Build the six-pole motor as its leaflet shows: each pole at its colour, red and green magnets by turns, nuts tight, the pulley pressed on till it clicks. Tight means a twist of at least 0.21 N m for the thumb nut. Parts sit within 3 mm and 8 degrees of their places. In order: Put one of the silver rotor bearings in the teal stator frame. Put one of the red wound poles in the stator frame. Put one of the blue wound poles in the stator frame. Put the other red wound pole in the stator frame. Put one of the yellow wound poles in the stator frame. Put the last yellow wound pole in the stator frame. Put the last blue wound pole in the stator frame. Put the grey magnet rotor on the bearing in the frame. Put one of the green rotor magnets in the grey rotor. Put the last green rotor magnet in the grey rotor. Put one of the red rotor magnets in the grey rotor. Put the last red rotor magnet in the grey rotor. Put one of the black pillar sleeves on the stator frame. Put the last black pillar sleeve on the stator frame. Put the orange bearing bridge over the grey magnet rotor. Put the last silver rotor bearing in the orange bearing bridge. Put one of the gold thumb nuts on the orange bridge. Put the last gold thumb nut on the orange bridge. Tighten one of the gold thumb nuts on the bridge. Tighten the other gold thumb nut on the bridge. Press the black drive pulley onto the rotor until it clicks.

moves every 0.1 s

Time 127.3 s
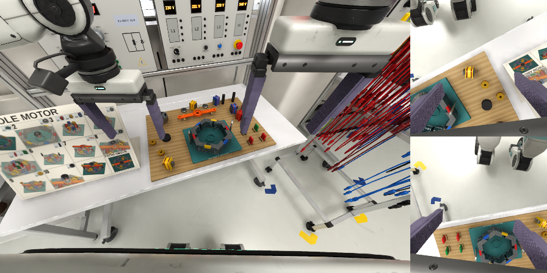C550 R535557299500600500400500501128e605501274 L450579313500600500400500501128e383523280

hold
R504498499
R509495499
R520500497
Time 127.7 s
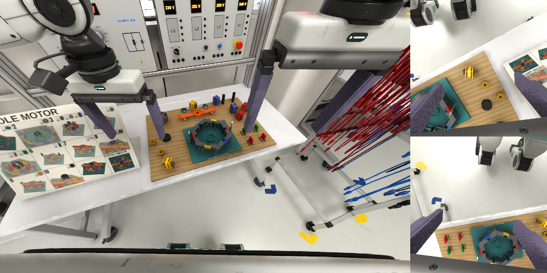C550 R537556298500600500400500501128e606502273 L450579313500600500400500501128e384523280

R532510495
R539519494
R540524494e530523475
R533521495
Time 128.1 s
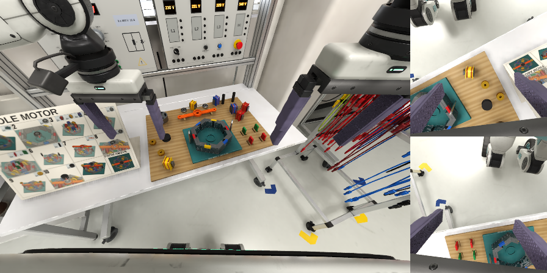C550 R554564296500600500400500501128e618511264 L450579313500600500400500501128e383523279

R521514496
R511508498
hold
hold
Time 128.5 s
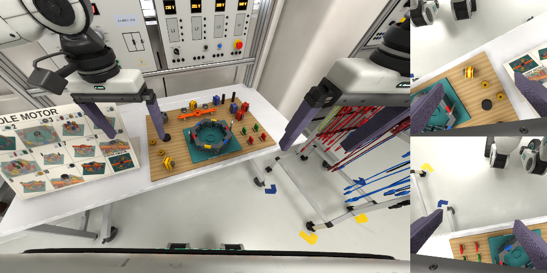C550 R558567295500600500400500501128e623515260 L450578313500600500400500501128e383523280

hold
hold
L501501502501500499500
L503502504502501498500
L506503507502502497500
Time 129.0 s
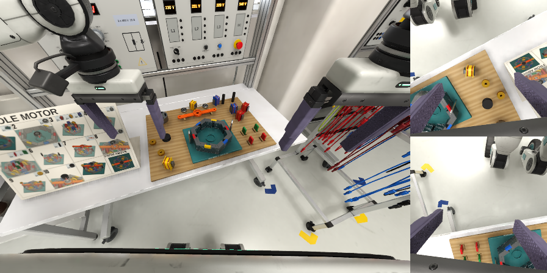C550 R558567295500600500400500501128e623515260 L450579313501600501400501501128e383523279

L508504510504503496500e499500499
L510504514505503495500e497501498
L512504517506504493500e497502498
L514505519508505492500e496504497
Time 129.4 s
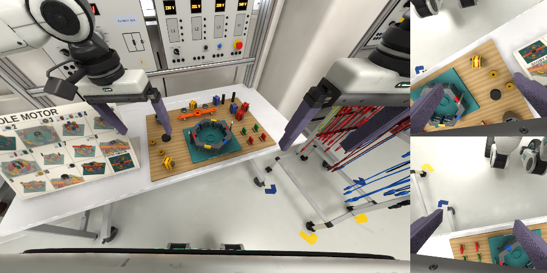C550 R558567295500600500400500501128e623515260 L455581319509599508401509507128e383524279

L515505522510506492500e497502497
L516503524511507492500e496504497
L517501527513508491500e495505496
L517500529514509490500e494505495
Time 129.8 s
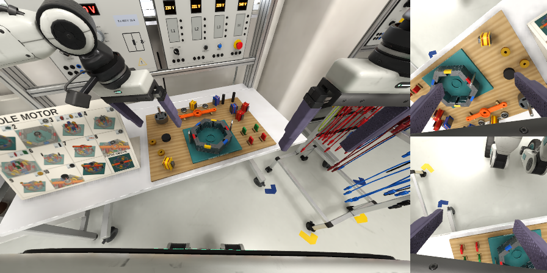C550 R558567295500600500400500501128e623515260 L462582330523595522404519519128e381526278

L518497530516510490500e494506495
L519494531518510490500e493506494
L519492531520511491500e493507494
L518488530522512491500e494507494
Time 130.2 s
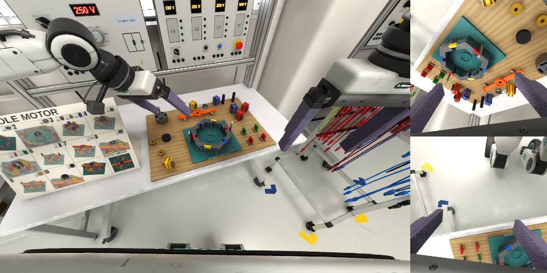C550 R558567295500600500400500501128e623515260 L470580343541582540412524540128e379528276

L518484528523513492500e494506494
L517481525525514493500e493506493
L517478521527514493500e492507492
L516475515528515493500e493507492
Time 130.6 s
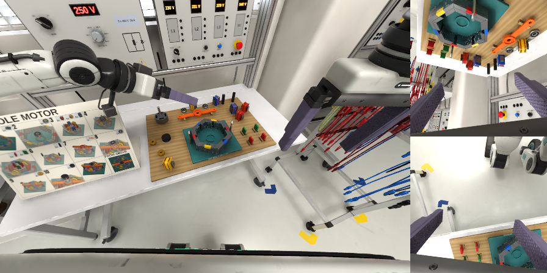C550 R558567295500600500400500501128e623515260 L478573354559559556425513565128e376531274

L515473510530515494500e492507491
L513471504531515495500e494506492
L512469497534516498500
L510468492540517504500
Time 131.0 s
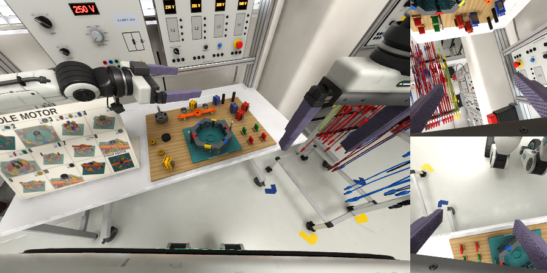C550 R558567295500600500400500501128e623515260 L483561357574531560441487579128e374533270

L510472488544516511500
L510478485544515515500
L510486481542515516500e497503497
L511492477542515517500
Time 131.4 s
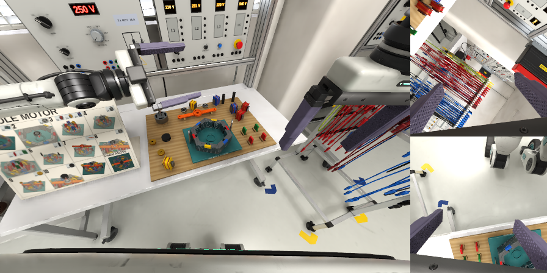C550 R558567295500600500400500501128e623514260 L488550351585508552468430564128e372534269

L511499472541516518500
L511503467541518518500
L514498456547522517500e498502498
L518487439556529516500
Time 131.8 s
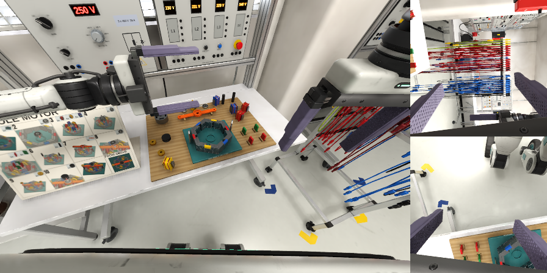C550 R558567295500600500400500501128e623515260 L494550334596505528505400500128e372536268

L516484425562535515500
L508492421563538513500e502489501
L496506427560538512500e502487500
L485517437556538512500
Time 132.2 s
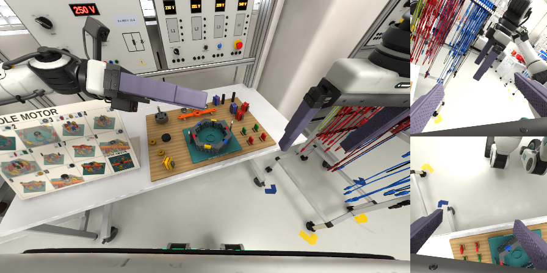C550 R558567295500600500400500501128e623515260 L497547302596521484499444417128e372531267

L475524450553538512500
L468529463549538513500
L462531476544536514500
L458529487539534515500
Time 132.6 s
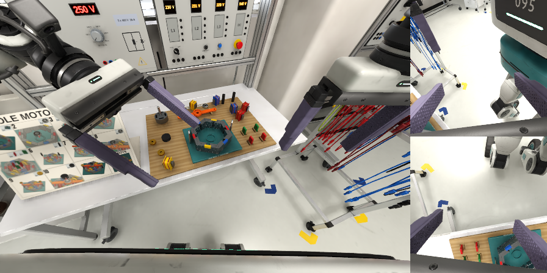C550 R558567295500600500400500501128e623515260 L483559285573559466452509413128e372528267

L455526496534533515500e502488500
L455521504530531516500
L456515509526527516500
L458509513523524516500
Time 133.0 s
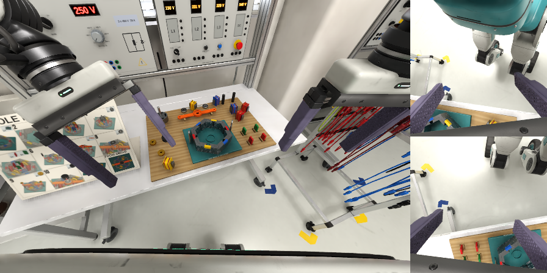C550 R558567295500600500400500501128e623515260 L464569286541587474416526453128e372524266

L461505514519522516500
L464501514516519515500
L468498514513516514500
L472496512511513512500
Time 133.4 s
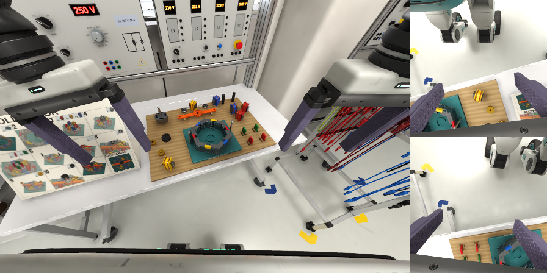C550 R558567295500600500400500501128e623515260 L447569292515598490402514486128e373522266

L478495510509510510500
L482495508506507508500
L487496506504505507500
L492498504503504505500
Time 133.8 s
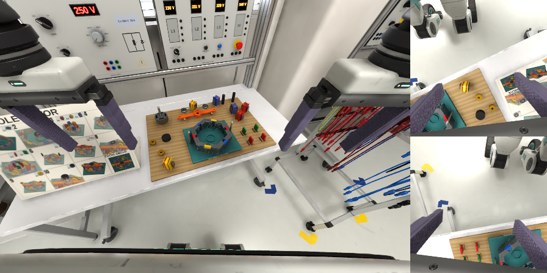C550 R558567295500600500400500501128e623515260 L439567296502600499400502499128e373520265

L496499502
hold
hold
hold
B501500498
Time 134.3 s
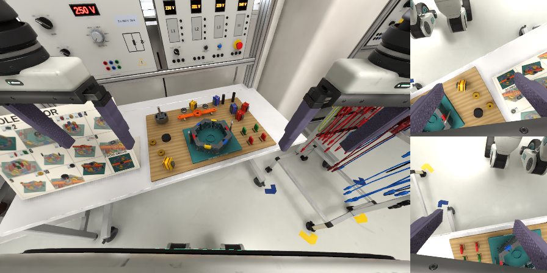C550 R558567295500600500400500501128e623515260 L438567296500600500400500501128e373520265

B503500492
B506500483
B509500473
R501500500 L501500501 B512500464
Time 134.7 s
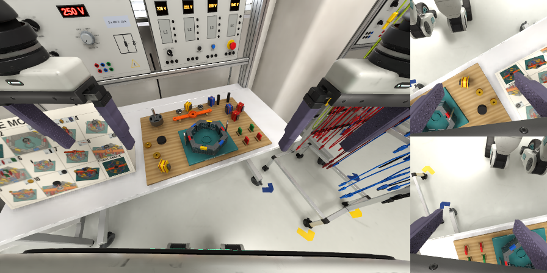C550 R558567295500600500400500501128e623515260 L438567296500600500400500501128e373520265

B515499457
B518499450
B520499442
R501500500 B522499436
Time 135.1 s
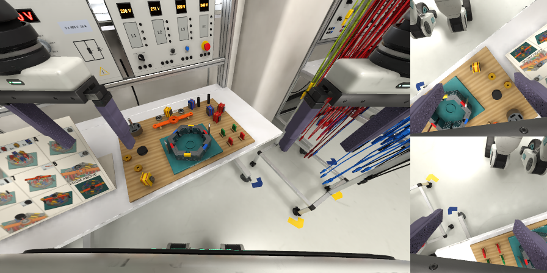C550 R558567295500600500400500501128e623515260 L438567296500600500400500501128e373520265

L501500500 B523498431
B525498427
B526498423
B527498421
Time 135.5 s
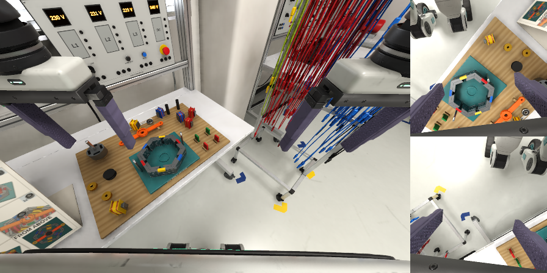C550 R559567295500600500400500501128e623515259 L439567296500600500400500501128e373520266

B528498420
B528498419
B527498420
B526498422
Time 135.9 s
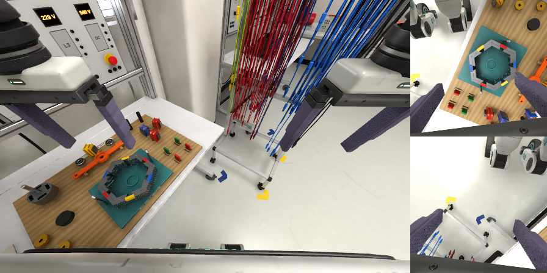C550 R559567295500600500400500501128e623515259 L439567296500600500400500501128e373520265

R500500499 B526498425
B525498429
B523499434
B520499439
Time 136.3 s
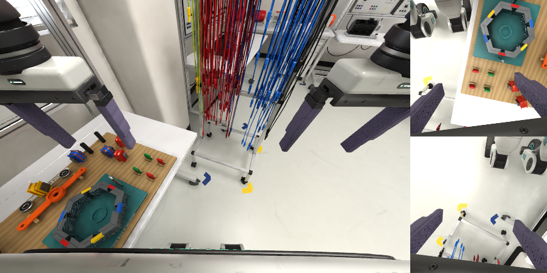C550 R559567295500600500400500501128e624515257 L439567296500600500400500501128e375520270

B518499445
R500500500 B516499453
B514500461
B511500470
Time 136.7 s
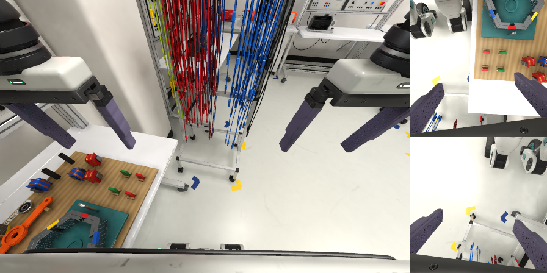C550 R558567295500600500400500501128e623515258 L439567296500600500400500501128e374520268

R499500500 L499500499 B507500478
B504500487
L499500499 B501500496
B501500505
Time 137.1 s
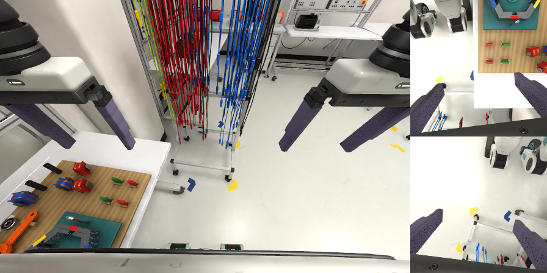C550 R558567295500600500400500501128e623515260 L438567296500600500400500501128e373520265

B501500512
B502500519
B503500527
R499500501 B503500534
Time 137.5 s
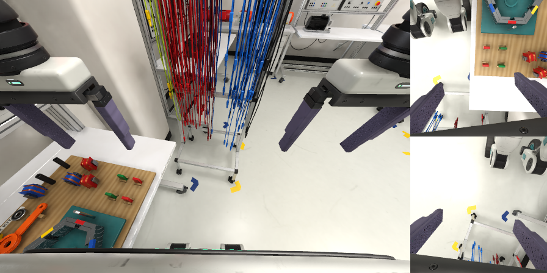C550 R558567295500600500400500501128e623515260 L438567296500600500400500501128e373520265

R499500501 L499500500 B504500540
B504500547
B505500553
R499500500 B506500558
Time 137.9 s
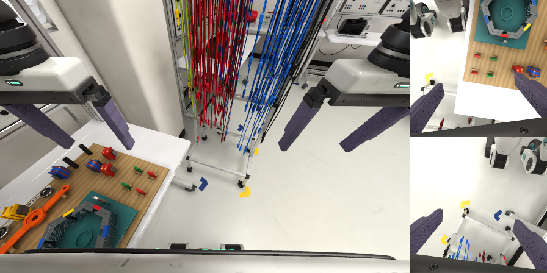C550 R558567295500600500400500501128e623515260 L438567296500600500400500501128e373520265

B506501563
B506501568
L499500499 B507500572
B507500576
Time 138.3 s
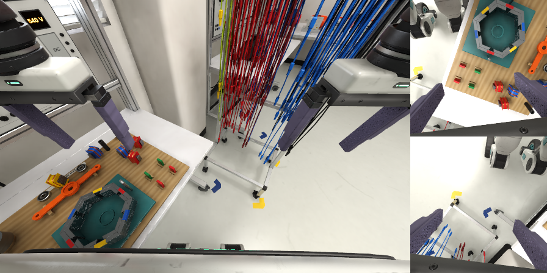C550 R558567295500600500400500501128e623515260 L438567296500600500400500501128e373520265

B507501578
B508501580
R499499500500499500500 L499500500500499500500 B508500582
B508500583
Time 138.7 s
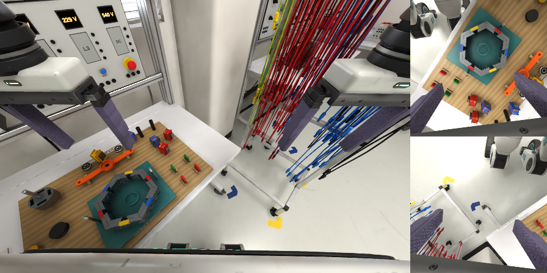C550 R558567295500600500400500501128e621515265 L438567296500600500400500501128e371520261

R500500500 B507501583
B508501582
B508501581
B507500579
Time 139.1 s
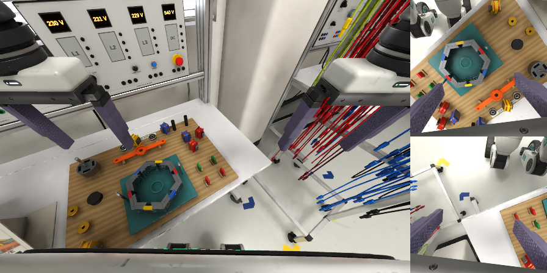C550 R558567295500600500400500500128e622515260 L438567296500600500400500500128e373520265

B507500577
B507501573
B507501569
R500500500 B506500565
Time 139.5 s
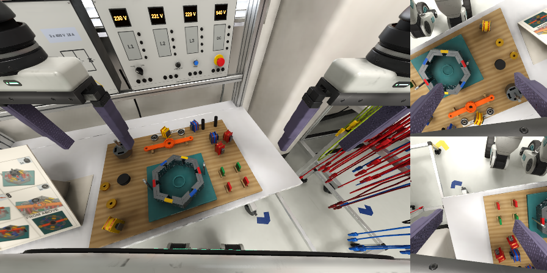C550 R558567295500600499400500500128e622515260 L438567296500600500400500500128e373520265

B505500561
L501500500 B505500555
B505500549
R501500500 B504500543
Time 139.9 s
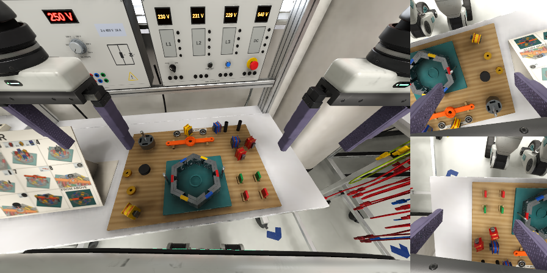C550 R558567295500600500400500500128e623515260 L438567296500600500400500500128e373520265

B503500536
B503500529
L501500500500501500500 B502500522
B502500515
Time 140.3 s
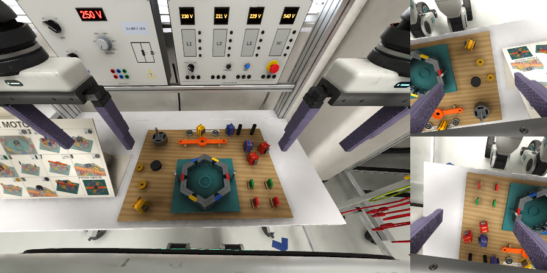C550 R558567295500600500400500500128e623515260 L438567296500600500400500501128e373520265

R501500499500501500500 B501500508
hold
hold
hold
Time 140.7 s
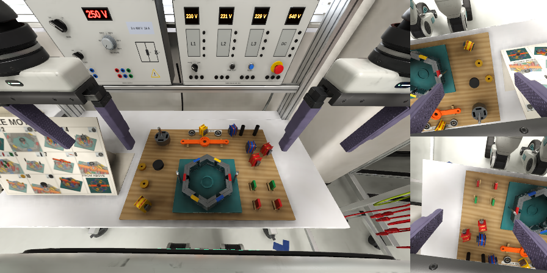C550 R558567295500600500400500501128e623515260 L438567296500600500400500501128e373520265

hold
L503498505500497500460
L507497511500492500460
L514505522500485500460
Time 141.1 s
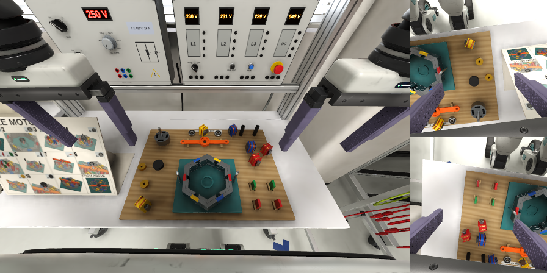C550 R558567295500600500400500501128e623515260 L440567299500600500400500496128e375519267

L520516532500479500500
L527528542500472500500
L532537549501466499460e531503534
L534544553501464499466e535507535
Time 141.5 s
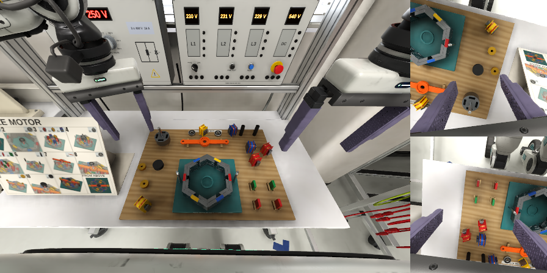C550 R558567295500600500400500501128e623515260 L451578316500600499410499456068e386520281

L535547554501463500500e539512535
L535549555501463500500e544517534
L535549555502463499500e548519531
L534549554502463499500
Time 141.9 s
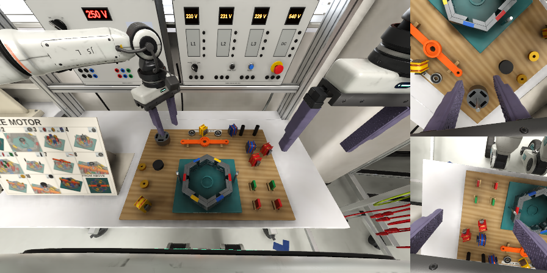C550 R558567295500600500400500501128e623515260 L465599339500600498447498415054e406526296

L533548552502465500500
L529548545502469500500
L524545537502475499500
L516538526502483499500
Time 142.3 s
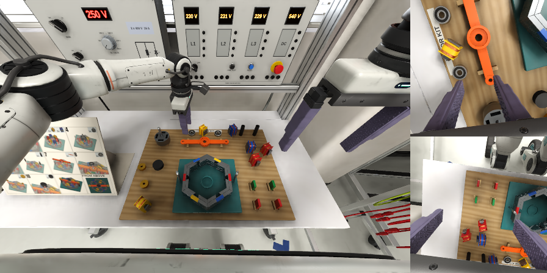C550 R558567295500600500400500501128e623515260 L478619359500600498491498400054e430539303

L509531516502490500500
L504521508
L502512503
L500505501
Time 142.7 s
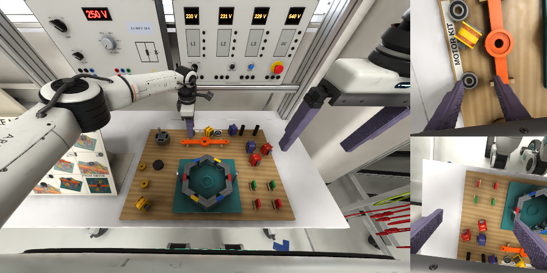C550 R558567295500600500400500501128e623515260 L480629363500600499500499400054e437546304

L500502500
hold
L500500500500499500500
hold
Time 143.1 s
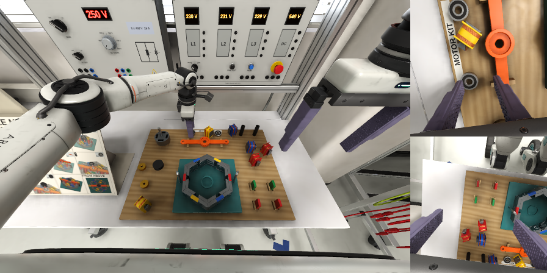C550 R558567295500600500400500501128e623515260 L480629363500600500500500400054e437546304

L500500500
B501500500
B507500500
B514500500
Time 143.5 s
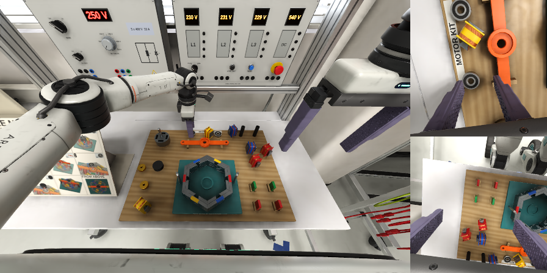C550 R558567295500600500400500501128e623515260 L480629363500600500501500400054e437546303

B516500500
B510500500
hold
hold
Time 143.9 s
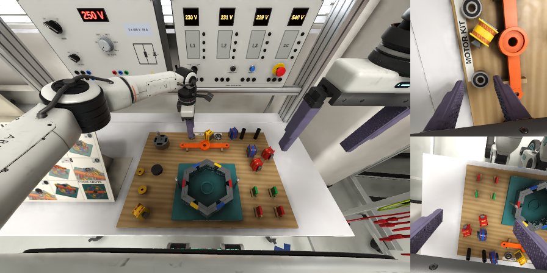C550 R558567295500600499400500501128e623515260 L480629363500600500501500400054e437546304

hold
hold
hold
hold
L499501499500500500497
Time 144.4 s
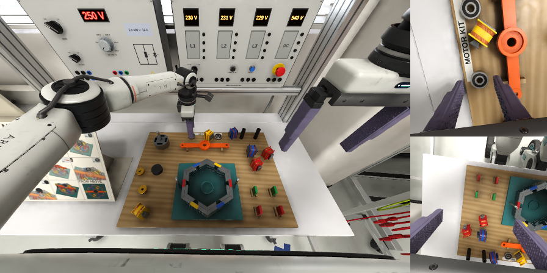C550 R558567295500600500400500501128e623515260 L480629363500600500501500400054e437546304

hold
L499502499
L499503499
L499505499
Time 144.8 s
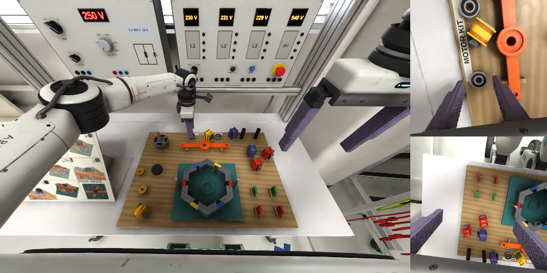C550 R558567295500600500400500501128e623515260 L480630362500600500501500400051e436546304

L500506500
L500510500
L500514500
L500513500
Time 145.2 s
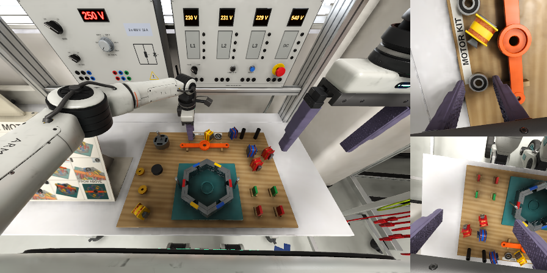C550 R558567295500600500400500501128e623515260 L480635362500600500501500400051e437549303

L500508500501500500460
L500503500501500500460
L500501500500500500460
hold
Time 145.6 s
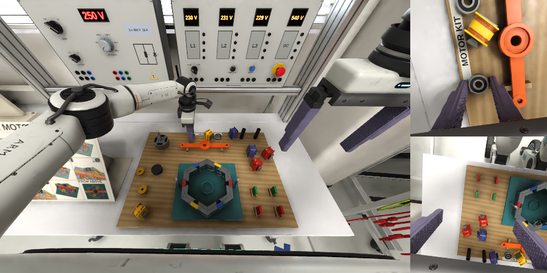C550 R558567295500600500400500501128e623515260 L480637362500600500501500400037e437550303

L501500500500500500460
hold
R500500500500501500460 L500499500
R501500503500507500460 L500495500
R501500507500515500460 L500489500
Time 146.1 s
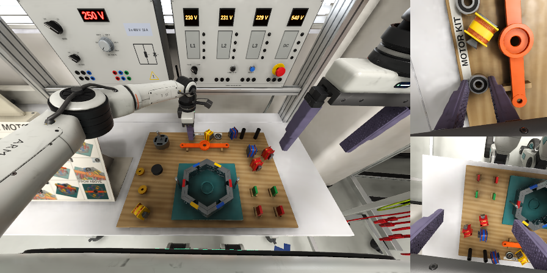C550 R559567296500600500400500506113e623515260 L480636362500600500501500400036e437549303

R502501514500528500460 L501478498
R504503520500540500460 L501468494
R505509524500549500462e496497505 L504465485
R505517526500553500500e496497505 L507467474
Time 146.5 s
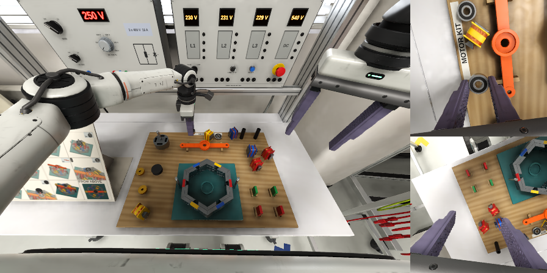C550 R560569303500600499419500558071e621514262 L481624359500600501501501400036e432542304

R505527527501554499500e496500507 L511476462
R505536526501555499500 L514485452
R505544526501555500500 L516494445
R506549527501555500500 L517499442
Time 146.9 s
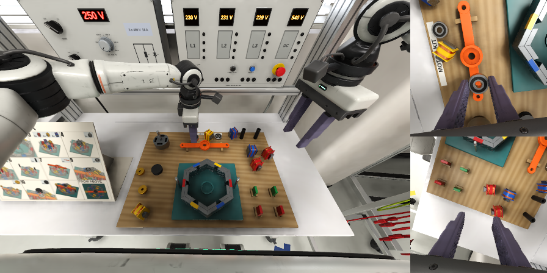C550 R562584315500600499488501599050e619516267 L487616340500600501501501400036e423534302

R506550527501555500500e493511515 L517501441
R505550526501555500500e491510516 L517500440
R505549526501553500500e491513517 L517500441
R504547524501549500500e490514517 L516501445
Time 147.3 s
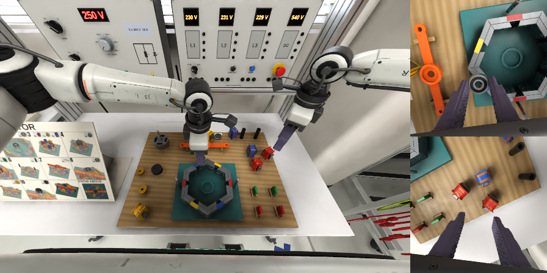C550 R565606327500600499565501576050e615521275 L494616314500600501501501400036e422532302

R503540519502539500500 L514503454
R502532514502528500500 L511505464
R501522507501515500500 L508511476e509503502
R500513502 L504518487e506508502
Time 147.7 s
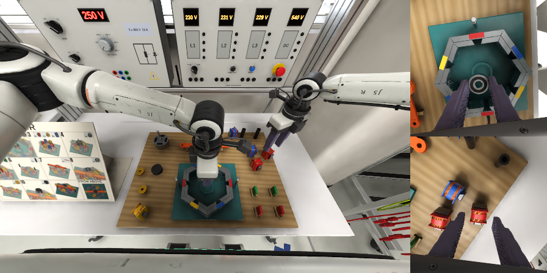C550 R566619333500600499591500541050e611526280 L499618299500600501501501400036e427532303

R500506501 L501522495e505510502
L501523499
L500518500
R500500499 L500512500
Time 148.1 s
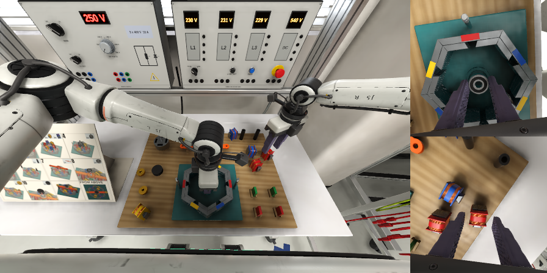C550 R566623333500600500591500540050e611528280 L499630297500600500501500400036e428538303

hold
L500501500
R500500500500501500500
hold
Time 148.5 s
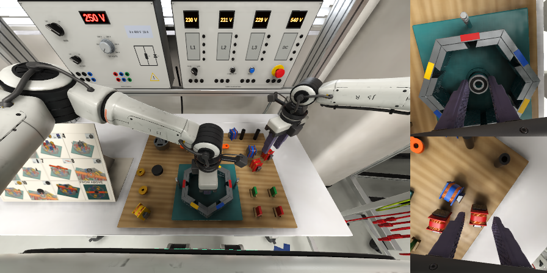C550 R566623333500600500592500540050e611528280 L499631297500600500501500400036e429539303

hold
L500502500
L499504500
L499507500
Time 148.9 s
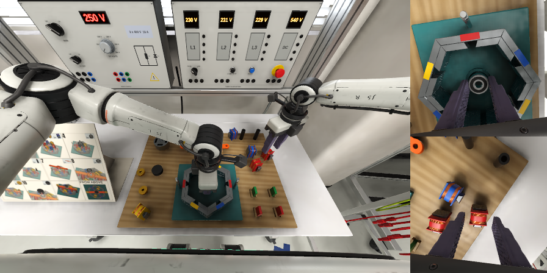C550 R566623333500600500592500540050e611528280 L499632297500600500501500400036e429539303

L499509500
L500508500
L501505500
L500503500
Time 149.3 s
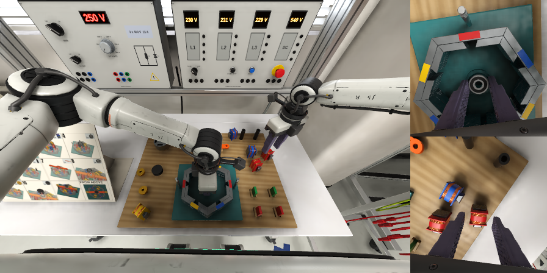C550 R566623333500600500592500540050e611528280 L499635297500600500501500400036e429541303

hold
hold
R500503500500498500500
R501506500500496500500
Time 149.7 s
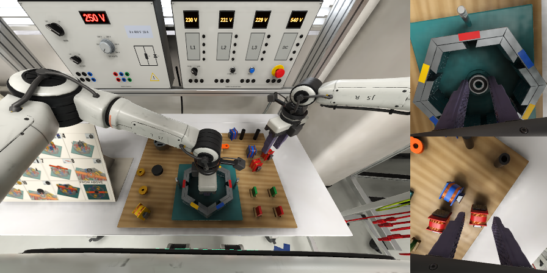C550 R566623333500600500592500540050e611528280 L499635297500600500501500400036e429541303

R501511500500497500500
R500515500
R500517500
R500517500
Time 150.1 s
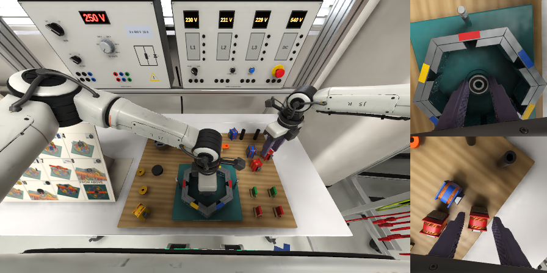C550 R566629333500600500590500543050e611531282 L499635297500600500501500400036e429541303

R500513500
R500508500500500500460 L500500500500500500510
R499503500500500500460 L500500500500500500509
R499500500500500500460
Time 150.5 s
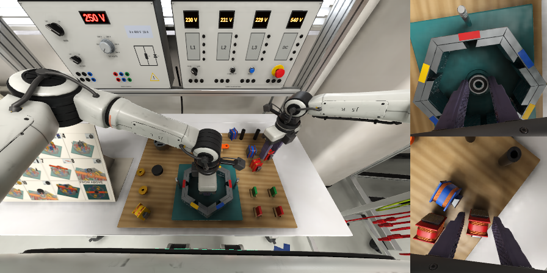C550 R566634333500600500590500543050e610533282 L499635297500600500501500400036e429541303

R500500500
R500500500500500500460
hold
R500499500 L500499500
R500494500 L500494500
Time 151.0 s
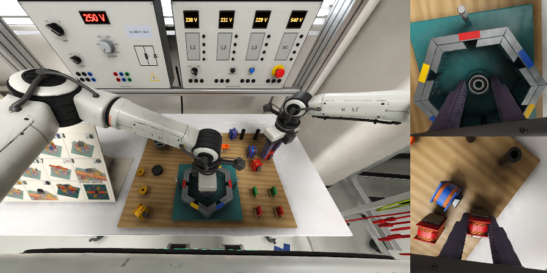C550 R566634333500600500590500543033e610533282 L499635297500600500501500400045e429541303

R500487500 L500487500
R499473501501499501500 L500475500
R498461499 L499463500500500500505
R492452494500495500500e503477492 L493453500500502500500
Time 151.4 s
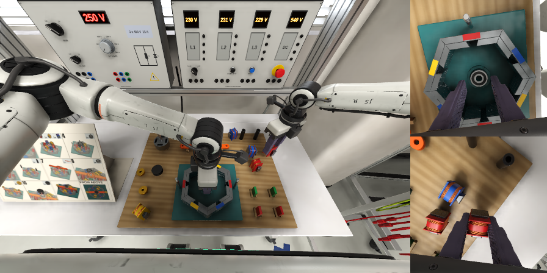C550 R566623333499600500590500544033e612528279 L499624297500600500501500400045e427535303

R484448489500490499500 L485448499500503500500
R471452481499483499500 L472449499499506500500
R461461474499477500500 L459454500499509500500
R452474469500472500500 L446464500500512501500
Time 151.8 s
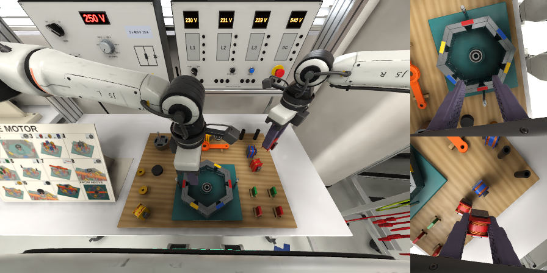C550 R554603325500600500577500564033e610519278 L487603297501600500492500400050e412524298

R447485465500469500500e479486513 L438476500500514501500
R446494463499467500500e473488517 L434488500499515501500e438500463
R445498464499467501500 L432496500499515501500
R448503465499469501500 L433500500500514501500
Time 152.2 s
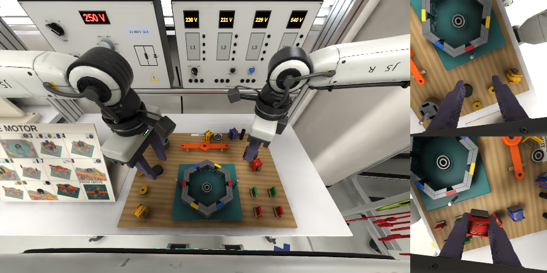C550 R534599311501600501543499590033e600514285 L463595297501600500473501404050e385524282

R453508468499472500500 L435501500500514501500
R462516474499478500500 L442502499499513501500
R472524481500484501500 L452502499499511501500
R485528490500491501500e483512511 L467501500500507502500
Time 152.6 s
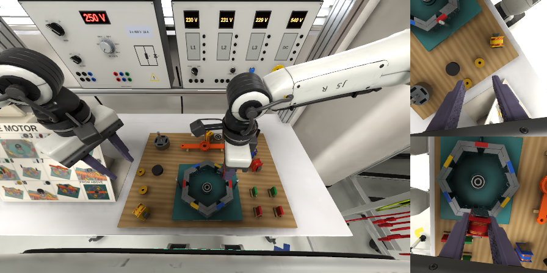C550 R515605299501600500506500600033e585516294 L437595296502600500455501411050e368531260

R494527496500496501500e490511507 L480501500500504502500
R498520500 L490501500
R499512500
R500505500
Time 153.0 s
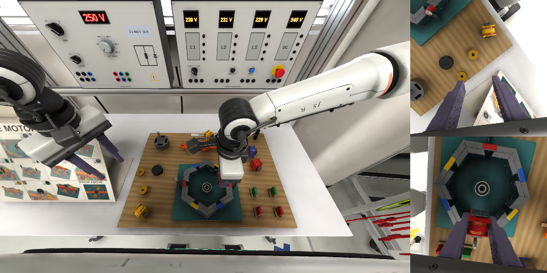C550 R512615297500600500500500600033e582520296 L429595296500600500450500414050e366532256

hold
hold
hold
R501501500
R502503500
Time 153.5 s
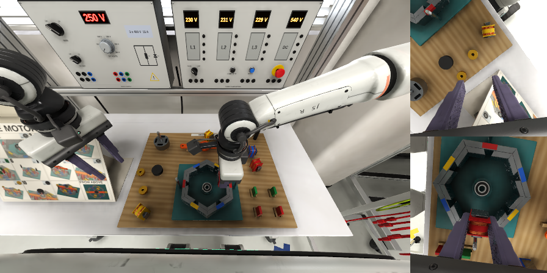C550 R512616297500600500500500600033e582521296 L429596296500600500450500414050e366532256

R502507500
R501510500
R500511500
R499510500
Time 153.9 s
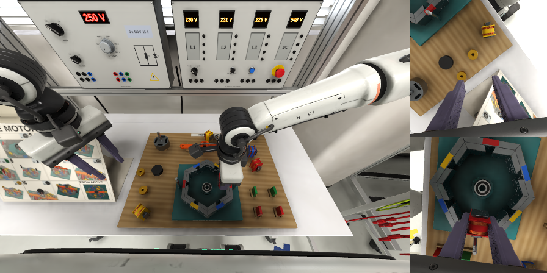C550 R513620297500600500500500600033e582523297 L429596296500600500450500414050e366532256

R500508500
R500505500
hold
hold
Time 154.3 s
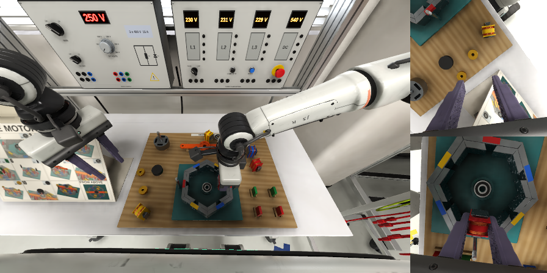C550 R513623297500600500500500600033e581525298 L429596296500600500450500414050e366532256

hold
R500502500
R500506500
R501512500
R501515500
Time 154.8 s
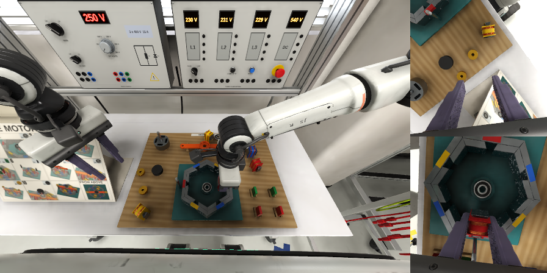C550 R513626297500600500500500600033e581527298 L429596296500600500450500414050e366532256

R500512500
R500509500500500500510
R500504500500500500508
hold
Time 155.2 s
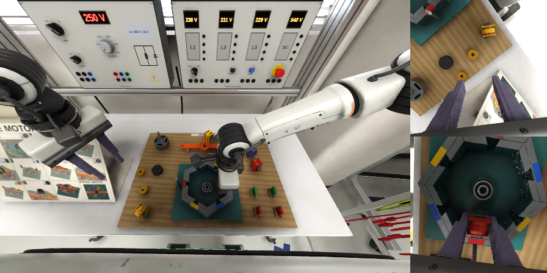C550 R513630297500600500500500600044e580529299 L429596296500600500450500414050e366532256

hold
hold
R500495500
R500489500
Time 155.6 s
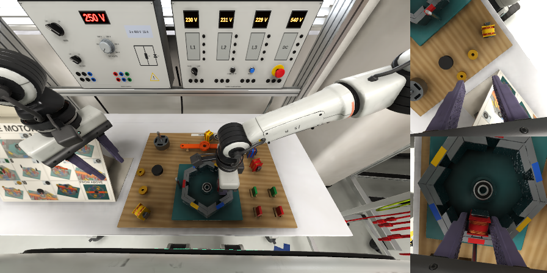C550 R513630297500600500500500600041e580529299 L429596296500600500450500414050e366532256

R500478500
R501469500500500500508e505479494
R503465503
R506467506
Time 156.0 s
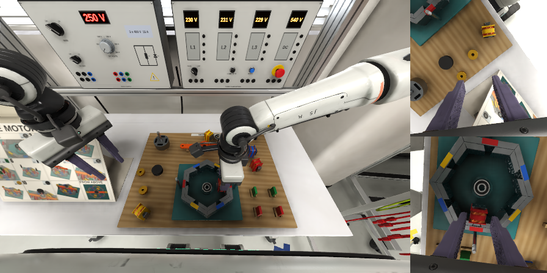C550 R513617297500600501500499600050e583521296 L429596296500600500450500414050e366532256

R513476514
R521486523
R529494533
R536499540
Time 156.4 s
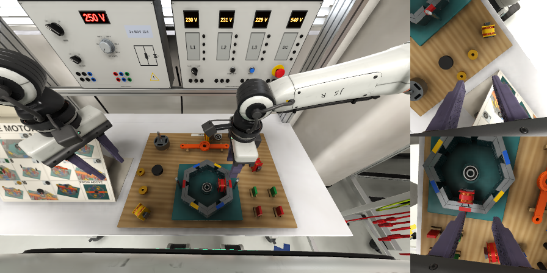C550 R520610305499600500500500600049e592519292 L429596296500600500450500414050e366532256

R540502543
R540505544
R538511542e511508495
R534518537
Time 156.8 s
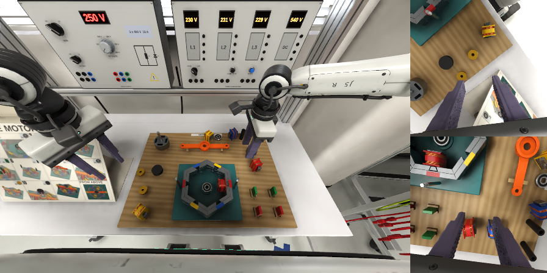C550 R539612326499600499500501600049e600523288 L429596296500600500450500414050e366532256

R526523529
R518524520
R510518512
R504511505
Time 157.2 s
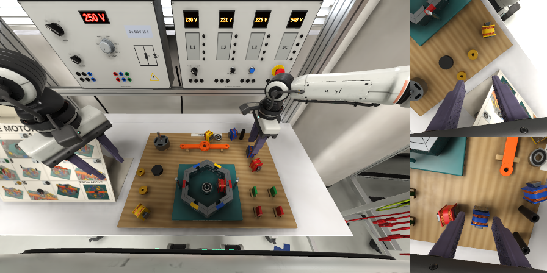C550 R548622335500600499500501600049e601529289 L429596296500600500450500414050e366532256

R501505501
hold
hold
R501502501
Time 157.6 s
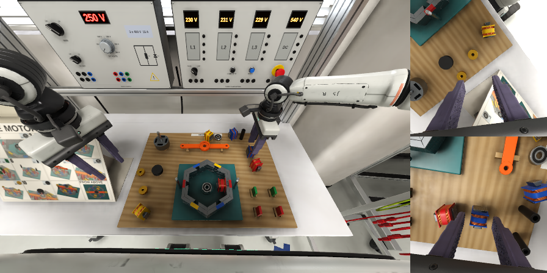C550 R548623335500600500500500600049e601530289 L429596296500600500450500414050e366532256

R502506501
R501511501
R500515500
R500517500
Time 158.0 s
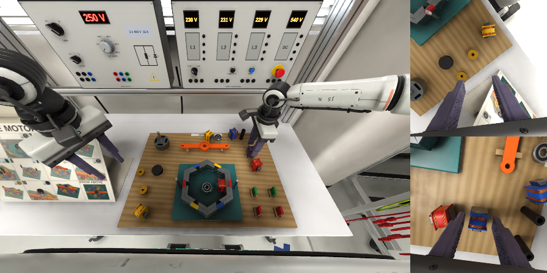C550 R548628336500600500500500600049e601532289 L429596296500600500450500414050e366532256

R500517500
R500513500
R500508500500500500460
R500503500500500500460
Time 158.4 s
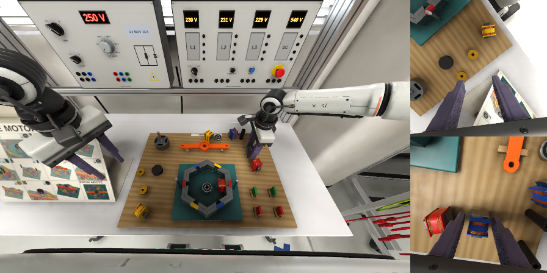C550 R548633336500600500500500600049e600535290 L429596296500600500450500414050e366532256

R499501500500500500460
R500500500500500500461
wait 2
R500499500
R500495500
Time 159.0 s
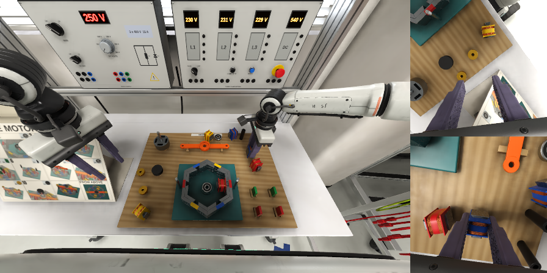C550 R548633336500600500500500600033e600535290 L429596296500600500450500414050e366532256

R500488500
R499476500
R498467499500499500500
R492466497500492500500e500480497
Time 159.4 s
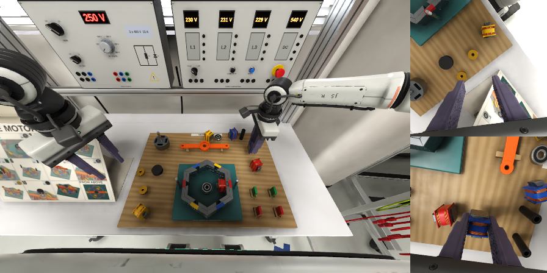C550 R548623335500600500498500600033e601531289 L429596296500600500450500414050e366532256

R484471493500483500500
R473481486500471499500
R463490481500460500500
R457496478500453500500
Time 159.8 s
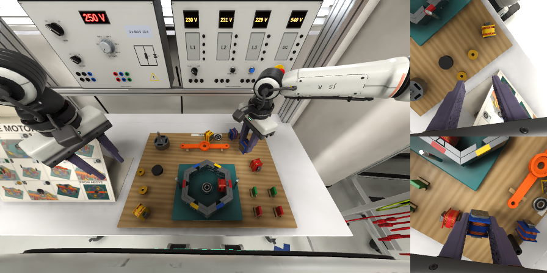C550 R535616329500600500450500587033e597526291 L429596296500600500450500414050e366532256

R453499477500450500500
R452500476500449500500e469500515
R452499476499448500500e467499514
R452499476499448501500e464501513
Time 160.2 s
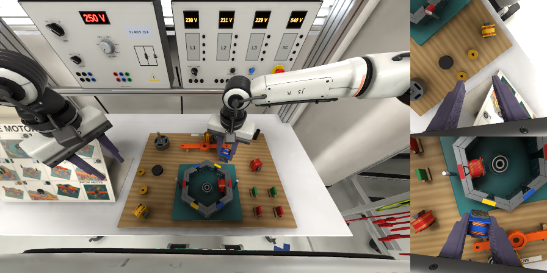C550 R514616318500600500403500526033e584527297 L429596296500600500450500414050e366532256

R453500476500449501500
R456499478500453501500
R462499481500458500500
R473499487500470500500
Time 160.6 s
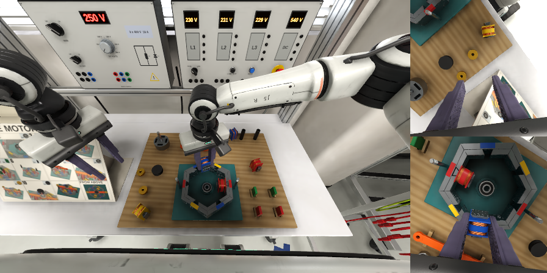C550 R496616309501600500409500460033e569528301 L429596296500600500450500414050e366532256

R483500491500482500500
R492500496500492501500
hold
hold
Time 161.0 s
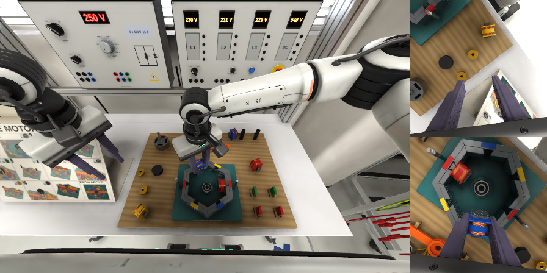C550 R493616308500600500414500450033e565529302 L429596296500600500450500414050e366532256

R500501500500500500500
R500503501
R500507501
R501510500
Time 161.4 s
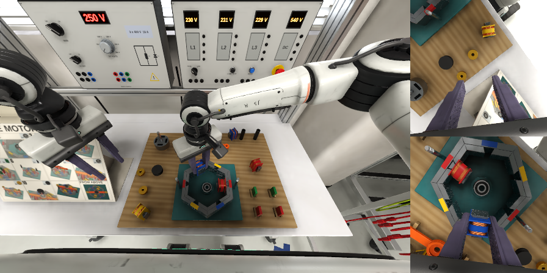C550 R493619308500600500414500450033e565530302 L429596296500600500450500414050e366532256

R501511500
R500510500
R500508500
R500504500
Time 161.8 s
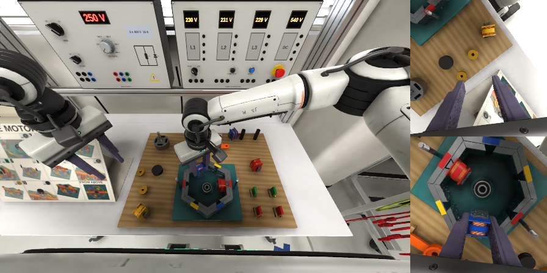C550 R493623308500600500414500450033e564533302 L429596296500600500450500414050e366532256

R500501500
hold
hold
R500502499
R500506499
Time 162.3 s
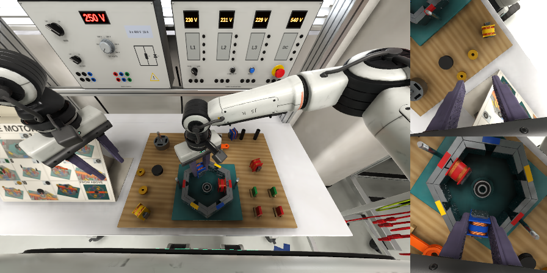C550 R493623308500600500414500450033e564533302 L429596296500600500450500414050e366532256

R500512500
R499515500
R499512501
R500508500500500500510
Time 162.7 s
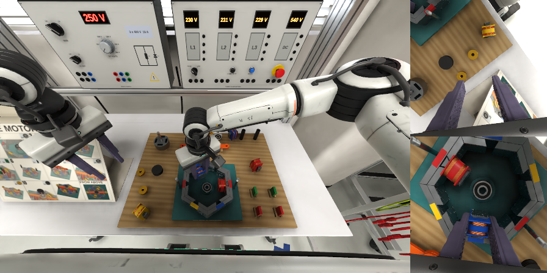C550 R493629308500600500414500450033e563537302 L429596296500600500450500414050e366532256

R500505500500500500508
hold
hold
hold
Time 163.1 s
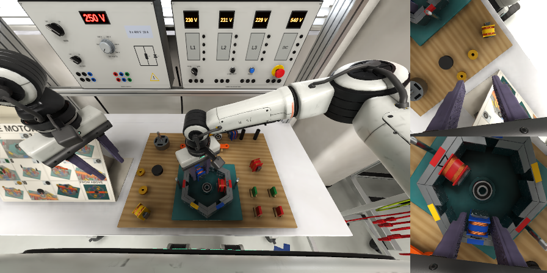C550 R493631308500600500414500450043e563537303 L429596296500600500450500414050e366532256

hold
R501499500
R500494500
R500488500
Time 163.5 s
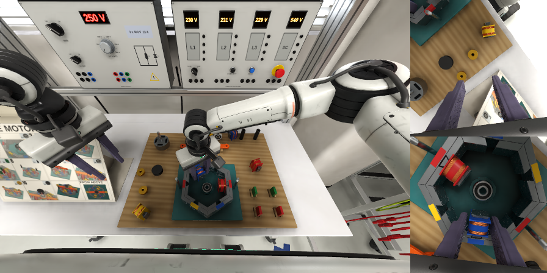C550 R493630308500600500413500450041e563537303 L429596296500600500450500414050e366532256

R500478500
R501470500500500500508e505480498
R508469502500501500500
R516474503500502500500
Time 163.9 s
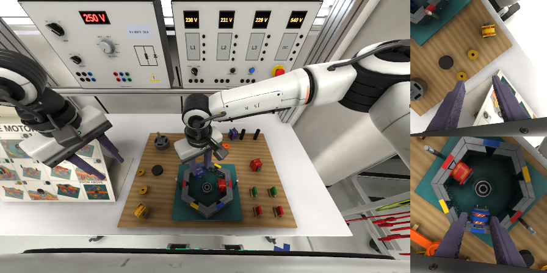C550 R494618309500600500413500450041e566530302 L429596296500600500450500414050e366532256

R528484505500503500500
R539493507500504500500
R550498510499505500500
R557500512499506499500
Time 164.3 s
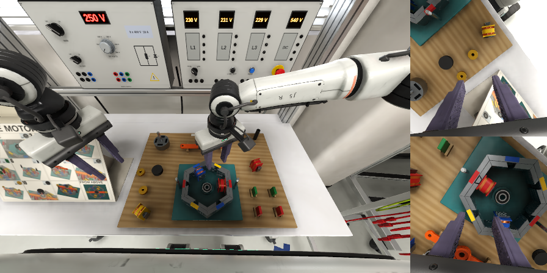C550 R510614312499600500410500456049e582527298 L429596296500600500450500414050e366532256

R561501512500506499500e549498478
R561501512500506499500e546497475
R557504511500506500500
R551509510500506500500
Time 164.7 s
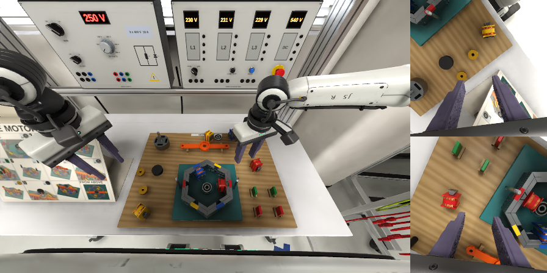C550 R534614317500600500407500463049e603527287 L429596296500600500450500414050e366532256

R540516508500504499500
R528520506500503499500
R516517503
R507511501
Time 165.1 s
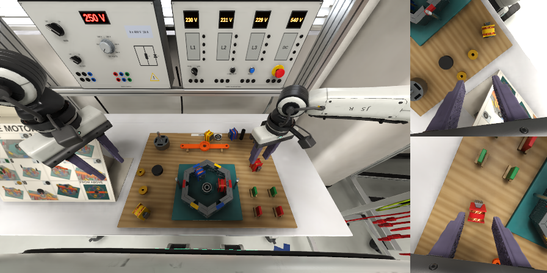C550 R550622319499600500405499469049e611532281 L429596296500600500450500414050e366532256

R502505500500500499500
hold
hold
hold
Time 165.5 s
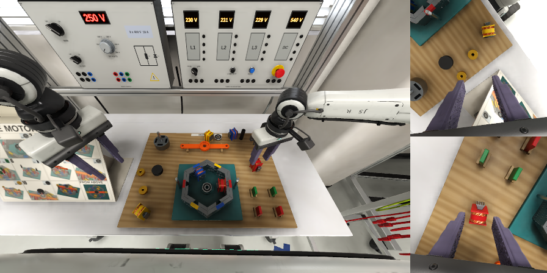C550 R550623320500600500405500469049e611532282 L429596296500600500450500414050e366532256

R500503500500501500500
R500506500
R500511500
R500515500
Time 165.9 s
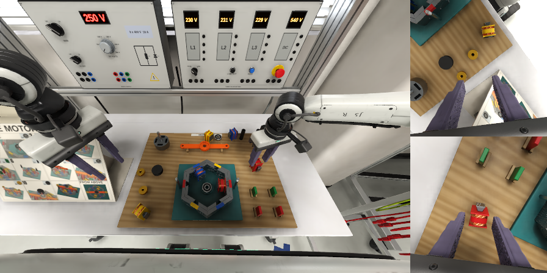C550 R550626319500600500405500469049e610534282 L429596296500600500450500414050e366532256

R500517500
R500517500
R499513500
R500508500500500500460
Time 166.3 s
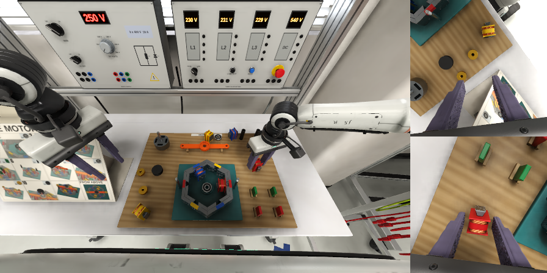C550 R550633319500600500405500469049e609537283 L429596296500600500450500414050e366532256

R500503500500500500460
R500500500500500500460
hold
R500500500
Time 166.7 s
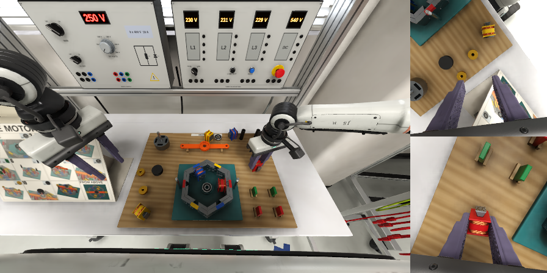C550 R550633319500600500405500469033e609537283 L429596296500600500450500414050e366532256

R500500500500500500466
R500499500
R500495500e501494499
R500488500500501500500e502491498
R497476500501502500500e502488497
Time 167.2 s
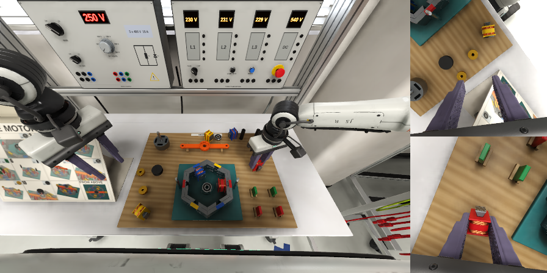C550 R550631319500600500405500470033e609536283 L429596296500600500450500414050e366532256

R494466498500505500500e500485498
R484463494500513500500e496483501
R473465491500522500500e489483507
R461475486499532500500e479486515
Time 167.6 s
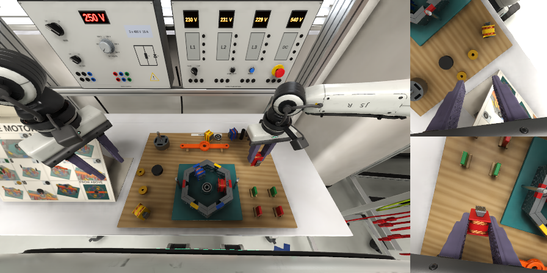C550 R543616317500600501401500489033e607528284 L429595296500600500450500414050e366532256

R452485483499540500500e469488521
R447494481500545500500e460491524
R444497480500547501500e456494523
R443499480500548501500e453495521
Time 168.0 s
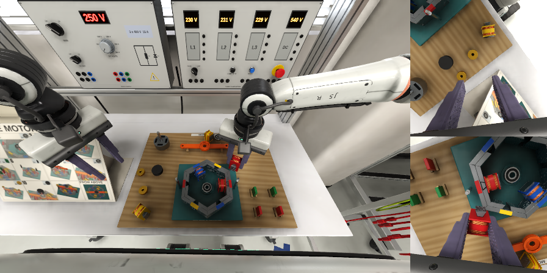C550 R524613310501600500410501544033e591524294 L429596296500600500450500414050e366532256

R443499480500549501500e448495518
R444499480500548501500
R447499481501545501500
R456500484500538501500
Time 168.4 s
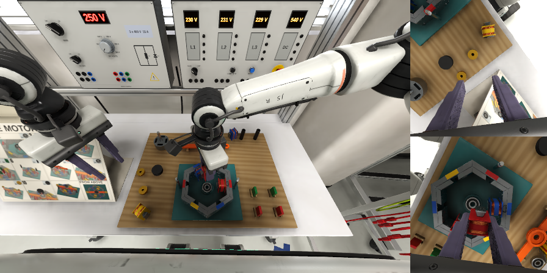C550 R497613300501600500469500595033e568522300 L429596296500600500450500414050e366532256

R467499489500529501500
R480501494500518501500
R490504497500509500500
R497506498 L500500500
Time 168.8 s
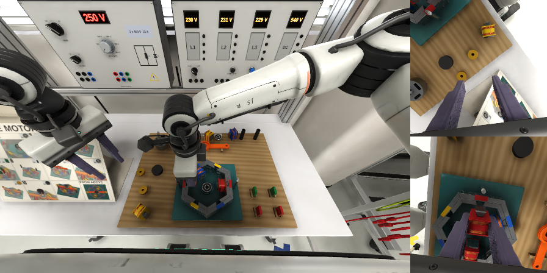C550 R487614297500600500499500600033e557523301 L429596296500600500450500414050e366532256

R500507500
R500504500501500501500
R500501500
R500499500500500500500
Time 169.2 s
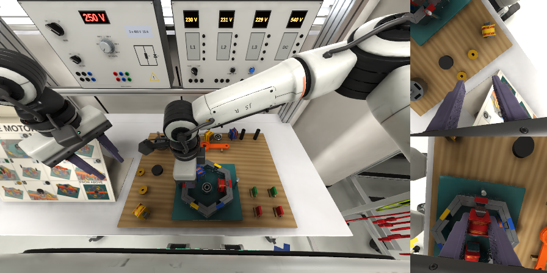C550 R486616297500600500500500600033e557524301 L429596296500600500450500414050e366532256

hold
hold
R501501500
R501503501
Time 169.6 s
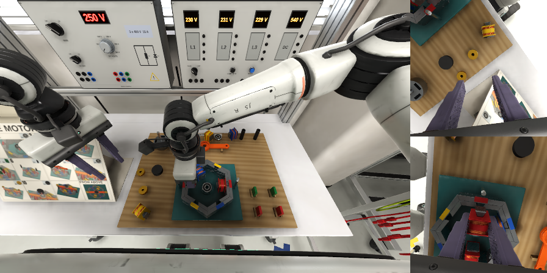C550 R486616297500600500499500600033e557524301 L429596296500600500450500414050e366532256

R501506501500501500500
R500509500
R500511500
R500511500
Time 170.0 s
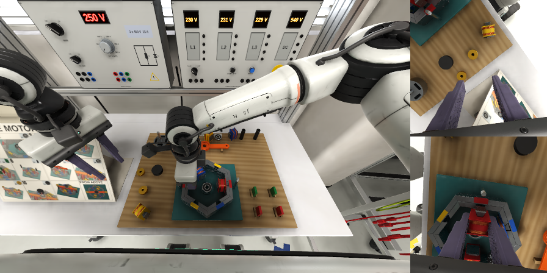C550 R487620297500600500500500600033e557526302 L429596296500600500450500414050e366532256

R500508500
R500505500
R500502500
hold
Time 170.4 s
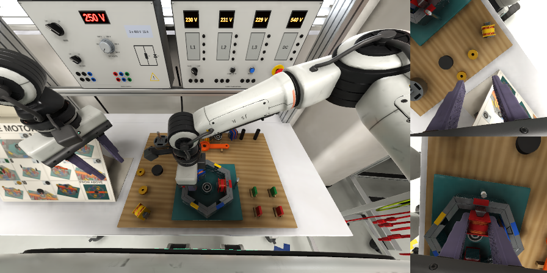C550 R487623297500600500500500600033e556528302 L429596296500600500450500414050e366532256

hold
R500502500
R500506500
R499511500
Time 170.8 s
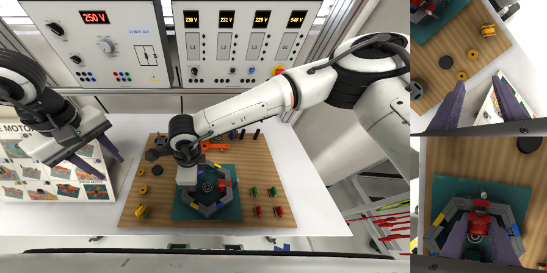C550 R487625297500600500500500600033e556529302 L429596296500600500450500414050e366532256

R499515500
R500513500
R500508500500500500510
R500504500500500500508
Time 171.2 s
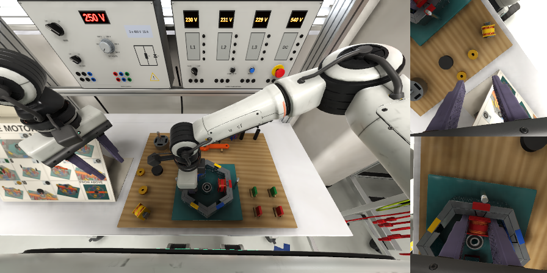C550 R486630297500600500500500600033e555532302 L429596296500600500450500414050e366532256

hold
hold
hold
hold
R500499500
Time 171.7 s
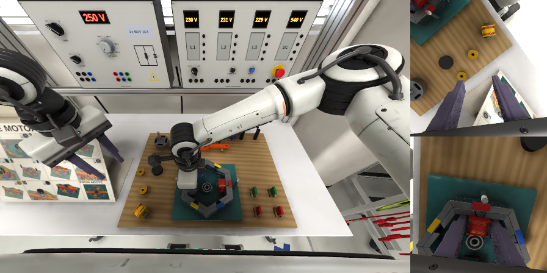C550 R486631297500600500500500600041e555532302 L429596296500600500450500414050e366532256

R500494500e498492499
R500487500e502490499 L501499500
R500477500e503485498 L504496496
R501468502500500500508e505481497 L510495492
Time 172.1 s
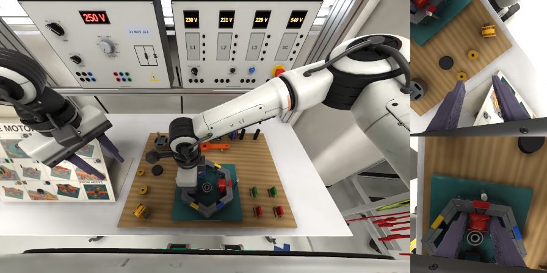C550 R486625297500600500500500600041e555528302 L430595296500600500450500414050e366532256

R503469509500503500500e508484497 L519502485
R504475518500506500500e510490498 L527513479e508495516
R508486531499511500500 L528525478
R511494543499515500500 L524533480
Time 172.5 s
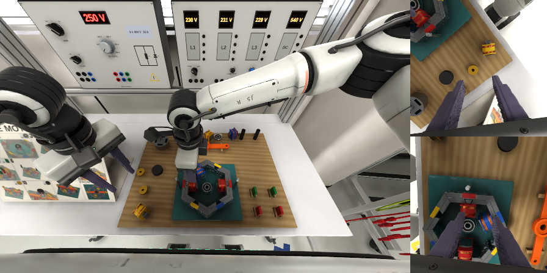C550 R488614305500600500510500600049e560523301 L440600288499600500450500414050e370530263

R514499554500519500500 L516539486
R515500561501521499500 L508541493
R516501562500521500500 L503537498
R516501562501521500500 L501529500
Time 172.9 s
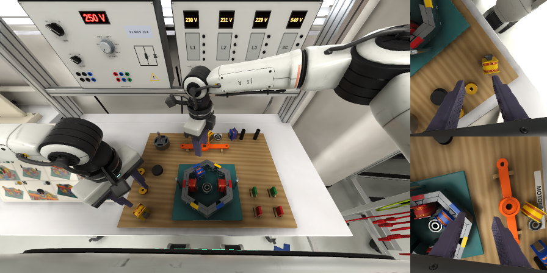C550 R495614330500600499539501592049e561527302 L445617284499600500450500414050e373537269

R515504560501521500500 L500519500e500506501
R513508554501519500500 L500511500e500501501
R510516543501514500500 L500505501
R507521531502510499500
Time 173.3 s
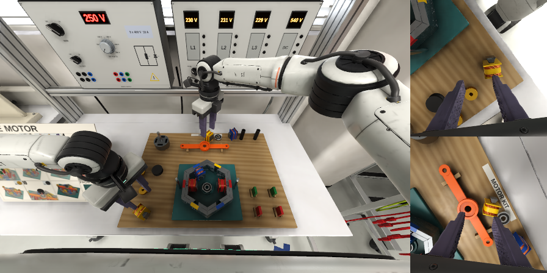C550 R501618353500600498563502578049e554535303 L445623284500600500450500414050e373539270

R503518518502506499500
R501512509
R500506503501501500500
hold
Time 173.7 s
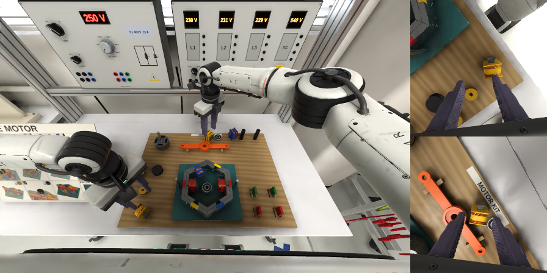C550 R502623358500600499567500574049e549540302 L445623284500600500450500414050e373539270

hold
hold
R501502500
R502505499
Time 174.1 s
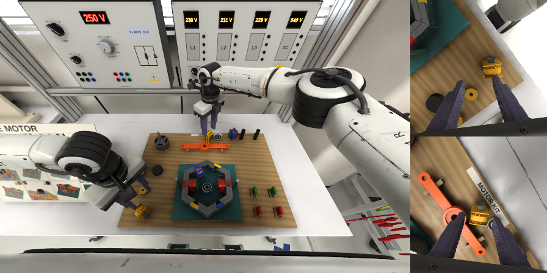C550 R502623358500600500568500574049e550540302 L445623284500600500450500414050e373539270

R501510499500501500500
R500513500
R500515500
R500514500
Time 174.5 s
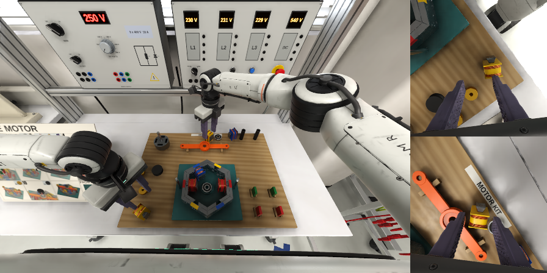C550 R502629358500600500568500573049e549543302 L445623284500600500450500414050e373539270

R500511500
R500507500500500500460
R500503500500500500460
R500500500500500500460
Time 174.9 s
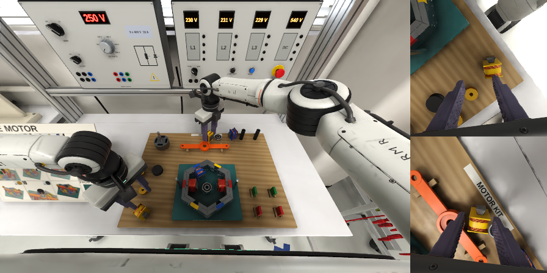C550 R502632358500600500568500573049e548545302 L445623284500600500450500414050e373539270

hold
R500500500500500500467
hold
R500499501
R500495501
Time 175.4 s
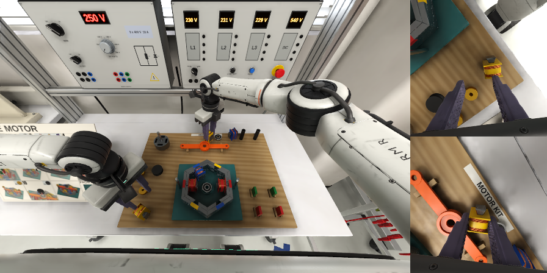C550 R502632358500600499568500573033e548545302 L445623284500600500450500414050e373539270

R500488500
R500476499
R500466497500502500500
R500462489500509500500
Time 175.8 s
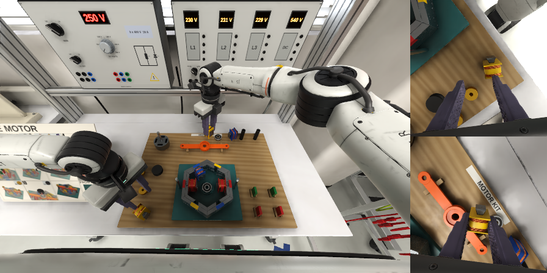C550 R502621357500600500570500571033e551540302 L445623284500600500450500414050e373539270

R501465478500516500500
R503474465500526500500e530468497
R504484455499535500500e529470495
R504493447499541500500e527473493
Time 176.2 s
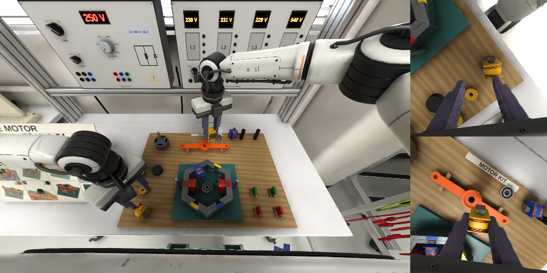C550 R504611341500600501594499535033e563526301 L445623284500600500450500414050e373539270

R504498442499544500500e523475492
R504500441499544500500e518476491
R504500444499543500500
R503500454499536500500
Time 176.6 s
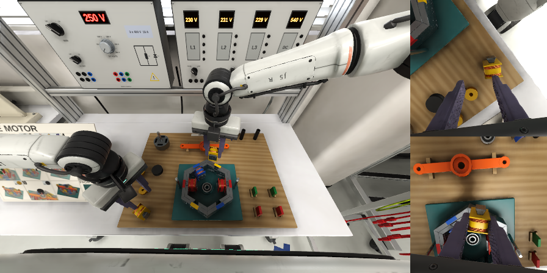C550 R505611319500600501598500478033e571515298 L445623284500600500450500414050e373539270

R502500465499527500500
R501502478499517500500
R501504489499509500500
R500506496
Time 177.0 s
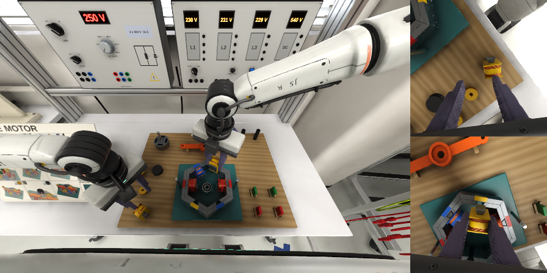C550 R506613308500600500587500451033e572512296 L445623284500600500450500414050e373539270

R500507499
R500504500
R500501500
hold
hold
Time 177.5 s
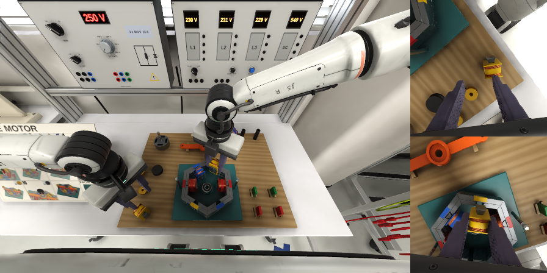C550 R506614308500600500587500451033e572513297 L445623284500600500450500414050e373539270

R499501500
R499503500500501500500
R500507500
R500510500
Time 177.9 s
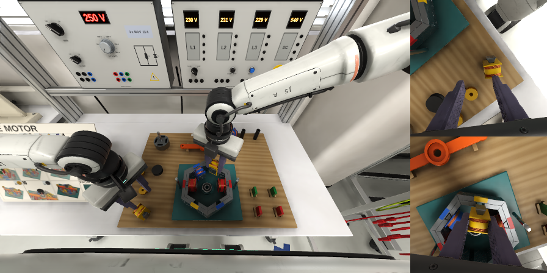C550 R506617308500600500587500450033e571514297 L445623284500600500450500414050e373539270

R500511500
R500510500
R500508500
R500505500
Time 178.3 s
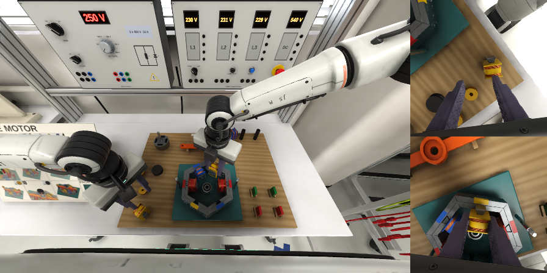C550 R506621308500600500587500450033e570516298 L445623284500600500450500414050e373539270

hold
hold
hold
R500502500
R500506500
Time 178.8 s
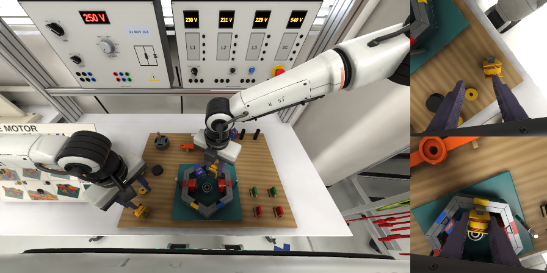C550 R506623308500600500587500450033e570517298 L445623284500600500450500414050e373539270

R500511500
R500514500
R500513501
R500509501500500500510
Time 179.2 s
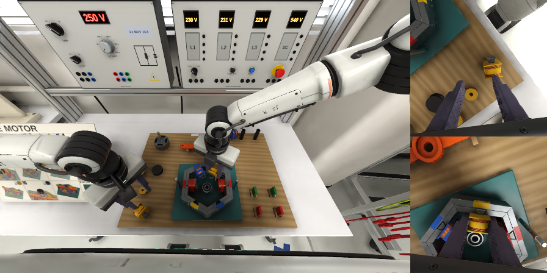C550 R506628308500600500587500450033e569520300 L445623284500600500450500414050e373539270

R501504501501500500508
R501501500
R501500500500500500500
R500500500
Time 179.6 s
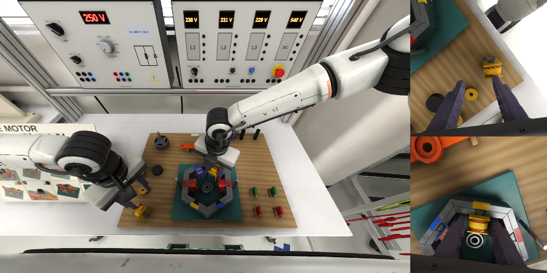C550 R506629308500600500587500450041e569521300 L445623284500600500450500414050e373539270

hold
hold
R500495499
R500489499
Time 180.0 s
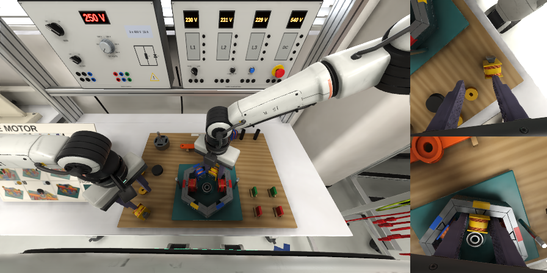C550 R506627308500600500587500450041e569521300 L445623284500600500450500414050e373539270

R500481500
R500477501500500500508e504485495
R502482504500501500500e504489496
R504490509500502500500e506494497
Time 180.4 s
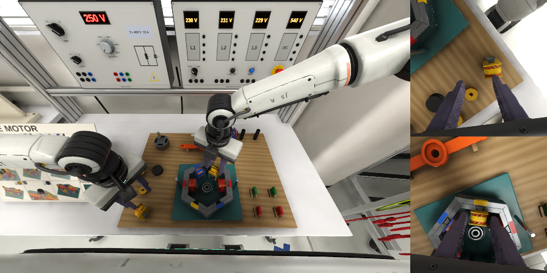C550 R506620309500600500586500449041e571516298 L445623284500600500450500414050e373539270

R508496520500504500500
R512499531500507500500
R517500542500510500500
R521500550500512500500
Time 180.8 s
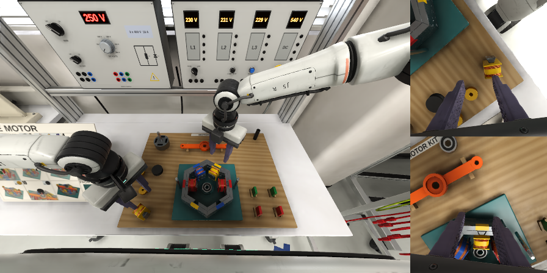C550 R512619324500600500579500439049e574517298 L445623284500600500450500414050e373539270

R523500555500513500500
R524500557500514500500
R524500558501514500500
R523500557501514499500
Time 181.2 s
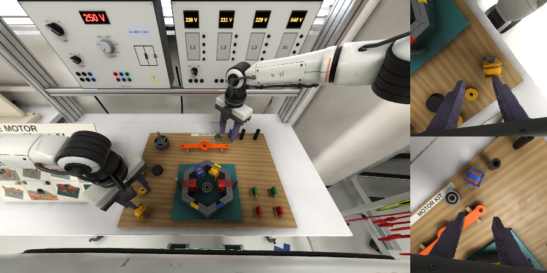C550 R523619349500600499565500424049e574525300 L445623284500600500450500414050e373539270

R521500554501513499500
R519500549501511500500
R515501538501508500500
R510503527501506499500
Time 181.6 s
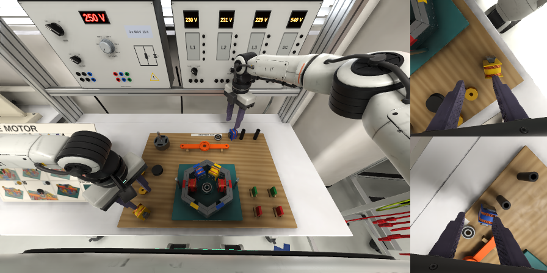C550 R531619368499600499553499415049e564535302 L445623284500600500450500414050e373539270

R505505515502504499500
R501506507
R501504503
hold
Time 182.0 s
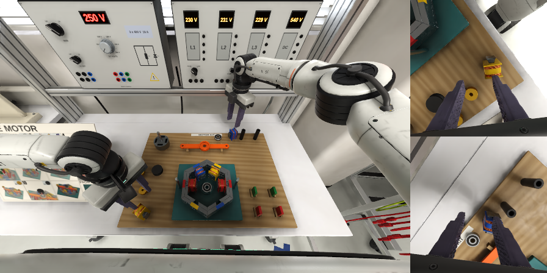C550 R532621371500600500550500414049e560538303 L445623284500600500450500414050e373539270

hold
hold
B499500500
B491500500
B480500500
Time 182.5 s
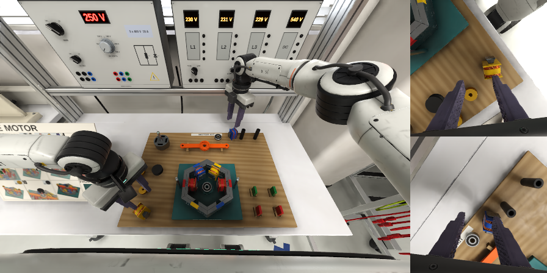C550 R532621371500600500550500414049e560538302 L445623284500600500450500414050e373539269

L500499498 B475500500
B482500500
hold
hold
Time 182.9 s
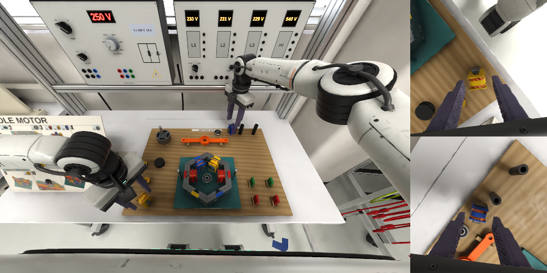C550 R531621371500600501550501414049e560538303 L445623284500600500450500414050e373539270

hold
hold
hold
hold
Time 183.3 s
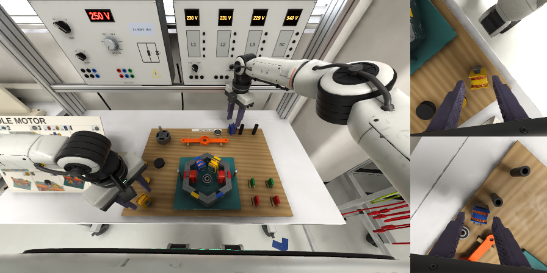C550 R532621371500600500550500414049e560538303 L445623284500600500450500414050e373539270

L500503500
L499506500
L499511500
L500515500
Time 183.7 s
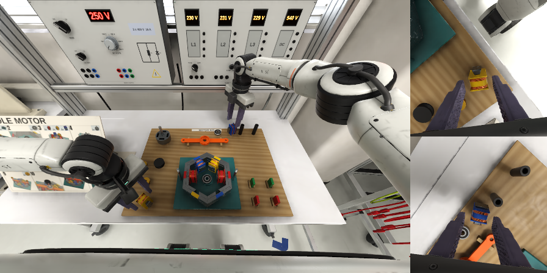C550 R531621371500600500550500414049e560538303 L445627284500600500450500414050e373540270

L500517500
L500517500
L500513500
L500507500500500500460
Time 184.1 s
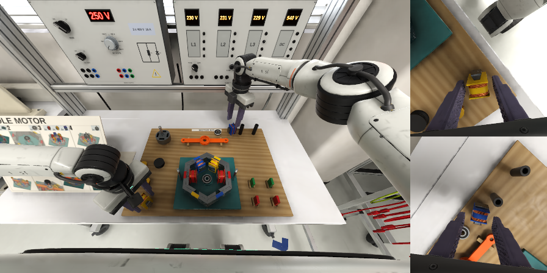C550 R531621371500600500550500414049e560538303 L445633284500600500450500414050e374544271

L500503500500500500460
L500501500500500500460
hold
L500500500500500499465
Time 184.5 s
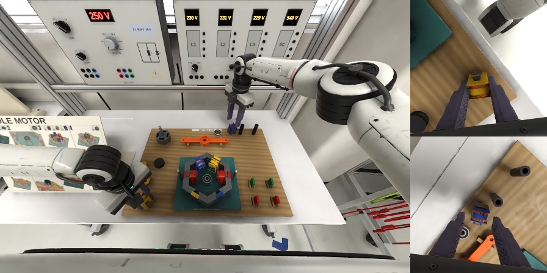C550 R531621371500600500550500414049e560538303 L445634284500600500450500414034e374544271

hold
L500499500500500500500
R500502500 L500495500
R500504499 L501489501
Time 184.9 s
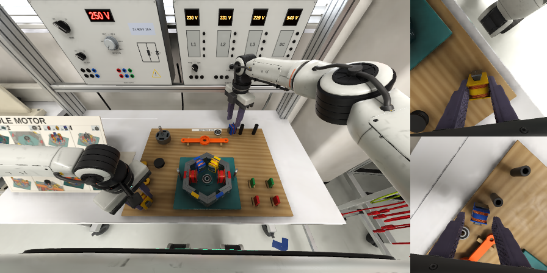C550 R532621371500600500550500414049e560538303 L445633284500600500450500414034e374544271

R500505499 L502478501500502500500
R501505500 L506469501500506500500
L516465503500514500500e509480513
R500502500 L526465505500524500500
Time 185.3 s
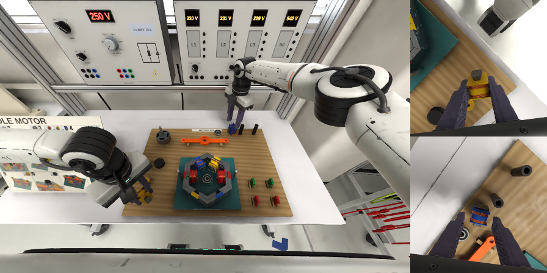C550 R532623371500600500550500414049e560540303 L448621285500600500441500420034e375538273

L538473508500535500500
L546483510500543500500
L550492510500546500500
L551497510501547499500e550495533
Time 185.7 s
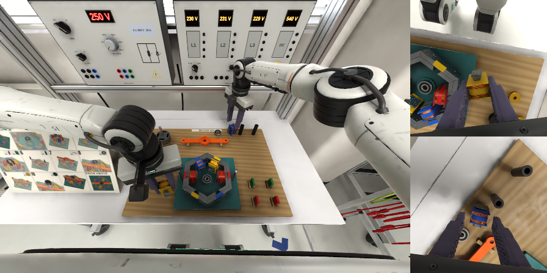C550 R532624371500600500550500414049e559540303 L470613289499600499403499477034e393534290

L551499510501547499500e550497528
L549498511501545499500e548499522
L541499509500538499500e540500515
L531500506500530499500
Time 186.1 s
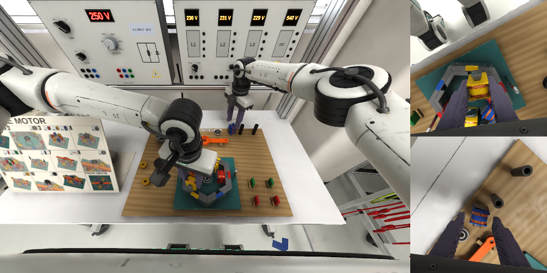C550 R532623371500600500550500414049e559539303 L489613293500600499408500538034e414532300

L519502504501518499500
L509505502501509500500
L503506501500503500500
L501506500
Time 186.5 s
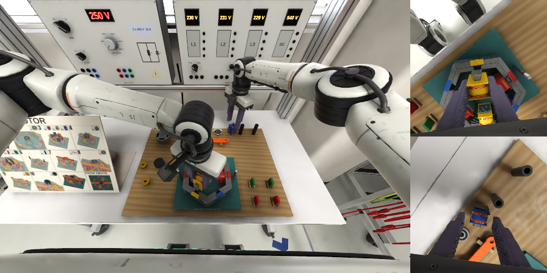C550 R532623371500600500550500414049e560539303 L493615294500600500413500550034e420534302

L500504500
hold
hold
L499501500
L498503500
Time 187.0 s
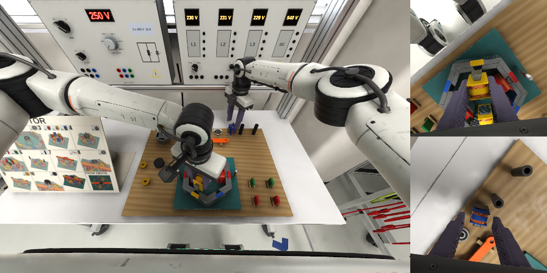C550 R532623371500600500550500414049e560539303 L493616294500600500413500550034e420535302

L499507500
L500510500
L500511500
L500511500
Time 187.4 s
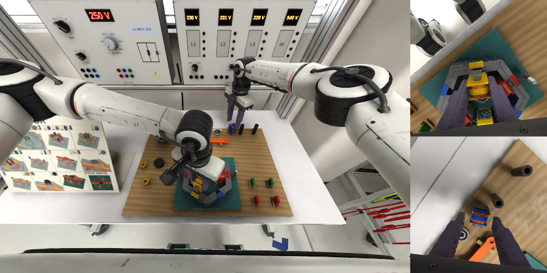C550 R532623371500600500550500414049e560539303 L493620294500600500413500549034e420537302

L500508500
L500504500
L500501500
hold
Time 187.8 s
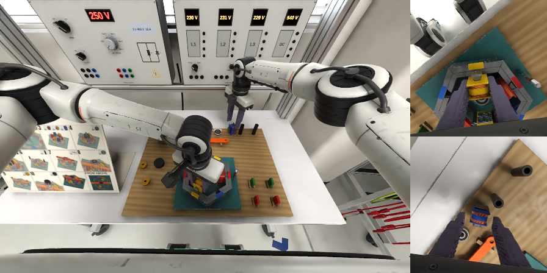C550 R532623371500600500550500414049e560539303 L493623294500600500413500549034e420539302

hold
R501502500499504500500 L500502500
R503505499499508500500 L500506500
R502511499500506500500 L500511500
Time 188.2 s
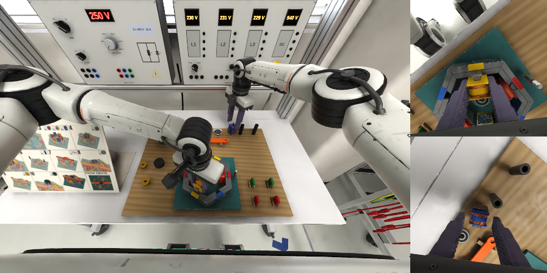C550 R532624371500600499545499411049e559541303 L493625294500600500413500550034e420539302

R502515500 L500515499
R500517500 L500513499
R499517500 L500508499
R500512501 L500503500
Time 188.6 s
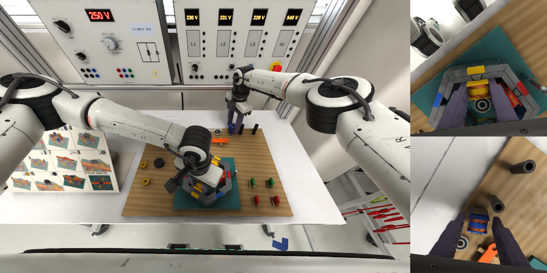C550 R532631370500600500544500410049e558545303 L493630294500600500413500549034e421543302

R501508500500500500460 L500501500500500500510
R500503500500500500460 L500500500500500500508
R499501500500500500460
hold
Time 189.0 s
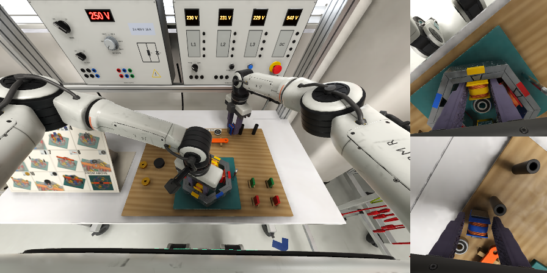C550 R532633371500600500544500410049e557547303 L493631294500600500413500549039e421543302

R500500500500500500460
R500500500500500500490
R500499500500500500490 L500499500
R500495500500500500490 L500494499
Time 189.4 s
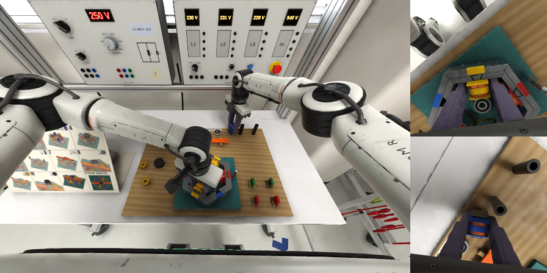C550 R532633371500600500544500410033e557547302 L493630294500600500413500549042e421543302

R500488500 L500487499
R500475500 L499476500
R500464500 L498466502500499500490
R500460499 L494464508500496500500
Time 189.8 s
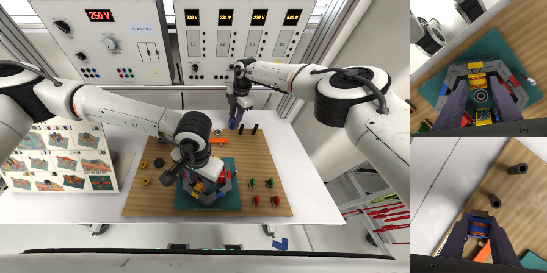C550 R532622371500600500544500410033e560540303 L492618294500600500412500548040e419537302

R499461497500498500500 L489468515500491500500
R497469491500494500500 L481478525500485500500
R493479481500488500500 L474488535499479500500
R489489468500481500500 L467495544499473500500e475497490
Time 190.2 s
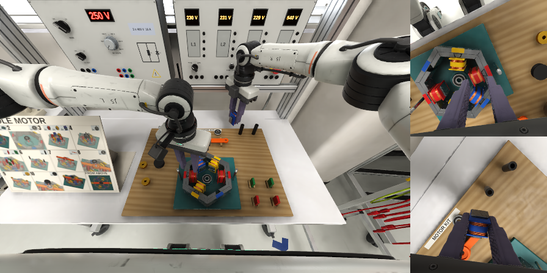C550 R530611365500600501555500417033e567529302 L483610307500600499403501524032e410533298

R485496458499474500500 L464499551500470500500e475496489
R483499449499468501500 L462500552501468500500e481501491
R480499443499465501500 L462500552501468501500e486502493
R479498440499464500500 L462500552500469501500
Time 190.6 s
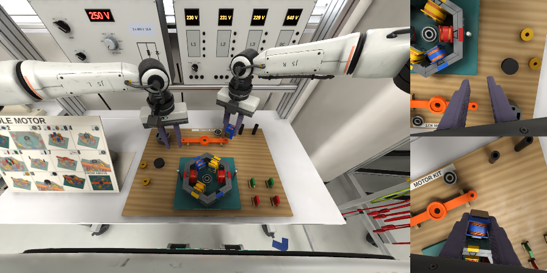C550 R523610345500600501584501446033e578521298 L468610327500600500402500482032e401532294

R479500440499463500500e508487494 L462500552500469500500
R479500441499463500500 L463501550501470500500
R480500441499464500500 L467500545501473501500
R480499442499464500500 L474500535501479501500
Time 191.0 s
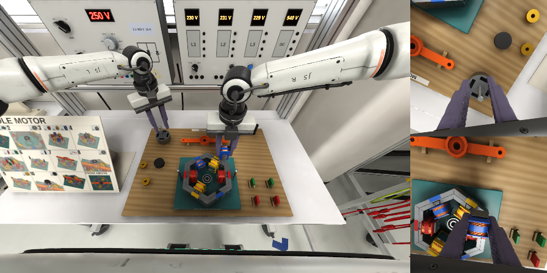C550 R514610316500600501600500506033e581516295 L450610350501600499422500437032e401534294

R480499444499465500500 L482501526501485501500
R483500451499470500500 L490503515501492501500
R486502461499477500500 L497505507501497500500
R491507475499485500500 L500504502501499500500
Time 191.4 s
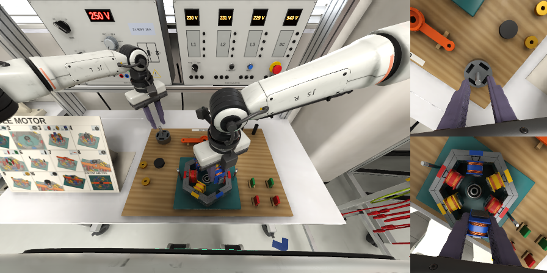C550 R507611297500600501589500545033e577515296 L446611356501600499429500429032e403535296

R494512485499491500500
R497512493499496500500
R499509498
R500504500500500500500
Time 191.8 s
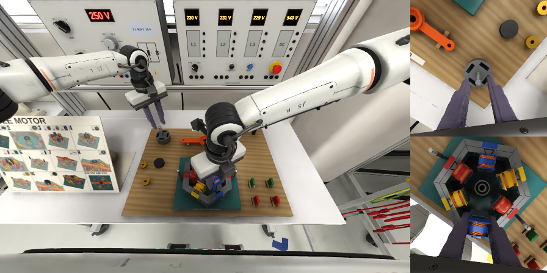C550 R506616294500600500587500550033e574517298 L447612356500600500430500429032e403535296

hold
hold
R501501501e499497499
R501503501
R500506501
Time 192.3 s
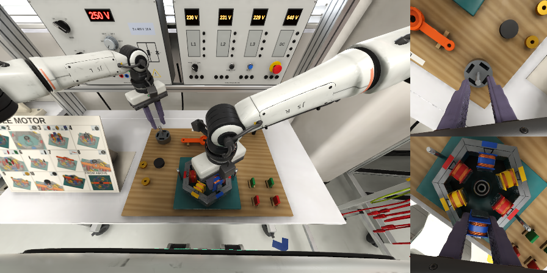C550 R506617294500600500586500550033e574517298 L447611356500600500429500429032e403535296

R500510500
R500512500
R500511500
R500507500
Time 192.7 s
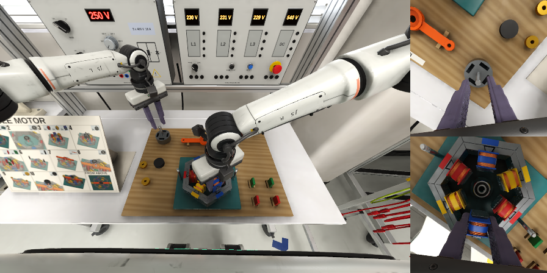C550 R506621294500600500586500550033e573520299 L447611356500600500429500429032e403535296

R500504499
R500502500
hold
hold
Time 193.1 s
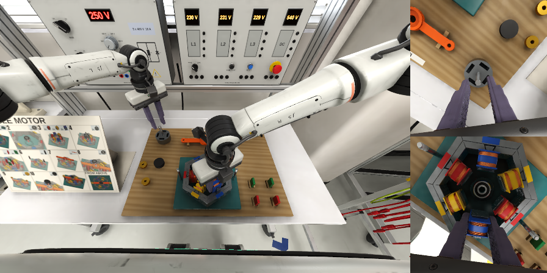C550 R506623294500600500586500550033e572521299 L447611356500600500429500429032e403535296

hold
R500502500 L500502500
R500506500 L500505500
R500511499 L500511501
R500515499 L500515501
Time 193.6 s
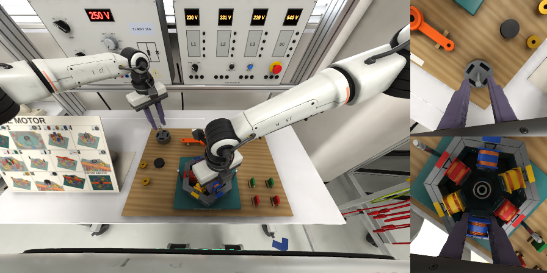C550 R506626294500600500587500550033e572523300 L447614356500600500429500429032e403536296

R500513500 L500519500
R501508500 L500521500
R500503500 L500520500
L500517500
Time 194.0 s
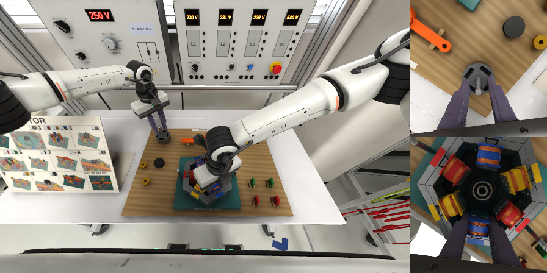C550 R506630294500600500586500550033e571525300 L447622356500600500429500429032e404541296

L499512500
R500500500500500500510 L500507500501500500468
R500500500500500500508
hold
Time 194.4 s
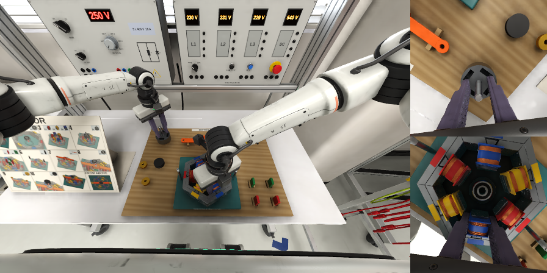C550 R506630294500600500586500550033e571525300 L447626356500600500429500429032e404542296

hold
hold
hold
R500499500
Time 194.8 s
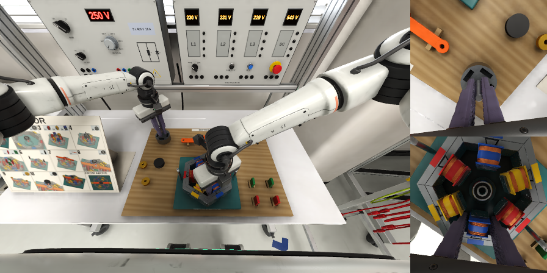C550 R506630294500600500586500550041e571525300 L447626356500600500429500429012e404542296

R500494500 L499495500
R500487499 L500488499
R500476499 L504474497
R503466500500499500496 L510462493500500500500
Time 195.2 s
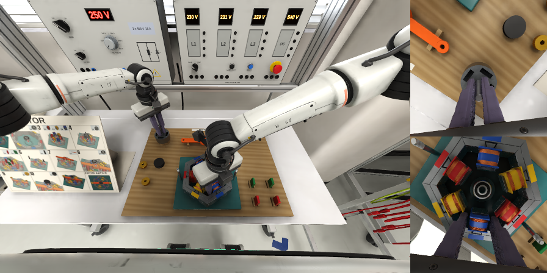C550 R506624294500600500587500550041e572522299 L447622355500600500430500429012e403540296

R510464501500495500500 L518457484e497478498
R519468502500490500500 L526462475e497478497
R533478503500483500500 L535474467e501484499
R545489506500476500500 L541486460e505489501
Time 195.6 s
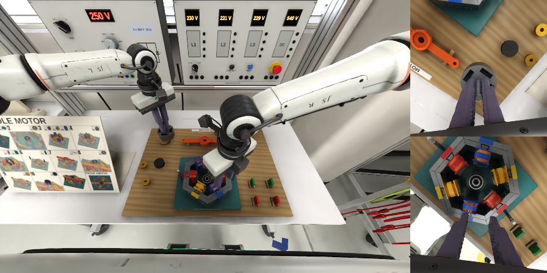C550 R515611295500600500578500563037e585515294 L458608345500600500430500429012e402532295

R556498507500470500500 L545492457e510493504
R562504507500467500500 L546496456e517494507
R564512508500466499500 L546497456e521493508
R563520508500466499500 L545497456
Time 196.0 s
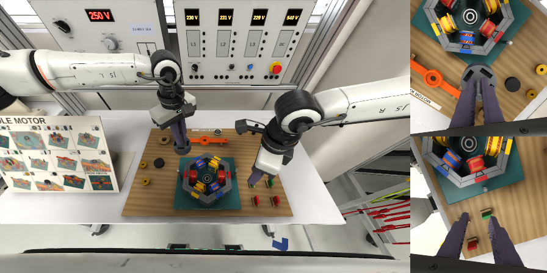C550 R537612298499600500546500589037e609520280 L475606329500600500430500429012e409529298

R555526507500470499500 L543498457
R545527506500475499500e527524473 L541498460
R531521504500483499500e515519483 L534498467
R519513502500490499500 L525499475
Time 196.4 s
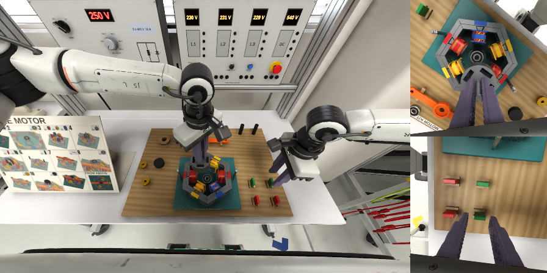C550 R560623301499600499504501600037e622529267 L495606309500600500429500429012e421528301

R509505501501495499500 L514501485
L507505493500501500500
L503507498
L501506499
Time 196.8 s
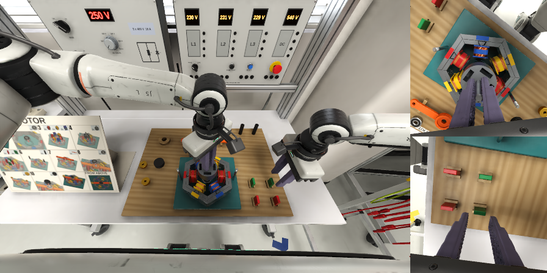C550 R563624301500600500500500600037e623530266 L499609305500600500429500430012e425529302

L500502500
hold
L500498500
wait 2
L500499500
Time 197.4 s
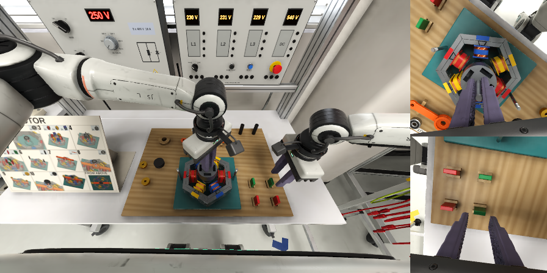C550 R562624301500600500500500600037e623530266 L499610305500600500429500430012e425530302

L500501499
L500505499
L500509500
L500510500
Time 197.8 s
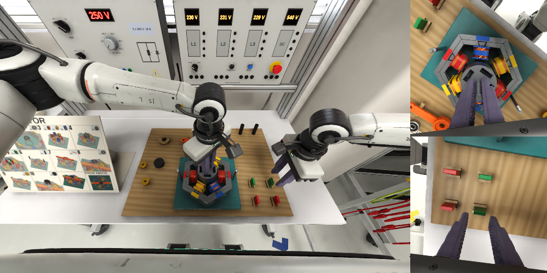C550 R562624301500600500500500600037e623530266 L499613305500600500429500430012e426531303

L499509500
R500500500 L500506500
L500503500
hold
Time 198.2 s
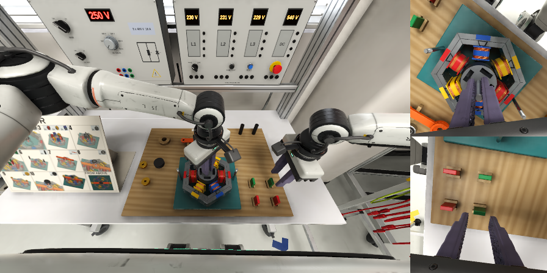C550 R562624301500600500500500600037e623530266 L499617305500600500429500430012e426533303

hold
hold
R500503500 L500500500
R499507500 L500504500
R499513500 L500509499
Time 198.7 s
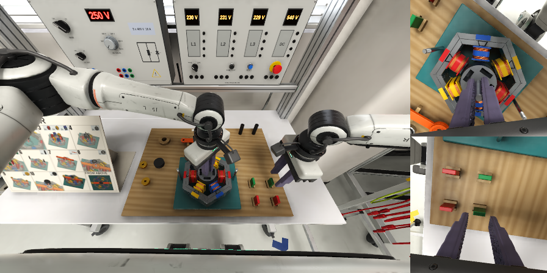C550 R562626301500600500500500600037e623530267 L499618305500600500429500430012e426534303

R500516500 L500511500
R501513500 L500509500
R500509500500500500462 L500507499500499500518
L500503500
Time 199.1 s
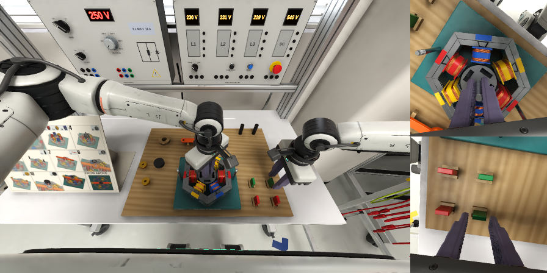C550 R562631301500600500500500600037e622533268 L499623305500600500429500429012e427537303

R500501500
hold
hold
hold
hold
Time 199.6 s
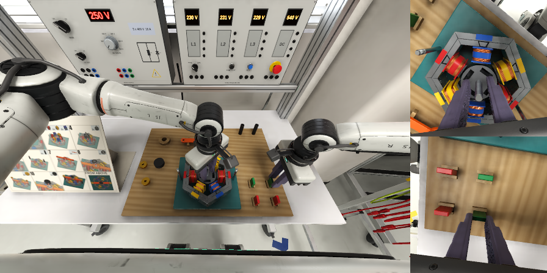C550 R562632302500600500500500600023e622533268 L499623305500600500429500429030e427537303

R500495500 L500496500
R499489500500501500500 L499489500500500500540
R496478500500503500500 L497479502500499500500
R490468501500507500500 L493471505499497500500
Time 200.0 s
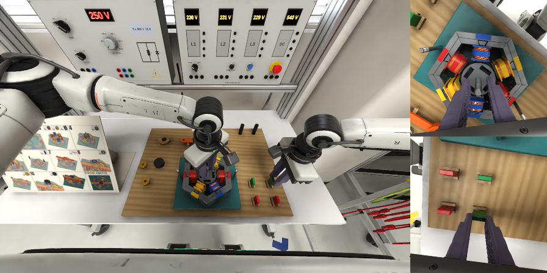C550 R561627301500600500502500600023e622531267 L499618305500600500430500429030e425534303

R479459503500515500500 L485468512500494500500e483480495
R468453504499523500500 L476471520500491500500
R456452506499531500500 L466480527500487500500
R447455507500537500500 L460489533500483500500
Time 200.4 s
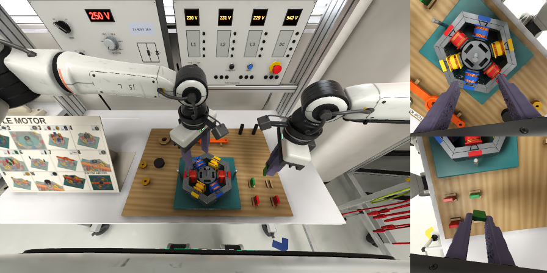C550 R551610303500600500528500596023e615522274 L491607312500600500438500422070e415528300

R442464507500541500500 L456495536500481500500
R440473507500543500500e449474531 L454499538500481500500
R440485508500543501500e445477527 L454501538500481500500
R441493508500542501500 L454501538500481500500
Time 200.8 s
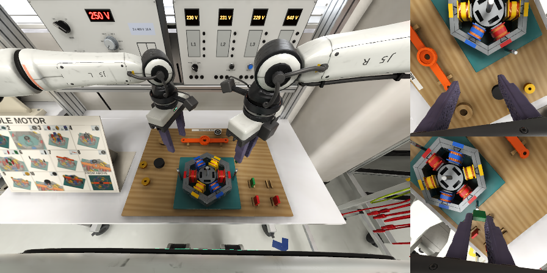C550 R522595306501600500583499555023e593511288 L469605330501600500466500406070e403529295

R447499507500539501500 L455500537500482501500
R455504506501533501500 L457500535500482501500
R467511505501525501500 L463500530501484500500
R478518503500517501500 L471500524501488500500
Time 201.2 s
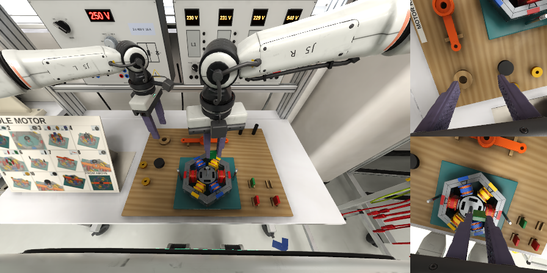C550 R503597309501600500600499509023e573509295 L450606345501600499492499400070e397531292

R489525502500509501500 L480499517501492501500
R496531502 L489499511501495501500
R499530501 L495500505
R500526500
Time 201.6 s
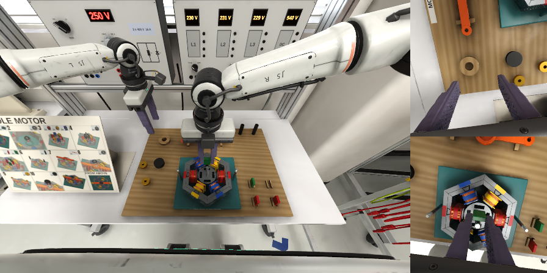C550 R499609309500600499600500501023e568515298 L444606350500600500501500400070e396531292

R501518500 L500500500
R501511499
R500504500
R500501500
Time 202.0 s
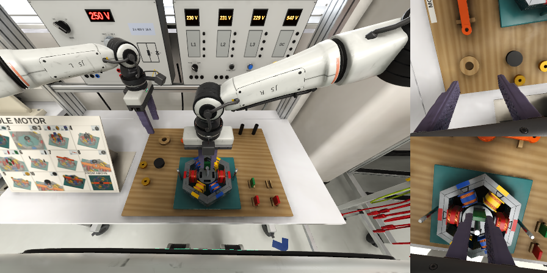C550 R499615309500600500600500501023e568517299 L444606350500600500501500400070e396531292

hold
hold
R500502500500501500500
R501504500
R501508500
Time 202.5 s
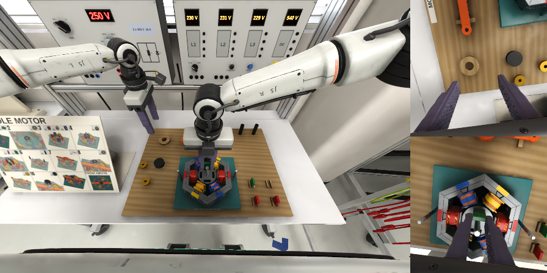C550 R499615309500600500600500500023e568518299 L444606350500600500500500400070e396531292

R500510500
R500509500
R500505500
R500502500
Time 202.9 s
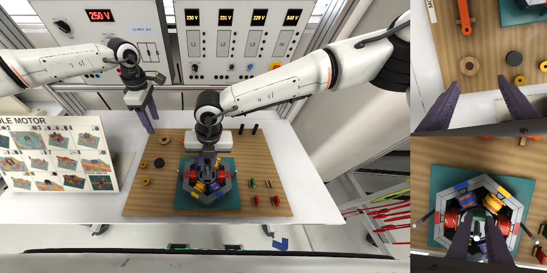C550 R500619309500600500600500500023e567520300 L444606350500600500500500400070e396531292

R500501500
hold
hold
R500502500
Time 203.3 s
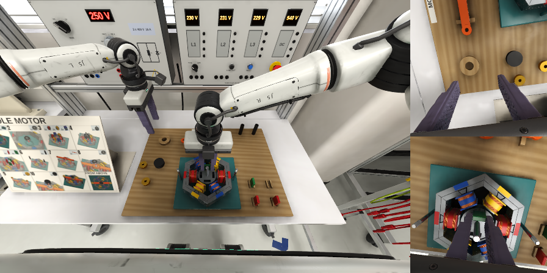C550 R500619309500600500600500500023e567520300 L444606350500600500500500400070e396531292

R500505500
R500509500
R500512500
R500510500
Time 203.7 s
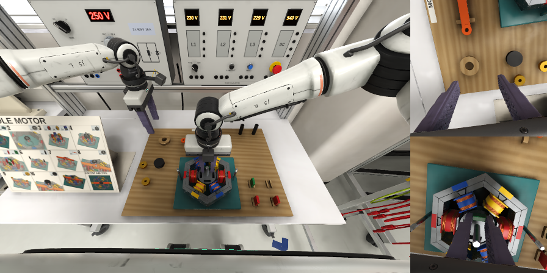C550 R500624309500600500600500500023e566522300 L444606350500600500500500400070e396531292

R500507500500501500510
R500503500500501500504
R500501500
hold
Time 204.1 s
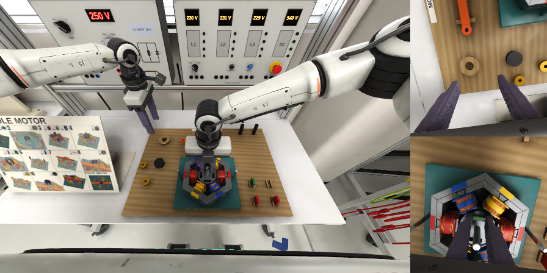C550 R500625309500600500600500499032e566523301 L444606350500600500500500400070e396531292

hold
hold
R500499500
R500494500
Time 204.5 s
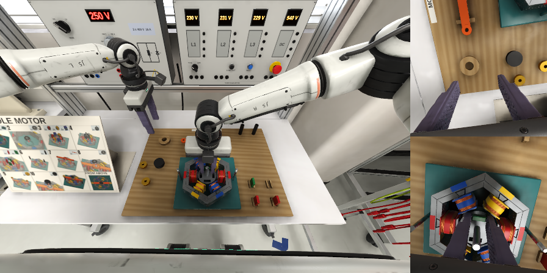C550 R500625309500600500600500499027e566523301 L444606350500600500500500400070e396531292

R500487500e501488497
R500476500e502483495
R500467500500499499511e505482494 Le501497501
R502465500500498499500
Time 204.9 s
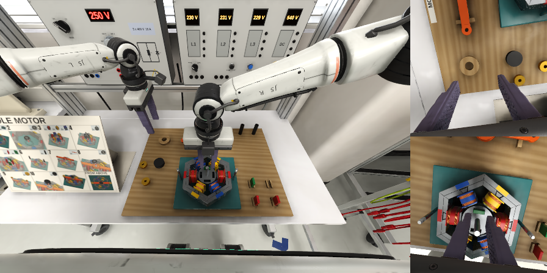C550 R500613309500600500600500500027e567517299 L444605350500600500500500400070e397531292

R504468499500496500500
R513478497500487500500
R525488496500476500500
R538496494499463500500
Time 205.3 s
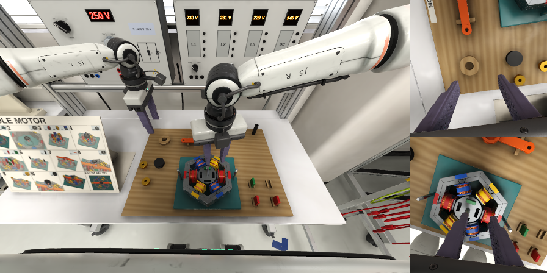C550 R508604308500600500596500527038e575512296 L444606350500600500500500400070e397530292

R547501492500453500500
R552509491500448499500e549510483
R553516491500447499500e547513480
R551524491499448499500e544518479
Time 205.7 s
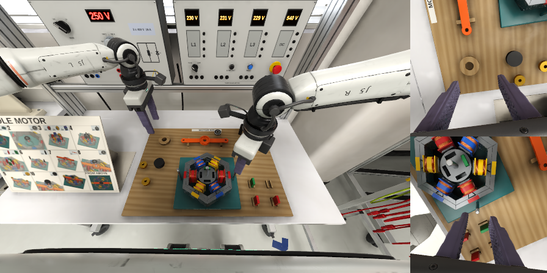C550 R527608305500600501558500581038e597517288 L444606350500600500500500400070e397530292

R547531491499452499500e539521479
R537532493500462500500e529519482
R525528495500474500500
R513520497500486499500
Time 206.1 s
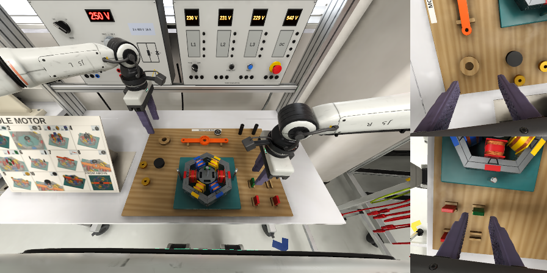C550 R544622301499600500502500600038e610525281 L444606350500600500500500400070e396530292

R505513500500495499500
hold
hold
hold
hold
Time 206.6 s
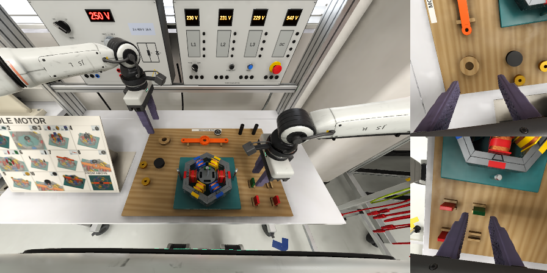C550 R545625302500600500499500600038e611527281 L444606350500600500500500400070e397530292

R499503500
R499507500
R500513499
R500516499
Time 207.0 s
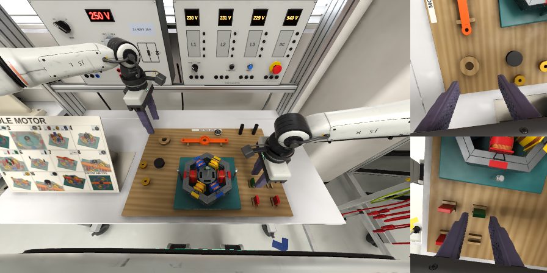C550 R545628301500600500500500600038e610529282 L444606350500600500500500400070e397530292

R500514500
R500509500500500500462
R500504500
R500501500
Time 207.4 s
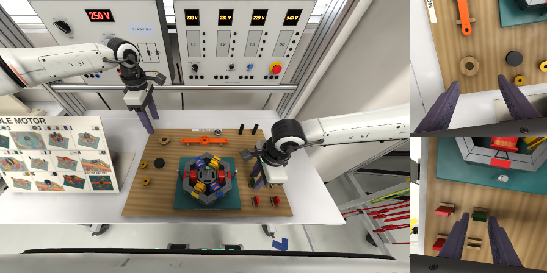C550 R545632301500600500500500600034e609531283 L444606350500600500500500400070e397530292

hold
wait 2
R500499500
R500495500
R500488500
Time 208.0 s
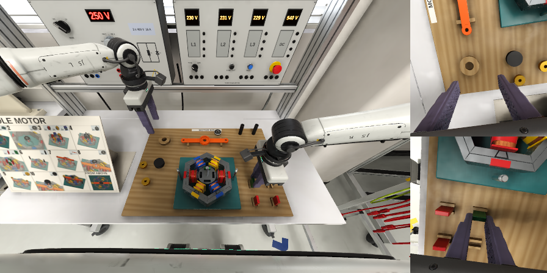C550 R545631301500600500500500600023e609531282 L444606350500600500500500400070e397530292

R499477500
R496467501500497500500
R487457500500487500500e494476499
R477452500500477500500e485472505
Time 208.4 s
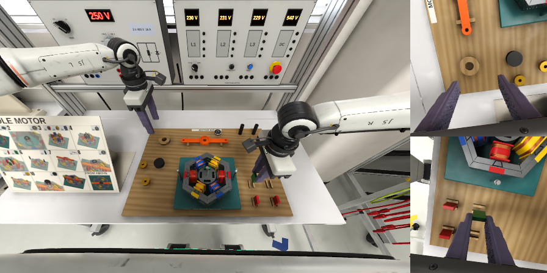C550 R542617302500600500491500600023e610524281 L444606350500600500500500400070e396530292

R464452500500465499500
R454456500499455499500
R449465500499450500500
R448475500500449501500
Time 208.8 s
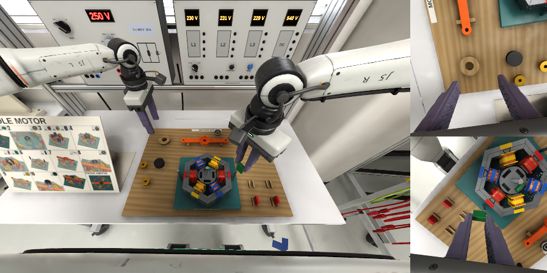C550 R524598302501600500434500575023e595515288 L444606350500600500500500400070e397531292

R449488499500449501500e456497520
R452498499500452500500
R461508500500461500500
R472516500500472501500
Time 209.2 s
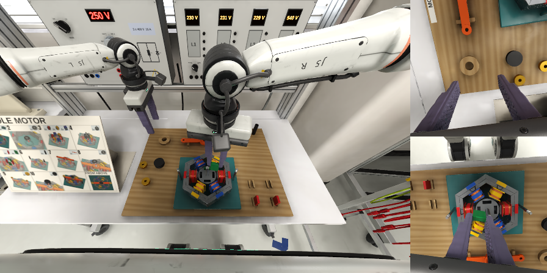C550 R505596301501600500402501521023e576515297 L444606350500600500500500400070e397530292

R485525500500485501500
R495531501500494501500
R499531501
R501527500
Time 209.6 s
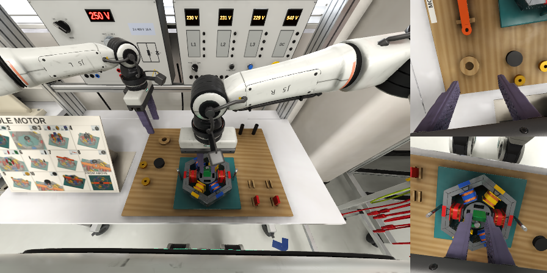C550 R499607301500600499400500500023e572523300 L444606350500600500500500400070e397530292

R500519500e497506502
R500512500
hold
hold
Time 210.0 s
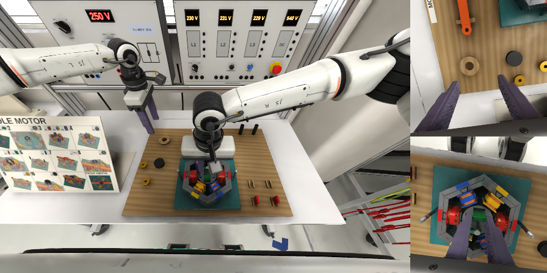C550 R499615301500600500400500500023e571525300 L444606350500600500500500400070e397531292

R500500500
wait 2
R500501500
R500504500
R500508500
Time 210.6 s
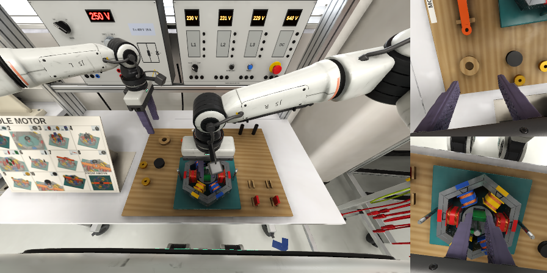C550 R499615301500600500400500500023e571526300 L444606350500600500500500400070e397531292

R500510500
R500509500
R500506500
R500503500501499500500
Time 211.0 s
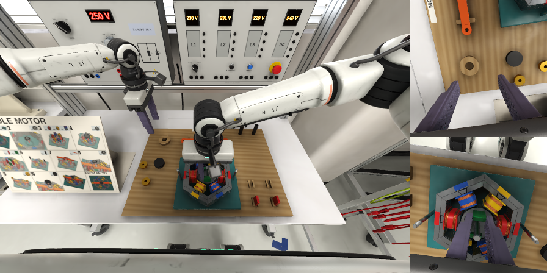C550 R499619301500600499400500500023e571528301 L444606350500600500500500400070e397531292

hold
hold
hold
R500502500
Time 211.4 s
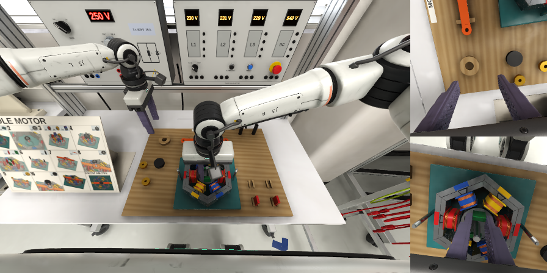C550 R499620301500600500400500499023e570528301 L444606350500600500500500400070e397531292

R500505500
R500509500
R500512500
R500511500
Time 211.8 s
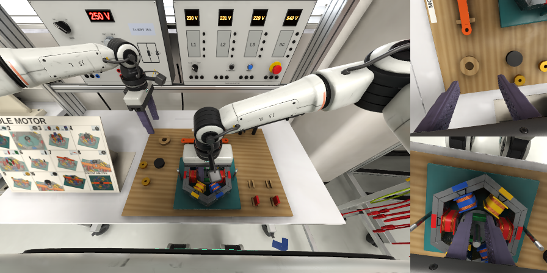C550 R499623301500600500400500499023e570530301 L444606350500600500500500400070e397531292

R500507500500500500510
R500503500500501500504
hold
R500501500500500500500
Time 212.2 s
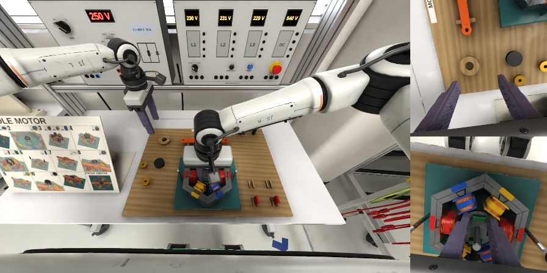C550 R499625301500600500400500500033e570531301 L444606350500600500500500400070e397531292

R500499500
R500494500
R500487500
R501475500
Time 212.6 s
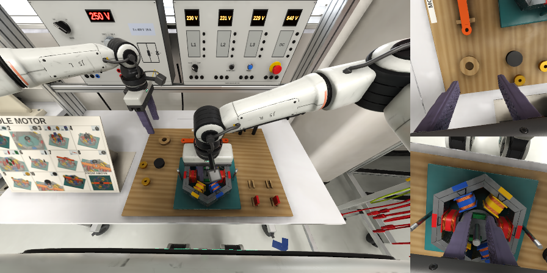C550 R499621301500600500400500500027e570530301 L444606350500600500500500400070e397531292

R501465500500500500511
R501464499500501500500
R505469498499505500500
R515480495499516500500e516483492
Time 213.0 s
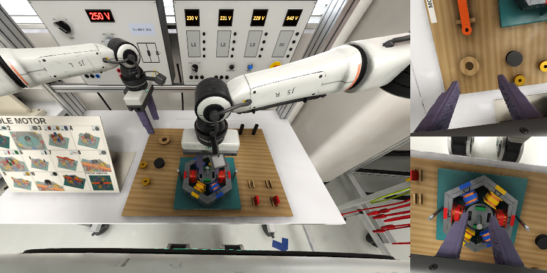C550 R501606300500600500400500507038e574522299 L444606350500600500500500400070e397531292

R527491490500528500500e525485489
R540503485500540499500
R549513483500549500500
R553524482499554500500
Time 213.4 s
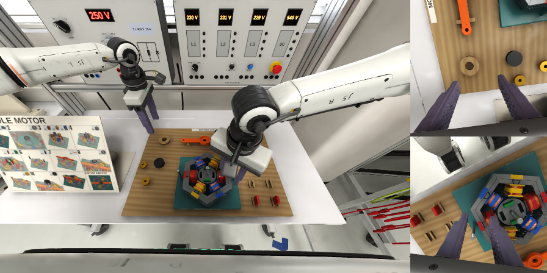C550 R520609294500600501424499565038e589518293 L444605350500600500500500400070e397530292

R553531481499554500500
R550532482500551500500
R544529483500546499500e538515476
R532521488499534499500e526511481
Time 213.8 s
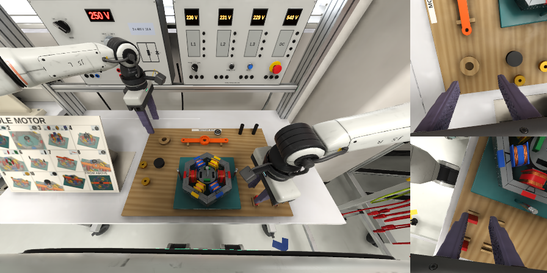C550 R540622286500600500487500599038e608525283 L444605350500600500500500400070e396530292

R520513493499521499500e515508488
R509506496500510499500
hold
hold
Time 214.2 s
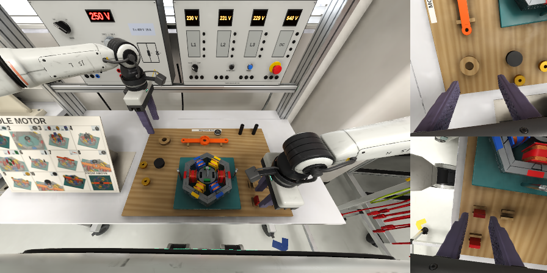C550 R544625285500600500500500600038e612528279 L444606350500600500500500400070e397531292

R500500501
hold
hold
R500503500
R500507500
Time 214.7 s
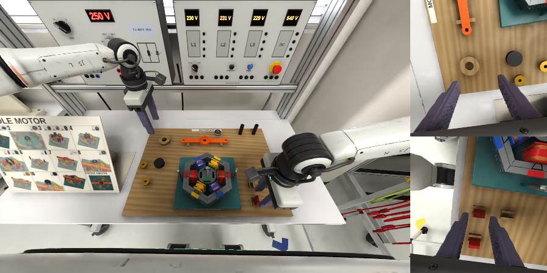C550 R544626285501600500500500600038e612528279 L444606350500600500500500400070e397531292

R500512500
R500516500
R500514500
R500509500500500501462
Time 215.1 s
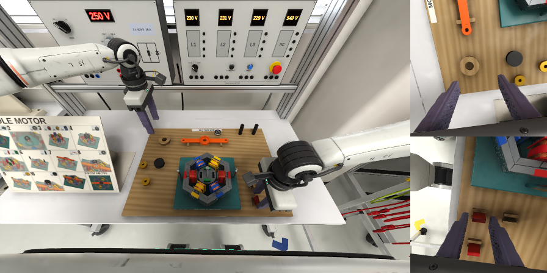C550 R544632285500600500500500600038e611532281 L444606350500600500500500400070e397530292

R500504500
hold
hold
hold
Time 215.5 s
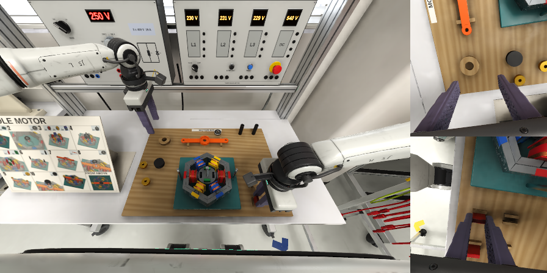C550 R544632285500600500500500600023e612532281 L444606350500600500500500400070e397530292

hold
R500499500
R500494500
R499487501
R495477503
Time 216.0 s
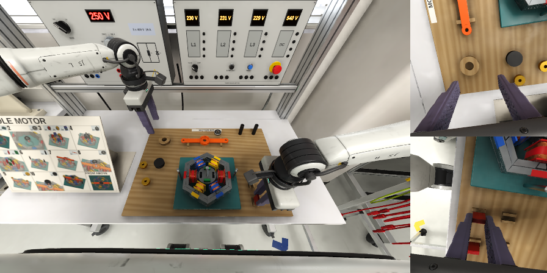C550 R543628286499600500500500600023e612531280 L444606350500600500500500400070e397530292

R489466506e493478502
R479456511e482471508
R468451517
R457453523
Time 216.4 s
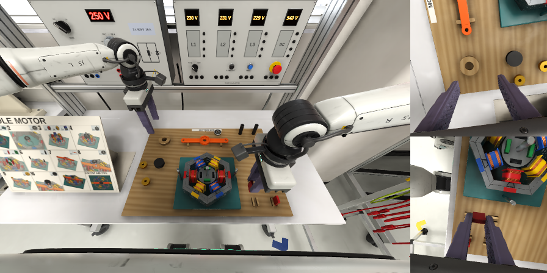C550 R532609292500600500500500600023e606520283 L444606350500600500500500400070e397530292

R449460527
R448471527500500500500
R453482524
R464496519e464498514
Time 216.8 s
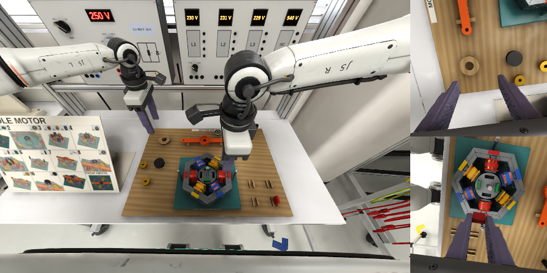C550 R511597302501600499500501600023e585513293 L444606350500600500500500400070e397530292

R475508514e475502510
R486519508
R495526503
R499528501
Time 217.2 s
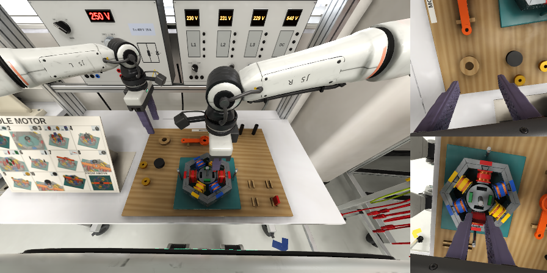C550 R506606305500600500500500600023e577517297 L444606350500600500500500400070e397531292

R500527500
R500520500
R500512500
hold
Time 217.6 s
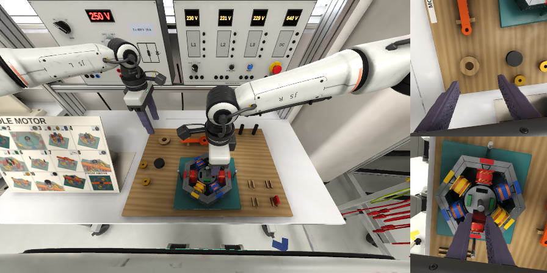C550 R506614305500600500500500600023e576521298 L444606350500600500500500400070e397531292

R501501500
hold
R500500500
hold
R500501500
R500503500500501500500
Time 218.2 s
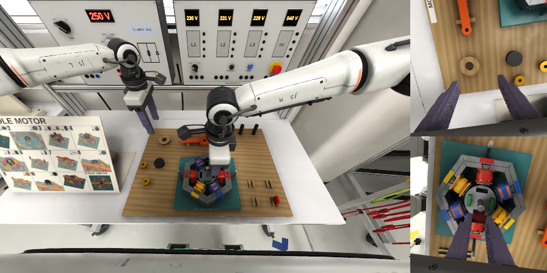C550 R506614305500600500500500600023e576522298 L444606350500600500500500400070e397531292

R500506500
R500508500
R500508500
R500508499
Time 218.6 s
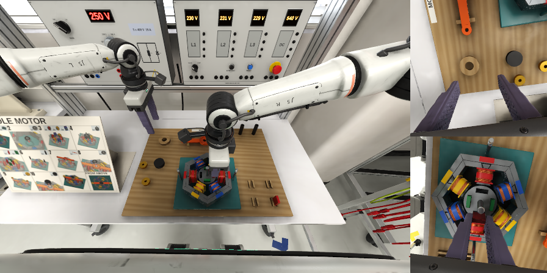C550 R506617305500600500501500600023e576523299 L444606350500600500500500400070e397531292

R500506500
R500504500
R500502500
hold
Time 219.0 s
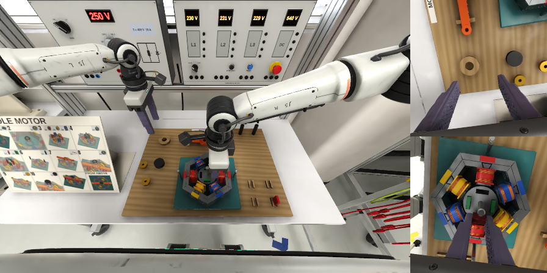C550 R506619305500600500501500600023e576524299 L444606350500600500500500400070e397531292

hold
R500502500
R500505500
R500509500
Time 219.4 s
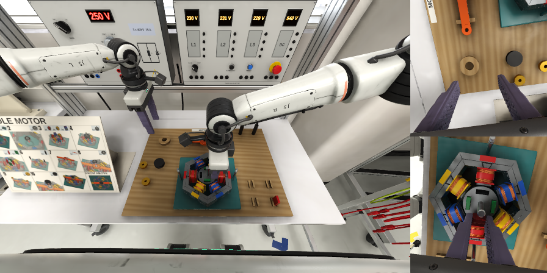C550 R506621305500600500501500600023e575525299 L444606350500600500500500400070e397531292

R500512500
R500511500
R500507500500500500510
R500503500500500500504
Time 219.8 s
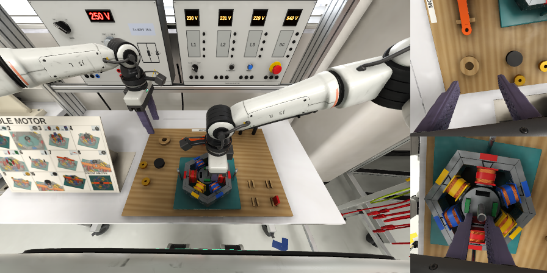C550 R506625305500600500501500600023e575528300 L444606350500600500500500400070e397531292

hold
hold
hold
hold
R500499500
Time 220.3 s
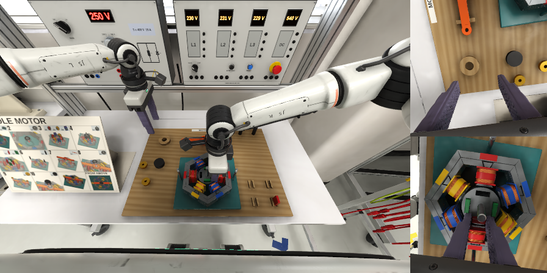C550 R506625305500600500501500600027e575528300 L444606350500600500500500400070e397531292

R500495500
R501488500500500500511
R503478499e506483495
R507471498e510480493
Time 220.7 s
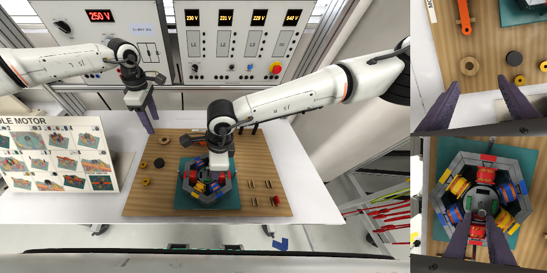C550 R507619305500600500501500600027e576524299 L444606350500600500500500400070e397530292

R516473494
R528479490
R541489485
R551497481
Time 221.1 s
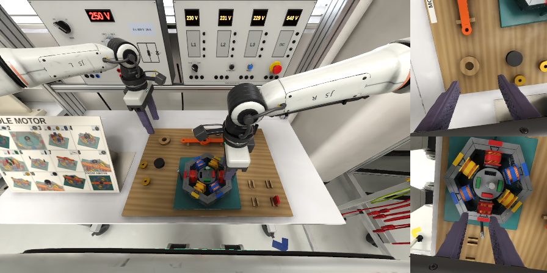C550 R518610301500600501501499600038e589518293 L444606350500600500500500400070e397531292

R557502479
R559505478e555505461
R558513479499499499500e551510458
R554521480e545518457
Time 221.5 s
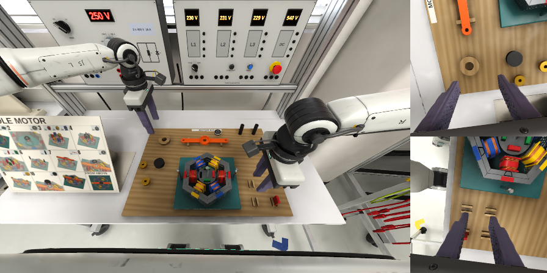C550 R543613292499600500500500600038e613521276 L444606350500600500500500400070e397531292

R546526483
R535526487e528526467
R522520492e515521480
R512513496
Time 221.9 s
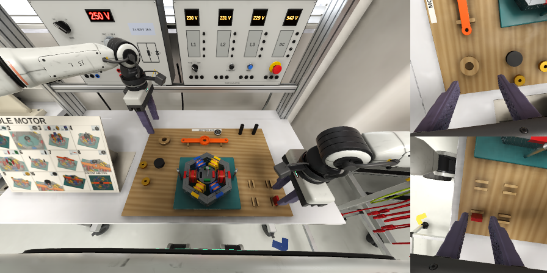C550 R558622286499600500500500600038e626531262 L444606350500600500500500400070e396531292

R505506498
hold
R500500500
hold
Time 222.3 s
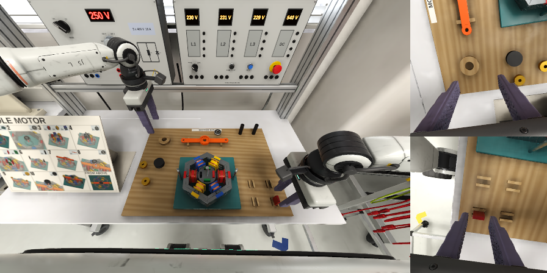C550 R560624285500600500500500600038e626532261 L444605350500600500500500400070e397530292

hold
hold
R500503500
R500507500e501508500
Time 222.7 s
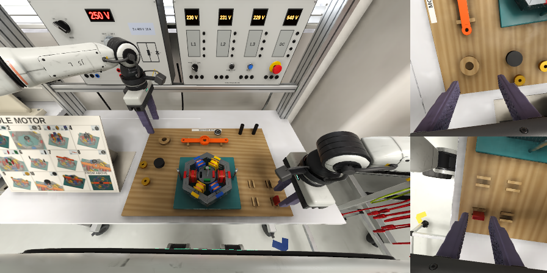C550 R560625285500600500500500600038e626532261 L444605350500600500500500400070e397530292

R500512500e502513500
R501516500e500511502
R500514500
R500509500501500500462
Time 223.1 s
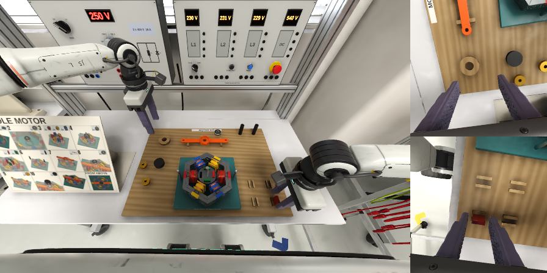C550 R560631285500600500500500600038e626537262 L444606350500600500500500400070e397530292

R500504500
hold
hold
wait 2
R500499500
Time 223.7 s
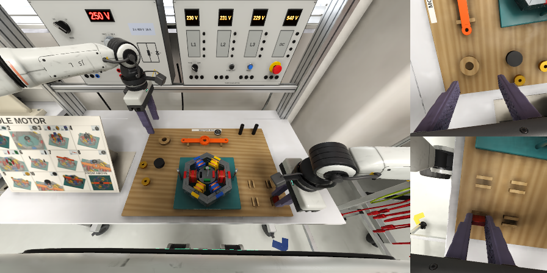C550 R560632285500600500500500600023e626537262 L444606350500600500500500400070e397530292

R500495500
R499488500
R495478501
R489468503
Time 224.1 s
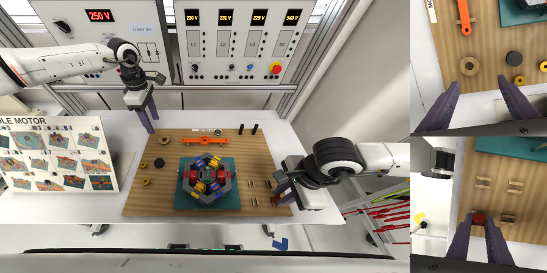C550 R559627285500600501500499600023e626535261 L444606350500600500500500400070e397530292

R479458507
R468452510499500500500e479471528
R456452513e465466539
R447455516e456467542
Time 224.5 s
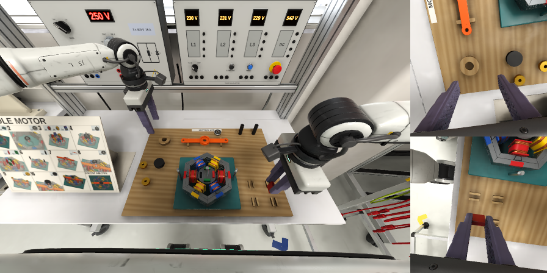C550 R549609289500600500500500600023e617524273 L444606350500600500500500400070e397530292

R442465517e450473541
R440475518e446480537
R440486518e445487532
R441494518
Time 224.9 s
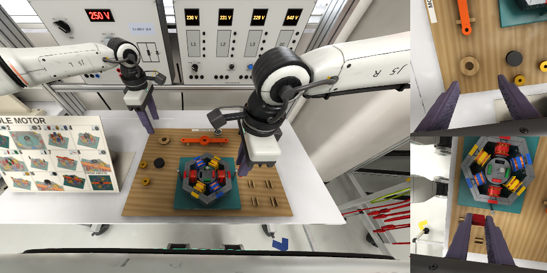C550 R520595297501600499500501600023e593514289 L444605350500600500500500400070e397530292

R444500517501501501500
R448504516
R458510514
R470516511
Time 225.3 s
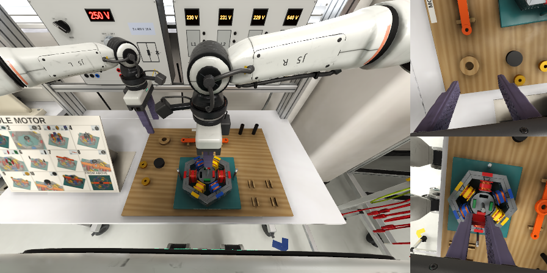C550 R498596303501600499501500600023e571515298 L444605350500600500500500400070e397530292

R483525507
R493531504
R498532502
R500528501e497510503
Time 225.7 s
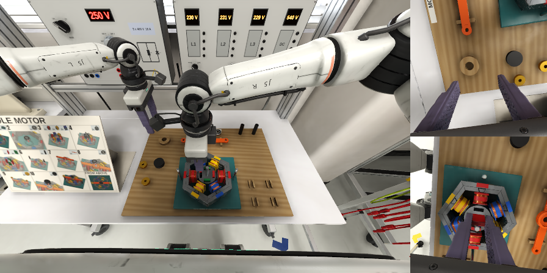C550 R493606305501600500501500600023e565522300 L444605350500600500500500400070e397530292

R500519501
R500511501
R500505500
hold
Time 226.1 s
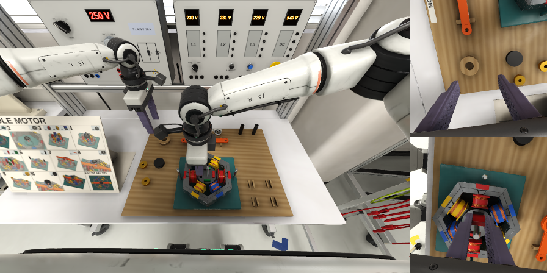C550 R493614305500600500501500600023e564524301 L444606350500600500500500400070e397530292

hold
hold
R501501500
R501503500
R500506500
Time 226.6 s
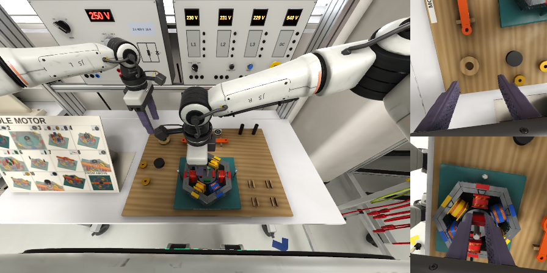C550 R493614305500600500501500600023e564524301 L444606350500600500500500400070e397530292

R500508500
R500509500
R500508500
R500506500
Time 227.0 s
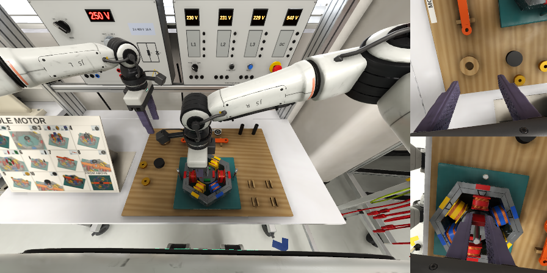C550 R493618305500600500501500600023e564526301 L444606350500600500500500400070e397530292

R500504500
hold
hold
hold
R500502500
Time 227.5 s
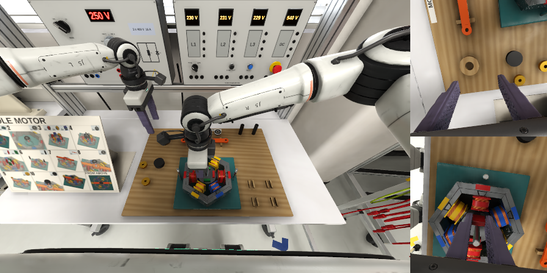C550 R493619305500600500501500600023e564527301 L444606350500600500500500400070e397530292

R500505500
R500510500
R500512500
R500510500
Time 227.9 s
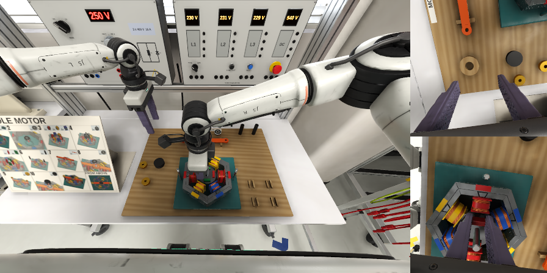C550 R493623305500600500501500600023e563529302 L444606350500600500500500400070e397530292

R500507500500500500510
R500503500500500500504
R500501500
hold
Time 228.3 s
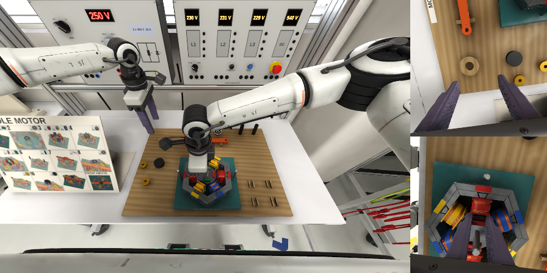C550 R493625305500600500501500600026e563530302 L444606350500600500500500400070e397530292

hold
hold
R500499500
R500494500
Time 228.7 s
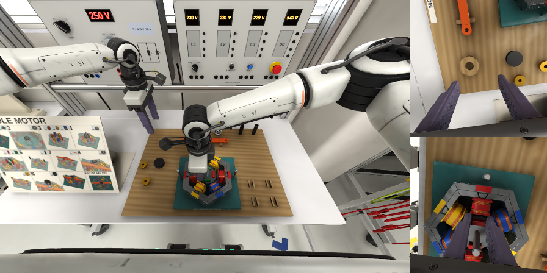C550 R493625305500600500501500600027e563530302 L444606350500600500500500400070e397530292

R500488500500500500507
R500477500
R500468500
R502465502500499500500
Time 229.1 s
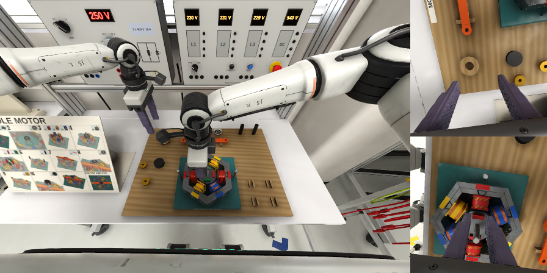C550 R493615305500600500501500600028e564525301 L444606350500600500500500400070e397530292

R505468504500498500500
R511477511499495500500
R519487518499491500500
R530495528500487500500
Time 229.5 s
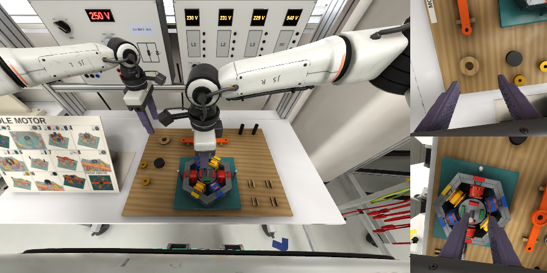C550 R498605310500600500493500600034e571521299 L444606350500600500500500400070e397530292

R537499535500483500500
R542501540500481499500
R545501543500480499500e526505493
R546500543500479500500
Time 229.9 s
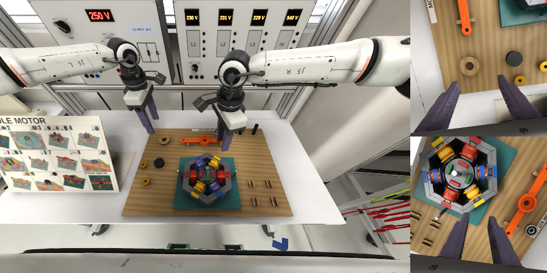C550 R516605327500600500466500594034e583524297 L444606350500600500500500400070e397530292

R546500543501479500500
R545500543501479500500
R545501543501479499500
R545504543501479499500
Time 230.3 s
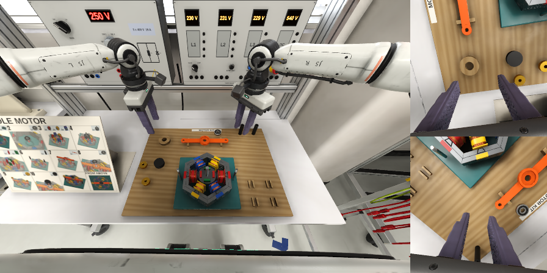C550 R533605343499600499441500581034e590528295 L444606350500600500500500400070e397531292

R545510543501480499500
R542518541501481500500
R537525536501482500500
R528528528501486499500
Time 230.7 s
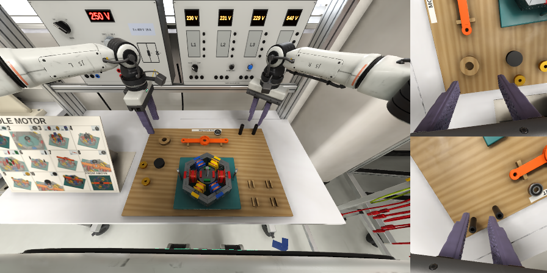C550 R554612363499600499419500558034e588535297 L444606350500600501500501400070e397530292

R520527521501490499500
R510520513501494499500
R504512506
hold
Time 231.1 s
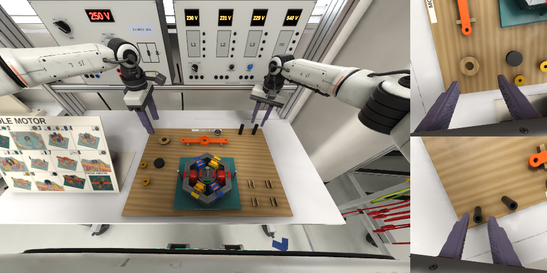C550 R560621369500600499413500550034e583542299 L444606350500600500500500400070e397530292

hold
R499500501
hold
hold
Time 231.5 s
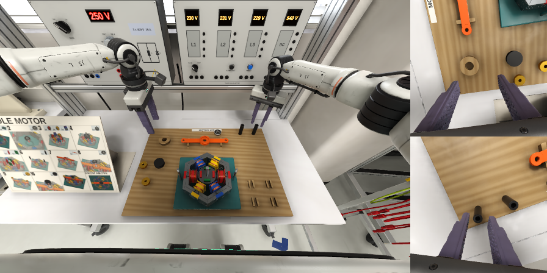C550 R560621369500600500413500550034e583542299 L444606350500600500500500400070e397531292

R500502499
R501504499
R501509499
R500513500
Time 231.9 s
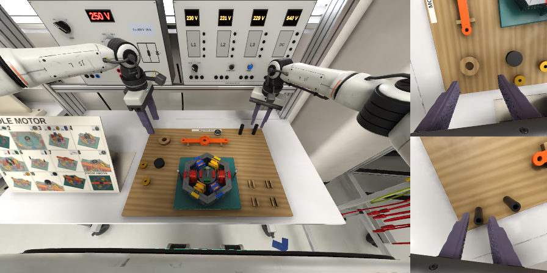C550 R561624369500600500413500550034e583543299 L444606350500600500500500400070e397531292

R500514500
R500513500
R500510500
R500507500500499500466
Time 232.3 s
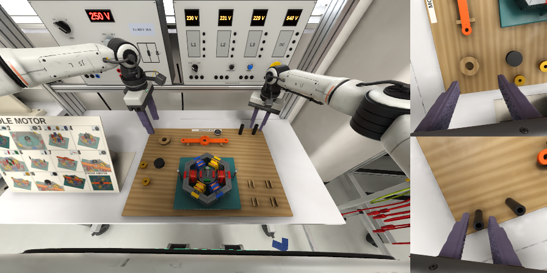C550 R561629369500600500413500550034e582546299 L444606350500600500500500400070e397531292

R500503500
hold
hold
hold
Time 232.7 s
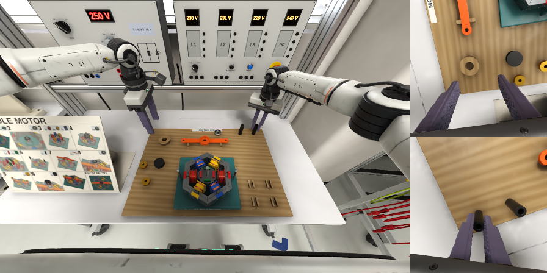C550 R561630369500600500413500549017e582546299 L444606350500600500500500400070e397531292

hold
R500499500
R500495500
R500488500
R499477498500501500500
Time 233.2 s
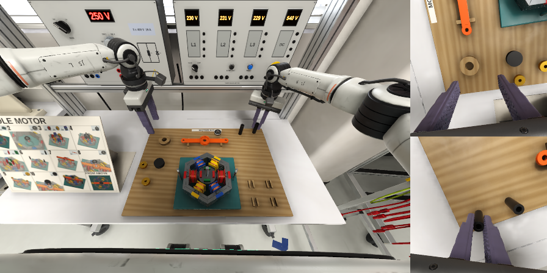C550 R561626369500600500413500549016e582545299 L444606350500600500500500400070e397531292

R496467494500503500500
R492458485500507500500
R486454475500512501500e524468488
R480460463499517501500
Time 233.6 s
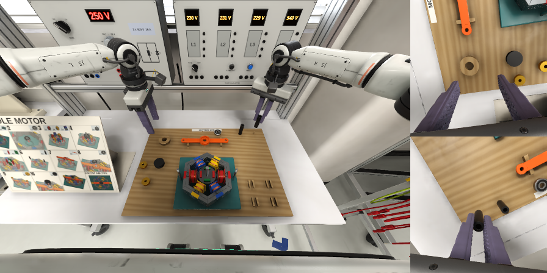C550 R556608361500600502421499561016e591534295 L444606350500600500500500400070e397530292

R475469454498521500500
R471481448498524500500
R470490445499526501500
R469497444499526501500
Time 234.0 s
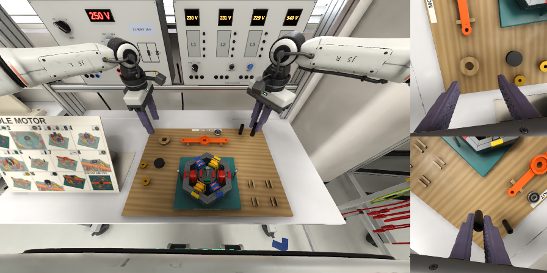C550 R545600341500600501444499583016e599525289 L444606350500600500500500400070e397530292

R469500445498526501500e505489494
R469501445498526500500
R470501447499525500500
R474501454499522501500
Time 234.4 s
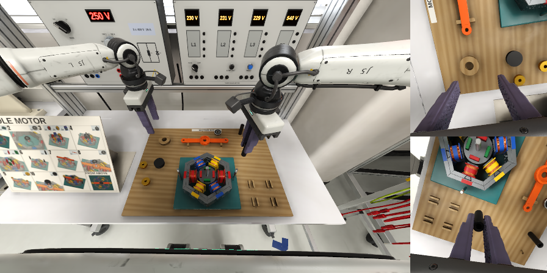C550 R531600315501600501483499599016e600521288 L444606350500600500500500400070e397530292

R479501463499518501500
R485501474499512501500
R491500485499507500500
R496500493
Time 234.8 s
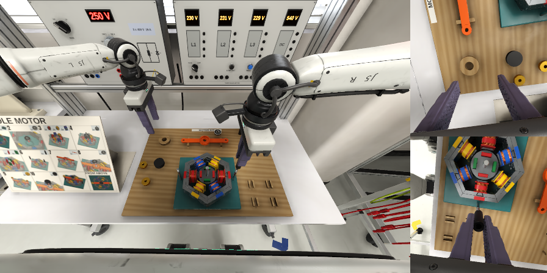C550 R525600305500600500499500600016e597519289 L444606350500600500500500400070e397530292

hold
hold
hold
R499501501
R499503501
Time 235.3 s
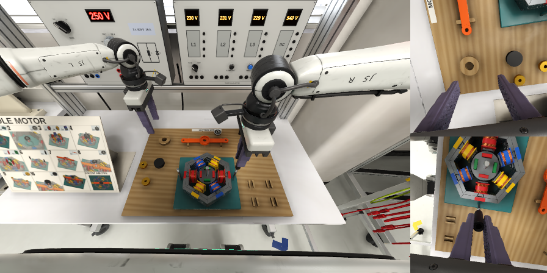C550 R525601305500600500499500600016e597519289 L444606350500600500500500400070e397530292

R500505500
R500507500
R500508500
R500509500
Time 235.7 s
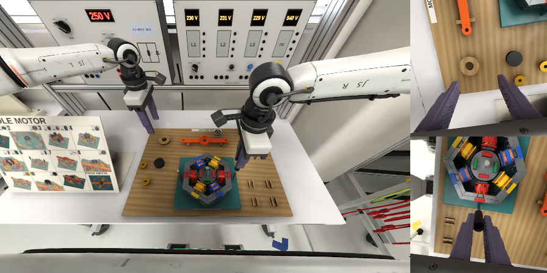C550 R525603305500600500499500600016e597520290 L444606350500600500500500400070e397530292

R500507500
R500504500
hold
hold
hold
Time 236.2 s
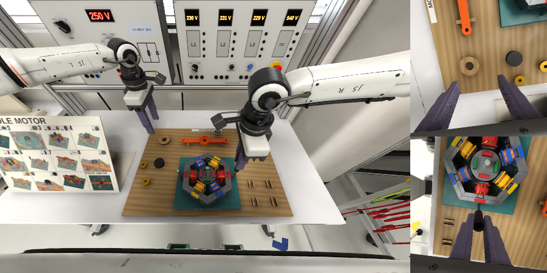C550 R525605305500600500499500600016e597522290 L444606350500600500500500400070e397530292

R500502500
R500506500e500499500
R500512500
R499516500
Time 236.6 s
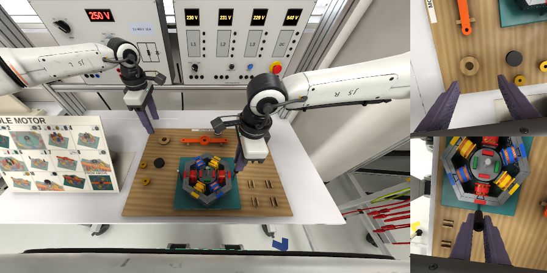C550 R525608305500600500499500600016e596522290 L444606350500600500500500400070e397530292

R500520500
R500523500
R500524500
R500523500
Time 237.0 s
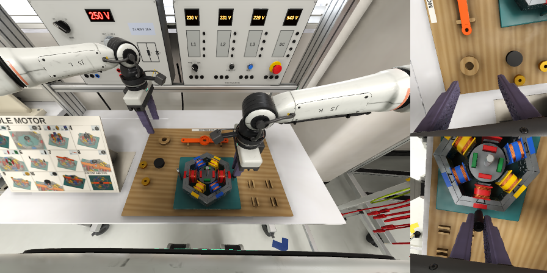C550 R525619305500600500499500600016e595527292 L444605350500600500500500400070e397530292

R500521500
R500518500
R500513500
R500508500500500500513
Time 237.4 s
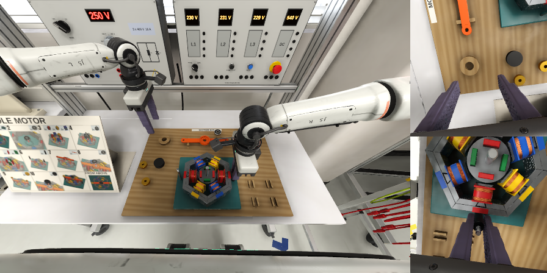C550 R525626305500600500499500600016e594531293 L444605350500600500500500400070e397530292

hold
hold
R500500500
R500499500
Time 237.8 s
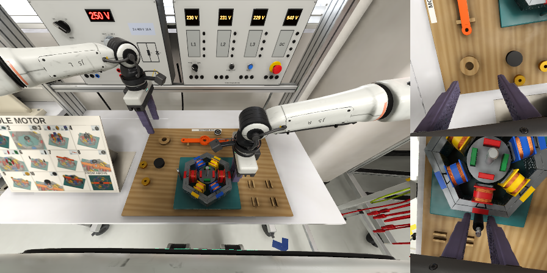C550 R525626305500600500499500600029e594532294 L444605350500600500500500400070e397530292

R500495500
R500488500
R500477500e504485496
R500467501500500500504e503480495
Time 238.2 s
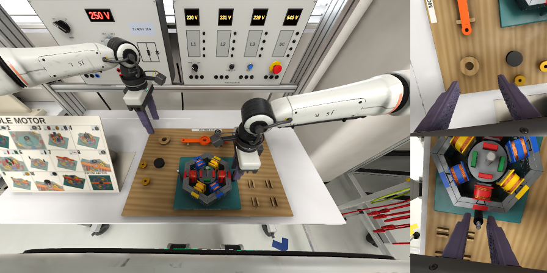C550 R525619305500600500499500600029e595529293 L444605350500600500500500400070e397530292

R501463502500499500500e506480493
R502466506500497500500
R504475516500493500500
R507485527500488500500
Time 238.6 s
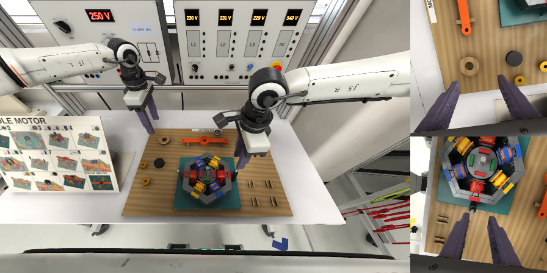C550 R526607309500600500494500600033e597522290 L444606350500600500500500400070e397531292

R512494539500481500500
R515499550500476500500
R516501557500473500500
R516501560500472499500e485508510
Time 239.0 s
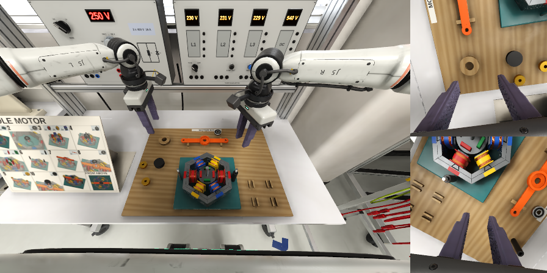C550 R532605329499600499461500592033e596526292 L444606350500600501500501400070e397530292

R516504561501471500500e480507512
R517509561502471500500e478514513
R517517557502473500500e473519515
R514524551501476499500
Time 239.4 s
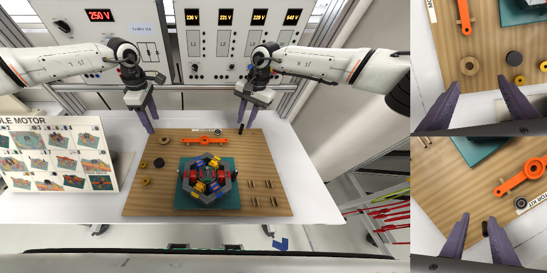C550 R539609355499600499427500568033e585531297 L444605350500600501500501400070e397530292

R511527541502481499500
R507527530502486500500
R504520518502492500500
R501513508
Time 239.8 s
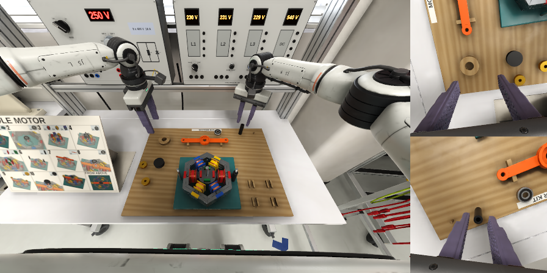C550 R543620368499600499414500550033e574540301 L444605350500600500500500400070e397530292

R500506503502499499500
hold
R500500501
R500500501500500500500
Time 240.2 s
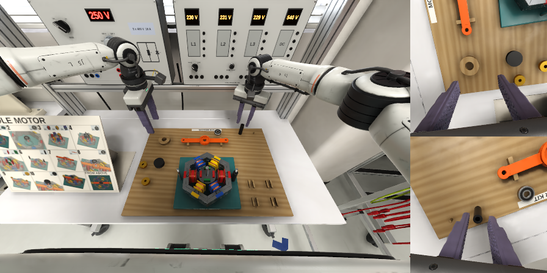C550 R543621369500600500413500550033e573541301 L444605350500600500500500400070e397530292

R500500500
hold
R501502500
R502505500
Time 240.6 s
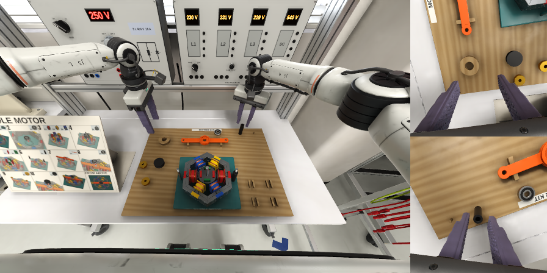C550 R543621369500600500413500550033e573541301 L444605350500600500500500400070e397530292

R501509500
R500512500
R500514500
R500514500
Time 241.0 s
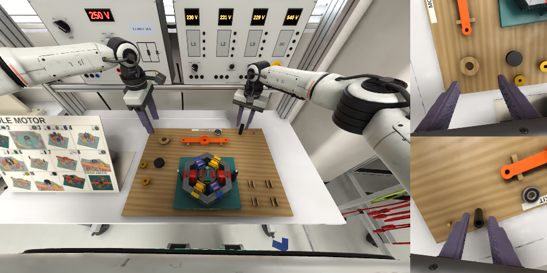C550 R543627369500600500413500550033e573544301 L444605350500600500500500400070e397530292

R500511500
R500506500500500500466
hold
hold
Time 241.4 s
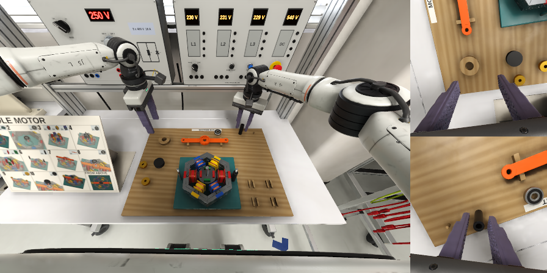C550 R543629369500600500413500550033e572546301 L444605350500600500500500400070e397530292

hold
hold
R500500500
R500499500
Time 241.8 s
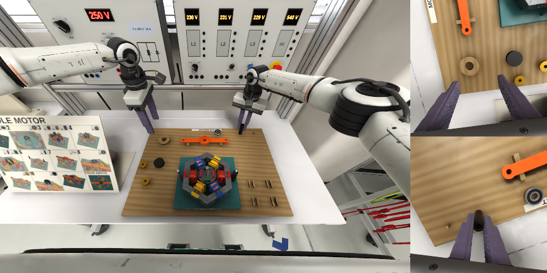C550 R543629369500600500413500550016e572545301 L444605350500600500500500400070e397530292

R500494500
R500487500
R497475497500501500500
R493463494500503500500
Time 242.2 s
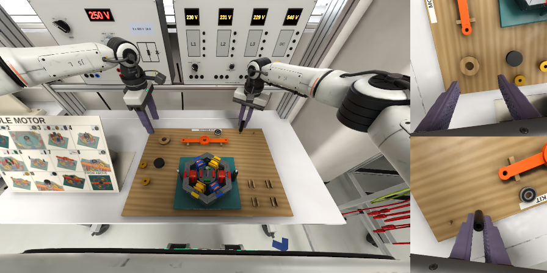C550 R542621368500600500414500551016e574542301 L444605350500600500500500400070e397530292

R485455486500507500500
R476453478499511500500
R465460468499515500500
R457471460499518500500
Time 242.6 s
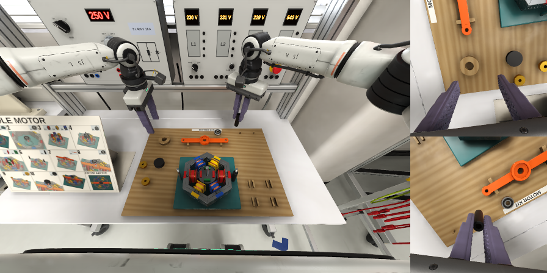C550 R530603357500600501425500566016e578530299 L444605350500600500500500400070e397530292

R453485456499520500500
R451494455499521501500e489486501
R450499455499521501500
R451500456499521500500
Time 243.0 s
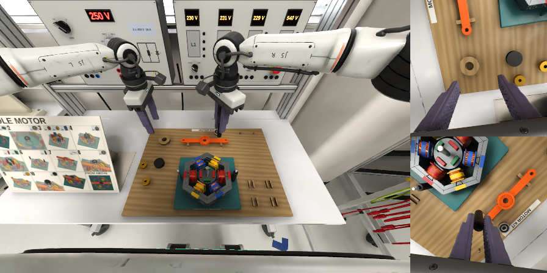C550 R509600338500600501449500586016e574524299 L444606350500600500500500400070e397530292

R451501455499521500500
R450500455499521501500
R451499456500521501500
R453500457500521501500
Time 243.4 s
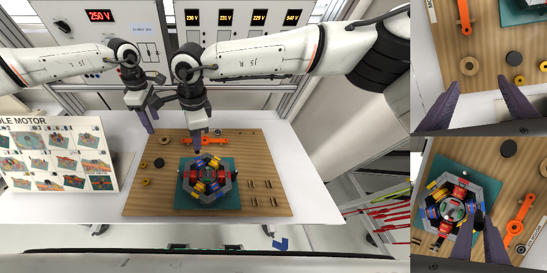C550 R488600318501600500478500598016e561521300 L444606350500600500500500400070e397530292

R459500462499518501500e466490497
R466500469499515500500e470492496
R477500479500511500500
R486500487500506501500
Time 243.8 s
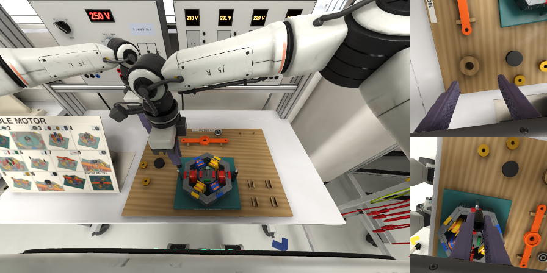C550 R475600307501600500497500600016e548518299 L444606350500600500500500400070e397530292

R494500495500503501500
R498500499
hold
hold
R500501500
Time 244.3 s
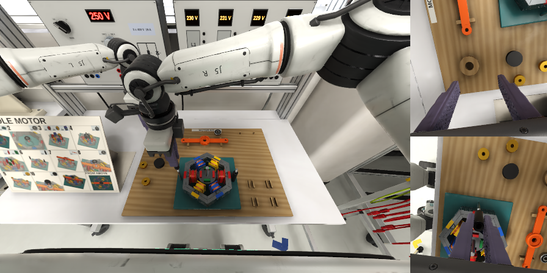C550 R474600305500600500500500600016e547518299 L444606350500600500500500400070e397531292

R500503500
R500506500
R500507500
R500508500
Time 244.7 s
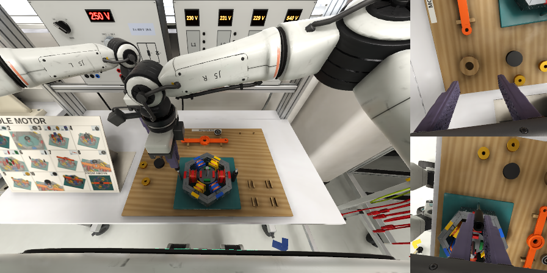C550 R474602305500600500500500600016e547519299 L444606350500600500500500400070e397531292

R500508500
R500506500
R500504500
hold
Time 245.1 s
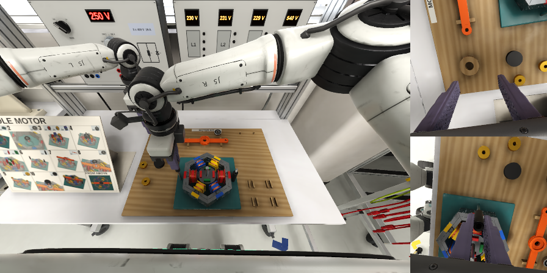C550 R474605305500600500500500600016e546520299 L444606350500600500500500400070e397531292

hold
hold
R500502500
R500506500
R500512500
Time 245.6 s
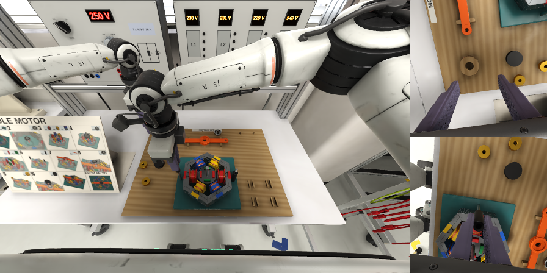C550 R474607305500600500500500600016e546521299 L444606350500600500500500400070e397530292

R500516500
R500520500
R500523500
R500524500
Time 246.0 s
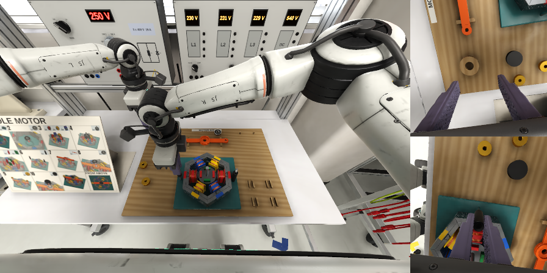C550 R474617305500600500500500600016e545525300 L444606350500600500500500400070e397530292

R500524500
R500522500
R500518500
R500512500
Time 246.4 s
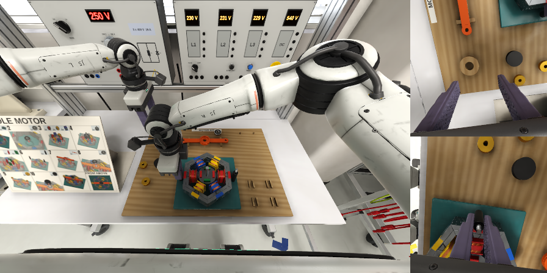C550 R474625305500600500500500600016e544531301 L444606350500600500500500400070e397530292

R500507500500500500513
R500504500
hold
hold
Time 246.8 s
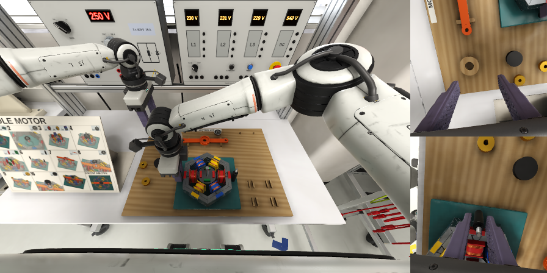C550 R474627305500600500500500600027e543532301 L444606350500600500500500400070e397531292

hold
hold
R500499500
R500495500
R500488500500500500524
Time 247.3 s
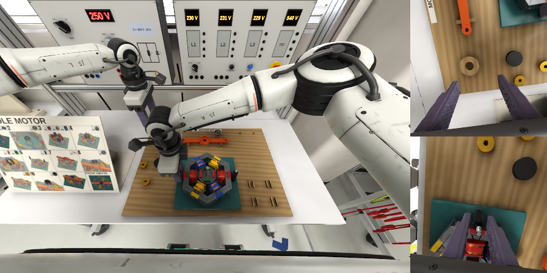C550 R474625305500600500500500600029e543531301 L444606350500600500500500400070e397530292

R501477500 L505500500
R503468501500499500500 L511500501
R511465502500495500500 L521500502
R521466504500490500500 L531502502
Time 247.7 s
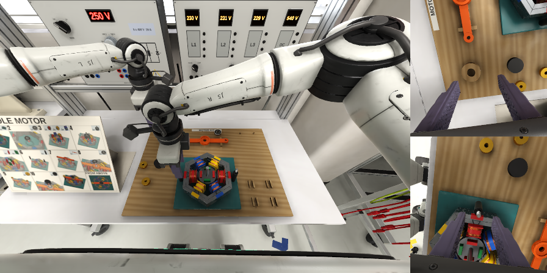C550 R477612306500600500494500600054e548524301 L451606350500600500500500400070e400531294

R534474507500484500500 L542506503
R545485509500479500500 L551512504
R554494510499475500500e551496496 L556520504500500500500
R559498511499473499500 L557526504
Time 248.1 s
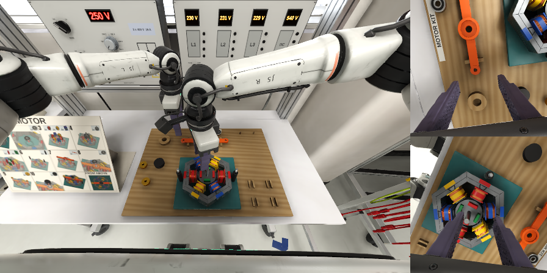C550 R498606310499600500462500592053e567520300 L473612352500600500501500400070e416534301

R561500511500472499500 L554532504
R561501511500471499500 L549534504
R561501511500471499500 L540531503
R561500511499472499500 L530525503
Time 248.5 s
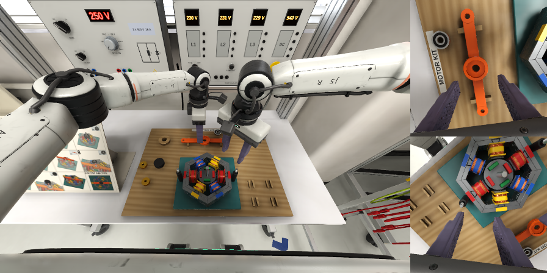C550 R524606315499600500426499568053e592522293 L493626353500600499500499400070e437543304

R560500511500472499500e543503474 L517517502
R558500511500472499500 L508510502
R549499509500476499500 L503504501
R540500507500481499500
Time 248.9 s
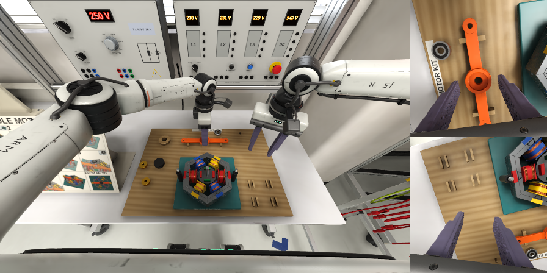C550 R548605319499600500407499536053e610525281 L497630354500600500500500400070e443546303

R528501505500487499500
R517500504500492499500
R507500502
hold
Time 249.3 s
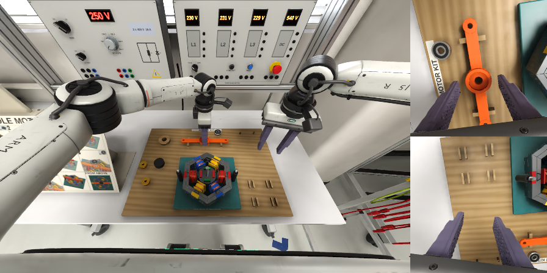C550 R554606320500600500403500526053e614526277 L497630354500600500500500400070e443546303

R500500500
hold
L500501500
L500504500
L500507500
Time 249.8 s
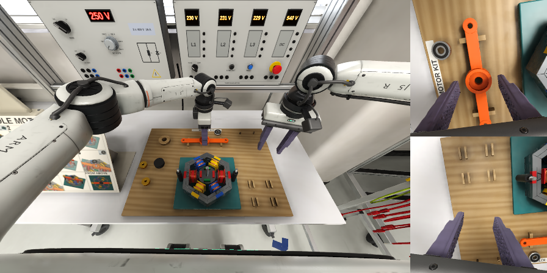C550 R554606320500600500403500526053e614526277 L497631354500600500500500400070e443546303

L500512500
L500516500
L500514500
L499509500500500500460
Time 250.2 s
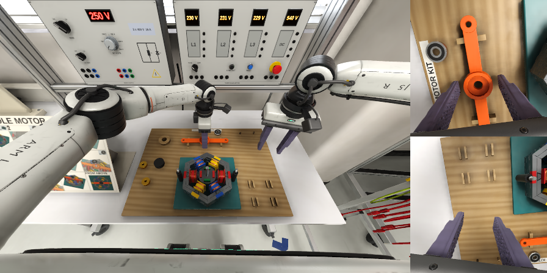C550 R554606320500600500403500526053e614526277 L497636354500600500500500400070e444550303

L500505500500500500460
L500502500500500500460
hold
L500499500500500500460
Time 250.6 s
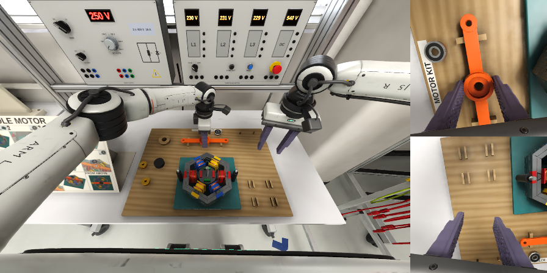C550 R554606320500600500403500526053e614526277 L497637354500600500500500400052e445550303

L500499500500500500490
L500499500500500500490
L500495500500500500490
L500489500
L500479497
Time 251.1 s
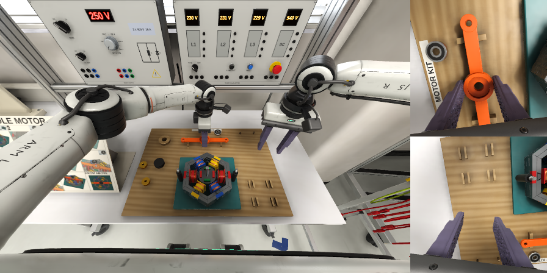C550 R554606320500600500403500526053e614526277 L497635354500600500500500400051e444549303

L500470491
L501461481
Re500500500 L502456471e478468501
L502458459
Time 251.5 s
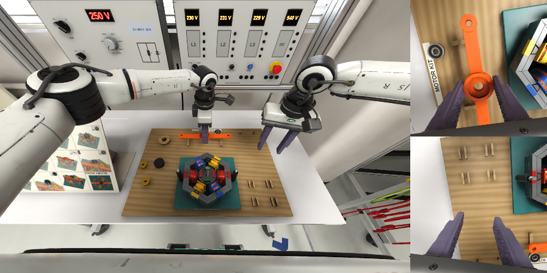C550 R554606320500600500403500526053e614526277 L497619346500600501500501400051e436538304

L502465449
L503475444
L503484443
L503492446
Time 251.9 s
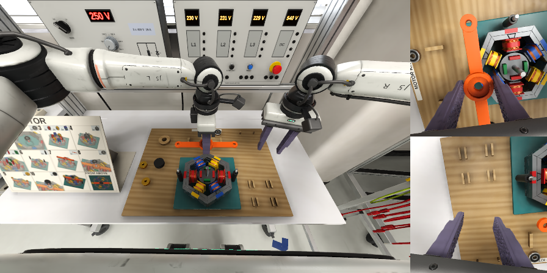C550 R554606320500600500403500526053e614526277 L498608326500600501500501400051e427529302

L502498453
L502501464
L502501475
L501503485
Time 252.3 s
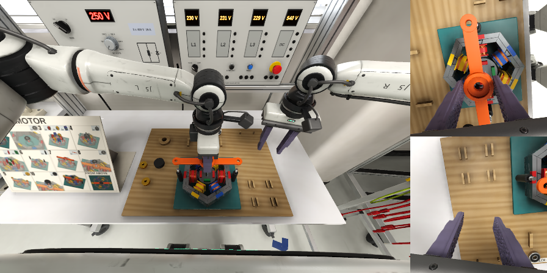C550 R554606320500600500403500526053e614526277 L499607307500600501501501400051e425527302

L501505493
hold
L500501500
hold
hold
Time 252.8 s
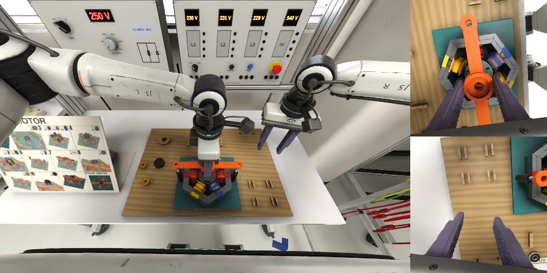C550 R554606320500600500403500526053e614526277 L499609305500600500500500400051e425528302

L500502500
L499504500e501500500
L499508500e501500500
L500510500
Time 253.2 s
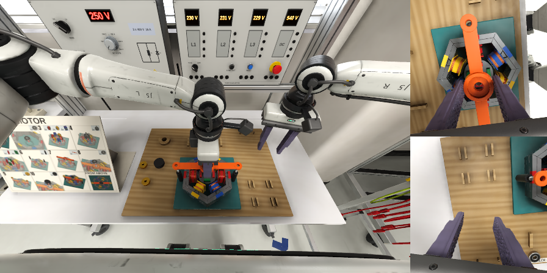C550 R554606320500600500403500526053e614526277 L499611305500600500501500400051e426528302

L501512500
L500512500
L500509500
L500504500
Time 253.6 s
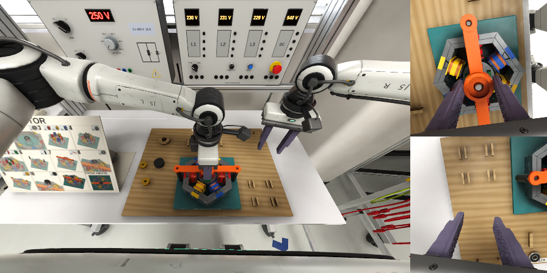C550 R554605320500600500403500526053e614526277 L499615305500600500501500400051e426530302

L500502500
hold
hold
hold
L500501500
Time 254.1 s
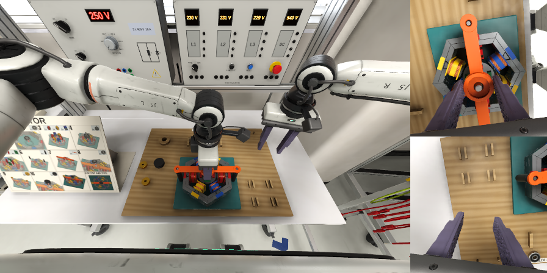C550 R554605320500600500403500526053e614526277 L499616305500600500500500400051e426530303

L500504500
L500509500
L500511500
L500509500
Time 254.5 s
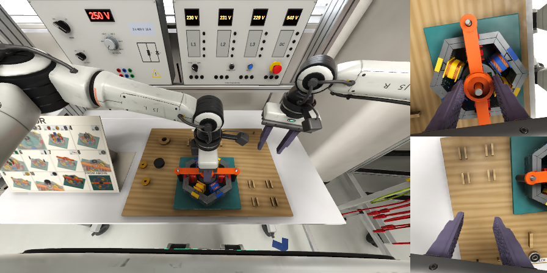C550 R554605320500600500403500526053e614526277 L499620305500600500500500400051e427532303

L500506500500501500513
L500503500
L500501500500500500500
hold
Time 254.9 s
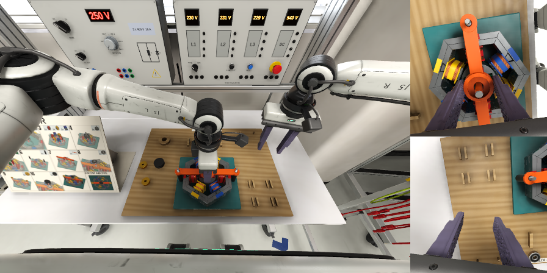C550 R554605320500600500403500526053e614526277 L499621305500600500500500400059e427533303

hold
hold
L500499500
R497500504 L500495500
R492500509 L500489500500500500484
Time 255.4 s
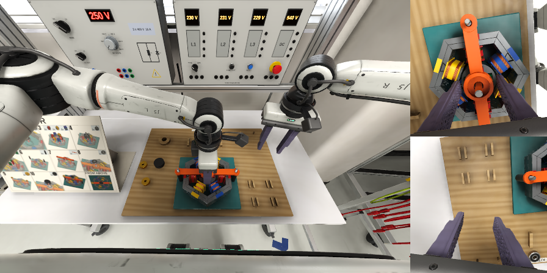C550 R554605321500600500403500526053e614526277 L499620305500600500500500400064e427533303

R484500516 L498480500
R477501524 L494473501
R470506532 L485475502
R464512539e458504531 L475481504
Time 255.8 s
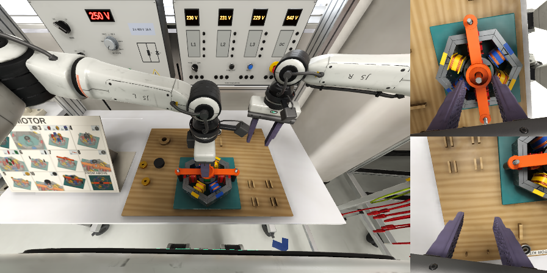C550 R546606329500600500403500526053e603527287 L497611306500600500500500400048e422528302

R460519542e450509532 L462490505
R459527543 L452497506
R459534543 L445504507
R461536542 L441509508
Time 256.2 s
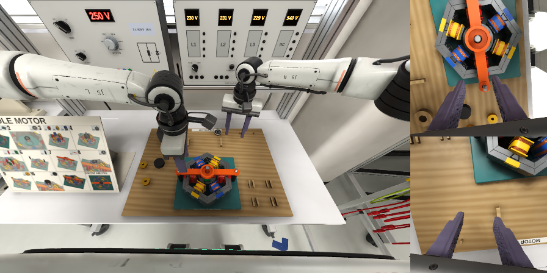C550 R527618349500600499403501526053e579534300 L476608308501600500500500400048e403527295

R467533536 L440517507e452508472
R474526529 L440524507e457510470
R482518520 L442531507
R489511513 L444536507
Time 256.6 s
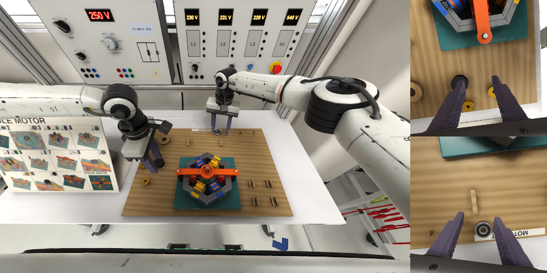C550 R515629362500600499403500526053e557545303 L450618311501600500500500400048e383532281

R496505507 L451533506
L461526505
L474517504
L484510502
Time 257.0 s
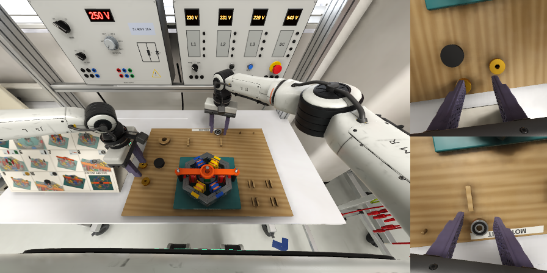C550 R514630363500600500403500526053e554546302 L433630313500600499500499400048e375538272

L493505501
hold
hold
L500500500
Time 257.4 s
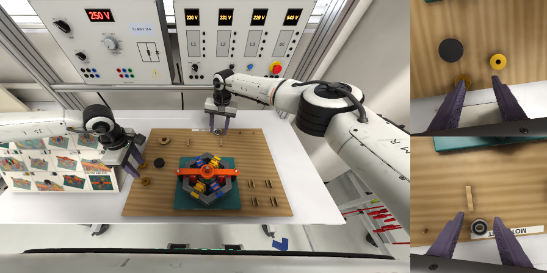C550 R514630363500600500403500526053e555546302 L431631314500600500500500400048e374539271

B501500500
B508500500
B518500500
B523500500
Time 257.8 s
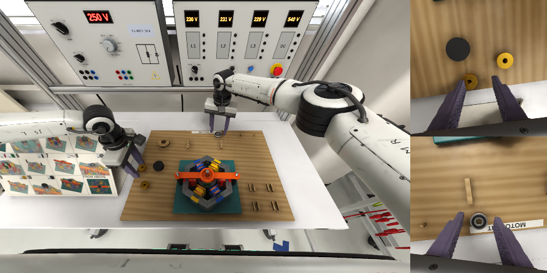C550 R514630363500600500403500526053e555546301 L431631314500600500500500400048e374539270

B516500500
hold
hold
hold
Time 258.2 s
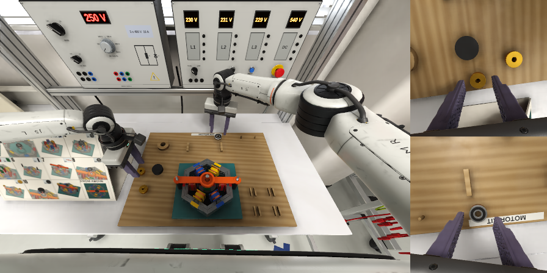C550 R514630363500600500403500526053e554547303 L431631314500600500500500400048e374539272

hold
hold
hold
R500503498
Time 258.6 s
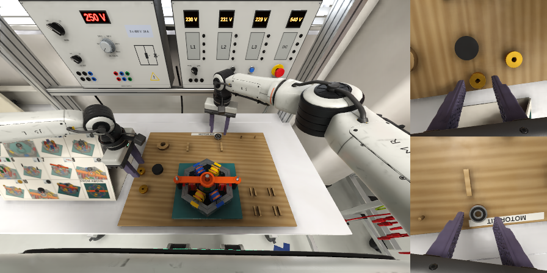C550 R514630363500600500403500526053e555546303 L431631314500600500500500400048e374539271

R500507496
R501513496
R501516499
R500514500
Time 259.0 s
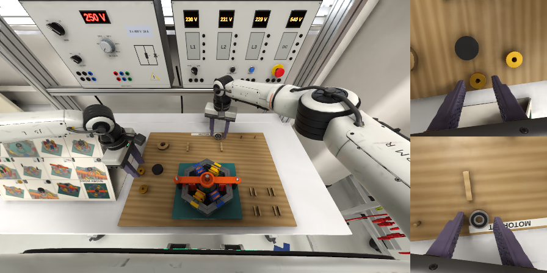C550 R514636362500600500403500526053e555549302 L431631314500600500500500400048e374539271

R499509500500500500460
R500504500500500500460
R500501500500500500460
hold
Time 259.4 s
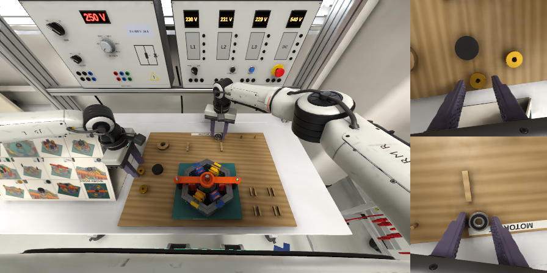C550 R514638362500600500403500526045e554550302 L431631314500600500500500400048e374539271

R500500500500500500460
R500500500500500500490
R500499500500500500490
R500494500500500500490
R500486499
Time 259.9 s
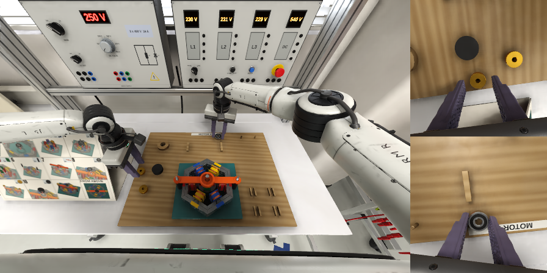C550 R514637362500600500403500526036e555550302 L431631314500600500500500400048e374539271

R498474494 L500499500
R497462486
R494453473
R491450460
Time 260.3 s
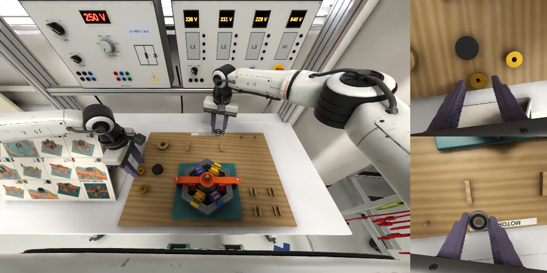C550 R512622356500600501403500526036e564539303 L431631314500600500500500400048e374538271

R488455447
R486465439
R486479435e517477493
R486489434e509483495
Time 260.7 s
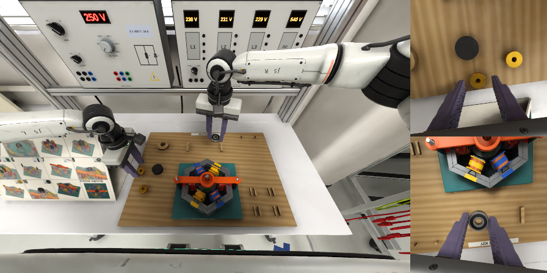C550 R507606331500600502403500526036e574526300 L431631314500600500500500400048e374539271

R485496435e503488497
R486499438e497492499
R488501448e494494500
R490501460e493495500
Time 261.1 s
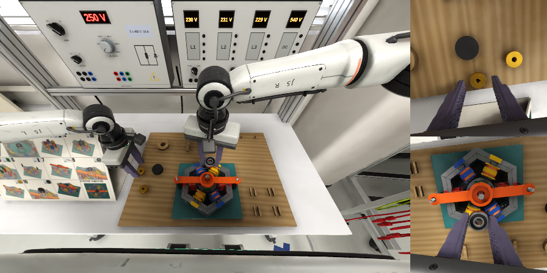C550 R502605307500600501403500526036e574522299 L431631314500600500500500400048e374539271

R493501474
R496500486 L500500500
hold
R500500498
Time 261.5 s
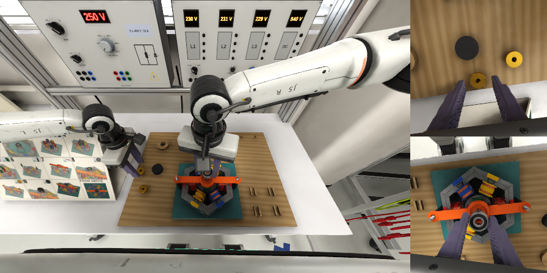C550 R499605298500600500403500526036e572520299 L431631314500600500500500400048e374538271

hold
R500500500
hold
R500502500
R500504500
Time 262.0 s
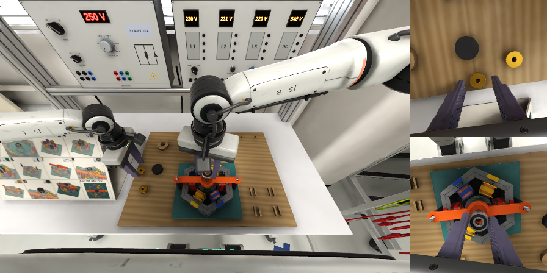C550 R499605298500600500403500526036e572521299 L431631314500600500500500400048e374538271

R500508500
R500511500
R500514500
R500515500
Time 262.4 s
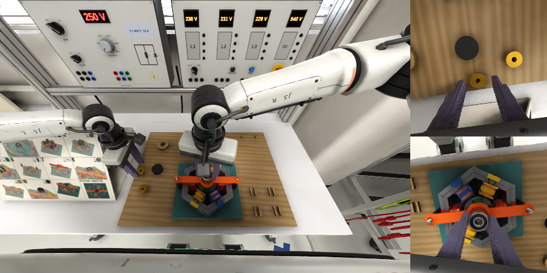C550 R499610297500600500403500526036e572523300 L431631314500600500500500400048e374538271

R500514500
R500512500
R500509500
R500505500
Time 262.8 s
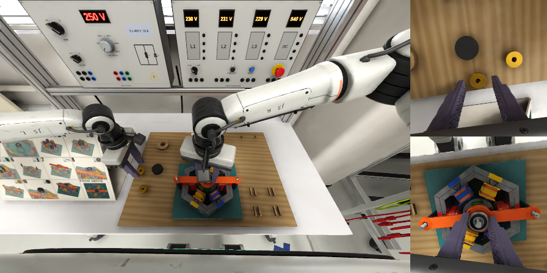C550 R499616298500600500403500526036e571526300 L431631314500600500500500400048e374538271

R500502500
hold
hold
L500503500
L500507501
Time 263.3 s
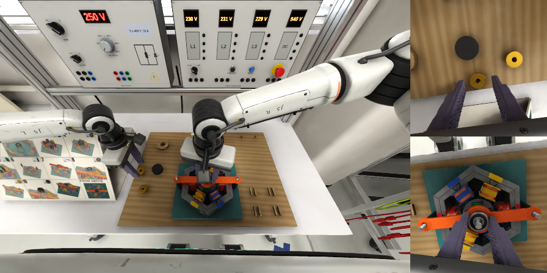C550 R499616298500600500403500526036e571526301 L431631314500600500500500400048e374539271

L500513501
L500516500
L500513500
R500500500500500500510 L500509500501499500460
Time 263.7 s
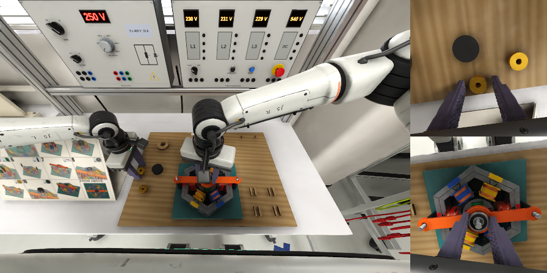C550 R499616298500600500403500526036e571526300 L431637314500600499500499400048e375541273

L500504500501499500460
L500501500500500500460
hold
L500500500500500500460
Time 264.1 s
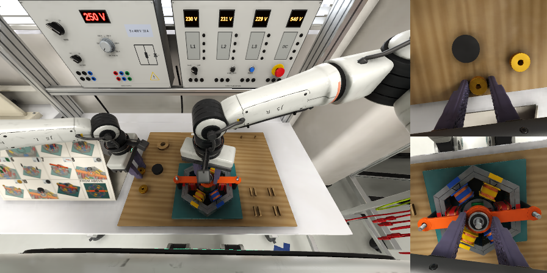C550 R499616298500600500403500526046e571526301 L431638314500600500501500400036e375541273

L500500500500500500469
hold
R500495500
R500487500 L500499500
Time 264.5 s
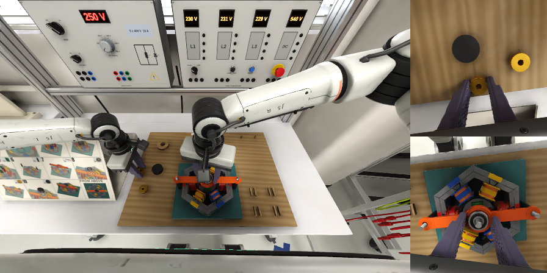C550 R499614298500600500403500526046e571526300 L431638314500600500501500400031e375541273

R501475501 L500495500
R503466503500499500500 L501487500
R509463510500498500500 L506475499
R517466519500497500500 L513464497
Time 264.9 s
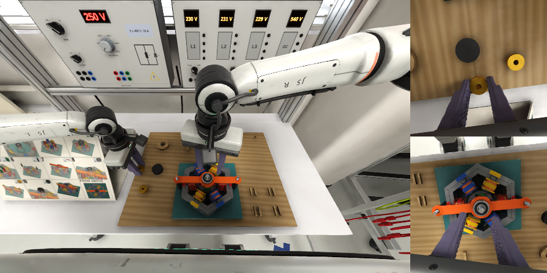C550 R502600301500600501403500524046e575520298 L433630314500600500501500400031e375539272

R527477530500495500500e525492491 L525455495e507480508
R534488539499494500500e528499491 L538451493e515477517
R539495545500493500500 L551456491e527478528
R542499547500492500500 L559465489e535480533
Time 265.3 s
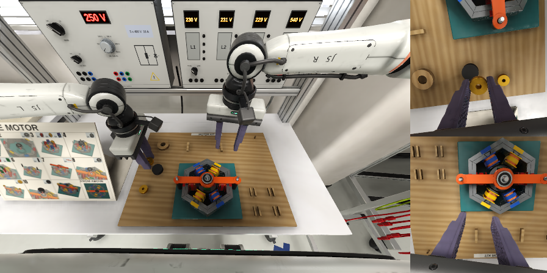C550 R517595318499600500401499514046e587519294 L451611310499600500501500400031e381531279

R543501548500492499500 L563477489e542485535
R542501547501492499500 L564488489e548489534
R537500542501493499500 L564496489
R530500534501494499500 L564499489
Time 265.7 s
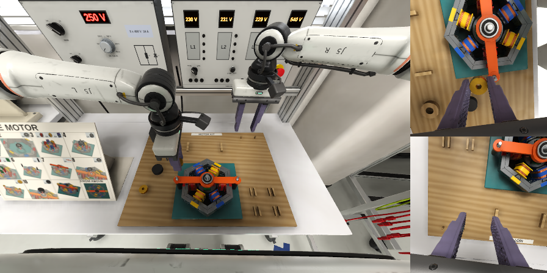C550 R533595335500600499400500504046e594523292 L475606306499600500501500400031e403525294

R520500524501496500500 L564500489
R512500514501497500500 L564500489
R505500506 L564500489
R501500502 L562500489
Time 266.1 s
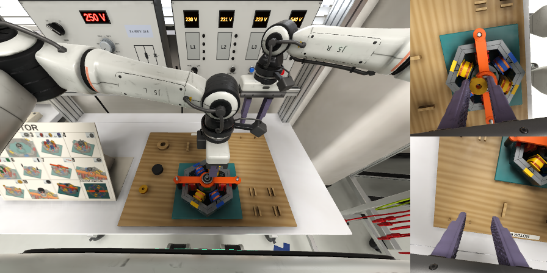C550 R539596343500600500400500499046e594525292 L507606300499600500501500400031e430526302

L554502491
L544504493e540503498
L530507496e528502497
L518508498
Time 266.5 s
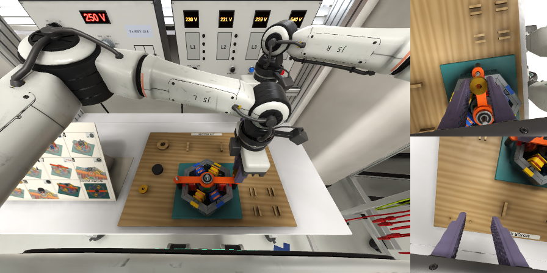C550 R539595343500600500400500499046e594524292 L524609297499600500501500400031e450527302

L508505500
hold
hold
hold
hold
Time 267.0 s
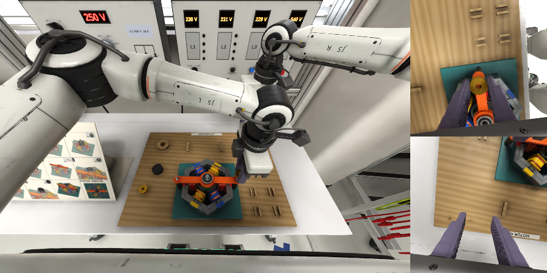C550 R539595343500600500400500499046e594524292 L525609298500600500501500400031e451528302

L500502500
L499504500
L499507501
L500510501
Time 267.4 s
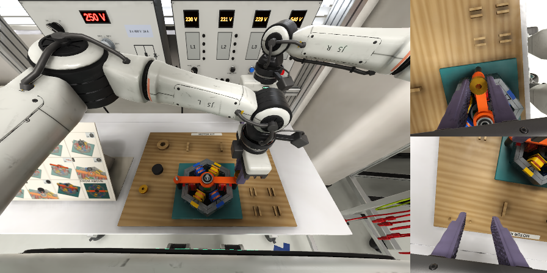C550 R539595343500600500400500499046e594524292 L525611298500600500501500400031e451529302

L500511500
L500511500
L500508500
L500505500
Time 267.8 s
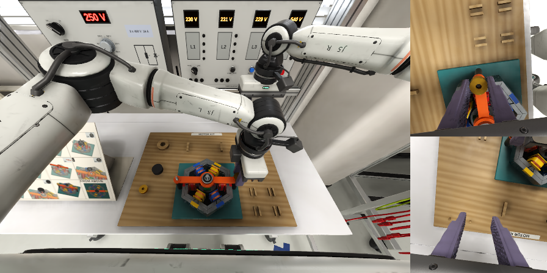C550 R539595343500600500400500499046e594524292 L525616298500600500501500400031e452532302

hold
hold
L500502499500500500510
hold
hold
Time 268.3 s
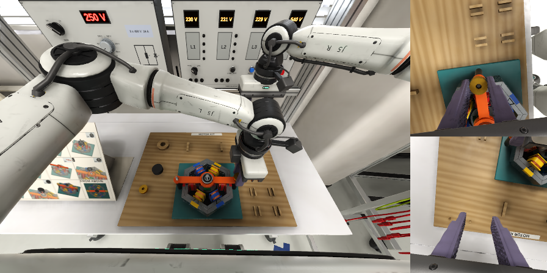C550 R539595343500600500400500499046e594524292 L525616298500600500501500400036e452532302

hold
hold
hold
L500497501
L500492501
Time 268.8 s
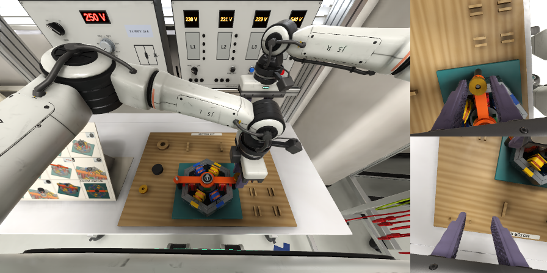C550 R539595343500600500400500499046e594524292 L525616298500600500501500400041e452532302

L499485500500499500507
L496479499
L489481500500496500500
L480488500500491500500
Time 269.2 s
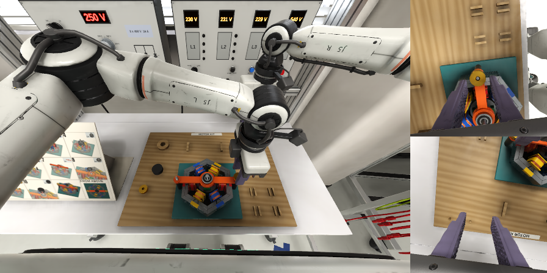C550 R539595343500600500400500499046e594524292 L523608298500600501504501400041e449527302

L467494499500485500500
L455498499500480500500
R499500497500499500500 L446500499499477500500
R498500492500497500500 L442500499499475500500
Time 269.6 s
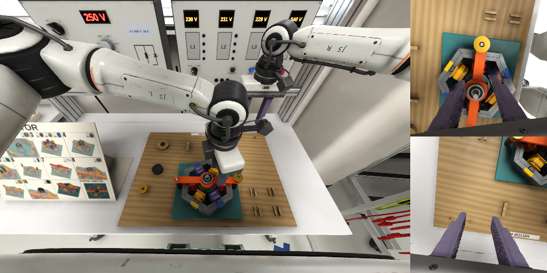C550 R539595342500600500400500499046e595524292 L504607297501600501531500405048e430524302

R495500484500494500500 L439500499499474501500
R492499474500490500500 L438501498499473501500
R488501462500485500500 L439503498500473501500e442497477
R485503452500481499500 L438507499500473501500e442499471
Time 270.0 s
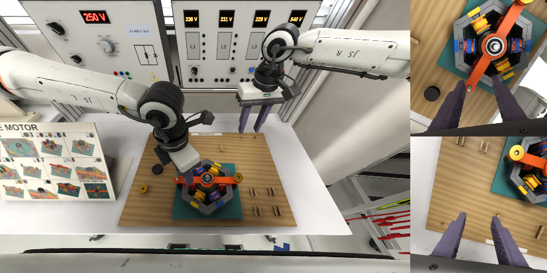C550 R535595331500600501401500484046e598524289 L478607296501600501566500425048e404523294

R483509446499479499500 L439513499499474501500
R482516444499479500500e504501498 L439521499499474501500
R484522448499480501500e501504500 L443530499500475501500
R487524457499483500500 L450536499500478501500
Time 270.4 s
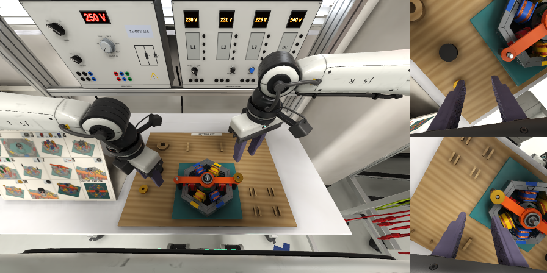C550 R528602308500600501411501454046e600524288 L452616296501600501590499456048e381529278

R490521468499488500500 L461536499500484501500
R493515479499492500500 L473531500500489501500
R496508489 L485522500500493501500
R499503496499499500500 L494514500
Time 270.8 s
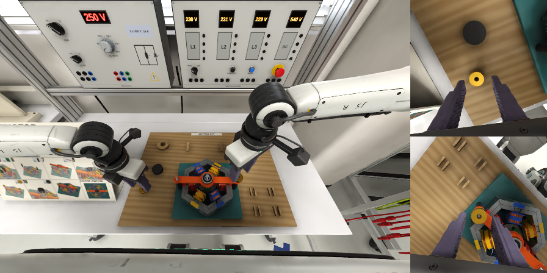C550 R525608298500600501418501443046e598527290 L440629295501600500596500473048e373536270

L498508501
hold
R500500500 L500500500
hold
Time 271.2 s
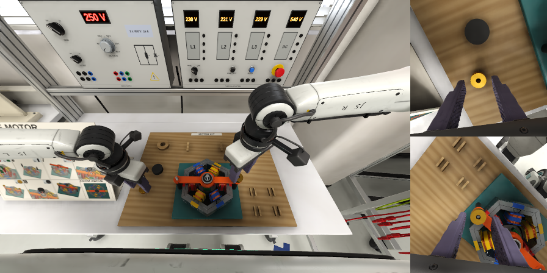C550 R525609298500600500418500443046e598527290 L439632295500600500597500474048e373537270

hold
L500503501
L500507501
L500512500
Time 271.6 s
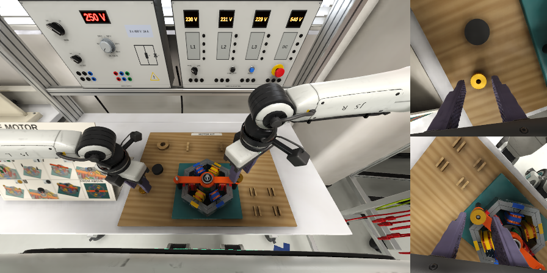C550 R525609298500600500418500443046e598527290 L439633296500600500597500474048e373538270

L500516499e502502504
L500514500e502502504
L500509501500500500460
L500504500500500500460
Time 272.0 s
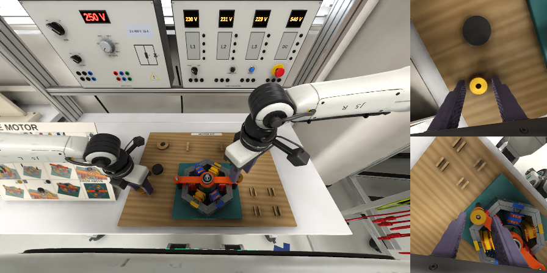C550 R525608298500600500418500443046e598527290 L439638296500600500597500474048e375539272

L500501500500500500460
hold
L500500500500500500462
hold
L500499499
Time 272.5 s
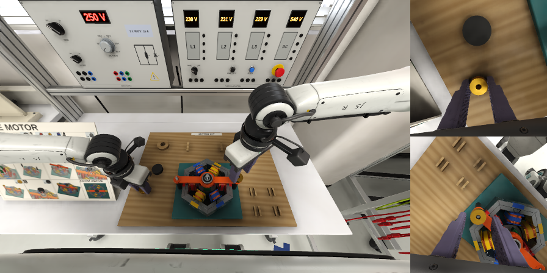C550 R525608298500600500418500443046e598527290 L439639296500600500597500474031e375539272

L500495499
L500488500500499500500
L501477500500497500500
L504467501500493500500
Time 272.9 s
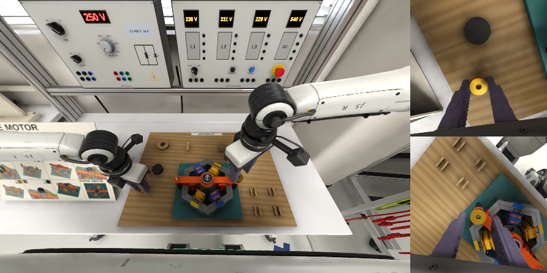C550 R525608298500600500418500443046e598527290 L439633295500600501597500476031e374537270

L511459501499483500500
L519455501499471500500e508480509
L526460501500460500500e516478517
L531468501500453500500e520481522
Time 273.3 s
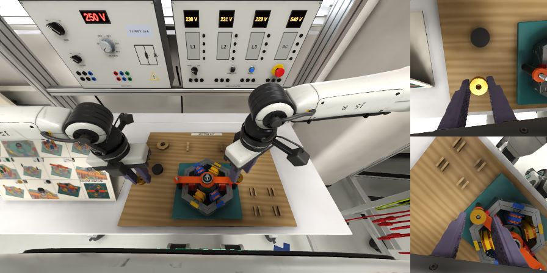C550 R525608298500600500418500443046e598527290 L445617296500600501600500508031e377529274

L533480501499449500500e525487526
L533490502499448500500e527490526
L533497502500448499500e529493524
L531499502500451499500e529495521
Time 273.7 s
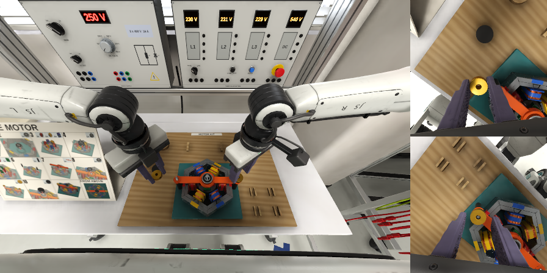C550 R525609298500600500418500443046e598527290 L461609297500600500558500581031e389525285

L522500501500466499500
L512500501500482499500
L506500501500489500500
L505500500500491500500
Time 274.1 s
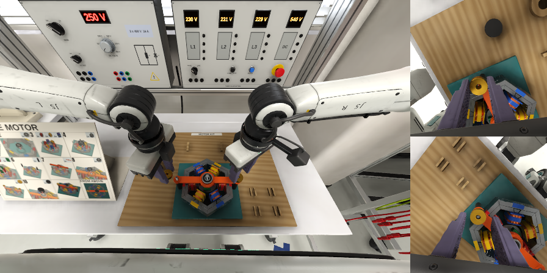C550 R525608298500600500418500443046e598527290 L468609297500600500525500597031e395524289

L505500500500491500500
L507500499500491500500e508485502
L507500499500492500500e517463499
L510500495498494500500e535438494
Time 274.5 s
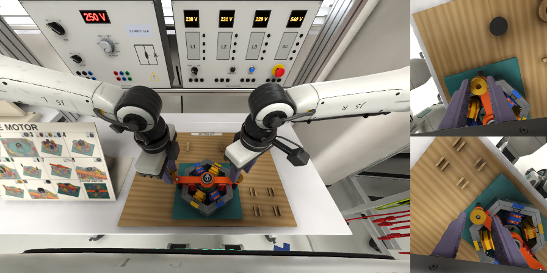C550 R525608298500600500418500443046e598527290 L470610297500600500512500599031e400516290

L507500498499491500500e552421483
L504499505501487500500e550435479
L505498505501486500500e542458482
L504499502501491500500e528477489
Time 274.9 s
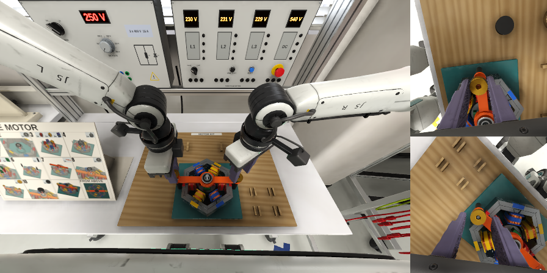C550 R525608298500600500418500443046e598527290 L473609297500600500495500600031e421490283

Le511491496
hold
hold
L499501500
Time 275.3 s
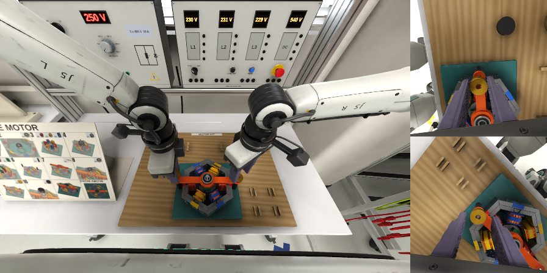C550 R525609298500600500418500443046e598527290 L474610298500600501492499600031e424488282

L499503501
L499507501e505502503
L500510500e509501503
L500512500e512501503
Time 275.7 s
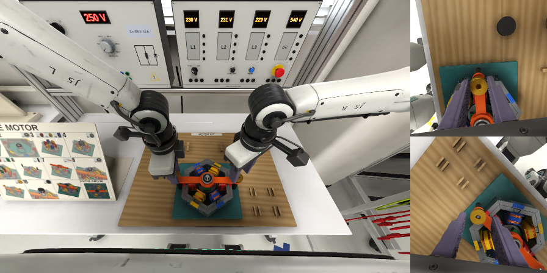C550 R525609298500600500418500443046e598527290 L473613298500600500493500600031e426489283

L500511500e512501502
L500508500e509500501
L500504500e506500501
L500501500e503500500
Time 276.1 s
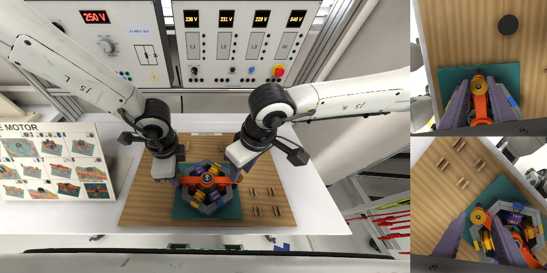C550 R525609298500600500418500443046e598527290 L473616298500600500493500600031e430489284

L500501500e502500500
Le501500500
hold
R500501500
R500503500
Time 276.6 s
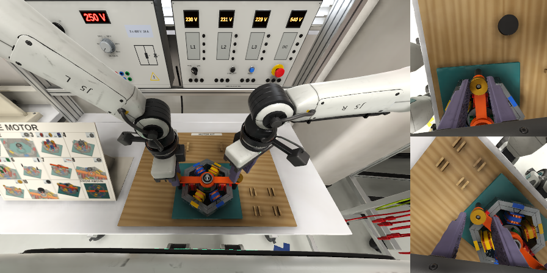C550 R525609298500600500418500443046e598527290 L473616298500600500493500600031e430489284

R501507500
R501513500
R500516500
R500514500
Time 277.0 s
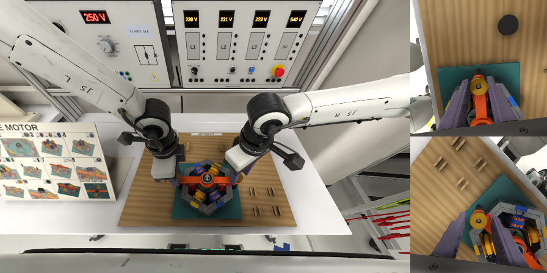C550 R525613298500600500418500443046e598530291 L473616298500600500493500600031e430489284

R500509500500500501460
R500504500500500501460
R500501500500499500460
hold
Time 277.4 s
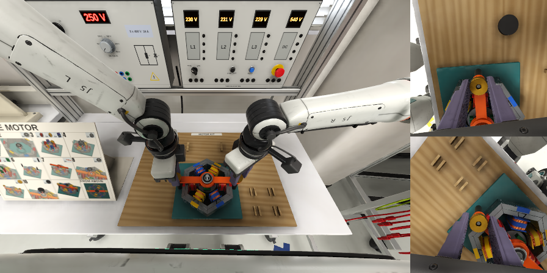C550 R525616298500600500418499442035e598532291 L473616298500600500493500600031e430489284

R500500500500500500490
R500500500500500500490
R500500500500500500490
Re497490500
Re495483500
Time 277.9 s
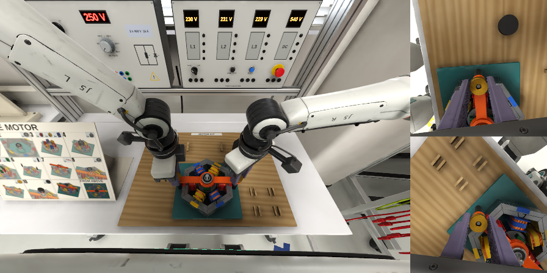C550 R525616298500600500419499442031e598530291 L473616298500600500493500600031e430488284

R500500500500501500500e494482500
R500500500500510500500e498493500 L500501500500509500500
R500500500500523500500 L500501500500523500500
R500500500500538500500 L500501500500538500500
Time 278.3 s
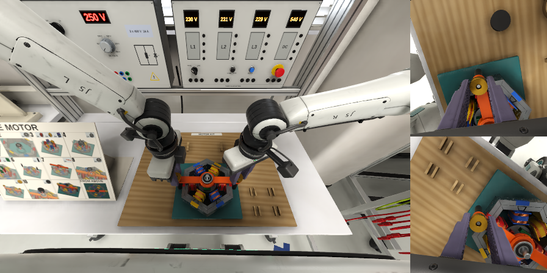C550 R525616297499600500407499463031e597526291 L473616298500600500516500599031e428490285

R500500500500550500500 L500501500500550500500
R500500501500555500500 L500501499500557500500e466532515
R500500501500557500500 L500501500500558500500e458543517
R500500501500558500500 L500501500499557499500
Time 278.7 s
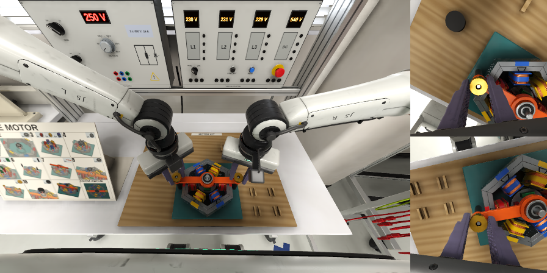C550 R525616297500600500410499544031e597526291 L474616298500600500584500554031e416501290

R501500501500558500500e498497500 L500501500499558500500
R501500500499557500500 L500501500500558500500
R501500500499557500500 L500501500500557500500
R501500500500558500500e499498500 L500501500500557500500
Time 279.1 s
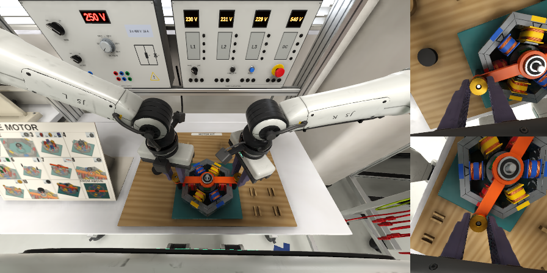C550 R525616298499600500476500597031e597526291 L473616298500600500596500471031e411508292

R501500500499558499500 L499501500500558500500
R501500500499557499500 L499501500500558500500e496507501
R501500499500557500500 L499501500500557500500
R501500499500557500500e501496499 L499501500500557500500
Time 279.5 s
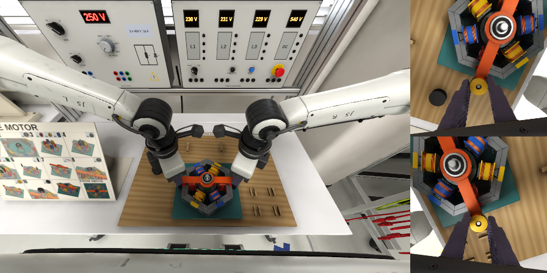C550 R525616298499600500550500587031e596526291 L473616298500600500549500413031e408511292

R501500499499557500500 L499501500500557500500
R501500499499558500500 L499501500500557500500e497505501
R501500499499558500500 L499501500500558500500
R501500499499557500500e499497500 L499501500500558500500
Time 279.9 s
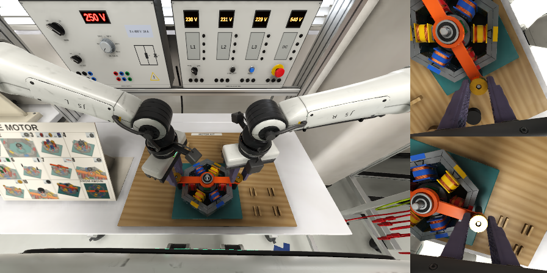C550 R525616298500600501598500518031e596525291 L473616298500600500465500406031e407514293

R500500499499557500500 L499501501500557500500
R500500499499557500500 L499501501501557500500e498504500
R500500499499557500500 L499501501501557500500
R500500499499558500500e498497500 L499501501500557500500
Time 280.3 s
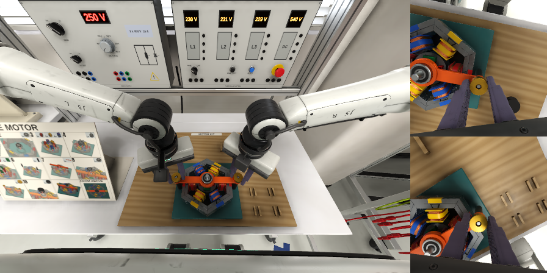C550 R525616298500600500570500429031e596524291 L473616298500600500403500477031e406516293

R500500499500557500500 L499501501500557500500
R500500499500542500500 L500501501500542500500
R499500499499522500500 L500501501500522500500e500500500
R499500499499510500500 L500501501501510500500
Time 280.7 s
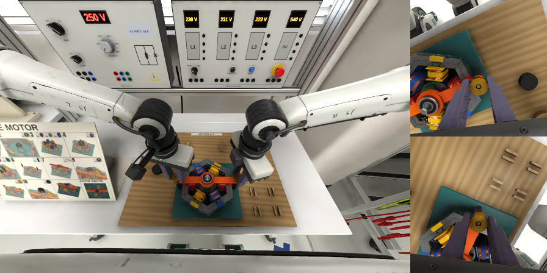C550 R525616298500600500525500403031e596523291 L473616298500600500404500529031e405517293

R499500499500507500500 L500501501501507500500
R499500499500506500500 L500501501500506500500
R499500499499506500500e498495500 L500501501500506500500
R499500499499506500500 L500501501500506500500
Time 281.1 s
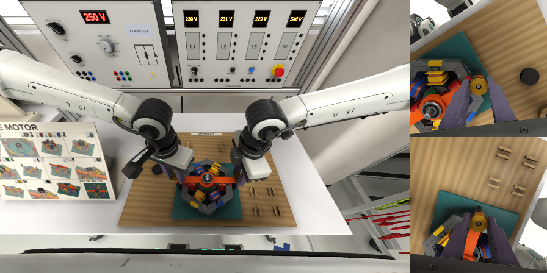C550 R525616298500600500515500401031e595522291 L473616298500600500408500538031e405517293

R493502492498503501500e482470500 L500501501500506500500
R492502490497503501500e455432494 L500501501500506500500
R498501497499508500500e445422485 L500501501501507499500
R502500499500513501500e458448484 L500501501501510499500
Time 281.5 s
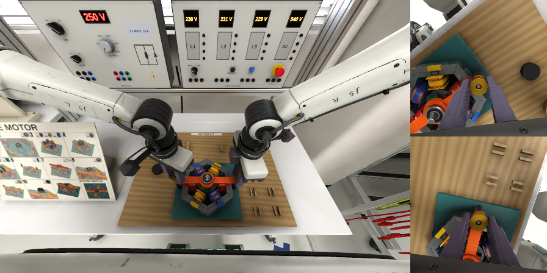C550 R525617298500600500504500400031e581500288 L474616298500600500413500549031e405517293

R502499500500513500500e468468487 L500501501500511500500
R502499500500507499500 L500501501500506500500
hold
L500501501500500500500
hold
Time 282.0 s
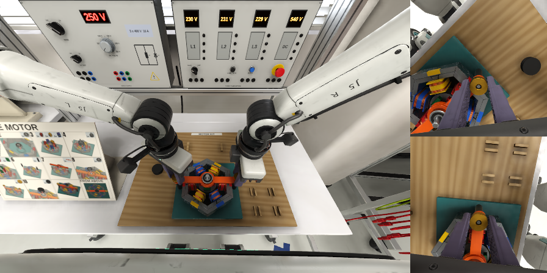C550 R525616298499600500495500400030e572492285 L473616298500600500417500556031e405518293

hold
R502499500500500499510 L500501501500499500510
R502499500500500499509 L500501501500499500509
hold
hold
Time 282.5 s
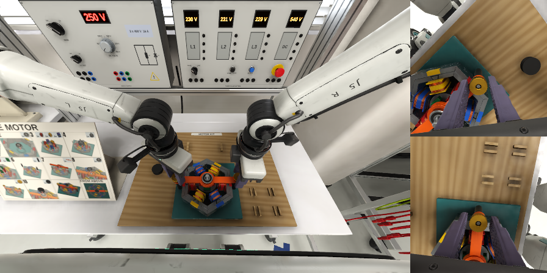C550 R525616298500600500495500400040e572492285 L473616298500600500417500556040e405518293

R500500500500499500500 L500501500
hold
R500500500500496500500 L500500500500496500500
R500500500500484500500 L500500500500484500500
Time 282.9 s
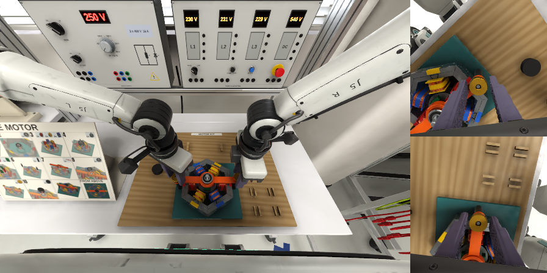C550 R525616298500600500501500400039e573492285 L473617298500600500414500551040e405518293

R500500500500469500500 L500500500500469500500
R500500500500456500500 L500500500500456500500e501494499
R500500500500447500500e530530511 L500500500500447500500
R500500500500443500500e538541512 L500500500500443500500
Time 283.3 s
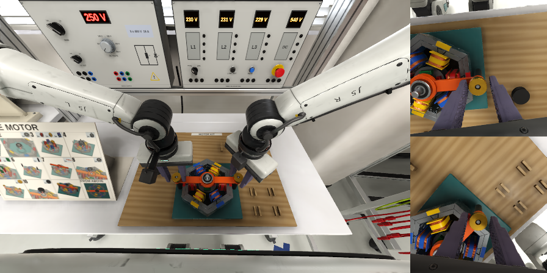C550 R525616297500600499565500424039e581500287 L473617298500600500401500484040e406516293

R501501501500443500500 L501500500500443500500
R500501501501443500500 L500500500500443500500
R499500500501443500500 L499500500500443500500e502496500
R500500499500443500500 L500500500500442499500
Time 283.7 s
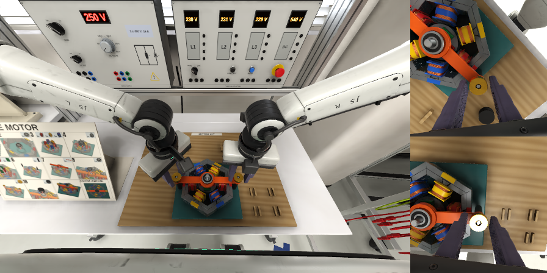C550 R525617298500600500600500500039e588509290 L473617298500600500449500414040e407515293

R500500500500443500500 L500500500500442499500e502493498
R500500500500443500500 L500500500500443500500
R500500500500443500500 L500500500499443500500
R500500500500442500500e504505500 L500500500500443500500e503494499
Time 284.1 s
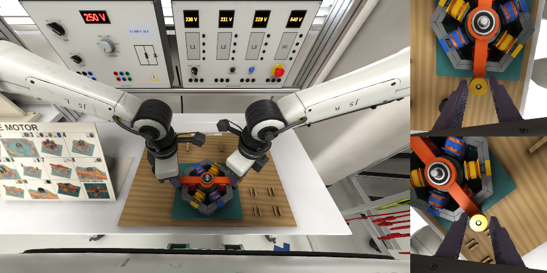C550 R525616298500600500565500576039e590512290 L473617298500600500533500406040e408513293

R500500500500442500500 L500500500500443500500
R500500500500443500500 L500500500500443500500e504492499
R500500500499443500500 L500500500500442500500
R500500500500443500500e502504500 L501500500500442500500
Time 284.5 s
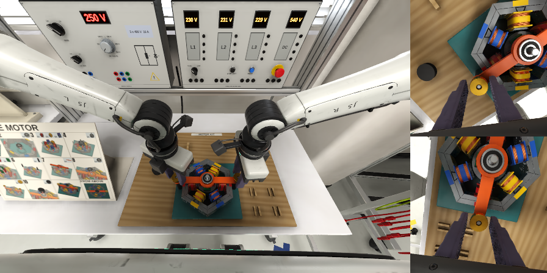C550 R525617298500600500483500599039e591515290 L473617298500600500593500464040e410509292

R500500500500443500500 L500500500500443500500e505492498
R500500500500443500500 L500500500500443500500
R500500500500443500500 L500499500500443500500
R500500500500442500500e502503500 L500500500500443500500e507490497
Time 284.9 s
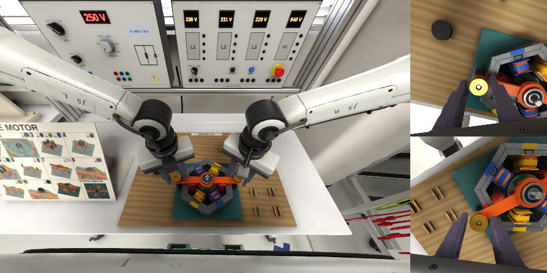C550 R525616298500600500414500551039e593517291 L473617298500600500588500548040e412506291

R500500500500442500500 L500500500500443500500
R500500500500443500500 L500500500500443500500
R500500500500446500500e501503501 L500500500499446500500e509489497
R500500500500456500500 L500500500499456500500
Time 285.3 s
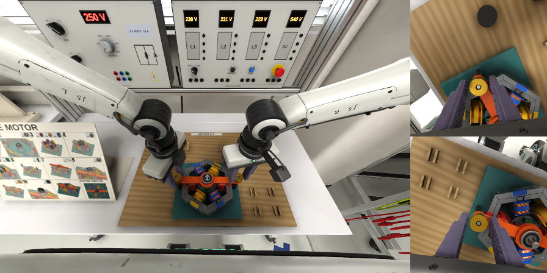C550 R525616298500600500404500471039e594518291 L473617298500600500525500597040e415501290

R500500500500467500500 L500500498500467500500e527474491
R500500500500477500500 L500500499500477500500e542463484
R501500500500485500460 L500499501500485500460e538470484
R500500500500493500500 L500500501500492500500
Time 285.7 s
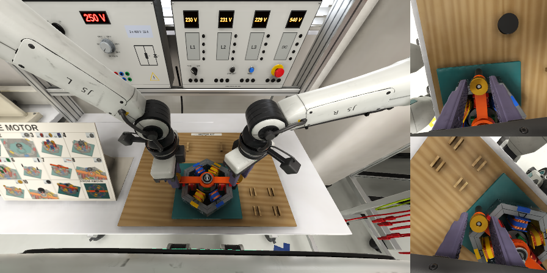C550 R525616298500600500418500443039e594519291 L473617298500600500493500600040e429490285

R499500500500498500500
hold
hold
hold
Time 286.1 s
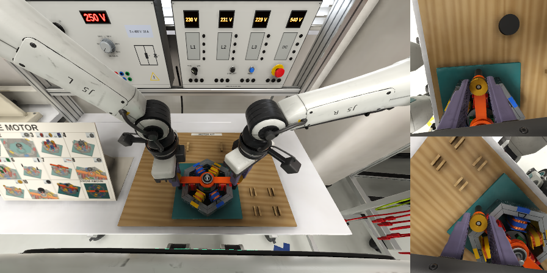C550 R525616298500600500418500442031e594519291 L473617298500600500492500600031e430489284

R500500500500503500500 L500500500500503500500
R500500500500515500500 L500500500500515500500
R500500500500529500500 L500500500500529500500
R500500500500543500500e498495499 L500500500500543500500
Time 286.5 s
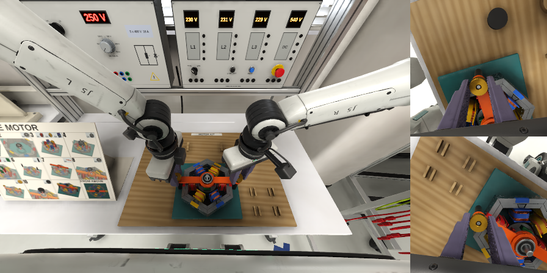C550 R525616298500600500405499470031e594519291 L473617298500600500523500597031e428490285

R500500500500553500500 L500500500500553500500e475520510
R500500500500557500500 L500500499500557500500e461538516
R500500500500557500500 L500500500500557500500e463538514
R500500500500557500500 L500500500500557499500
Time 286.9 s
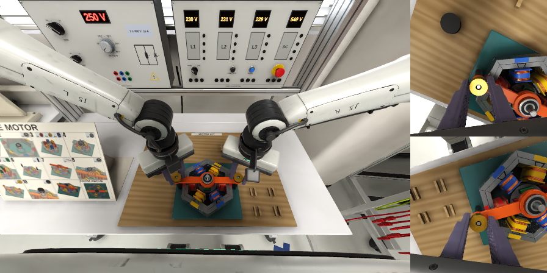C550 R525616297500600500409500543031e593516290 L473617298500600500583500556031e415503291

R501500500500557500500 L500500500500557499500
R501500500499558500500e496497500 L500500500500557500500
R501500500499558500500 L500500500500557500500
R501500500500557500500 L500500500500557500500
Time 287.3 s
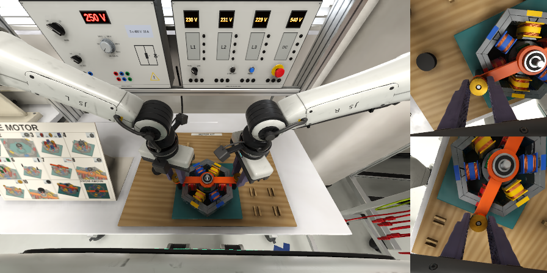C550 R525617298499600500474500597031e592515290 L473617298500600500596500473031e411508292

R501500500500557499500e496494499 L499500500500558500500e495506501
R501500500499557500500 L499500500500558500500
R501500499499558500500e496493499 L499500500500557500500
R501501499499558500500 L499500500500557500500
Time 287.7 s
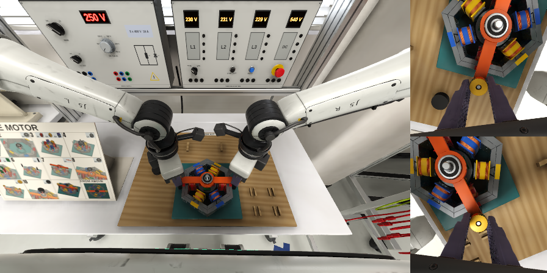C550 R525617298499600500566500575031e591513290 L473617298500600500531500405031e409512293

R501501499499557499500 L499500500500558500500e496505500
R501501499499557500500 L499500500500558500500
R501501499499558500500e496493499 L499500500500557500500
R501500499499558500500 L499500500500557500500
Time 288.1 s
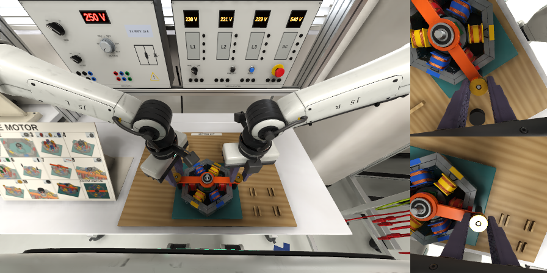C550 R525616298500600500600500509031e589510290 L473617298500600500457500410031e407514293

R500500499499557500500 L499500501500557500500e498503500
R500500499500557500500 L499500501501557500500
R500500499500557500500e492491499 L499500501501558500500
R500501499499557500500 L499500501501558500500
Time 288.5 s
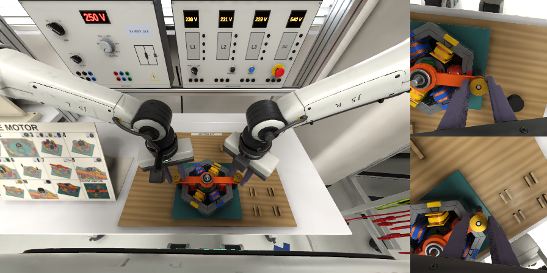C550 R525617298500600500572501430031e587506289 L473617298500600500403500475031e406516293

R500501499499555500500 L500500501501555500500
R500500499499546500500 L500500501500545500500
R499501498499535500500e486485497 L500500501500535500500e500500499
R499501498499524500500e464464490 L500500501501525500500
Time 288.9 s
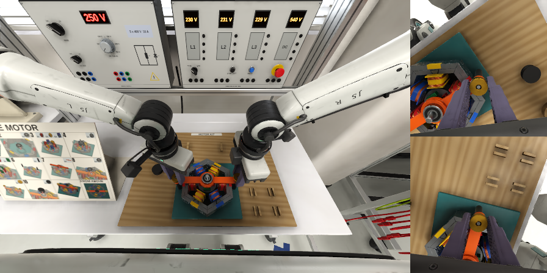C550 R525617298499600500506500400031e583502288 L473617298500600499412500547031e405518293

R500501499499516500500e458462487 L500500501501516500500
R500500500500508499500
L500499501500502500500
hold
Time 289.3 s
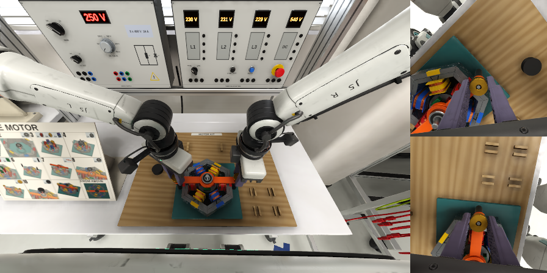C550 R525617298500600500495500400031e572492285 L473617298500600500417500556031e405518293

R500500500500500500500
R500500500500500500510 L500499501500500500510
R500500500500500500509 L500499501500500500509
hold
hold
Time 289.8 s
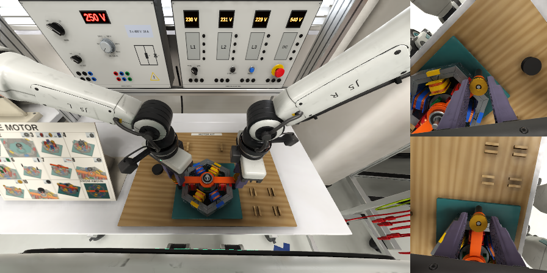C550 R525617298500600500495500400041e572492285 L473617298500600500417500556040e405518293

hold
L500500499500499500500
R500500500500497500500 L500501499500496500500
R500500500500485500500 L500501499500485500500
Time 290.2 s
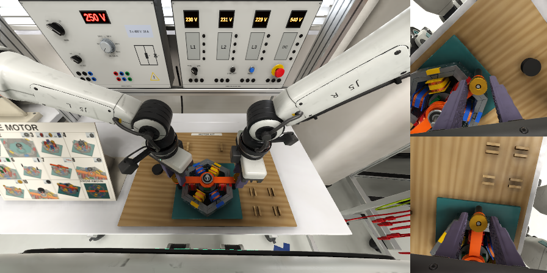C550 R525617298500600500500500400040e572492285 L473617298500600500414500551040e405518293

R500500500500471500500 L500500500500471500500
R500500500500457500500 L500500500500457500500
R499500499500447500500e530529510 L500500500500447500500e503495499
R499500500500444500500e539542512 L500500500500444500500
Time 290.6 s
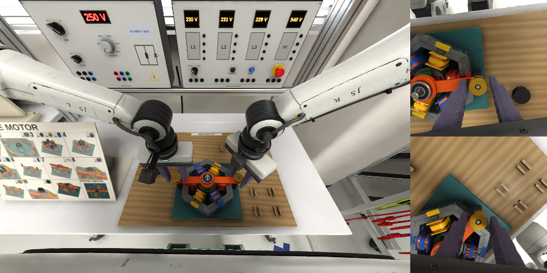C550 R525616297500600500563500423040e580499287 L473617298500600500401500486040e406516293

R501501501500443500500 L501500500500443500500
R501500501500443500500 L500500500499443500500e503496500
R499500500501443500500 L499500500500443500500
R500500500500443500500 L500500500500443500500
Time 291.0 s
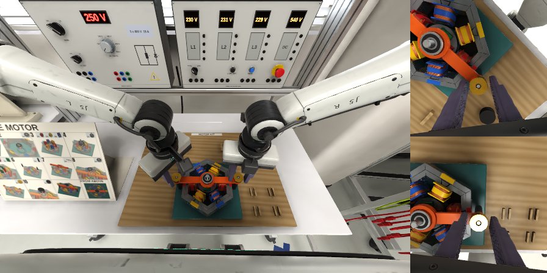C550 R525617298500600500599500487040e588508290 L473617298500600500438500422040e407515293

R500500500500443500500 L501500500500442499500e502494498
R500500500500443501500 L500500500500442499500
R500500500500442501500e505505500 L499500499500443500500
R500500500500442500500 L500500500500443500500
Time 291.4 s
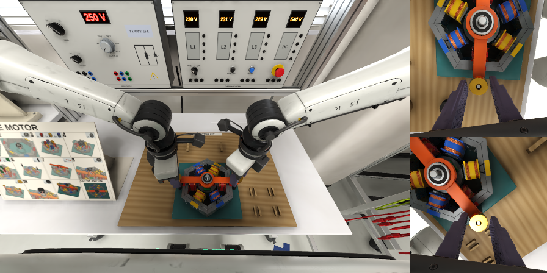C550 R525617298499600500574500568040e590512290 L473617298500600500520500402040e408512293

R500501500500443500500 L500500500500443500500e505493499
R500501500500443500500 L500500500500443500500
R500499500500443500500e503503500 L501499500500443500500
R500500500500443500500 L500500500500442500500
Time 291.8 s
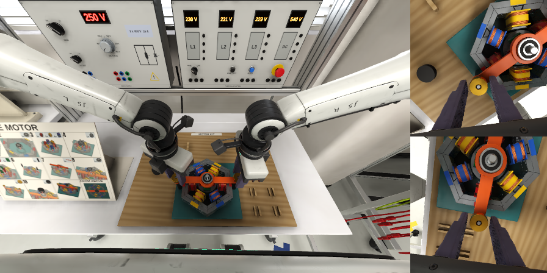C550 R525616298500600500485500599040e591514290 L473617298500600500592500462040e410509292

R500500500500443500500 L499500500500442500500e506491498
R500500500500443500500 L500500500500443500500
R500500500500442500500e503502500 L500500500500443500500
R500500500500442500500 L500500500499443500500
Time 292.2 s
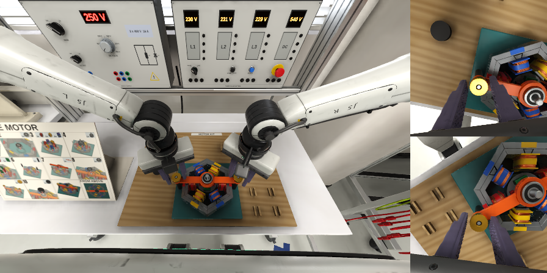C550 R525617298500600500415500552040e592516291 L473617298500600500589500546040e412506291

R500500500500443500500 L500500500500443500500e508489497
R500500500500443500500 L500500500500443500500
R500500500500445500500e500502501 L500500500500445500500
R500500500500454500500 L500500500500454500500
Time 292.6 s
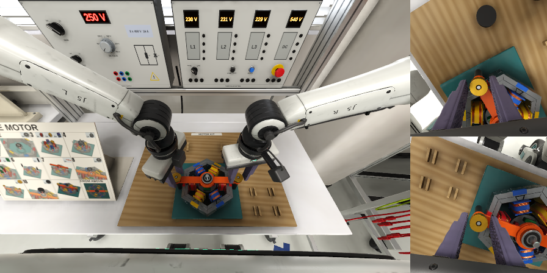C550 R525617298500600500404500472040e593518291 L473617298500600500526500597040e416502290

R500500500500465500500 L501500499499465500500e527474491
R500500500500476500500 L500500499499476500500e543462483
R501500500500485500460 L500499501501485500460e538470483
R500500500500493500500 L499500501500492500500
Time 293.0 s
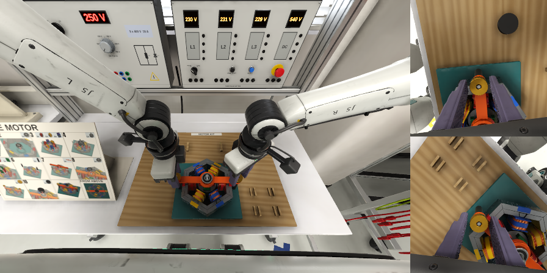C550 R525617298500600500418500443040e593519291 L473617298500600500493500600040e429489285

R499500500 Le506497498
L500500500500500500500
hold
hold
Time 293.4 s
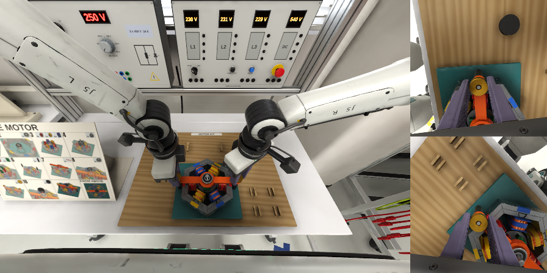C550 R525617298500600500418500442031e593519291 L473617298500600500492500600031e431488284

R500500500500503500500 L500500500500504500500
R500500500500515500500 L500500500500515500500
R500500500500529500500 L500500500500529500500
R500500500500543500500e499494499 L500500500500543500500
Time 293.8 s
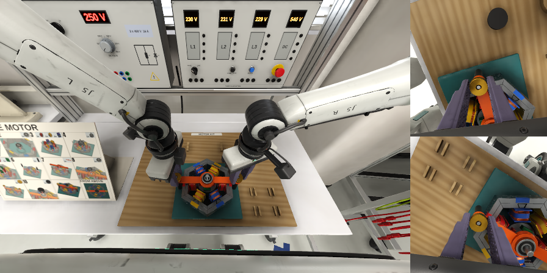C550 R525617298500600500405500470031e594519291 L473617298500600500523500597031e429490285

R500500500500552500500 L500500499500553500500e472521511
R500500500500556500500 L501500499500557500500e458538517
R500500500500558500500 L500500500500557499500e461539514
R500500500500558500500 L500500500500557499500
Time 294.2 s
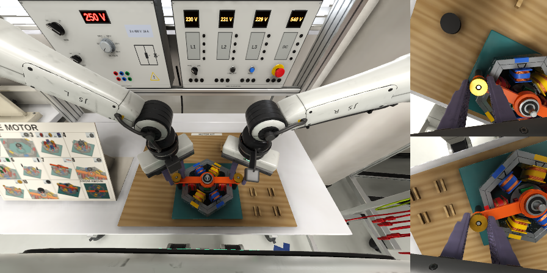C550 R525617298500600500415500552031e592516290 L473617298500600500589500546031e415503291

R500500500500557500500 L500500500500557500500
R501500500500557500500 L500500500500557500500
R501500500500557500500e498495499 L500500500500557499500
R501500500499558500500 L500500500500557500500
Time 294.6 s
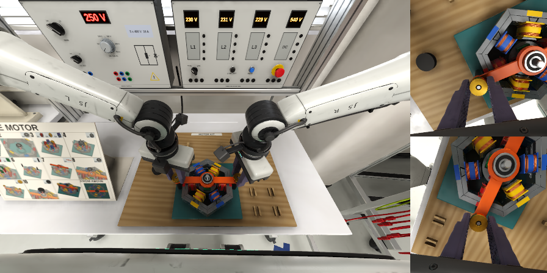C550 R525617298500600500485500599031e592515290 L473617298500600500593500463031e411508292

R501500500499558500500 L499500500500558500500e495506501
R501500500500557500500 L499500500500558500500
R501500500500557499500e496492499 L499500500500557500500
R501500499499558499500 L499500500500557500500
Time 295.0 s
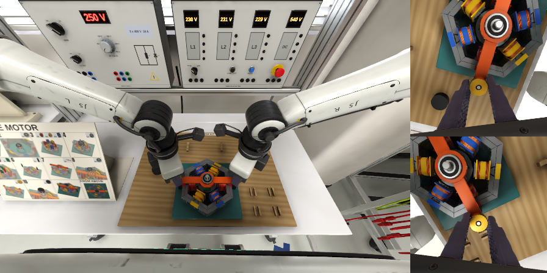C550 R525617298500600500566500576031e591512290 L473617298500600500531500405031e409511293

R501500499499558500500 L499500500500558500500e497504500
R501500499499557500500 L499500500500558500500
R500500499499557500500e494492499 L499500500500557500500
R500500499499558500500 L499500500501557500500
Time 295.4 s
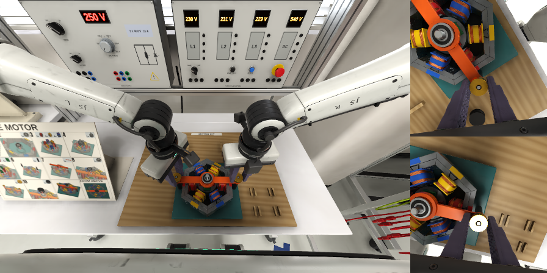C550 R525617298500600500600500498031e589510290 L473617298500600500447500415031e407514293

R500500499500558500500 L499500501501557500500e498502500
R500500499500557500500 L499500501501558500500
R500500499499557500500 L499500501501558500500
R500500499499557500500e493491498 L499500501501557500500
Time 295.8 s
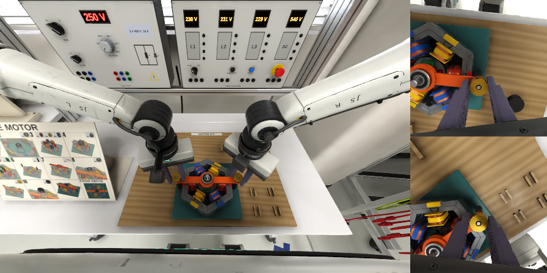C550 R525617298500600500563500423031e587507289 L473617297500600500401500486031e406516293

R500500499499555500500 L499500501501555500500
R500500500500546500500 L500500501501546500500e499500500
R500501498499535500500e487485497 L500500501500535500500
R500501498499524500500e465466491 L500500501500524500500
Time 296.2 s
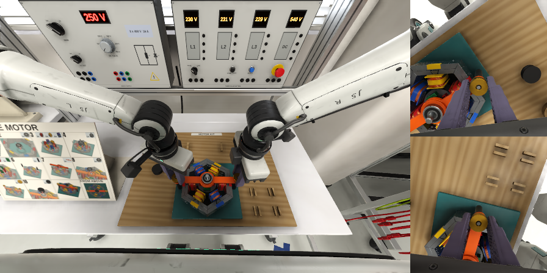C550 R525617298499600500505500400031e583502288 L473617298500600499412500547031e405517293

R500500499499515499500e458463488 L500500501501516500500
R500500500500508499500
L500500501500502500500
hold
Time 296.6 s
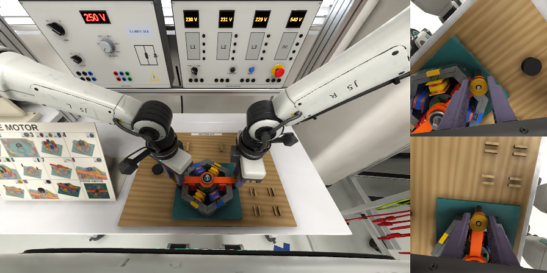C550 R525617298500600500495500400031e572492285 L473617298500600500417500556031e405517293

hold
R500500500500500500510 L500500501500500500510
R500500500500500500509 L500500501500500500509
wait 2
R500500500 L500500500500499500500
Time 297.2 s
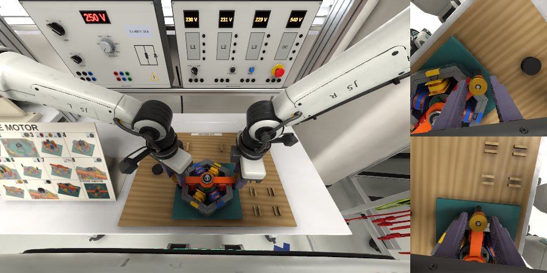C550 R525617298500600500495500400040e572492285 L473617298500600500417500556041e405517293

hold
R500500500500497500500 L500500499500497500500
R500500500500485500500 L500500500500485500500
R500500500500471500500 L500500500500471500500
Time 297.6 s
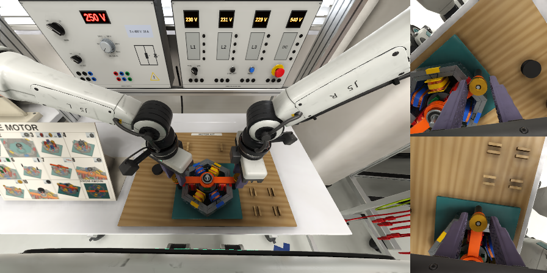C550 R525617298500600500505500400040e573493285 L473617298500600500412500547040e405517293

R500500500500457500500 L500500500500457500500
R500500500500447500500e530529510 L500500500500447500500e502495499
R500500500500443500500e539541512 L500500500500444500500
R501501501500443500500 L501500500500443500500
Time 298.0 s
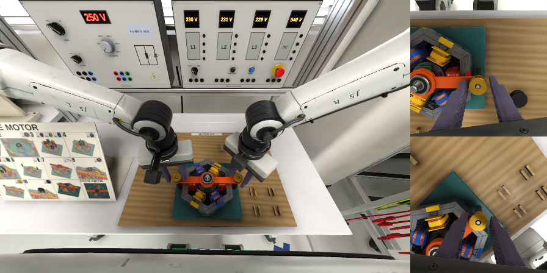C550 R525617297500600499571500430040e584504289 L473617298500600500403500475040e406516293

R500500501501443500500 L500500499499442500500
R499500500501443500500 L499500499500443499500e503496499
R500500500500443500500 L500500500500443500500
R501500500500443500500 L501500500500443500500e504494499
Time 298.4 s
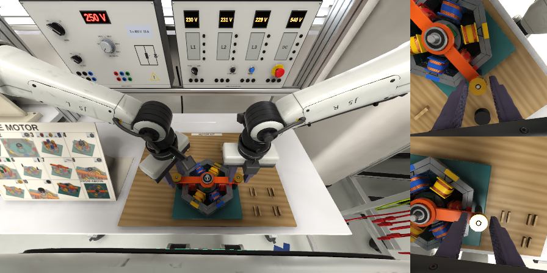C550 R525617298500600500600500509040e588509290 L473617298500600500456500410040e407514293

R500500500500443501500 L500500501500443500500
R500500499500443500500 L500500500500443500500e503493499
R499500500500443500500 L500500500500442500500
R500500500500442500500e501505501 L500500500500442500500
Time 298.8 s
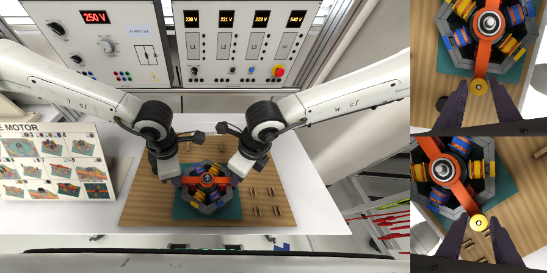C550 R525617298500600500558500582040e590513290 L473617298500600500541500409040e409511293

R500500500500442500500 L500500500500443500500
R500500500500443500500 L500500500500443500500e504492498
R500500500500443500500 L500500500500443500500
R500500500500443500500e503502500 L500500500500443500500
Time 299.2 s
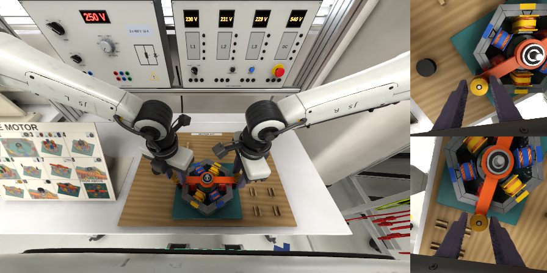C550 R525617298500600500475500597040e592515290 L473617298500600500596500472040e411508292

R500500500500443500500 L500500500500443500500
R500500500500443500500 L500500500500442500500e507490498
R500500500500443500500 L500500500500442500500
R500500500500442500500e501503501 L500499500500443500500e499501500
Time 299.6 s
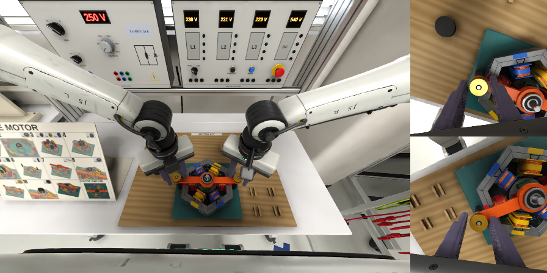C550 R525617298500600500415500553040e593517291 L473617298500600500589500546040e413505291

R500500500500442500500 L500500500500443500500
R500500500500446500500 L500500500500446500500
R500500500500460500500 L500500500500460500500
R500501500500473500500e499499500 L500500499500473500500e509489497
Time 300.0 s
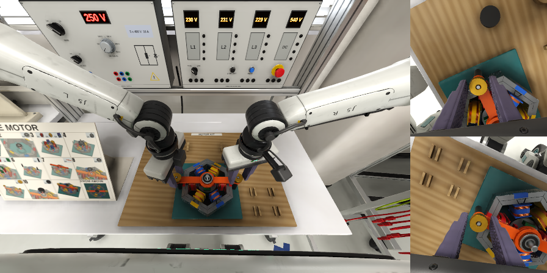C550 R525617298500600500405499469040e593519291 L473617298500600500522500598040e413504291

R500500500500479500500 L500501498499479500500e536464488
R500500500501483500500 L500500499499483500500e550455481
R501500500501486500460 L500498502500486500460e541467482
R500500500500492500500 L500499501500492500500
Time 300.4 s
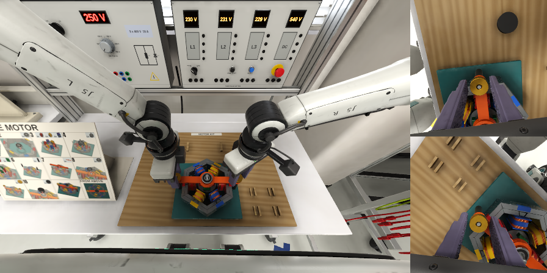C550 R525617298500600500417500444040e593518291 L473617298500600500495500600040e429489285

L500500501
L500500500500500500500
L500500500
hold
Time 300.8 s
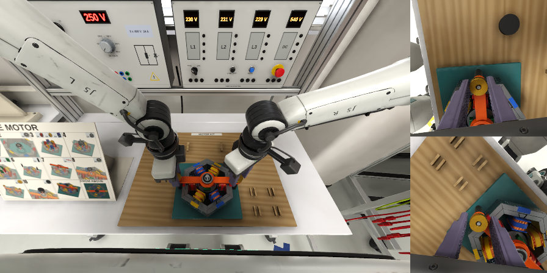C550 R525617298500600500418500442034e593518291 L473617298500600500492500600031e431489284

hold
hold
R500500500500502500500 L500500500500502500500
R500500500500513500500 L500500500500514500500
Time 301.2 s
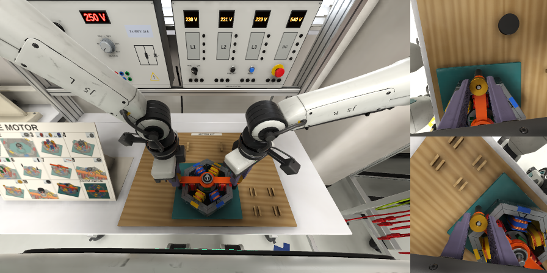C550 R525617298499600500418500443030e593518291 L473617298500600500493500600031e431489284

R500500500500527500500 L500500500500528500500
R500500500500542500500 L500500500500541500500
R500500500500552500500e497495500 L500500500500552500500e476518510
R500500500500556500500 L500500499500557500500e461535515
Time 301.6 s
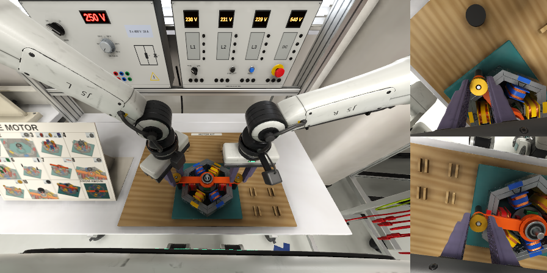C550 R525617298500600500400500498030e593517291 L473617298500600500550500586031e424494287

R500500500499558500500 L500500500500557499500e461539514
R500500500499558500500 L500500500500556499500
R501500500500557500500 L500500500500557499500
R501500500500557500500e497495499 L500500500500558500500
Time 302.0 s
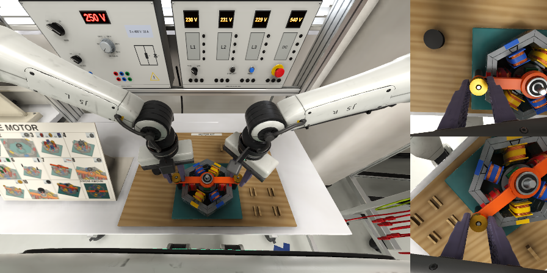C550 R525617298499600500443500582030e592516291 L473617298500600500600500507031e413506292

R501500500500558500500 L500500500500557500500
R501500500500558500500 L500500500500557500500
R501500500499557500500e496494500 L499500500500557500500e494506500
R501500500499557500500 L499500500500558500500
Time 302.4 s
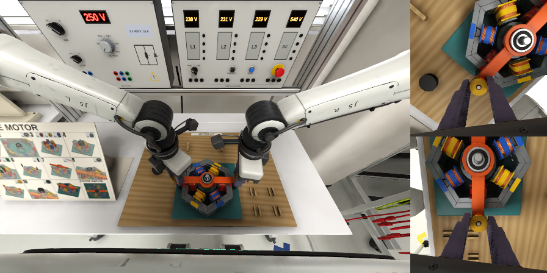C550 R525617298499600500526500597030e591513290 L473617298500600500570500428031e410509292

R501500499499557499500 L499500500500558500500
R501500499499558499500 L499500500500557500500e495504500
R501500499499558500500 L499500500500557500500
R501500499500557500500e496493499 L499500500500557500500
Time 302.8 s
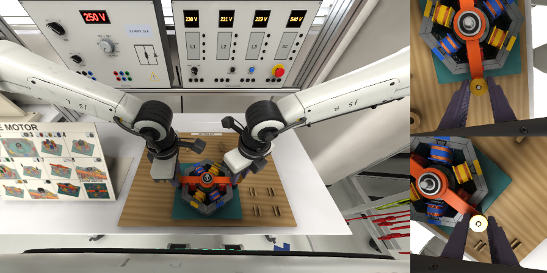C550 R525617298500600500585500552030e590511290 L473617298500600500501500400031e408512293

R501500499499557500500 L499500500500557500500
R501500499499558500500e495491498 L499500500500557500500
R500500499499558500500 L499500501500558500500e498503500
R500500499500557500500 L499500501500558500500
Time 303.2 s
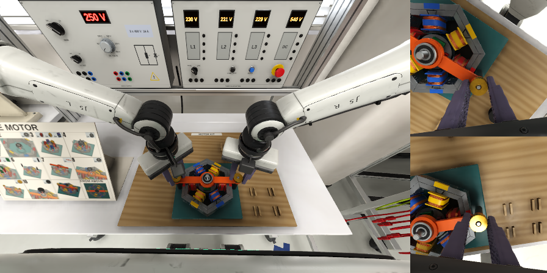C550 R525617298499600500595501468030e587508289 L473617298500600500424500435031e407515293

R500500499500557500500 L499500501501557500500
R500500499499557500500 L499500501501557500500e499502500
R500500499499556500500 L500500501501556500500
R500500499499547500500 L500500501501547500500
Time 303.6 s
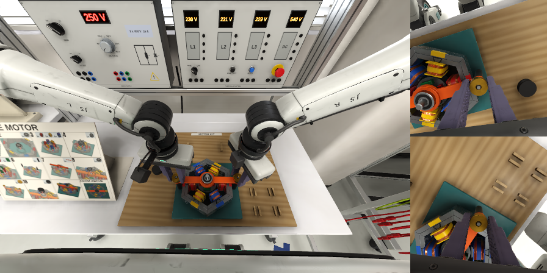C550 R525617298500600500530500405030e585505289 L473617298500600500403500524031e406516293

R499500498499536500500e488487497 L500500501501536500500
R499500498499525500500e465465490 L500500501500525500500
R500500499499516500500e457461487 L500500501500516500500
R500500500500509499500 L500500501501508500500
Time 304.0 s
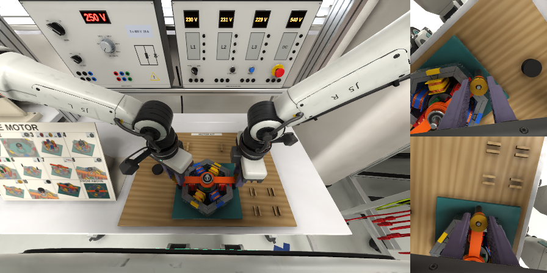C550 R525617298499600500496500400030e574493285 L473618298500600500416500555031e406518294

R500500500500503499500
L500500501500500500500
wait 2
R500500500500500500510 L500500501500500500510
R500500500500500500509 L500500501500500500509
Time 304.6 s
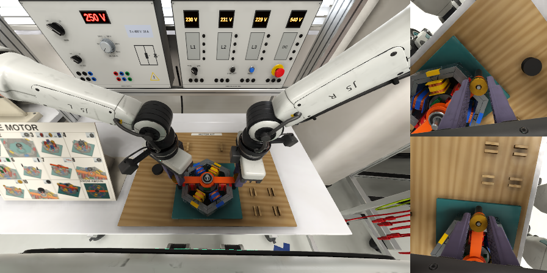C550 R525617298500600500495500400030e571492285 L473618298500600500417500556031e405518294

hold
hold
R500500500500497500500 L500500499500497500500
R500500500500486500500 L500500499500486500500
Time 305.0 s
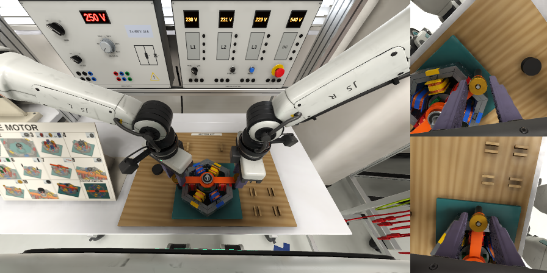C550 R525617298500600500497500400039e572492285 L473617298500600500416500554040e405518294

R500500500500473500500 L500500500500473500500
R500500500500458500500 L500500500500459500500e501495499
R499500499500448500500e529527509 L500500500500448500500
R500500500500444500500e539541512 L500500500500443500500
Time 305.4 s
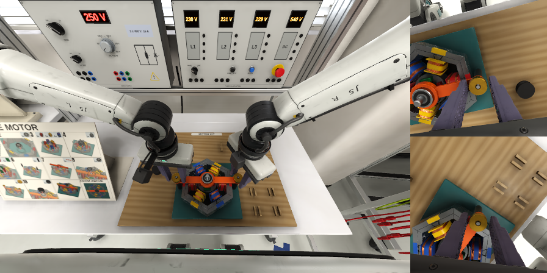C550 R525617297500600500553500415039e579499287 L473617298500600500400500499040e406516293

R501500501500443500500 L500500500499442500500
R501500501500443500500 L500500499500443500500
R499500500501443500500 L500500500500443500500e503495500
R499500500500443501500 L501500500500443500500
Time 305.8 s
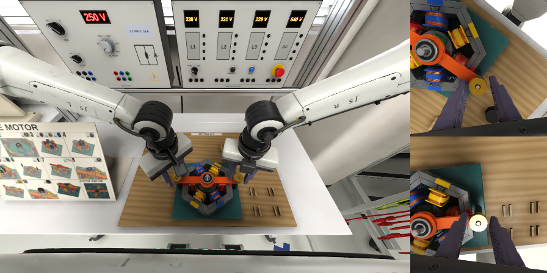C550 R525617298500600500597500474039e587508290 L473617298500600500428500430040e407514293

R501501500500443500500 L500500500500443500500e503494499
R500500500500443500500 L499500500500443500500
R500500500500442500500 L500500500500442499500
R500500501500442500500e504505500 L501500500500442499500e504493499
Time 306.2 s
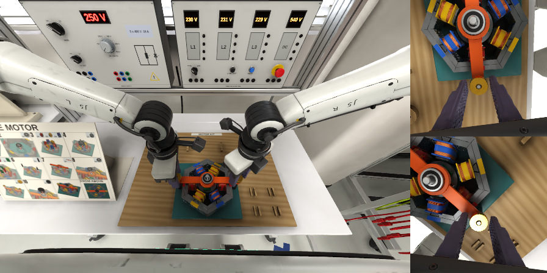C550 R525617298500600500575500566039e590512290 L473618298500600500518500402040e408512293

R500500500500443500500 L500500500500443500500
R500500499500443500500 L500500500500443500500
R500500500500443501500e503504500 L500500500500443500500e505493498
R500500500500443500500 L500500500500443500500
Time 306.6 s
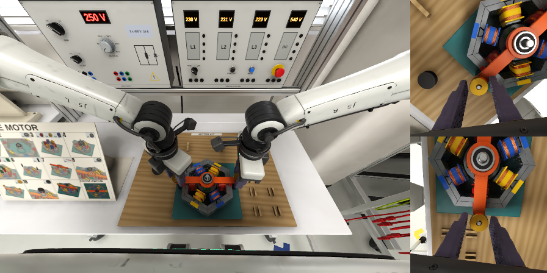C550 R525617298500600500498500600039e591514290 L473617298500600500587500450040e410509292

R500500500500443500500 L500500500500443500500
R500500500500442500500e502505501 L500500500500443500500e506491498
R500500500500442500500 L500500500500442500500
R500500500500443500500 L500500499499442500500e501499500
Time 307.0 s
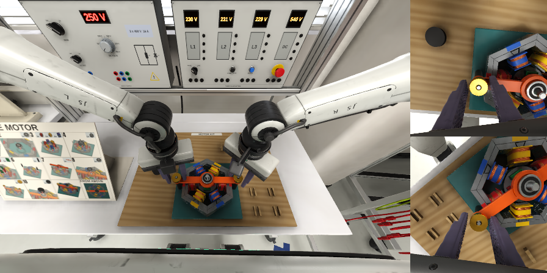C550 R525617298500600500422500563039e592516291 L473617298500600500594500534040e413506291

R500500500500443500500 L500500500499443500500e498503501
R500500500500443500500 L500500501500443500500
R500500500500445500500e501502500 L500500500500445500500
R500500500500458500500 L500500499500458500500
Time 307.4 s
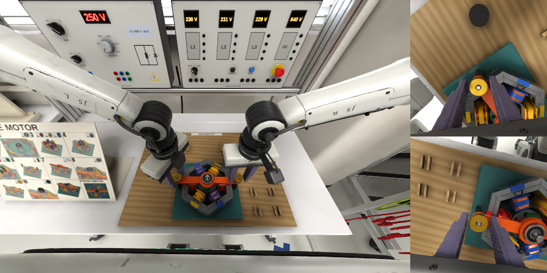C550 R525617298500600500401500483039e593518291 L473617298500600500536500593040e413505291

R500500500500472500500 L500500500500472500500e509490498
R500500500500479500500 L501500498499479500500e534465489
R500500500500482500500 L500500499499482500500e549455482
R501500500500486500460 L500499502501486501460e543466482
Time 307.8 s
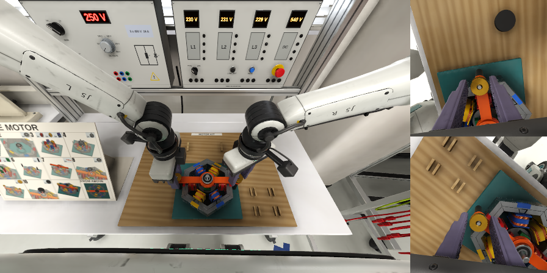C550 R525617298500600500414500449039e593518291 L473618297500600499500501600040e426493287

R500500500500492500500 L499499502500492500500e524484490
L499500500500497500500
hold
hold
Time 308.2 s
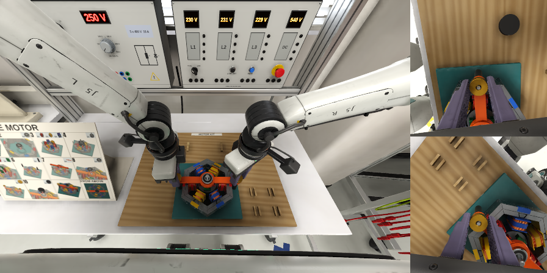C550 R525617298500600500418499442031e593518291 L473618298500600500492500600031e433488284

L500500500
R500501500500501500500 L500500500500502500500
R500501500500512500500 L500500500500512500500
R500501500500526500500 L500500500500526500500
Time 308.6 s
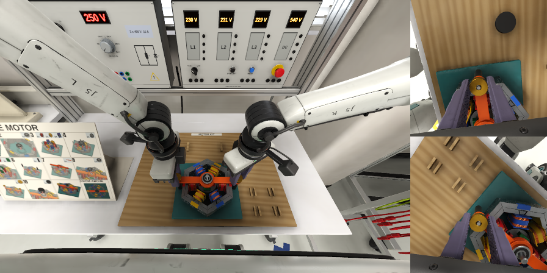C550 R525617298500600500412499453030e593518291 L473618298500600500505500600031e432489285

R500501500500539500500 L500500500500540500500
R500501500500549500500e497495500 L500500500500549500500e474519510
R500501500500554500500 L501500499500553500500e461533515
R500501500500555500500 L500500499500554499500e459539514
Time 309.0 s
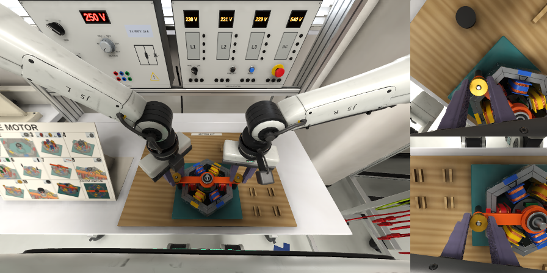C550 R525617298499600500401499515030e593517291 L473617298499600501564500577031e421497289

R500501500500555500500 L500500500499554499500
R501501500500555500500 L500500500499554500500
R501501500499554500500e497496500 L500500500500554500500
R501501500499554500500 L500500500500555500500
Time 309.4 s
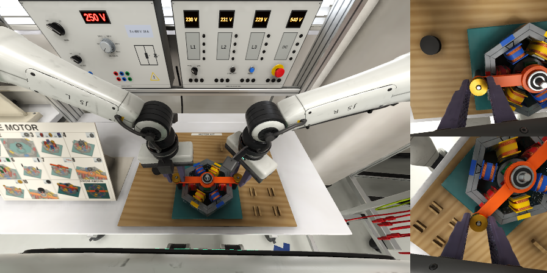C550 R525617298499600500444500583030e592515291 L473618298500600500600500506031e413506292

R501501500500555499500 L500500499500555500500
R501501500500555499500e496495500 L499500500500554500500
R501501500499554500500 L499500500500554500500
R501501500499554500500 L499500500500554500500e495506501
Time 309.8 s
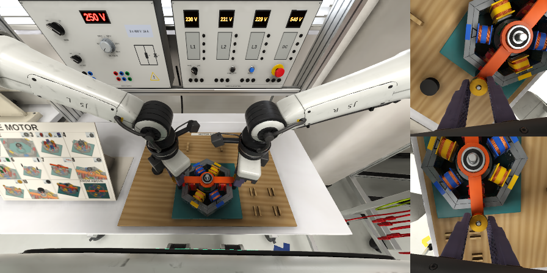C550 R525617298500600500533500595030e591513290 L473618298500600500564500423031e410510293

R501501500500555500500 L499500500500554500500
R501501499500555500500e495493499 L499500500500555500500
R501501499499554500500 L499500500500555500500
R501501499499554500500 L499500500500554500500e497503500
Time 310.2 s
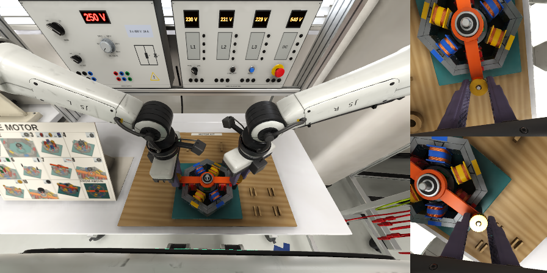C550 R525617298500600500592500540030e589511290 L474618298500600500487500401031e408513293

R501501499499555500500 L499500500500554500500
R500501499499555500500e495493499 L499500500501555500500
R500501499499555500500 L499500501501555500500
R500501499500555500500 L499500501501555500500e498503500
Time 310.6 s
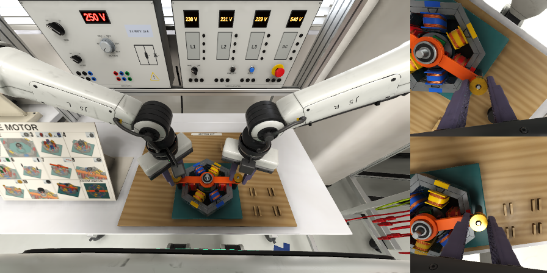C550 R525617298499600500592500460031e588508290 L473618298500600500419500441032e407515293

R501500500500555499500 L500500500500555500500
R501500500500555500500 L500500499500554500500
R501500500499547499500e493492499 L500500499500548501500e500502501
R500500500499537500500 L500500499500538500500
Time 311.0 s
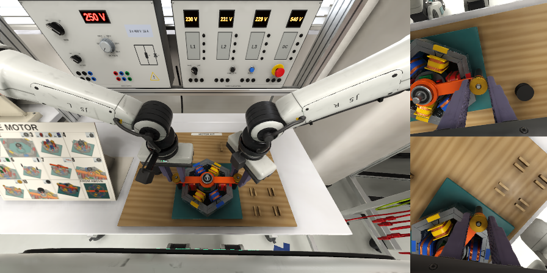C550 R525617298500600500548500412031e585505289 L473618298500600500400500504032e406516293

R500500499500527500500 L500500499500527500500
R500500500500519500500 L499500500500518500500
R500500500500513500500 L500500501500512500500
R500500500500508500500 L500500500500508500500
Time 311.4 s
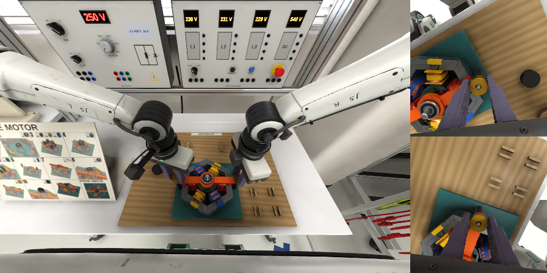C550 R525617298500600500518500402031e584504289 L473618298500600500406500535031e405517293

hold
hold
R500500500500501500513 L499500500500501500513
hold
hold
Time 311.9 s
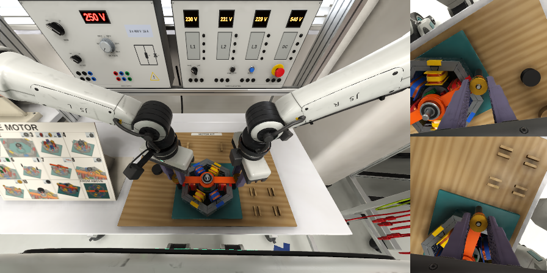C550 R525617298500600500517500401031e584504289 L473618298500600500407500536031e405517293

hold
L501500500500501500500
L501500500
R500499500
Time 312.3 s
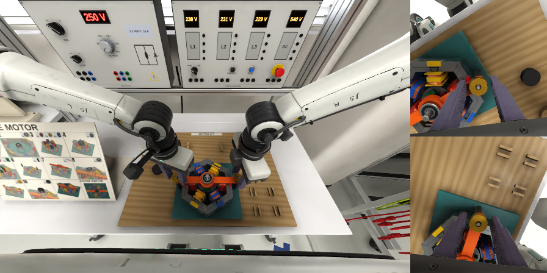C550 R525617298500600500516500401044e584504289 L473618298500600500407500537044e406517293

R500495500 L500496500
R500489499 L500491500500500500516
R503480499 L498483501
R508474500 L496478503e494486492
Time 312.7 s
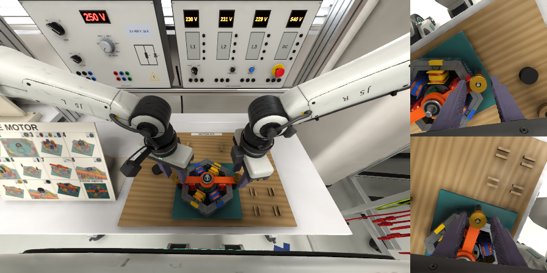C550 R526612297500600500516500401044e586501286 L473613298500600500407500537044e404515292

R517478501 L490482507500498500500
R529486501 L482489513500497500500
R537494500 L471499521500496500500
R539498500e541516478 L464507526500495500500
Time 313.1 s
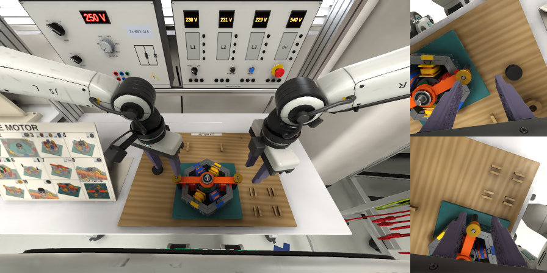C550 R537606298499600500516501401044e599500278 L465609304501600500406501533060e396514287

R531500500e534520483 L462517527500495501500
R520501500e521515489 L465524526500496501500
R509501500e508507496 L472531520500496500500
R503500500 L479535515
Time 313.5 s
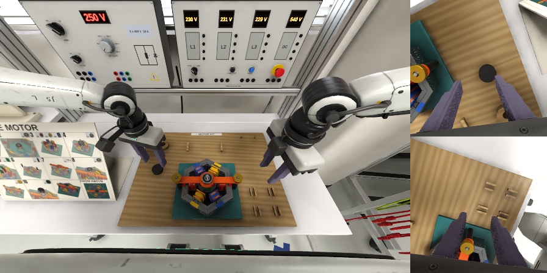C550 R547606298499600500516500401044e610507272 L450619314501600499404501527060e388521283

L489532508
L496526503501499501500
L500518501e501513504
L500511500e498513501
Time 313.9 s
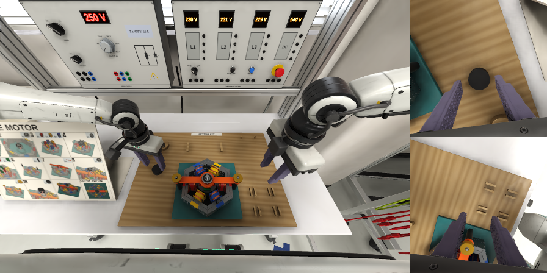C550 R547606298500600500516500401044e610506272 L447630316500600500403500526060e388528285

L500505500
hold
hold
hold
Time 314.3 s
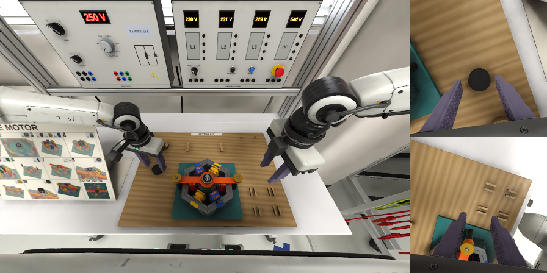C550 R547606298500600500516500401044e610506272 L447632316500600500403500525060e388530285

L499503500
L499507500
L500512500
L500515501
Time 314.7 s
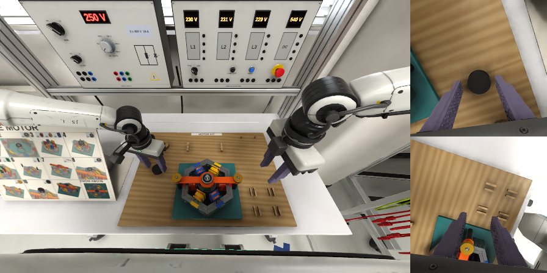C550 R547606298500600500516500401044e610506272 L447635316500600500403500526060e388531286

L500514501
L500509500500500500460
L500504499500500500460
L500501500500500500460
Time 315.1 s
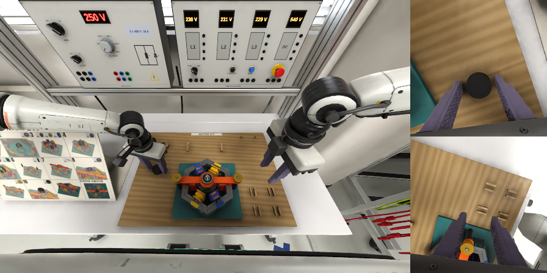C550 R547606298500600500516500401044e610506272 L447639316500600500403500525060e389533287

hold
L500500500500500500460
L500500500500500499490
L500499500500500499490
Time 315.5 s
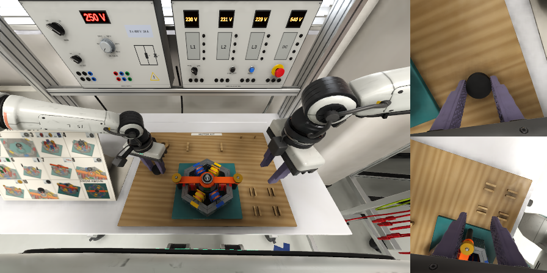C550 R547606298500600500516500401044e610506272 L447639316500600500403500525043e389533287

L500494500500500500490
L501486500
L507474498
L514463495
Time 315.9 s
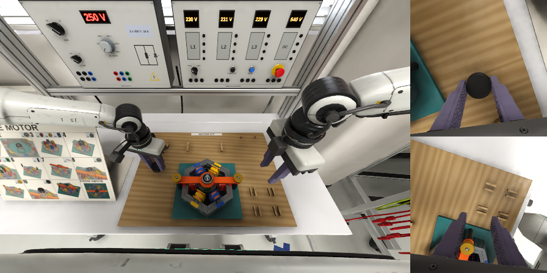C550 R547606298500600500516500401044e610506272 L449630316500600500403500525043e388531286

L526453490e511474503
L538450485
L550456481
L559466478
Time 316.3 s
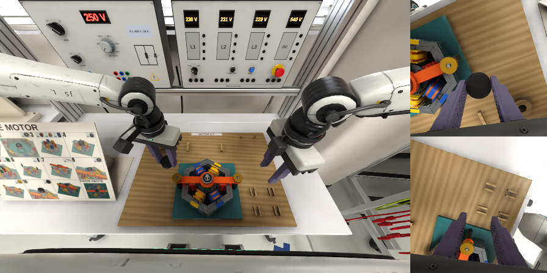C550 R547606298500600500516500401044e610506272 L467610309500600501403500525043e396519289

L562479477e551484521
L561490478e554489519
L554497481e549496515
L544500483e541499510
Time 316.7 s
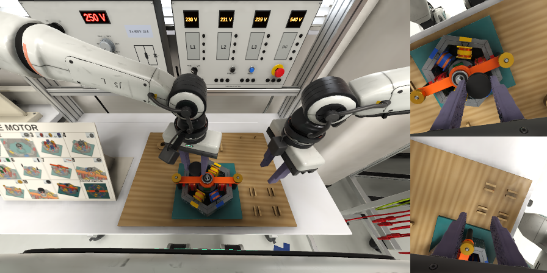C550 R547606298500600500516500401044e610506272 L492606300499600500403499525043e419514297

L531501489
L519501494
L508500497
L502500499
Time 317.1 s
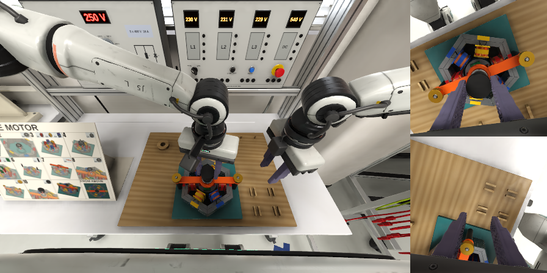C550 R547606298500600500516500401044e610506272 L499606297500600500403500525043e428514299

hold
hold
L499502500
L498503500
L499506500
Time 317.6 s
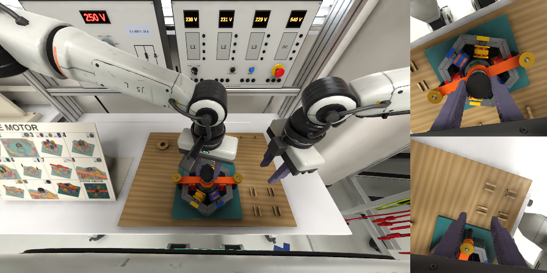C550 R547606298500600500516500401044e610506272 L499607297500600500403500525043e428515299

L500509500
L500510500
L500509500
L500506500
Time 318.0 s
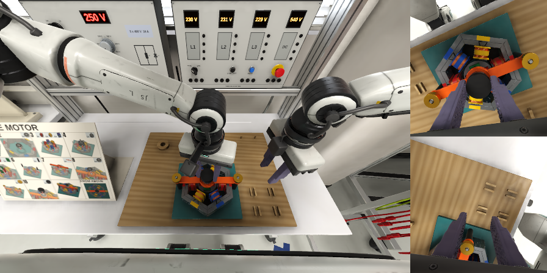C550 R547606298500600500516500401044e610506272 L499611297500600500403500525043e429517300

L500504500
hold
hold
hold
L500503500
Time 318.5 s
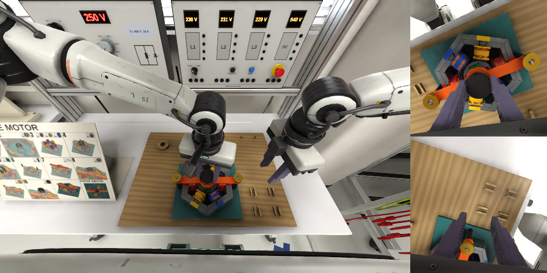C550 R547606298500600500516500401044e610506272 L499612297500600500403500525043e429518300

L500505500
L500506500
L500508500
L500510500
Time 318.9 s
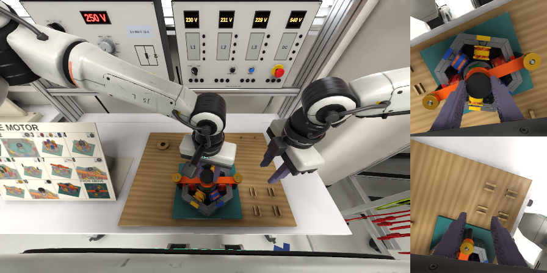C550 R547606298500600500516500401044e610507272 L499613298500600500403500525043e429518301

L500510500
L499511499
hold
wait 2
L499508499
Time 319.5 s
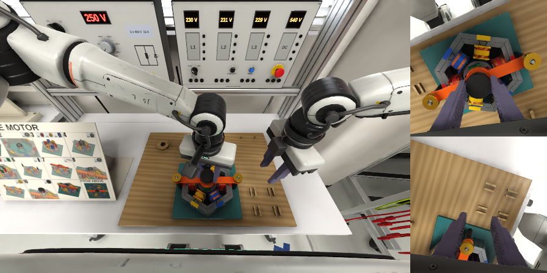C550 R547606298500600500516500401044e610507272 L499613298500600501403500525043e429518301

L499505499
L500502499
L500499499
L500498499
L500497499
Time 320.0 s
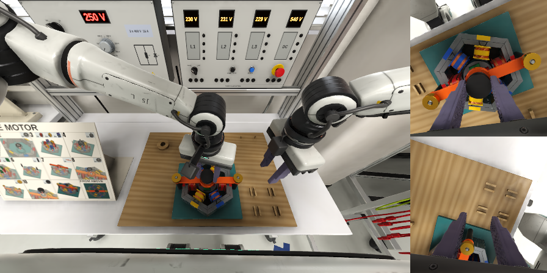C550 R547606298500600500516500401044e610506272 L499613297500600501403500525043e429518300

hold
hold
L500497500
L500498500
hold
L500499500500500500513
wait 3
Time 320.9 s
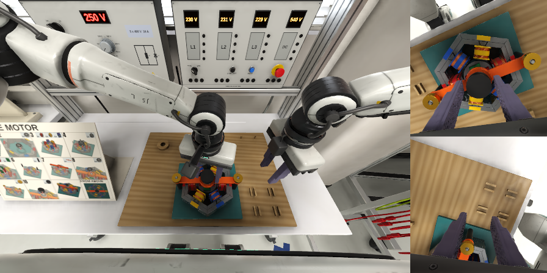C550 R547606298500600500516500401044e610506272 L499613297500600500403500525056e429518300

hold
hold
L499500500
R503496497e506505496 L500495499
R506490494e512509491 L499487499
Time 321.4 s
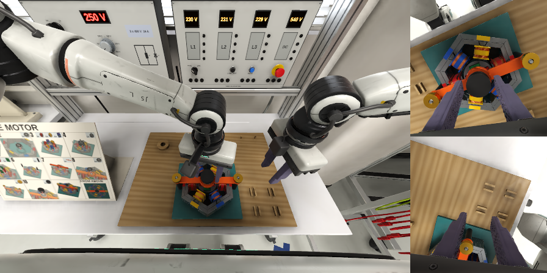C550 R548604297500600500516500401044e611507271 L499611297500600500403500525056e429517300

R506481494e511504488 L497475499
R504474495 L492465500
R502471497 L480460500e476478487
R501472499 L467461499e464480483
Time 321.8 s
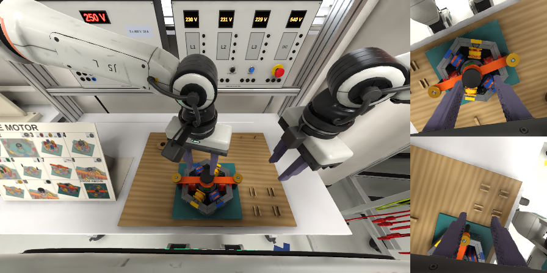C550 R549595295499600501516501401044e616507265 L494598297500600501403500525056e422510296

R500479500 L454470497e452488479
R500487500 L443481497e444499475
R500494500 L437491498499500501500e440506470
L437498497e443511466
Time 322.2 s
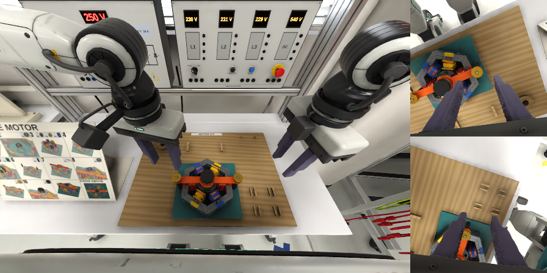C550 R549588295500600500516500401044e616505263 L471588296501600500403501525056e397508285

L445501497e451514467
L454501498e462514470
L468501499e476510479
L481501499e487506488
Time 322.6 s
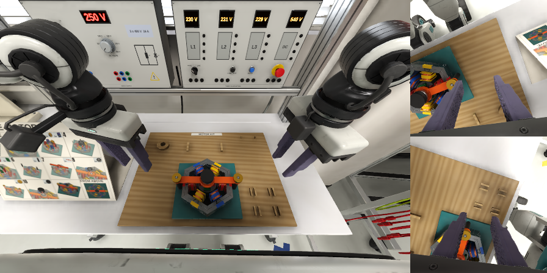C550 R549588295500600500516500401044e616505263 L452588295501600500403501526056e380514272

L491500500e495502495
R500500500
hold
hold
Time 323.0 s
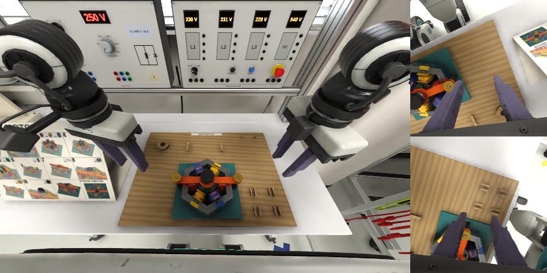C550 R549588295500600500516500401044e616505263 L449588295500600500403500526056e378515270

hold
hold
hold
hold
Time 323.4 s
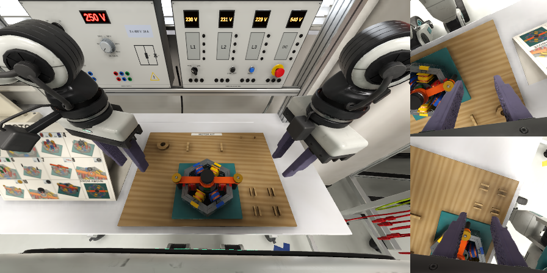C550 R549588295500600500516500401044e616505263 L449588295500600500403500525056e378515270

hold
hold
hold
hold
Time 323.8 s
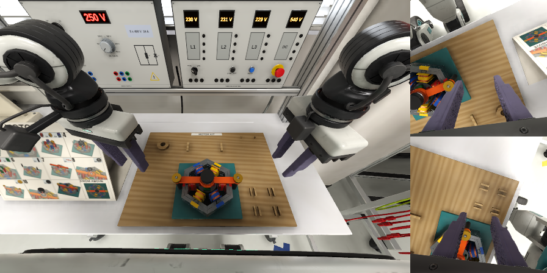C550 R549588295500600500516500401044e616505263 L449588295500600500403500525056e379515270

done
